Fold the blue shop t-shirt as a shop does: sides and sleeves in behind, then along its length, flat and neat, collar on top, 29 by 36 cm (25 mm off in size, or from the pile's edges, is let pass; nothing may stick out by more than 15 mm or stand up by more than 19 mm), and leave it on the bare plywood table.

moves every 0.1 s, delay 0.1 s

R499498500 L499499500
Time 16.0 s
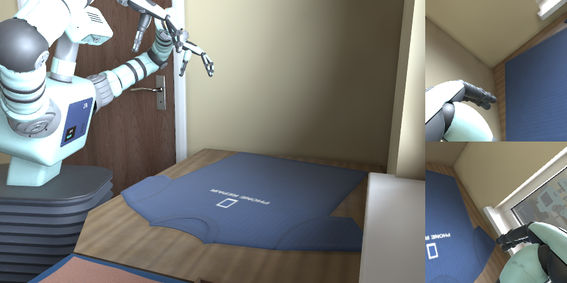C513 R470498473500600500600500493081t513490603i518589604m503590605e416497422 L488518581500600500400500506081t513510603i518411604m503410605e445504648

B499498495
B496491482
R497499499 B491484465
L496496494 B487477451
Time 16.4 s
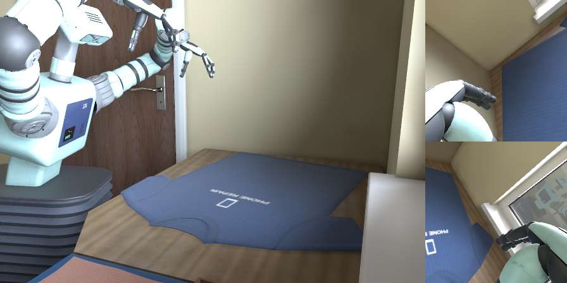C513 R465498465499600499599501488081t513490603i518589604m503590605e407497415 L488518572499600499401500512081t513510603i518411604m503410605e449504640

B484473441
B483471437
B484471438
B486474445
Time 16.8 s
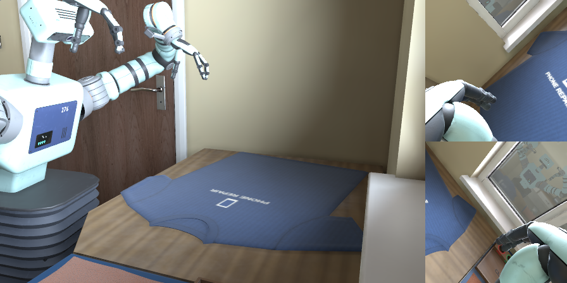C513 R442498437500600500596500472081t513490603i518589604m503590605e382496402 L483517538500600500404500528081t513510603i518411604m503410605e455504618

B489480456
B492487471
B497494488
hold
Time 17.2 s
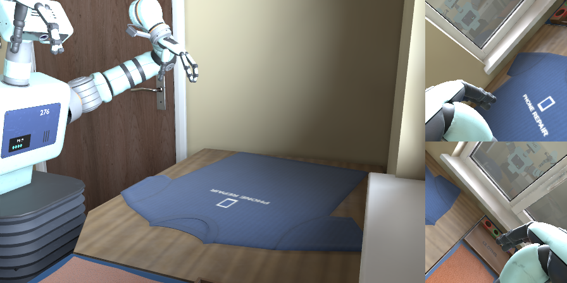C513 R424498421500600501592500461081t513490603i518589604m503590605e358496392 L476517516500600501408500539081t513510603i518411604m503410605e459504596

hold
L500499501
hold
hold
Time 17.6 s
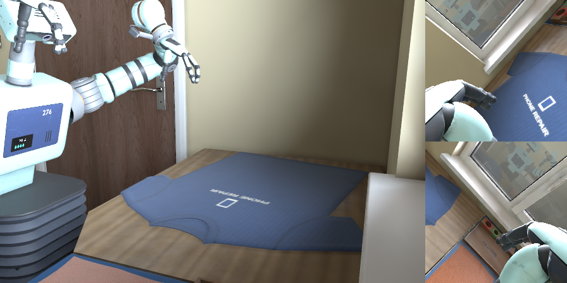C513 R425498422500600500592500461081t513490603i518589604m503590605e357497391 L477518517500600500408500539081t513510603i518411604m503410605e459504595

hold
hold
hold
R502505506t500505501i500495501m500495500 L505503507t500495501i500505501m500505500
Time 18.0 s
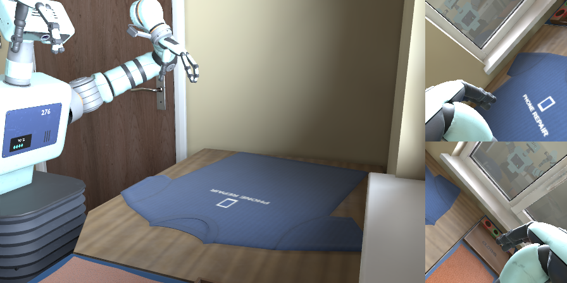C513 R425498422500600500592500461081t513490603i518589604m503590605e357496391 L477518517500600500408500539081t513510603i518411604m503410605e459504595

R505511511500501500500 L509508514501501499500t500490503i500506502m500504501
R507514514t500505501 L512510518t500499500i500503501m500502500
R508516516500502500500t500501500 L514511520501501500500t500499500m500502500
R509518517 L516513521501502500500t500502500
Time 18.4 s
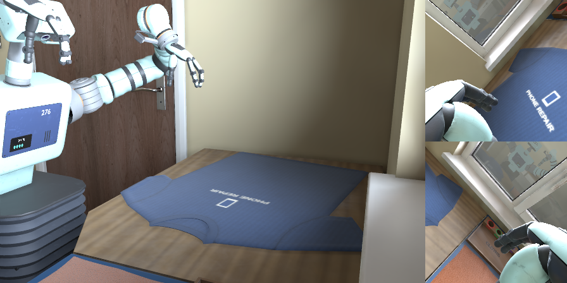C513 R427503426500600500591500460077t513495604i518584605m503585605e359497391 L482522523500600501408500540078t513505605i518415606m503414606e458508600

R510520518500501500500 L517514522501502499500
R510521519499502500500 L518515523501502499500
R511522520 L519516525501502499500
R512524521500502500500 L520517527501502499500
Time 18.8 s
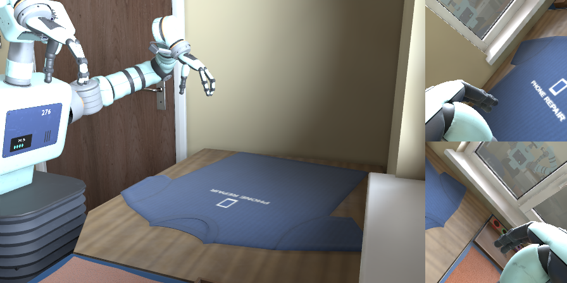C513 R432513434499600499590500457077t513495604i518584605m503585605e365497392 L490529533501600503410500543078t513506605i518416606m504416605e454513609

R512525522500502500500 L521517527501502499500
R512525522500502500500 L522518528502502499500
R512526523500502500500 L523519529502502499500
R513527523500502500500 L523519529501502499500
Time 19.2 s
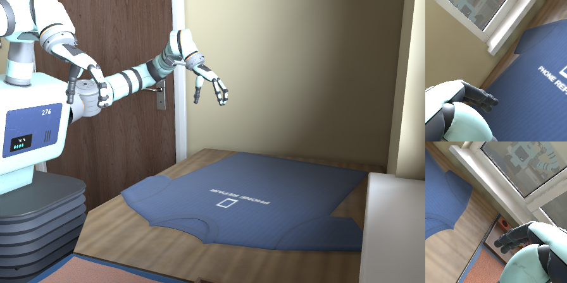C513 R438525444499600499589500454077t513495604i518584605m503585605e375498395 L500538546502600504411500546078t513506605i518416606m504416605e447517617

R513527523500502500500 L523519529501502499500
R513528524500502500500e532509513 L523519529502502498500
R513528524500502500500e532512513 L523519529502502498500
R513527523500502499500 L523519529502502499500
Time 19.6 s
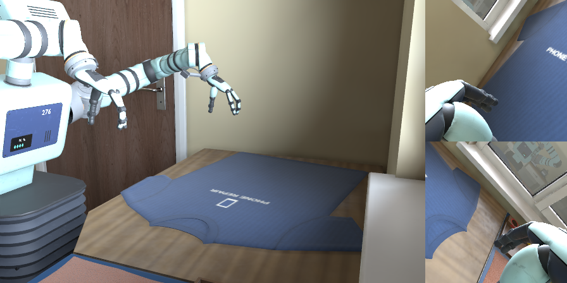C513 R445538455498600498587501451077t513495604i518584605m503585605e388499400 L511547559504600506413500549078t513506605i518416606m504416605e441517622

R513526522500502499500 L522519529502502499500
R512525522500502500500 L521518528501502499500
R511525521500502500500 L521518527501502499500
R511524520500502500500 L520517525502502499500
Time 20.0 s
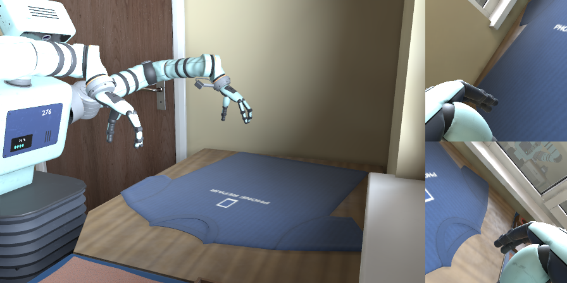C513 R451551465498600497585500448077t513495604i518584605m503585605e400503408 L522556572505600508415500552078t513506605i518416606m504416605e440518624

R511523519 L519516524
R510522518500501499500e521519517 L518514523501501498500
R509520517500502499500 L516514521501502498500
R508518516 L515512520502502499500
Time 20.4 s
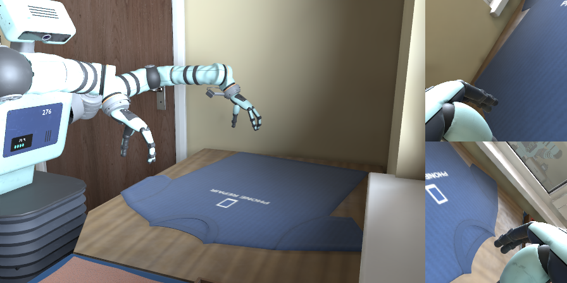C513 R456561474498600497584500446077t513495604i518584605m503585605e410508417 L531564583506599509416500554078t513506605i518416606m504416605e442522623

R508517514500501500500 L514512519
R507515513500502500500 L512510516501501499500
R505512511 L510508513
R502506506 L505503507
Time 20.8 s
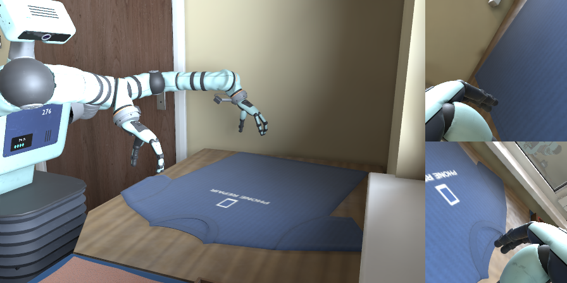C513 R460569480497600497583500444077t513495604i518584605m503585605e416513425 L538570592507599511417500556078t513506605i518416606m504416605e445527622

L500499502
hold
hold
hold
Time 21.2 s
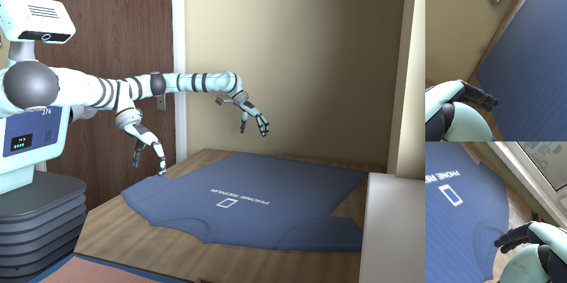C513 R461571481498600497583500444077t513495604i518584605m503585605e417514426 L539571593507599511417500556078t513506605i518416606m504416605e446528621

hold
L498497499
R498497499 L498496499
hold
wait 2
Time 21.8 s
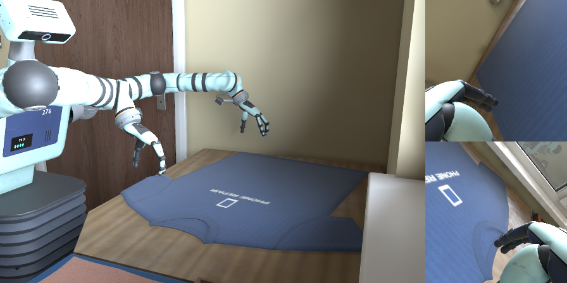C513 R461570481498600497583500444077t513495604i518584605m503585605e417514426 L539571593507599511417500556078t513506605i518416606m504416605e446528621

R498504500 L499503502
R498509499 L501508505
R498513499 L502511507
R499515499 L502513508501501499500
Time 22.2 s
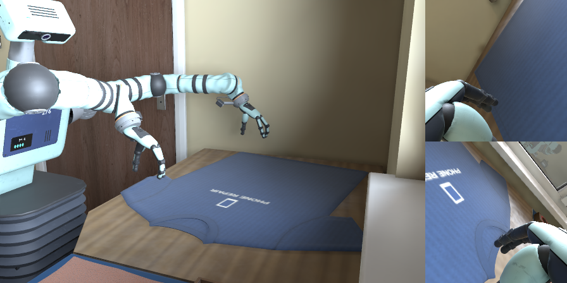C513 R461573481498600497583500444077t513495604i518584605m503585605e417515426 L539574594507599511417500556078t513506605i518416606m504416605e446529621

R499517499 L502516507
R498518500501500499500 L502517507
R498519500e503521499 L501518506
R499519499 L500518504
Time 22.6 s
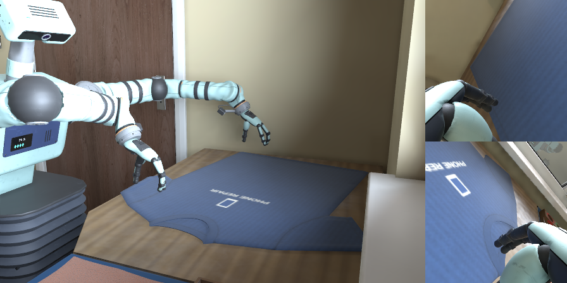C513 R461582481498600497583500444077t513495604i518584605m503585605e419521426 L541582598508599512418500557078t513506605i518416606m504416605e447533621

R499518499 L500517502
R498516500 L499516502
R498513500 L499513502
R498511500 L499511501
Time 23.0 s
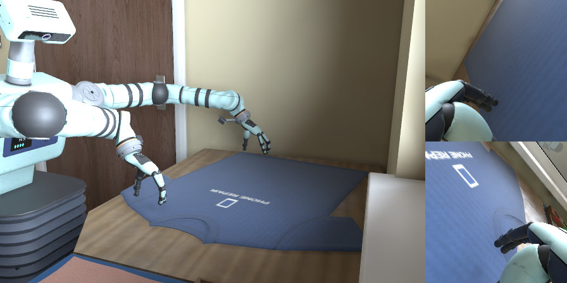C513 R461590481498600497583500444077t513495604i518584605m503585605e419528426 L541590599508599512418500557078t513506605i518416606m504416605e448537620

R499505500 L499505499
R499500499
hold
L498497500
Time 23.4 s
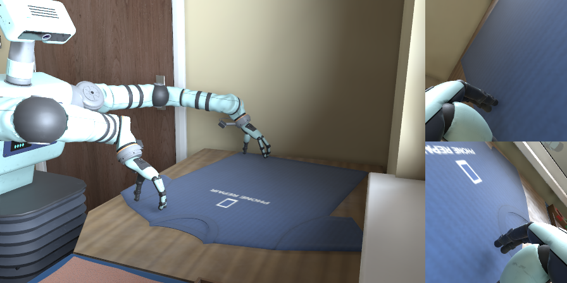C513 R461593481498600498583500444077t513495604i518584605m503585605e420530426 L542593599508599512418500557078t513506605i518416606m504416605e448539620

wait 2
R499499500
R499500500 L498499500
hold
R498499499 L499499499
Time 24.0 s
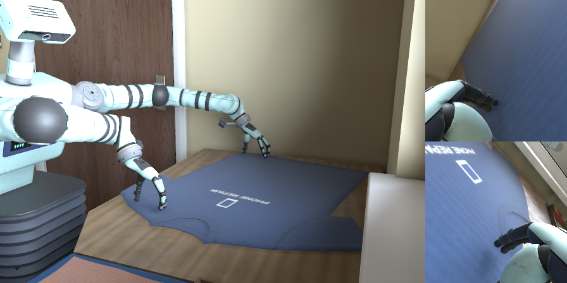C513 R461593481498600498583500444077t513495604i518584605m503585605e420530426 L542593599508599512418500557078t513506605i518416606m504416605e448539620

R498500499 L499499499
L498499500
R499499500 L498499500
R499499500 L499499500
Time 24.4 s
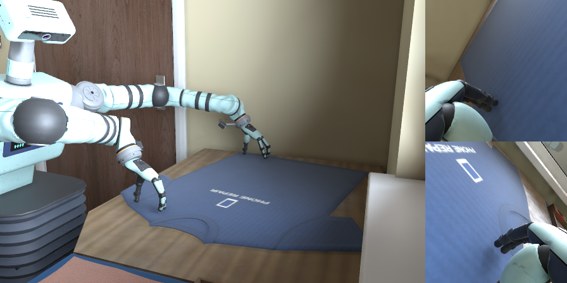C513 R461594481498600498583500444077t513495604i518584605m503585605e420531426 L542594599508599512418500557078t513506605i518416606m504416605e448539620

R499500500 L499499500
L498499499
R498499500 L498500499
R498500499
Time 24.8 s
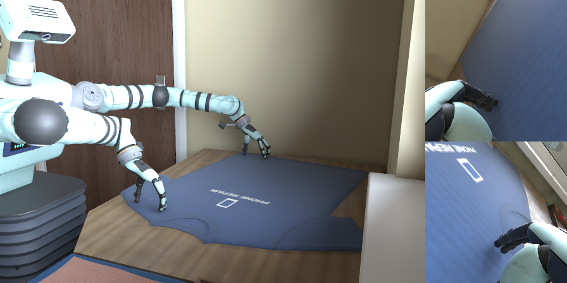C513 R461594481498600498583500444077t513495604i518584605m503585605e420531426 L542594599508599512418500557078t513506605i518416606m504416605e448540620

L499500500
R499500500 L499501500
R499501500 L499501500
R499501500 L498500500t500499500i500498499
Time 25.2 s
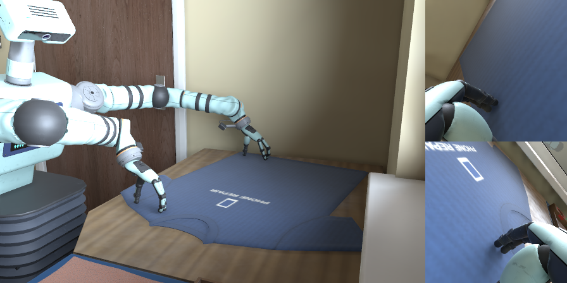C513 R461595481498600498583500444077t513495604i518584605m503585605e420531426 L542595600508599512418500557078t513506605i518416606m504416605e448540620

R499500500 Lt500493501i500501500m500502500
Lt500487502i500505501m500504500
Lt500486502i500506501m500505500
Lt500492501i500503501
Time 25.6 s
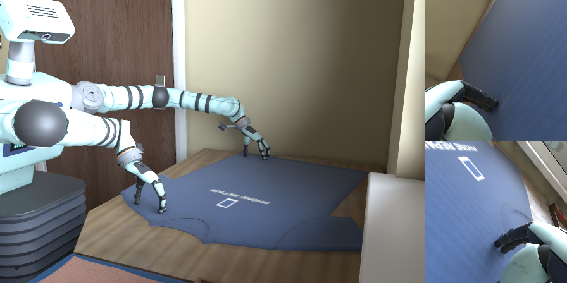C513 R461595481499600497583500444077t513495604i518584605m503585605e420532426 L542595600508599512418500557070t513500606i518419607m504417605e448540620

Rm500499500 Lt500499500i500499500m500501500
Ri500501500 L499500500t500504499i500496499m500499500
Lt500505499
Lt500505499i500497499
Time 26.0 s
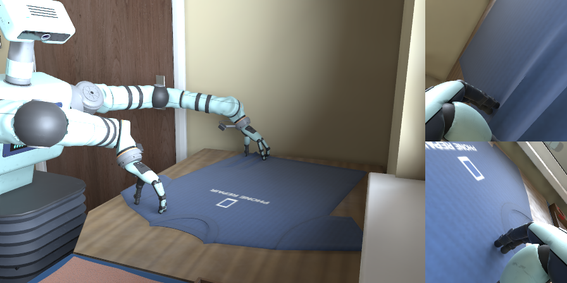C513 R461595481499600497583500444077t513495604i518584605m503585605e420532426 L542595600508599512418500557062t513495606i517421607m504420605e448540620

Lt500504499i500496499m500499500
Lt500503500
Lt500503500
hold
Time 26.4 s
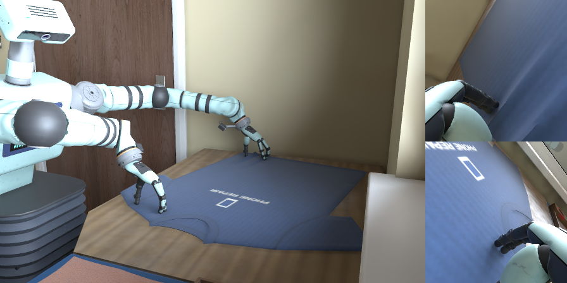C513 R461595481499600497583500444078t513495604i518585605m503584605e420532426 L542595600508599512418500557068t512500605i517419607m504419605e448540620

R498499499
Li500498499m500499500
Ri500499500
R499500500 Lt500501499
R499501500 L498500500
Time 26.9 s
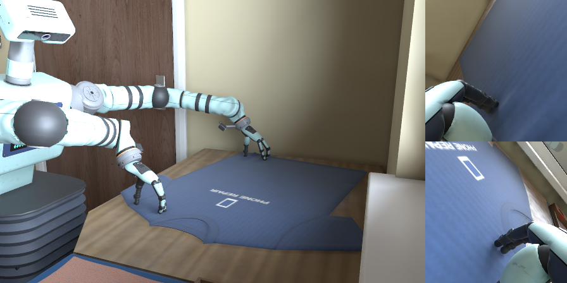C513 R460595481499600497583500444077t513495604i518584605m503584605e420532426 L542595600508599512418500557071t512502605i517419607m504418605e448540620

hold
R499501500 L499500500i501497499
hold
L499501500
R499502499
Rm501499501
R499501500
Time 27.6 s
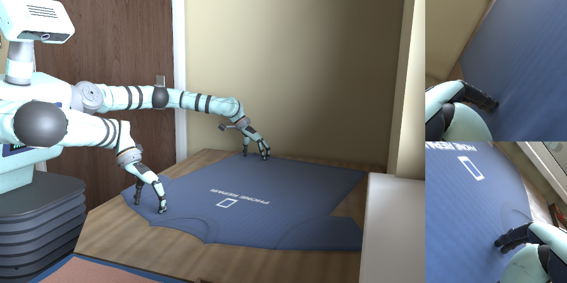C513 R461596481499600497583499444078t513494604i518584605m503584605e420532426 L542596600509599511418501557072t512503604i517419606m504418605e448541620

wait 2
R499502500t500505501i500495500m500496500 Lt500494501i500501500m500502500
Rt500506500m500495500 Lt501480501i500510501m500507500
Ri500495500 Lt502464498i500521501m500512500
Rt500506500i500494500m500494500 Lt503459492i500526498m500515498
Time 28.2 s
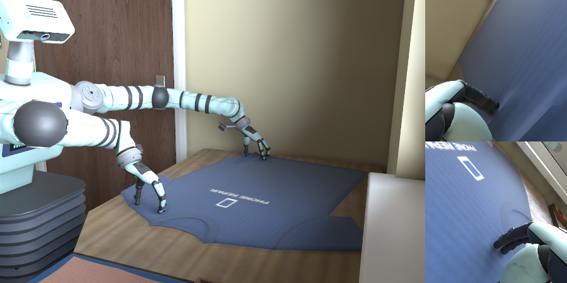C513 R461596481499600497583499444073t513497604i518581605m503583605e420532426 L542595600509599511418501557057t512492606i517424608m504422605e448541620

Rt500507500i500494500 Lt503466487i500525493m500517497
Rt500507500i500494500m500494500 Lt503474485i500527488m500520496
Rt500507500i500493500m500494500 L498501501t502480488i500525487m500522495
Rt500507501i500493501m500494501 Lt502483491i500523491m500516497
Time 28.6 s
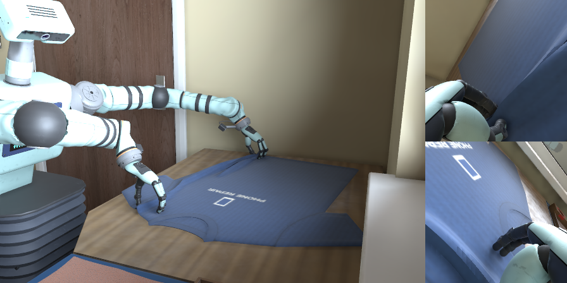C513 R461596481499600497583499444063t513502604i518576605m503578604e420532426 L542596599509599511418501557003t515459598i517445604m503443603e449541619

R498501499t500507501i500493501m500494501 L498500500i500522491
Rt500507500 Lt501481489i499523490m501512496
Rt500505500m500495500 Lt501479487i498523489m501513495
Rt500504500i500496500m500495500 L499501500t501478487i496524490m501513495
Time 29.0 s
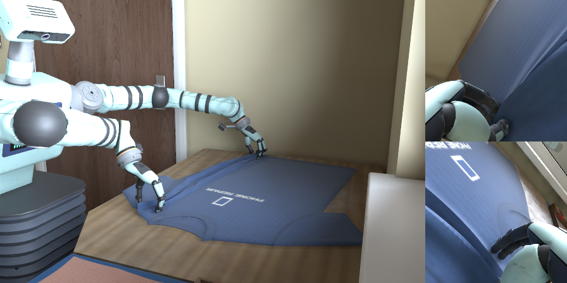C513 R461595481499600497583499444051t513508604i518571606m503572605e420532426 L542596600508599511418500557001t516460599i518446605m503448604e448541620

Rt500505500m500495500 Li499524489m501513495
Rm500495500 Lt502477486i500525489
R498503500i500496500m500495500 Lt501476485m500514494
Rt500504500i500496500m500495500 Li499526488
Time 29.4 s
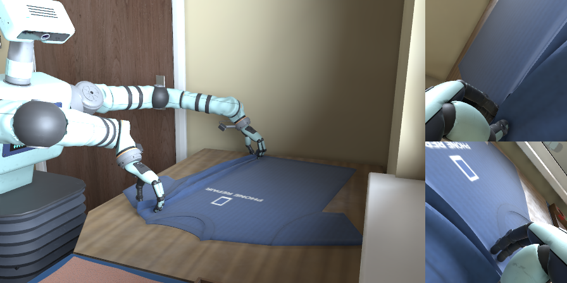C513 R461595481499600497583499444046t513511604i518569606m504568605e420532426 L542596600508599511418500557000t516461600i517446605m504449605e448541619

R499502500t500504500i500496500m500495500 L499502500
Rt500504500i500495500m500495500 Lt502475484
Rt500504500i500495500m500495500
Rt500504500i500495500m500495500 Li499526487m502514493
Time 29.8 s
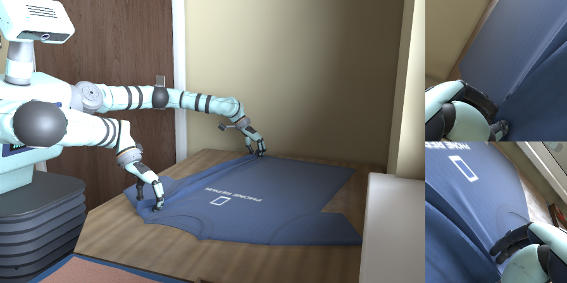C513 R461595481499600497583499444040t513513605i518566606m504564605e420532426 L542595599509599511418501557000t516461600i517447605m503450605e449541619

Rt500504500i500494500m500495500 L499501501
Rt500505500i500494500m500494500
Ri500494500m500494500
Rt500505500i500494500m500494500
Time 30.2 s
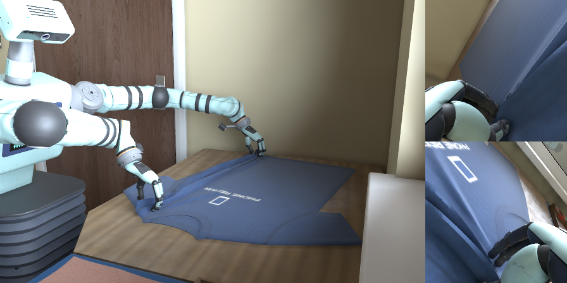C513 R461595481499600497583499444031t513516605i518561606m504559606e420532426 L542595600509599511418501557000t517461600i518447605m506450605e449541619

Rt499505500i500493500m500494500
Rt499505500i500493500m500494500
Rt500505500i500493500m500494500
Rt500506499i500493499m500494499
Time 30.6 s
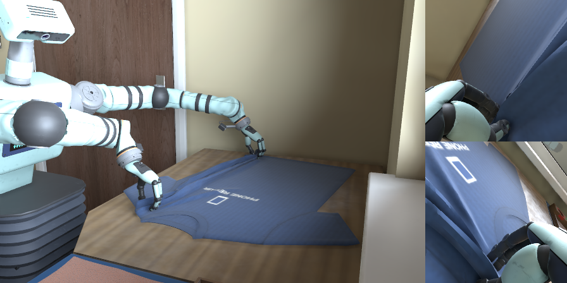C513 R461595481499600497583499444021t513520605i518554606m504552606e420532426 L542595600509599511418501557000t517461600i518447605m506450605e449541619

Rt500506499i500492499m500494499
Rt500506500i500493500m500494500 L498502500
Ri500495500m500495500
R498502500t500505500i500494500m500495500
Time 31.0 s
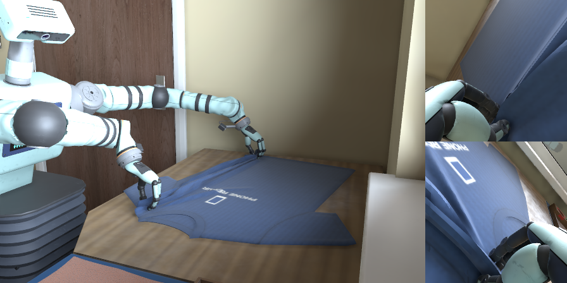C513 R461595481499600498583499444008t513525605i518546606m504545606e420532426 L542595600509599511418501557000t517461600i518447605m506450605e448541620

Rt499506500i500493499m500494500 L499501500
Rt499507499m500494499
Ri499496499m500498499
Rt502523492i498486494m500492496
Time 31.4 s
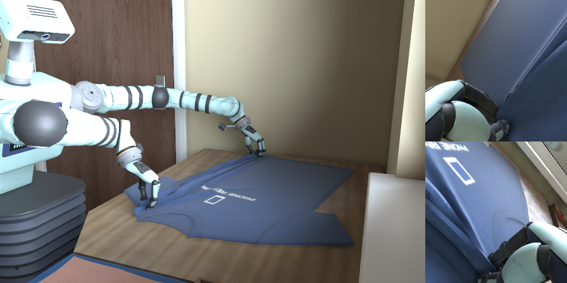C513 R461595481499600498583500444004t513526606i518542606m504542606e420532426 L542595600508599511418500557000t517461600i519447605m506450605e448541619

Rt504537481i497477487m501487492 L499502500
Rt506542475i496472483m502485491
Rt506542475 L498501500
hold
Rt506542475m502484491 L499502500
Ri496472482
R499503499m502484490
hold
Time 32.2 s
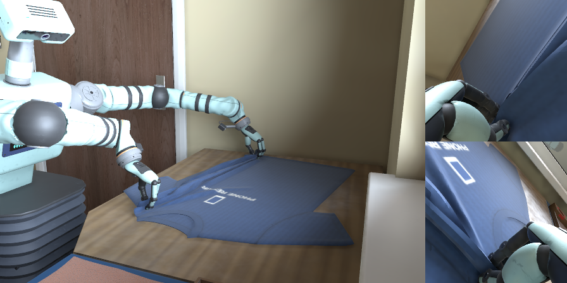C513 R460595481499600498583500444001t513528605i518542605m503541606e420532426 L542595600509599511418501557000t517461600i519447605m506450605e448541619

R499502499i496472482
hold
hold
R499503499
L499501500
R499502499
L499502500
hold
hold
hold
R499503499
hold
hold
R499502499
hold
L499501500
R499503499
hold
R499502499 L499502500
hold
hold
hold
R499503499
hold
hold
R499502499
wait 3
R500497499 L499496499
R501491498 L500490498500499501500
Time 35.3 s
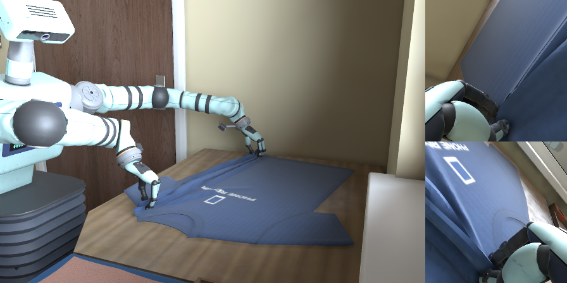C513 R460595481499600498583500444001t513528605i518542605m503541606e420532426 L542595600509599511418501557000t517461600i519447605m506450605e449541619

R502485496499500500500 L501483498
R502481495 L501479497500499500500
R502478495 L500478496500499499500
R504478495500499499500 L501477496
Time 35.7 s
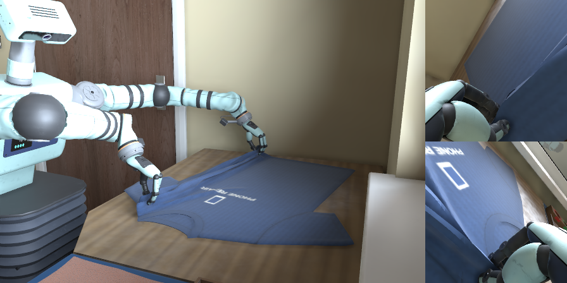C513 R462590479498600497583500444001t513528605i518541605m503541606e419528425 L543590599507599511417500556000t517461600i519447605m506450605e449538619

R505479494499499498500 L502478496499499498500
R506480493498499498500 L503479495498499497500
R505481493498499498500 L503480496498499497500
R505482493498499497500 L502482496498499497500
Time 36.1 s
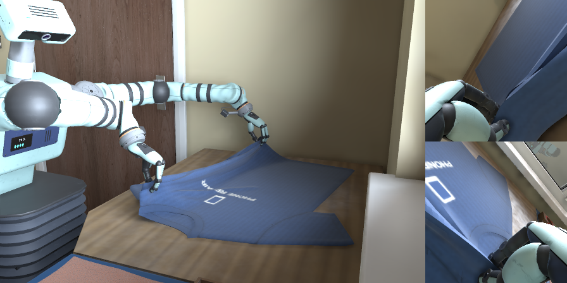C513 R465581477500600495583497445001t513528605i518541605m503541606e418522424 L544581597510599510416503555000t517461600i519447605m506450605e449535619

R505485493498499497500 L501484496498500497500
R504488494498500497500 L501487497498500497500
R501492496499500498500 L500492498
hold
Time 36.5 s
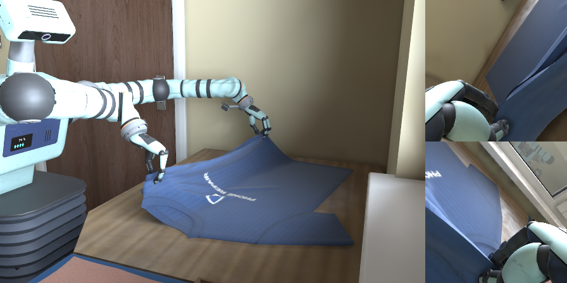C513 R467575474504600492584492446001t513528605i518541605m503542606e416519422 L546574595514599507416508554000t517461600i519447605m506450605e449534619

hold
R499499500
hold
hold
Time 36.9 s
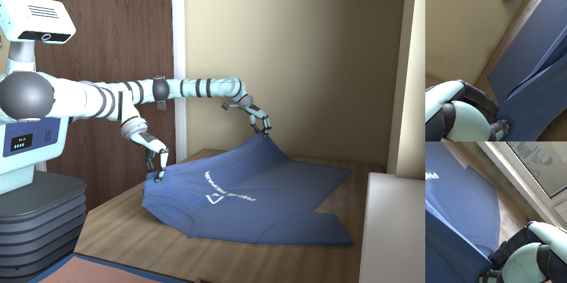C513 R468574474505600492584492446001t513528605i518541605m503542606e416519422 L546574595515599507416509554000t517461600i519447605m506450605e449534619

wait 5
R499497499 L499497499
R501491495499499498500 L500491497500499499500
R504484491499499497500 L500483495499499497500
R506479489498499497500e496499493 L501478493498499496500
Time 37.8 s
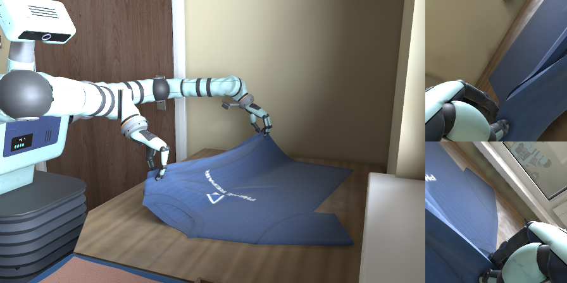C513 R469571472507599491584489447001t513528605i518541605m503542606e415517421 L547571594516598506416510553000t517461600i519447605m506450605e449533619

R508477487498498496500 L502476492497498496500
R510476486497498495500 L503475492497498495500
R512474484497498495500 L505474490497498495500
R514474483497498495500 L506474489497498495500
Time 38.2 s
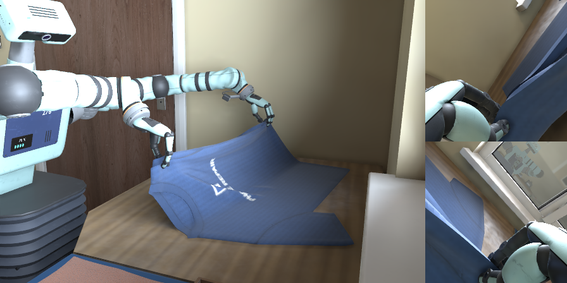C513 R474562467513598488584483449001t513528605i518542605m503542607e413516418 L549562591522598503416517551000t517461600i519447605m507450605e449531619

R516475482497498494500 L506474489497498494500
R517475481497498494500 L507475488497498494500
R518476480497498494500 L509476487497498494500
R519478481497497494500 L510477487497497494500
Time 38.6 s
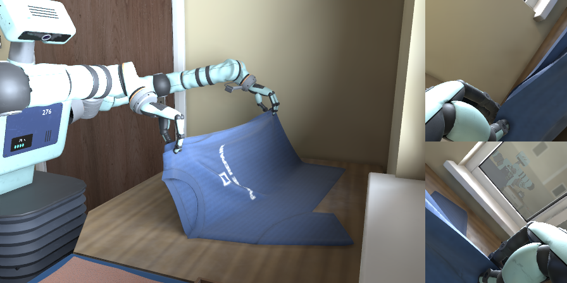C513 R482551459521596484584474453001t513528605i518542605m503542607e410514414 L553551586530596499416526547000t517461600i519447605m507450605e451529617

R520480481497497494500 L511479488497497494500
R521481481497498494500 L511480488497498495500
R521482483497498494500 L511482488497498495500
R520484484498498495500 L511485489498498495500
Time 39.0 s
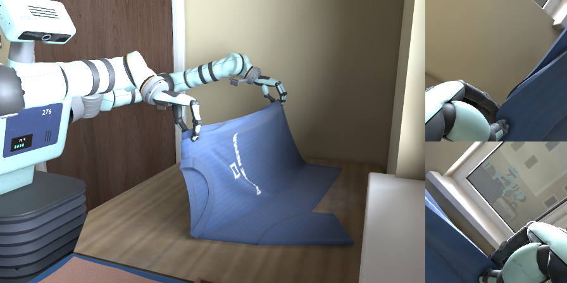C513 R492543450529594481583465457001t513528605i518542605m503542607e409515412 L559543580537593496417535543000t517461600i519447605m507450605e455529612

R518487485498498495500 L511487490498498495500
R516489487498498496500 L509488491499498496500
R513492489499499496500 L507490492499498497500
R507495493499499497500 L504493495
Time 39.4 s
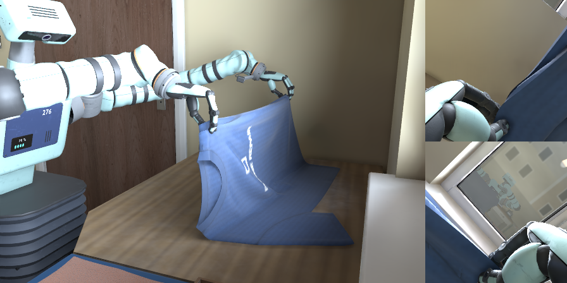C513 R501538444535591479582459461001t513528605i518542606m503542607e410516413 L564538576542590495418541539000t517460600i519447605m507450605e459529607

R501497498m502483489 L500496498500500498500
hold
hold
hold
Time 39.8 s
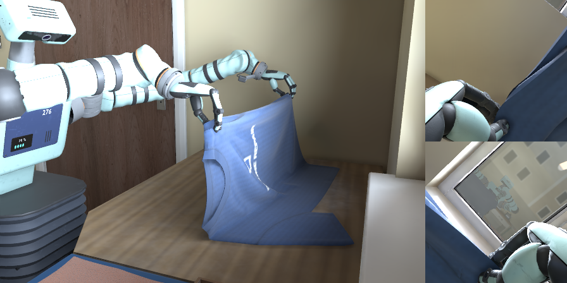C513 R503537443537590479582457461001t513528605i518542606m503542607e410517413 L565537575544590495418542539000t517460600i519447605m507450605e460530606

hold
R498499499
R497499499 L497498500
hold
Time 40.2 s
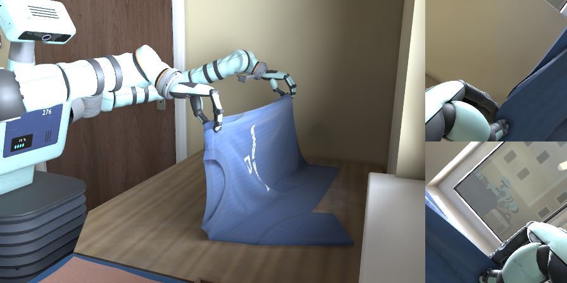C513 R502537443537590479582457461001t513528605i518542606m503542607e410517413 L565537575544590495418542539000t517460600i519447605m507450605e460530606

hold
hold
hold
L498498499
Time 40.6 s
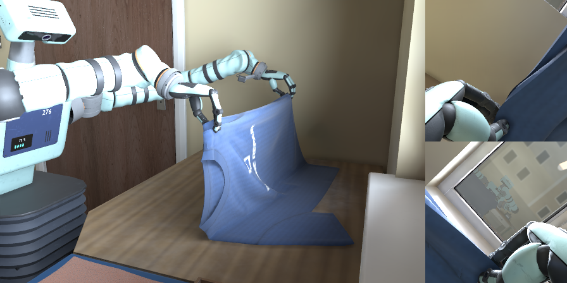C513 R502537443537590479582457461001t513528605i518542606m503542607e410517412 L565537575544590495418542539000t517460600i519447605m507450605e459530606

hold
hold
hold
hold
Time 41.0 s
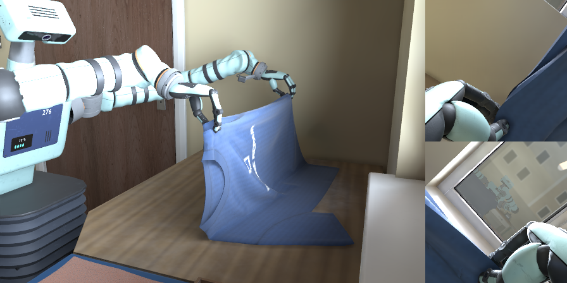C513 R502537443537590479582457461001t513528605i518542606m503542607e410517412 L565537575544590495418542539000t517460600i519447605m507450605e459530606

hold
hold
hold
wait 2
R494502500 L494501501
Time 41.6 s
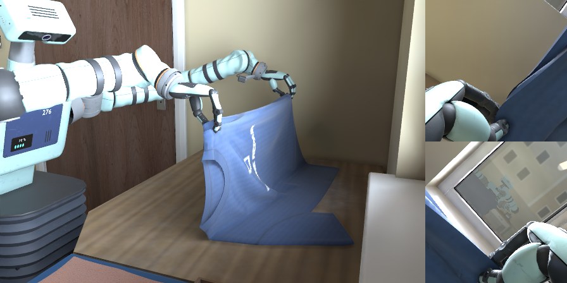C513 R502537443537590479582457461001t513528605i518542606m503542607e410517412 L565537575544590495418542539000t517460600i519447605m507450605e459530606

R490506501 L489505502
R489507502 L487508503e492499512
R488508503 L486508503500499500500
R487510503 L485509503
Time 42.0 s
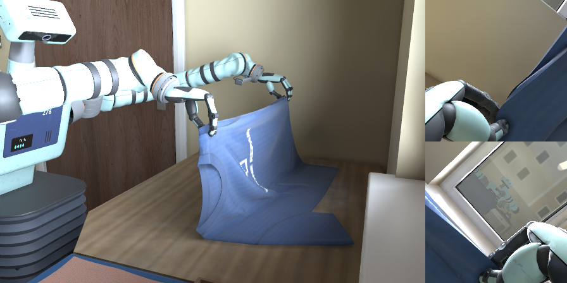C513 R499540444537590479582457461001t513528605i518542606m503542607e409518411 L562540576544590495418542539000t517460600i519447605m507450605e456529610

R487511502 L484510503
R486511502e496503495 L484511504
R485512503500499501500 L484511505499500501500
R484513504 L482512505
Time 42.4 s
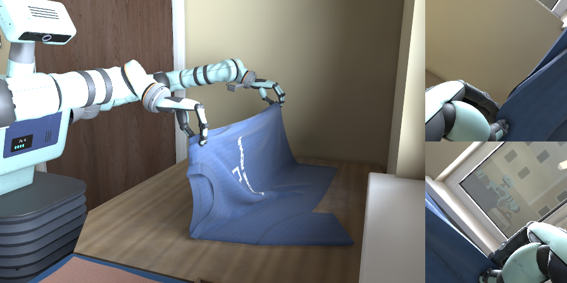C513 R494545445537590479582457462001t513528605i518542606m503542607e407520408 L556546578544590496418542538000t517460600i519447605m507450605e450528617

R483514503 L481514504500499500500
R483514503 L481514504
R483515504 L481514504
R482515504 L480515505
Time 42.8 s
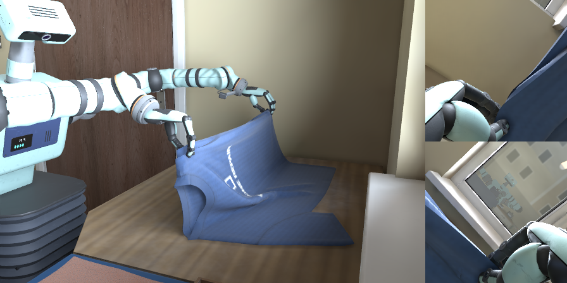C513 R487553447537591479582458462001t513528605i518542606m503542607e405523405 L547553580544590496417542537000t517460600i519447605m507450605e441523624

R482516503500499500500 L480516505
R482517504 L479516505
R481516504 L479516505500499500500
R481517504e498506497 L479516505
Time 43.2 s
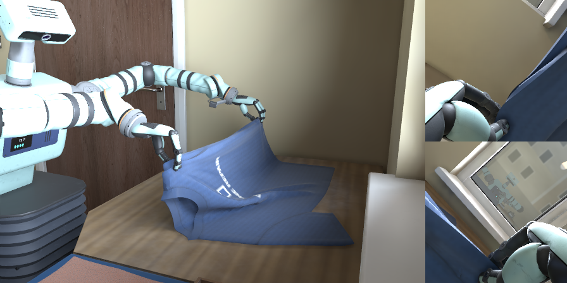C513 R480560449537590479583458463001t513529605i518542606m503542607e403526403 L540560582544590496417542537000t517460600i519447605m507450605e436519627

R481517504 L478517505
R481517504 L478517505
R481517504501499500500 L477517504
R481516504 L477517505500499500500
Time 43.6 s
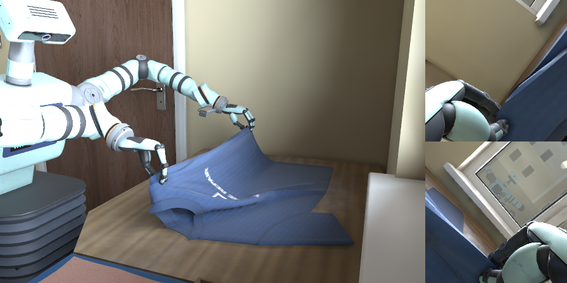C513 R472569451537591479583458463001t513529605i518542606m503542607e402529402 L531568585544590496417542537000t517460600i519447605m507450605e431512627

R480516504 L477516506
R480516505 L478516506
R481516506 L479515506500499501500
R481515505500499501500 L479515506
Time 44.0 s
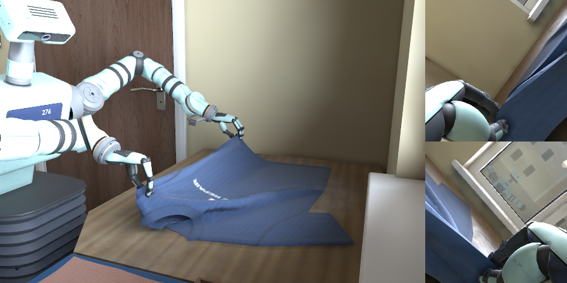C513 R464576453538591481583458463001t513529605i518542606m503542607e401535401 L522576587544590496417543536000t517460600i519447605m507450605e427509628

R481514505e501508502 L479515506
R482514505500500501500 L480513506
R482513505 L481512506
R482512505500500501500 L481511506500500501500
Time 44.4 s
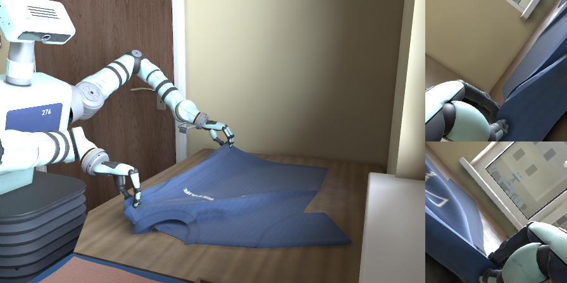C513 R456584455537591481584459464001t513529605i518542606m503542607e402539401 L513584589544590497416542535000t517460600i519447605m507450605e425508629

R483511505 L482510505
R484508506500500501500 L483509505501500501500
R484508506 L483508505
R485507505501500501500 L484506505501499502500
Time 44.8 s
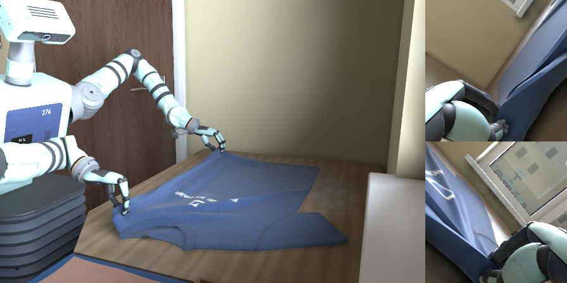C513 R449589458536591481584460464001t513528605i518542606m503542607e402545402 L506589592543590497416541536000t517460600i519447605m507450605e423507629

R486506506501500502500e502506503 L485505505
R487504506501500502500 L486504505501500502500
R488503505 L487503504
R492501503 L492501502500500501500
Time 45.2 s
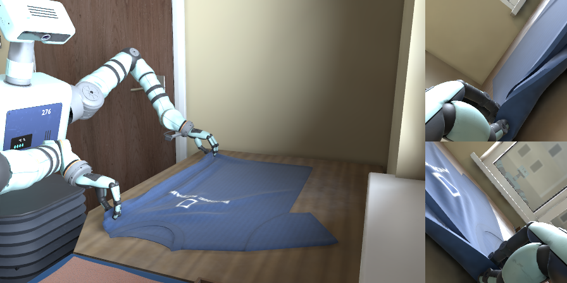C513 R443592460534592482585462464001t513528605i518542606m503542607e403549403 L499592594540592498415538536000t517460600i519447605m507450605e421505629

hold
hold
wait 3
L499498501
hold
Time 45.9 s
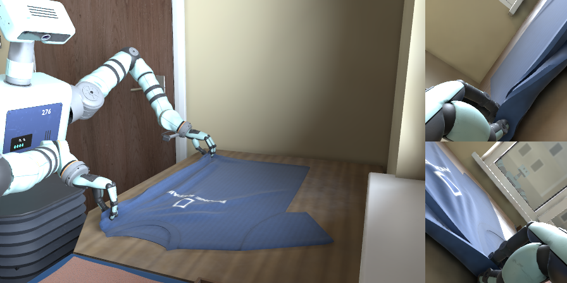C513 R442593461533593482585463464001t513528605i518542606m503542607e403550404 L498593594539592498414537536000t517460600i519447605m507450605e420505629

hold
hold
hold
R498499501500500501500t504537480i497476486m501487492 L498498500501500501500t500480488i498522490m498511494
R497499501501500502500t501514495i499498498m500507499 Lt497501501i499505498m498496499
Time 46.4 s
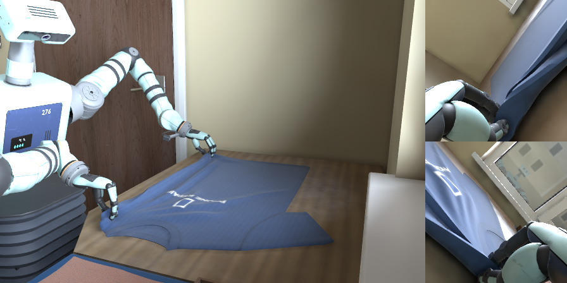C513 R442593461533593482585463464001t513528605i518542606m503542607e403550404 L498593595539592498414537536000t517460600i519447605m507450605e420505629

R496498501501500502500t499483501i500525502m500526501 L497497501501500501500t496529506i500483501m499480501
R496497501501499502500t499471500i500534500m500534499 L497497501501500502500t497537504i501475500m498473500
Rt500466499i500533498m500528498 L497497500501500502500t498538500i500474499m498477499
R497498501501500502500t500481498i500518497 L497497501501500502500t499520499i500487499m499488499
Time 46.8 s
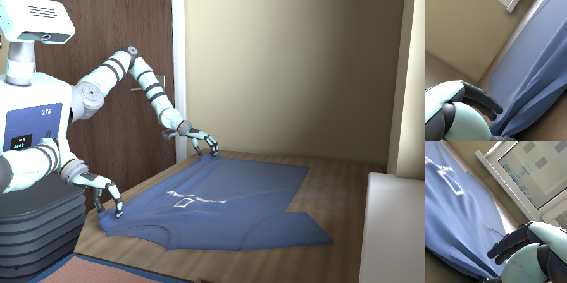C513 R441593462530594484587466464046t513511606i518568607m504570607e403550404 L497593595537593500413534536047t513488605i518428606m504428606e420504629

R496498501t500493499i500506499 L497497501t500507499i500497499
R497498501501500502500t500497499 L497497501501500501500t501502500i500501500
R497498501 L497497500501500502500t501500500
R496497501500500501500t500499500i500499500 L497497500501500502500t499500500
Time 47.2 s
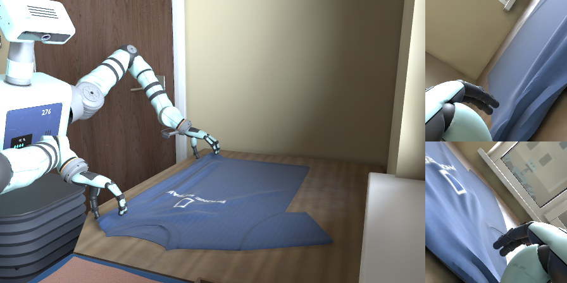C513 R440593462527595485588469463067t513499604i518579605m503579605e403549404 L496592595534594501412531537067t514501604i518421605m504421605e419502628

R496497501501500502500t500501500 L497497501501500502500t499499500
R497497501501500502500 L497497501
R497497501501500502500 L496497501501500502500
R496497501 L496497501501500502500
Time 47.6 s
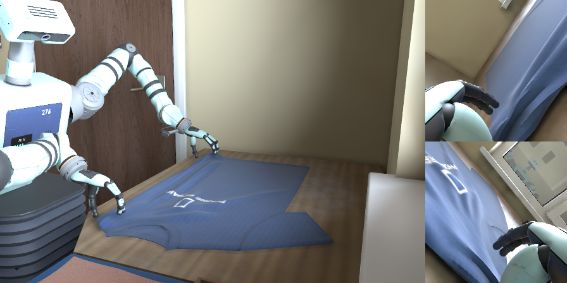C513 R439592463524596486589472463066t513500604i518578605m503579605e403548404 L495592596531595502412528537066t513500604i518421605m504421605e418501628

R496497501501500501500 L497496500501500502500
R497497501501500502500 L497496501
R497497500 L496497501501500501500
R496497501501500502500 L496497501501500502500
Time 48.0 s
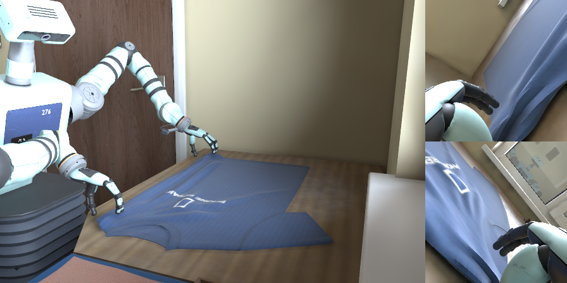C513 R438591463522597487589475463066t513500604i518578605m503579605e403547404 L494591596529596504411525537066t513500604i518421605m504421605e418500627

R496497501501500502500 L497497501
R496497501501500502500 L497496501500500502500
R496497501501500502500 L496496501501500502500
R496496500501500502500 L496496501501500502500
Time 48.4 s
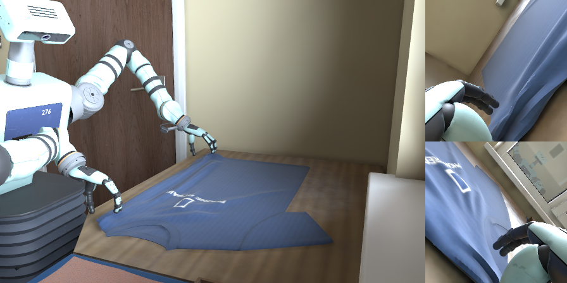C513 R437591464519598489590478463066t513500604i518578605m503579605e403546403 L493590597526597504410522538066t513500604i518421605m504421605e417498626

R498492500501501504500 L498492501502500504500
R500487500502500506500 L500486500503500506500
R501483499503500508500 L500482499503500508500
R501480498504500508500 L501480498503500508500
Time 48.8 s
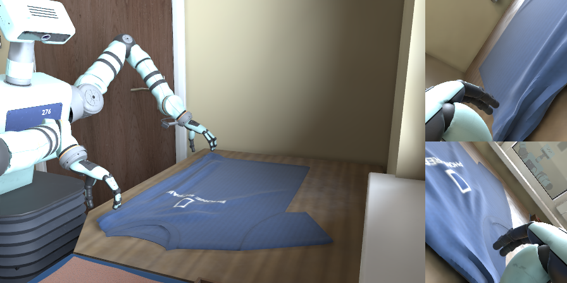C513 R436587464511599491591486462066t513500604i518578605m503579605e403542403 L493587597518598508409514538066t513500604i518421605m504421605e418493623

R502478498504500507500 L502478497503500507500
R503477498502500505500 L503476497502500505500
R507476497501500503500 L507476496502500503500
R510476496501500503500 L510476495501501503500
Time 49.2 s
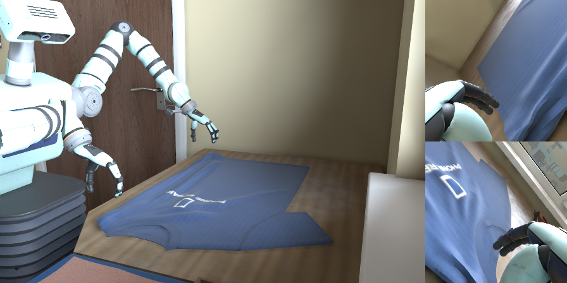C513 R438578463502600495592497461066t513500604i518578605m503579605e402534401 L494577596509599512408503538066t513500604i518421605m504421605e419482611

R512479494501500502500 L512478494e503494489
R512482494501500501500 L512481494501500501500e502499497
R512483494 L512483495e504500497
R512484494500500500500 L511484495e505500497
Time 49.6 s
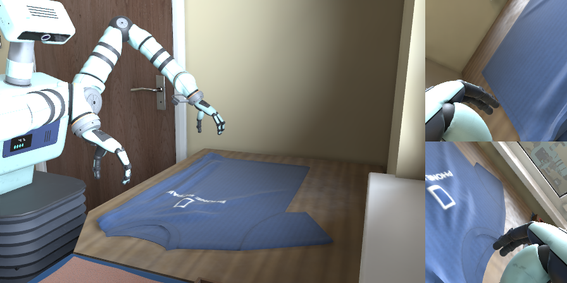C513 R444568460499600497592500461066t513500604i518578605m503579605e400528400 L501568593505599513408500539066t513500604i518421605m504421605e420479605

R507490496 L507488496e504501498
R502495498
L499497500500500500500
L499498500
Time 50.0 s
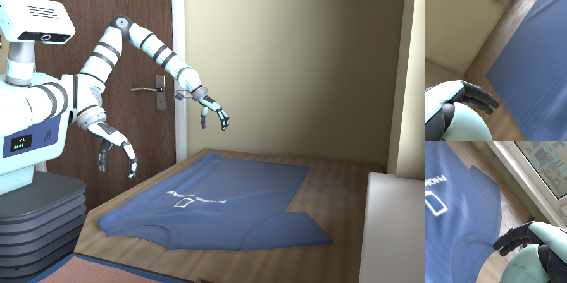C513 R447566459498600497592500461066t513500604i518578605m503579605e400528400 L503566592505599513408500539066t513500604i518421605m504421605e420479604

hold
hold
hold
B502500500
B511500500
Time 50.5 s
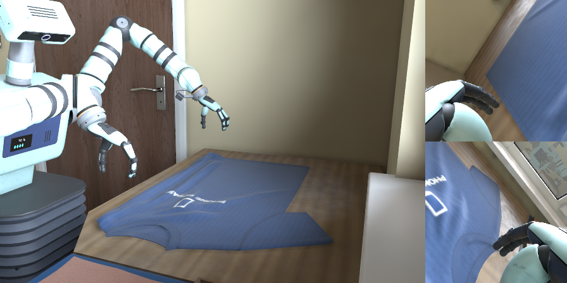C513 R447566459498600497592500461066t513500604i518578605m503579605e400528399 L503566592505599513408500539066t513500604i518421605m504421605e421479604

B524500500
B533500500
B531500500
B519500500
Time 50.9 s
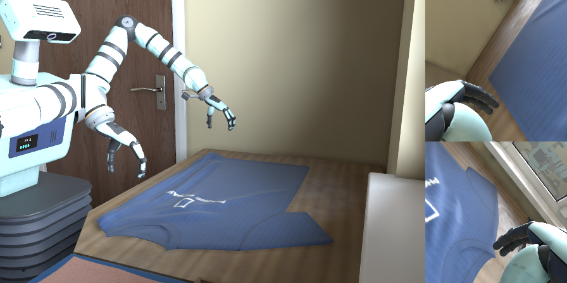C513 R455566456499600496592500461066t513500604i518578605m503579605e408528396 L511566589505599513408500539066t513500604i518421605m504421605e430479601

hold
hold
hold
hold
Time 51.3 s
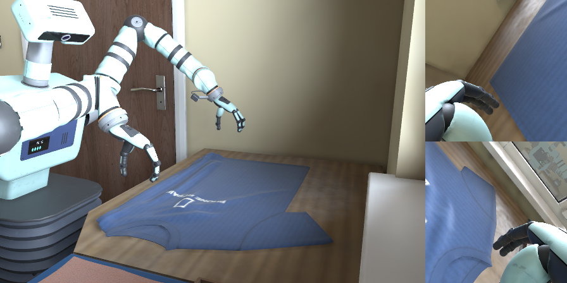C513 R459565454499600496592500461066t513500604i518578605m503579605e413527394 L515565587506599513408500539066t513500604i518421605m504421605e432478599

hold
hold
R498498500
hold
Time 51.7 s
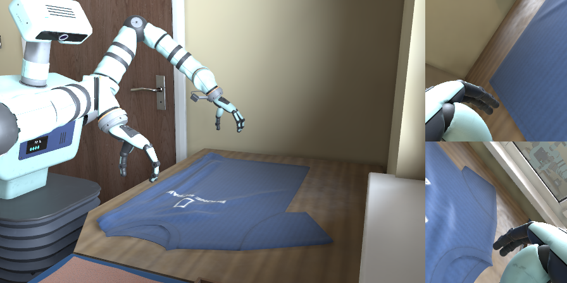C513 R460566454498600497592501461066t513500604i518578605m503579605e413528394 L516566587505599513408499539066t513500604i518421605m504421605e433479599

hold
hold
L501498499
L505495497498501497500
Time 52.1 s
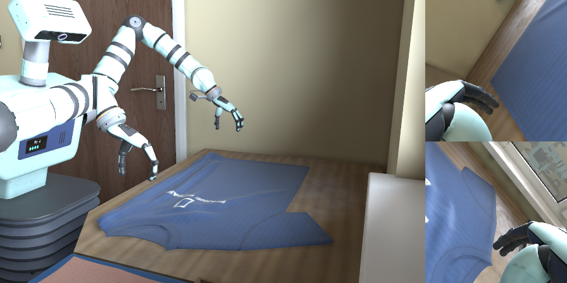C513 R459566454498600496592500461066t513500604i518578605m503579605e413528394 L515566587505599513408500539066t513500604i518421605m504421605e433479599

L512490494495502491500
L520484491492502486500
L528478490489501481500
L535472492488499476500
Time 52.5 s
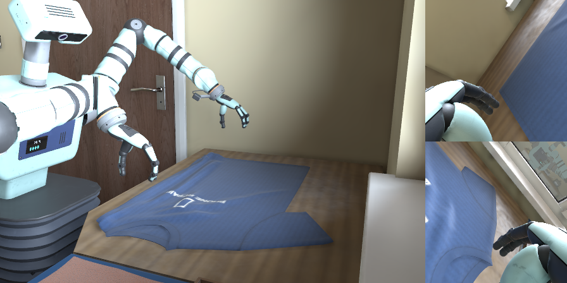C513 R459566454498600497592500461066t513500604i518578605m503579605e413528394 L522562584517598506410513540066t513500604i518421605m504421605e433482604

L540469497489496474500e508529527
L541470504491490475500e512538529
L538476510493485480500e516543526
L534487511495482487500e521547521
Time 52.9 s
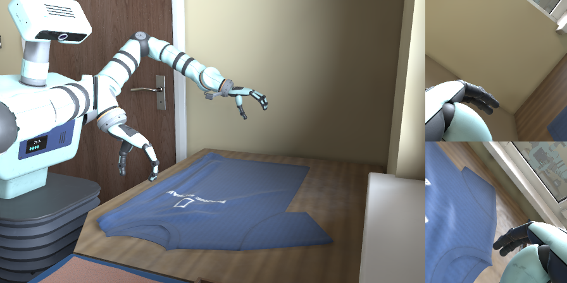C513 R459566454498600497592500461066t513500604i518578605m503579605e413528394 L541549583552585494419551529066t513500604i518421605m504421605e436494615

L528502507497482496500e526550514
L520517497499485507500e530551506
L511526483501491516500e533547497
L503529471504499522500e534540489
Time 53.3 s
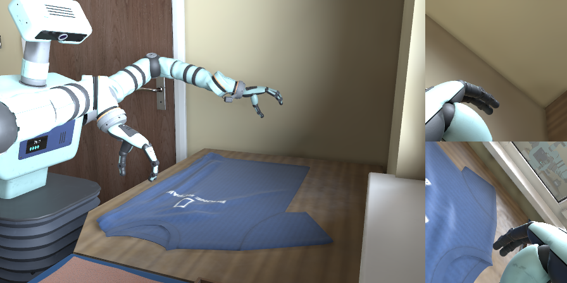C513 R459566454498600497592500461066t513500604i518578605m503579605e413528394 L554550586557582503418557505066t513500604i518421605m504421605e446514622

L495527465506506524500
L490521464506511524500
L487513466505515522500
L486507469504517518500
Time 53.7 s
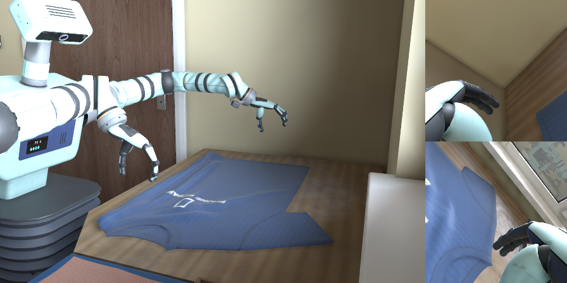C513 R459566454498600496592500461066t513500604i518578605m503579605e413528394 L553563572525596508404524514066t513500604i518421605m504421605e458527616

L488502474503515513500e515504485
L491500482502511509500
L494498490501507505500
L496498496
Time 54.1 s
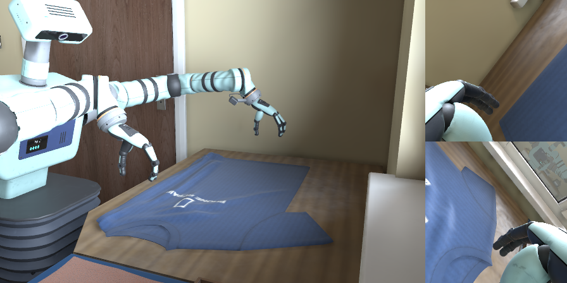C513 R459566454498600496592500461066t513500604i518578605m503579605e413527394 L548566561506599510407502536066t513500604i518421605m504421605e465529610

hold
hold
R508499496t500505500i500497500m500497500 L502502503t500497500i500504500m500503500
R518499492t500507500i500491500m500491500 L505505507t500491500i500509500m500508500
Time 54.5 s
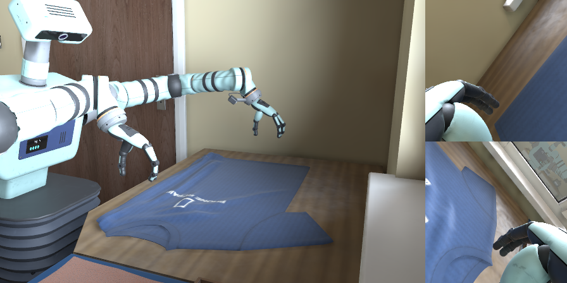C513 R459566454498600496592500461066t513500604i518578605m503579605e413527394 L547566560504599510408500539066t513500604i518421605m504421605e465529610

R523500490t500507500i500494500m500489500 L507507508499500500500t500494500i500506500m500511500
R525502489501500499500t500506500i500495500m500495500 L508509508t500495500i500506500m500505500
R527504488t500502500i500499500m500500501 L508510509t500495500i500504500m500504500
R528505488t500511500i500492500m500498500e505523504 L508511510500500500500
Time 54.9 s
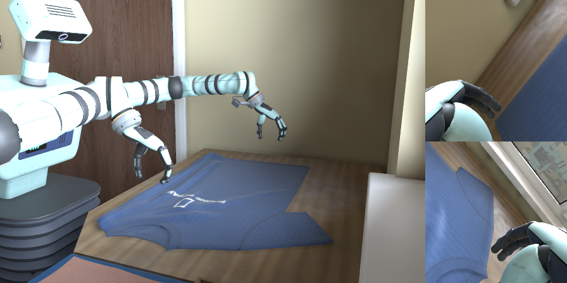C513 R470567450498600497592501461050t513507604i518571605m504570605e413533395 L550570563504600509408500539051t513493604i518429605m504430605e466532609

R528507488t500502500i500498500 L507513510t501484498i500510499m500506499
R529510488501500499500t500508500i500495500m500496500 L507514509499500500500t500498500i500502500m500501500
R528511488t500498500i500501500m500499500 L506514508t500502500i500498500
R526513488 L505515507
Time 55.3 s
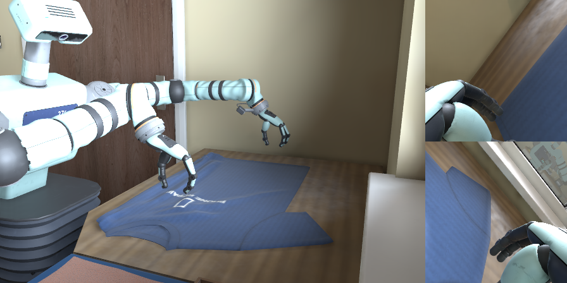C513 R483571445498600498592501461041t513513604i518567605m504568605e416541397 L554576567503600508408500539035t513483604i518437605m504434605e466535609

R524514489 L503516506
R523517490 L502516504
R520521491 L501515504
R516524492 L500515503
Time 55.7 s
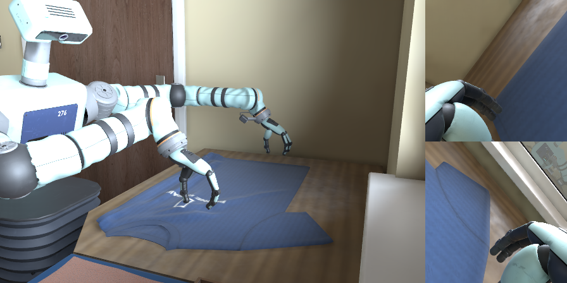C513 R496579439498600498592501461043t513512604i518567605m504568605e419549401 L557585570503600508408500539044t513488604i518432605m504432605e467540608

R511524495 L499514501
R505523497 L499513501
R501521499 L499511501
R499518500 L498510500
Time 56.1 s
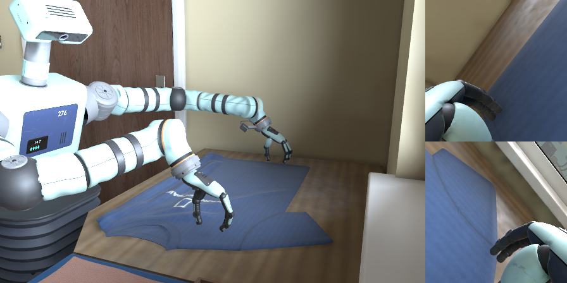C513 R500589437499600498592501461043t513512604i518567605m504568605e419553403 L557592571504600508408500539044t513488604i518432605m504432605e467542608

R499510500500500499500 L498505500
hold
hold
hold
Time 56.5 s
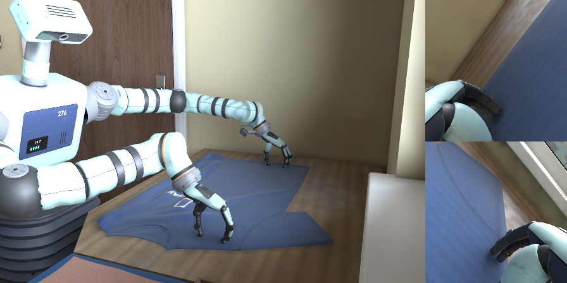C513 R501595437499600498592500461043t513512604i518567605m504568605e418557403 L557595572504600508408500539044t513488604i518432605m504432605e467543608

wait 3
R500498500
hold
hold
R498498500
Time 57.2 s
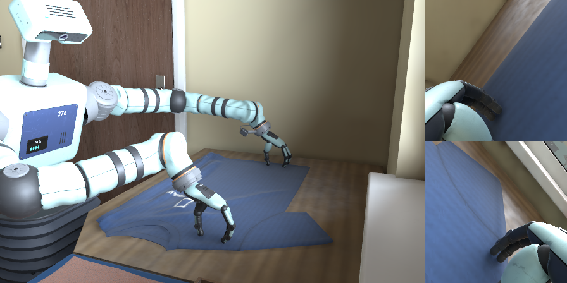C513 R501594438499600498592500461043t513512604i518567605m504568605e418556404 L557595572504600508408500539044t513488604i518432605m504432605e467543608

hold
L499499499
R499500499 L499500500
R499501499 L498501500
R498501500 L498501500
R498501500 L499501500
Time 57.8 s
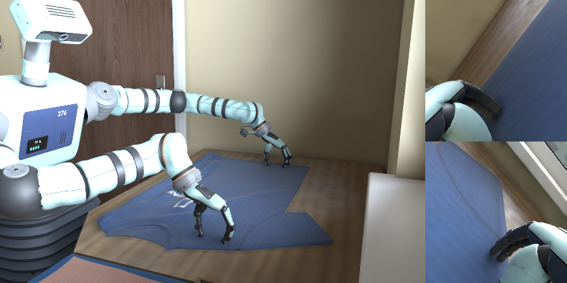C513 R501595437499600498592500461043t513512604i518567605m504568605e418557404 L557596572504600508408500539044t513488604i518432605m504432605e467544608

R499501500 L499502500
hold
R499501500t500499500 Lt499501501m499500500
Li500501501
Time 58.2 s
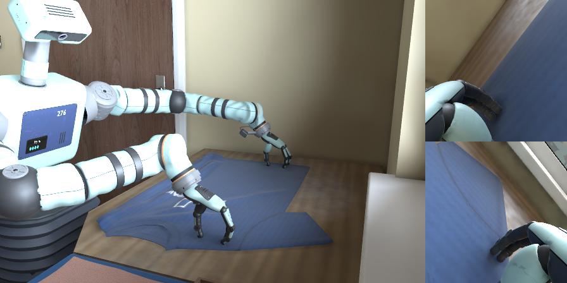C513 R501595437500600498592500461044t513512604i518568605m504568605e418557404 L557596572504600508408501539044t513488605i518432605m503432605e467544607

hold
hold
R499502500 Lt500502500
Rt500498501
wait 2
R499501500t500504500i500495500m500495500 Lt500496500i500506500m501505500
Rt500505500 Lt500495500
Ri500495500m500495500 L499502500m500505500
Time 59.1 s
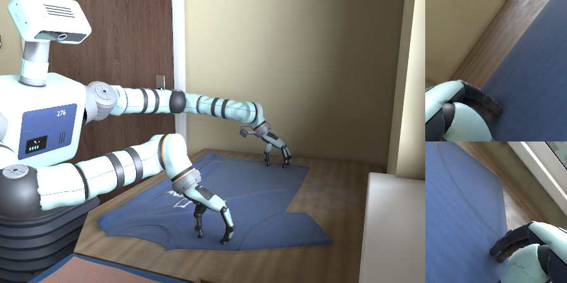C513 R501595438499600498592500461039t513513605i518565605m504564605e418557404 L557595572504600507408501539040t513487605i518435606m504436605e467544607

Rt500505500i500495500m500495500 Lt500495500i500507500m500505500
Rt500505500i500495500m500495500 L499502500t500495500i500507500m500505500
Rt500505500i500495500m500495500 Lt500494500i500508500m500505500
Rt500506499i500495500m500495500 Lt500494499i500508499m500505500
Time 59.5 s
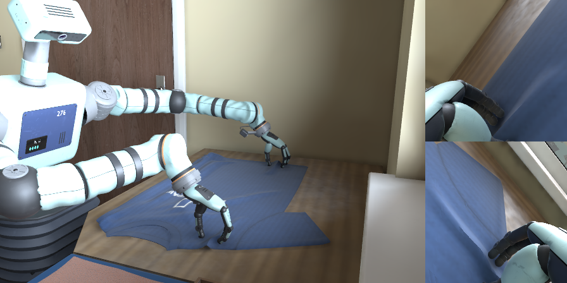C513 R501595438499600498592500461032t512515605i518560605m504559605e418557404 L557595572504600507408501539031t513484605i518439606m504441605e467544607

Rt500507499i500495500m500495500 Lt500494499i500509499m500505500
R499500499i500494500m500495500 Lt500494500i500508500m500505500
Rt500505500i500494500m500495500 L498501500i500506500m500505500
R499501500t500504500i500494500m500495500 Lt500495500i500507500m500505500
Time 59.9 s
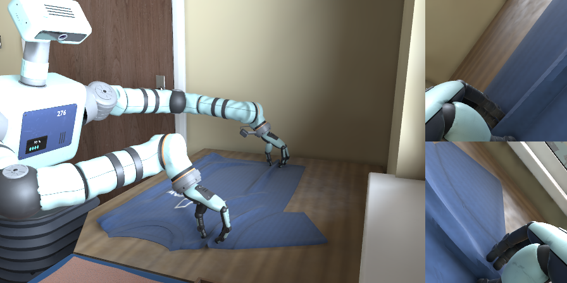C513 R501595437500600498592500461021t512521604i518555606m504554605e418557404 L557595571504600507408501539018t513478605i518447606m504447605e467544607

Rt500504500i500494500m500495500 Lt500494500i500508500m500506500
Rt500505500i500494500m500495500 L499502500t500493499i500508499m500506499
Rt500505500i500493500m500495500 Lt500494500i500510498m500506500
Rt500506500i500493500m500495500 Lt500494500i500509498m500505500
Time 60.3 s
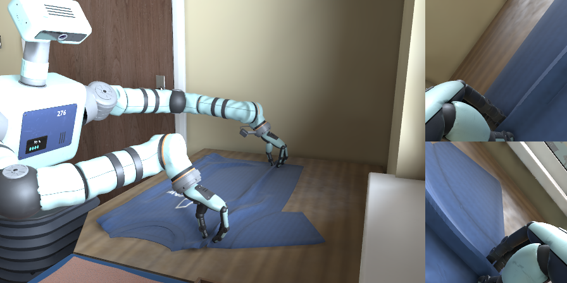C513 R501595438500600498592500461011t512524605i518549606m504548605e418557404 L557595571504600507408501539006t513473605i518454606m504454605e467544607

Rt500506500i500492499m500494500 Lt500494499i500502499m500505500
Rt500506500i500492498m500494500 Lt500497499m500506499
Rt500508499m500494499 Lt500495499i500504499m500501499
Rt501511497i499493497m500496498 Lt502480493i498513495m500505497
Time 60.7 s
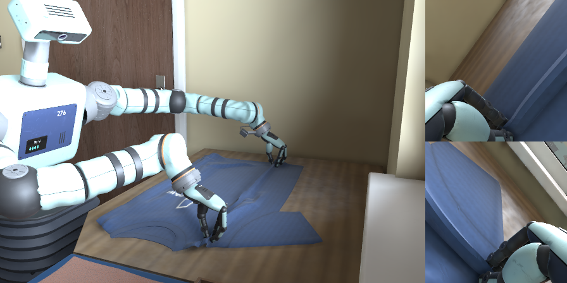C513 R501595438500600498592500461003t512527606i518542605m504542606e418557404 L557595572504600508408501539002t513472605i518458605m503458606e467544607

Rt503527489i497483492m501491495 Lt504466484i497522489m501509494
Rt506540478i495475485m501486491 Lt506457474i494527483m501514491
Rt506543474i495472482m501484490 Li493524484
Li495526483
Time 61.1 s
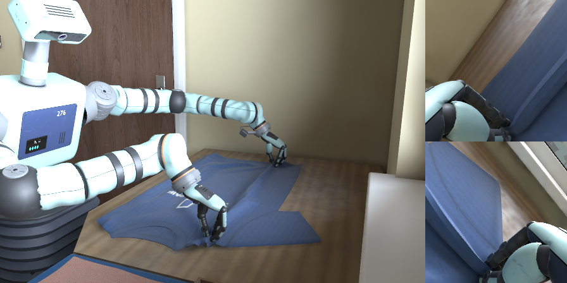C513 R501595438500600498592500461001t512528605i518540605m505543606e418557404 L557595572504600508408500539000t511470605i519460605m505459605e467544607

Li495527483
hold
R499502499
hold
Rt507543474 L499502500
hold
R499501499
hold
hold
R499502499
hold
hold
R499501499
hold
R499502499
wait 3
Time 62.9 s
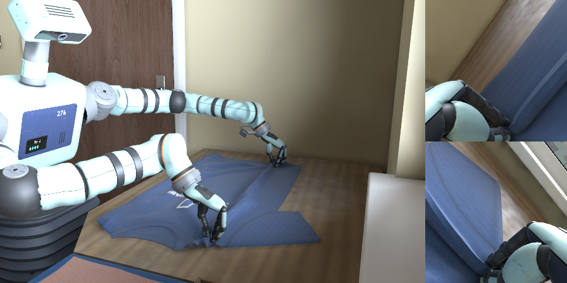C513 R501595438500600498592500461001t512528605i518541605m503543606e418557404 L557596572504600508408500539000t511469605i518459605m504459605e467544607

R499501499
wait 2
R498496499 L499496500
R498491499 L499490501
R497485500 L498484502501500501500
R494481500500501500500 L496480502
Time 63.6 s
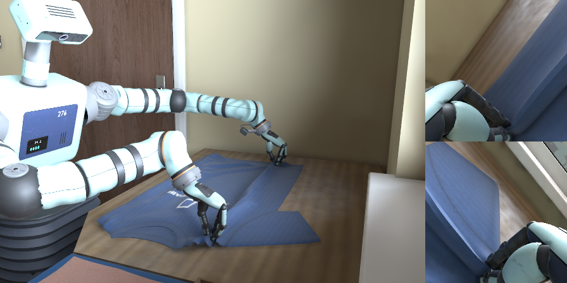C513 R501593438499600498592500461001t512528605i518540605m503543607e418556403 L557593572503600508408500539000t511469605i518459605m504459605e467543608

R492480500500501501500 L494478502500500501500
R493479501501500502500 L493477502500500501500
R493478502 L493478502501500502500
R492479502501500502500 L493479503
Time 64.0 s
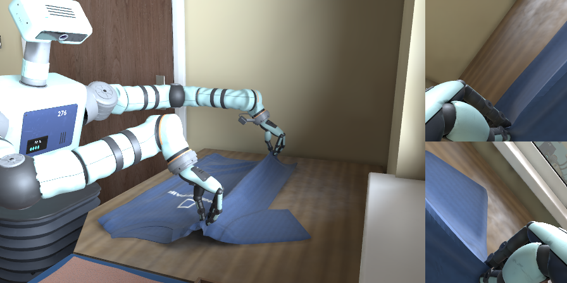C513 R498584438498600499592502461001t512528605i518540605m503543607e419552402 L555584573501600509408498539000t511469605i518459605m504459605e466539609

R491481501501500503500 L492480504501500502500
R491482502501500503500 L492481504501500503500
R492483502501500502500 L492484503501500503500
R493487501501500502500 L493487503
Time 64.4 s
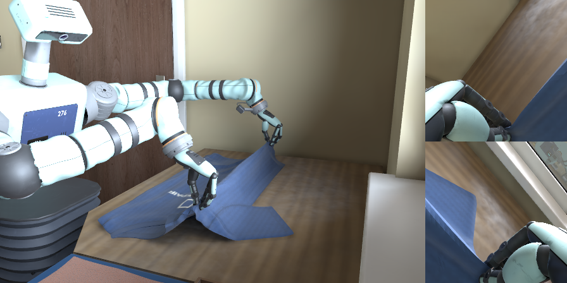C513 R495576439494600500592505461001t512528605i518540605m503543606e419547401 L552576575498599510408494539000t511469605i518459605m504459605e465534611

R495492500 L495492501501500501500
hold
R499499500
hold
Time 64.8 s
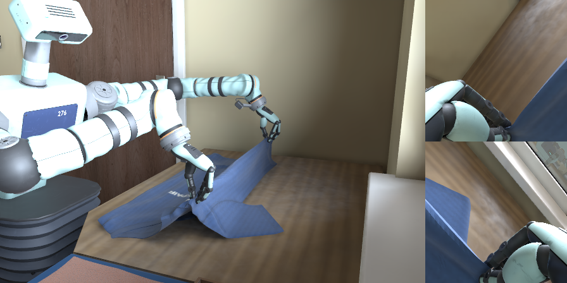C513 R494574440493600501592507461001t512528605i518540605m503543606e419544401 L551574575496599511408492539000t511469605i518459605m504459605e464532611

L499498500
hold
hold
hold
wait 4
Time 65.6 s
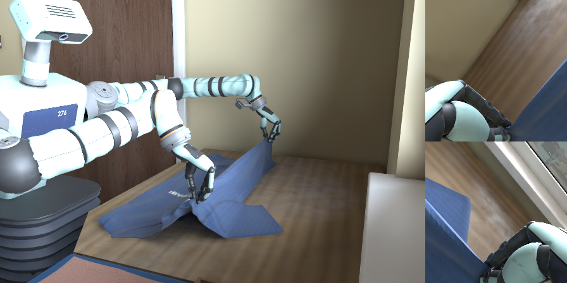C513 R494574440493600501592507461001t512528605i518540605m503543606e419544401 L551574575496599511408492539000t511469605i518459605m504459605e464533611

R495492501 L494492502
R490486502501500501500 L490486503500500501500
R487483503501500502500 L488482504501500502500
R487481504501500502500 L487480505501500502500
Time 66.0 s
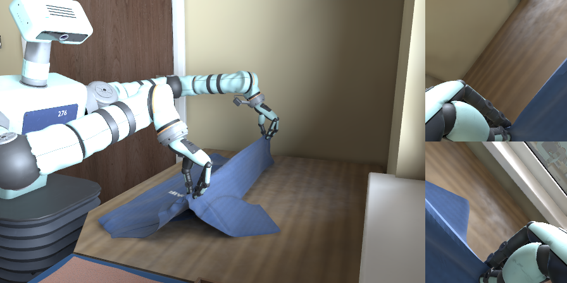C513 R491570440492600502592508461001t512528605i518540605m503543606e419543400 L548571576495599511408491539000t511469605i518459605m504459605e463531612

R486480505501500502500m502483490 L486479506501500502500
R484479506501500503500 L484479506501500502500
R483478505502500503500 L483478507501500502500
R482477506502499503500 L482477507501500503500
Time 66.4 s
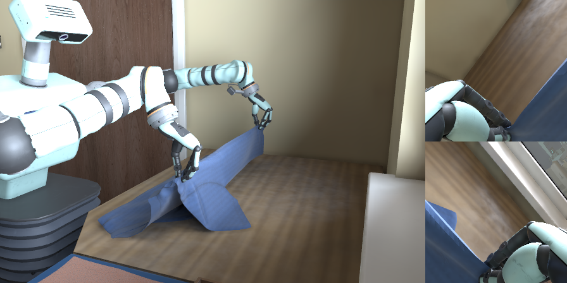C513 R485562443488599503591512461001t512528605i518540605m503543607e418535399 L542562579492599513408488538000t511469605i518459605m504459605e459525615

R480477507501499503500 L480475507501500503500
R479477507501500504500 L479475508501500503500
R479476508502500504500 L478475509501500504500
R478475508502500504500 L478475509502500504500
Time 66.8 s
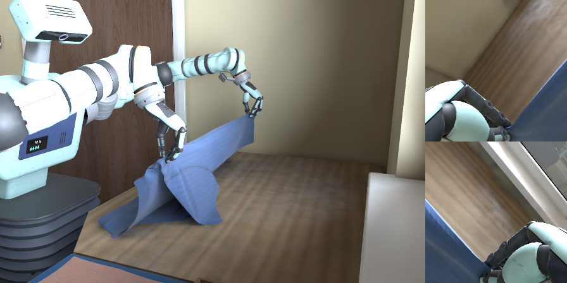C513 R476552446483598505591517462001t512528605i518540605m504543607e416526397 L534552582488598514409483538000t511469605i518459605m504459605e454519618

R477475508502500504500 L477476509502500504500
R476475509502500504500 L476475510502500504500
R476476509502500504500e495481502 L475475510502500504500
R476477509502500504500 L475477509501500504500
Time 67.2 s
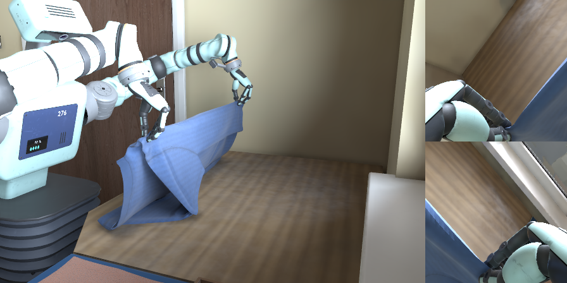C513 R466542451478597508590523462001t512528605i518540605m504543607e413514397 L524542587483597517410477537000t511469605i518459605m504459605e448513620

R476479509502500504500 L475479510501500505500
R475481509502500504500 L475480510502500505500
R475484509501500504500 L475483510502500504500
R476486509501500504500 L475486509501500504500
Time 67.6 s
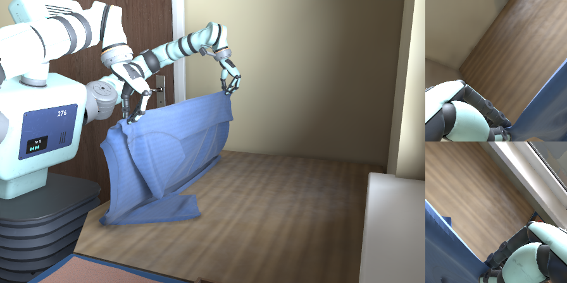C513 R456534455473596510588529463001t512528605i518540605m504543607e409505398 L513533591477595519412471537000t511469605i518459605m504459605e441508622

R477488509502500504500 L476488509501500503500
R478490508502500503500 L477490509502500503500
R478491508501500503500e495493501 L478491509501500503500e487495502
R479492507501500503500 L479492508501500503500
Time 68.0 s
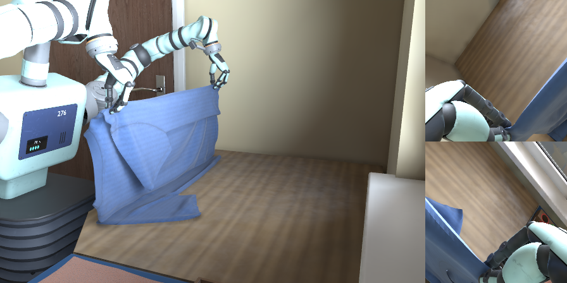C513 R446529459468594512587534463001t512528605i518540605m504543607e404498399 L503529595472594521413466536000t511469605i518460605m504459605e432502623

R482494507501499502500 L481493508501500503500
R484495505501500502500 L484495506
R490496503 L490496503
R496498500
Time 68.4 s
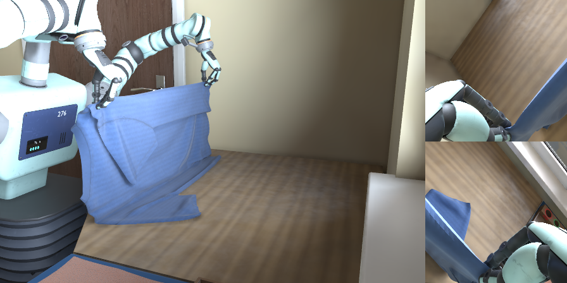C513 R439527462465593513586537464001t512528605i518540605m504543607e402494399 L496527598470593522414464536000t511469605i518460605m504459605e425500624

R499499499 L499499500501500501500
hold
L499498500500500500500
hold
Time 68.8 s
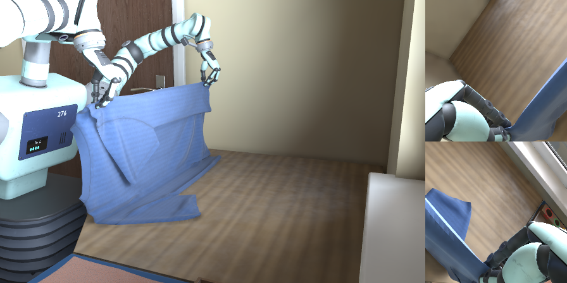C513 R439527462465593513585537464001t512528605i518540605m504543607e402494399 L496527599469592522414463536000t511469605i518460605m504459605e425500624

hold
hold
hold
hold
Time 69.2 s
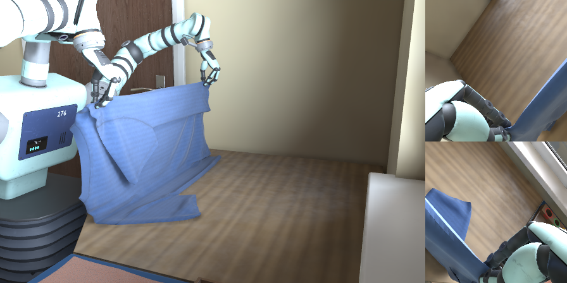C513 R438527462465593513585537464001t512528605i518540605m504543607e402494399 L496527599469592522414463536000t511469605i518460605m504459605e425500624

hold
hold
hold
hold
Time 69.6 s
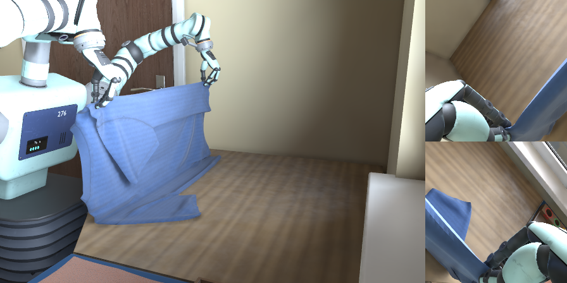C513 R438527462465593513585537464001t512528605i518540605m504543607e402494399 L496527599469592522414463536000t511469605i518460605m504459605e425500624

hold
hold
hold
hold
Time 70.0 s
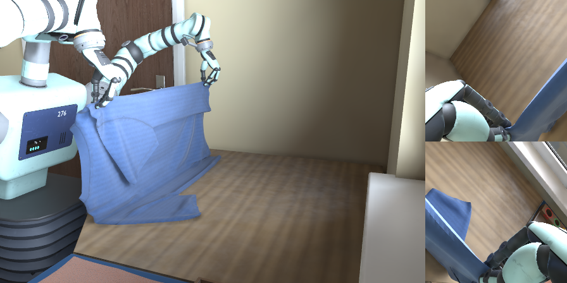C513 R438527462465593513585537464001t512528605i518540605m504543607e402494399 L496527599469592522414463536000t511469605i518460605m504459605e425500624

hold
hold
hold
hold
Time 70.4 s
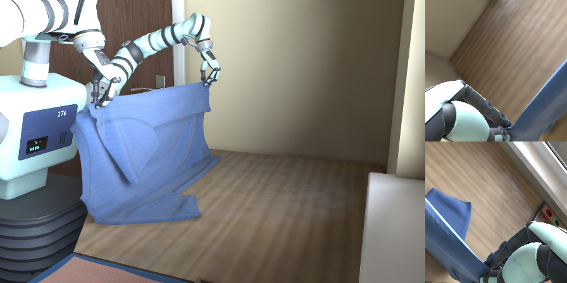C513 R438527462465593513585537464001t512528605i518540605m504543607e402494399 L496527599469592522414463536000t511469605i518460605m504459605e425500624

hold
hold
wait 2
R497497500 L497493500
R496496501 L496487501
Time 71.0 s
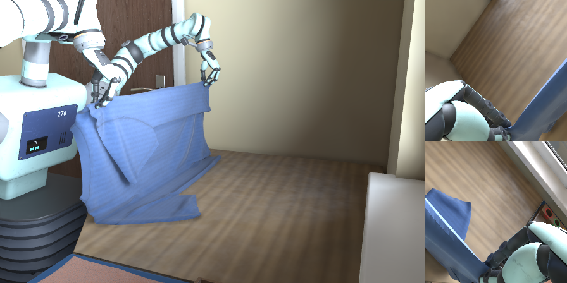C513 R438527462465593513585537464001t512528605i518540605m504543607e402494399 L496527599469592522414463536000t511469605i518460605m504459605e425500624

R495495501 L494484501
R495495501 L493485502
R494496502 L492486502
R493497502 L491488503
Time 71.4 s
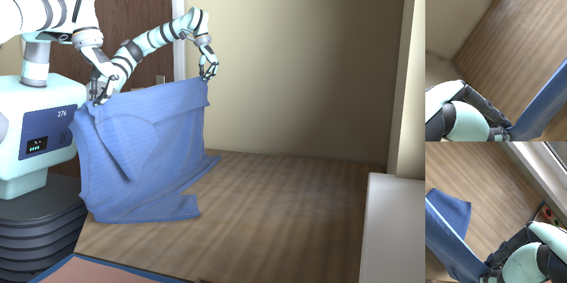C513 R437526463465593513585537464001t512528605i518540605m504543607e401493400 L494522599469593522414463536000t511469605i518459605m504459605e424499623

R492498502500499501500 L488493504
R491499503 L486497505500500501500
R491501503501500502500 L485501505501501502500
R492502502502500503500 L485503505501500503500
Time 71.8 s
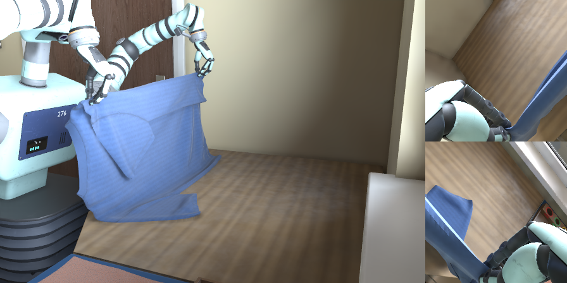C513 R434525464464593513585538464001t512528605i518540605m504543607e400491400 L490519601469592522415462536000t511469605i518459605m504459605e420497623

R494503501 L488505504501500503500e494501503
R495504500501500501500 L492507503e497503503
R495506501 L494509502e497503502
R496507500500500501500 L495511501501500501500
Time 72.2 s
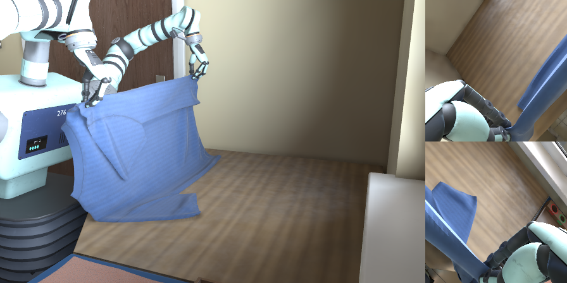C513 R432527465462591514584541465001t512528605i518540605m504543607e400492400 L485522603466591524416459536000t511469605i518460605m504459605e415497624

R497506500500500501500 L496510501
R498506500 L497509500
R498503499 L498504500
R498500499
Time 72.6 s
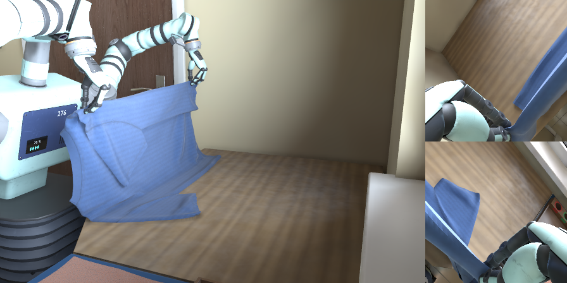C513 R431531466460591514584542465001t512528605i518540605m504543607e401493399 L484527604465590524416458535000t511469605i518460605m504459605e413498624

hold
hold
hold
hold
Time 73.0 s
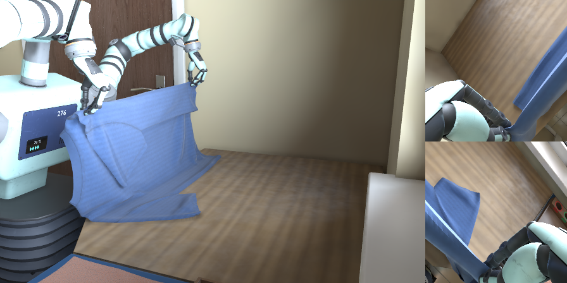C513 R431531466460591515584542465001t512528605i518540605m504543607e401493399 L484528604465590524416458535000t511469605i518460605m504459605e413498624

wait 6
R501502498e506508499 L501504498
R503507497e507511497 L503509497
R505509497 L505511497500500501500
R506509497 L506512497
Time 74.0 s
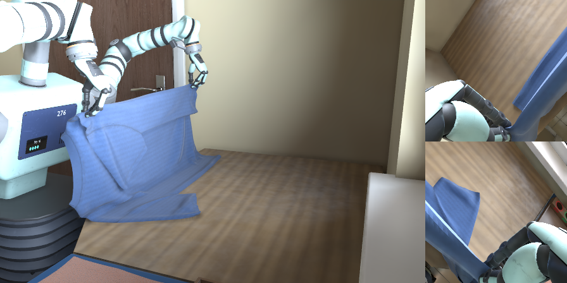C513 R432533465460591515584542465001t512528605i518540605m504543607e402496398 L485530603465590524416458535000t511469605i518460605m504459605e414498625

R506509496 L507513497
R507509496 L507513496
R509510495 L509513495
R510511494 L511514495
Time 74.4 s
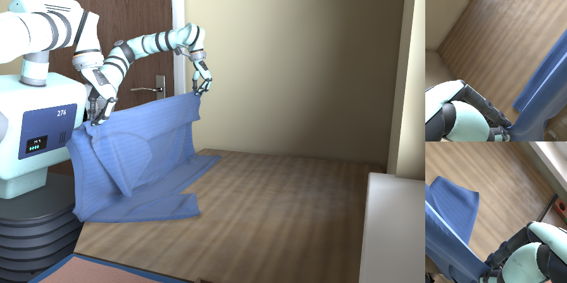C513 R436538464460591515584542465001t512528605i518540605m504543607e405501397 L489537602464590524417457535000t511469605i518460605m504459605e418500625

R512512494 L512514494
R513512494 L513514494
R513513494 L514515494
R514515493 L514515493500500499500
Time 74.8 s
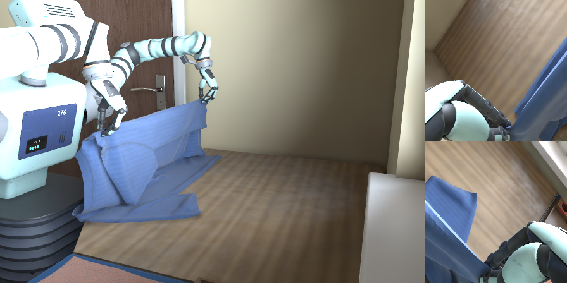C513 R441543462460591515584542465001t512528605i518540605m504543607e407505397 L494544599464590524417457535000t511469605i518460605m504459605e423501625

R515516492 L515515493
R515516492e508523497 L516515492
R516516492 L516516492
R517517491500500499500 L516516492500500499500
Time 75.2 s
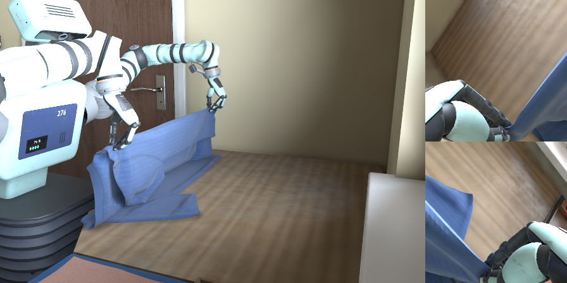C513 R449551459460591515584542465001t512528605i518540605m504543607e410513396 L502551596464590524417458535000t511469605i518460605m504459605e431505625

R517517491 L517516492
R517518492 L517516491500500499500
R517518492500500498500 L517516491
R517517491 L517517492499500498500
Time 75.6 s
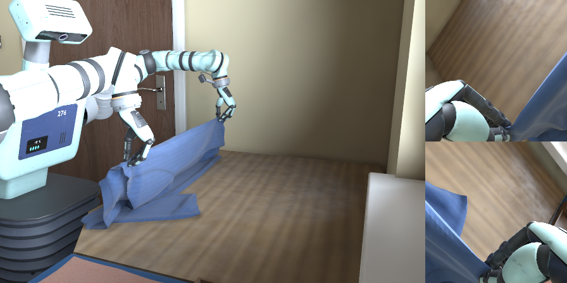C513 R457559455460591515584542465001t512528605i518540605m504543607e413521395 L510560593465590524416458535000t511469605i518460605m504459605e439509623

R516517491499500499500 L517517492
R516518492e506522503 L516517492
R517518492e506524504 L516517492
R516517492 L517516492
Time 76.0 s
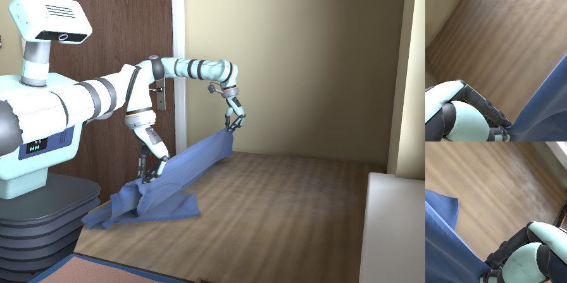C513 R466569451461591514584541465001t512528605i518540605m504543607e416532397 L519569589466591523416459535000t511469605i518459605m504459605e450516620

R515516492500500499500 L516516492
R515516492 L515516493
R515516493 L515515493500501498500
R515515493500500498500 L515514493
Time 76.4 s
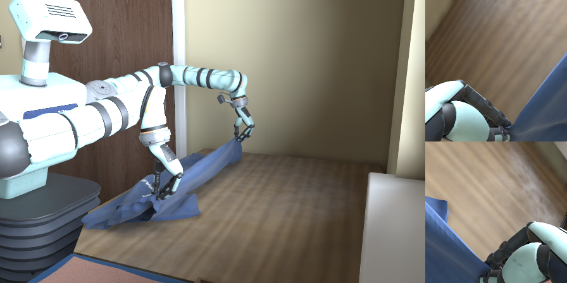C513 R473576448462591514584541465001t512528605i518540605m504543607e417537398 L526576586466591523416459535000t511469605i518459605m504459605e455521617

R514514493 L514514493500500499500
R514514493 L514513493e516510487
R514513493 L513513493500500499500e515511487
R513512494499500498500 L513511493e513513488
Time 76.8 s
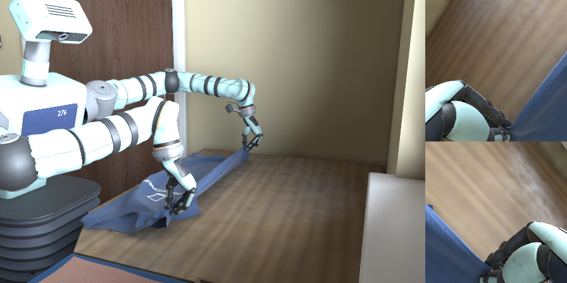C513 R481584445463592514585540465001t512528605i518540605m504543607e419545401 L534584583467592523415461536000t511469605i518459605m504459605e463527612

R512511494 L512511494500500498500
R511509494 L511509494
R511509495500500499500 L510508493
R511508496500500498500 L510507493499500498500
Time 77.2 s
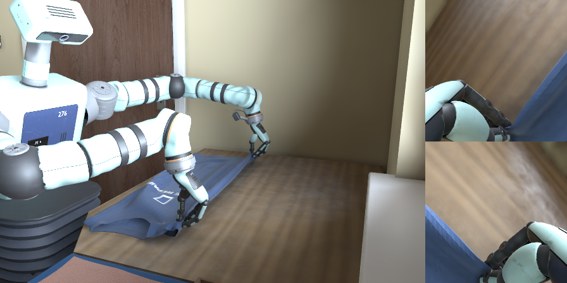C513 R487590442464592513585538464001t512528605i518540605m504543607e421549404 L540590580468592522415462536000t511469605i518459605m504459605e467531607

R510507496499500498500 L509506494
R508506496 L508505495
R504503498 L504502497500500499500
R500499499500500499500
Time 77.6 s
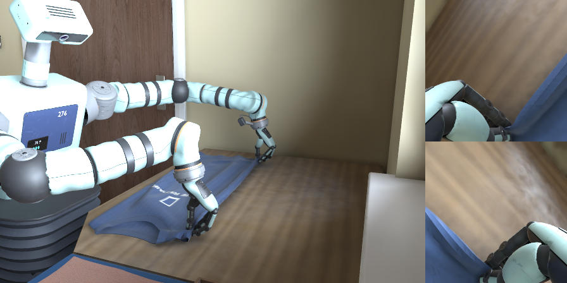C513 R492593441465593512586537464001t512528605i518540605m504543607e422551406 L544593578469593522414463536000t511469605i518459605m504459605e470534604

hold
hold
hold
hold
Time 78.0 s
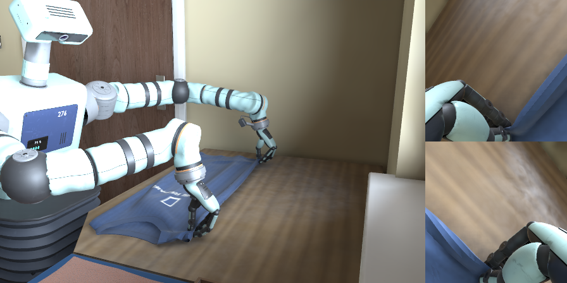C513 R492594441466593512586536464001t512528605i518540605m504543607e422551406 L544594577470593522414464536000t511469605i518459605m504459605e470534604

hold
hold
hold
hold
hold
hold
hold
hold
hold
hold
hold
hold
hold
hold
hold
hold
hold
hold
hold
hold
hold
hold
hold
hold
hold
hold
hold
hold
hold
Li495527482
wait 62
R501497498 L501497499
R503497497 L503496499
R504497497501501500500 L504497498501500501500
R504497497501501501500 L505497498
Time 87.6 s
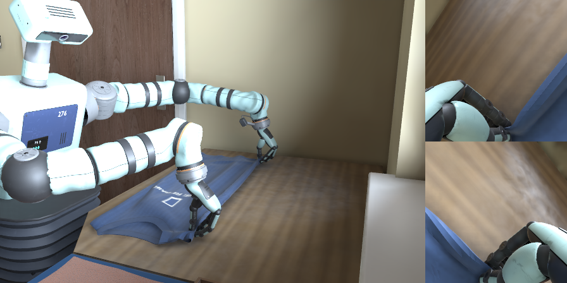C513 R493593440466593512586536464001t512528605i518540605m504543607e423551406 L545593577470593521414464536000t511469605i518459605m504459605e470534604

R504498496 L505497498
R504499497 L505498497501500501500
R503499498500500501500 L504499497
R503500498 L503500497
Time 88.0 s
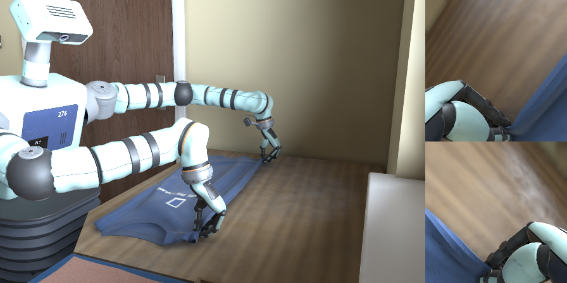C513 R496593439465593513585538464001t512528605i518540605m504543607e424550409 L549593576468592523415461536000t511469605i518459605m504459605e474536599

hold
L499498499
hold
R498498499501500500500
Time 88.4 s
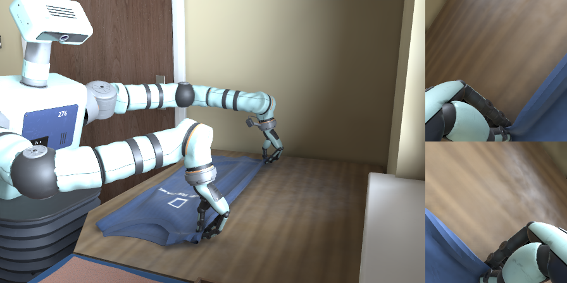C513 R497593439464592513585539464001t512528605i518540605m504543607e425550409 L550593576468592523415461535000t511469605i518459605m504459605e474536598

hold
hold
hold
R500498500499500499500t506542475i495474483 L500497499t508460476i495526483m501513492
R502497499499499498500t504530486i498485492m500493495 L502497497499500498500t505472487i497515492m500503497
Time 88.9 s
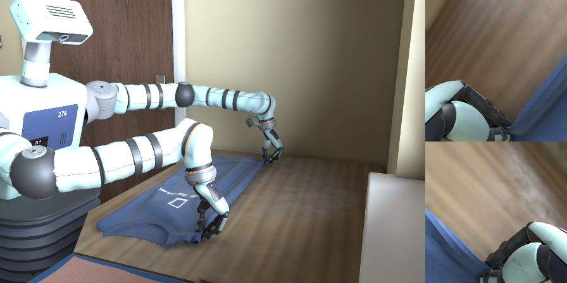C513 R497593439464592514585539464001t512528605i518540605m504543607e425550409 L550593576468592523415461535000t511469605i518459605m504459605e474536598

R503497499499499498500t501503498i500509501m500512499 L502497497t503500498i499491500m500486500
R503498499499500498500t501482500i500527501m500525499 L501497498499501498500t502521500i500472501m500476501
R502498498499500497500t501477500i500529500m501525500 L502497498499501497500t502525500i500471500m500478501
R502497498499500497500t500479499i500523498m501517499 L502497498499500497500t501522500i499478499m500483500
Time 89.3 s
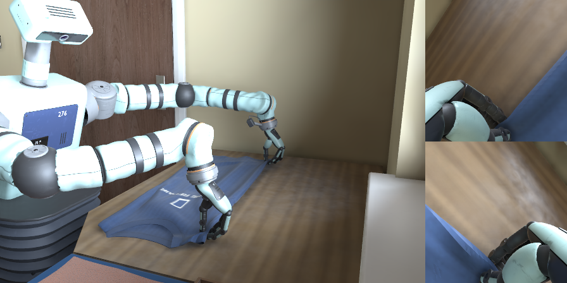C513 R499593439466593512586536464012t513527605i518549606m503554606e425550410 L551593575470593522414464537011t512472604i518450606m503447605e475537597

R502497498t500491499i500509499m500507499 L501497497499500498500t500509500i499492499
R502498499500500498500t500498500i500502500m500502500 L501497497499500498500i499499500m500496500
R502498499499500497500t500501500 L502497498499500497500i500501500m500499500
R502498498499500497500t500501500 L502497498499500497500t500499500
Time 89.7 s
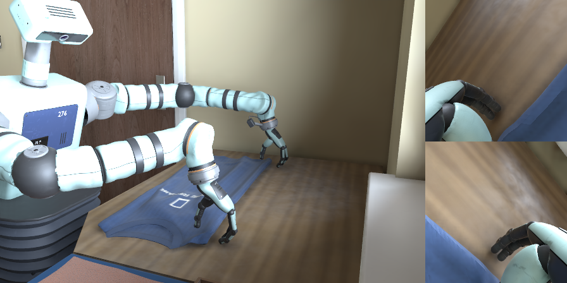C513 R500593438469594511587533464050t513508604i518571605m504570605e425550410 L553593574474594520413467537050t513492605i518429605m503430605e474537598

R502497498499500497500 L501497498499500498500
R501497499 L501497498499500498500
R501498499499500498500 L501498498499500498500
R502498498499500497500 L501498498499500497500
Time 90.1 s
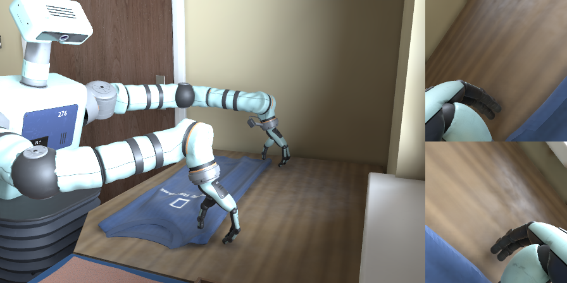C513 R502592437473596510588529463049t513509604i518570605m504570605e425550410 L554592573477595519412471538049t513491605i518430605m503430605e474537598

R502498498499500497500 L502497498499500497500
R501498499499500498500 L502497499499500498500
R501498499499500498500 L501498499499500498500
R501497498499500497500 L501497499499500497500
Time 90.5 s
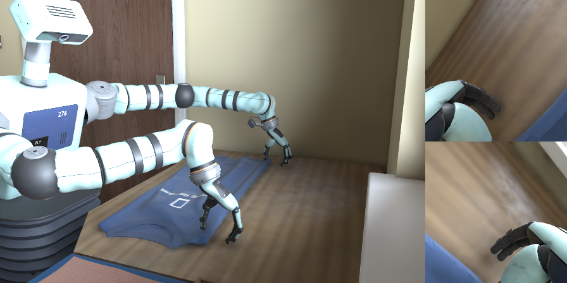C513 R504592437477597508589525463049t513509604i518570605m504570605e425551410 L556592572481597517411475538049t513491605i518430605m503430605e474537598

R501494498498500495500 L501493499498500495500
R502490498497500493500 L501490498497500493500
R500487499497500492500 L500486498497500493500
R498484499498500493500 L499484499497500493500
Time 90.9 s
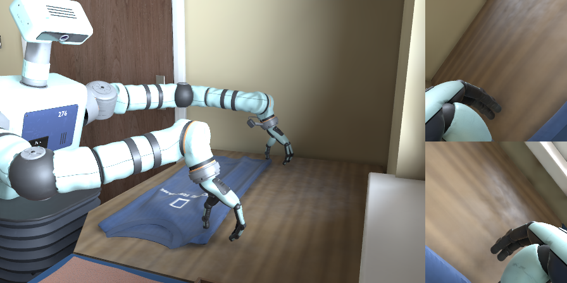C513 R505590436483598505591517462049t513509604i518570605m504570605e424550408 L557591572487598514410483539049t513491605i518430605m503430605e473537600

R496480500498500495500 L496481501498500495500
R492475502 L493476503499500497500
R487471504499500498500 L489472504499500498500
R484469506 L485470505499500498500
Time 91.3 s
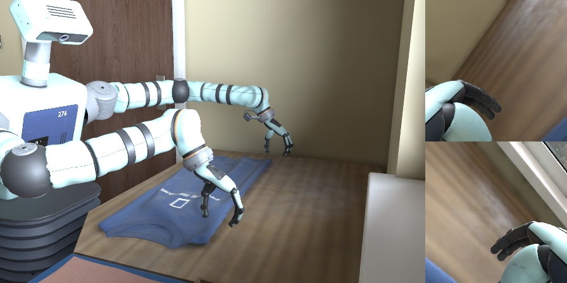C513 R504582436491600502592509462049t513509604i518570605m504570605e422547405 L557583572495599512408491539049t513491605i518430605m503430605e469533605

R483469507 L482469505
R483470508 L482470503
R482472510500498501500 L481471501500502501500
R482472511501496501500 L480472500500503502500
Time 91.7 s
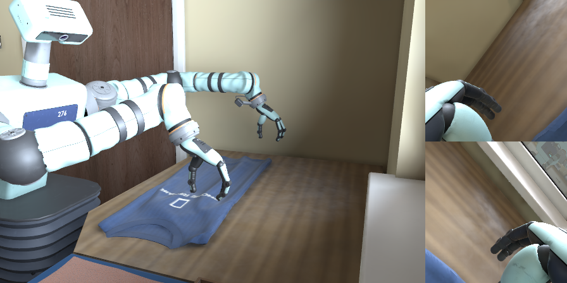C513 R497569439493600501592507462049t513509604i518570605m504570605e421540402 L550570574497599511408493539049t513491605i518430605m503430605e463526611

R482472512501495502500 L479472500500505502500
R481473514501494503500 L478472500500506503500
R480474516501493503500 L477473501501507504500
R480475516501492503500e501487503 L476474501501508504500
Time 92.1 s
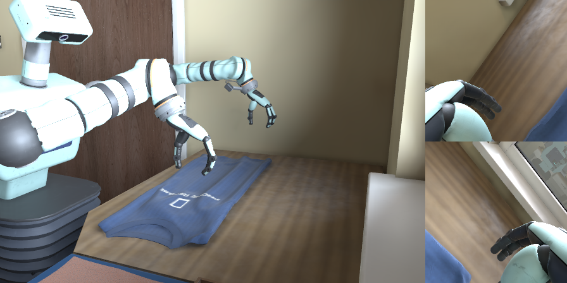C513 R488556446490599502595510470049t513509604i518570605m504570605e420530401 L540557575494599512412490547049t513491605i518430605m503430605e457519616

R481476517501491504500 L476475500500509504500
R481478518501490504500 L476477499501509505500
R482480517501490505500 L477480499501510506500
R483481517502490505500 L478481499501510505500
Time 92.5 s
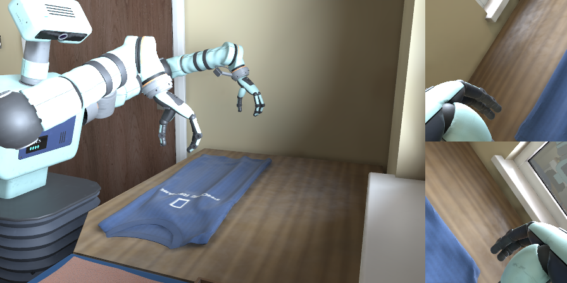C513 R480546454484599501597516484049t513509604i518570605m504570605e420523402 L529547575490598514420483558049t513491605i518430605m503430605e453515617

R483484516502491505500 L478483500501509505500
R483486515501491505500 L479484499501509505500
R485487515501492504500 L481486499501508505500
R488489513501493504500 L484488499501507505500
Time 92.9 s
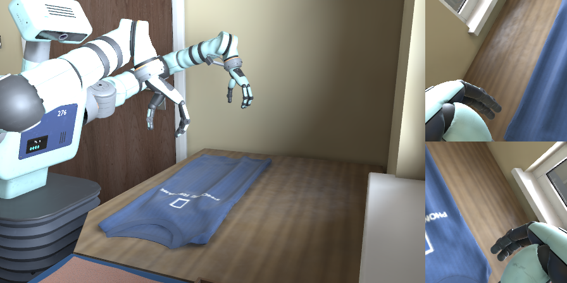C513 R474541460477597500597523497049t513509604i518570605m504570605e420519404 L521541575486597517430478567049t513491605i518430605m503430605e451513618

R493493507501496503500 L490492499501504503500
hold
hold
R498499499
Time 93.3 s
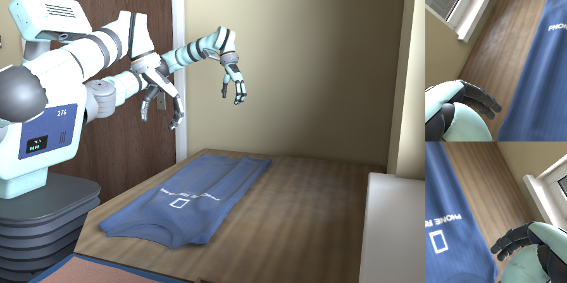C513 R471538464474596499596526503049t513509604i518570605m504570605e421516405 L517538575482597519435474572049t513491605i518430605m503430605e451513618

R498499500500499499500t500497500i500503500m500503500 L498499499500501500500t500503500i500497500m500497500
R498501505501497499500t500496500i500504500m500504500e505512502 L498501494499503500500t500504500i500496500m500496500
R499504510501494499500t500496500e508514505 L498503489499505500500t500504500
R499505512501492498500 L498505485498507500500
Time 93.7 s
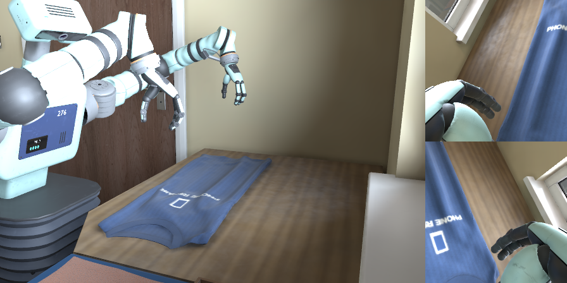C513 R470538465474597499596526506053t513507605i518573605m504572605e422518406 L517538574483597519437474573053t513493605i518428605m503428605e451513618

R499506514501492498500 L497506483498508499500
R498506516501491498500 L497506482498508499500
R498507517502490498500 L497506480498508499500
R499508518502490498500 L497507479497509499500e509503494
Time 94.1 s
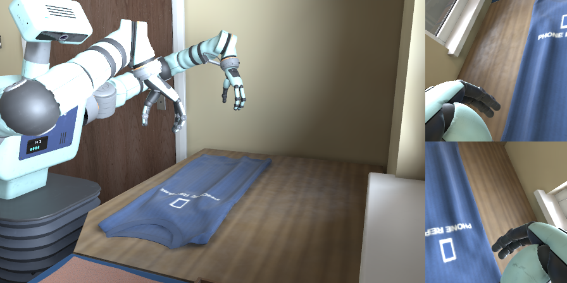C513 R471542471477597497596523518057t513505605i518574605m504574605e425522408 L517542567485597518446477581056t513495605i518426605m503426605e453515617

R499508519502489498500 L497508477497511500500
R498509520502488497500 L497509477497511500500
R498510520502488497500e509523514 L497510476497511499500
R499510521502488497500e509524515 L497509475497511499500
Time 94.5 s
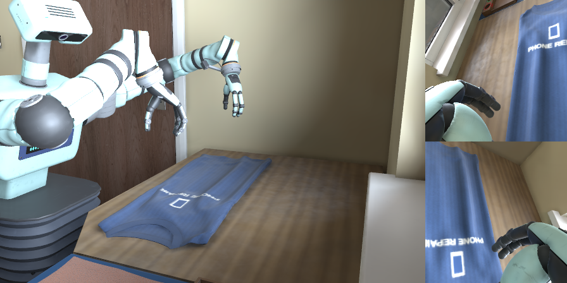C513 R471547481482598496591519538057t513505605i518574605m504574605e429532414 L516547555489598516461481590056t513495605i518426605m503426605e458517614

R499510522502487497500e509523516 L496509474497512499500
R498510523502487498500e508522517 L496510473497512499500
R498510523502487498500 L497510473496512499500
R498511523502487497500 L497510474496513500500
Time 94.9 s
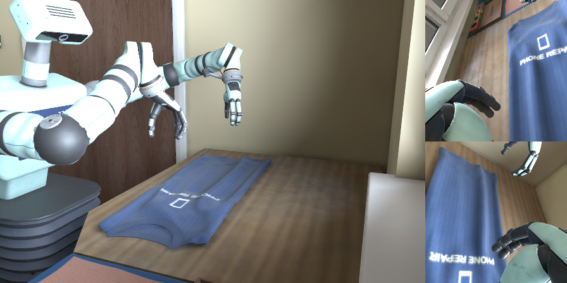C513 R471551490485599496583515553057t513505605i518574605m504574605e432539420 L515551545493599514476485596057t513495605i518426605m503426605e463520610

R498510523502487497500 L496510474497513500500
R499510523502486497500 L497510473497512499500
R499510522502486497500 L497510473496511499500
R498510521503488497500 L497509475496511499500
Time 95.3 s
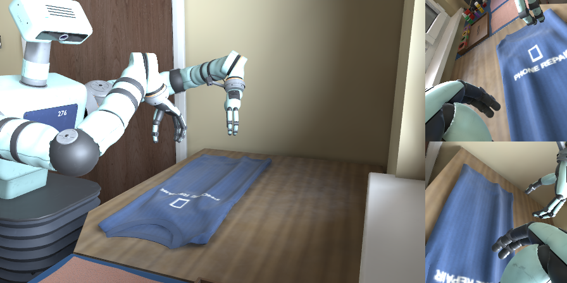C513 R471557501490599495571510570057t513505605i518574605m504574605e434547427 L515557533496599510495490599057t513495605i518426605m503426605e469525604

R498510521502488497500 L497509476497512499500
R499509520502488497500 L496509476498511499500
R499508519502489498500e501507512 L497508477497510499500
R498508518502489498500e501500507 L497508479497510499500
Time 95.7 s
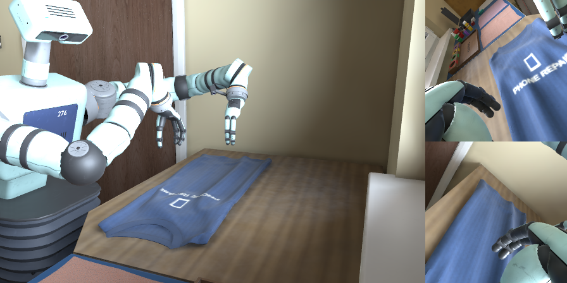C513 R471562511495600497556505582057t513505605i518574605m504574605e435554435 L514562522498600506512494599057t513495605i518426605m503426605e474531597

R498507517502490497500e501498505 L497507481498509499500
R498506516502491498500e502497505 L497506482498508499500
R498506514501491498500e502497505 L498506483498508499500
R499505512501492498500e502499506 L498506485498507500500
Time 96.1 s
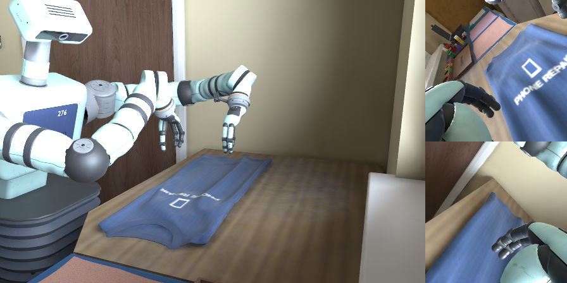C513 R471566519498600499543502590057t513505605i518574605m504574605e436553438 L514566513499600502526498596057t513495605i518426605m503426605e478535590

R499504511501494499500e501500506 L498504487498506500500
R499502506501497499500e500501503 L498501492
hold
hold
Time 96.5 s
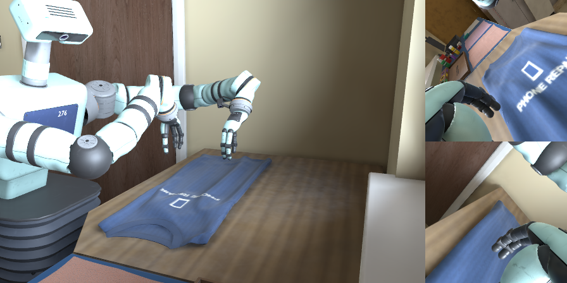C513 R471568523500600500534500594057t513505605i518574605m504574605e436552440 L514568508500600500535500594057t513495605i518426605m503426605e480537585

hold
R499498494500503500500t500503500i500497500m500497500 L501498504500497499500t500497500i500503500m500503500
R500498488500507500500t500505500i500492500m500495500e499495486 L504498510500494499500t500495500i500505500m500505500
R501497484500508500500t500505500i500495500m500495500 L506497513500492499500i500505500m500505500
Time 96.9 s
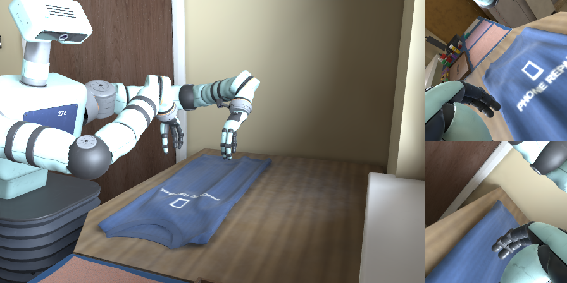C513 R471568522500600500536500593056t513505605i518573605m504574605e436552439 L514568509500600500533500595056t513495605i518427605m503427605e480537586

R501497483500509500500t500505500i500495500m500495500 L506496513500491499500t500496500i500505500m500505500
R501497482500510500500t500504500i500496500m500495500 L506497514500490499500t500496500i500505500m500505500
R501497481500510500500t500504500m500496500 L507498515500489499500t500496500i500504500m500504500
R502497480500511500500m500498500 L508497516500489498500t500496500
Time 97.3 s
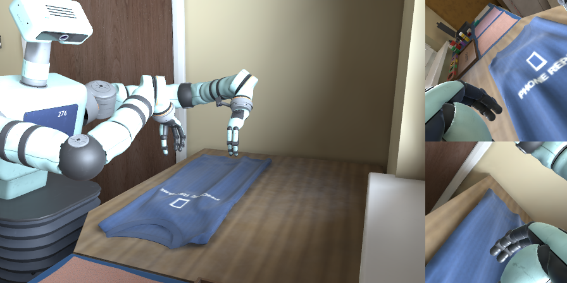C513 R472568515500600500549500587043t513511605i518566605m504567606e435550431 L517568515501600500519500598044t513490605i518433605m503433605e477536592

R503498478500512500500t501514498i500491499m500495499 L508497518500488498500t500492499i500506499m500503499
R503498477500513500500t500501500i500498500m500499500 L508498519500488499500t500499500i500501500m500501500e492494513
R504498476500513500500t500499500i500501500 L509497518500487499500
R504498475500513500500i500504500 L509497519500486499500t500502500
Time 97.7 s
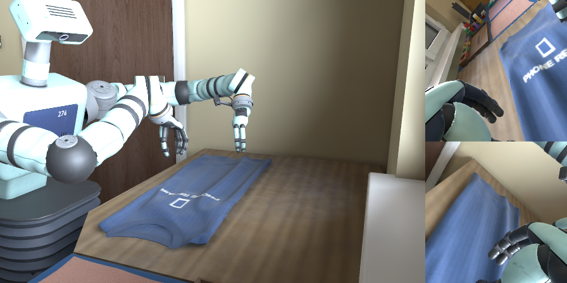C513 R474567506501600500564499577030t513519604i518560605m504563605e433548424 L521567523503600500501500600034t513484604i518438605m503437605e474534599

R505498475500514500500 L509498520500486499500
R505498474500514501500i500501500 L510498521500486499500
R505498473499514501500 L510498521500486499500
R506498472499515500500 L510498521500485499500
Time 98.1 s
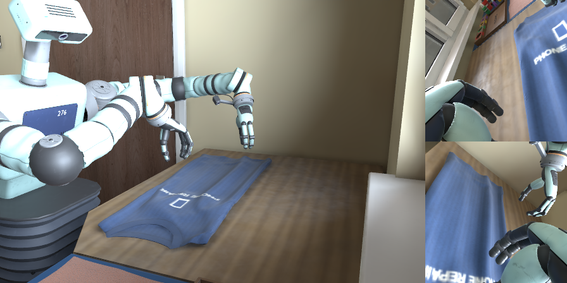C513 R477567494500600501579500561036t513515604i518564605m504564605e429547416 L526567532504600500479500598037t513485604i518437605m503436605e469531605

R506499472500516500500 L509498522501485499500
R507499471500516500500e492501488 L509498522501485499500
R507499470500515500500 L510499522501484500500
R508501470499516501500 L511500523501484500500
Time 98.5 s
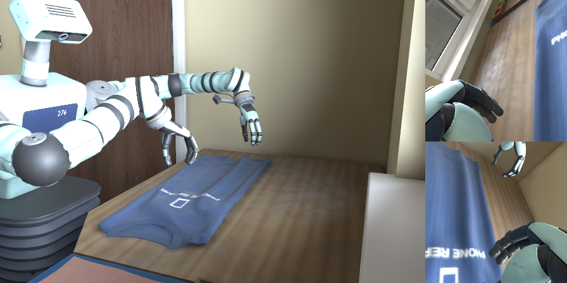C513 R480567482500600501591500541036t513515604i518564605m504564605e425545409 L531567542505600502457500590037t513485604i518437605m503436605e465528610

R509502469499516501500 L510501522501484500500
R510503468499516501500 L510503523502484500500
R510504468499517501500 L510504522502484500500
R510505470499516501500 L509505521502484500500
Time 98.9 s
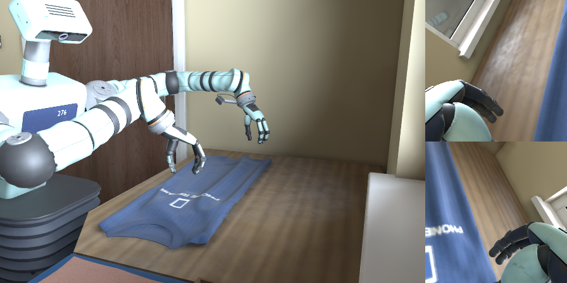C513 R485569468498600500599502517036t513515604i518564605m504564605e422543404 L537568552504600505436498577037t513485604i518437605m503436605e462526612

R510507471499515501500 L508506521502485500500
R510508473499514501500 L508507520502486500500
R510508475499513501500 L508507518502487500500
R509508477499512501500 L507507516502488500500
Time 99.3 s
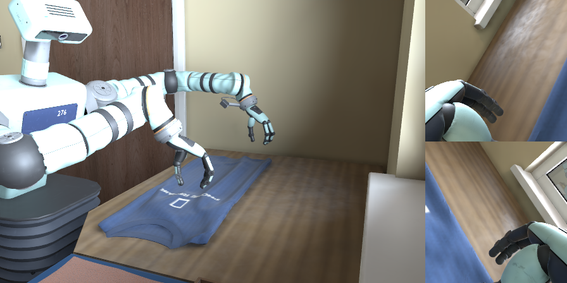C513 R490572455496600500600504493036t513515604i518564605m504564605e420543402 L541572562501600508420496560037t513485604i518437605m503436605e461526614

R508508480499511501500 L506508514501489500500
R506509484500510500500 L504509512501490500500
R505509487500508500500 L503509511501492500500
R505512489500507500500 L503511509500493499500
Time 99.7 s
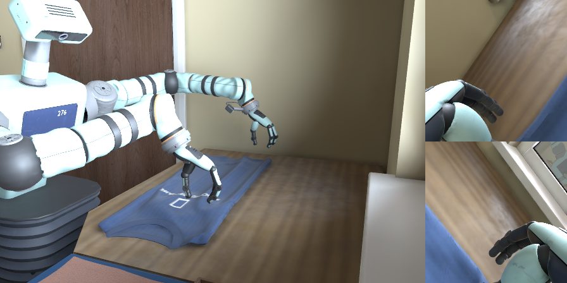C513 R494577446494600500597506476036t513515604i518564605m504564605e419544401 L544577569499600510411495545037t513485604i518437605m503436605e461527614

R504516491500506500500 L502515508500494499500
R503518492500505500500 L502518506500495500500
R503518494500503499500 L501518505500496500500
R501511497500502499500 L500510503
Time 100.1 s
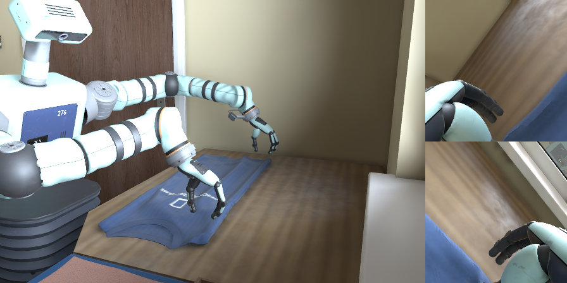C513 R497585442494600501594506467036t513515604i518564605m504564605e419549402 L546585573498600509407495536037t513485604i518437605m503436605e461530614

hold
hold
hold
R500502499 L499502499501500500500
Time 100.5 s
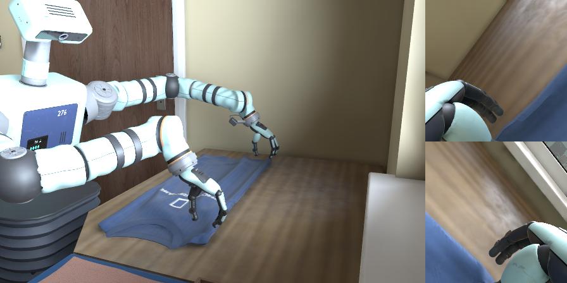C513 R497587441494600501594506465036t513515604i518564605m504564605e419549402 L546587573498600510406495535037t513485604i518437605m503436605e461530614

R502507499499500500500 L500507498
R501510499 L500510498
R499510500 L499510499
R499510500 L499509500e503503497
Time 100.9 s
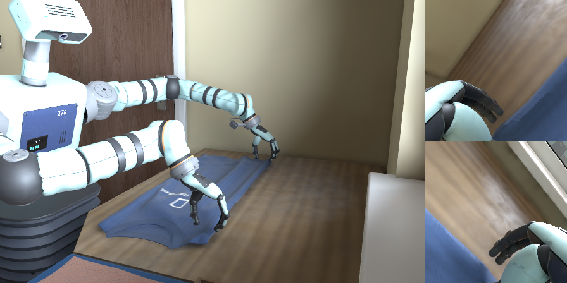C513 R498590441494600500594505465036t513515604i518564605m504564605e419551403 L547590573498599510406495535037t513485604i518437605m503436605e462532613

R499508499 L499508500
R499504500
hold
R498498500 L498498500
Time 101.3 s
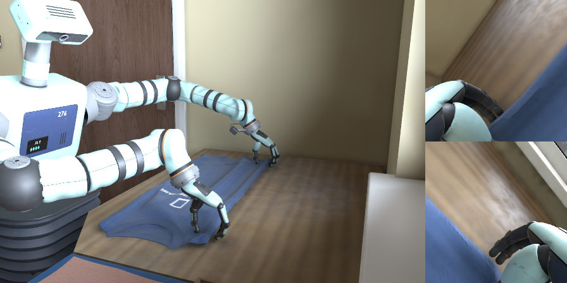C513 R498594441494600500594505465036t513515604i518564605m504564605e419553403 L547594573498599510406495535037t513485604i518437605m503436605e463532613

hold
hold
hold
R499500499 L499499500
hold
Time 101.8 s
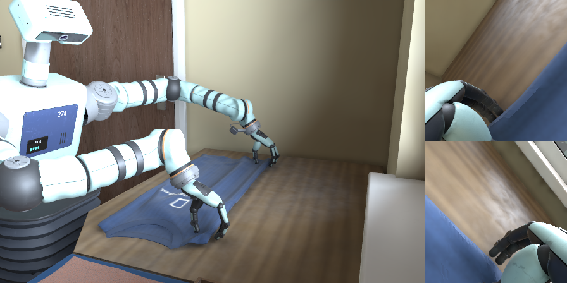C513 R498594441494600500594505465036t513515604i518564605m504564605e419553403 L547594573498599510406495535037t513485604i518437605m503436605e463532613

R498499500 L498499499
R498499500 L498500499
hold
R499500500
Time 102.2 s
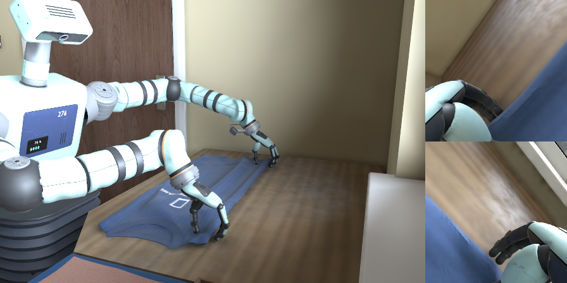C513 R498595441494600500594505465036t513515604i518564605m504564605e419554403 L547595573498599510406495535037t513485604i518437605m503436605e463532613

L499499500
hold
R498500499 L499499500
Rt500499500
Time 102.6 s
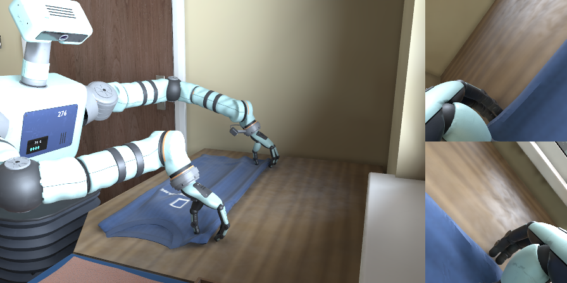C513 R498595441494600500594505465036t513515604i518564605m504564605e419554403 L547595573498599510406495535037t513485604i518437605m503436605e463533613

L498500500
hold
Lt500500501
hold
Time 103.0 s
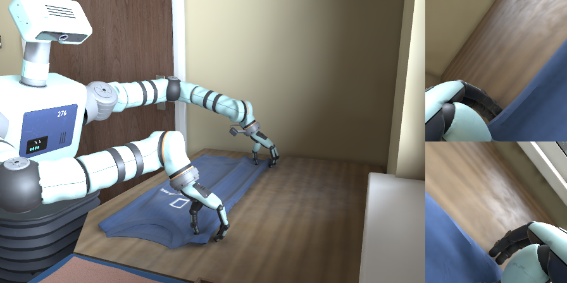C513 R498595441494600500594505465036t513515604i518564605m504564605e419554403 L547595573498599510406495535036t513485605i518436605m503436605e463533613

Rt499499501
hold
Lt500501500
Rt499498500
Li500499500
Lt500502500
hold
Li501499500
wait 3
Lt500502499
hold
hold
Li499500501
hold
Lt500501501
Rt500499499 L499500500t500500501
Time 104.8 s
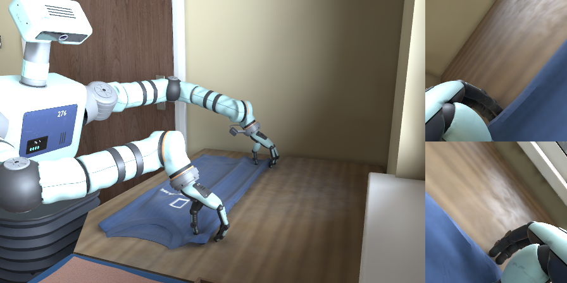C513 R498595441494600500594506465037t513514605i518564605m504564605e419554403 L547595573499599510406495535038t513487604i518436606m503436605e463533613

hold
Li500499500
Lt500499500
Li500499499
Rt500500501
Rt500502501i500497500m500496500 Lt500496500i500505500m500503500
R498499500t500504501i500495500m500495500 L498499500t500495500i500504500m500505500
R497499501t500505500m500495500 L497499501t500495500i500505500m500505500
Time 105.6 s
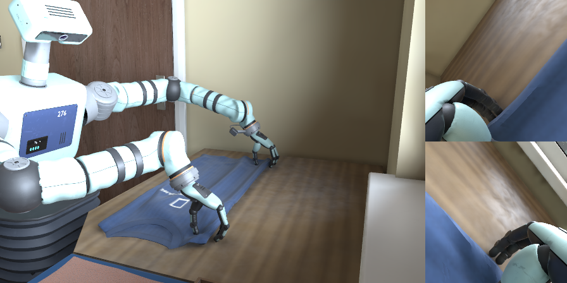C513 R498595441494600500594505465037t513514604i518563605m504563605e419554403 L547595573498599510406495535037t513486605i518437605m503437605e463533613

R497499501t500505500i500495500m500495500 L497500501t500495500i500505500m500505500
R497499500t500505500i500495500m500495500 L497500500t500495500i500505500m500505500
R497500500t500505500i500495500m500494500 L497499501t500495500i500505500m500505500
R497500501t500505500i500495500m500494500 L497500501t500495500i500505500m500505500
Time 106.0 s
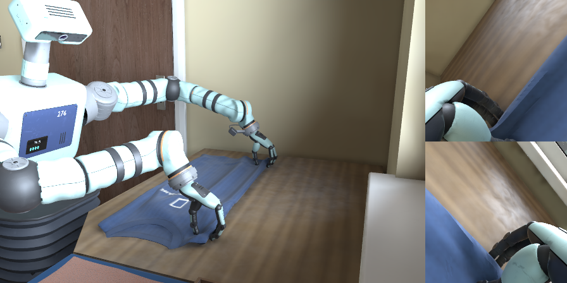C513 R497595441494600500594505465025t512519605i518557605m504556606e419554403 L546595573498599510406495535026t512482605i518443605m503443605e462532613

R497499501t500506500i500495500m500494500 L497500500t500494500i500505500m500505500
R497500500t500506500i500495500m500494500 L497500500t500494500i500505500m500506500
R497500500t500506500i500495500m500494500 L497500501t500494500i500506500m500506500
Rt500507500i500495500m500494500 L497501501t500493500i500506500m500506500
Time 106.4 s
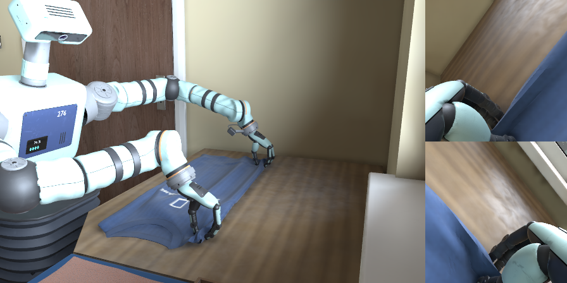C513 R496595442494600500594505465015t512523605i518551605m504550606e418554402 L545595574498599510406495535016t512478605i518448606m503449606e462532614

R498500500t500507499i500494500m500494499 L497501500t500492500i500506500m500506500
R497500501t500508499i500494500m500493499 L497501500t500492499i500506499m500506499
Rt500508499i500493499m500494499 L497501501t500491499i500507499m500507499
R498501500t500503499i500492498m500495499 L497501501t501496499i500507499m500507499
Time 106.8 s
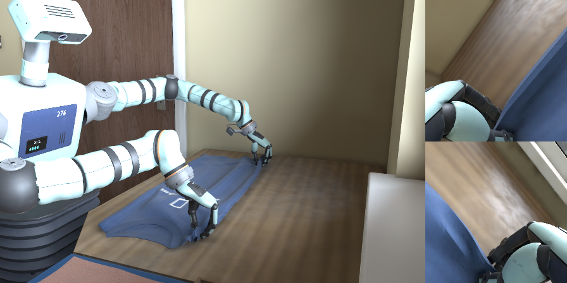C513 R495595442494600500594505465005t512528605i518546606m504543606e418554402 L544595574498599510406495535006t512473606i518454606m503455606e461531614

R498500500t501512497i499491497m500496498 Lt501497499i500507498m500507499
R498500500t503527489i497482492m501491495 Lt502485496i499508497m501506497
Rt506540477i496475485m501486491 Lt504469487i498517492m501510493
Rt507542474i496473483m501484490 Lt506457476i496525485m502514490
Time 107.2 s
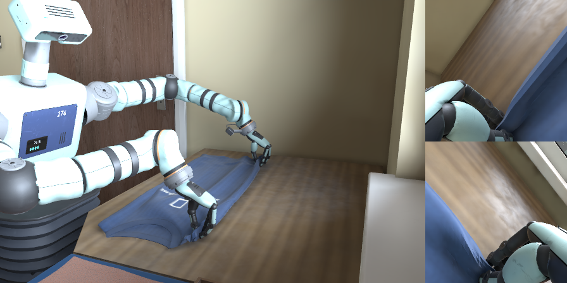C513 R495595442494600500594505465001t512528605i518542606m504542606e418554402 L543595574498599510406495535002t512472606i518458606m503458607e461531615

Ri496474484 Lt507457473i497527483m501516489
hold
hold
L499500500
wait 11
R498493499 L498493501
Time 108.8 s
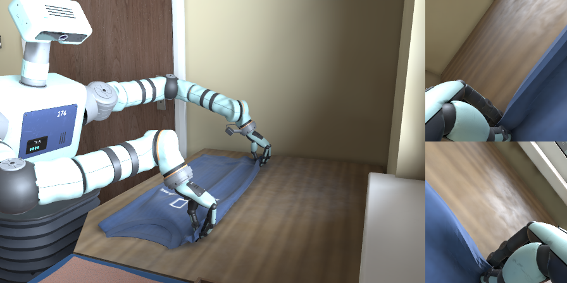C513 R495595442494600500594505465000t512530605i518542605m503543606e418554402 L543595574498599510406495535000t512470605i518457606m504456607e460531615

R497486499501500501500 L497486502500500501500
R495481499 L496481502500500502500
R493479500501500501500 L495478502501500502500
R492477501501500502500 L493476503
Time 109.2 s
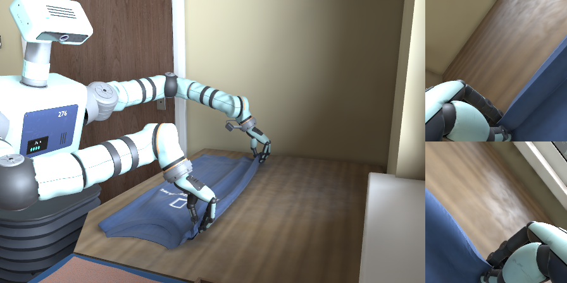C513 R494591442493600501594507465000t512530605i518542605m503543606e418551401 L543591575496599510406493535000t512470605i518457606m504456607e459529615

R491476501501500502500 L491476504501500502500
R489476502501500502500 L490475504
R487475503501500503500 L488474504501500502500
R486473503501500503500 L487474505501500503500
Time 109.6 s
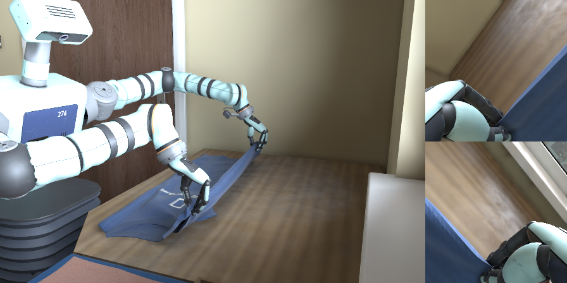C513 R490581443490600502593510466000t512530605i518542605m503543606e418545399 L539581577494599512407491535000t512470605i518457606m504457607e456524617

R485473503501500503500 L486473506501500504500
R484474504501500503500 L484473506501500504500
R483473505501500504500 L483472506501500503500
R481473505501500504500 L482472507502500503500
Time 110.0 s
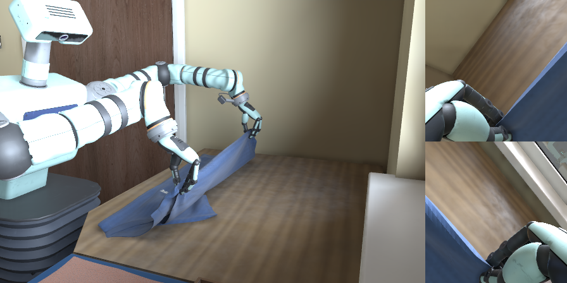C513 R484569445486599503593514466000t512530605i518542605m503543606e417536398 L533570579489599513407485534000t512470605i518457606m504457607e452518619

R480473505502500504500t507542474 L480473508502500504500
R479473506502500504500 L479473507501500504500
R478473507502500504500 L479473507501500504500m501517490
R478474507502500505500i496473483 L479474508502500505500
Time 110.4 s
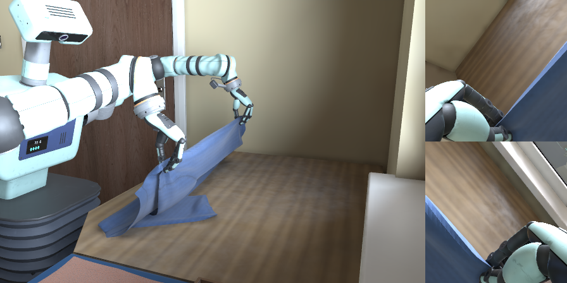C513 R475558448481598506592520466000t512530605i518542605m503543606e415525396 L525558583485598515408480534000t512470605i518457606m504457607e446513621

R478475507501500505500 L478475508502500505500
R478476506501500504500 L478475508501500504500i497528483
R478476506502500504500 L478476508501500504500
R478478507502499504500 L478477507502499504500
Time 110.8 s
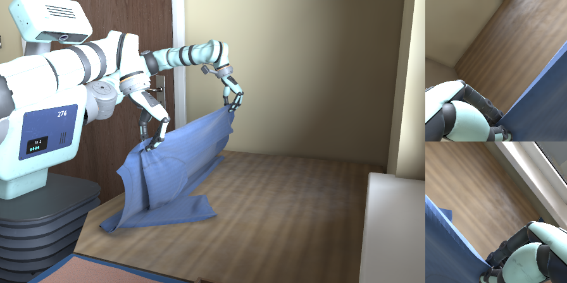C513 R466547451475597507590526466000t512530605i518542605m503543606e412514396 L516547586478596517410474534000t512469605i518457606m503457607e440508623

R479479507501500504500e495486501 L479478507502500504500
R480480506501500503500e495486502 L480480507501500503500e498497500
R480481506501500503500e493485502 L480481508501500503500e492497502
R480483506501500503500 L480483507501500503500
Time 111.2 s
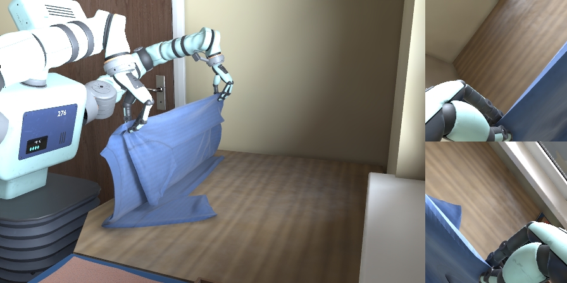C513 R457538454470595509589531467000t512530605i518542605m503543606e408506397 L507538590473594519411468533000t512469605i518457606m503457607e434506624

R481484506501500503500 L480484506501500503500
R482486505501500503500 L482486506501500502500
R482488505 L483487506501500502500
R484489505501500502500 L484489505
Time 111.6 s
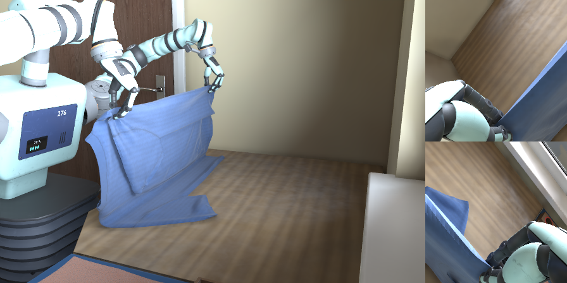C513 R448531457466594511588535468000t512530605i518542605m503543606e404499398 L498532593470593520412465532000t512469605i518457606m503457607e428503624

R486491504 L486491505501500502500
R491494502 L492494503
hold
L499498499
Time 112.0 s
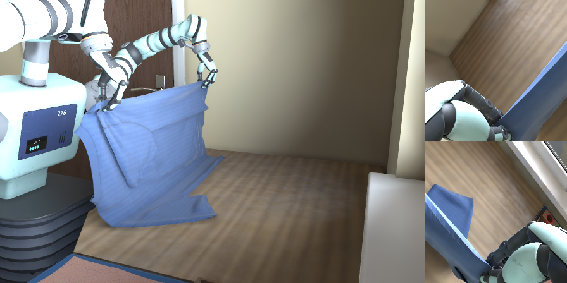C513 R443528459465593511587537468000t512530605i518542605m503543606e402496398 L493528595468592521413462532000t512469605i518457606m503457607e424501625

hold
L498498500
hold
hold
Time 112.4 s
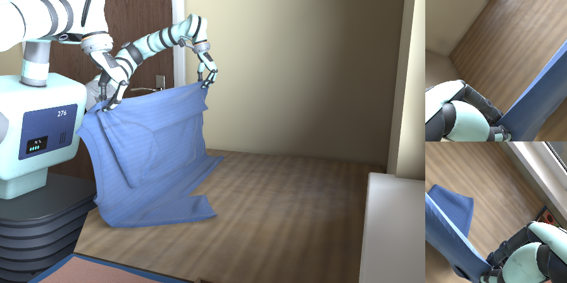C513 R443528459464593511587537468000t512530605i518542605m503543606e402496398 L493528595468592521413462532000t512469605i518457606m503457607e424501625

hold
hold
hold
hold
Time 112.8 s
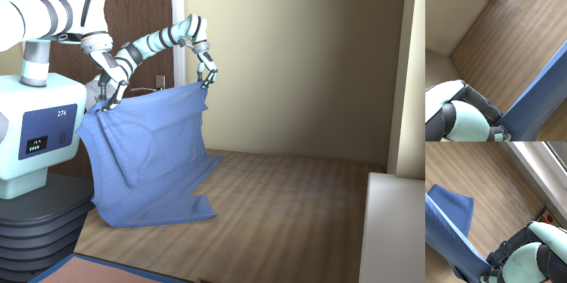C513 R443528459465593511587537468000t512530605i518542605m503543606e402496398 L493528595468592521413462532000t512469605i518457606m503457607e424501625

hold
hold
hold
hold
hold
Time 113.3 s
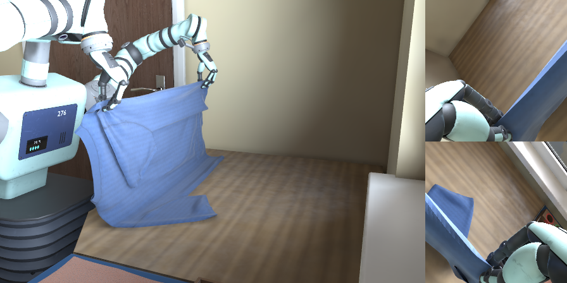C513 R443528459465593511587537468000t512530605i518542605m503543606e402496398 L493528595468592521413462532000t512469605i518457606m503457607e424501625

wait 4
R503502497 L500501499
R508506496500499501500 L503505498500499500500
R511507495 L504507498
R512508495501499501500 L505508498500499501500
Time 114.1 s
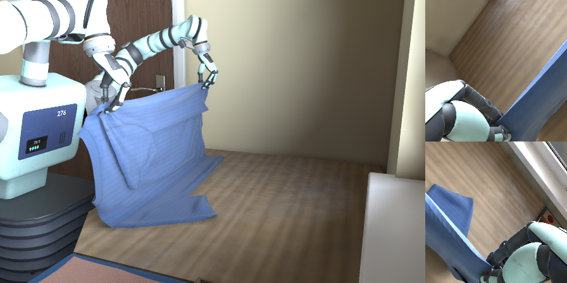C513 R446530458464592511587538469000t512530605i518542605m503543606e404498398 L494530594467592521413462531000t512469605i518457606m503457607e425501625

R511509495 L505508497
R512510494 L506509497
R513511494500500500500e511517499 L507510496
R513512494 L509511495500500500500
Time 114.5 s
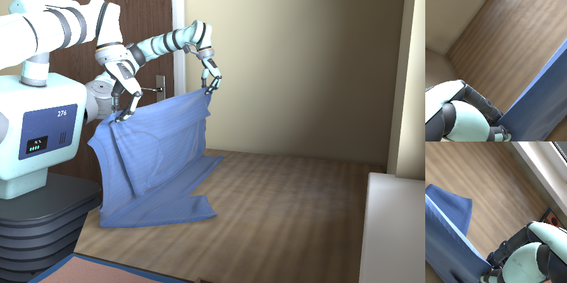C513 R451534456463592512587539470000t512530605i518542605m503543606e406502398 L497534593466592521413461531000t512469605i518457606m503457607e428502624

R514513494 L511513495
R514514494 L512514495
R514515493 L514515495
R514517493 L515516493
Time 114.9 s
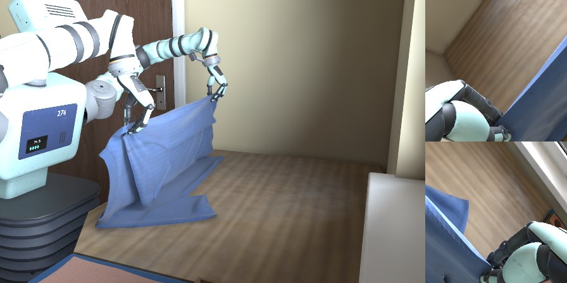C513 R458541454462592511587540470000t512530605i518542605m503543606e410508398 L502541591466592521413461530000t512469605i518457606m503457607e433504624

R515517493 L516516493
R515517493 L517516493
R516518493 L518517493
R516518493 L518518493
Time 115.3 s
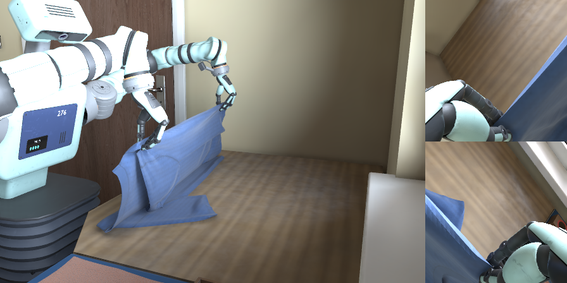C513 R465549451462592511587540470000t512530605i518542605m503543606e413515398 L510549588466592521413461531000t512469605i518457606m503457607e441509622

R516518493e509523503 L517518492
R517518493 L516517492
R517518492 L517518493500500499500
R517518492500500498500 L517518493
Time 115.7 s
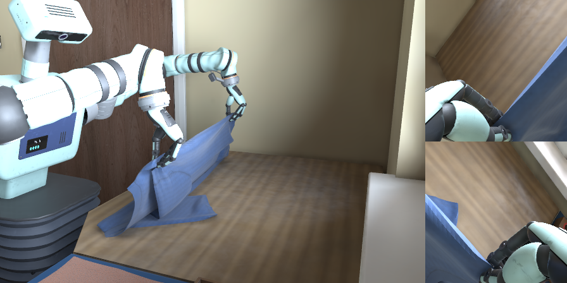C513 R474558448462592512587540470000t512530605i518542605m503543606e417524399 L519558585466592521413461531000t512469605i518457606m503457607e449514620

R517518493 L517518493500500498500
R517518493499500499500 L517517493
R516518492 L517517493
R516518492 L517517493
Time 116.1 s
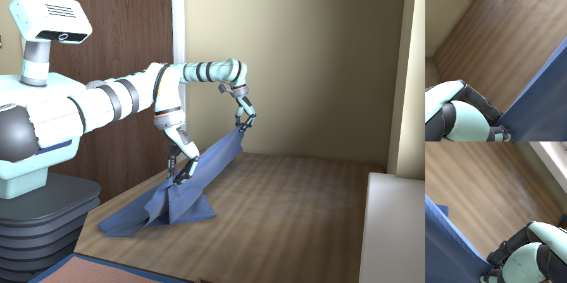C513 R482567445463592511587539469000t512530605i518542605m503543606e420532401 L527567582467592520413462530000t512469605i518457606m503457607e456521616

R517517492 L517516493500500499500e518513486
R517516493 L517515493
R516516493 L516515493
R516515493 L515515493
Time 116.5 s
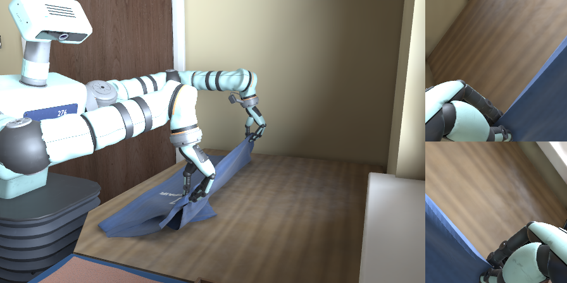C513 R490575442463592511587539469000t512530605i518542605m503543606e423538405 L536575579467592520413462531000t512469605i518457606m503457607e463527611

R515514493 L515514493
R514513494 L515513494
R514513494 L514513494
R513513494 L512512494500500499500
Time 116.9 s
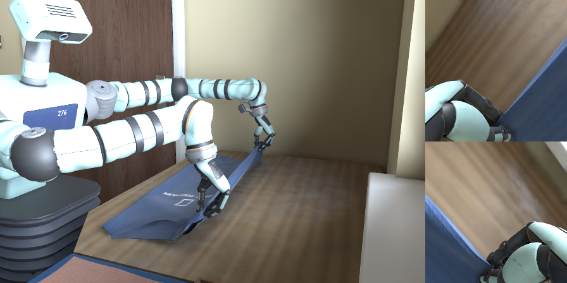C513 R498583439463592511587539470000t512530605i518542605m503543606e426543410 L543582576467592520413462531000t512469605i518457606m503457607e469533605

R512512495500500498500 L511511494
R511510496 L511510494500500498500
R511510496499500498500 L510510494
R510509497 L509509494499500498500
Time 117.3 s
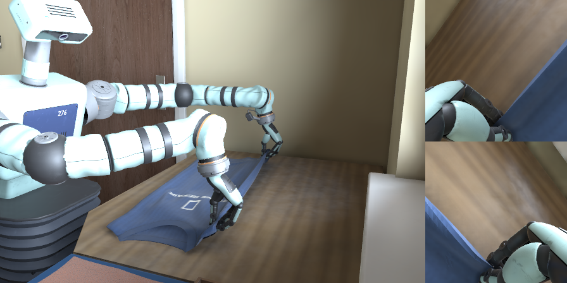C513 R504589437464593511587538469000t512530605i518542605m503543606e429545415 L549589574468593520412463530000t512469605i518457606m503457607e474537599

R509508498499500498500 L508508495499500498500
R507507499 L506507495500500498500
R503503499500499498500 L503503496
hold
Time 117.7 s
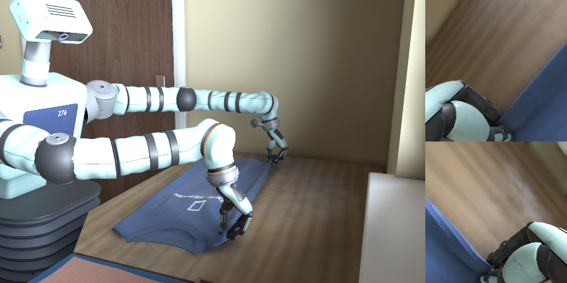C513 R509594436466593510588536469000t512530605i518542605m503543606e431547419 L554593571470593519411465531000t512469605i518457606m503457607e476540594

hold
hold
R498499500
hold
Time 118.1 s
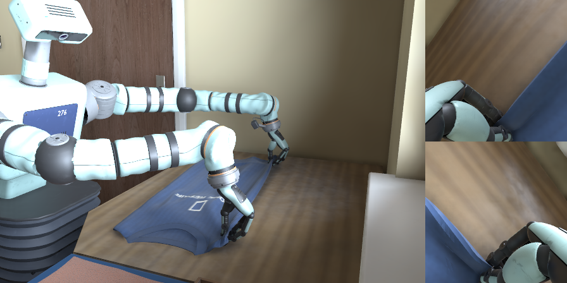C513 R510594436467594510589534470000t512530605i518542605m503543606e431547419 L554594571471594519411466531000t512469605i518457606m503457607e476541594

hold
R497499500
hold
hold
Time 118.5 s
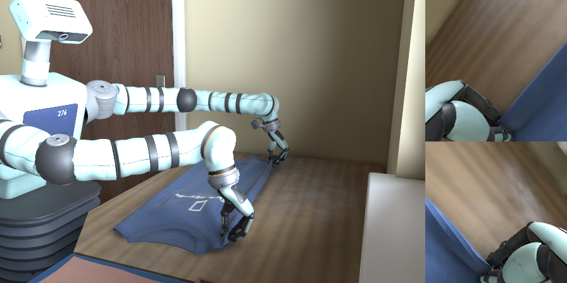C513 R510594436467594510589534470000t512530605i518542605m503543606e431547419 L554594571471594519411466531000t512469605i518457606m503457607e476541594

hold
R500497499t506537479i497478487m501487492 L500497499500500499500t506463479i497524487m501513492
R502496499499501499500t503516493i499497498m500504498 L501496498t502485494i499504497m500496498
R502495499499501498500t501488500i500523502m500522501 L501496498499500498500t501514500i500480501m500482500
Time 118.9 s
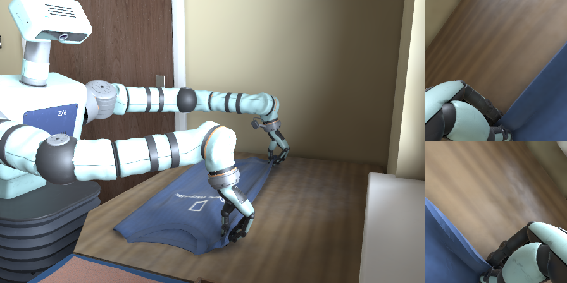C513 R510594436467594509589534469001t512530605i518543605m503544606e431547420 L555593571471594519411466531001t512469605i518456606m504455606e477541593

R502496498t501476500i500527500m500525500 L501497498t501525500i500472500m500474499
R502496498500500498500t500471500i499526498m500520499 L502497498500500498500t501530499i500472498m500476498
R501496499t500483499i500515498m500512498 L502497498500500498500t500517499i500486498m500486498
R501497499499500498500t500495499i500506499 L501496498499500498500t500505499i500496499m500495499
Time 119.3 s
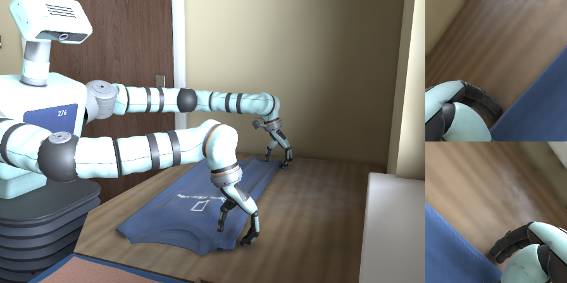C513 R512593435470595509589532469048t513508605i518569605m503568606e431546420 L556593570474595519410469531050t513492605i518429605m503430605e477541593

R502497499499500498500 L501496498499500498500
R502497499499500498500 L502497499499500498500m500500501
R502497499499500497500 L502497498499500498500
R501498499 L501497498500500498500
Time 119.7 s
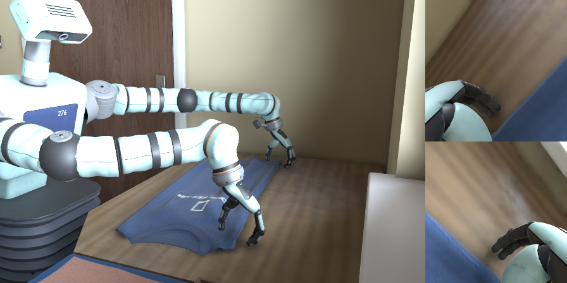C513 R514592435472596507590529468053t513506604i518572605m503572605e432546421 L558593570476596517409472531053t513493604i518428605m503427605e477541592

R501498498500500498500 L501497498500500497500
R502497499500500497500 L502497498499500497500
R501497499499500498500 L502497498499500498500
R501498498499500498500 L502498498499500498500
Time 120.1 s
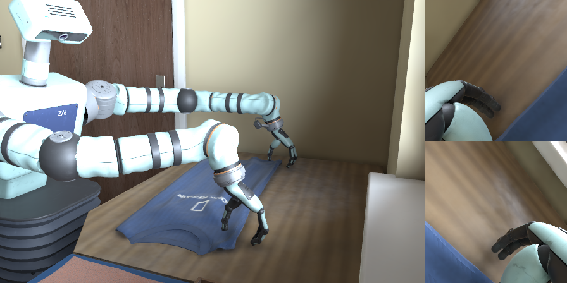C513 R516592434476597507591525468053t513506604i518572605m503572605e432546421 L559592569479597516408475532053t513494604i518428605m503428605e477541592

R502498498499500497500 L502498498499500498500
R501498498499500497500 L501497498500500497500
R501497499499500497500 L501496498499500497500
R501494499498500495500 L502494498498500495500
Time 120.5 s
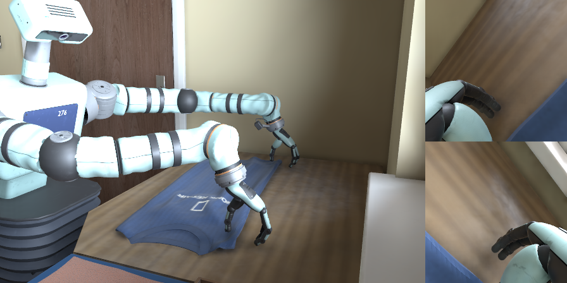C513 R517592434479598505592521468053t513506604i518572605m503572605e432546421 L561592568483597515408479532053t513494604i518428605m503428605e477541592

R501490498498500493500 L502490498498500493500
R501487498498500492500 L500486499498500492500
R499484499498500493500 L499484499497500493500
R496480500499500496500 L496480501498500496500
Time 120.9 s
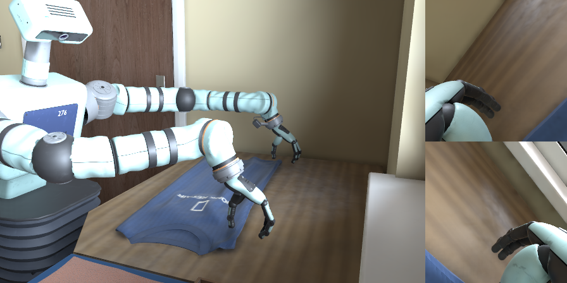C513 R519588433489599502594511467053t513506604i518572605m503572605e430546418 L563588567493599512406489533053t513494604i518428605m503428605e475540596

R493476502499500498500 L493476503499500498500
R488472503 L489472504
R484470505 L485470505500500499500
R482471506 L483470504
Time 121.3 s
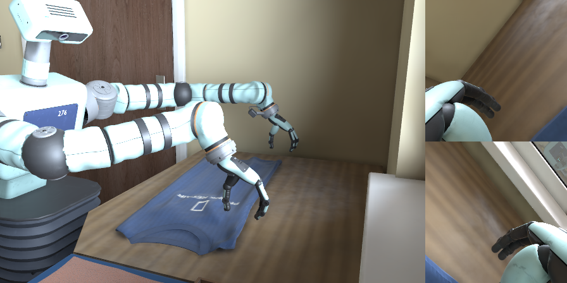C513 R516577434492600500594507467053t513506604i518572605m503572605e428543413 L560578569496599511406493533053t513494604i518428605m503428605e472536601

R482473507500499500500 L482473502500501500500
R482475509500497500500 L483475500500503501500
R481475511501496501500 L483475499500504501500
R480475513501494502500 L482475499500506501500
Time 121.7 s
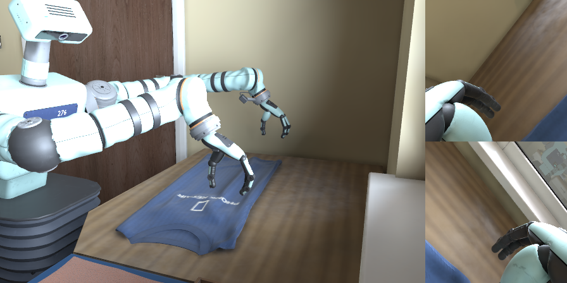C513 R507565439493600500595507470053t513506604i518572605m503572605e425536408 L552565570497599511407493536053t513494604i518428605m503428605e466529608

R479476515500492502500 L481476499500508502500
R478477516500491502500 L480476498500510503500
R477478518501489502500 L480477497500512503500
R477479518501488503500 L481479497500513503500
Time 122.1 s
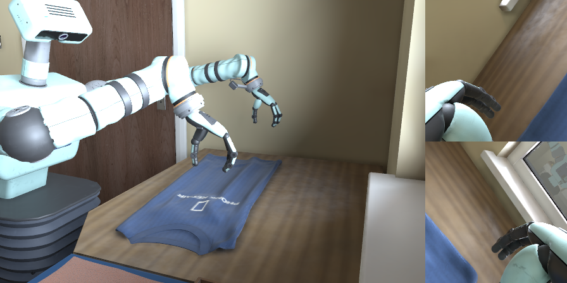C513 R499556445490600499598509482053t513506604i518572605m503572605e424532406 L545556569495599512413490548053t513494604i518428605m503428605e464525611

R477481519500487503500 L481481496501514503500
R477484521500486503500 L481483495501515503500
R477485521501485504500 L481485494500515504500e500495498
R478486521501485504500 L481486494500515504500e502495497
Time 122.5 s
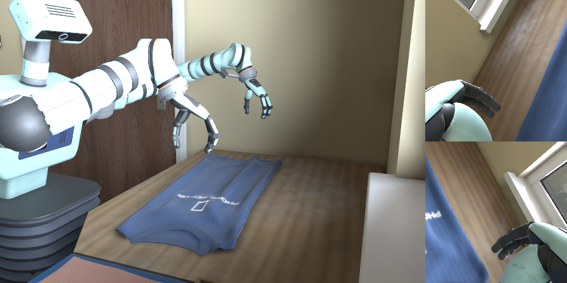C513 R489549454487599497599513502053t513506604i518572605m503572605e422528404 L537549567494599514426486566053t513494604i518428605m503428605e461522612

R478488521501485503500 L482488495501515504500e502497497
R479490520501486503500 L483490494501514504500
R481492518501487503500 L484491494501513503500
R482494517500488503500 L486493494501513503500
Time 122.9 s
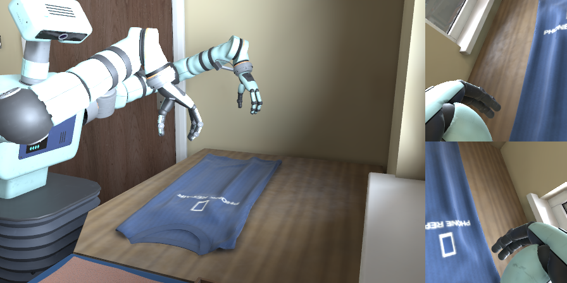C513 R480544463483598494595518524053t513506604i518572605m503572605e423525405 L529545565492598517443482580053t513494604i518428605m503428605e461519612

R484494515500489503500 L488493494500511503500
R490496509 L492495496500507502500
R496498502501498501500
hold
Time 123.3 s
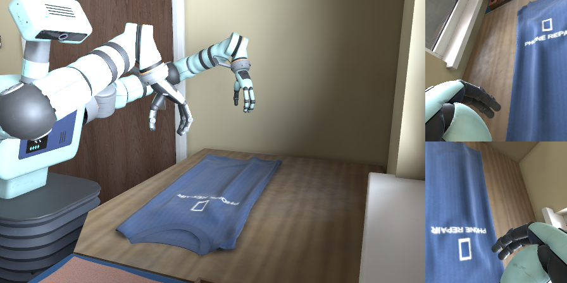C513 R475543468481598492591521536053t513507604i518572605m503572605e423523406 L525543563491598518456480587053t513494604i518428605m503428605e461519611

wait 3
R499498500
hold
R499498499
hold
hold
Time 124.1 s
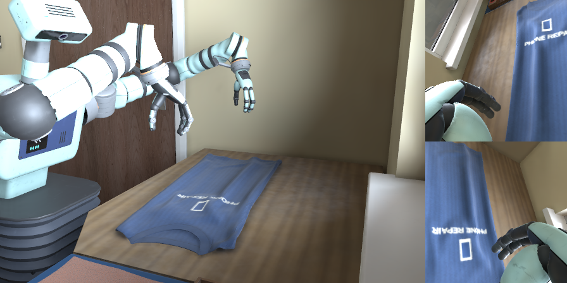C513 R475543468480598492591521537053t513507604i518572605m503572605e423523406 L525543563491598518456480587053t513494604i518428605m503428605e462519611

R499501505500498499500t500498500i500502500m500502500 L498501494500502500500t500502500i500498500m500498500
R499503510501495499500 L497503487499504500500
R500504513501493499500e508514508 L498505484498506500500
R500505514501492498500 L498505482498507500500
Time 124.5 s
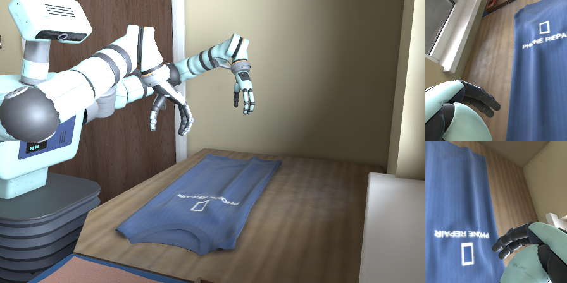C513 R475544471482598492589520541056t513505604i518574605m503574605e424525408 L525544560491598518459480589056t513495604i518426605m503426605e462520610

R500507516502492498500 L498505480498507500500
R500506518502491498500 L497506478498508499500
R500507519502490498500 L496507477497509499500
R500508520502490498500 L497507477497509500500
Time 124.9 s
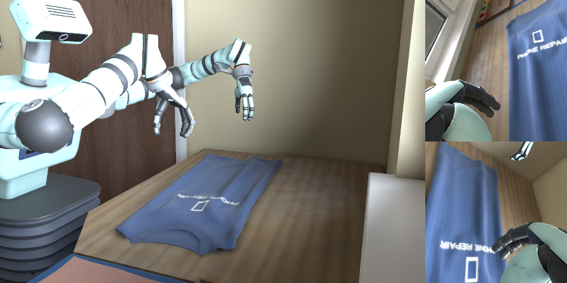C513 R476548480486599492582516555057t513505604i518574605m503574605e429532413 L525548549494599515472484595057t513495604i518426605m503426605e467524607

R501508521502490498500 L498508475497509500500
R501508521502489498500 L497508474497510500500
R501509521502489498500 L497508473497510500500
R500509522503489498500 L497508473497510499500
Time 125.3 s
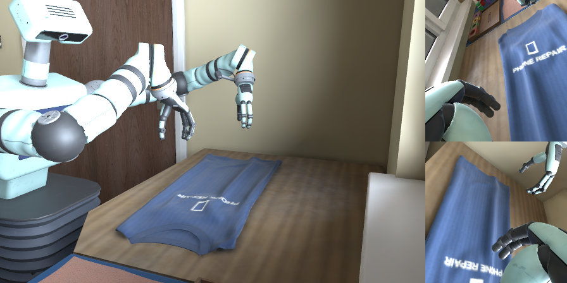C513 R477552488489599493573513567057t513505604i518574605m503574605e431536418 L524552539496599512485488598057t513495604i518426605m503426605e471527602

R500509523503488498500e507520519 L497509473497511499500
R501509523502488498500e506520520 L497509473497511500500
R501509522502489497500 L498508474497510500500
R500509521503489498500 L497508474497509499500
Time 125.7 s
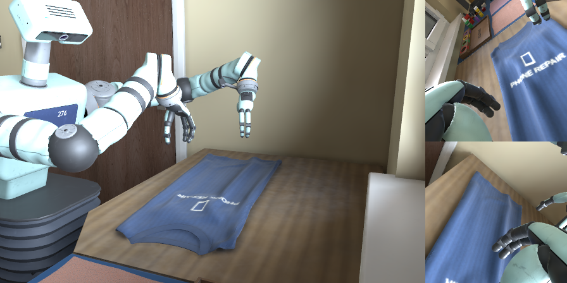C513 R478557499493600494560509579057t513505604i518574605m503574605e434543426 L524557527498600508501492600057t513495604i518426605m503426605e476532595

R500508521502489498500 L497508474497509499500
R500508520502490498500 L497508475498510500500
R501507519502490498500 L497507477498509500500
R500506518502491498500e502506514 L497506479497508499500
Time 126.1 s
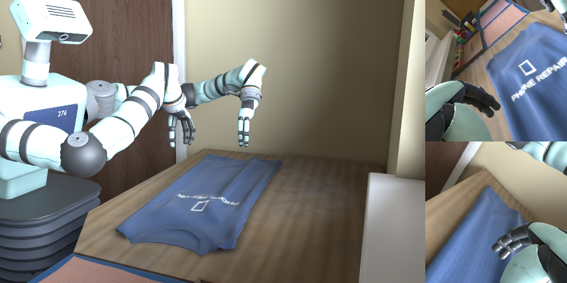C513 R479561508496600497546505588057t513505604i518574605m503574605e436548433 L523561516499600505516496599057t513495604i518426605m503426605e480536586

R500506516502492498500e502501509 L497505481497507499500
R500505514502492498500e501501509 L497505482498507500500
R500504513502493498500 L498505483499506500500
R499504511501494499500 L498504486499505499500
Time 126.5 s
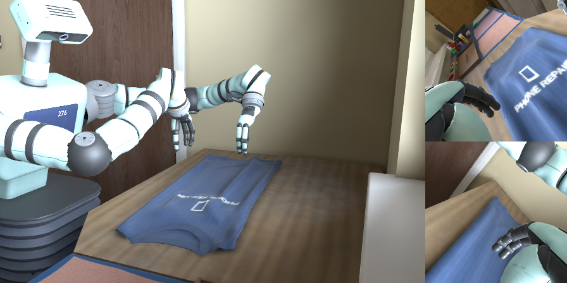C513 R480565517500600499533501594057t513505604i518574605m503574605e437550440 L523565507499600501528499596057t513495604i518426605m503426605e482540577

R499502506 L498501492
hold
hold
hold
hold
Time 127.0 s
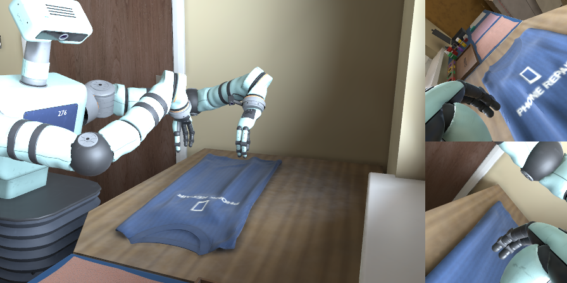C513 R480566518500600500531501595057t513505604i518574605m503574605e437550441 L523566505500600501530499595057t513495604i518426605m503426605e483540576

R499505499 L499505500
R499512499501500499500 L499513500
R499517499 L499517499499500500500
R499520499 L499519499
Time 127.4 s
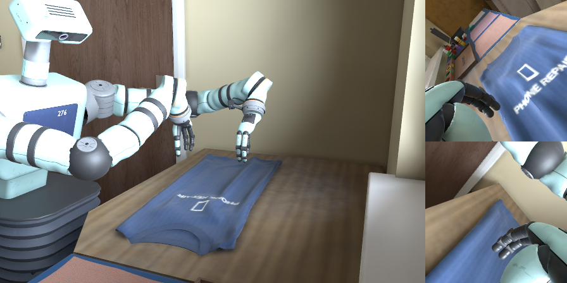C513 R480570518500600500531500595057t513505604i518574605m503574605e436553441 L523570505500600500530500595057t513495604i518426605m503426605e483542576

R499522500 L499521499500501500500
R499522500 L498523499
R499524499 L498524500
R499524499 L499523500
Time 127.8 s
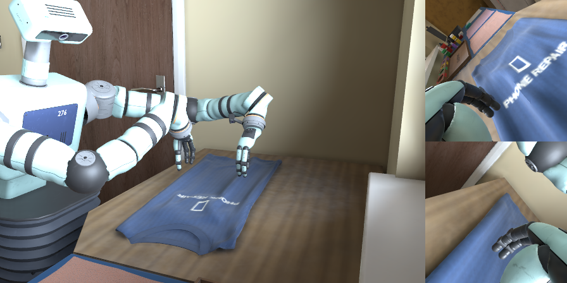C513 R481580518500600500531500595057t513505604i518574605m503574605e434560441 L523581504500600500531500595057t513495604i518426605m503426605e482548576

R499522500 L499522500
R499520500 L498520499
R498517499 L498517499
R498513499 L498513499
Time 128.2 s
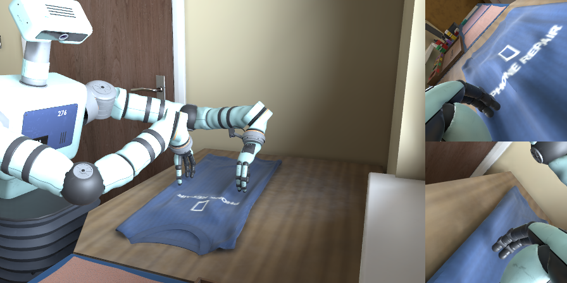C513 R481591518500600500531500595057t513505604i518574605m503574605e432566441 L523591504500600500531500595057t513495604i518426605m503426605e481554576

R499507499 L499507500
hold
hold
hold
hold
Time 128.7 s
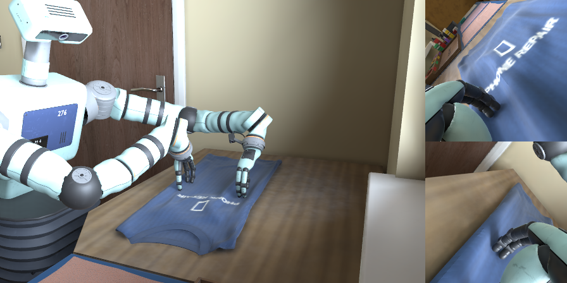C513 R481594518500600500531500595057t513505604i518574605m503574605e430569441 L523594504500600500531500595057t513495604i518426605m503426605e480556575

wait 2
R499499500 L498499500
R499500500
R498500500 L499500500
hold
R499500499
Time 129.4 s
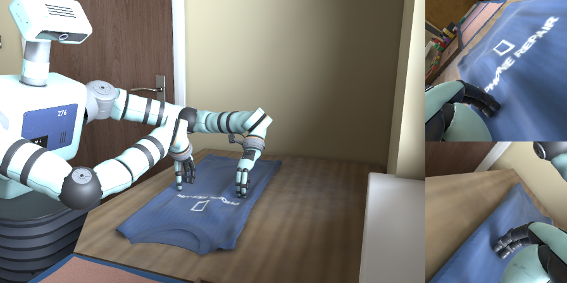C513 R481594518500600500531500595057t513505604i518574605m503574605e430569441 L523595504500600500531500595057t513495604i518426605m503425605e480556575

L498500500
R499500500
hold
R498500499 L499500500
Rt500500501
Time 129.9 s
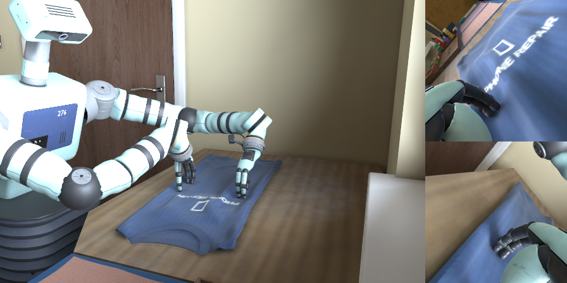C513 R481595518500600500531499595057t513505604i518574605m503574605e430569441 L523595504500600500531500595057t513495604i518426605m503425605e480556576

R499500500i500500501 L499500500
R499501500 L499501500t499501501m500501500
Rt500499500m501501501
Rm501500501
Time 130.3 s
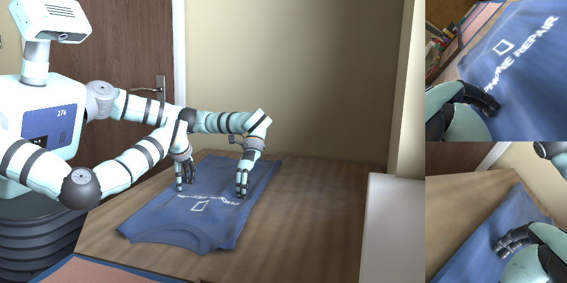C513 R481595518500600500531499595057t513505605i518574606m503574605e430569441 L523595504500600499531501595057t513495604i518426605m503425605e480556575

Rt500504500i500497500m500498500 Li500500501
Rt501510500i500493500m500496500 Lt500503500i500502501
Rt501514499i500491499m500495499 Lt500497500i500505500m500502500
Rt501510500i500493500 Lt501489500i500509500m500505500
Ri500495500m500495500 Lt501480498i500514499m500507499
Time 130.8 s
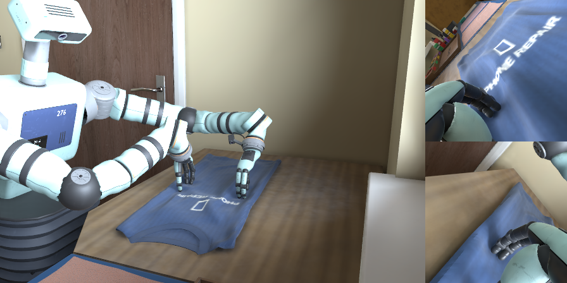C513 R480595518501600501531499595047t513510605i518570606m503571605e430569441 L523595504500600500531500595056t513495605i518427606m503426605e480556575

Rt500504499i500496499m500495500 Lt501480497i500514498m500507499
Rt500502499i500497499 Lt501487497i500511498m500508499
Ri500498500m500497501 Lt500494499i500508499m500508500
Lt499500500i500504500
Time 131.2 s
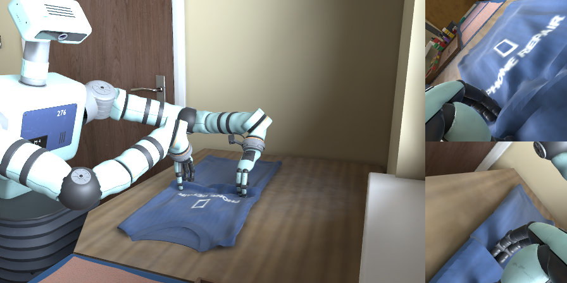C513 R480595518500600500531500595038t513515604i518565605m503566605e430569441 L523595504500600500531500595027t513478603i518440604m503435604e480556575

Rm500498500 Lt499502501
Rt500500501 Lm500503501
Lt500502501
L499500500i500501501
Ri500499500 Lt500502500
Lm500502500
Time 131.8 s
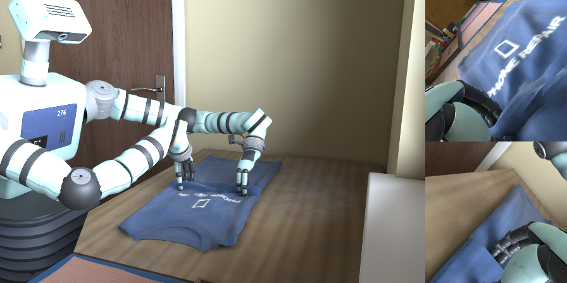C513 R480595518500600501531499595037t513515605i518564605m503564605e430569441 L523595504500600500531500595024t513479604i518444605m503441605e480556575

Rm500499500 Li500501500
hold
hold
Rm500499500
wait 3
Rt501510498i500493499m500496499 Lt500492499i500506499m500505499
Rt502523494i500484497m500491498 L499501500t502478494i499514495m500509497
Rt504536486i499476492m500487496 Lt504467485i499522490m501513495
Rt504534484i499477491m500486496 L499501500t504467483i499522489m501513495
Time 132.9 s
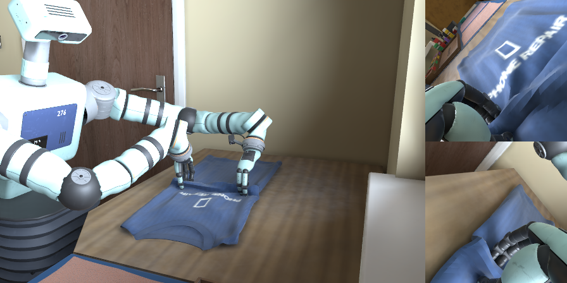C513 R480595518500600500531500595015t514528602i518554604m503557603e430569441 L523595504500600500531500595007t513470602i517452603m503447603e480556575

R499499499i500482492m500488497
R499499499t503522488i500482493 L498500499i499519491
R499500499t503523487i498481492m501490497 L498501499t504472484i499521490m500509497
Rt502525486i493483493m501488496 Lt504471484m500510497
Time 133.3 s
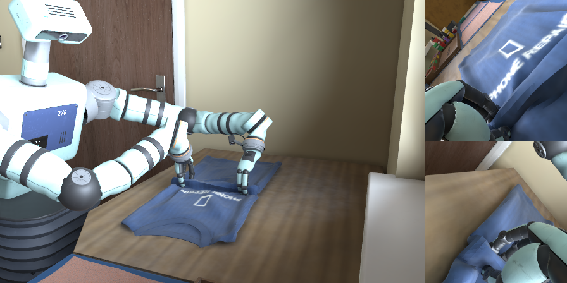C513 R481595518500600500531499595002t516535601i525547602m503551603e430569441 L523595504500600500531500595003t514467602i518452603m504451603e480557575

R499501500t502527485i492483493 Lt504470483i498522489m500510496
Rt503527484i495480491m500487495 Lt504469482i499523488m500511495
Rt505528484i499478489m500487495 L499502500i499524488m500511495
R500501499t505529483i499477488m501487494 Lt504468481
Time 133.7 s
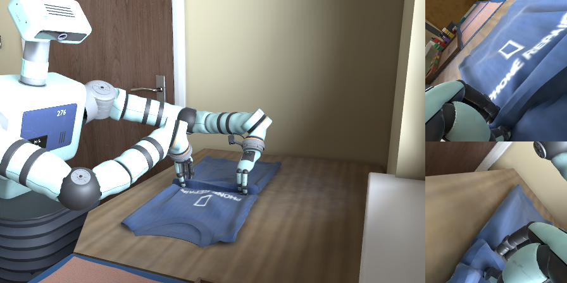C513 R480595518500600501531499595002t513535601i517549604m503550604e430569441 L523595504500600500531500595003t514468602i517453604m504453603e480557575

Rm502487494 Li499524487m500511495
Li499524487m500512495
Rm501486494
L499502500t504467480i499525487
R499501499 L499501500t504466480
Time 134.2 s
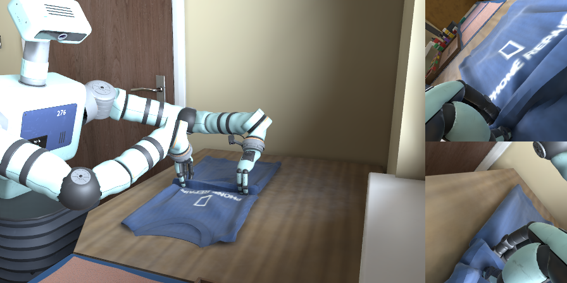C513 R481595518501600501531499595002t514535602i519549604m504549605e430569441 L523595504500600499531501595002t514469603i517454605m503454604e480557575

Rt504530482i498476488 Lm501512494
Lt505465479i499525486
Lt505464479
Rt505531481i499476487m500486493 Li499526485
hold
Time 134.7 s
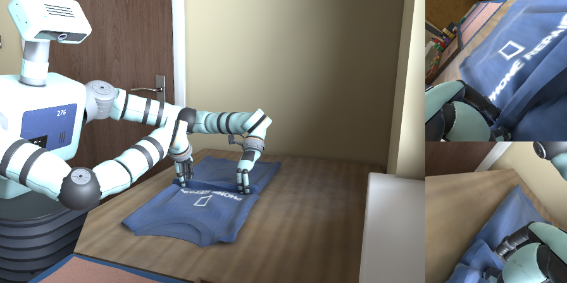C513 R480595518501600501531499595002t513534602i517548605m503549605e430569441 L523595504500600500531501595002t513469603i517454605m501455604e480557575

Ri499475487 Lm503512494
hold
Lt505464478
hold
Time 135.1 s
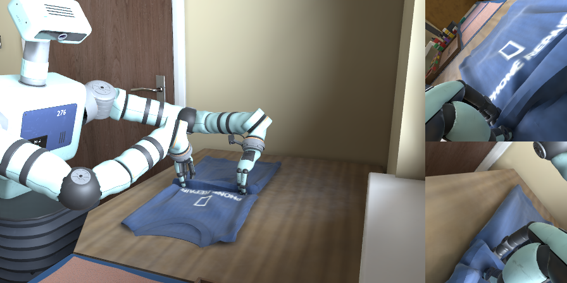C513 R480595518500600501531499595001t512534602i517548605m500548605e430569441 L523595504500600500531500595002t515469604i517454605m507455605e480556575

Rm504486493 Li498526485
hold
Rt506532480
R499501499 L499501500t504463478
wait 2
R499495498 L499495500500500500500
R498489497499500500500 L500489499
R497484497m504486493 L499484497499500500500
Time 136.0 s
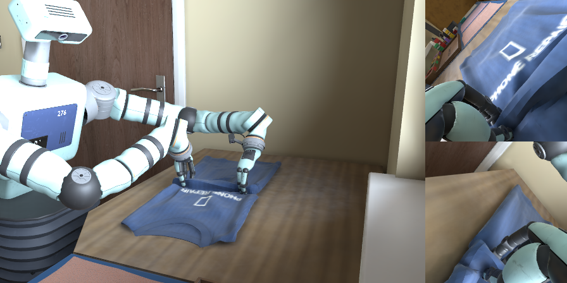C513 R481594518500600500531500595001t512534602i517548605m500548605e430569441 L523594504500600500531501595002t515469604i518454605m507455605e480556575

R496482496 L498482497
R494482495i499475486 L497482495499500500500t504463477m497513493
R494483492t506533480m504486493 L496483492498500501500
R494483489 L495483489498500501500i497527484
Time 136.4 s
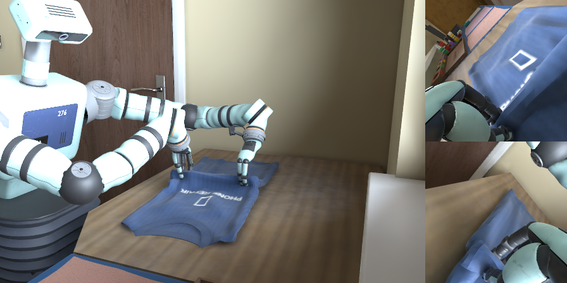C513 R479587516501600500531500595001t512534602i517548605m500548605e432565439 L523587502499600498531502595002t514469604i518454605m504455605e481553575

R493483487501499500500i499474486 L494483487498500501500
R492483485m504485493 L493482485498500501500
R492482485501500500500 L493481484498500500500
R492481485m502484492 L492481484497500500500m503513493
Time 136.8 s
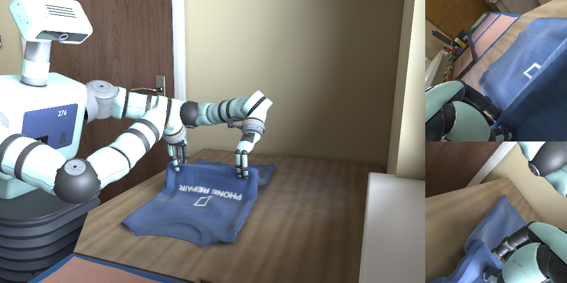C513 R476580510501600501530499595002t513534603i517548605m505548606e432562433 L521580496498600495531506595002t514469604i518454606m501455605e482550572

R492481485501500500500 L492481485497500501500i497528484
R491480484t505534479 L493481485497500501500t505462477
R491480483 L492480483497500501500
R491480482501500500500 L491480482497500501500
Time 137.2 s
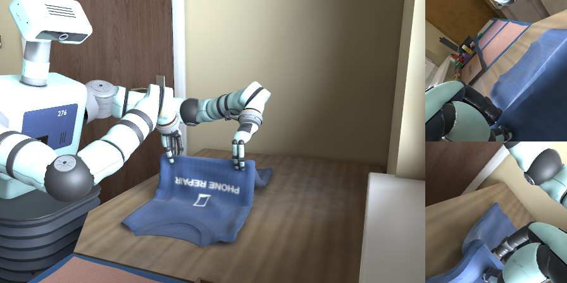C513 R473570502501600502530498595001t512534603i517548605m501547606e430557424 L518570488496599490531511595002t514469604i518454606m502456605e483547568

R491480482i499474485 L491480482497500501500
R490479482e496493486 L491480482497500501500i497529483m502514492
R490479481 L490479481497500501500
R491479480501501500500 L490480481496500501500
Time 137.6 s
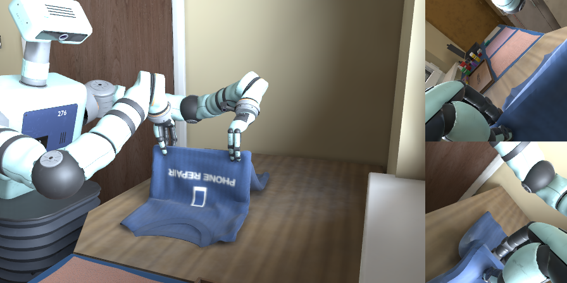C513 R470563495501600503530497595001t512534603i517548605m501547606e429554419 L515563481495599486530515594002t514469604i518454606m503455605e484545564

R490480480 L490479481496500501500t505461476
R490480480 L489479480497500501500
R490479480 L489479480497500501500
R490478481501500500500 L490479481497500501500
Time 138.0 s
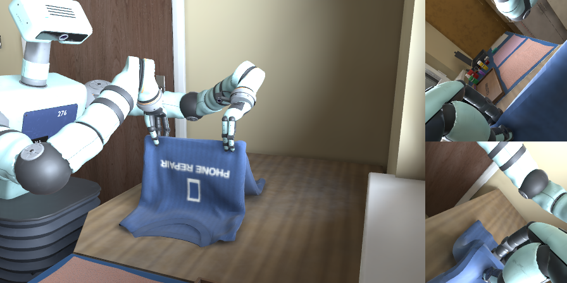C513 R466554486502600504531496595001t512534603i517548605m501547606e426549411 L511554472493598481530520593002t514469604i518454606m504455605e485542558

R489478481 L490479481497500501500
R490479481501500500500 L490479481497500500500
R490479481 L490479481496501500500
R490479481501500500500 L490479482497500501500
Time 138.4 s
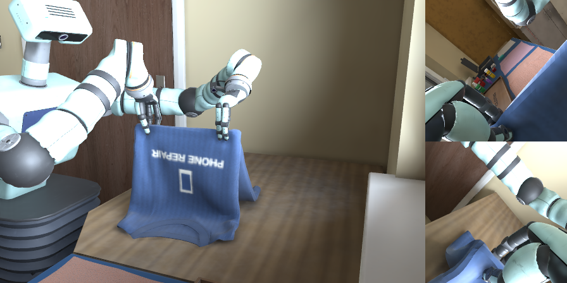C513 R461544477502600506531494595001t512534603i517548605m501547606e421541402 L506544462492597476531525592002t514469604i518454606m504455605e484537550

R490479482e491492489 L489478482497500501500
R490479482e491493490 L490479482497500500500
R490480483501500500500 L490480483497500500500
R490480483 L490481483497500501500
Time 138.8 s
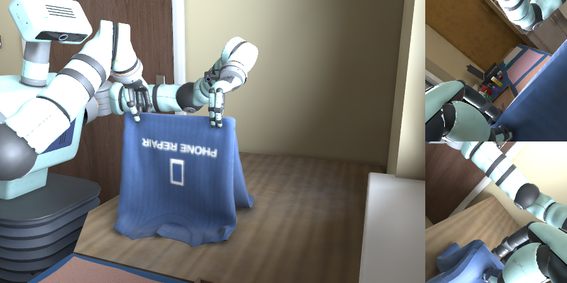C513 R458536469502600507531493595001t512534603i517548605m501547606e417538398 L503537455491596473531529591002t514469604i518454606m504455605e484533545

R491481483 L490481484
R491482484500501499500 L491481484498500501500
R491483485 L491482484497500501500
R491483485 L491483485
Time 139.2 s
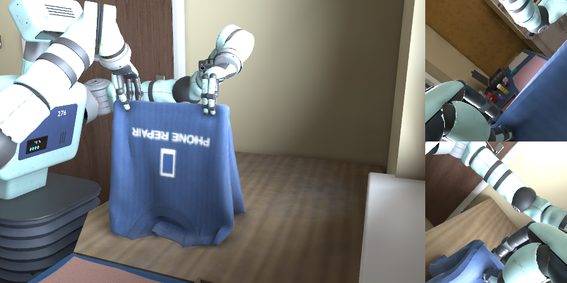C513 R454528461503600508532492594001t512534603i517548605m501547606e411532392 L499528446489595469530533590002t514469604i518454606m504455605e481527536

R492483485 L491484486498500500500
R492485485 L491485486498500500500
R492486486 L492486487498500500500
R492487487 L492487487498500500500
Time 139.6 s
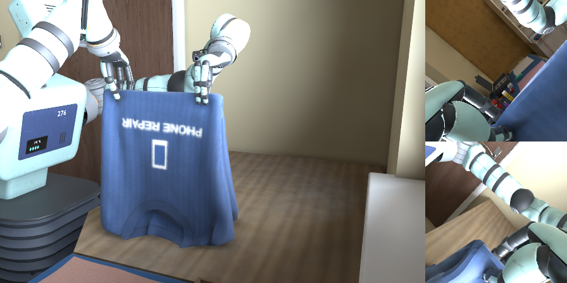C513 R451522454503600508532492594001t512534603i517548605m501547606e407528390 L496523439489594468530534589002t514469604i518454606m504455605e479523531

R493487488 L493487488
R494488488 L493488489499500500500
R493489489 L493489490498499500500
R493490490 L493490491
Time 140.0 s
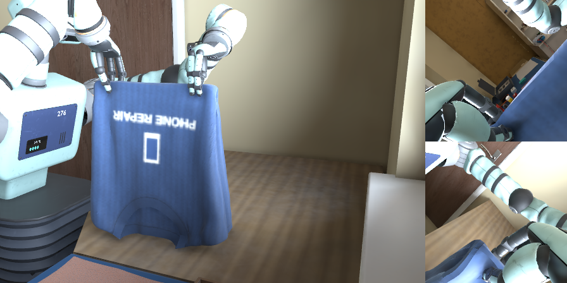C513 R448517448503600508532492594001t512534603i517548605m501547606e403525387 L493518433488593466530536588002t514469604i518454606m504455605e475519525

R495491492 L494491492499500500500
R497494496 L496494496
hold
hold
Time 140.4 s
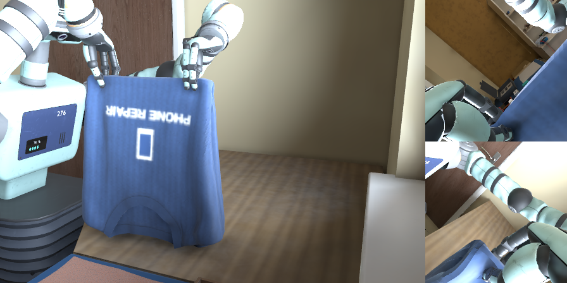C513 R446515445503600508532492594001t512534603i517548605m501547606e400523386 L491515430488593465530537588002t514469604i518454606m504455605e472516521

R500498502500500500500
hold
hold
R499498502 L498498503
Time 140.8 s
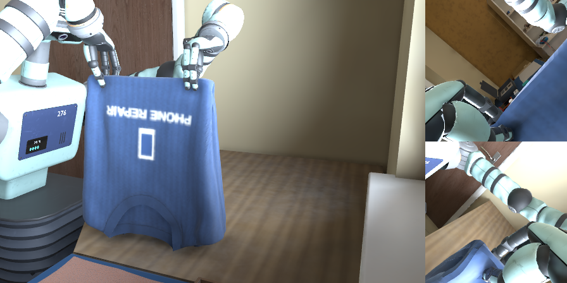C513 R446515445503600508532492594001t512534603i517548605m501547606e400523386 L491515430488593465530537588002t514469604i518454606m504455605e472516521

R499498503
hold
hold
hold
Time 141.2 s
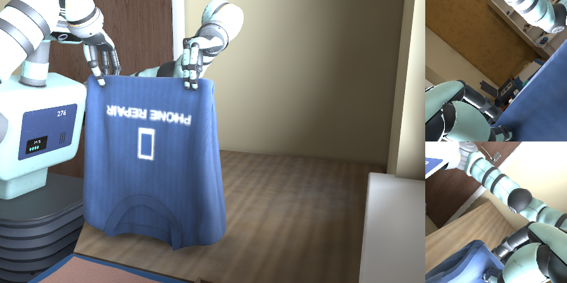C513 R446515445503600508532492594001t512534603i517548605m501547606e400522386 L491515430488593465530537588002t514469604i518454606m504455605e473516521

hold
hold
hold
hold
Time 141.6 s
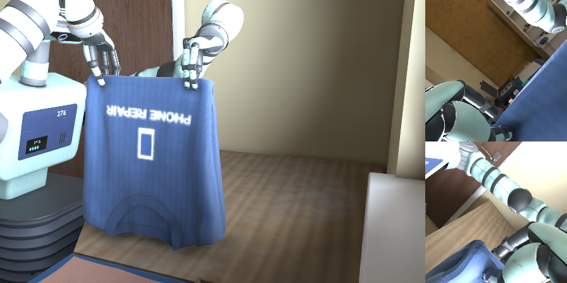C513 R446515445503600508532492594001t512534603i517548605m501547606e400522386 L491515430488593465530537588002t514469604i518454606m504455605e473516521

hold
hold
hold
hold
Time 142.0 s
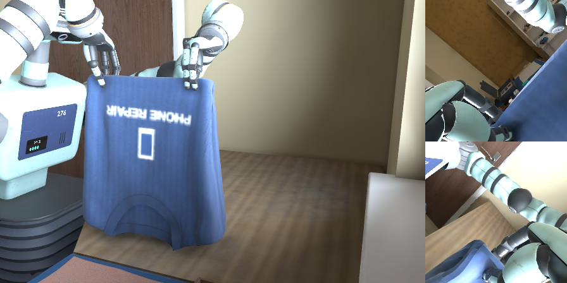C513 R446515445503600508532492594001t512534603i517548605m501547606e400522386 L491515430488593465530537588002t514469604i518454606m504455605e473516521

hold
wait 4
R501499507 L500499509
R503499513499500500500 L503499515
R504500517498499501500 L505500517
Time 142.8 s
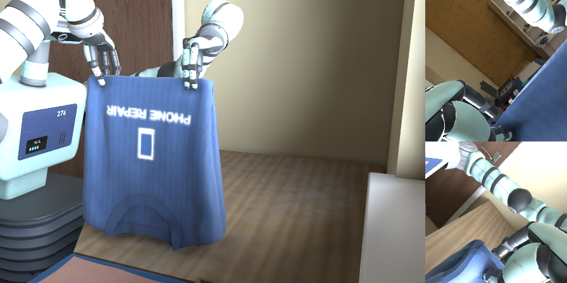C513 R447515446503600508532492594001t512534603i517548605m501547606e401522386 L491515431488593465530537588002t514469604i518454606m504455605e474517522

R504501517e514502509 L504501518500499501500e509503514
R504502516499500500500e515504509 L504501518
R504502516498500500500 L504502518
R503503517498499501500 L503503518
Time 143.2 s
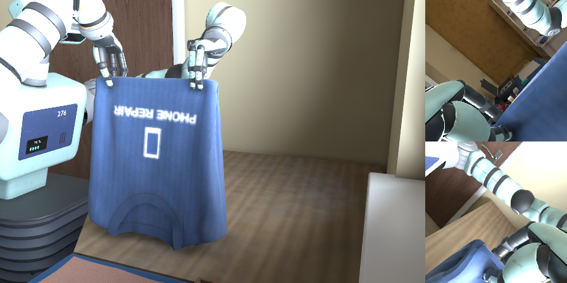C513 R449516453502600505531494595001t512534603i517548605m501547606e406522390 L494516438488593465529537588002t514469604i518454606m504455605e478519530

R503504517498499501500 L504504518
R504507517498500500500 L504506518
R504510518498500500500 L504509518500499500500
R504512517497499501500 L504512518
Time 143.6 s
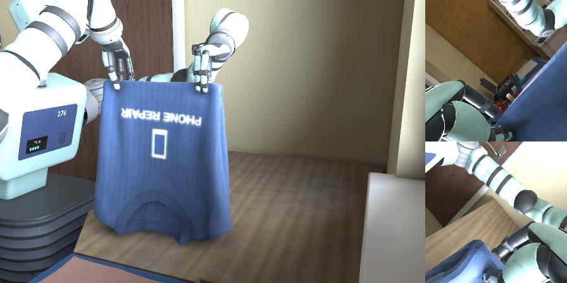C513 R451519461501600502531498595001t512534603i517548605m501547606e412522395 L496519447488593465528537588002t514469604i518454606m504455605e482524539

R504513517497499501500 L504514518
R504514518498500501500 L504514519
R504515519498500500500 L504514519
R504515519497500500500 L504515519
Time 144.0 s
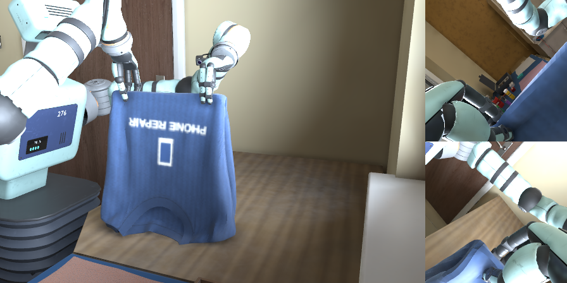C513 R453525467499600498530502595001t512534603i517548605m501547606e416524398 L498525453489593464528537588002t514469604i518454606m504455605e484529546

R504515519497500501500 L504516519500500500500
R505516519498500501500 L504516519
R505517519498500500500 L505517519
R505517519498500500500e513513514 L505517519
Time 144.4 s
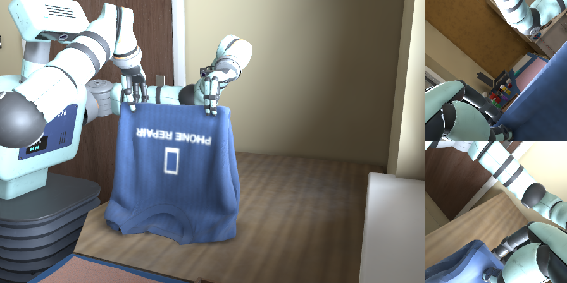C513 R456533476498600494530507595001t512534603i517548605m501547606e421526403 L501533462489593464528538588002t514469604i518454606m504455605e485536554

R504517519498500500500e513513515 L505517519
R504518520498500501500e512512516 L505518519
R505518520498500501500 L504518519
R505518520498500500500 L504518520
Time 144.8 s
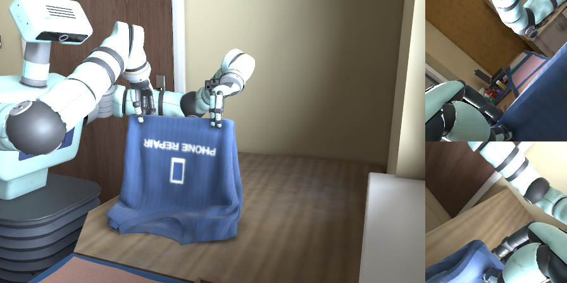C513 R458542484496599490529511595001t512534603i517548605m501547606e427531409 L504542470489593464528538588002t514469604i518454606m504455605e485542562

R505518520498500500500 L505519519
R505518520498500500500 L505519519
R505518519498500500500 L505518519
R504518519 L505517519
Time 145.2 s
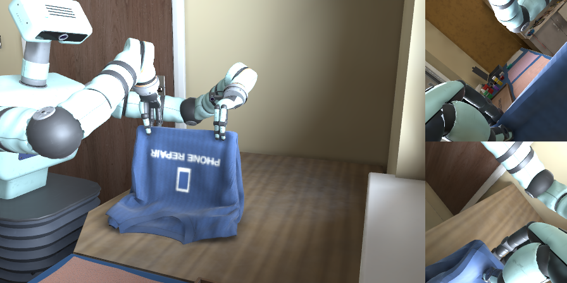C513 R462552494495599486529515595001t512534603i517548605m501547606e432535419 L507552480488593464528538588002t514469604i518454606m504455605e483549572

R504518520499500500500 L504518519
R504517519498500500500 L504518519
R504517519498500500500 L505517519
R504517518e506514519 L504517518
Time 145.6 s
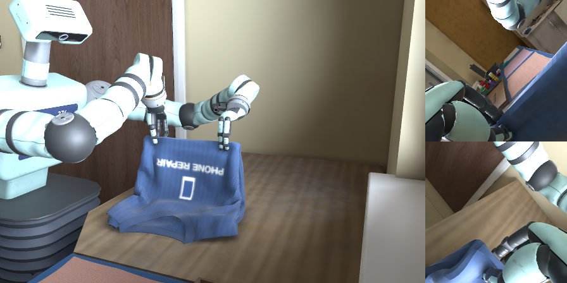C513 R464559502495599484529517594001t512534603i517548605m501547606e434538425 L509560488489593464528538588002t514469604i518454606m504455605e481553577

R505517518499500500500e505515519 L504517518
R505517518498500500500e504512519 L505517517
R504516517 L504516517
R503515517499500500500 L503515517
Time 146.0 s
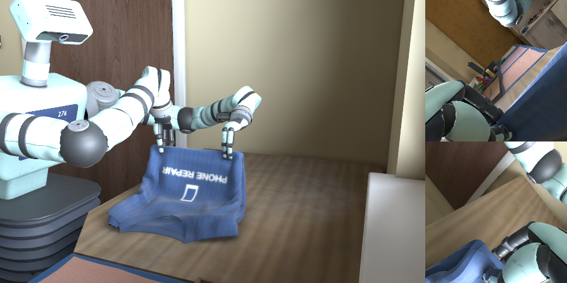C513 R467568510494598481529520594001t512534603i517548605m501547606e437543433 L512568496488593464528538588002t514469604i518454606m504455605e478557582

R503515516 L504515516
R504515516 L504515516
R504515515 L504515515
R503514515499500500500 L504514515
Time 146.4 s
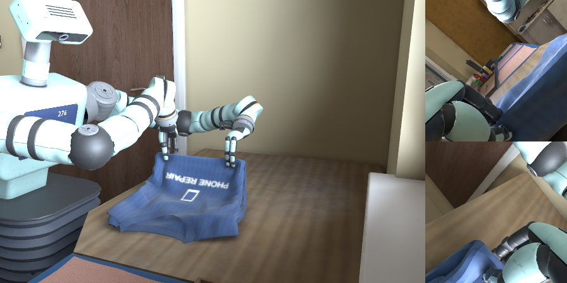C513 R469576518493598480529521593001t512534603i517548605m501547606e438547441 L514576504488593464528538588002t514469604i518454606m504455605e475561587

R503513515 L503513515
R503512514 L503512514
R503511513 L503511513
R503510512 L503510513
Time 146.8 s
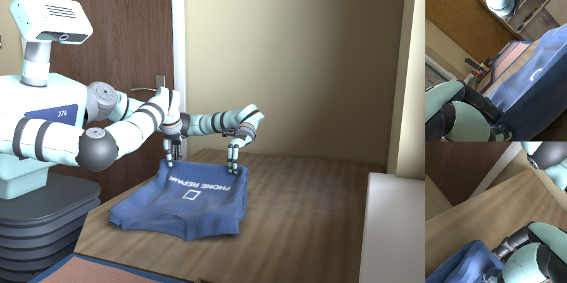C513 R471583525493597479529522593001t512534603i517548605m501547606e438551450 L516583511488593464528538588002t514469604i518454606m504455605e473564590

R502510512 L502509512
R502509512 L502508512
R503508512e500495512 L502508512
R503507511e501491511 L502507511
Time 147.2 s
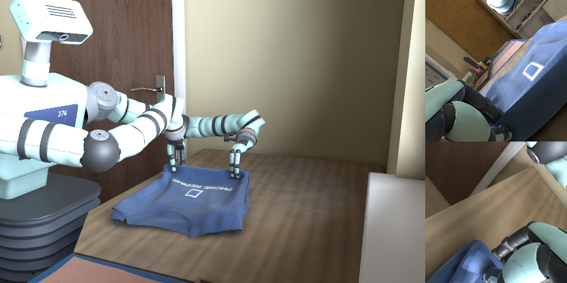C513 R473588530493597479529522593001t512534603i517548605m501547606e437552454 L518588516488593464528538588002t514469604i518454606m504455605e472565592

R502505509e500495510 L501506510
R500502505
L499499501
R499499499
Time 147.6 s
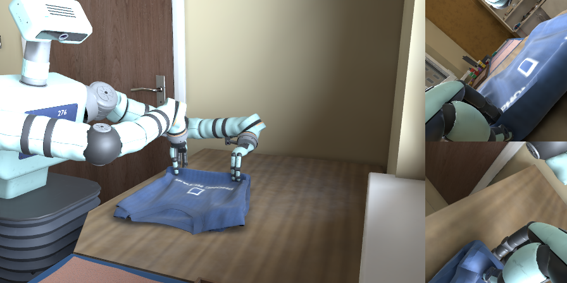C513 R474590535493597479529522593001t512534603i517548605m501547606e437549458 L519591521488593464528538588002t514469604i518454606m504455605e470565593

hold
hold
hold
R499498499 L499498499
R499498498 L499498498
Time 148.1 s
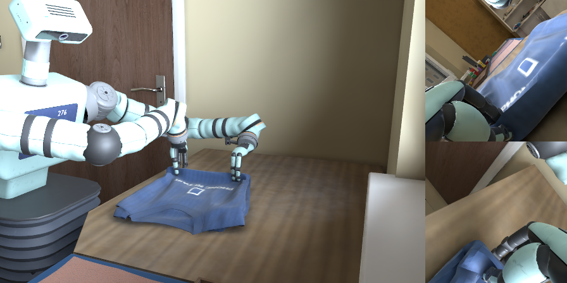C513 R474591534493598479529522593001t512534603i517548605m501547606e437550458 L519591521488593464528538588002t514469604i518454606m504455605e470565593

L499498498
hold
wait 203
R499498501 L500498501t504462477
R499498503501500499500t505526486i499481491m502492495e501496501 L500498503501500499500t503470485i498521489m500508495
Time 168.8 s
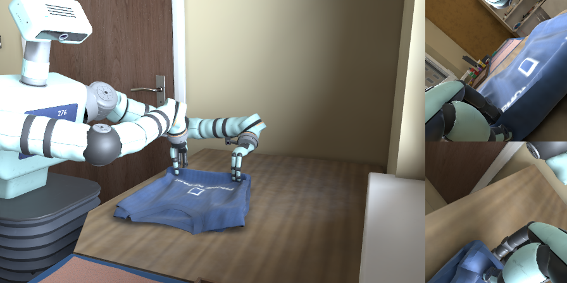C513 R474591534493598479529522593001t512534603i517548605m501547606e437550458 L519591520488593464528538588002t514469604i518454606m504455605e471565592

R500498504502500499500t502502499i500502499m502507499e502494500 L500498504502500499500t500496497i499499498m500491499
R500498503t501479502i500520501m502521500e501495501 L500497504t498520501i500478500m500481500
R500498503502500499500t500473502i500523500e500496502 L500497504501500499500t499525500i500479499m501477500
R500497503t500472500i500521499m501518499e500496501 L500497504501500499500t499526500i500477498m500481500
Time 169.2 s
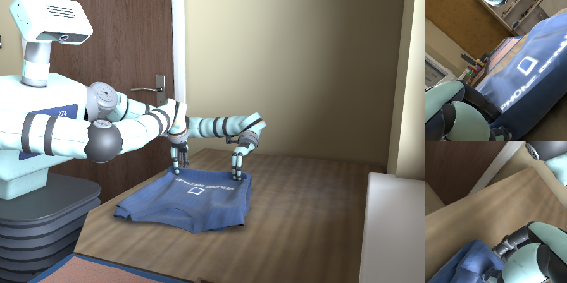C513 R475591536494598481529520594012t513530604i518554606m503555606e438547458 L520591522489593466528536589012t514471604i517448606m503446605e471565593

R499498503502501499500t500487499i500509499m500508499e501496501 L500498504t500512499i500489499m500490500
R499499503t500497500i500502500e501497501 L500498503502500500500t500503500i500496500m500497500
R500498503502500499500t500501500e500497502 L500497502e502494500
R500498503e500497502 L500498503501500499500
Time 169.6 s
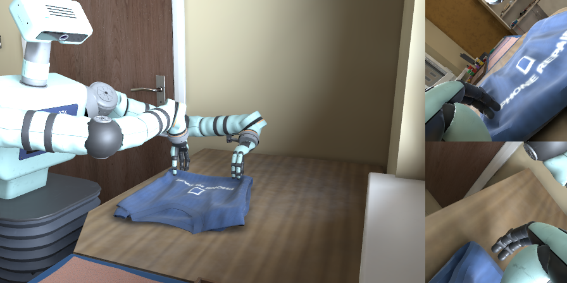C513 R475590538495599484530517594053t513506605i518572605m503571605e438545458 L520590524490594468528534590053t513494604i518428605m503429605e471563594

R499497503502500499500e500496501 L500497503501500499500t500499500
R499498503503500499500e500497501 L499498503502500499500
R500498502 L499497503
R499498502502500500500 L499498503501500500500
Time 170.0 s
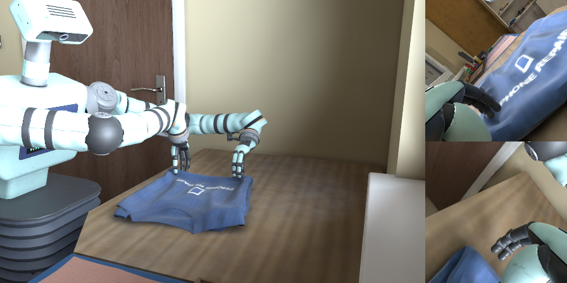C513 R476590539496599486530514594052t513507604i518572605m503571605e438543458 L521590525491595470528532590052t513493604i518428605m503429605e471562594

R499498503502500499500 L500498503502500500500
R500497502502500499500e501498501 L500497502
R499497502502500499500e501496500 L499497502501500499500
R499497502503500499500e501497500 L499497502501500499500
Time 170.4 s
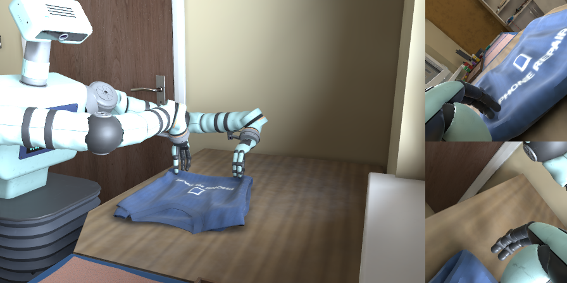C513 R476590540497599489530511595052t513507604i518572605m503571605e438542458 L521590527491595472529530591051t513493604i518429605m503429605e471561595

R500498502 L499497503502500499500
R500498502502500499500 L499498503
hold
hold
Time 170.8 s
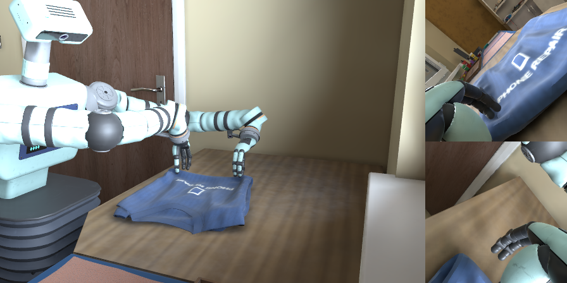C513 R477590542498600492530508595052t513507604i518572605m503571605e439542458 L522590528492596474529528592051t513493604i518429605m503429605e471560595

hold
R499488501501500500500 L499488500502500500500
R499478503502499500500 L499477501504500499500
R499474503503499500500 L499473502504500498500
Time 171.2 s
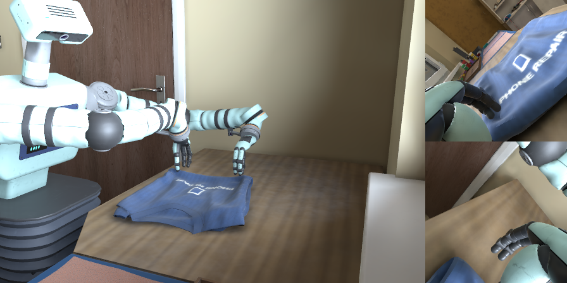C513 R477587543498600494530506595052t513507604i518572605m503571605e439541458 L522587528492597476529526592051t513493604i518429605m503429605e472559595

R499474501503500499500 L499474503504499499500
R499475498 L499475504504499499500
R498475495501501500500 L498476505504499499500
R497475489501501500500 L497477507504498499500
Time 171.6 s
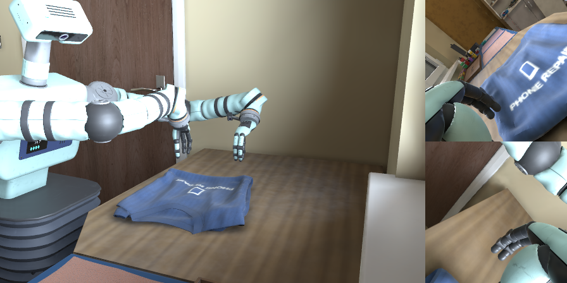C513 R477575542499600497530503595052t513507604i518572605m503571605e439535456 L522575531494598482528518594051t513493604i518429605m503429605e473550597

R497475483501501499500 L495476509504497499500
R497475476501503500500 L494476511504495499500
R496475469501503500500 L493477512504494499500
R495475464501503500500 L492478514504494499500
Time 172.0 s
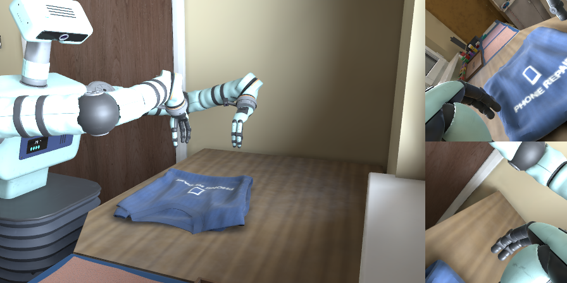C513 R476565534500600499533501594052t513507604i518572605m503571605e439530449 L521566535497599488523513597051t513493604i518429605m503429605e472545601

R494476460501504500500 L491478515504494499500
R494477456500504500500 L491479515503494499500
R494479454500504500500e488488462 L491481514503494500500
R495482455500504501500 L491482513502494500500
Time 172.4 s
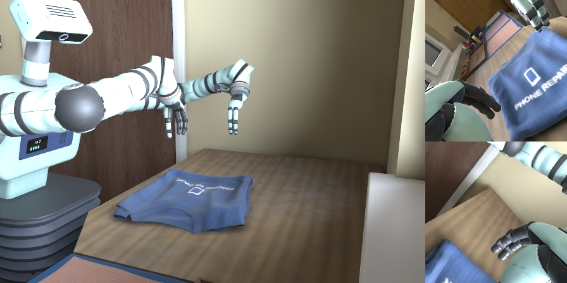C513 R475555516500600500538500592052t513507604i518572605m503571605e436525432 L517558542499600493514507599051t513493604i518429605m503429605e468538607

R494483456500503501500 L492483511502495500500
R494485458500503500500 L492484510502496500500
R494486459500503500500 L492485509502497500500
R493487459499503501500 L492485509501498500500
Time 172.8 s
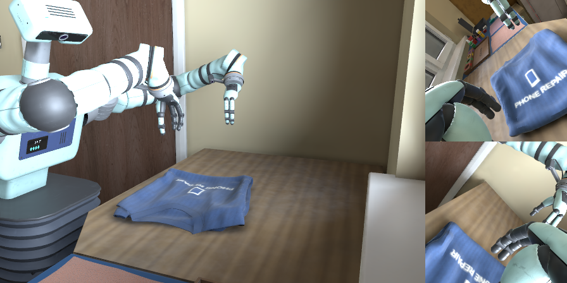C513 R473549497501600501543499590052t513507604i518572605m503571605e429522415 L514551547500600496506504600051t513493604i518429605m503429605e463532612

R492487459499502501500 L493485509501498500500
R491488459500502501500 L493486508501497500500
R491488459500503501500 L492487508501497500500
R491489459499502500500 L492487508501498500500
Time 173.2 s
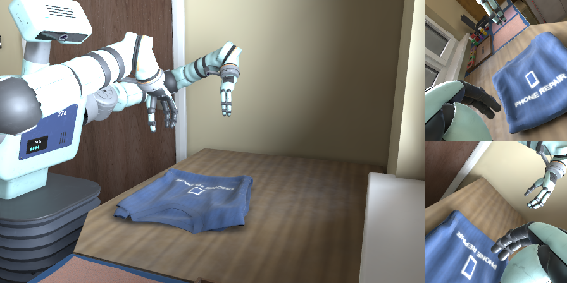C513 R469543479500600501547499588052t513507604i518572605m503571605e420520402 L512545551500600497502503600051t513493604i518429605m503429605e460527615

R491489459499502500500 L493487507501498500500
R490491460500502501500 L493488506501498500500
R490491461500502501500 L493490506501498500500
R490492462 L493491505501499500500
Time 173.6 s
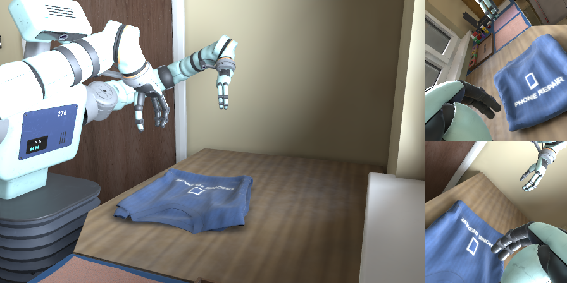C513 R466540461500600501550500587052t513507604i518572605m503571605e408520392 L509540554500600499499501600051t513493604i518429605m503429605e456522617

R490493463500502500500 L494491505501499500500
R490494464 L494493505
R490495465499501500500 L494494504501499500500
R491496468499501500500 L494494503
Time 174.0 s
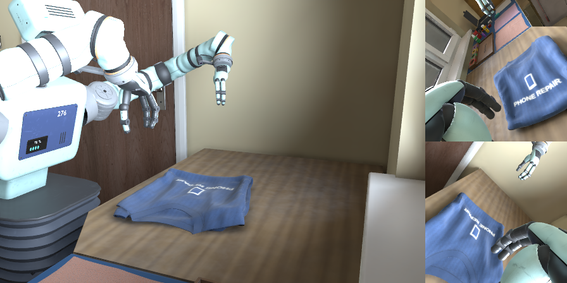C513 R462537445500600501552499586052t513507604i518572605m503571605e397520385 L507537556500600500497500600051t513493604i518429605m503429605e453519618

R491496470 L494495503500499500500
R491497471500501501500 L495497503
R492497472500502501500 L495497502
R492498475 L495497501
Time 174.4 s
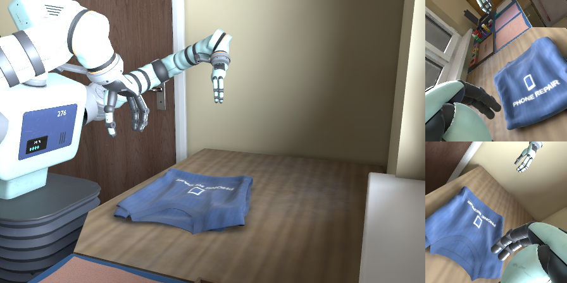C513 R458536431500600501553500585052t513507604i518572605m503571605e388520381 L505536558500600500496500600051t513493604i518429605m503429605e451517619

R493498479 L495498501
R495498487 Le502504500
R498499496 L498498501
hold
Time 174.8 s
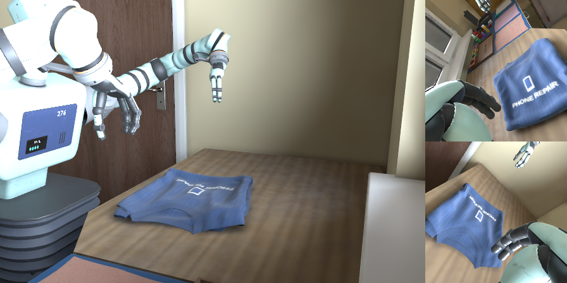C513 R456536424500600501554500584052t513507604i518572605m503571605e383520380 L504535558500600500496500600051t513493604i518429605m503429605e449516620

hold
hold
hold
L497499501
hold
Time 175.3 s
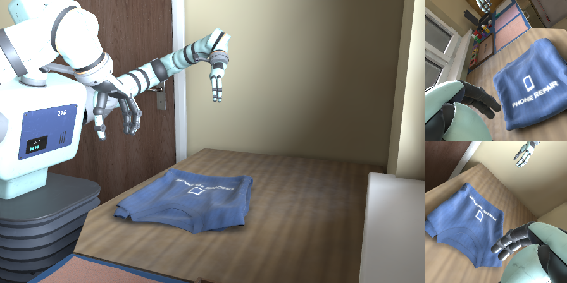C513 R456536424499600500554500584052t513507604i518572605m503571605e383520380 L504535558500600500496500600051t513493604i518429605m503429605e450516620

hold
hold
R500501502500503499500t500494500i500506500m500506500 L502501493t500506500i500495500m500494500
R501503503500507499500t500489500i500511500m500511500 L506502485500501500500t500511500i500489500m500489500
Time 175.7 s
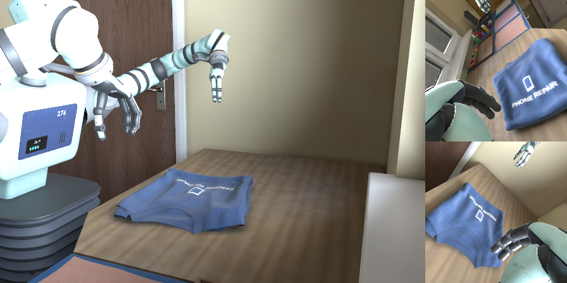C513 R456536424500600500554500584052t513507604i518572606m503572605e383520380 L504536558500600500496500600052t513493604i518428605m503429605e449516620

R503505504500508500500t500484499i500514499m500516500 L508502480500502501500t500515499i500488500m500484500
R503506504500508500500t500487499i500511499m500513500 L509502478t500513499i500490500m500487500
R503506505500509500500i500507499 L509502477500501500500i500492499
R503506506500510500500 L509503475500502500500
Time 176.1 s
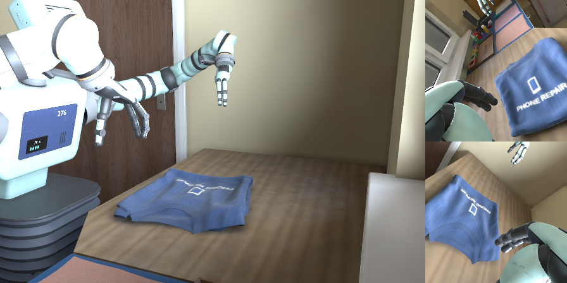C513 R458539426500600500564500576081t513491604i518588605m503588605e382521379 L509537549499600500498500600081t513509604i518414605m503412606e460524614

R503507507500511499500 L509504474500502501500
R504509506500511499500 L510506473500502501500
R504509507500512500500 L511507471
R505510508500512500500 L511507470499502500500
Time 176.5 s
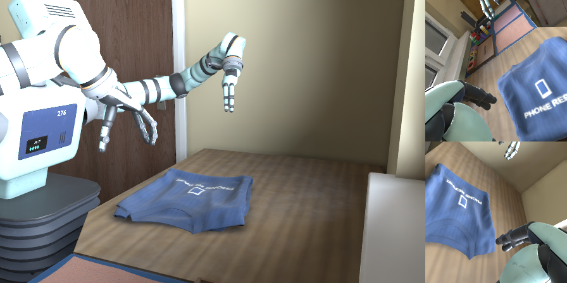C513 R460543429500600500577500564081t513489603i518589604m503590605e382521379 L514540537497600501502499600081t513510603i518412605m503411606e469529605

R505510508500512499500 L510508469499502500500
R505511508500513499500 L510509468500502501500
R505512509500513499500 L509510468500502501500
R505513509500513500500 L508511468
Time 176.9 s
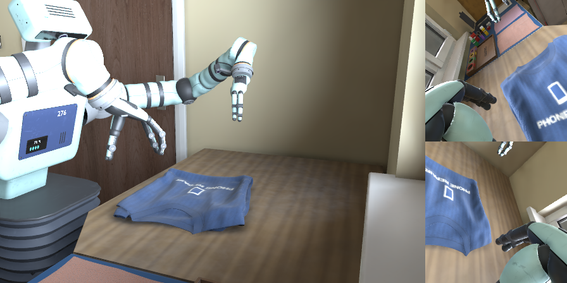C513 R464549433500600500589500546081t513489603i518589604m503590605e384521380 L520545521495600501505499600081t513510603i518412605m503411606e479533589

R506513509500513500500 L508512468499501500500
R506512510500513499500 L507512468499502501500
R506513510500513499500 L506513468500502501500
R506514510500513500500 L504513468
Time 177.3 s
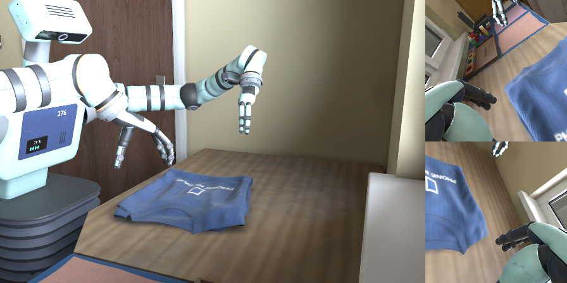C513 R466555436501600500596500529081t513489603i518589604m503590605e388522381 L523551508493600501508500600081t513510603i518412605m503411606e482536579

R506514510500513500500 L503514469500501501500
R506514511500513499500 L503515470
R506515511500512499500e517503507 L503516470499501501500
R505515510500512500500e517502508 L502516471
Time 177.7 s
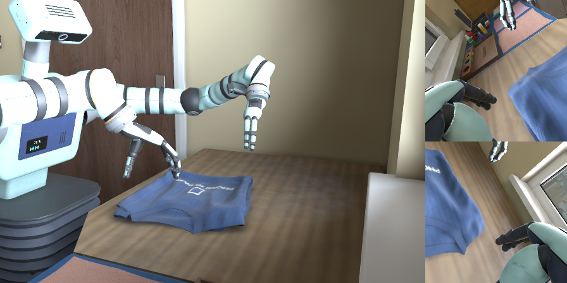C513 R470563441501600500600499507081t513489603i518589604m503590605e396523384 L525559492491600501510500600081t513510603i518412605m503411606e485539562

R505514510500512500500 L502517473500501500500
R506514510500511500500 L501518474500501501500
R506514510500510500500 L500518475500501501500
R505513510500509500500 L501517477
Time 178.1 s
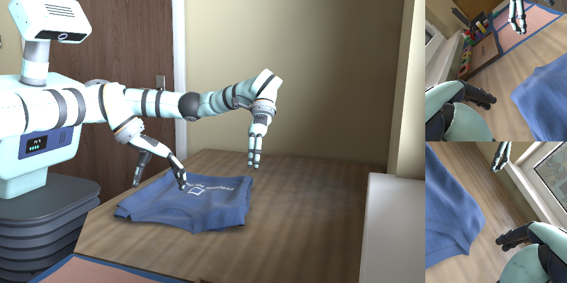C513 R473570445500600500600500492081t513489603i518589604m503590605e402524387 L526567481489599502511500599081t513510603i518412605m503411606e484541553

R505513510500509499500 L500517478500501501500
R504512509500509499500 L499516480
R504511508500508500500 L499515481500500500500
R504510508500507500500 L498514483500500500500
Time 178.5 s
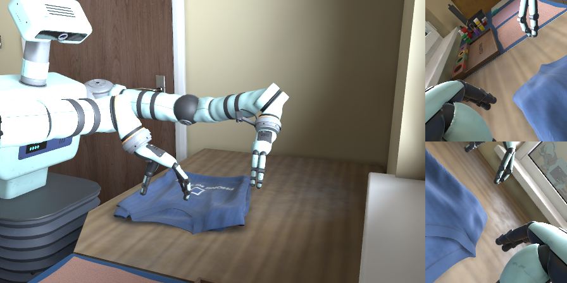C513 R475576449500600500598499478081t513489603i518589604m503590605e409526392 L527575471487599502512500599081t513510603i518412605m503411606e482541540

R503509507500506500500 L498512485
R502508506500505500500 L497511488500500500500
R501504504500503499500 L495506494e486484466
L495500500500500500500e493492484
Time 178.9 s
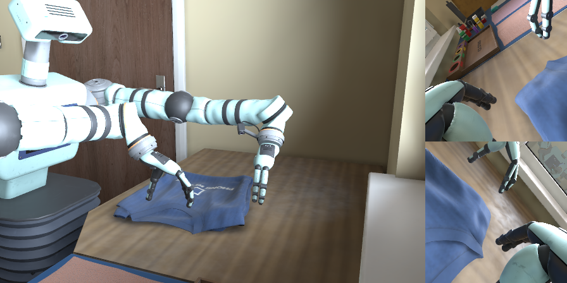C513 R477580452500600500595500470081t513489603i518589604m503590605e414528396 L527581464486599502513500599081t513510603i518412605m503411606e477538526

R499498501500500500500
hold
hold
hold
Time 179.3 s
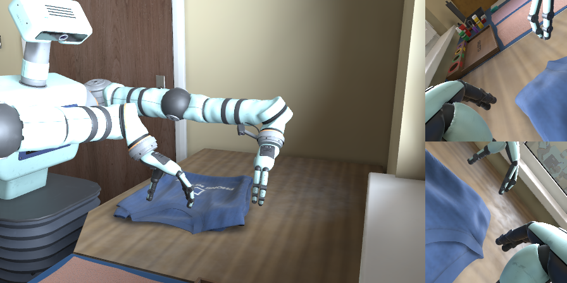C513 R477580452501600500595499469081t513489603i518589604m503590605e415528396 L527581464486599502513500599081t513510603i518412605m503411606e475535521

hold
R499502501500501500500 L495502503e502506504
R500506503 L495505503e504511507
R501508504500501500500 L495508503e504514509
R501509504500502500500 L495509503e504514509
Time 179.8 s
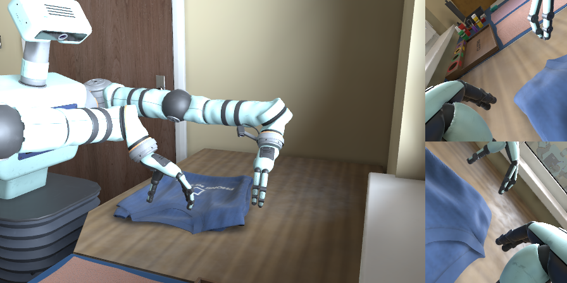C513 R477582452501600500595499468081t513489603i518589604m503590605e415529396 L527583464486599502513500599081t513510603i518412605m503411606e476537523

R500509504500502500500 L495509503e503513508
R500510504500502500500 L494510503e502512506
R501511503500503500500 L494510503e500511503
R501511504 L494510503e499508501
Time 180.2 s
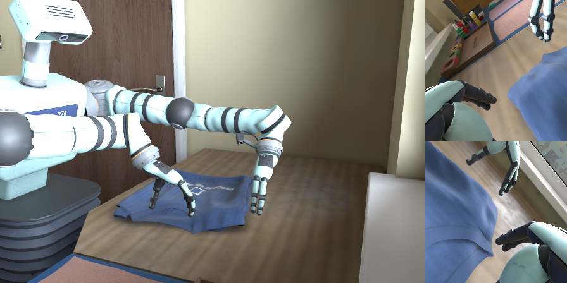C513 R478588454500600500594500465081t513489603i518589604m503590605e418533399 L526588464486599502513499599081t513510603i518412605m503411606e478544528

R500510504500502500500 L494510503e498507500
R500509503500502500500 L495508503
R500508503500502500500 L495507502
R500506502 L496505502
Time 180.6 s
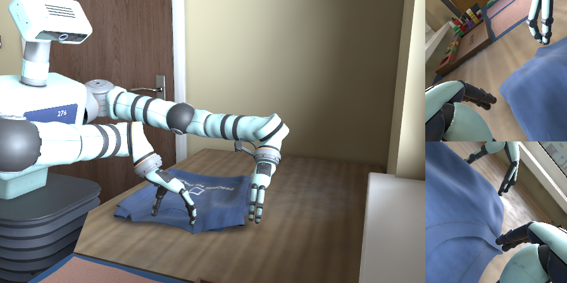C513 R479592455500600500593500462081t513489603i518589604m503590605e419535400 L526593465486599502513500599081t513510603i518412605m503411606e478547529

R500502501 L496502502
hold
hold
hold
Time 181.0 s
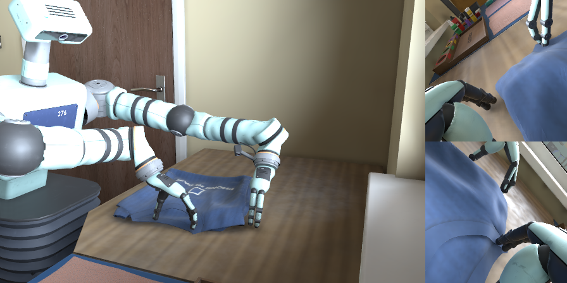C513 R479594455500600500592500461081t513489603i518589604m503590605e420537401 L525595465486599502513500599081t513510603i518412605m503411606e478548529

hold
R499498501
R499498502
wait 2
R499499500
hold
R499500500
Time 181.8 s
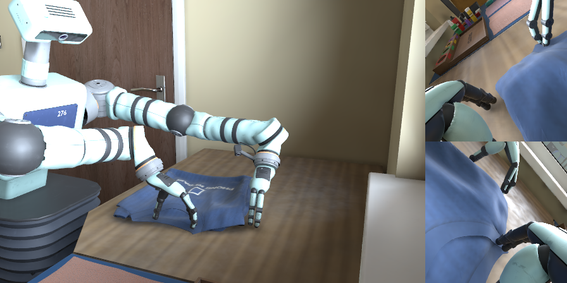C513 R479594456500600500592500461081t513489603i518589604m503590605e420537401 L525595465486599502513500599081t513510603i518412605m503411606e478548529

R499500501
R499500501
hold
R499500500
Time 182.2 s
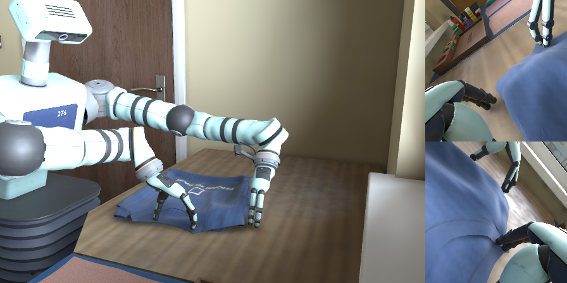C513 R479595456500600500592500461081t513489603i518589604m503590605e420537401 L525595465486599502513500599081t513510603i518412605m503411606e478548529

hold
R499500501
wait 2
Rm501500500
R499500500
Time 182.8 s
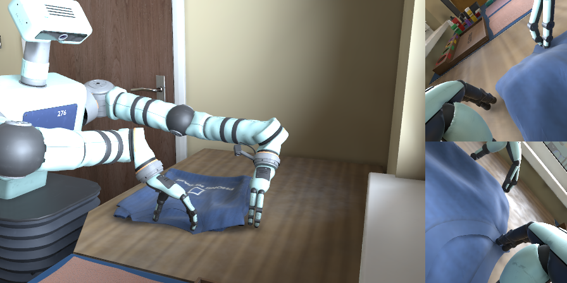C513 R479595456500600500592500461081t513489603i518589604m503590605e420537401 L525595465486599502513500599081t513510603i518412605m503411606e478548529

L496498502
L495498503
Ri500501500m500499501 L494498503500501500500
L494498503500502500500
L493498502
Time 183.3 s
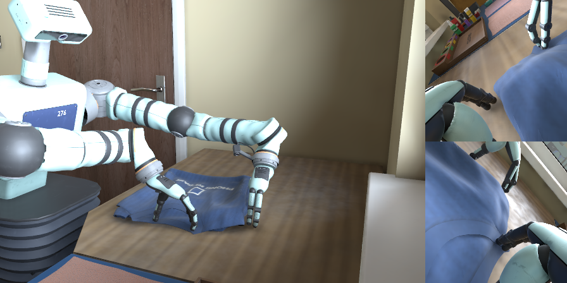C513 R479595456500600500592500461081t513489603i518589604m503590605e420538401 L524595465486599502513500599081t513510603i518412605m503411606e478550531

L493498502499502500500
L493498503
L493498503500502500500
L493498503
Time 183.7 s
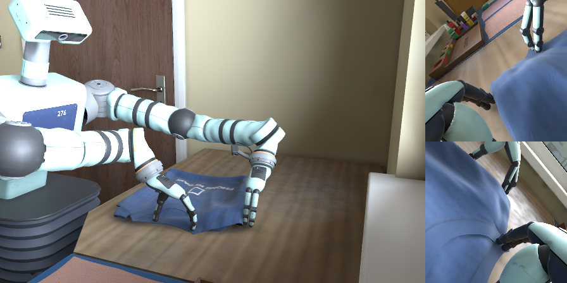C513 R479595456500600500592500461081t513489603i518589604m503590605e420538401 L522595466486599502516500599081t513510603i518412605m503411606e479552534

R499499500 L493498503500502500500
Rt501501500 L494498503500502500500
R499500501 L494498502500502500500
L493499502500502500500
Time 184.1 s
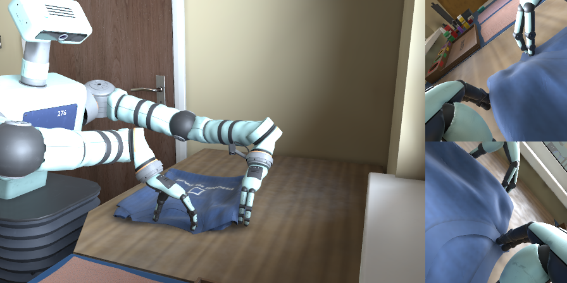C513 R479595456500600500592500461081t513489603i518589604m503590606e420537401 L520595466486599503519500598081t513510603i518412605m503411606e479554537

Rm501499500 L493499502500502500500
L494498502
Rt500501500 L494498502500501500500
L494498502500502500500
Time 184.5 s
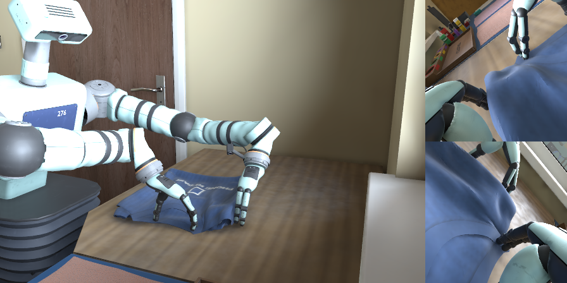C513 R479595456500600500592500461081t513490603i518589604m504590605e420537401 L518595467487599503522500598081t513510603i518412605m503411606e479555539

Rt500502500 L495498502
L496498502499501500500
Rt500503500 L496499502
L497498501500501500500
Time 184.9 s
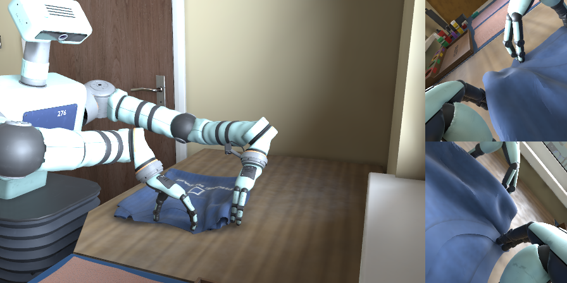C513 R479595456500600500592500461081t513491603i518589604m504590605e420537401 L517595467487599503524500597081t513510603i518412605m503411606e480556540

L498498501
Rm500498500
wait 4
L499498501
hold
R499500500
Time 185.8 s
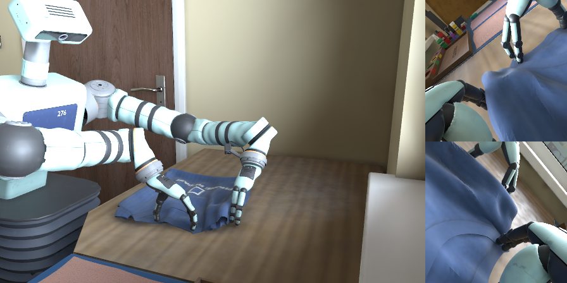C513 R479595456500600500592500461081t513493603i518589604m504590605e420538401 L516595468487599503525500597081t513510603i518412605m503411606e480556540

hold
hold
hold
hold
Rm500499501
hold
hold
Rm499499501
hold
hold
hold
hold
R499500500m500499500
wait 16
Rm500499500
hold
hold
hold
hold
hold
hold
hold
hold
hold
hold
Rt501501500
Rm499499500
hold
hold
hold
Rm500499501
hold
Rt499500500
hold
hold
hold
hold
hold
hold
hold
hold
Rm501500500
hold
hold
hold
hold
hold
hold
Rm500499500
hold
hold
hold
hold
hold
hold
Rm500500501
hold
hold
hold
hold
hold
hold
hold
hold
hold
Rt500501500
Rm500499500
hold
hold
hold
hold
hold
hold
hold
hold
hold
hold
hold
hold
hold
hold
hold
Rt501500500
hold
hold
hold
hold
Rm500500499
Rt499500500
hold
Rm500500501
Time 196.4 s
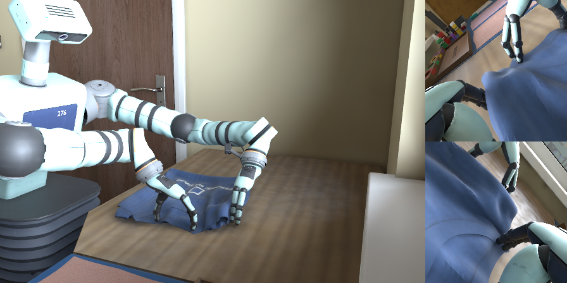C513 R479596456500600500592500461081t513494603i518589604m503590604e420538401 L516595468487599503525500597081t513510603i518412605m503411606e480556540

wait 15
Rm500499500
Rm500499501
hold
hold
hold
hold
hold
hold
R499499500t501500500
Rm500499500
R499500500
Rt499497500m500500499
hold
hold
Rt499500500
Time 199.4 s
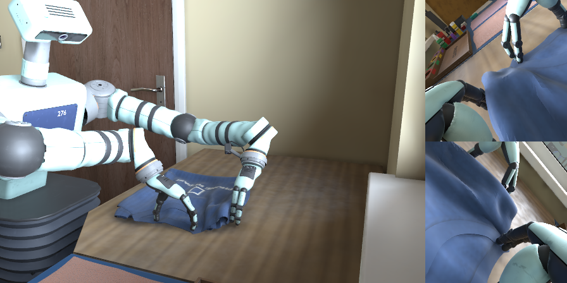C513 R479595456500600500592500461081t513491603i518589604m504590605e420538401 L516595468487599503525500597081t513510603i518412605m503411606e480556540

Rt500502500
Rt500503501
R499500501t500503501m499500501
Rt500503501
R499500500t500504501
hold
Rt501501500
Rm500499500
Rt500500499
hold
Rm500499501
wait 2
R499500500t501500500
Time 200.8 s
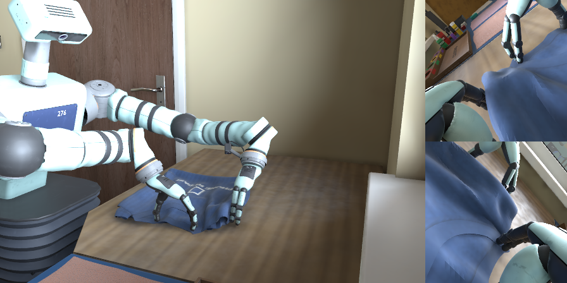C513 R479595456500600500592499461081t513494603i518590604m503590605e420538401 L516595468487599503525500597081t513510603i518412605m503411606e480556540

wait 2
Rm500499500 L498498501
L497498501500501500500
L496498501500502500500
L495498501500502500500
L495499502
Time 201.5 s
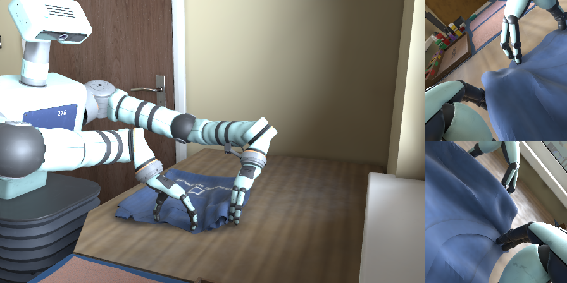C513 R479595456500600500592499461081t514494603i518590604m503590605e420538401 L515594468487599503526500596081t512510603i518412605m503411606e480556541

L496499502500502500500
Rt500501500 L495498502
L495498501500502500500
L495499501500502500500
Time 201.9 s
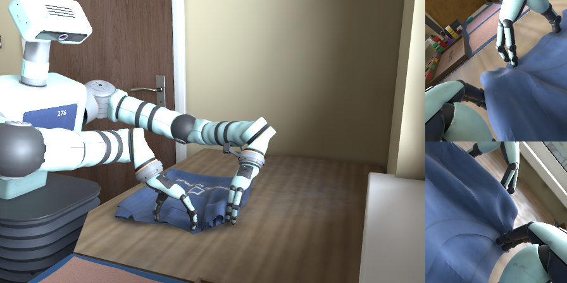C513 R479595456500600500592500461081t514494603i518590604m503590605e420538401 L514594468487599504528500596081t512510603i518412605m503411606e480557542

Rt499500500 L495499501500502500500
L495499502500502500500
L495499502500502500500
L495498501500502500500
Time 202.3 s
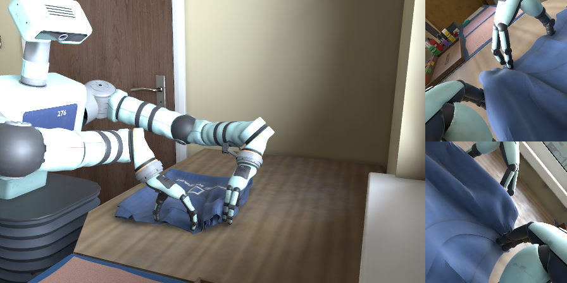C513 R479595456500600500592500461081t513494603i518590604m503590605e420538401 L513595469487599504532500595081t512510603i518412605m503411606e480558542

L496498501500502500500
L496499501t501501500
L497499501500501500500
L498498501
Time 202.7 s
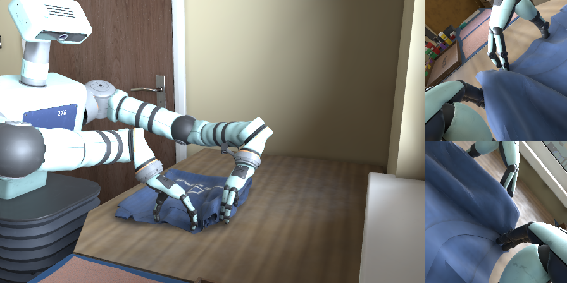C513 R479595456500600500592500461081t513494603i518589604m503590605e420538401 L511595469487599504534500594081t512511603i518412605m503411606e479558543

Lt501500500
Ri500499500
hold
hold
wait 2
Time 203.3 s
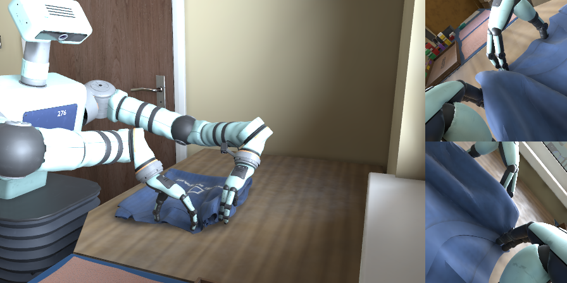C513 R479595456500600500592500461081t513494603i518589604m503590605e420538401 L511595469487599504535500594081t513511603i518412605m503411606e479558543

hold
hold
Lt500499500
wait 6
Lt501499500
hold
hold
Lt501499500
hold
Lt501498500
Lt500498500
hold
hold
Rm500498501 Lt500499500
hold
hold
hold
Rt500500501
Lt501500500
Rt500501500
Rm500499500
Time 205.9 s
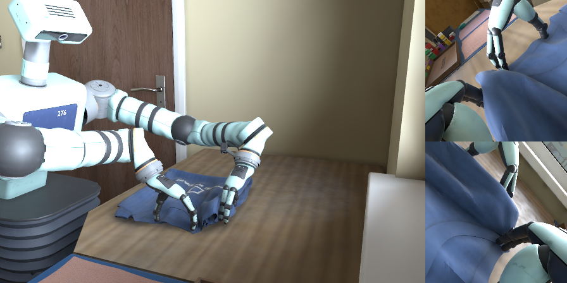C513 R479595456500600500592499461081t513493603i518589604m504589606e420538401 L511595469487599505535500594081t513506603i518412605m503411606e479558543

Ri500501500
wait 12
Lt500500499
hold
Rt501500500
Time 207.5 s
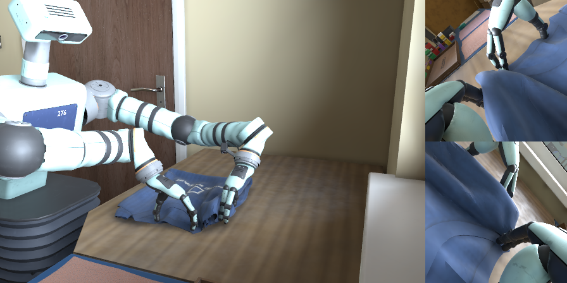C513 R479595456500600500592500461081t513494603i518590604m504590605e420538401 L511595469487599505535500594081t514506603i518412605m503411606e479558543

Lt499503501
Lt499504502
hold
Lt500501500
hold
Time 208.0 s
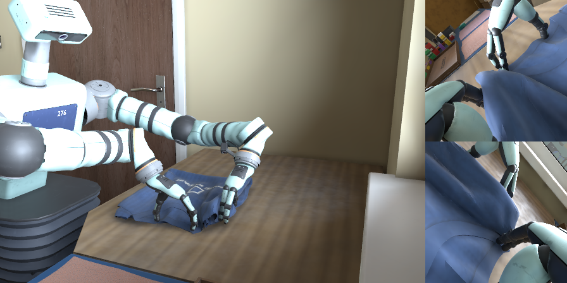C513 R479595456500600500592500461081t514494603i518590604m504590605e420538401 L511595469487599504535500594081t512510603i518412605m503411606e479558543

Rm499499501
Rt500501500
hold
hold
hold
Rt499500500
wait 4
Rm500498500
hold
hold
Rm500499500
hold
hold
L502499499500499500500
Ri500499500 L506499497500498500500
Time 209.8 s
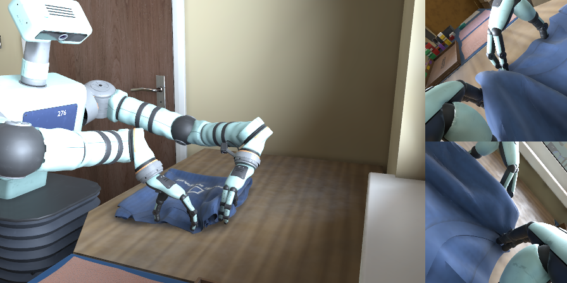C513 R479595456500600500592500461081t513494602i518590604m503590605e420538401 L511595469487599504534500594081t513510603i518412605m503411606e479558543

L509498497501497500500
L510498497501496500500
L510497496500496500500
L510497497500496499500
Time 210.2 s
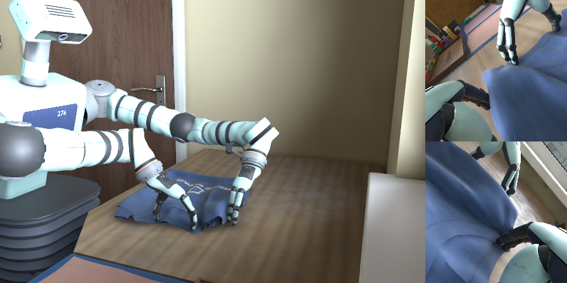C513 R479596456500600500592500461081t513494602i518589604m503590605e420538401 L516595467486599505530500595081t513510603i518412605m503411606e479555538

L510497498500497499500
Rm500499501 L508496498500497500500
L505496500
L504495501500498499500
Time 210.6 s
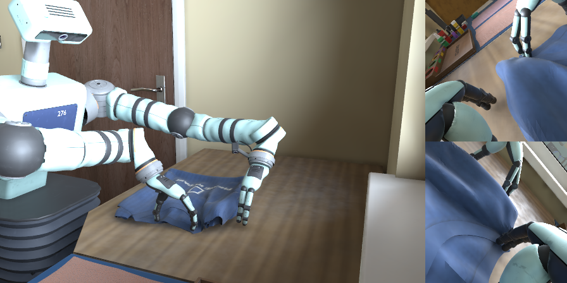C513 R479595456500600500592500461081t513494602i518589604m504590605e420538401 L521594466486599504525500597081t513510603i518412605m503411606e478550532

L504493501500498499500
L503491502
L502489502500499500500
L501488503500498500500
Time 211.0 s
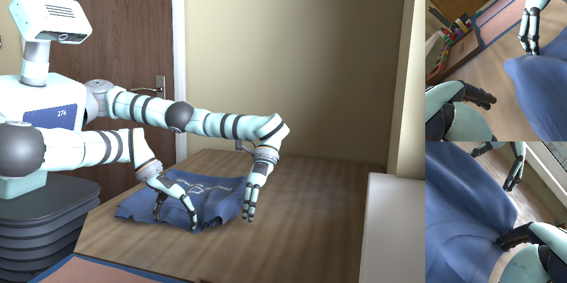C513 R479595456500600500592499461081t513494602i518589604m504590605e420538401 L524591466486599504523500597081t513510603i518412605m503411606e477543525

Rt500500501 L500486504
L500484505500499499500
Rt500501500 L500483505
L500484506500499500500
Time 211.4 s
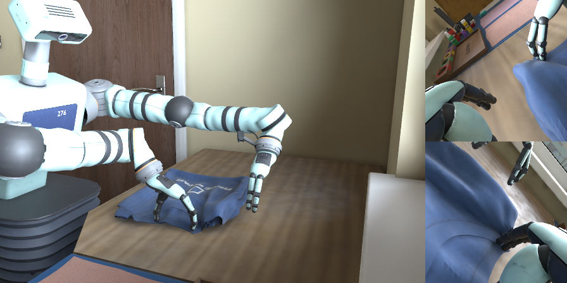C513 R479595456500600500592499461081t513493603i518589604m504590605e420538401 L525585467487599503521499598081t513510603i518412605m503411606e477541526

L498483505
L498483506
L498484507
Rt501500500 L497485507
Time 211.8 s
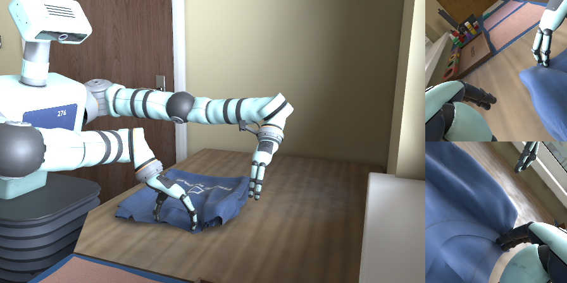C513 R479595456500600500592499461081t513494603i518589604m504590605e420538401 L527578468486599503520500598081t513510603i518412605m503411606e478538527

L496486506
L497488506
Rm499499500 L497492504
R499501500
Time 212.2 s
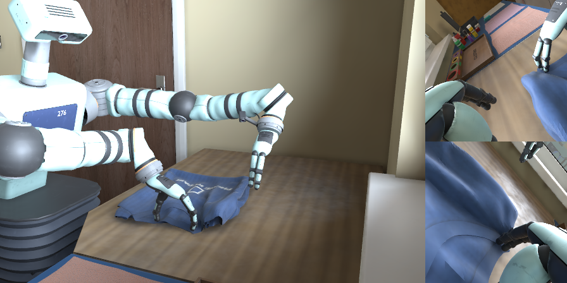C513 R479595456500600500592499461081t514494603i518589604m504590605e420538401 L527573470486599503520499598081t513510603i518412605m503411606e480538531

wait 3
R499500500
Rt500501500 L496499501
hold
L496499502
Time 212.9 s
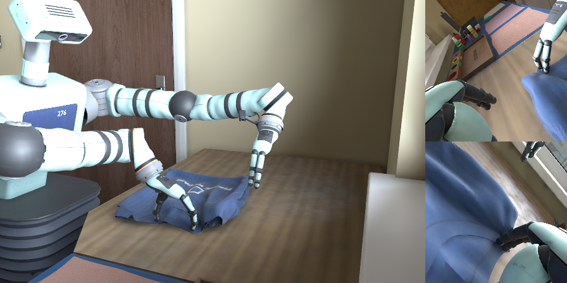C513 R479595456500600500592499462081t514494603i518589604m503590605e420538401 L526573470486599503521500598081t513510603i518412605m503411606e480538532

R499501500
Rt499500500m500499500
hold
hold
Rm500499501
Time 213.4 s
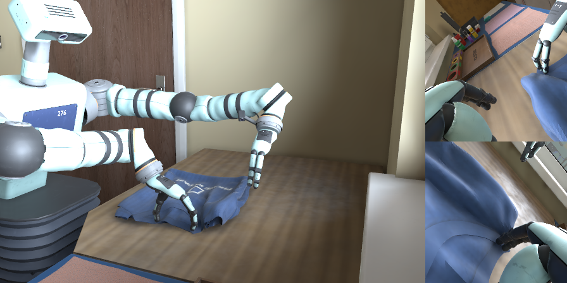C513 R479596456500600500592499461081t513494602i518589604m503590605e420538401 L526573470486599503520500598081t513510603i518412605m503411606e480539532

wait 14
Rm499499501
hold
hold
hold
R499501500
hold
hold
hold
R499500500
R499501500
R499501500
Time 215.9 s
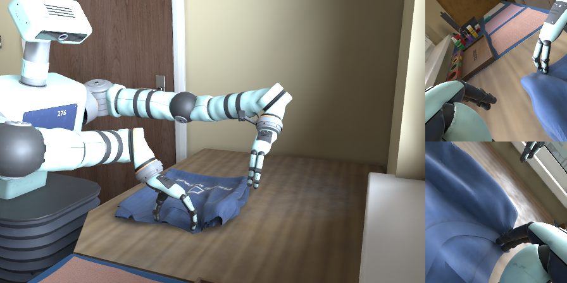C513 R479596456501600500592499461081t513494602i518589604m503590605e420538401 L526573470486599503520500598081t513510603i518412605m503411606e480539532

hold
Rm500500499
Rt500501500
hold
hold
Rm500500501
Rt501500500
hold
hold
Rm501499501
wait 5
Rt500501500
hold
Rm499500500
hold
Rt499500500
hold
hold
R499501500
hold
hold
hold
Rm500500501
hold
hold
hold
hold
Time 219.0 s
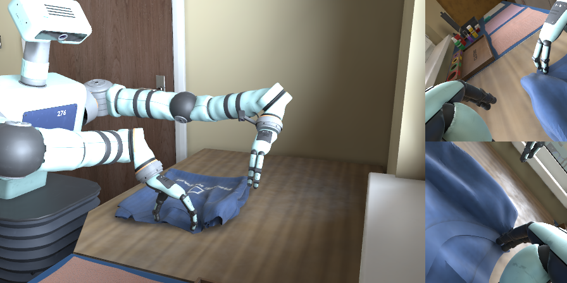C513 R479595456501600499592499461081t513493602i518589604m503590606e420538401 L526573470486599503520500598081t513510603i518412605m503411606e480539532

R499500500
R499501500
Rm500500499
hold
R499500500
R499500500
Rt500501501 Lt500495502i500502501m500501500
Rm500500501 L494498501500501499500t500491501i500505501m500507500
L491498499499503498500m500511500
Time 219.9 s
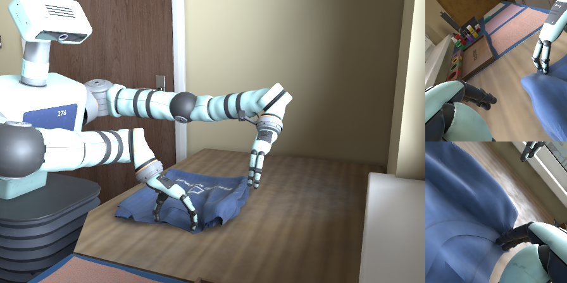C513 R479596456500600500592500461081t513493602i518589604m503590605e420538401 L526573470486599503521500598081t512508604i518413605m503411606e480539532

L489499498499504497500t500496500i500504500m500504500
L487499498499504497500i500504500m500504500e503507510
L487499499498505497500t500499501i500504500
L487500499498505497500
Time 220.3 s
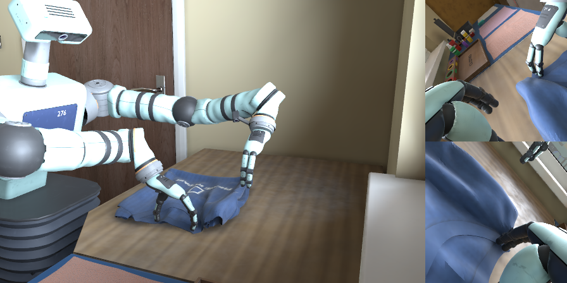C513 R479595456500600500592500461081t513494603i518589604m503590605e420538401 L522573469491600503527500596070t513502606i517420606m503419606e481543537

L487500497499505497500t500500499
L487500497499505497500t500499499
L486500497499504497500t501500500i500501500m500501500
L486500498499504497500t500490501i500508500m500505499
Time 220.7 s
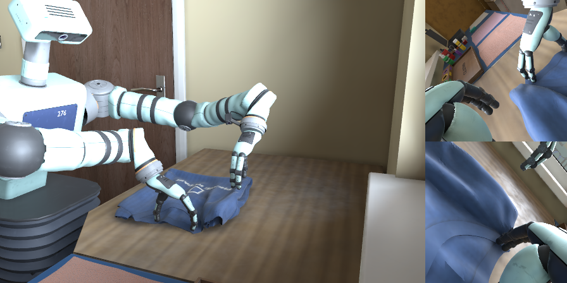C513 R479595456500600500592499461081t513494603i518589604m504590605e420538401 L516574468497600501534500594067t513501605i517422606m503421606e482547542

L487501498499504498500t500499500i500499500m500500499
Rt501500500 L487501498499503499500t500491500i500504500m500502500
L487502498t500504499i500496500m500498501
Rm500499501 L487504499
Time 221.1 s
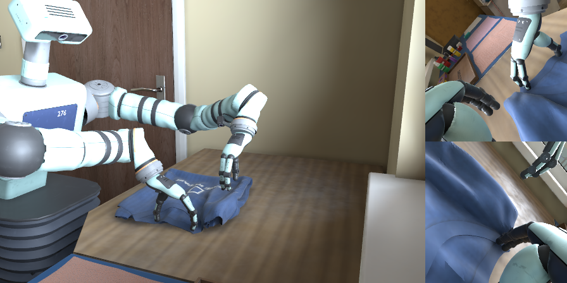C513 R479595456500600500592499461081t514494603i518589604m504590605e420538401 L511575467500600500538500592058t513495605i517425606m503423605e482550544

L487507499500500500500m500498500
L487510499
L489512499
L492514499
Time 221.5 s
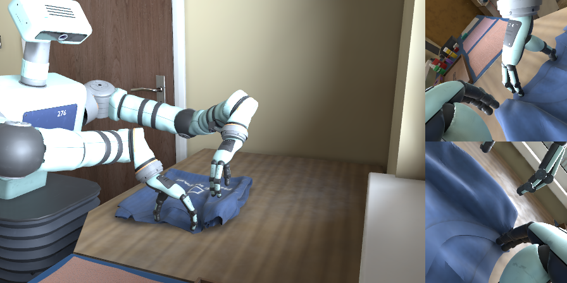C513 R479595456501600500592499461081t514494603i518589604m504590606e420538401 L506579466500600500538500592066t513500605i517422606m503421605e482554547

L497513499
Rt500500499 L501513499
R499500500 L503512498
L504511498
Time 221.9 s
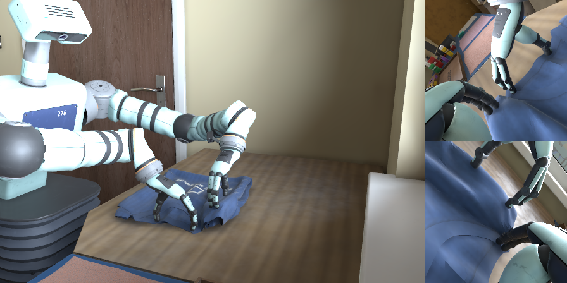C513 R479595456501600500592499461081t514494602i518589604m504590606e420538401 L505586465500600500538500592066t513500605i517422606m503421605e481558547

L505510498
Rt499497501m500500499 L505509498
L505507498
Rt499497501 L505506498
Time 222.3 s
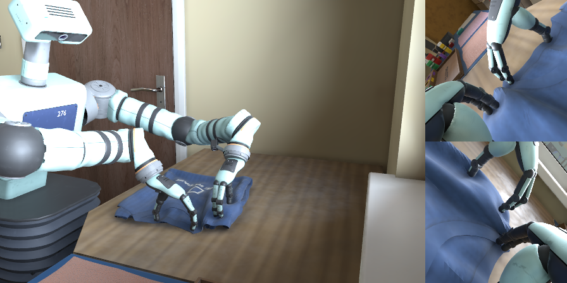C513 R479595456500600500592499461081t513492603i518589604m504590605e420538401 L508591464499600500538500592066t513500605i517422606m503421605e480559545

R499500501 L505505498
Rm500500501 L505504498
L503502499
Lt499500500
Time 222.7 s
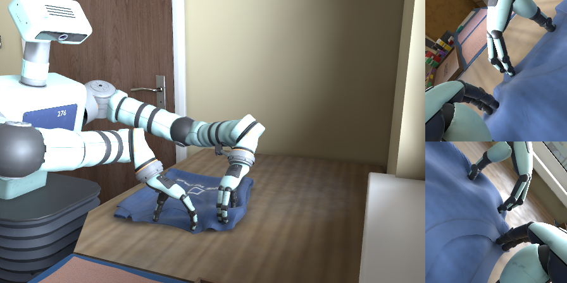C513 R479595456500600500592500461081t513489603i518589604m504590605e420538401 L510593463499600500539500592066t513500605i517421606m503421605e479559542

hold
Li500500499
Rm500499500 Lt498500500
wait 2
Rt501501500
L499500500
Rm500499501 L499501500
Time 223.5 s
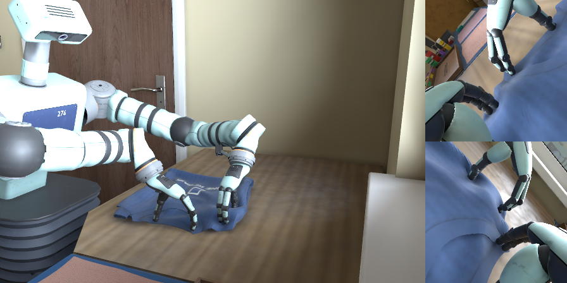C513 R479595456500600500592500461081t513490603i518589604m503590605e420538401 L510593463500600500538500592067t513500605i517421605m503421605e479559541

hold
Rt501501500 Lt498499500
Rt501502500 L499500501i500500501
Rt500502500
hold
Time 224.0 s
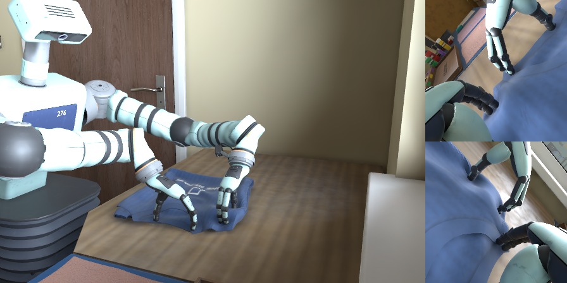C513 R479595456500600500592499461081t514491603i518589604m503590605e420538401 L510594463500600500538500592067t512500605i517421605m503421605e479559541

Rt500502500 L500501500
hold
Rt500502500
L499500501
hold
Rm500498500 Lt499499500
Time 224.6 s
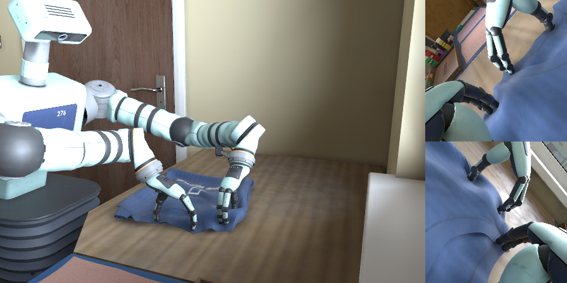C513 R479595456500600500592499461081t513494603i518589604m503590605e420538401 L510594463500600500538500592066t512500605i517421606m503421605e479559541

Rt500501501 Li501501499
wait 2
Rt500501499
Rt500501499
hold
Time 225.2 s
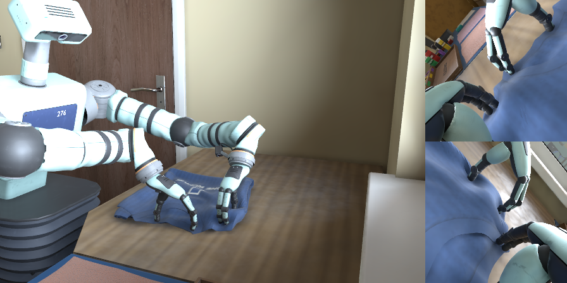C513 R479595456500600500592500461081t513494603i518589604m503590605e420538401 L510594463500600500538500592066t512500604i518422605m504421605e479559541

Lt500499500i500500501
hold
Lt500500499
Lt499500500
Rm500498501 Lm500501500
Lt500499501i499500500
hold
hold
Lm500499500
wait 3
Li501500500
hold
Lt499500499i501500499
hold
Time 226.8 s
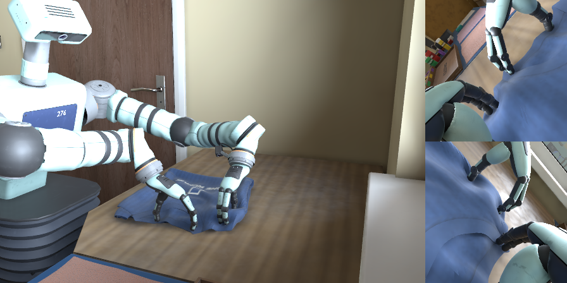C513 R479595456500600500592499461081t513494603i518589604m503590605e420538401 L510594463500600500538500592066t513500605i518421605m504421605e479559541

hold
hold
hold
Lt500499501i500501501
Lm500501500
Li499501501
hold
Rm501498500
Lm500499500
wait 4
Rm500498501
Li501500499
hold
hold
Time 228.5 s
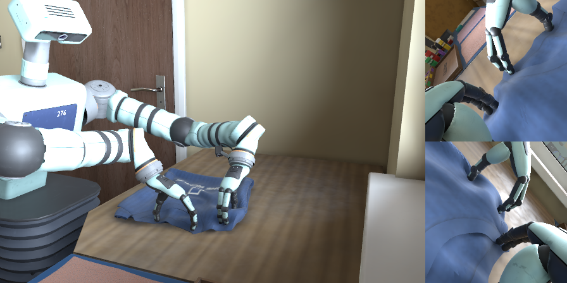C513 R479595456500600500592500461081t513494603i518589604m504590605e420538401 L510594463500600500538500592066t513500605i517422605m504421605e479559541

hold
hold
Li500500501
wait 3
Li500501500
hold
Rm499498500
hold
Li499500500
Rm500498501
Rt499504503i500496501m500496501 Lt499498500i500501500m500502500
R499494500t499511502i500488501m500491500 L499494501t500495500i500504500m500505500
R499486500t499509501i500484501m500488500 L499487501
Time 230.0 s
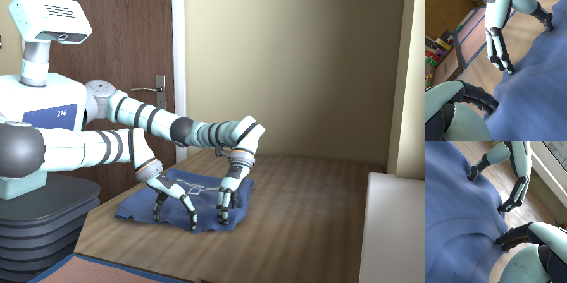C513 R479595456500600500592500461081t513494603i518588604m503589605e420538401 L510594463500600500538500592066t513500605i517422605m504421605e479559541

R499481500t500508500m500488500 L499482501t500495500i500504500m500505500
R499479500m500495500 L499480501t500496500m500502500
R498480499t500503500m500495500 L499480502t501479498i500513499m500507499
R498481498t500511500i500492500m500496500 L499481504t502466493i500523497m500512498
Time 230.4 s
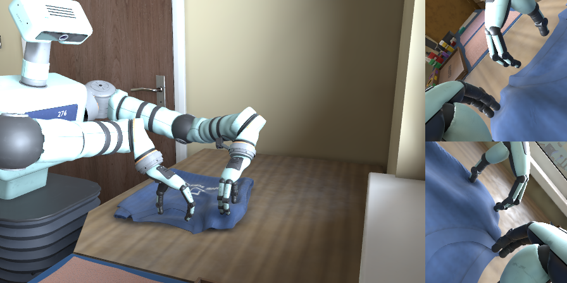C513 R479589456500600500592500461057t513504605i518573605m503576605e420533401 L511587463500600500538500592055t513494605i517426605m504427605e480556542

R498482497500499501500t500500499i500499500m500499500 L500482507t500504500i500499500m500499500
R497482496500497501500t500499500i500501500m500498500 L502482510m500495501
R496483495500494500500i500504500m500499500 L502481514t499520502
R495483494500492500500 L503481518500499500500
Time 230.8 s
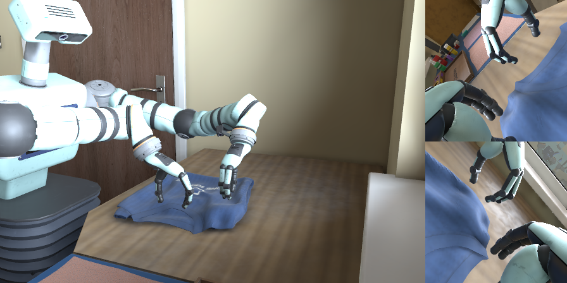C513 R478581454499600500593501463051t513508604i518570605m503573605e418528399 L511580466500600500538500592041t513485604i517433605m504430605e481553544

R493483492500491500500 L504481522500498500500
R492482491500489500500 L505481526500498500500
R492483490500487500500 L505482529500498500500
R492485489500487500500 L505483531500498500500
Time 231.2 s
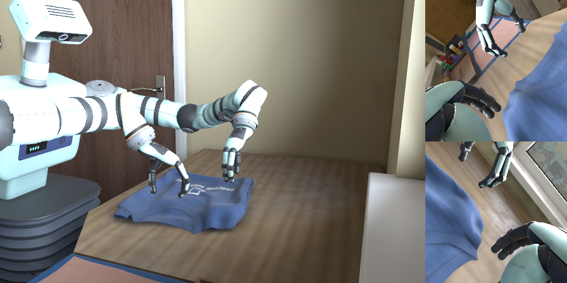C513 R476574451499600500597500477053t513507605i518572605m503572605e411526393 L514572476500600500536500593052t513493604i517429605m504428605e483550552

R491485489500486500500 L505483533500498500500
R490484489500485500500 L505484534500498500500
R489485490501486500500 L504485534500498501500
R490485491500487500500 L502486533500498501500
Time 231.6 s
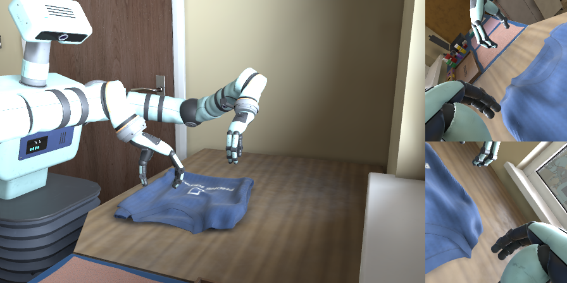C513 R472567445500600500600500499053t513507605i518572605m503572605e402525387 L517565490501600499533500594052t513493604i517429605m504428605e484547564

R490485492500487500500 L501487531501497500500
R489486493500487500500 L501488530501497500500
R489486493500488500500 L501488530500498500500
R488486493500488501500 L501489530500498500500
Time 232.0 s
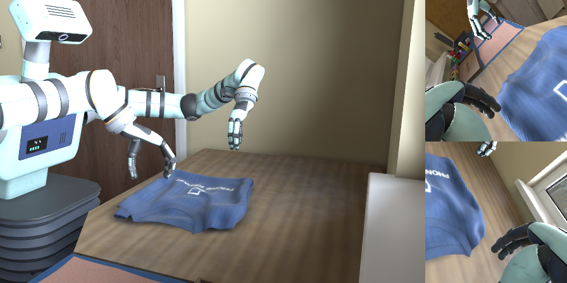C513 R468561442500600500598500520053t513507605i518572605m503572605e394524383 L518559504500600500529500596052t513493604i517429605m504428605e483544576

R487487494500488501500 L500489530500497501500
R487488494500489500500 L500490529500497501500
R487488494500489500500 L500490529501498500500
R487488495500489500500 L499490529501498500500
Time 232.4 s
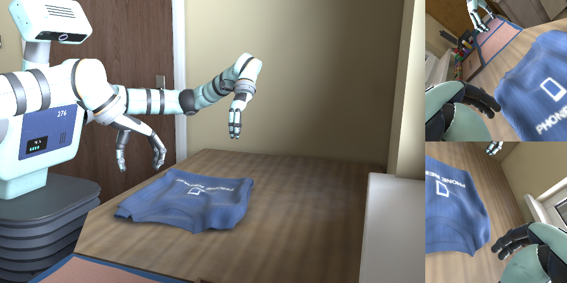C513 R463556439500600500593500537053t513507605i518572605m503572605e387522380 L518555517500600499525501597052t513493604i517429605m504428605e480541586

R486489495500489500500 L499491528500497500500
R486490495500489500500 L499493527500497500500
R487491496500490501500 L498493526500497500500
R487491496500491501500 L499494526500497500500
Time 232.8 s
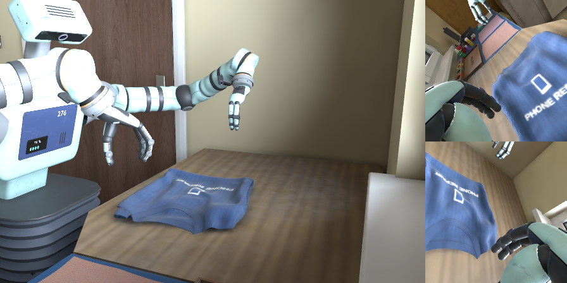C513 R457551436500600500585500553053t513507605i518572605m503572605e381522379 L518552530500600499521501598052t513493604i517429605m504428605e476538595

R487492497500491500500 L499495525
R488492497500491500500 L498495523501498500500
R488493497501492500500 L498495521501497500500
R488494497500492500500 L498496520
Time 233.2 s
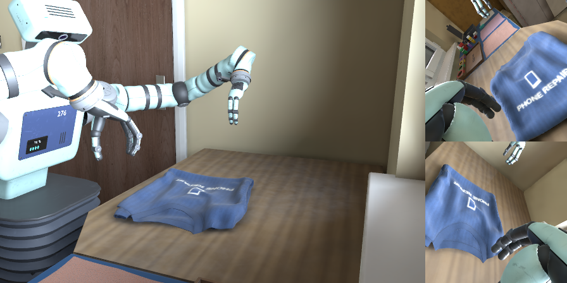C513 R451548435500600500576500565053t513507605i518572605m503572605e375521378 L518550542500600500517500599052t513493604i517429605m504428605e470535604

R489495498500493500500 L497497519500498500500
R491495498500494501500 L497498517
R494496499500496501500 L498498511500499500500
R497498500500498500500
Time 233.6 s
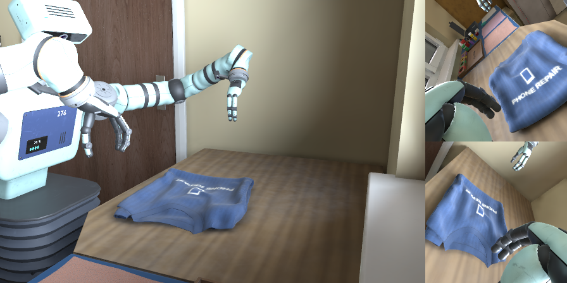C513 R447546434500600500569500572053t513507605i518572605m503572605e373520378 L517549550500600499514501599052t513493604i517429605m504428605e467534608

hold
hold
hold
hold
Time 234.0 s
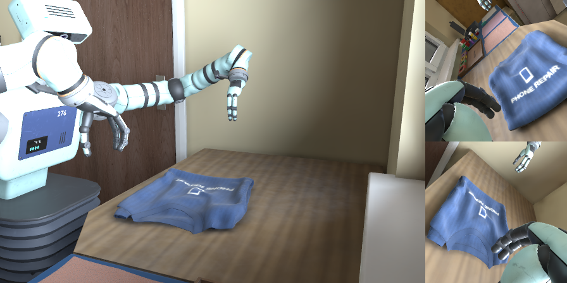C513 R447546434499600500568500573053t513507605i518572605m503572605e373520378 L518549550500600499514501599052t513493604i517429605m504428605e467534608

hold
L500498500
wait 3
Lt502499500i500498500
Lt521488500i501490499m500493501
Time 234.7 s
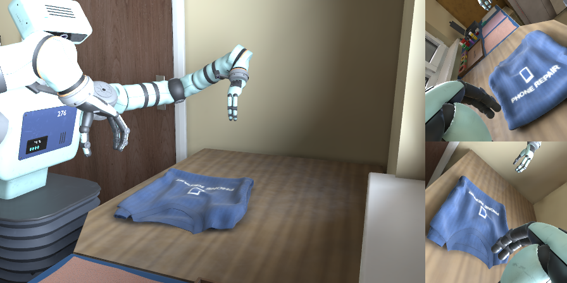C513 R447546434499600500568500573053t513507605i518572605m503572605e373520378 L518549550500600499514501599052t513493604i517429605m504428605e467534608

Lt541468491i503470491m500478501
Lt543449476i504461483m500460492
Lt522439464i504465479m500457484
Lt492446465m500468481
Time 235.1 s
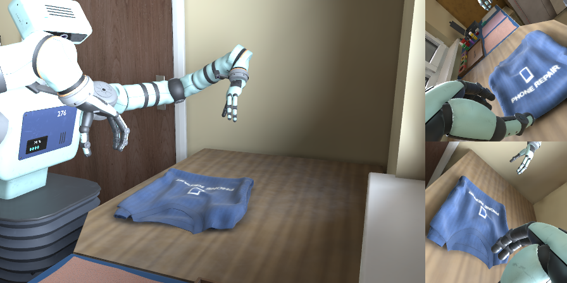C513 R447546434499600500568500573053t513507605i518572605m503572605e373520378 L518549550500600499514501599050t553466597i520401598m504405606e467534608

Lt484467478m500483487
Lt487486492i500496496m500492493
Lt494496498i500498498
R501499500t500504500i500495500m500495500 L497500500
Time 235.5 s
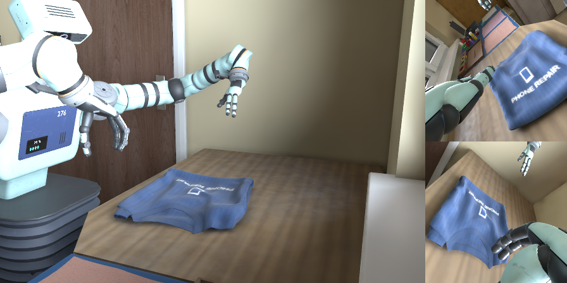C513 R447546434499600500568500573053t513507605i518572605m503572605e373520378 L518549550500600499514501599025t549414562i522381583m503372587e467534608

R506501500t500509500i500490500m500490500 L493503499499501500500m500499499
R510502501t500511500i500488500m500488500 L489506499498501501500m500499498
R512503501t500501500i500499500m500499500 L487508498497501501500
R514503501t501513498i500491499m500496499 L485510498497502501500
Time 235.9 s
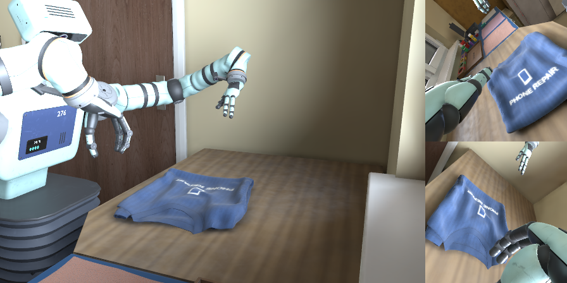C513 R450547434499600501568500573037t513514605i518563605m503563605e376521378 L515551550500600498515502599025t547413562i522380582m503371585e465535610

R516504501500499499500t500503500i500497500m500497500 L484511498497502501500m500499498
R517505501t500504500 L483511498496502501500m500499499
R518505501t501511497i500493498m500496499 L482512497496502501500m500498497
R519505502500500499500t499500500i500501500m500499500 L481513497496503501500m500499498e491512508
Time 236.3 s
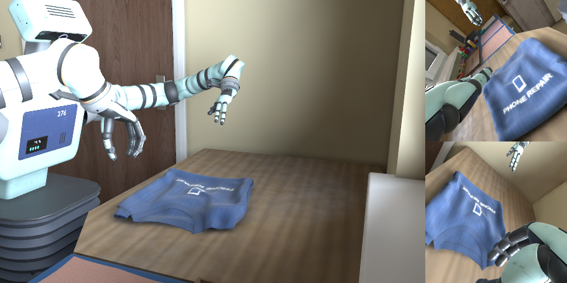C513 R457549434500600501567500574027t513520605i518559605m503560605e383524379 L509556549498600493517507598024t547413562i522380582m503372588e461537615

R520505502t500498500i500502500 L480513497496503501500m500498498e492514507
R521506502500499499500 L479514497496502501500
R522506502 L479515497495502502500
R522505502501499499500e519506508 L479515498495503502500
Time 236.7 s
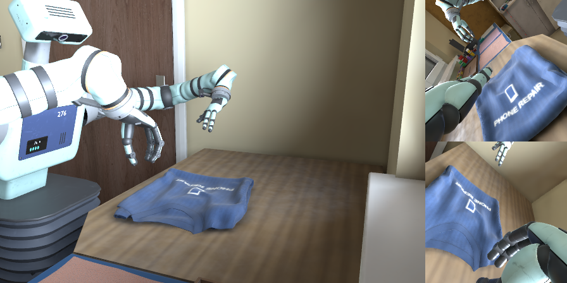C513 R467552435500600501567499575025t513521604i518559605m503559605e392527381 L501563547497599487521513597025t547413562i522380582m503372587e455542619

R522506502e519505509 L479515498496503501500m500498498
R522506501 L478515497496503501500
R521506501500500499500 L479515497496503502500
R520506502 L480514497495503502500
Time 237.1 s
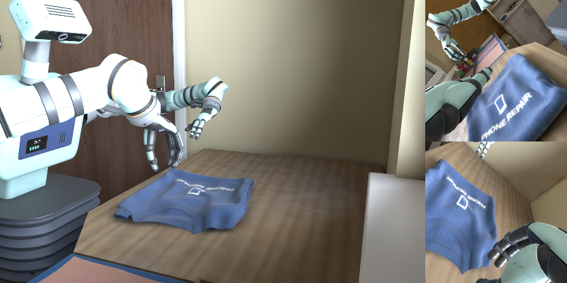C513 R477556436500600502566498575026t513520604i518559605m503559605e400530385 L492570546495598480524521595026t547413562i522380582m503370584e450548623

R520506502500499499500 L481513497496502501500m500501501
R519505501 L481512497496502501500
R518504501 L482512497496502501500m500501501
R516504502500500499500 L483511497497502501500
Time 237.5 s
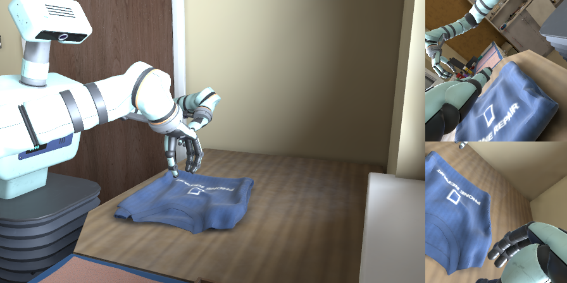C513 R487559437501600502565498576026t513520604i518559605m503559605e408532390 L483577544492596474527527592025t547413562i522380582m503370585e444556625

R515503501 L484510498497502501500
R514503501500499499500 L486509498497502501500
R512503501 L488508498498502501500
R508502500500500499500 L490506498498501501500
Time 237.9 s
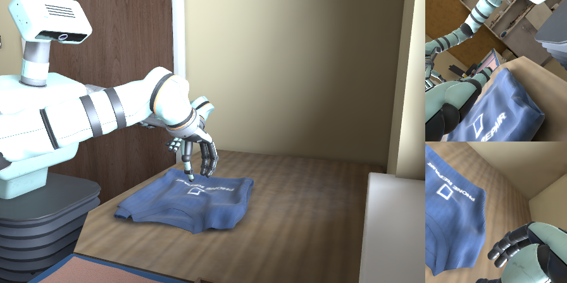C513 R495561438501600502564498577026t513520604i518559605m503559605e414534395 L477582543490595469529532590025t547413562i522380582m503371585e439562626

R503500500
hold
hold
hold
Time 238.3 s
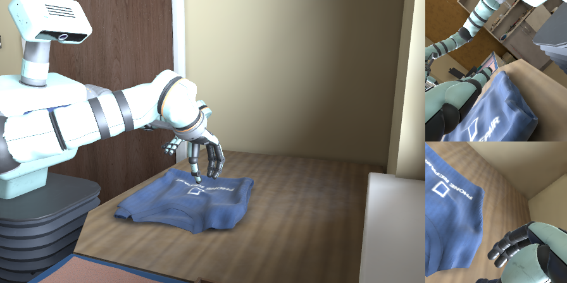C513 R497562438502600502564497577026t513520604i518559605m503559605e415534396 L475584542489594468530534589025t547413562i522380582m503371585e438564626

hold
hold
R498498499
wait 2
R501500500 L498502500500501500500
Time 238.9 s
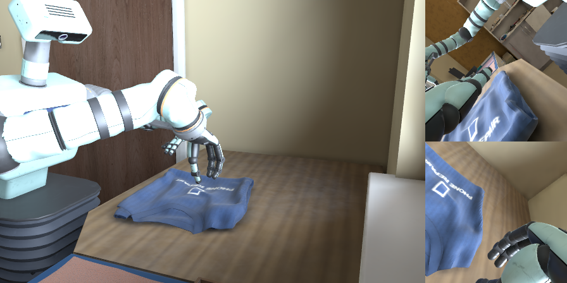C513 R497562438502600502564497577026t513520604i518559605m503559605e415534396 L475584542489594468530534589025t547413562i522380582m503371585e438564626

R504502502 L497506499499501500500
R506503503 L498508498
R507504504501499499500 L498509498499501500500
R507504504 L497510498
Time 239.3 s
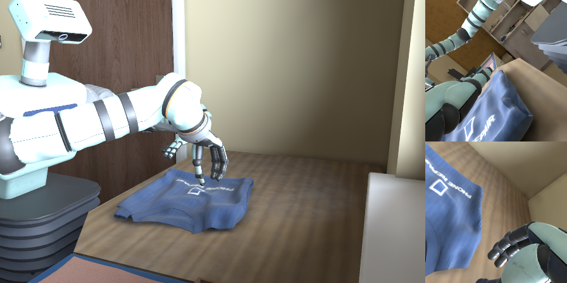C513 R500563439502600503564497577026t513520604i518559605m503559605e417535398 L474587542488594467531535588025t547413562i522380582m503371585e437566625

R507505505501499500500 L497511498499500500500
R508505504 L497512498498501500500
R509505505 L497512497498501501500
R510505505500499499500 L497512497
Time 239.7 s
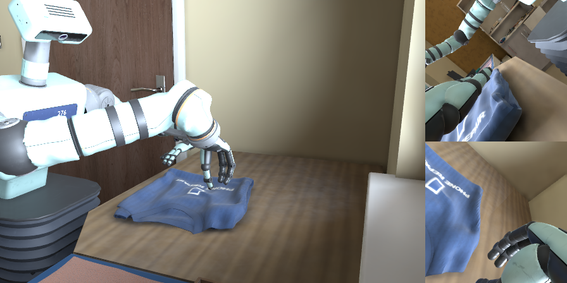C513 R504566441502600504563496578026t513520604i518559605m503559605e420537401 L473593541487593465532538587025t547413562i522380582m503371585e436570624

R509505505 L497513497499501500500
R508504504501499500500 L497512498498501500500
R508504504 L497511498
R507504504 L497511498499500500500
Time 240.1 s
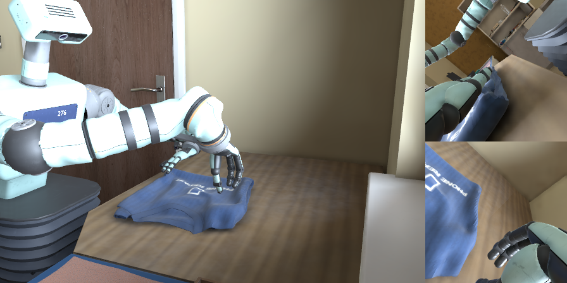C513 R509569443502600505562495579026t513520604i518559605m503559605e424538406 L473599540486592463532540586025t547413562i522380582m503371585e434575622

R506504504500500499500 L497509498498501500500
R506503503 L497507498
R504502503 L498506498
R501501501 L499503499500500500500
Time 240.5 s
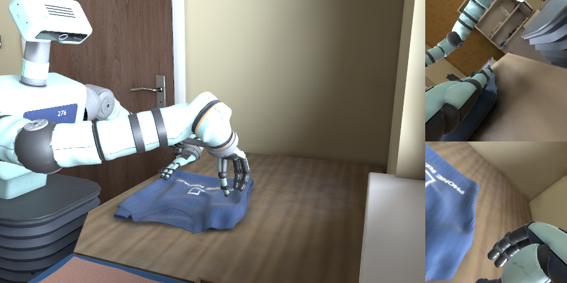C513 R512571445502600505562495579026t513520604i518559605m503559605e427539411 L472604539485591461533542585025t547413562i522380582m503371585e433578621

hold
L499498500500500500500
hold
hold
R499498500501499500500 L498500499
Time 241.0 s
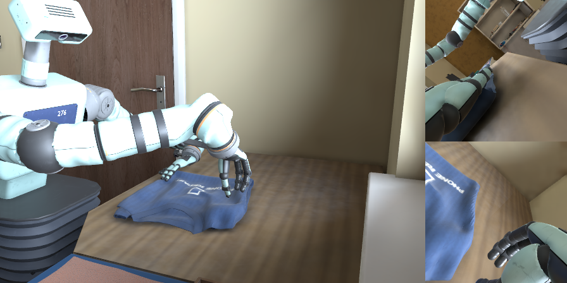C513 R512572445502600505562495579026t513520604i518559605m503559605e428539412 L472605539485591461533542585025t547413562i522380582m503371585e432579620

L498501499
R498498500500500500500 L499501500
L499501500
L499501500
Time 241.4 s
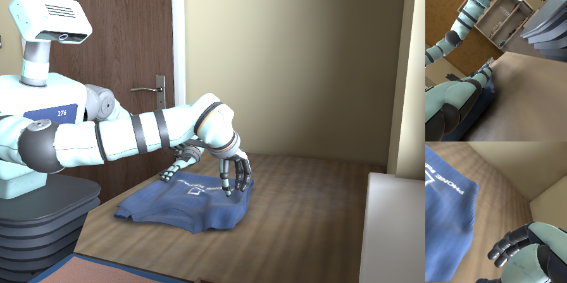C513 R513572445502600506561494579026t513520604i518559605m503559605e428539412 L472606539485591461533542585025t547413562i522379581m503371585e432579620

L499501500
L499502500
L499502500m500501501
hold
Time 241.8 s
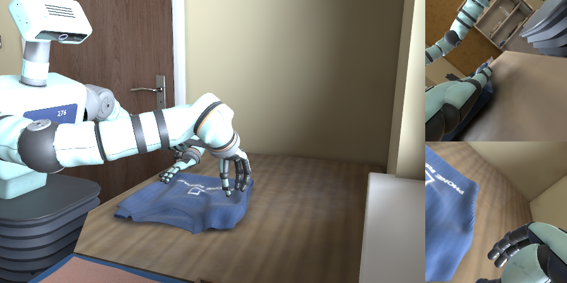C513 R513572445502600506561494579026t513520604i518559605m503559605e428539412 L472607539485591461533542584026t547413562i522379581m504370585e432580620

hold
Li500501501
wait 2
R501501503499501499500t500496500i500503500m500504500 L499500499i500502502
R504503506t500490500i500509500m500509500
R505504508500501499500t500489500i500510500m500510500 L499500500
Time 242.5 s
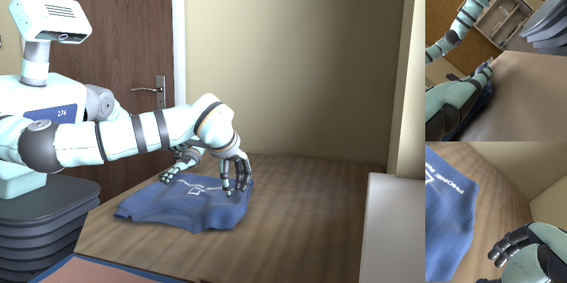C513 R513572446502600505562495579028t513519604i518560605m503560605e428539412 L472607539485591461533542585025t547413562i522379581m504371585e432580620

R505505509499501499500 L499501500
R505506509499502499500 Lm500501501
R506506509499502498500
R506506509 L499500500
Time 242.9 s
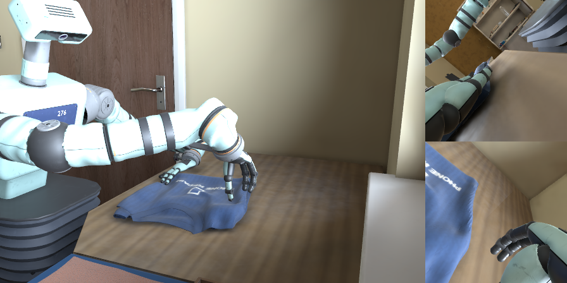C513 R516575450504600504563495577048t513509604i518569605m503569605e430540416 L472608539485591460533542584026t547413562i523379580m504371585e432580620

R506507509499501499500 Li500503503
R505508509499502499500 L499500500
R504508509 Lm500502502
R504509508499501499500 L499501500i500503504
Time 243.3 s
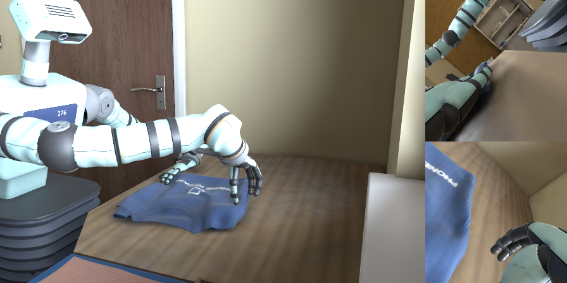C513 R519579454505600502565495576048t513509604i518569605m503570605e432542421 L472608539485590460533543584025t547413562i523379580m504371585e431581620

R503509508
R502510506
R501512507 Lm500502503
R500514506
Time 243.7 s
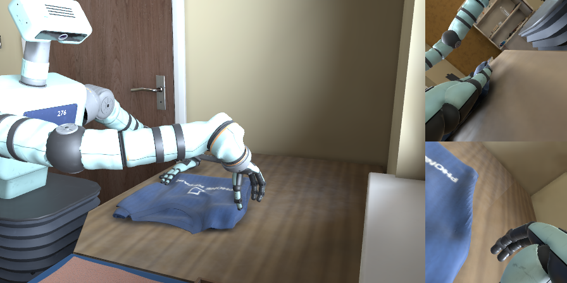C513 R522585458506600501565495576048t513509604i518569605m503570605e434544426 L472608539485590460533543584026t547413562i523379581m504371585e431581619

R500514505
R500513504499500500500 L499501499i499504504m500503503
R500511505 Lm500503503
R499508504 L499500500
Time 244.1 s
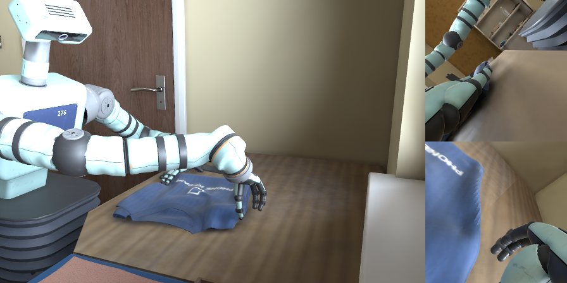C513 R523591460506600501565496576048t513509604i518569605m503570605e435547429 L472609539485590460533543584026t547413562i523379581m504370585e431581619

R498504503500500501500 Li499504505m500503504
R497501502499498501500
R495500502499496501500 Li500504505
R492499503500495501500
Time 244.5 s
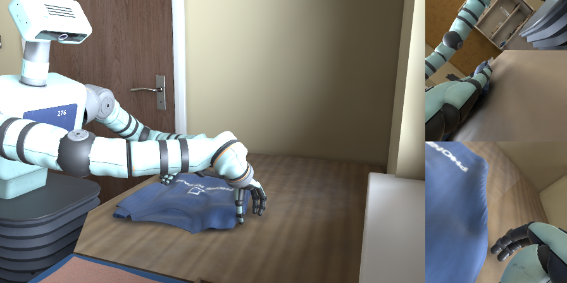C513 R523594461505600500564497577048t513509604i518569605m503570605e435548432 L472608539485590460533543584025t547413562i522379581m504371585e431581619

R491498502500494501500 L499501499m500503503
R492498501500494501500
R493499502500494501500 Lm500504503
R493499502500494501500
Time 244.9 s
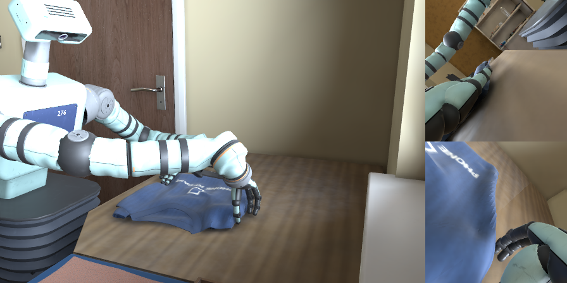C513 R520594462503600500557498582048t513509604i518569605m503570605e435548432 L472609539485590459533543584025t547413562i523379581m504371585e431581619

R493498502500494501500
R493498501500495500500 Li499505504
R493498501500495500500 Lm500503504
R493498501500495501500 Lt499500500
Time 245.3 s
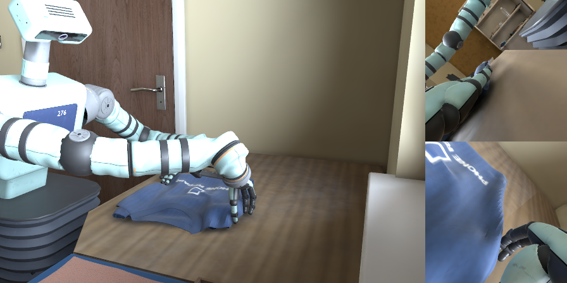C513 R518595463502600500550499587048t513509604i518569605m503570605e436548433 L472609539485590459533543584025t547413562i523379581m504371585e431581619

R494498502500495501500 L499500500
R494498502500496501500 Li499505505
R494499501500496500500
R494499501500496500500 Lt501500500i499505506
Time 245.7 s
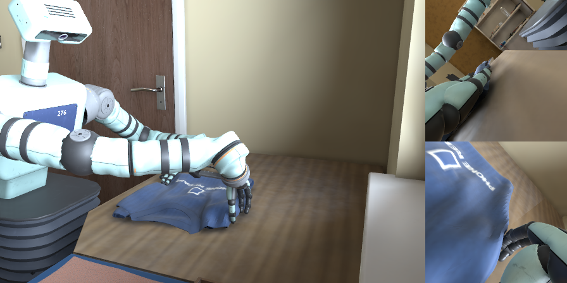C513 R516594464501600500543500590048t513509604i518569605m503570605e436548434 L472608539485590460533543584025t546413562i522380581m504371586e431581619

R495498501500497500500
R496498501500498500500 Li500504505
hold
hold
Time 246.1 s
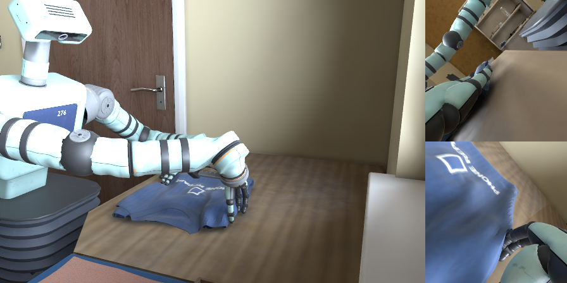C513 R515595464501600500539500592048t513509604i518569605m503570605e436548434 L472608539485590459533543584025t547413562i522380582m504371586e431581619

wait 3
R497498500
Lm499503504
hold
hold
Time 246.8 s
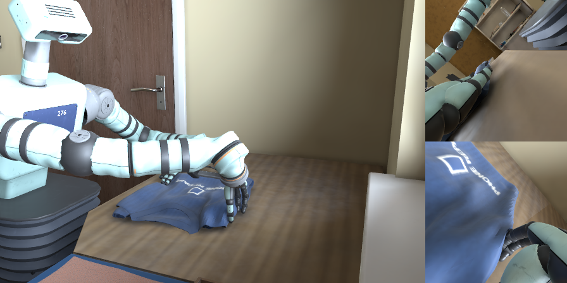C513 R515594465501600500539500592048t513509604i518569605m503570605e436548434 L472608539485590460533543584025t547413562i523380581m504371586e431581619

Lm500503503
R499498499500501500500 Lm500502502
R501498498500503500500 Lm500503503
R503497497500505500500 Li499504504m500503503
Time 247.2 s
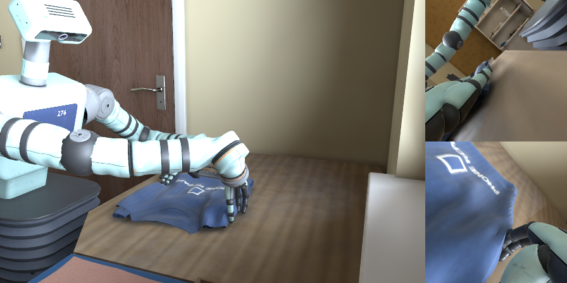C513 R515594464500600500540500592048t513509604i518569605m503570605e436548434 L472608539485590459533543584025t547413562i523380582m504371586e431581619

R503495496500506501500
R502492495500505500500
R499490494500505499500
R496486493501505500500e497496484
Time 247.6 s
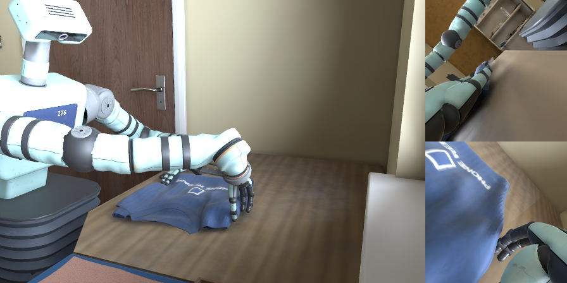C513 R517592463500600500547500588048t513509604i518569605m503570605e436546435 L472608539485590459533543584025t547413562i522380581m504371586e431581619

R496481492502504499500 Lm500503503
R496478491502504499500
R495477490501503499500
R494478489501502499500 Li500503504
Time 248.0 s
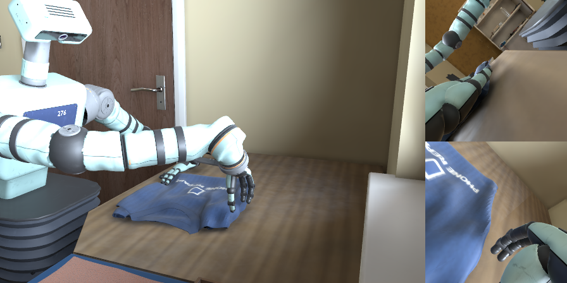C513 R516585459501600502553498585048t513509604i518569605m503570605e434544426 L472608539485590459533543584025t547413562i522380581m504371586e431581619

R494481489501502499500
R492483489501502500500 Lm500502503
R489484489501502500500
R488486489
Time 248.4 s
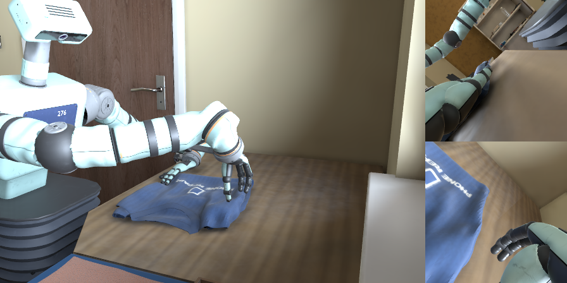C513 R514577454502600503556497583048t513509604i518569605m503570605e432542419 L472608539485590460533543584025t547413562i522379581m504371585e431581619

R487487489501501500500
R486488490501501500500
R486490491 L499501499m500503502
R487492491 Li500504504
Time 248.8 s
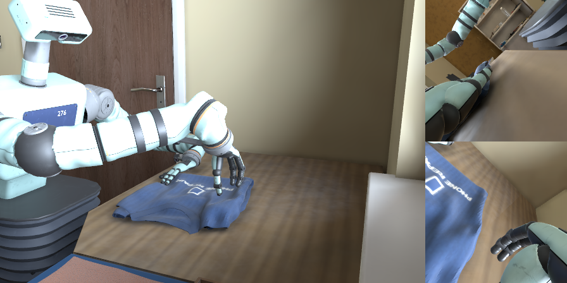C513 R508571449503600504557495582048t513509604i518569605m503570605e426541409 L472608539485590459533543584025t547413562i522379581m504371586e431581619

R489493491
R491494494
hold
Lm499503503
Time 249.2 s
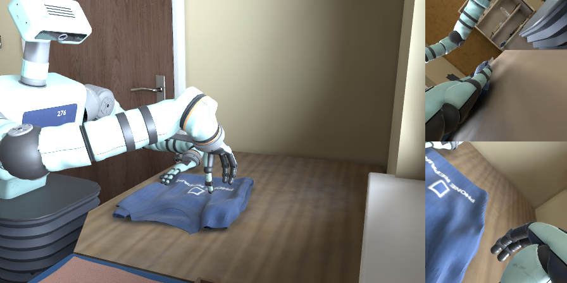C513 R504569447503600504557495582048t513509604i518569605m503570605e423540405 L472608539485590459533543584025t547413562i523379581m504371585e431581619

hold
Li499504504m500503504
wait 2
R500499499 Lt499500500
R501499499
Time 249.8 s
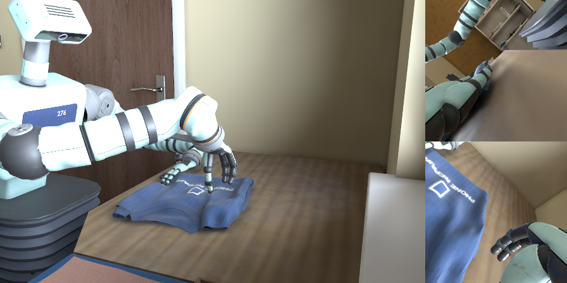C513 R505569447502600504557496582048t513509604i518569605m503570605e423540406 L472608539485590459533543584025t547413562i522379581m504371585e431581619

hold
R499498500
hold
R497498499t500504500i500497500m500497500 Lm499503504
R491497498t500509500i500491500m500492500e495498493
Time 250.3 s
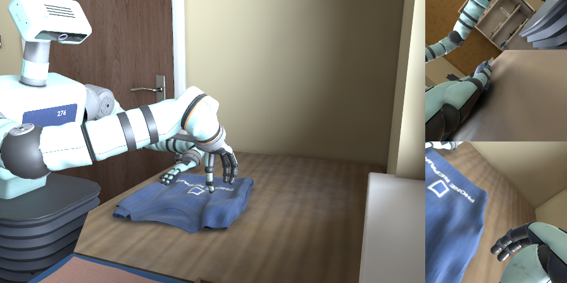C513 R505569447502600504557496582048t513509604i518569605m503570605e424540406 L472608539485590459533543584025t546413562i522379581m504371585e431581619

R485496497501500499500t500505500i500497500m500499500e490499487
R480495496501499499500t501517498i500490499m500495499 Li500504505
R476494495t500502500i500497500m500496500
R475495495501498500500t500502500i500496500m500495500
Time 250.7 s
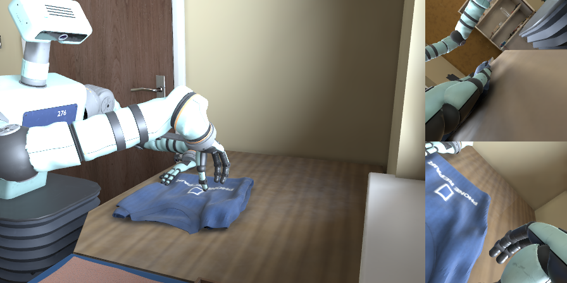C513 R500568446504600505557494582034t513517604i518563605m503565605e419540400 L472608539485590459533543584025t546413562i522379581m503371586e431581619

R476494496t499497501i500501501m500498501 Lm500503503
R479495496501499500500t501514497i500491499m500496499 Li499505505
R483495496501499500500t500500501i500499500m500498500
R490497498t500507499i500495499m500496499 Lm500503503
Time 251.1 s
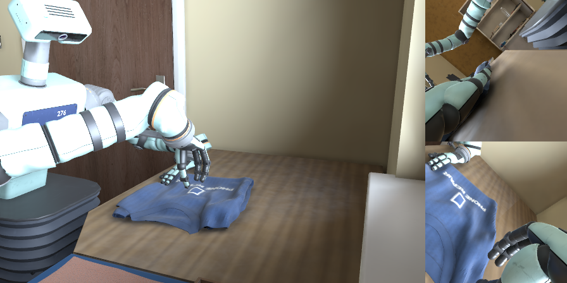C513 R490566444504600506555493583025t513522604i518558605m503560605e412540393 L472608539485590459533544584025t546413562i522380582m504371586e431581619

R496498500t499494501i500503500m500500501 Li500504504
Ri500503501
Rm500501500
R498499499t500502501i500499501m500497500
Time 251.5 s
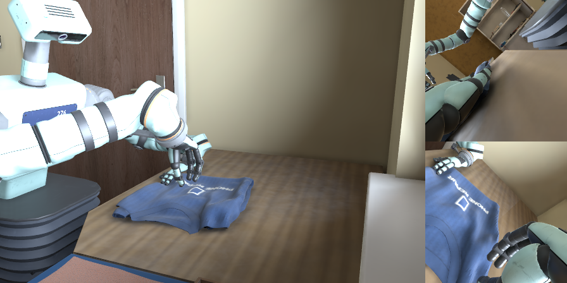C513 R487566444504600506554493584023t513522604i518557605m503558606e410540392 L472608539485590459533543584025t546413562i523380581m504371586e431581619

R492499499501499499500t500509501i500492500m500494500 Li499504504
R485499499t500505500i500494500
R481500499501498499500t500507500i500493500m500494500
R478501499501498499500i500495500m500494500
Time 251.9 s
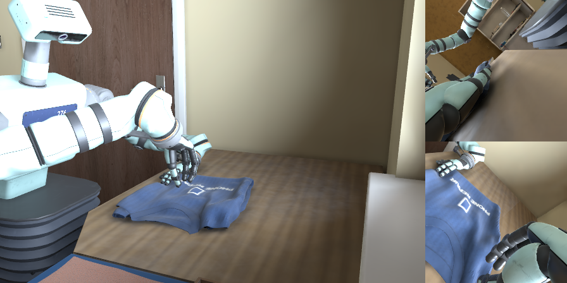C513 R484566443505600507554492584014t512526605i518553606m503554606e407540390 L472608539485590459533543584025t546413562i523380581m504371586e431581619

R476502500502498499500t501511497i499493498m500497499
R475503501502497499500t500502499i500498499m500498499
R474504500502497499500t500499500m500499500
R474505500503497499500
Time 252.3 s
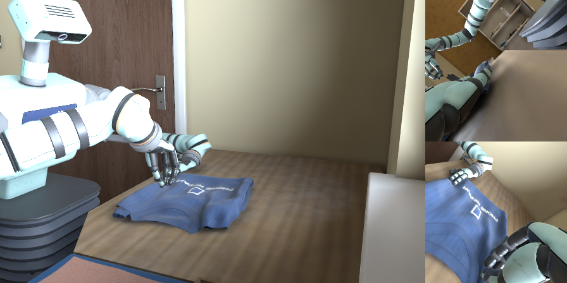C513 R474567443507599509550489586001t513534603i517547605m503549605e399542385 L472608539485590459533543584025t546413562i522380581m504371586e431581619

R473506501503497500500
R473506501502497500500
R474507501502497499500
R474508502503497499500
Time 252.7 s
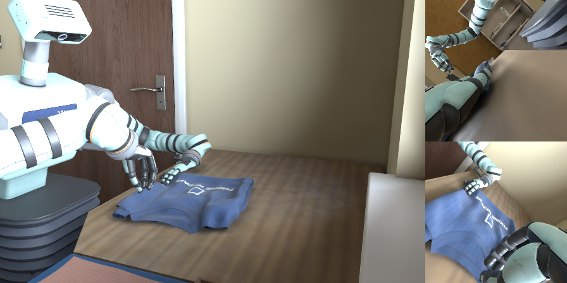C513 R461570444508599513546484587005t513531604i518548605m503548605e386544380 L472608539485590459533543584025t546413562i522380581m504371586e431581619

R475509503503497499500
R477510504503497499500
R479512506503497500500
R481513508502497500500e487504498
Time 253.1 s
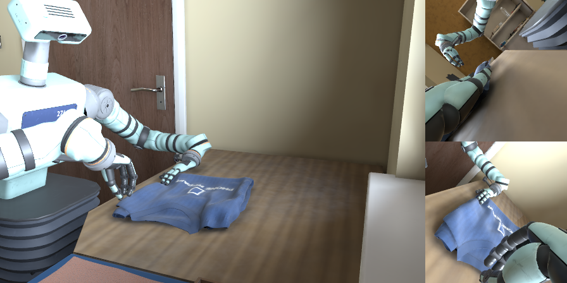C513 R451574445510598518542480588005t513531604i518548605m503548605e379546378 L472608539485590459533543584025t546413562i522380581m504371586e431581619

R483512509502497499500
R484512508502498499500
R486511507
R489509506501498500500
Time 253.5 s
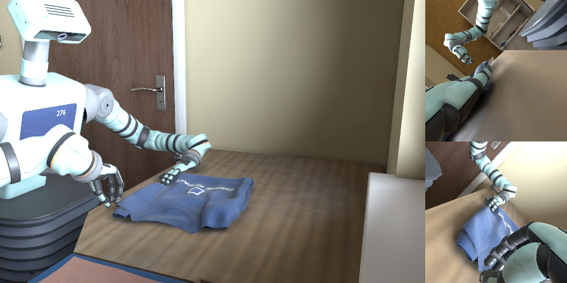C513 R444581449510597521539477589005t513531604i518548605m503548605e373549377 L472608539485590459533543584025t546413562i522380581m504371586e431581619

R494505504
R498500502 Li500503505
hold
hold
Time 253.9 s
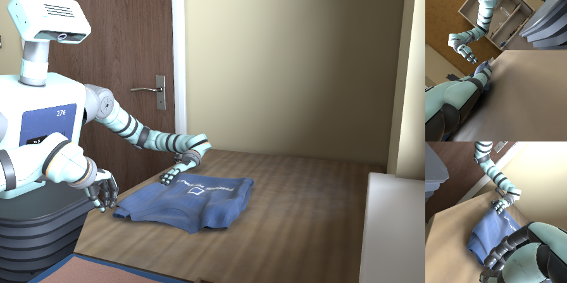C513 R441583451510597522537476590005t513531604i518548605m503548605e371550377 L472608539485590459533543584025t546413562i522379581m504371586e431581619

Lm500502503
R499499500
R498502500501501499500 Li500503503
R496505501502501499500 Li499504504m500502501
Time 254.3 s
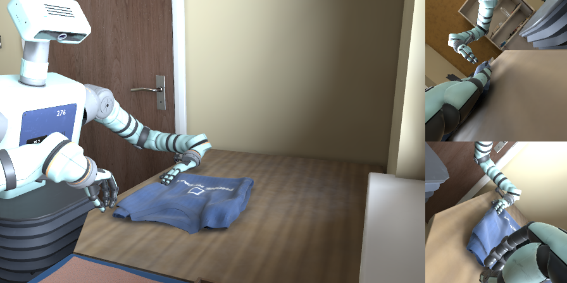C513 R441583451509597522537476590005t513531604i518548605m503548605e371550377 L472608539485590459533543584025t546413562i523379581m504371586e431581619

R496506502502500499500 Lm499501501
R496506503502501499500 Lm499502502
R496507503502501499500 Lm500503503
R496507503502501499500
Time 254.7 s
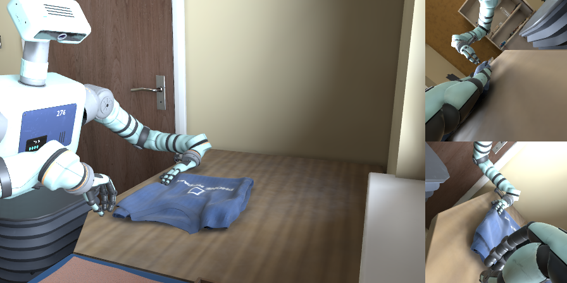C513 R439586452511596525538473588005t513531604i518548605m503548605e369552377 L472609539485590460533543584025t546413562i522379581m503370585e431581619

R496507504502501499500 Li500504504
R497507505502501499500
R497506505502501500500 Lm500503503
R498506505502501500500
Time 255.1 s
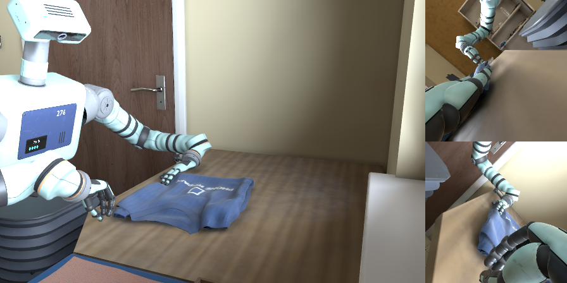C513 R438590453513595528539469587005t513531604i518548605m503548605e367555378 L472608539485590460533543584025t546413562i522379581m503371585e431581619

R499506506502501499500
R500505507
R501504509501501499500
R502503509
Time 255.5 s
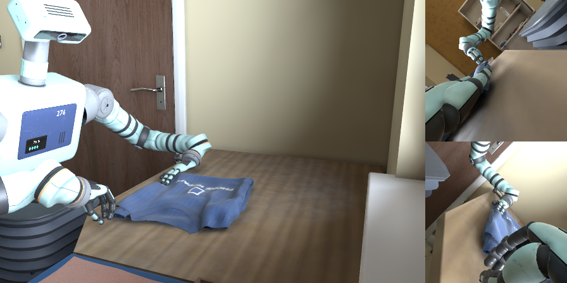C513 R438593456514594530540467585005t513531604i518548605m503548605e366559379 L472608539485590460533543584025t546413562i522380581m504371585e431581619

R502501508501501500500 Li500504505
R502500507
R502499506500501500500 Lm500503504
R503499505
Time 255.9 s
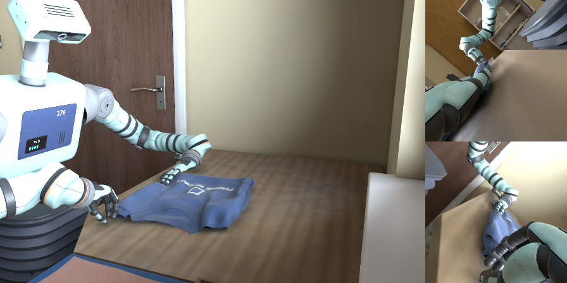C513 R439594460515594531541465584005t513531604i518548605m503548605e369561380 L472608539485590460533543584025t546413562i523379581m504371585e431581619

R503499505500501499500
R503499505
R504498505500501500500
R504498504
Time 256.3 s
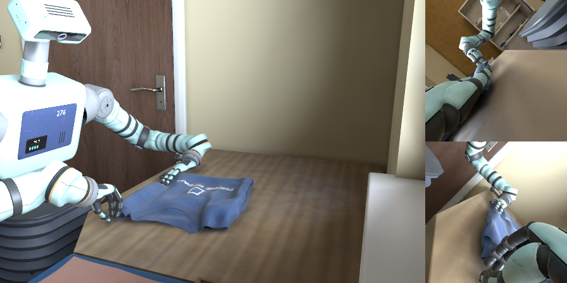C513 R441594462516594531542465584005t513531604i518548605m503548605e372563381 L472608539485590459533543584025t546413562i523379582m504371586e431581619

R504499504
R504499504500501500500 Li499504504
R504499503
R504499502
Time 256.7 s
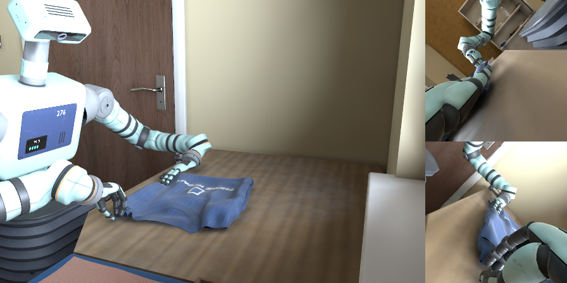C513 R443594464516594531543465583005t513531604i518548605m503548605e374564381 L472608539485590459533543584025t546413562i523379582m504371586e431581619

R504499502
R504498501
R504498501
R503499501
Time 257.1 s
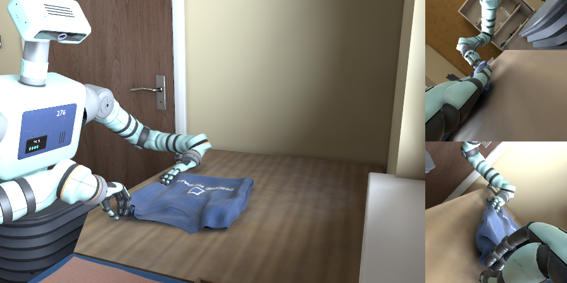C513 R445594464516594531544466583005t513531604i518548605m503548605e376565382 L472608539485590459533543584025t546413562i522379581m504371586e431581619

R503499500500501500500
R503499500
hold
hold
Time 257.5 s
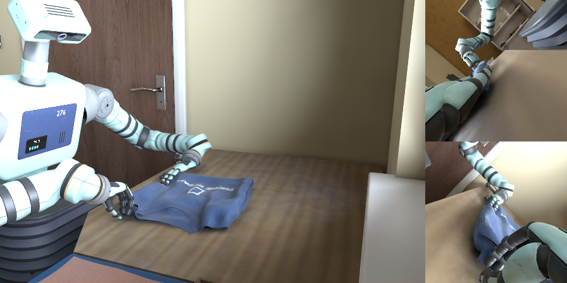C513 R447594465516594531544466583005t513531604i518548605m503548605e378565382 L472608539485590459533543584025t546413562i522379581m504371586e431581619

hold
R496498497499500500500t500494500i500506500m500506500
R493497493t500489500i500511500m500511500
R492497491498500500500
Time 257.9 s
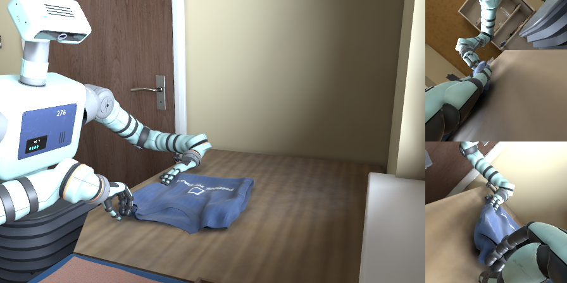C513 R446594464516594530544466583010t513528604i518551605m503551605e377564382 L472608539485590459533543584025t546413562i522379581m504371586e431581619

R492496491497500501500
R495494492497499501500 Li500505504
R498493493497499501500
R499491494497500502500 Li500504504
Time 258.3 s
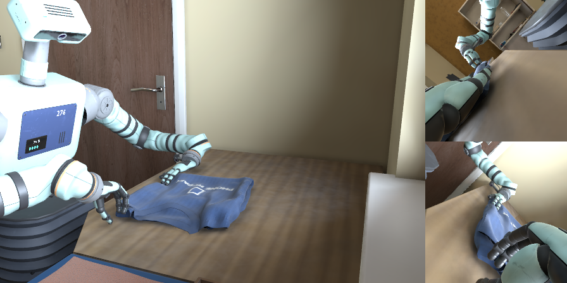C513 R443592459514596526544471585026t513520604i518559605m503559605e374559380 L472608539485590460533543584025t546413562i522380581m504371586e431581619

R499488496496501503500
R500486496495500503500 Li500504505
R500484497495500502500 Lm500504503
R501483498495500502500
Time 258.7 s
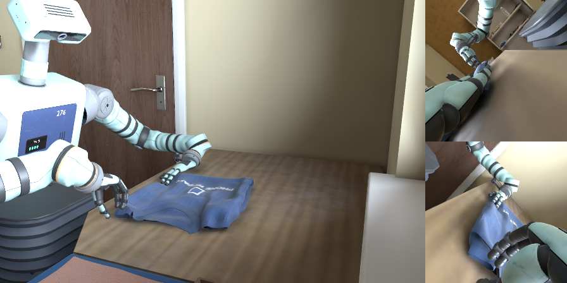C513 R443588457511597520545477586026t513520604i518559605m503559605e376555379 L472608539485590460533543584025t546413562i523380581m504371586e431581619

R501482498495500503500
R502481499495500503500 Lm500503503
R502482500495500503500 Lm500504504
R502483500495500502500
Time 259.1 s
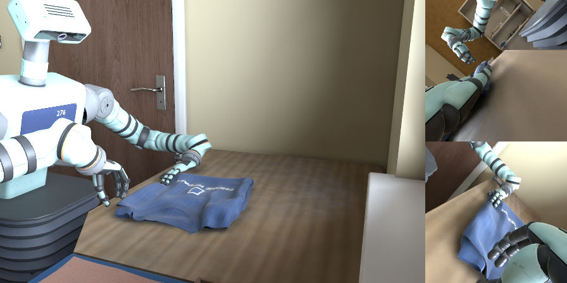C513 R444580456507599512546486588026t513520604i518559605m503559605e381548378 L472608539485590460533543584025t546413562i523380581m504372585e431581619

R502485500496500502500
R500491500 Li499504505m500504505
hold
Lm500503505
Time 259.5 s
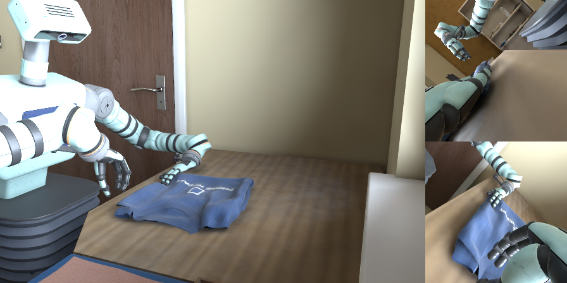C513 R445575456504600507547491588026t513520604i518559605m503559605e384543379 L472608539485590460533543584025t546413562i523379581m504371585e431581619

hold
R500499500
hold
Li500504504m500503503
R502497501499500500500 Lm500503502
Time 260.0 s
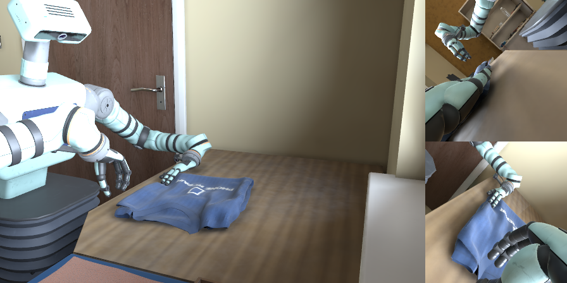C513 R445576456504600508547491588026t513520604i518559605m503559605e384543379 L472608539485590459533544584025t546413562i522380582m504371586e431581619

R507495503498500501500 Lm500503502
R511493504498500501500 L499501500m500504503
R515492505498500501500 Li500504503m500504502
R516491506497500501500
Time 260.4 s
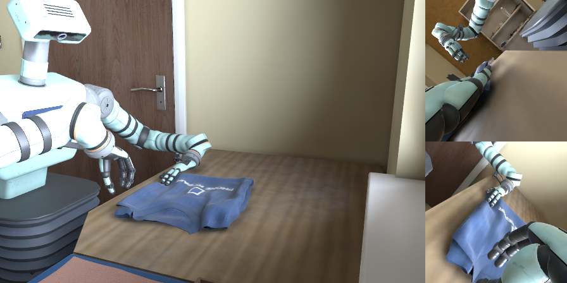C513 R448574457503600505547494588026t513520604i518559605m503559605e389542380 L472608539485590459532544584024t546413562i522380582m504372587e431581619

R516490506497500502500 Lm500501499
R515491506498500502500 Li499503503
R513492505498500501500 Lm500503502
R508494504498500500500 Li499504504
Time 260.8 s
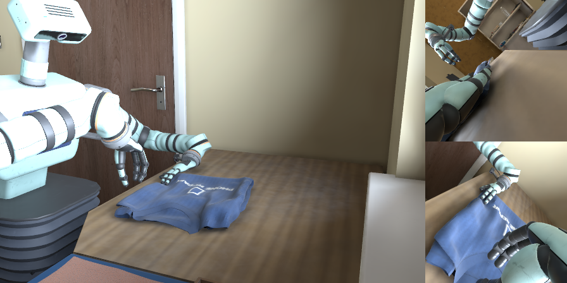C513 R455571459500600501547499588026t513520604i518559605m503559605e398539384 L472608539485590460533543584025t546413562i523380581m504371584e431581619

R503497501 Lm500504504
Lm500503504
Li500504505
Lm500504505
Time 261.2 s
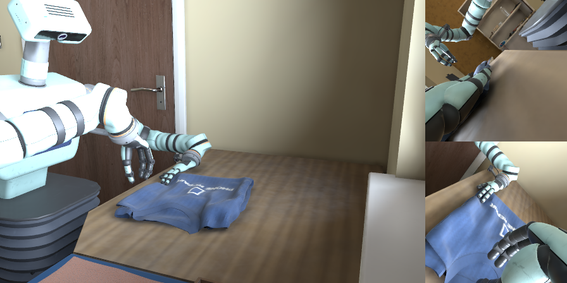C513 R458569460500600500547500589026t513520604i518559605m503559605e401538386 L472608539485590460533543584024t546413562i522380581m504372585e431581619

L499497500
L499489500503500499500m500503504
L500483500i500503503
L500479499503500499500i500501501m500500501
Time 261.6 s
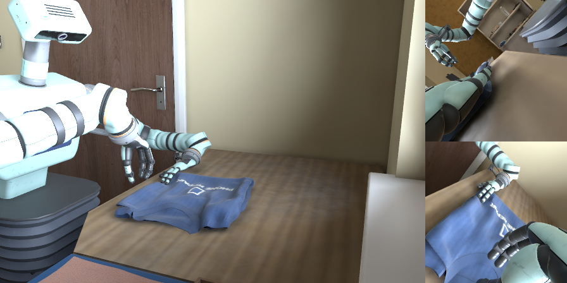C513 R458570460500600500547500588026t513520604i518559605m503559605e401538386 L472606539485591462533541585022t546413562i522383584m503374588e433578621

L499478499503500499500i500498498m500498498
L499479500502500499500i500497497m500497497
L501482499502500499500i500497497
L502484498
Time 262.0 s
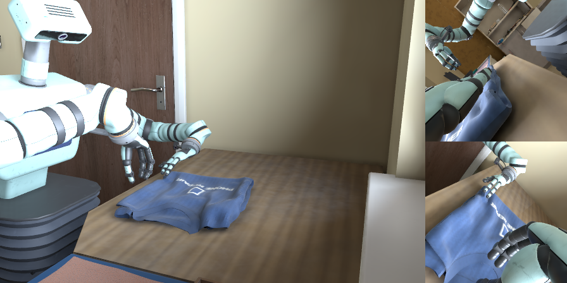C513 R458569460500600500547500588026t513520604i518559605m503559605e401538386 L472598539486593465533538586023t546413562i522381583m503373587e435573622

L504486495501499500500
L507488491501499500500
L511488486501499499500
L515488481501499499500
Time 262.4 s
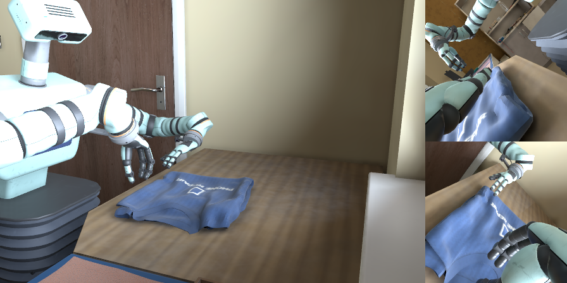C513 R458569460500600500547500588026t513520604i518559605m503559605e401538386 L475592536487593467533536588025t546413562i522380582m503371586e442569621

L517489477
L519490474501499499500
L520491471
L520492470500498499500
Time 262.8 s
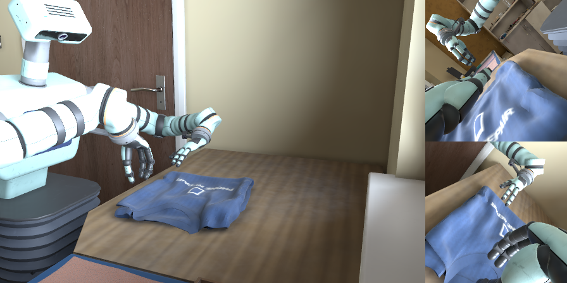C513 R458570460500600500547500588026t513520604i518559605m503559605e401538386 L484588525488594469532534589025t546413562i522380582m503371586e455569611

L519494471
L517497472
L516498472
L516500470
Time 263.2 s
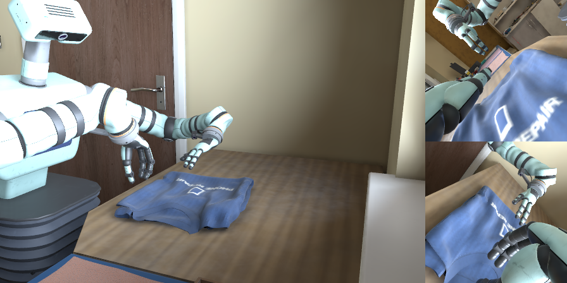C513 R458569460500600500547500588026t513520604i518559605m503559605e401538386 L492586514489594469531533589025t546413562i522380582m503371586e462570602

L516501468499499500500
L516502467
L515504467499499499500
L515505467
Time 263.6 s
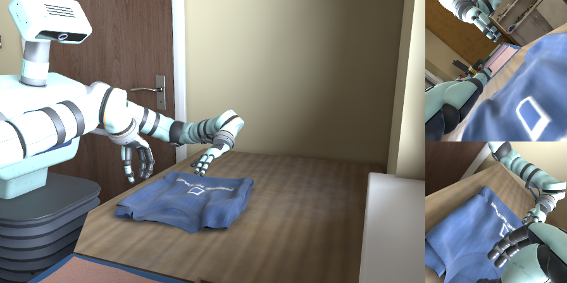C513 R458570460500600500547500588026t513520604i518559605m503559605e401538386 L500587500488594468530534589025t546413562i522380582m503371586e470571588

L514506469499499500500
L512507472499499500500
L510507476499499499500
L508508479499499499500
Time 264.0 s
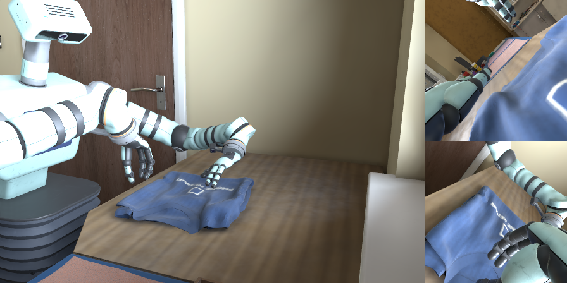C513 R458570460500600500547500588026t513520604i518559605m503559605e401538386 L506590486488594467529535589025t546413562i522380582m503371586e474572574

L505508484498499500500
L503508489
L502509493
L501510497
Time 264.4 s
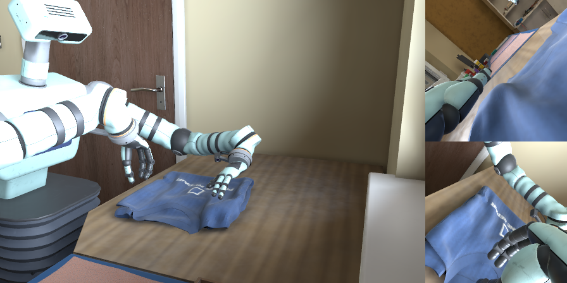C513 R458570460500600500547500588026t513520604i518559605m503559605e401538386 L510595478488593465529536589025t546413562i522380582m503371586e475574565

L499512499499500500500
L498515500
L498517500499500500500
L497516500
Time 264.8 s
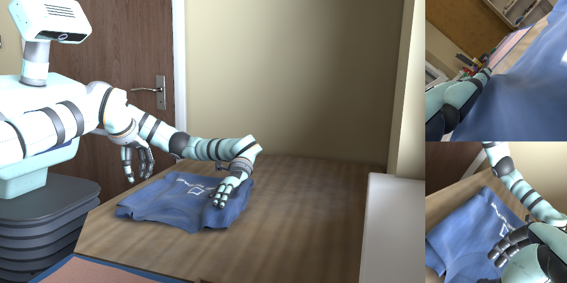C513 R458570460500600500547500588026t513520604i518559605m503559605e401538386 L510601477488593465529537588025t546413562i522380582m503371586e473576564

L497512501
L498505501
L499500500t501500500
L499499500500500500500
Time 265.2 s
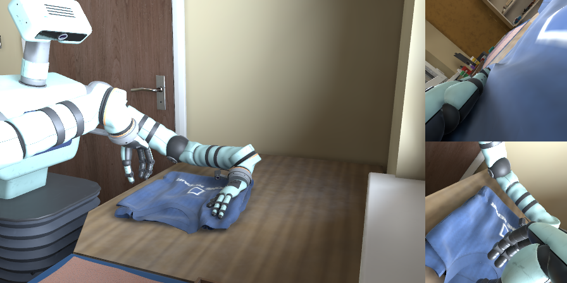C513 R458569460500600500547500588026t513520604i518559605m503559605e401538386 L509606477488592464529538588025t546413562i522379581m503371585e472579563

hold
hold
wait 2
L499500500i501501501
L499501501
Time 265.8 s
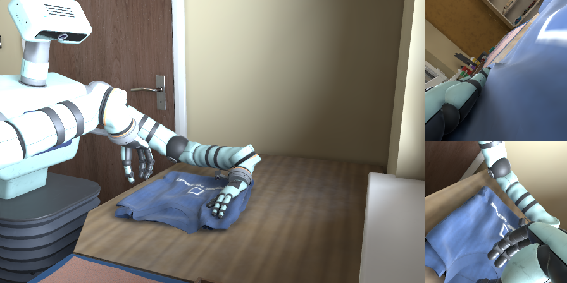C513 R458570460500600500547500588026t513520604i518559605m503559605e401538386 L509606477488592464528538588025t547413562i522379581m503371585e472579563

L499501501
L499501500m500501502
L499501500i500502502
L499501501
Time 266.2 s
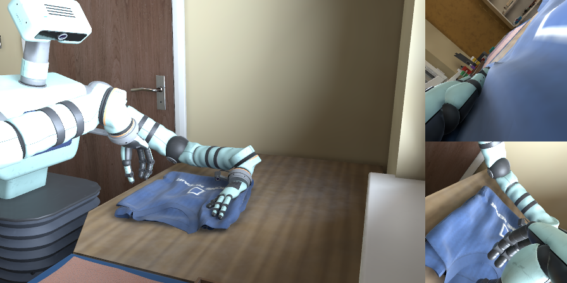C513 R458570460500600500547500588026t513520604i518559605m503559605e401538386 L509607477488592463528539588026t547412562i523379580m504370584e471579563

L499501501m500502502
hold
L499502500t500501501i500502503m500502501
Lm501502501
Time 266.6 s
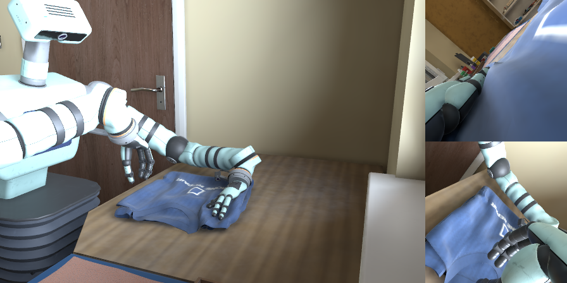C513 R458569460500600500547500588026t513520604i518559605m503559605e401538386 L509607477488592463528539588025t547412562i522379581m504371586e471579563

Lm501502501
Lm500502500
L499502501
Lm500501498
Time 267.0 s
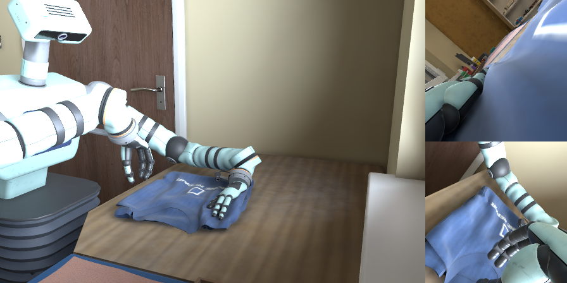C513 R458570460500600500547500588026t513520604i518559605m503559605e401538386 L509607477487592463528539588025t546413562i522379581m504371586e471579563

Li500503503
Lm500503502
Lm500502502
Lt501500500m500502503
Lm500502503
hold
Li500504504m500503505
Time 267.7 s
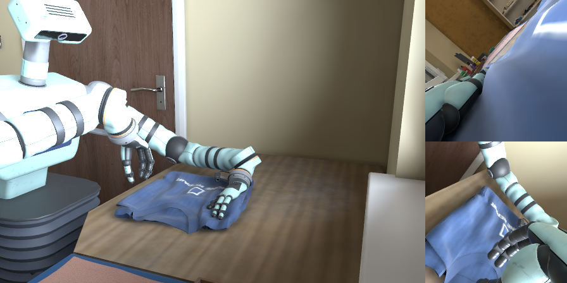C513 R458569460500600500547500588026t513520604i518559605m503559605e401538386 L509607477488592463528539588025t547413563i523379580m504371584e471579563

Lm500504505
hold
Lm500502503
Lm500502503
Lm500502503
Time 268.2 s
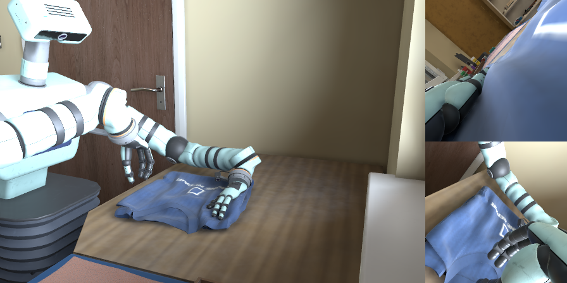C513 R458569460500600500547500588026t513520604i518559605m503559605e401538386 L509607477488592463528539588025t547413563i523380581m504371586e471579563

Lm500502503
Li500503504
L498497501501499499500
L497491501501497499500
L496487502501496499500m500502502
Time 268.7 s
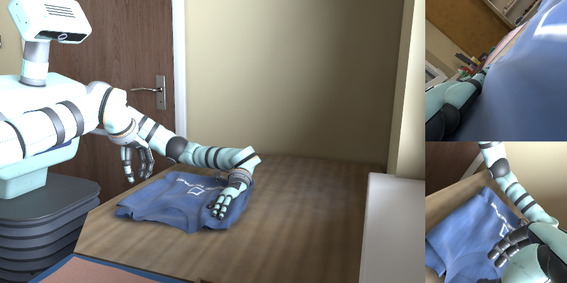C513 R458570460500600500547500589026t513520604i518559605m503559605e401538386 L509607477488592463528539588025t547413563i523380582m504371586e471579563

R499498501 L497486503501496499500m500501500
L498486503500497500500m500499499
L499487504500498500500i500498498m500498498
L502488507i500498497
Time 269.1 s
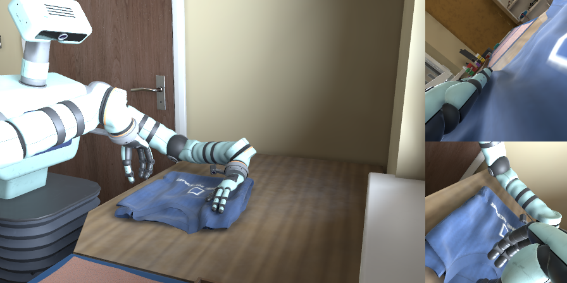C513 R458569460500600500547500589026t513520604i518559605m503559605e401538386 L508601478491592463523538590023t547413563i522382585m504373588e471578568

L505490510i500498497m500499499
L509492514
L511493517
L512496518
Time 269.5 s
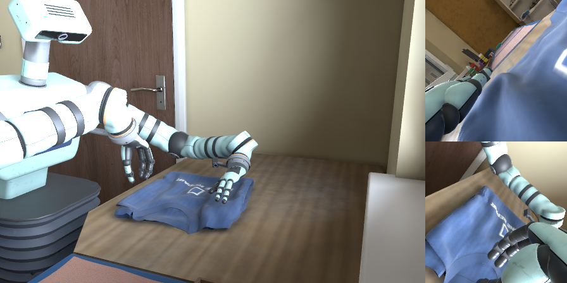C513 R458569460500600500547500589026t513520604i518559605m503559605e401538386 L511598482491593463522538590025t547413563i523380581m504371586e472576570

L512499517
L511502516
L511503515
L507505512
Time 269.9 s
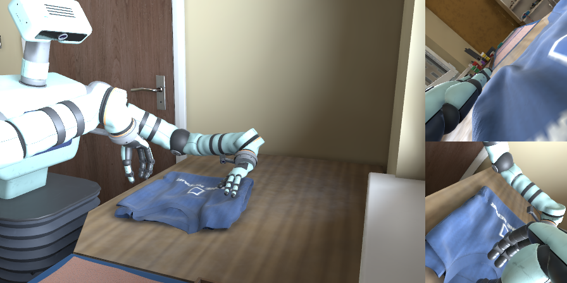C513 R458569460500600500547500588026t513520604i518559605m503559605e401538386 L517598490491592463522538590025t547413563i523380581m504371586e473575573

L503506508
L501508506
L500510503
L499511502
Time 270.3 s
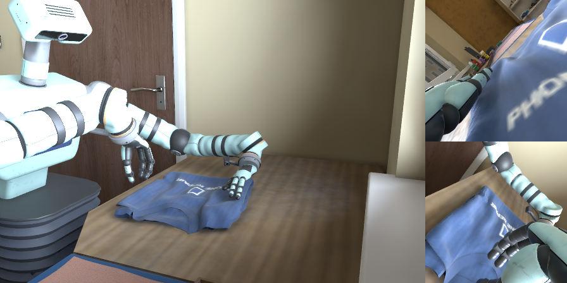C513 R458569460500600500547500588026t513520604i518559605m503559605e401538386 L519601494491592463522538590025t547413563i523380581m504371586e472575573

L499510501
L499506500
hold
Lm500501500
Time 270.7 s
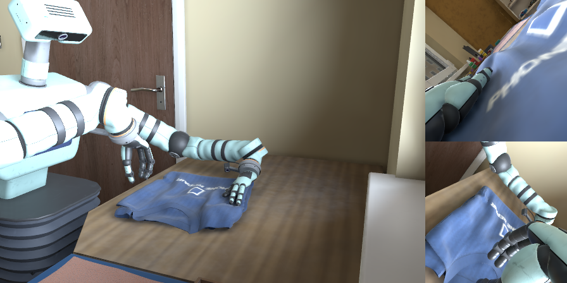C513 R458569460500600500547500588026t513520604i518559605m503559605e401538386 L519606494491592463522538590025t547413563i523380581m504370585e472577573

hold
Lm500500499
Lm500500499
hold
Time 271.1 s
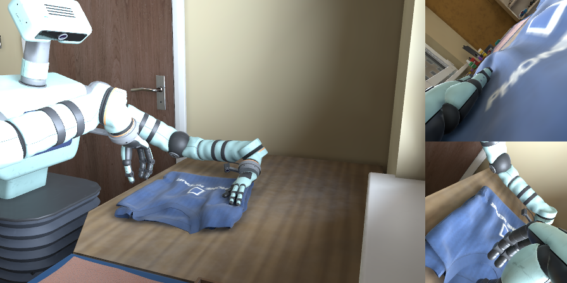C513 R458569460500600500547500588026t513520604i518559605m503559605e401538386 L519606494491592463522538590025t547413563i523380581m504371584e472577573

L499499501m500501501
L499500501m500501502
L499501501
L499502500
L499502500
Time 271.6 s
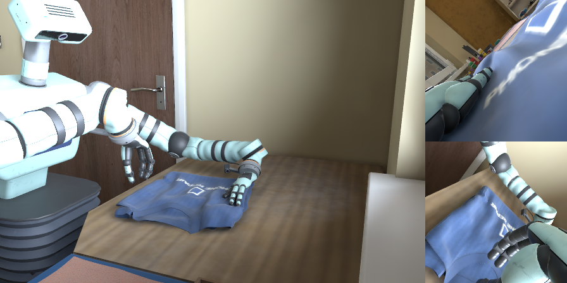C513 R458569460500600500547500588026t513520604i518559605m503559605e401538386 L519606494491592463522538590025t547413563i523379581m504371585e471577573

L499501501
Lm500502502
L499500500i500501501
L499501500t499500500i500501502m500502503
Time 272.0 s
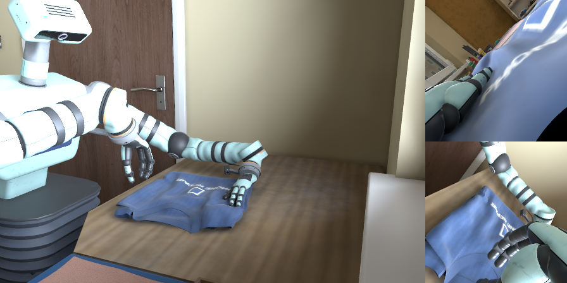C513 R458569460500600500547500588026t513520604i518559605m503559605e401538386 L519607495491592463522538590026t547413563i523379580m504370584e471577572

hold
Lm500503504
hold
Li500502502
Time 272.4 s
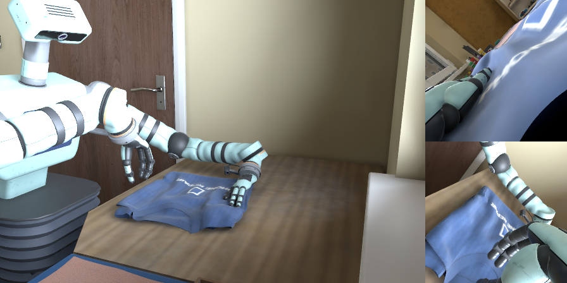C513 R458569460500600500547500588026t513520604i518559605m503559605e401538386 L519608494491592462522539590026t546413563i523379581m504370585e471578572

Lt501500500m500504504
Li500502502
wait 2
Li500502502
L499499500
L499494501500501500500m499504504
L500488501500502500500
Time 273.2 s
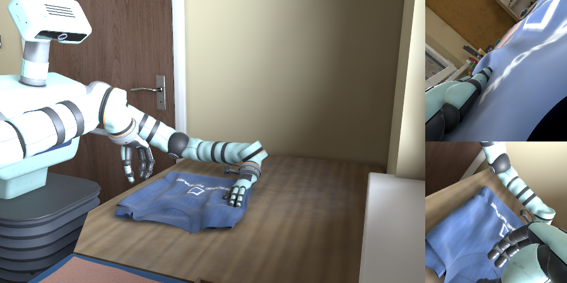C513 R458569460500600500547500588026t513520604i518559605m503559605e401538386 L519607495491592462523539589024t547413563i522380582m504372586e471577572

L500484500500502500500m500503503
L500484501499502500500i500499500m500500501
L500485501i500499499m500498498
L501487503i500499499m500497497
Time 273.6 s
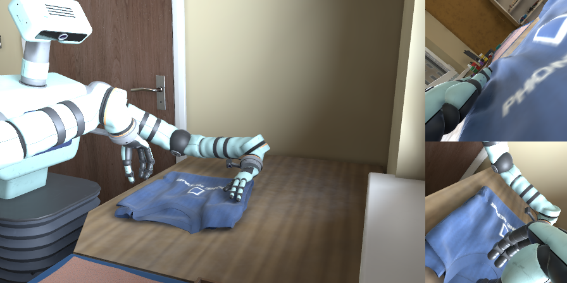C513 R458569460500600500547500589026t513520604i518559605m503559605e401538386 L520601495490592461525540588024t547413563i522380582m503373588e473575572

L502489508
L503491514
L503493520
L503495523
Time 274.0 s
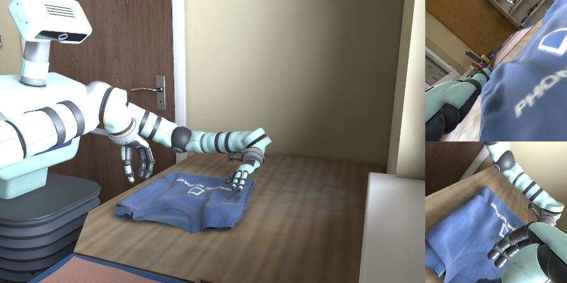C513 R458569460500600500547500588026t513520604i518559605m503559605e401538386 L522597499490592461525540588025t547413563i523379581m503371586e473573574

L504497523
L504500522
L504502522
L504504520
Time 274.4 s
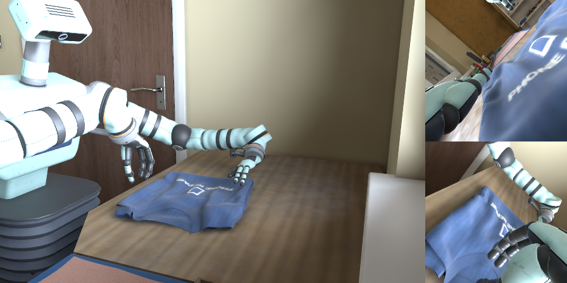C513 R458569460500600500547500588026t513520604i518559605m503559605e401538386 L524597509490592461525540588025t547413563i523379581m503371586e473572580

L503505514
L501506509
L500508505
L499510503
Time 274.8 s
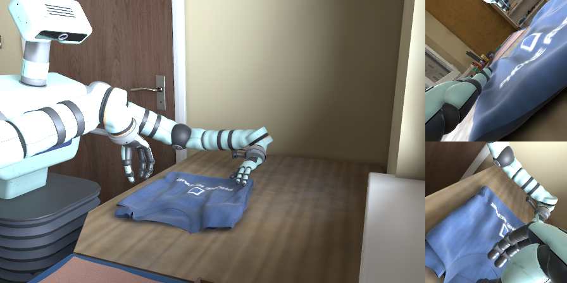C513 R458569460500600500547500588026t513520604i518559605m503559605e401538386 L525600515490592461525540588025t547413563i523379581m503371586e472572582

L499512502
L499510501
L498505500
hold
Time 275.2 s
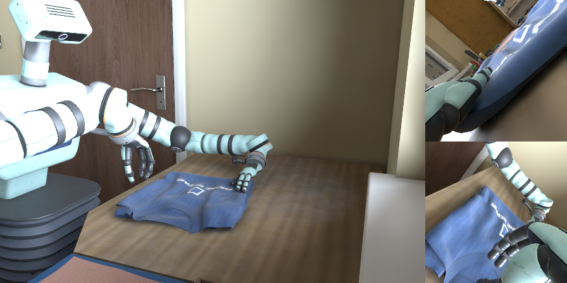C513 R458569460500600500547500588026t513520604i518559605m503559605e401538386 L525606516489592461525540588025t547413563i523379581m503371585e471574581

Lm501501501
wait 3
L500498500
hold
hold
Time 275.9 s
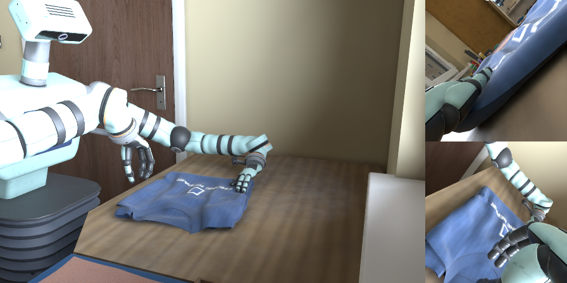C513 R458569460500600500547500588026t513520604i518559605m503559605e401538386 L525606516489592461525540588025t547413563i523379581m504371586e471574580

Lm499501500
hold
Lm499500500
hold
L499499500
L499500500
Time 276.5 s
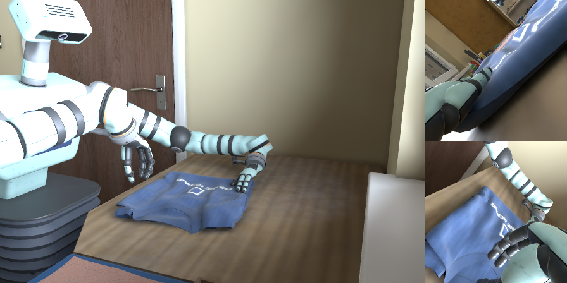C513 R458569460500600500547500588026t513520604i518559605m503559605e401538386 L526606516489592461525540588025t547413563i523379581m503371585e471574580

L498501500m500501501
L498502500
L499502500
L499501500
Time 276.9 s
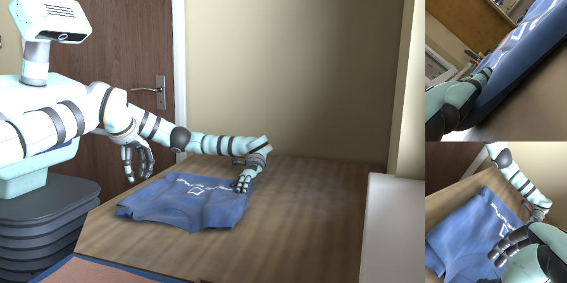C513 R458569460500600500547500588026t513520604i518559605m503559605e401538386 L525607516489592461525540588025t547413563i523379581m503371585e471574580

L499500500m500501502
L499500500
Li500501501
Lt499500500
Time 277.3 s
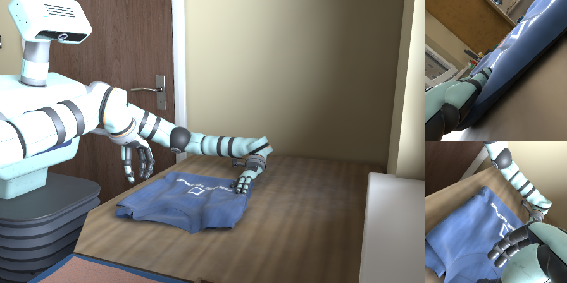C513 R458569460500600500547500588026t513520604i518559605m503559605e401538386 L526608516489591461525540588026t547413562i523379581m504370585e471574580

Lm500502502
hold
Li499502501m500502502
hold
R500498498 L499495501t501500500
R501496496 L499490501i500501502
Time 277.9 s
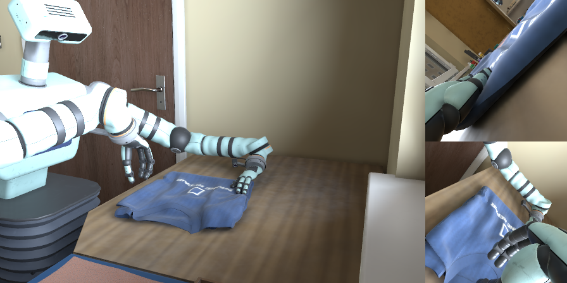C513 R458569460500600500547500589026t513520604i518559605m503559605e401538386 L526607516489591461525540588025t546413562i522380581m504371585e471574580

R502495494 L499486501501500500500i500502503m500502502
R503494493 L499483501i500500501
R503493493 L499481501501501500500i500499499m500500499
R503493493 L499480501502501500500m500498498
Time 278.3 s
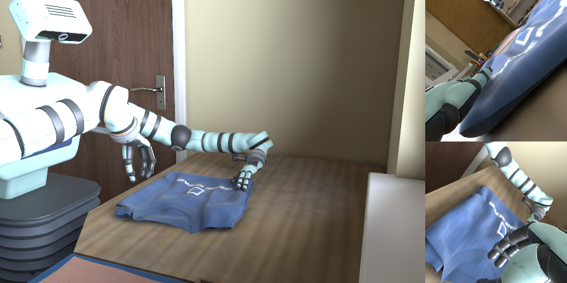C513 R459568458500600500547500589026t513520604i518559605m503559605e400537385 L526603516489592462525540588023t547413562i522381583m504373587e472572581

R503493492 L499479501502500499500
R503493491 L499478502502500499500
R502492491 L498477503502500500500
R503491491500501500500 L497476503503500499500
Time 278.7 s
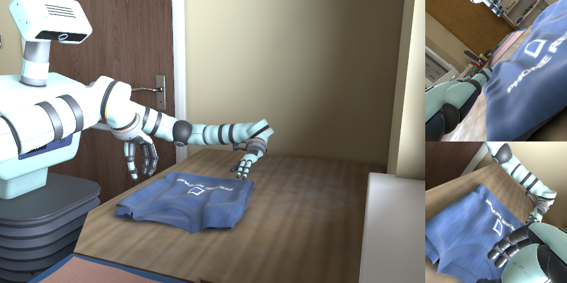C513 R461565454500600500547500589026t513520604i518559605m503559605e399536385 L526594517490593465526537589025t547413562i522380581m504371585e473568583

R503491491 L497475503504500499500
R503492491 L497475504504499499500
R503492491 L497476505504499499500
R503491491 L497475505505499499500
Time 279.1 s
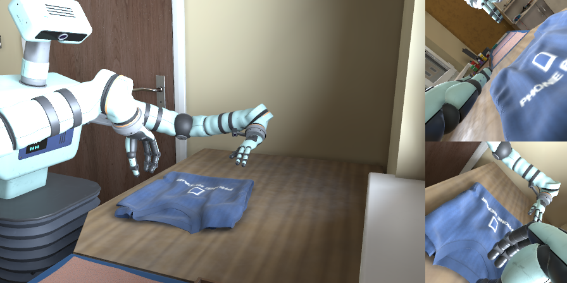C513 R463562450500600500547500588026t513520604i518559605m503559605e399534384 L525584519491595470526531592025t547413562i522380581m504371585e475563586

R503491491499501500500 L496475505506499499500
R502491491 L495477505506500498500
R502491491499501501500 L495477506506499498500
R502492492 L495478506506499499500
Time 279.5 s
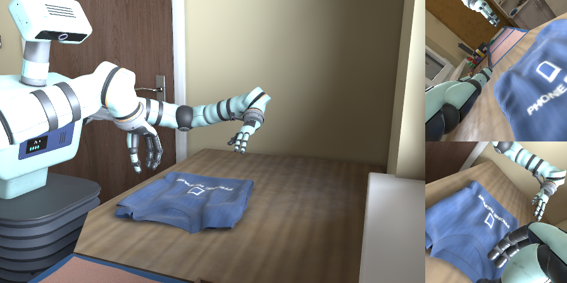C513 R465559446500600499548501588026t513520604i518559605m503559605e398532384 L524574521494597478525522594025t547413562i522380581m504371585e476556589

R502492493 L495479506506499499500
R501492493499501500500 L495480505506499498500
R501493493 L495482505506499498500
R501493494 L495483505506499499500
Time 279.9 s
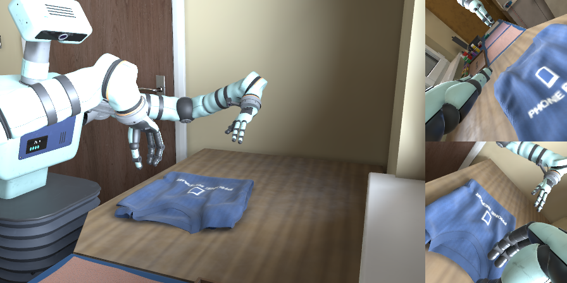C513 R466556443498600498549502587026t513520604i518559605m503559605e398530384 L523565524497599488524513596025t547413562i522380581m504371585e476549591

R501493495 L496485505505499499500
R500494496499501500500 L496487505504499498500
R499496497 L497491503503500499500
hold
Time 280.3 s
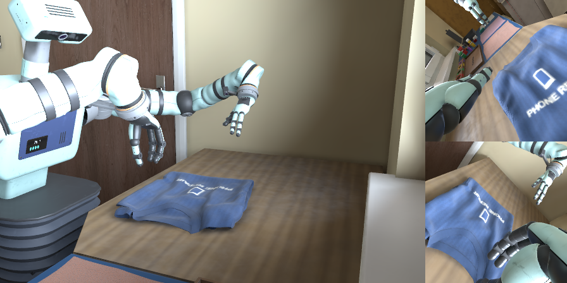C513 R467553440498600497550503587026t513520604i518559605m503559605e398529384 L521559527499600496522504597025t547413562i522380581m504371585e477543593

hold
R503497497 L495495503500499500500
R506494494 L492492507501498500500
R508492493 L490490511
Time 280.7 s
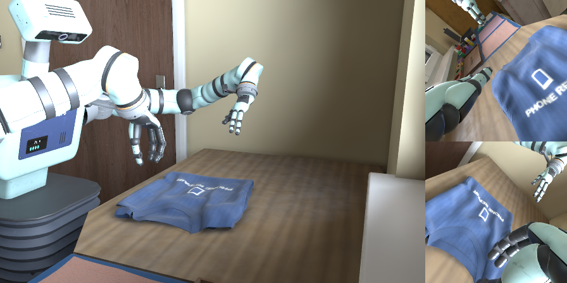C513 R468553439498600497550503587026t513520604i518559605m503559605e398529384 L521558527499600497522503597025t547413562i522380581m504371585e476542593

R510492491 L489489512501498500500
R511491490500501500500 L489488513501497500500
R512490489 L488487513501498499500
R512491489 L488488513501498500500
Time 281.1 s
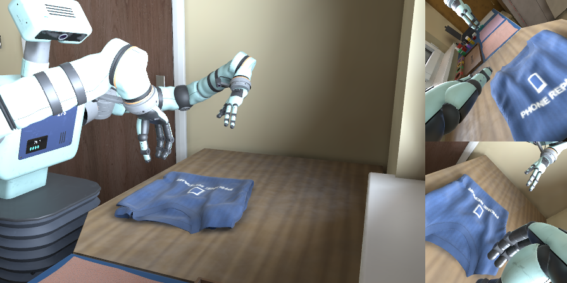C513 R473549435498600497551503586026t513520604i518559605m503559605e402527387 L516553533500600499518501598025t547413562i522380581m504371585e472538601

R510491490 L489489512501498500500
R508492491 L491490510
R507494493 L492491508500499500500
R504496496 L494494505
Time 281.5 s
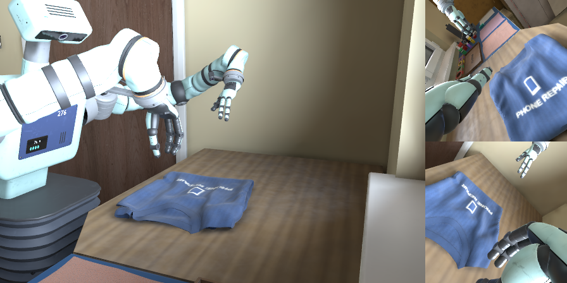C513 R478546431498600497551503586026t513520604i518559605m503559605e404526388 L512549538500600500516500599025t547413562i522380581m504371585e469535605

R500497499
hold
hold
R498502503t500503500i500498500m500497500 L498502499
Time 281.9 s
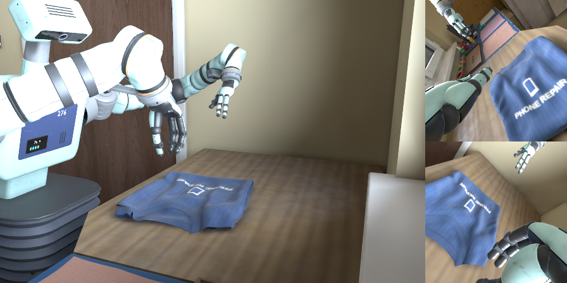C513 R479546430498600497551503586026t513520604i518559605m503559605e405526389 L511548539500600500516500599025t547413562i522380581m504371585e468534606

R497505507t500505500i500496500m500495500 L497506499499501501500
R496507509t500505500m500495500 L497509499497502501500
R496507510501500499500t500504500i500496500m500496500 L497509499497502500500
R497508511t500499500i500500501m500499500 L496510499498502500500
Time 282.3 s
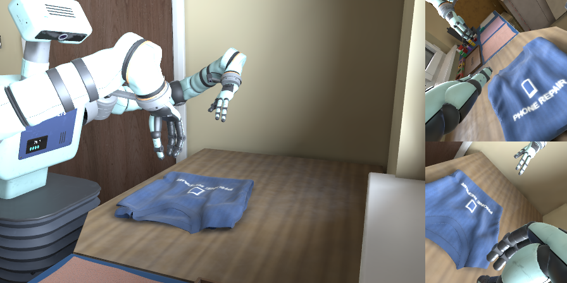C513 R478549434499600498551503586017t513525604i518555605m503554605e405528388 L510552539499600497518503598025t547413562i522380581m504371585e467537607

R497509510t501508498i500495499m500497499 L495511498497502501500
R496511511500499500500t500501500i500498500m500499500 L496512498497502501500
R496511512t500506499i500496499m500497499 L496513498497502501500
R496511512501499500500t501512496i499492497m500495498 L496514498496503501500
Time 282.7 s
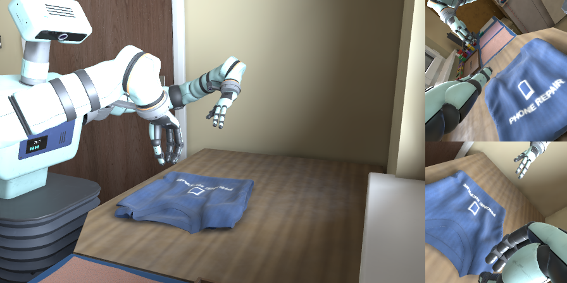C513 R477554438499600498550503586011t513528604i518552605m503552605e405530388 L509557538498600493520507598025t547413562i522380581m504371585e467540608

R496512512501499499500t499498500i500500501m500501500 L496515499496503501500
R496513512501499499500t499494502 L496516498497502501500
R496514512 L496516498497502500500
R497514512501499500500i500502500 L496516499496502500500
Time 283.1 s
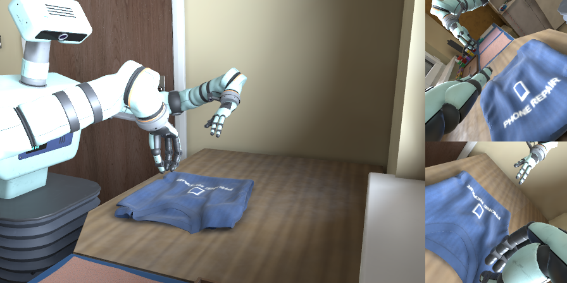C513 R476560444500600499549501587010t513529604i518551606m503552605e405534388 L508565537496599488524513596025t547413562i522380581m504371585e465546609

R497514512t500499500 L496517499496503501500
R497515512500499499500 L497518498497503501500
R497516511500499499500 L497518498497502501500
R498515511501499500500 L497518499496502501500
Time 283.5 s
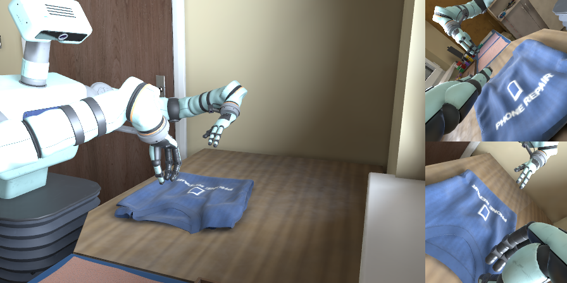C513 R475567449500600499548501588013t512527604i518552605m503552605e406538389 L507574536494598482527519594025t547413562i522380581m504371585e464552609

R498515511501499500500 L497518499496502501500
R498515510 L498517499497502501500
R498515509500499500500 L498518499497501501500
R499515509 L498518499497501501500
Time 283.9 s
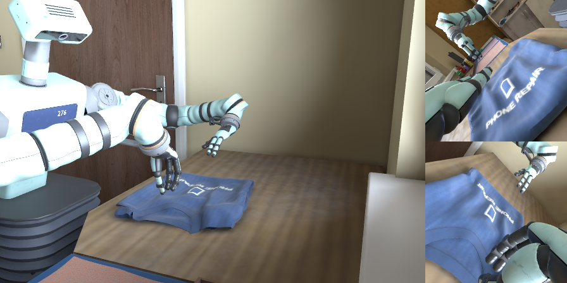C513 R475575454500600500547500588013t512527604i518552605m503552605e407543390 L506582536492597477530525592025t547413562i522380581m504371585e462559609

R499514508500499500500 L499517499497502501500
R499514507500499499500 L499516499497502501500
R499514507500499499500 L499516499497501501500
R499514506500499500500 L499516499497501501500
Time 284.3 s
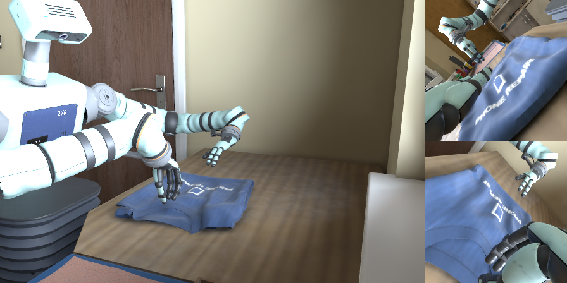C513 R475582457500600500545500589013t512527604i518552605m503552605e409547392 L506591535489595472531530590025t547413562i522380581m504371585e461565607

R500513506500499500500 L499515499497501500500
R500512506 L499514500498500500500
R499511504500499500500 L499513500498500501500
R498510504 L499512499498501501500
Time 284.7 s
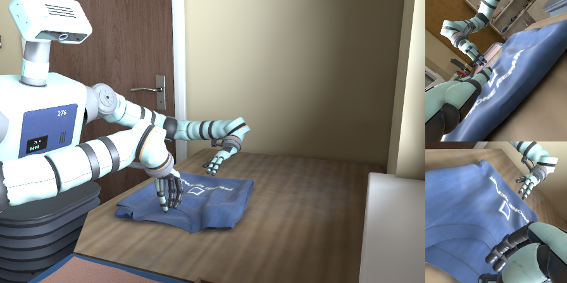C513 R475588460500600500544500590013t512527604i518552605m503552605e410551394 L506598535488594468532534588025t547413562i522380581m504371585e460570606

R499510504 L499511499
R500509503500499499500 L499510500499500500500
R499507502 L499508500498500500500
R499503501 L499504499
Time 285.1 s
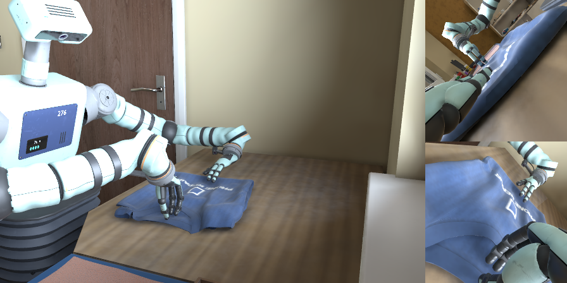C513 R476594462500600500542500591013t512527604i518552605m503552605e410555395 L506604535487593465532537587025t547413562i522380581m504371585e459574604

R499500500
L499498500
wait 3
R498499500
R498500500
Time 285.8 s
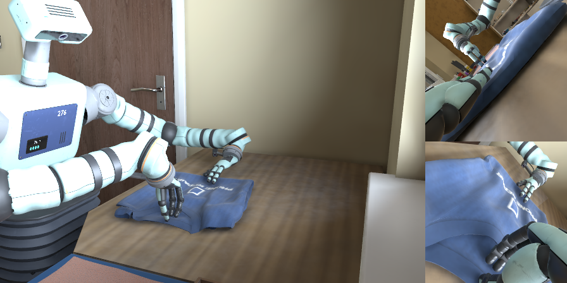C513 R476594462501600500543500591013t512527604i518552605m503552605e410555395 L507605535487593465532538587025t547413562i522380581m504371585e458574603

R499501500
hold
hold
R499500499
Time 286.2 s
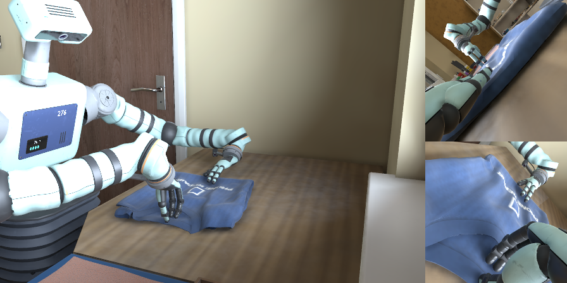C513 R476595462500600500543500591013t512527604i518552605m503552605e410556395 L507605535487593465532537587025t547413562i522380581m504371585e458574603

hold
R499500500
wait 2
L499500500
L499501500
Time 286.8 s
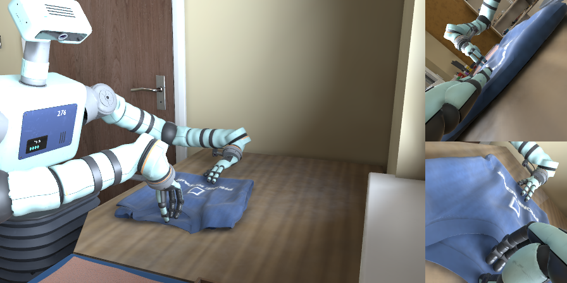C513 R476595462501600500543500591013t512527604i518552605m503552605e410556396 L506605535487593465532537587025t547413562i522380581m504371585e459574603

R499501499 L499501499
L499502499
Rm500500501 L499502500
R499501500 L499501500
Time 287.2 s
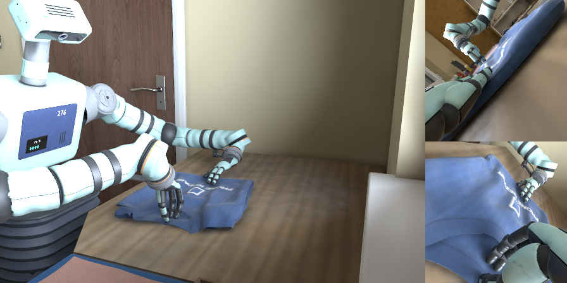C513 R476595462501600500543500591013t513527604i518552605m503552605e410556396 L506606535487593465532538587025t547413562i522380581m504371585e458575603

hold
Rt501499500 L499499499
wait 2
Rm500501501
Rt500500501 L499499500
Rm500502501
L499499500
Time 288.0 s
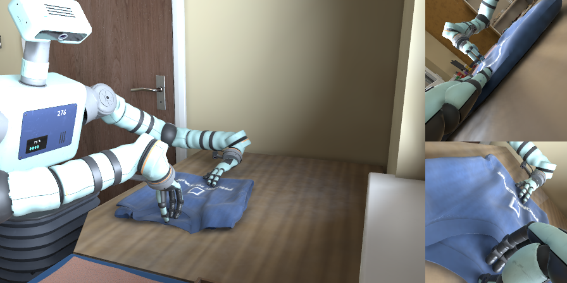C513 R476595462501600500543500591013t513526605i518552605m503551605e410556396 L506607535487593465532538587025t547413562i522380581m504371585e458575603

Rm500502500
Rm500502500 L499500500
Ri500501501
L499500499
Rt500499500
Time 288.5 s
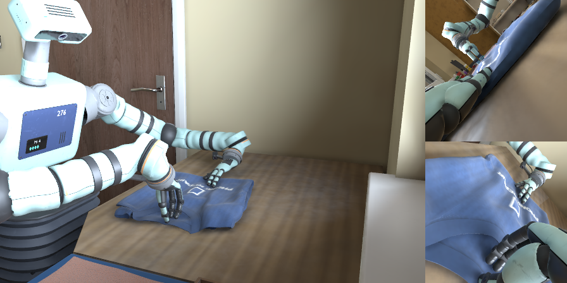C513 R476595462501600500543500590013t513527605i518552605m503552605e410556396 L506607535487593465532538587025t547413562i522380581m504371585e458575603

Lt499500500
Rt501499499i501501500
hold
hold
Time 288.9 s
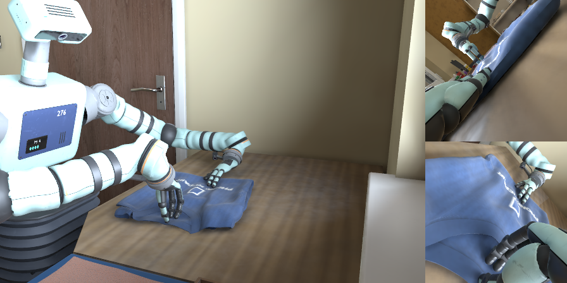C513 R476595462501600500543500590013t513526604i518552606m503552605e410556396 L506608535487593465532538587025t546413562i522380581m504371585e458576603

Rt500499500i500502500 L499499500m500501501
L500499501
L500499501
Rt500502500i500498500m500499500 L500500501
Rt501508498i499494498m500498499 L500500502t501500501
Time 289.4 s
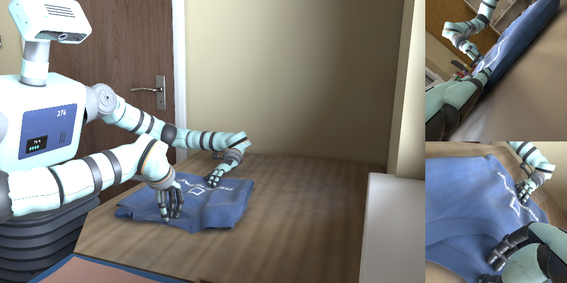C513 R476595462501600500543500590014t513526604i518552605m504552605e410556396 L507608535487593465532538587025t546413562i522380581m504371585e458576603

Rt501513496i499491497m500496498 L500499502
R498501499t501510497 L500498503
Rt500505499i500497500m500498500 L500499503
R499500500t500500501 L500499503
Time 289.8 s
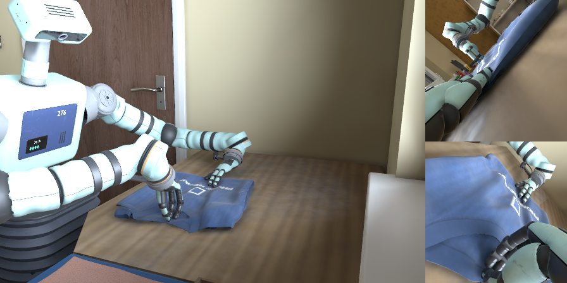C513 R475596462501600500543500591000t514536601i517545603m504549603e410556396 L507608536487593465532538587025t547413563i522379581m504371585e458575603

R499501500t500497501i500501501m500500501 L500499502
Rt500497501m500500501 L500500502
Rt500496501i500502501 L500500503
L500500503m500502502
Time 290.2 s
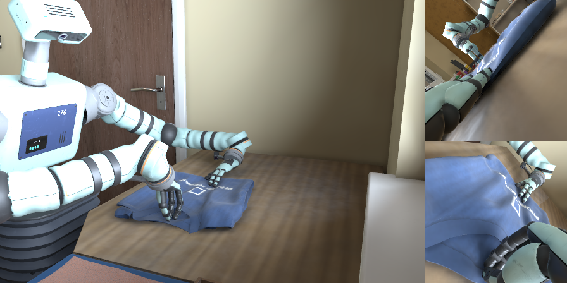C513 R476596462501600500543500590000t513535602i517545604m504549604e410556396 L508608537487593465532538587026t547413563i522379581m504370585e458575603

Rt500496502i501503501 L501500502
Rt500496502 L501499502i501501501
Rm500501501 L500499502t500500499m500503503
L500499502501500500500i500501502
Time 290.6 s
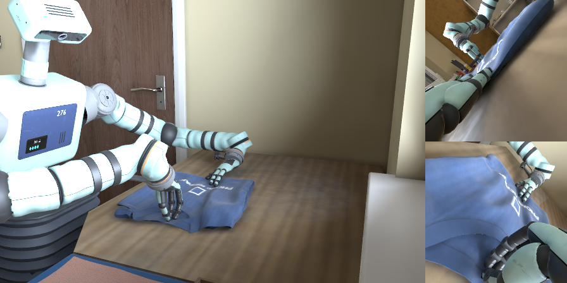C513 R476595462501600500543500590001t513534603i518545604m504548604e410556396 L508608538487593465532538587026t547413563i522379580m504370584e458575603

Rm500500501 Lm499503503
Ri500502501 Lm499503504
Lt500500501i500501501
Li500500499
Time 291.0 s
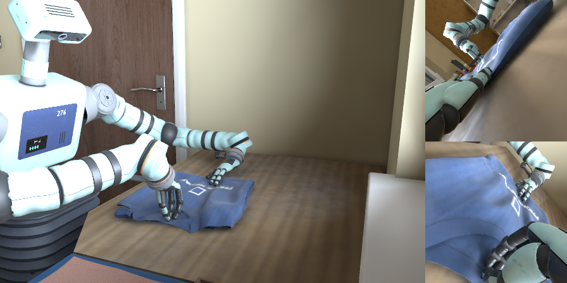C513 R476595462501600500543500590001t513534603i518546604m504548605e410556396 L508608539486593465532538587026t546413562i523379581m504370584e458575603

hold
Li500500499
L499500499
R499501499 Lm499504504
Li500500498
R499502499 Li500500498
Li500500498
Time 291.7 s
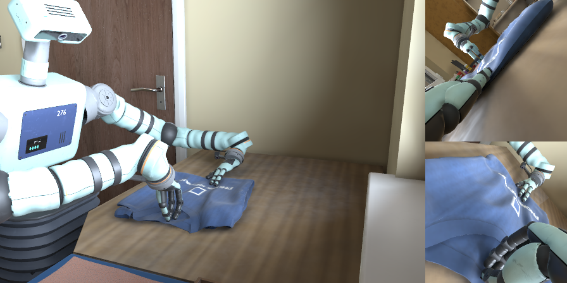C513 R476595462501600500543500591001t513533603i518546604m504548605e410556396 L508608539486593465532538587025t547413563i522380582m504371585e458575603

Li500500497
Li500499497m500503504
Li500499496
Li500500498
Li500502502
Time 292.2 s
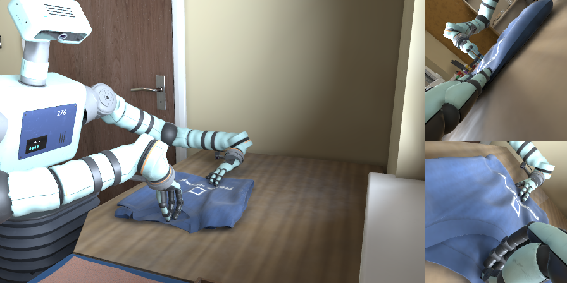C513 R476595462501600500543500591001t513533603i518546604m504548605e410556396 L508608539486593465532538587025t546413563i523379579m504371585e458575603

Li500501503
Lm499504504
Li500501503
Lt500500499i500500501m499505504
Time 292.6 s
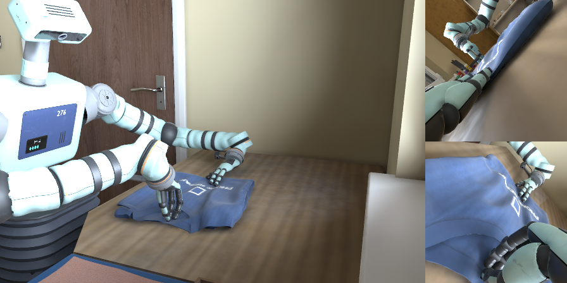C513 R476595462501600500543500591001t513533603i518546604m504548605e410556396 L508608539486593465532538587025t546413563i523379580m504371585e458575603

hold
hold
Lt501500500i500501501m500504505
hold
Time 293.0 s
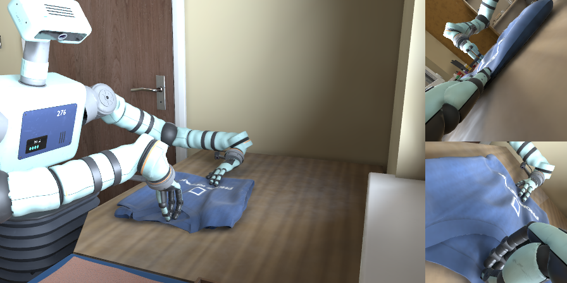C513 R476595462501600500543500591001t513533603i518546604m504548605e410556396 L508608539486593465532538587025t546413562i523379581m503371585e458575603

R499501498
R498501498
R498501497 Li500501501
R498501497
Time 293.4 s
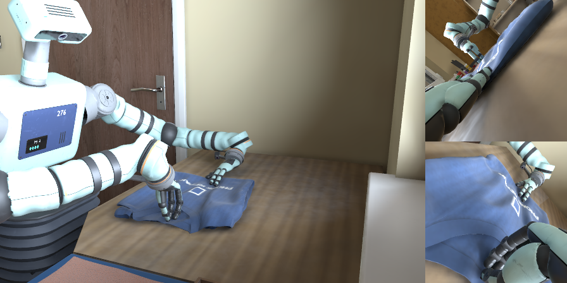C513 R475595462501600500542500591002t513533603i518546604m504548605e410556396 L508608539486593465532538587025t547412562i523379581m504371585e458575603

R498501497
R498501496
R498501496
R498501496
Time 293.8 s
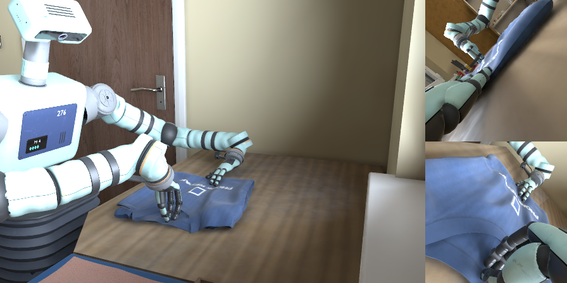C513 R475595461501600500542500591003t513533604i518547605m504549605e409556395 L508608539486593465532538587025t547412562i523379581m504371585e458575603

R498502496 Lm499505505
R498502496
R498502495
R498502495
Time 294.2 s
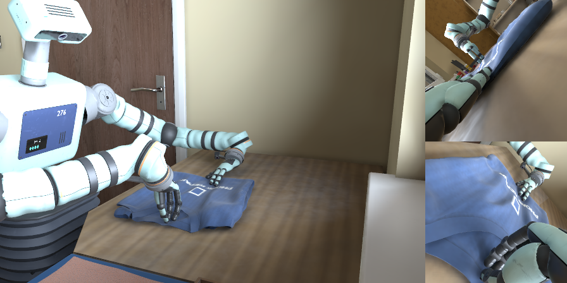C513 R475595460501600500542499591004t513532604i518547605m504550606e409556394 L508608539486593465532538587025t547412562i523379581m504371586e458575603

R498502496
R498502496
R498502495
hold
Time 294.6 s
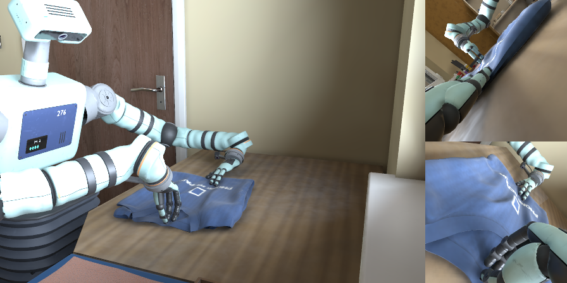C513 R475595459501600500542499591005t513532604i518548605m503551606e408556394 L508608539486593465532538587025t547412562i523379581m504371585e458575603

hold
R498503497
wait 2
Li499501502
hold
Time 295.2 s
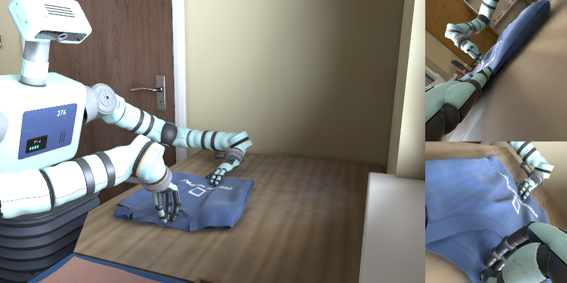C513 R474595458501600500542499591005t513532604i518548605m503551606e407556393 L508608539486593465532538587025t547412562i522379581m504371585e458575603

Li500502502
hold
Li500501501
hold
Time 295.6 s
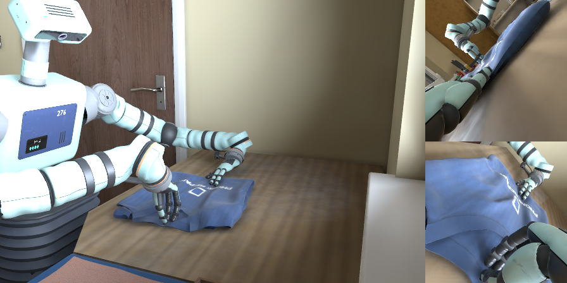C513 R474595458501600500542499591005t513532604i518548605m503551606e407556393 L508608539486593465532538587024t547412562i522380582m503371585e458575603

Li500501501m500504506
hold
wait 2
Lm500504505
Lm500505505
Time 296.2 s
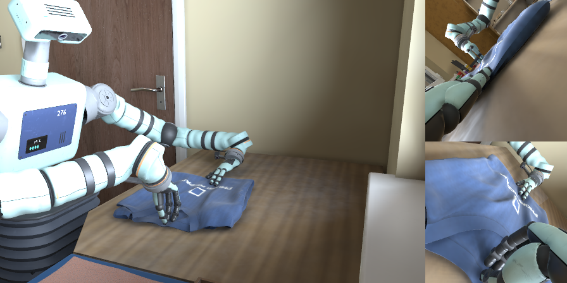C513 R474595458501600500542499591005t513532604i518548605m503551606e407556393 L508608539486592464532538587025t547412562i522380581m504371586e458575603

hold
Li501501501
Lm500505505
hold
L499501500m500505504
Lm499505503
Li500500499m499504503
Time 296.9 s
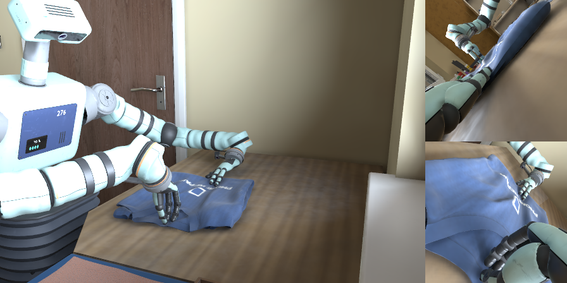C513 R474595458501600500542499591005t513532604i518548605m503551606e407556393 L508608539486592464532538587024t547412562i523380582m504372587e458575603

Lm500502500
hold
Li500501501
L499498499i500501502
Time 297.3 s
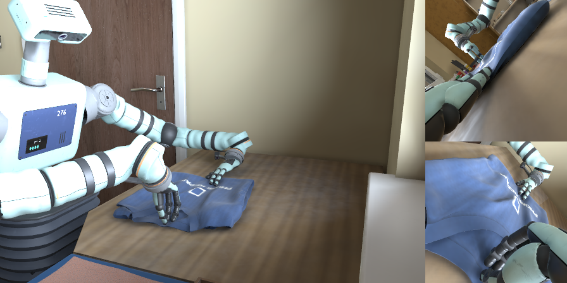C513 R474595458501600500542499591005t513532604i518548605m503551606e407556393 L508608539486593465532538587025t547412562i523380580m504371584e458575603

L499496498m499503503
L498493497m499503504
L498491497
R499502498 L498489498
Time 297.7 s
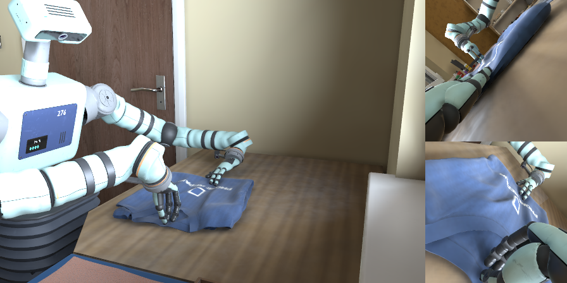C513 R474595458501600500542499591005t513532604i518548605m504550606e407556393 L508607538486593465532537587023t547412562i523380582m503373587e459574604

L499488499i500499499m500500501
L499488499m501498499
L499487499501500499500m501498498
L499486499502500499500
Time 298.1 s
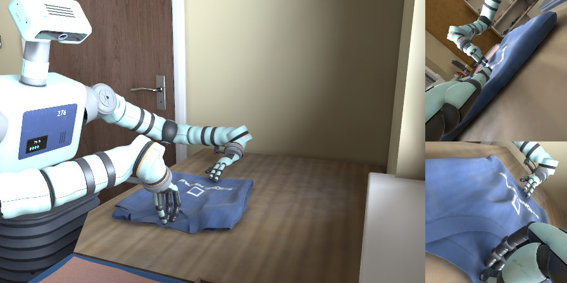C513 R474595458501600500542499591004t513532604i518547605m504550605e407556393 L508603538487593465532537587024t547412562i523380581m503373587e459572604

L499486499502500499500m500499499
L499486499502501499500
L499487500503501499500
L499488500503500499500
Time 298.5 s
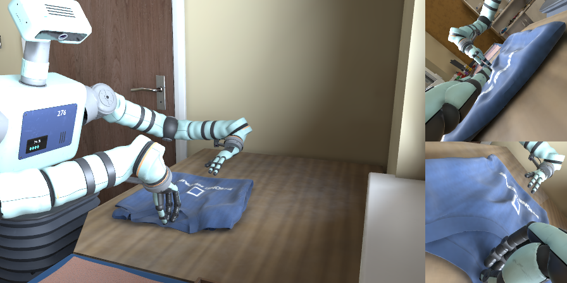C513 R474595458501600500542500591004t513532604i518547605m504550605e407556393 L508597538488594469533534588025t547412562i523379581m504371586e460569606

L499488500503500499500
L499489500503500499500
L499491500503500499500
L500492500502500499500
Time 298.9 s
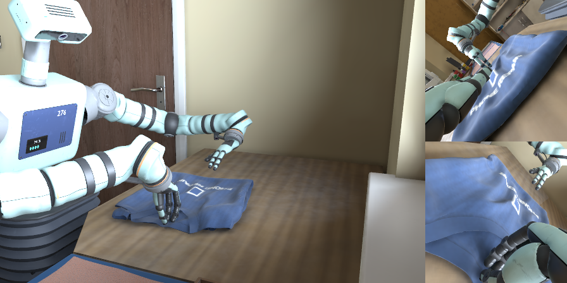C513 R474595458501600500542500591004t514532604i518547605m504550605e407556393 L508593539489596473534529590025t547412562i523379581m504371586e461565607

hold
hold
hold
hold
hold
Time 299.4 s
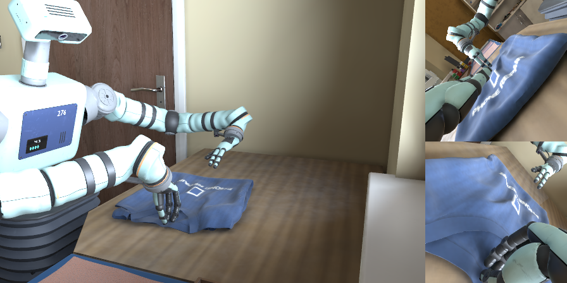C513 R474595458501600500542500591004t514532604i518547605m504550605e407556393 L508591539490596475534527590025t547412562i523379581m504371586e462564607

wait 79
R499498498t499497501i500501501m500499500 L498494500
R499494498t499494501i500505501m500504500 L499490500
R498490499t499490501i500510501m500508500 L499488499
R497488500t500491500i500510500m500509500 L499487499501500499500
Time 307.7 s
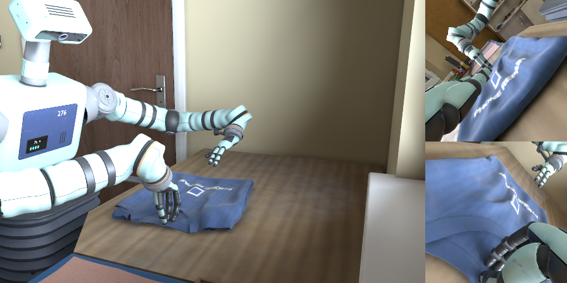C513 R474594458501600500543500591010t513528605i518550606m504551605e408555393 L509589539490596475534527590025t547412562i523379581m504371586e462562607

R497487500 L500486498502499499500
R496485499 L501485497503498499500
R494485497 L503484496504498498500
R493485497 L504484495505497498500
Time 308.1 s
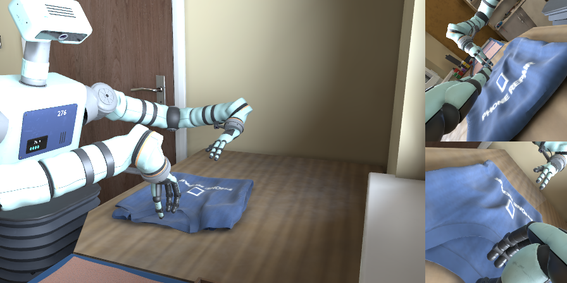C513 R474589458501600500543500591025t513521605i518558606m504559605e407552392 L509584538492597477533524591025t547412562i523379581m504371586e463559607

R492485497 L504484495505497498500
R492485497 L504484495504498498500
R491485498 L504484495504498499500
R490485498 L504484496503498499500
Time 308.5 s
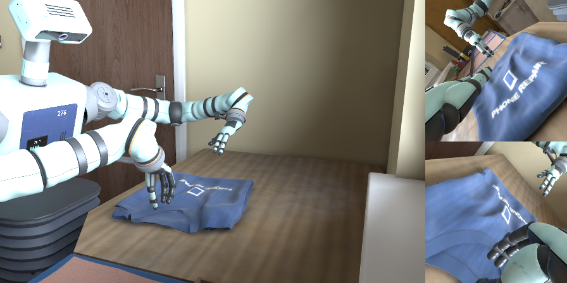C513 R470582456501600500543500590026t513520605i518559606m504559605e405547389 L512577536495599485530516594025t547412562i523379581m504371586e467553605

R489486498500501501500 L504484495503498499500
R489486497 L504485495503498499500
R488486497500501500500 L504486495503498499500
R487486497 L504486495503498499500
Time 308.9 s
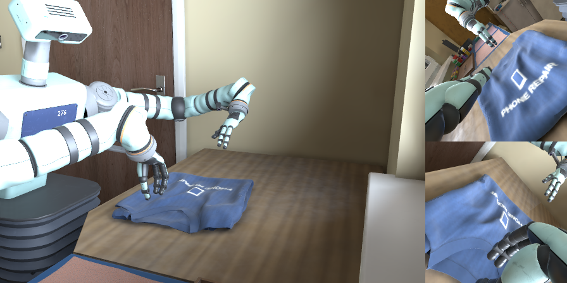C513 R466577456500600500543500590026t513520605i518559606m504559605e403544388 L514571534497599489527511596025t547412562i523379581m504371586e469550603

R487487498500501500500 L504486495503498499500
R487488499500502501500 L504487496502498499500
R487489498 L504489496502498499500
R487490498500501500500 L503489496502499499500
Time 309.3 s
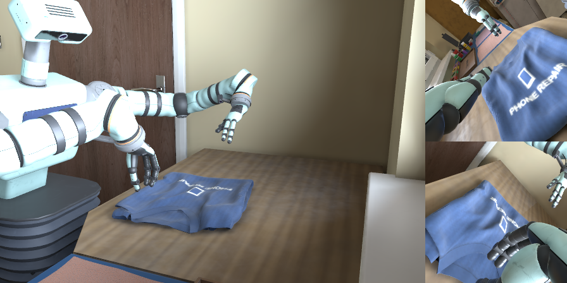C513 R461571455500600500546500589026t513520605i518559606m504559605e399540385 L517566532498600493525507597025t547412562i523379581m504371586e472546600

R487491498500501500500 L503490496501499499500
R488492499501501501500 L503492496501499499500
R489493499500501501500 L502492497
R491494499500501500500 L502493497501499500500
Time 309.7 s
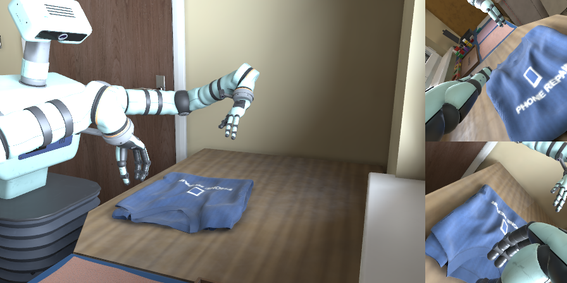C513 R456568454499600500547500588026t513520605i518559606m504559605e395537383 L519562531499600496523504597025t547412562i523379581m504371586e474544597

R494495499
L499498500
hold
hold
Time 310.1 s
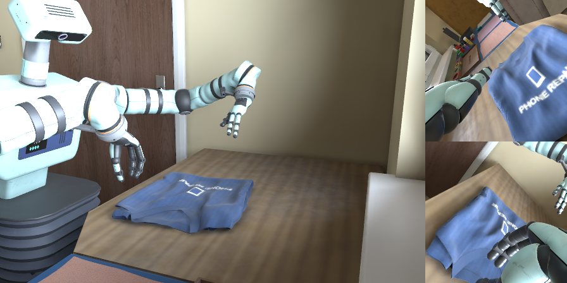C513 R454566453499600500548500588026t513520605i518559606m504559605e393536382 L520561530499600497522503597025t547412562i523379581m504371586e475543596

R501495497500501500500 L496495503
R504490493 L493491506501499500500
R505487491499500500500 L491489508501498499500
R506486490 L489488509501498499500
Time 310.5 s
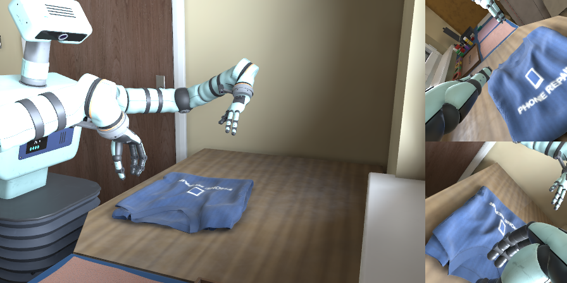C513 R455564451499600500549501587026t513520605i518559606m504559605e393535382 L518559532499600498521502598025t547412562i523379581m504371586e474542598

R506485489499501500500 L488487510501498500500
R507485488499501501500 L489486510501498500500
R507485488499501501500 L489486510501498500500
R506486489499501500500 L489488510501498501500
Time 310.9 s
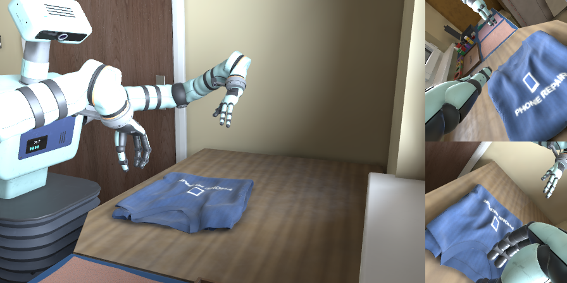C513 R458558446498600498549502587026t513520605i518559606m504559605e394531382 L514553536501600499518501598025t547412562i523379581m504371586e471538603

R505487491 L491489508500498500500
R504490493499500500500 L492491506500499500500
R502494496 L495494504
R500497499
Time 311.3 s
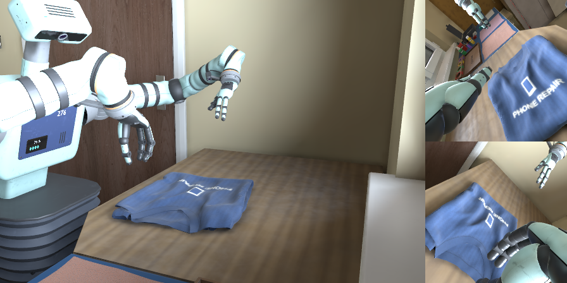C513 R461553443498600497550503587026t513520605i518559606m504559605e395529383 L510549540500600500516500599025t547412562i523379581m504371586e467534608

hold
hold
R502496496 L495497504500499500500
R507493492 L491495508500498500500
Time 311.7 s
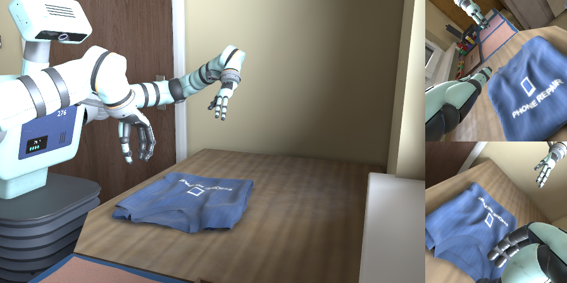C513 R461553442498600497550504587026t513520605i518559606m504559605e395528383 L510549540500600500516500599025t547412562i523379581m504371586e467534608

R509492490500501500500 L489493511500498500500
R511491488 L488492512500498500500
R513489487 L488492513500498500500
R514489486 L487492514500498500500
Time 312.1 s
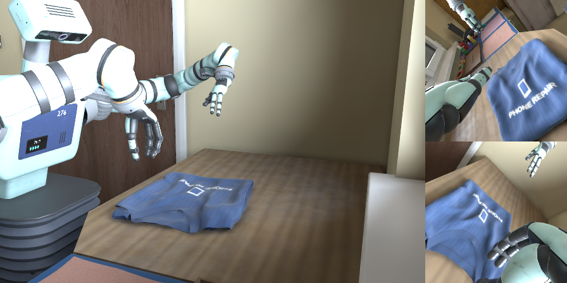C513 R467550437498600497551503586026t513520605i518559606m504559605e397528384 L506547545500600500512500599025t547412562i523379581m504371586e462531613

R513490487499501499500 L487492514501498500500
R511490488 L487493513500498500500
R510491489 L489493511500498500500
R508493491 L491494509
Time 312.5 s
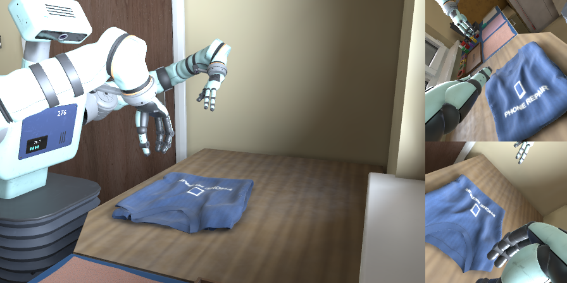C513 R473546432498600497551504586026t513520605i518559606m504559605e400526386 L501544551501600500509500600025t547412562i523379581m504371586e454524619

R504496494 L494497505
hold
R499498500 L498498500500499500500
hold
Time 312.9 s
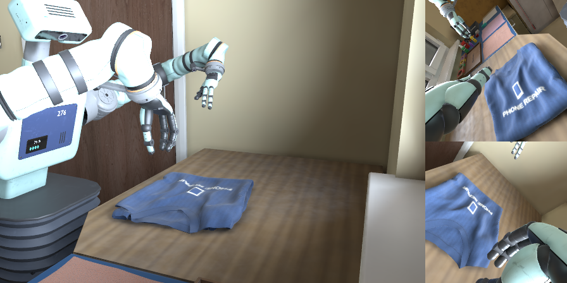C513 R475545430498600497551504586026t513520605i518559606m504559605e402525387 L499543552500600500508500600025t547412562i523379581m504371586e451520620

L498499501500500500500
hold
hold
L497499501
hold
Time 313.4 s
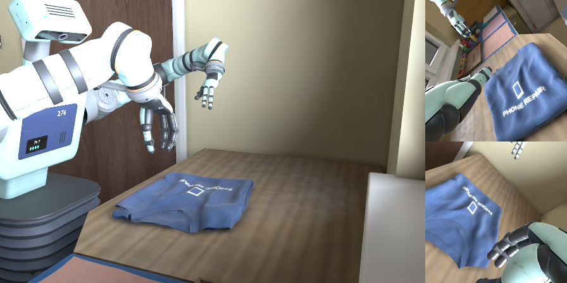C513 R475544430498600497551504586026t513520605i518559606m504559605e402525387 L499543552500600500508500600025t547412562i523379581m504371586e451520620

L497499501
hold
hold
R500501501t500504500i500496500m500497500 L501502494499501500500
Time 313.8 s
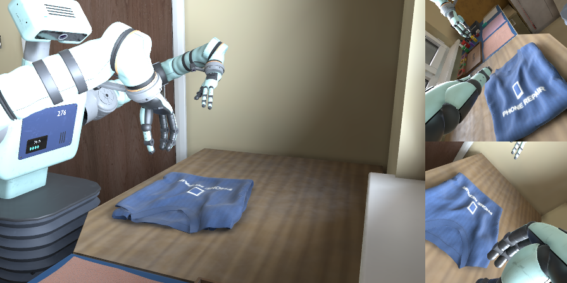C513 R475544430498600497551504586026t513520605i518559606m504559605e402525387 L499543552500600500508500600025t547412562i523379581m504371586e450520621

R501503503t500506500i500494500m500494500 L504504486498501500500
R503505504501500500500i500494500 L507505482498501500500
R503505504t500505500i500494500m500494500 L508506481498502500500
R502505504t500504500i500494500m500494500 L508507479498502500500
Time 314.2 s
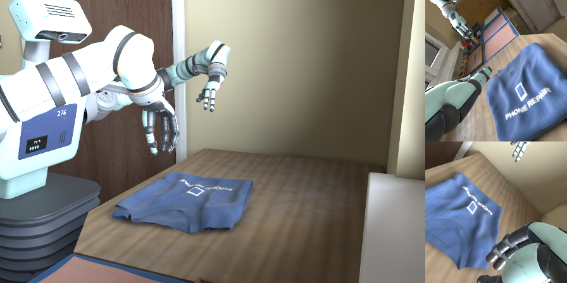C513 R476546431498600497551503586016t513525605i518554606m504554606e403526387 L501545547500600498509502600025t547412562i523379581m504371586e456526618

R502506504501500499500t500504500i500493500m500494500 L508508478497501500500
R503507505t500505500i500493500m500494500 L508509478497502500500
R503508505t500505500i500493500m500494500 L509510477497502500500
R503510505t500505500m500495499 L509512476496502500500
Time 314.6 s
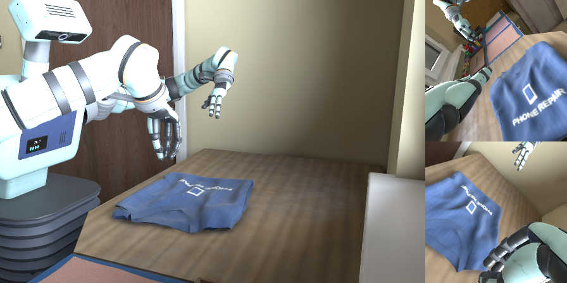C513 R478550433499600498551502586003t513531605i518546606m504546606e405529388 L506550536499600494513506599025t547412562i523379581m504371586e466536609

R503511505t500505500 L509513477496502500500
R504511505501499499500t500505498i499496499m500497499 L509514477496502500500
R504512506t501509497i499494498m500496499 L509515477496501500500
R503513506t500504498i500497499m500498500 L509517478496501500500
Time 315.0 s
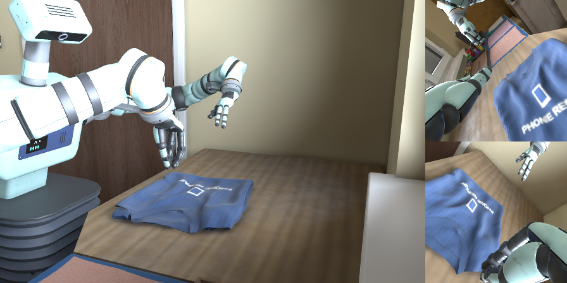C513 R480555436499600499551501586000t513534605i518542605m504542605e406532389 L511556527498599489516511598025t547412562i523379581m504371586e471542603

R503514506t501504499i500497499 L508518478496502500500
R503515506 L507519479496502500500
R503515505501499499500 L507520480496501500500
R503515505 L506520482496501500500
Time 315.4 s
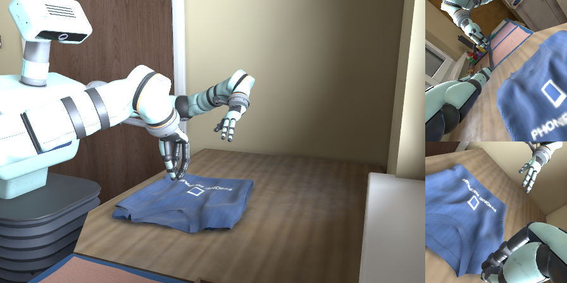C513 R482562438499600499551501586000t512534605i518542605m503541605e407536390 L515565517496599483518517597025t547412562i523379581m504371586e475549595

R503516506 L505520484496502500500
R503517506500499500500 L505521485496501500500
R503517505 L504521486496501500500
R503516505t500503498i500498499 L503521488496501500500
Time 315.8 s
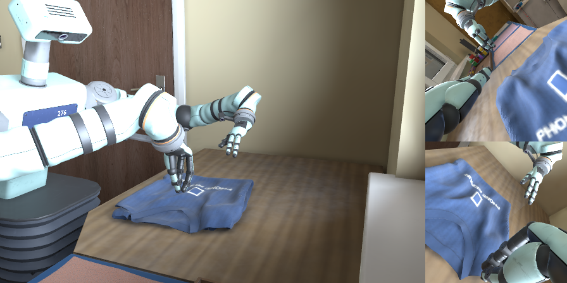C513 R484570441500600500549500587000t512534605i518542605m503541605e409541391 L518575509495597478520523595025t547412562i523379581m504371586e476557588

R503516505 L502521489496501501500
R502516505500499500500 L501520491496501501500
R502516504t501505499 L500520492496501500500
R501516505500499499500t501505499 L500521494497500500500
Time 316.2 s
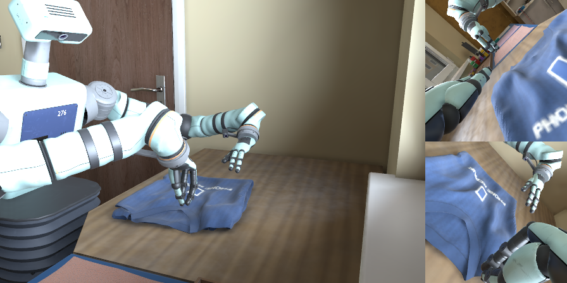C513 R486578443500600500548500587000t512533604i518540605m503540605e411545393 L519585504493596472521529593025t547412562i523379581m504371586e475564583

R501516504500499499500 L500521495497500500500
R501516504500499500500 L500521495497501500500
R501516503500499500500 L499520495497501500500
R501515503500499500500 L499519496497500501500
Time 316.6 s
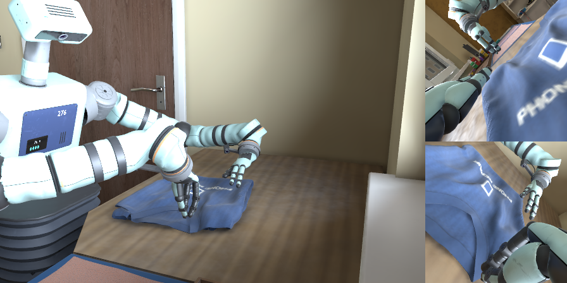C513 R487586445500600500547500588000t512533604i518540605m503540605e411550395 L520595501492594467522534591025t547412562i523379581m504371586e473571580

R501514503 L499518498497500501500
R500513502500499500500t501504499 L499517499498500500500
R500511502i500501500 L499514498498500500500
R499505502 L499507499
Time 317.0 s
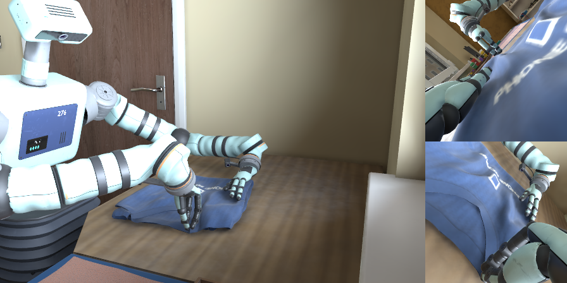C513 R488593446500600500546500589000t512533604i518540605m503540605e412554397 L520604499491592463522538590025t547412562i523379581m504371586e471575577

Rt501511496i499494497m500498498
R499498500t503525488i498484492m501493496
Rt506537477i497476485m501488493
Rt507536476i497477484m501488493
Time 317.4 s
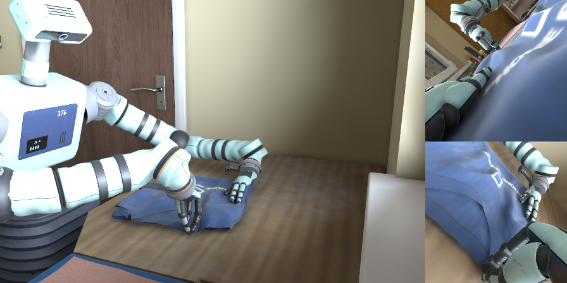C513 R488595446500600500545500589000t511535604i517538604m504540604e412555397 L520606499490592462522539589025t547412562i523379581m504371585e471577576

Rt508534477i497478485
L500498500
Rt508531479 Lm500501500
hold
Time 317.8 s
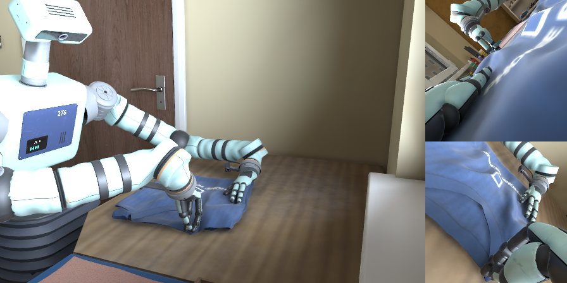C513 R488595446500600500545500589000t510540602i517534602m503541605e412555397 L520606499491592462522539589025t547412562i523379581m504371585e471576576

hold
Lm500501501
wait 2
R499499500 L499499500
R499501500 L499500500
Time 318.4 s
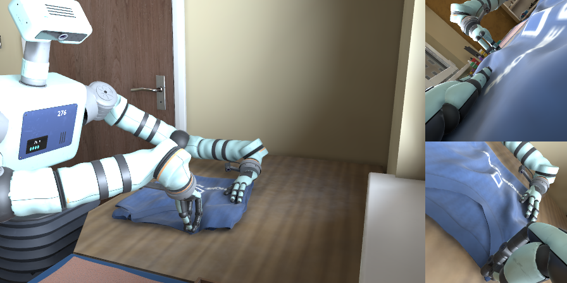C513 R488595446500600500545500589000t510540602i517534602m503541605e412555397 L520606499491592462522539589025t547412562i523379581m504371585e471576576

R499502500 L499501500
R499501500 L499501500
R498501500 L499501500
L499501501
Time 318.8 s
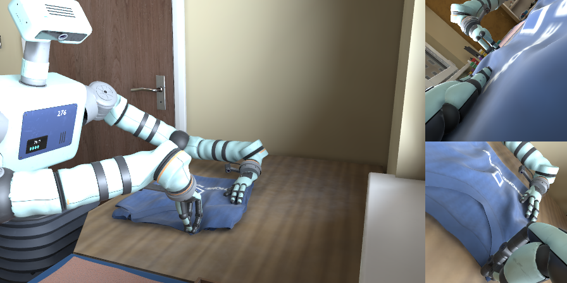C513 R488596446500600500545500589000t510540602i517534602m503540605e412556397 L520607499491592462522539589025t547412562i523379581m504371585e471577575

L499502501m499501502
R499501500 L499502500
L499502500t499500501i499501502
R499501499 L499502500m500503504
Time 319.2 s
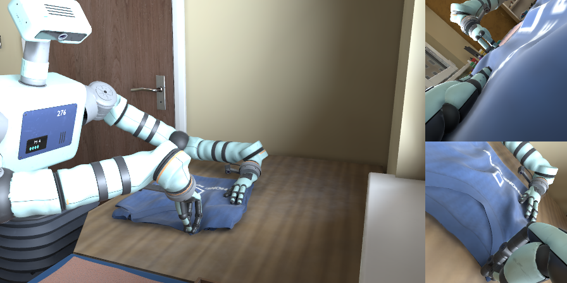C513 R488596446500600500545500589000t510540602i517534602m503540604e412556397 L520608499490592461522540589026t547412562i523378580m503370584e471577575

Li499502503
Lt501501501i500501501
Li500501501
Lm500504504
Lt500501501
Li500501500m500504505
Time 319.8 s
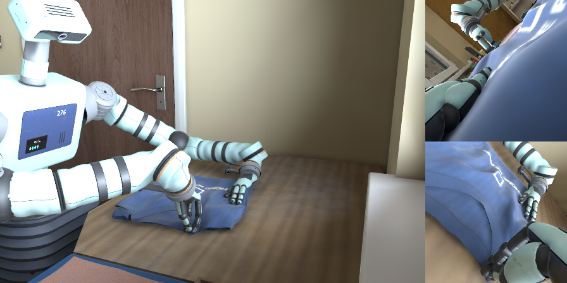C513 R488596446500600500545500589000t510540602i517534602m503540604e412556397 L520608499490591461522540589026t547413563i522379581m503370585e471577575

Li500501499
Li500500499
R499501500 Li500501499m500503503
R500501501 Li500501498
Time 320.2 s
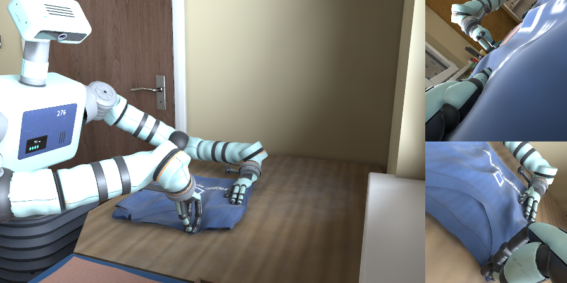C513 R488596446500600500545500589000t510540602i517534602m503540604e412556397 L520608499490591461522541589026t546413563i522379581m503370585e471577575

R500501502 Li500500497m500502502
R500500502 Lt501500500i500500497m500502502
R500500503 Li500500499
R500500503 Lt500499500i500499499m500502501
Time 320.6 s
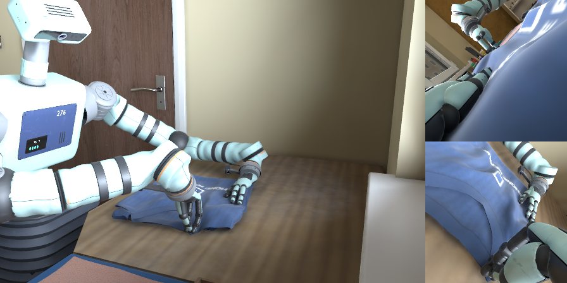C513 R488596447500600500545500589000t510540602i517534602m503540604e413556398 L520608499490591461522541589026t547413563i522379578m503371586e471577575

R501500503 Li500498500m500502501
R501501503 Lm500502501
R500500503 Lt499500500i500501503m500502500
R500500503 Li500503504m500501499
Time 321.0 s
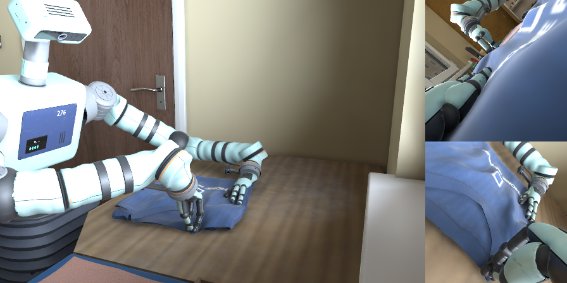C513 R489596448500600500545500589000t510540602i517534602m503540604e413556398 L520608499490591461522541589026t547413562i523377577m503371586e471577575

R500500503 Lm501501498
R500500503 Lm501503501
Lt501500500i499502502m500504503
Li499503503m500504504
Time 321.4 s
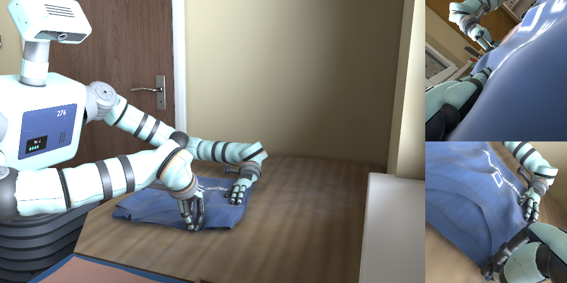C513 R489596449500600500545500589000t510540602i517534602m503540604e414556399 L520608499490592461522540589026t546413562i523378580m504370582e471577575

Lt500500501m500504504
Lm500503504
Lt501501501i499503503m500504506
Lt499500501m500503505
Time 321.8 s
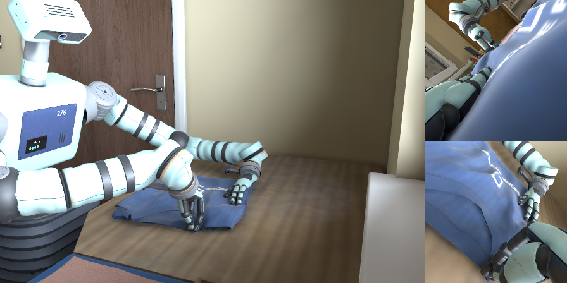C513 R489596449500600500545500589000t510540602i517534602m503540604e414556399 L520608499490592461522540589025t547413562i523379580m504371583e471577575

Lt501501501i499503504m500504506
R499499500t508530480i497481487m502489493 L500500501m500506507
R499496500t505518490i499492495m501497497 L500495501t500500501m500505506
R500493501t503495500i501512503m500510501 L500489500m500504505
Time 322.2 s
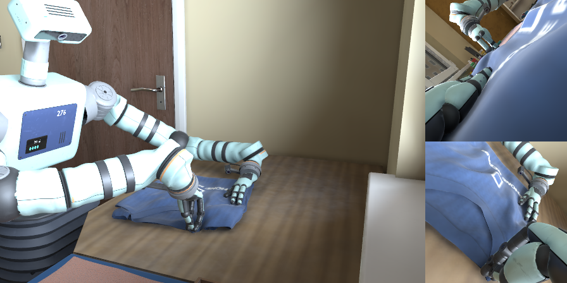C513 R489596449500600500545500589000t510540602i517535603m503540604e414556399 L520608499490592461522540589025t547413563i522380582m504372586e471577575

R499491501t502480503i501520503m500514501 L500485501502500499500t501500500i500502502
R498489500i501520502m500511500 L499483501i501500500m500501502
R498488500i501515501m501510501 L497484501i501498498m500499499
R498488500t501493500i500507500m501506500 L496485501501501500500t499499499m500497497
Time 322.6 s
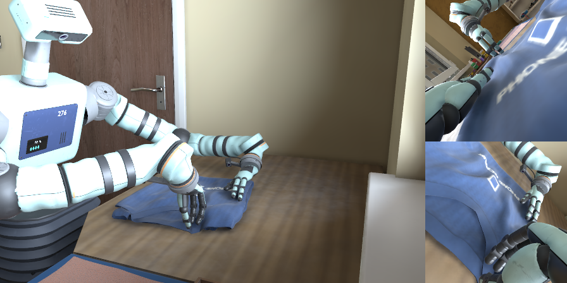C513 R489592449500600500545500589017t512524604i518554605m503554605e414554398 L521602499491592463522538590023t548413563i522381584m504374590e472575577

R498487498i499503500 L493486502m500497496
R498486497 L489486502
R497485496t500499500 L484486503501501499500t499500500
R496485494 L480486503
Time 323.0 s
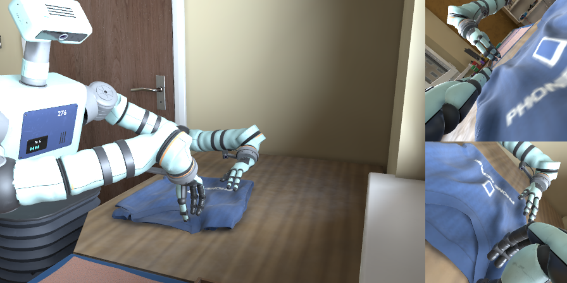C513 R489586448500600500545500589026t513520604i518559605m504558605e414551397 L517596500491593464523537590024t547413562i523380582m504372586e472573580

R496484493500501500500 L477486504501501500500
R497484492 L474487504
R496484492500501500500 L471489504501502501500
R496485492 L470491505
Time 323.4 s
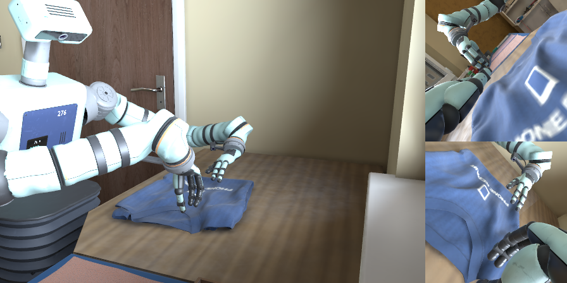C513 R487580445500600500546500589026t512520604i517559605m504558605e413548395 L507591502491594466524535590025t547413562i523380582m504371586e469572588

R497485492501501500500 L469492505500502500500
R497485493 L470494505500502500500
R498486494500501500500 L471496505500502501500
R498487495 L471499505500502501500
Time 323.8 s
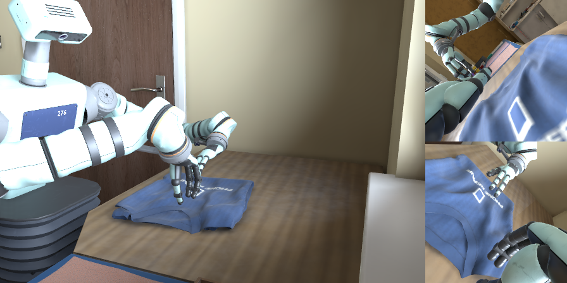C513 R486574441500600501548499588026t512520604i517559605m504558605e411544393 L494588504491594467527535590025t547413562i523380582m504371586e465572596

R499488495499501500500 L470501505500502500500
R500488495 L468501505500503500500
R500488495500501500500 L466502506500503501500
R500489495 L466503506
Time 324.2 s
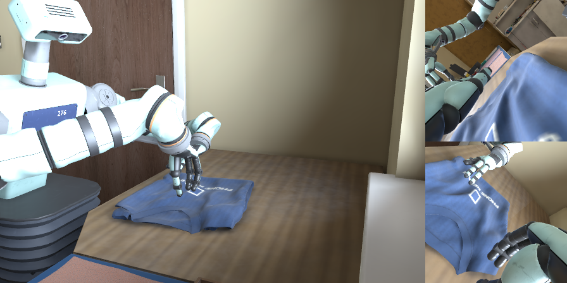C513 R487569439500600500549500587026t512520604i517559605m504558605e411541393 L480589507490594467530535589025t547413562i523380582m504371586e460573602

R500490496499501500500 L468504505500502501500
R500490496 L470504505
R500491496500501500500 L473505505499502500500
R500491496500501500500 L477505504499502500500
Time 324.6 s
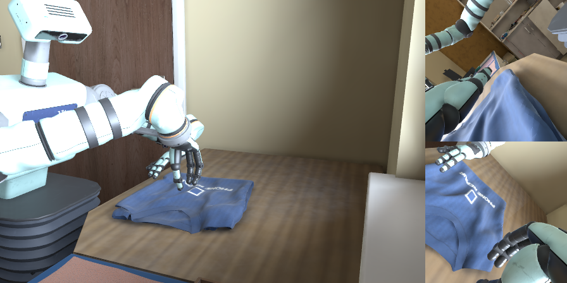C513 R487565437500600499550501587026t512520604i517559605m504558605e411539393 L466591509488594467531535588025t547413562i523380582m504371586e454574608

R500491496 L482505502
R500492497 L487506502500501501500
R500493497 L492507502
R500494497 L496508501499501500500
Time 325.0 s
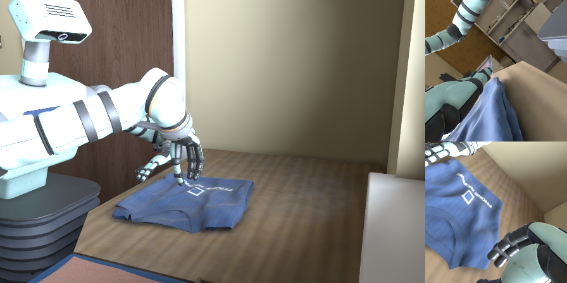C513 R488562436500600500551501586026t512520604i517559605m504558605e411537393 L459594510487593466533536587025t547413562i523380582m504371586e450576611

R500494497 L498510500
R500494498 L499513500
R500495498 L499515500
R500496498 L499516500499500501500
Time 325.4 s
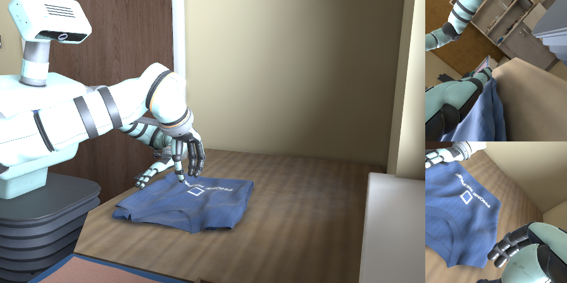C513 R488560434500600499551501586026t512520604i517559605m504558605e412535393 L459600510487593465533537587025t547413562i523380582m504371586e447579611

R499496498 L500516499
R499496499 L501513499e494512495
R499497499 L500507500
hold
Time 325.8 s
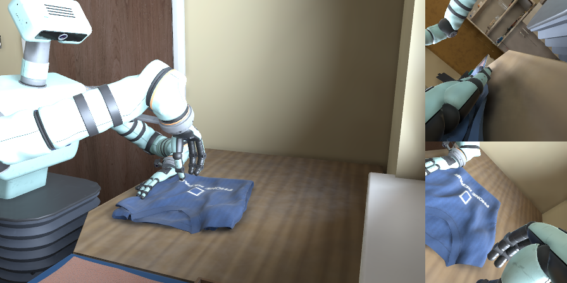C513 R489559434500600499551501586026t512520604i517559605m504558605e412535393 L459607510486592464533538586025t547413562i523379581m504371585e444584609

Li499500500
Lm500501502
hold
Li500501500
Lm500502502
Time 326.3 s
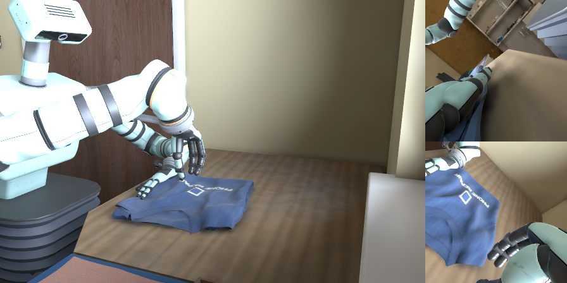C513 R489559434500600499551501586026t512520604i517559605m504558605e412535393 L459607510486592464533538586026t547413562i522379581m504370585e443585609

Li500501501
hold
Lm499502502
L499500500i500501501
hold
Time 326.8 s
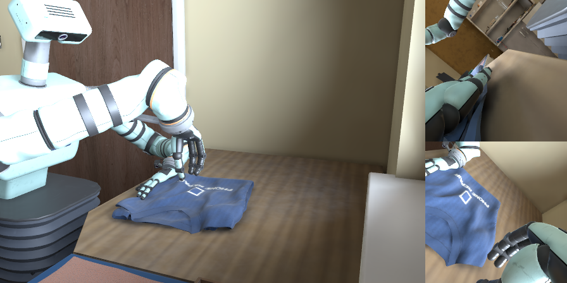C513 R489559434500600499551501586026t512520604i517559605m504558605e412535393 L459607510486592464533538586025t547413562i522379581m503371585e443585609

L499500500i500501501
L499500500m500502503
L499501500
Lm500503503
hold
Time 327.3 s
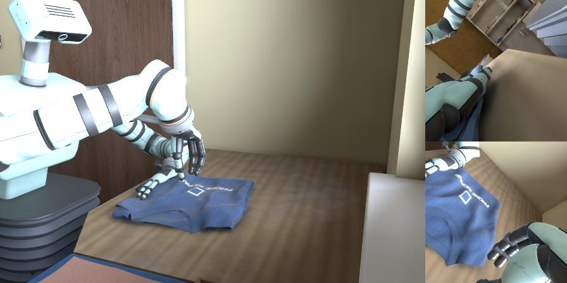C513 R489559434500600499551501586026t512520604i517559605m504558605e412535393 L459608510486592464533539586026t547413562i522379581m504370585e443585609

hold
Lm500503504
Li500501502m500504504
hold
R498498500499501500500 L499494501m500504504
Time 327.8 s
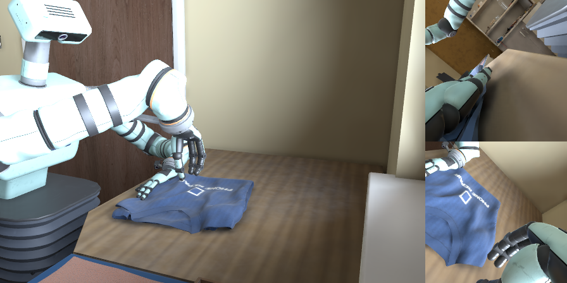C513 R489559434500600499551501586026t512520604i517559605m504558605e412535393 L459608510486592464533539586026t547413562i522379581m504371585e443585609

R496497500 L499488501
R495496500 L500483500
R495496500 L499480500501500499500i500500499
R494496500 L499479501m500498498
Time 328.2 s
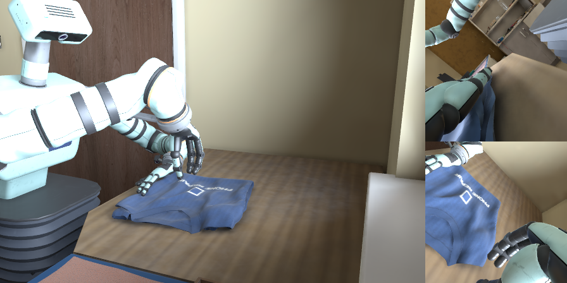C513 R487558434499600499551502586026t512520604i517559605m504558605e411534393 L459602510486593465533538586023t547413562i522380583m504374588e445582610

R493496500499500501500 L499478501
R493495500 L500477501501499500500i500499499
R494495501 L501477502502499499500m500499499
R494495501 L502476504m500499499
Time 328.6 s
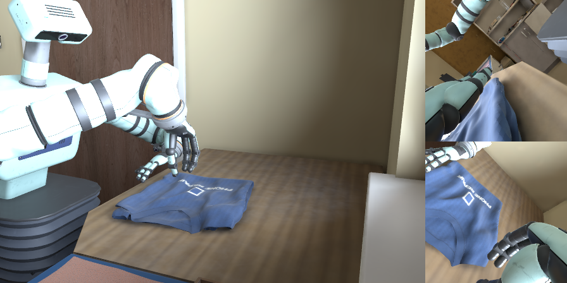C513 R485557434499600497551503586026t512520604i517559605m504558605e410533392 L460593511488593466533536587024t547413562i522380581m504372586e449577611

R493495500 L504475505502499499500
R492495501 L506475507503498499500
R493496501 L507475508504498499500
R493496501499500500500 L509476509504498499500
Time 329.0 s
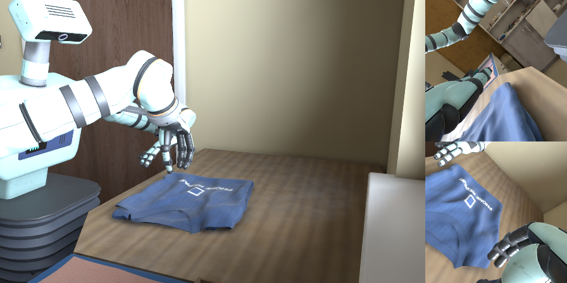C513 R482555434499600498551503586026t512520604i517559605m504558605e408532390 L462582513490595470531532589025t547413562i522379581m504371586e454567613

R493496502 L511476511504498499500e507480502
R493495502 L512477512505497499500
R494495502 L513478513506497498500
R494496501 L514479513506497498500
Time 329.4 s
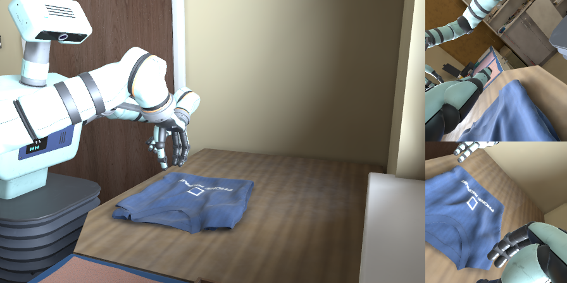C513 R480554435499600497551504586026t512520604i517559605m504558605e407532389 L468573519493597477528525593025t547413562i522379581m504371586e456557615

R494496501 L514480514506496498500
R494496502 L514481514506496498500
R495497502 L514483514506497498500
R495497502 L514485514506497498500
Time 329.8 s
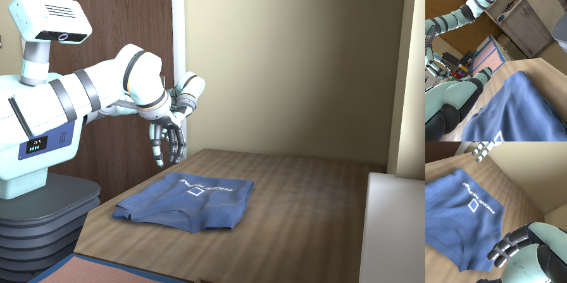C513 R478553435499600497551504586026t512520604i517559605m504558605e405531388 L475564525496599485524515596025t547413562i522379581m504371586e457545618

R495497502500500501500 L514487513506497499500
R496497502 L512488512505497499500
R497497502 L510490511504497498500
R497498501 L506493507503498498500
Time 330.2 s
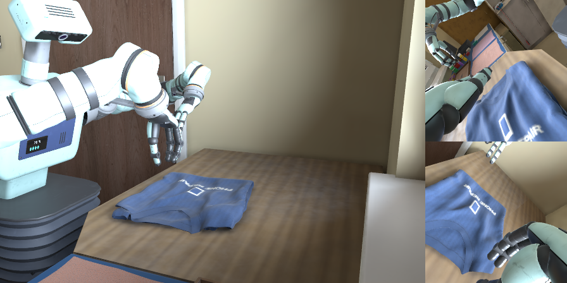C513 R477552436498600497551504586026t512520604i517559605m504558605e405530388 L481559531499600493520507598025t547413562i522379581m504371586e457537618

hold
L499498500
hold
hold
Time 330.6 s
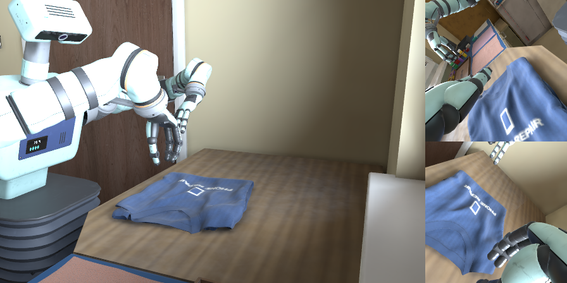C513 R476552436498600497551504586026t512520604i517559605m504558605e405530388 L483558532500600495519505598025t547413562i522379581m504371586e456535618

R495497501 L501496503
R490497503 L505493505501499500500
R486497504500501499500 L508490507502498500500
R484496504 L509488508501498500500
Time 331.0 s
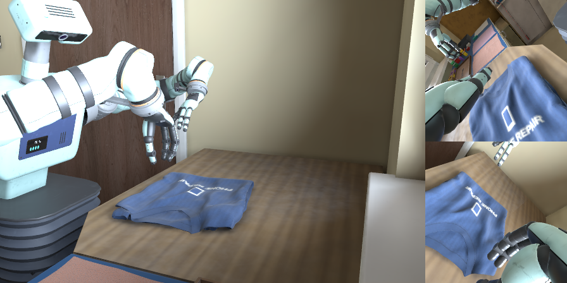C513 R474552437498600496552504586026t512520604i517559605m504558605e403530387 L485556534500600496518504598025t547413562i522379581m504371586e456534618

R483496505 L511487509501498500500
R482496506 L512486510502498500500
R482496505 L511487509502498500500
R483496505 L510488509502498500500
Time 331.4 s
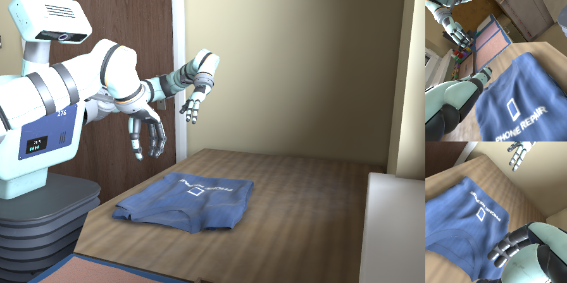C513 R466550439499600496552504585026t512520604i517559605m504558605e398529384 L490551538499600498515502599025t547413562i522379581m504371586e457531618

R485496504501501500500 L509489508502498499500
R488497504 L507490506
R492498502 L504493504
L500497502500499500500
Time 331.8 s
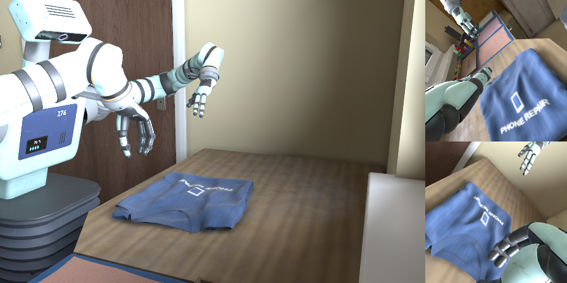C513 R461549441499600497553503585026t512520604i517559605m504558605e394528383 L494547541500600500513500599025t547413562i522379581m504371586e458529617

hold
hold
R494497501 L500496504
R489496502 L501493509500499500500
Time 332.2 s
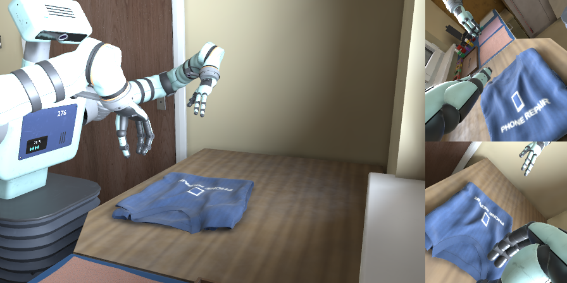C513 R460549442499600497553503585026t512520604i517559605m504558605e393527382 L495547542499600500512500599025t547413562i522379581m504371586e457528617

R485495502500501500500 L501491512500498499500
R483495503 L501490514500498499500
R481495503500501500500 L502489516500498500500
R481494503 L502489517501498500500
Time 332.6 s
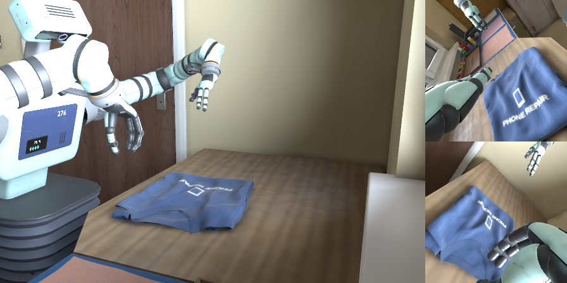C513 R454548443499600497554503584026t512520604i517559605m504558605e390526381 L496543547500600500509500600025t547413562i522379581m504371586e454525619

R482494503500501501500 L502490516501498500500
R483495503 L502490514500498500500
R485496502500501500500 L501491513e497500502
R488496501 L500493511500499499500e499505502
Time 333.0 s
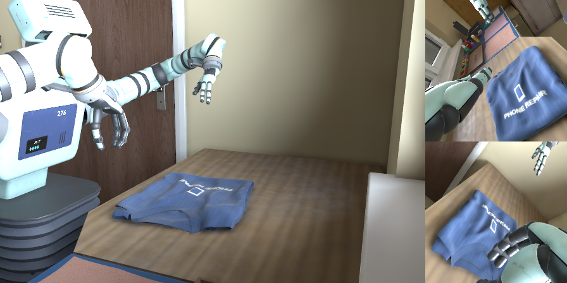C513 R446546444498600497555504583026t512520604i517559605m504558605e384524379 L498539553500600500506500600025t547413562i522379581m504371586e450520621

R493497501 L499496507e502505500
hold
hold
hold
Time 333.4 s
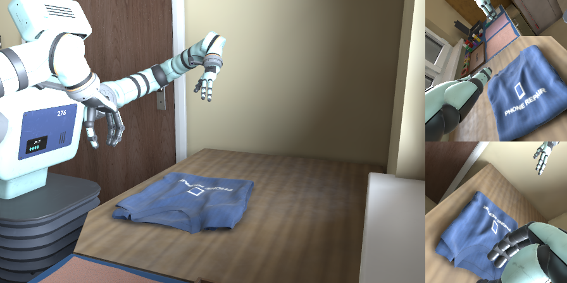C513 R444545444498600497556504583026t512520604i517559605m504558605e382523379 L498538556500600500505500600025t547413562i522379581m504371586e450522621

R498499500
hold
R498498499t500495500i500506500m500506500 L497499501500499500500
R497497498500501500500t500489500i500511500m500512500 L497498501
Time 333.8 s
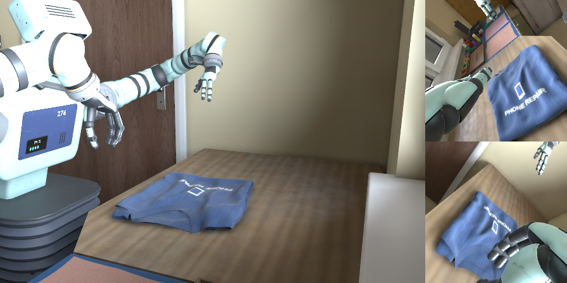C513 R444546444498600497556504583027t512519604i517559605m504559605e382523379 L498538556500600500505500600025t547413562i522379581m504371586e450522621

R496496497500502500500t500484500i500516500m500516500 L496497501500498500500
R496496497500503500500t500482500i500517500m500517500 L496497502500498500500
R495495497500503500500t500482499i500518499m500517500 L495498503500498500500
R495495497501503500500t501485499m500515500 L495497503500497500500
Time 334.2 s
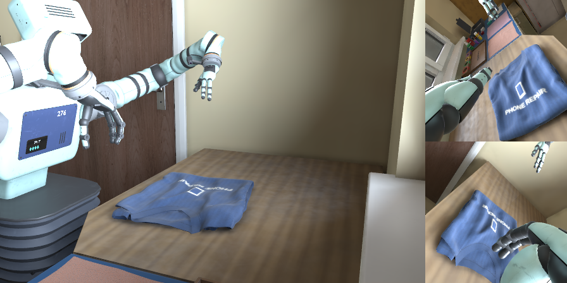C513 R443544443498600497558504581064t512502605i518578606m504578605e380522379 L498537556500600500502500600025t547413562i522379581m504371586e449521622

R495495496501503499500i500508499 L496497503500497500500
R494495495500503499500t500496499 L496497503500497500500
R494495495500504500500 L495497503500497500500
R494494495500504500500 L495497503500497500500
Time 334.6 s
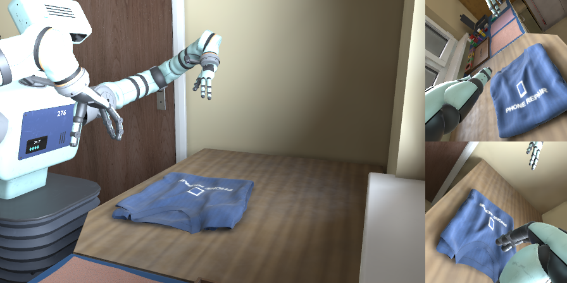C513 R441543441499600498562503578081t513490603i518588605m504590605e376520378 L496537557500600500498500600025t547413562i522379581m504371586e448524623

R494494496500504500500 L495497503500496500500
R494494496500504500500 L495496503501496500500
R493494495501504499500 L495496502501497500500
R493494495501504499500 L495496502500497500500
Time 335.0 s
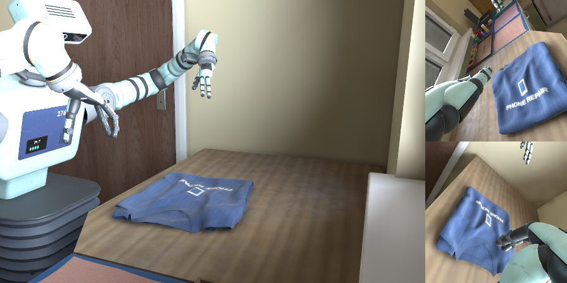C513 R439541439499600498567502574081t513490603i518587605m504590605e372519378 L495536558500600500492500600025t547413562i522379581m504371586e448526624

R493495495500503500500 L495496503500497500500
R494494495500503500500 L496497503500497500500
R495494496500504500500 L496497503500496500500
R494495496500504500500 L495496502500496500500
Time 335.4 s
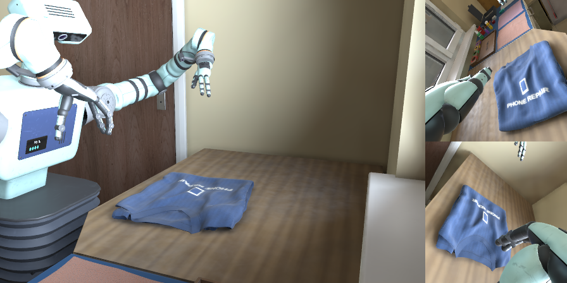C513 R436539437499600499571501570081t512490603i518587605m504590605e367517378 L494535559500600500487500599025t547413562i522379581m504371586e447528624

R494495496500503500500 L496496502500497500500
R494495496500503499500 L496497502500498500500
R495495496501503499500 L496497502500498500500
R495495496501503500500 L496497502500497500500
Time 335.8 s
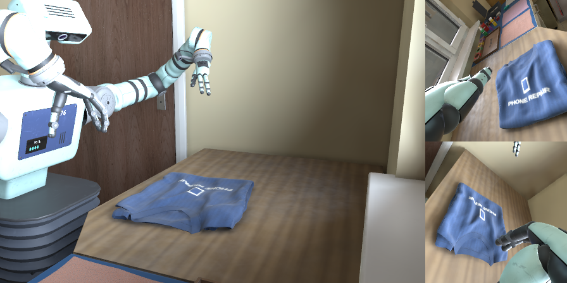C513 R434537435500600499575501566081t512490603i518587605m504590605e362515378 L493534560500600500482500598025t547413562i522379581m504371586e447529625

R496496497500503500500 L497497502
R496496497 L497497502500498500500
R497497498500501500500
hold
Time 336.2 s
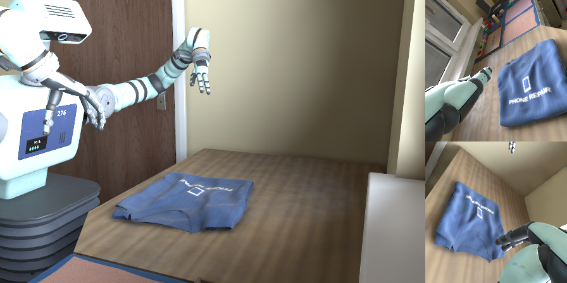C513 R433536434500600500577500564081t512490603i518587605m504590605e359514379 L492533561500600500479500598025t547413562i522379581m504371586e446530625

hold
hold
hold
hold
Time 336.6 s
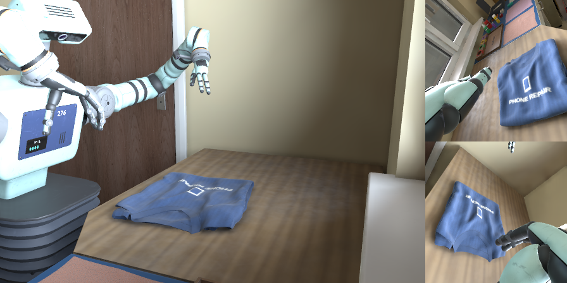C513 R433536434500600500577500563081t512490603i518587605m504590605e359514379 L492533561500600500479500598025t547413562i522379581m504371586e446530625

hold
hold
hold
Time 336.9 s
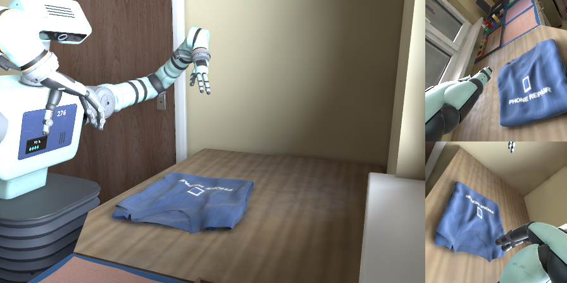C513 R433536434500600500577500563081t512490603i518587605m504590605e359514379 L492533561500600500479500598025t547413562i522379581m504371586e446530625

hold
hold
hold
hold
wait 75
done
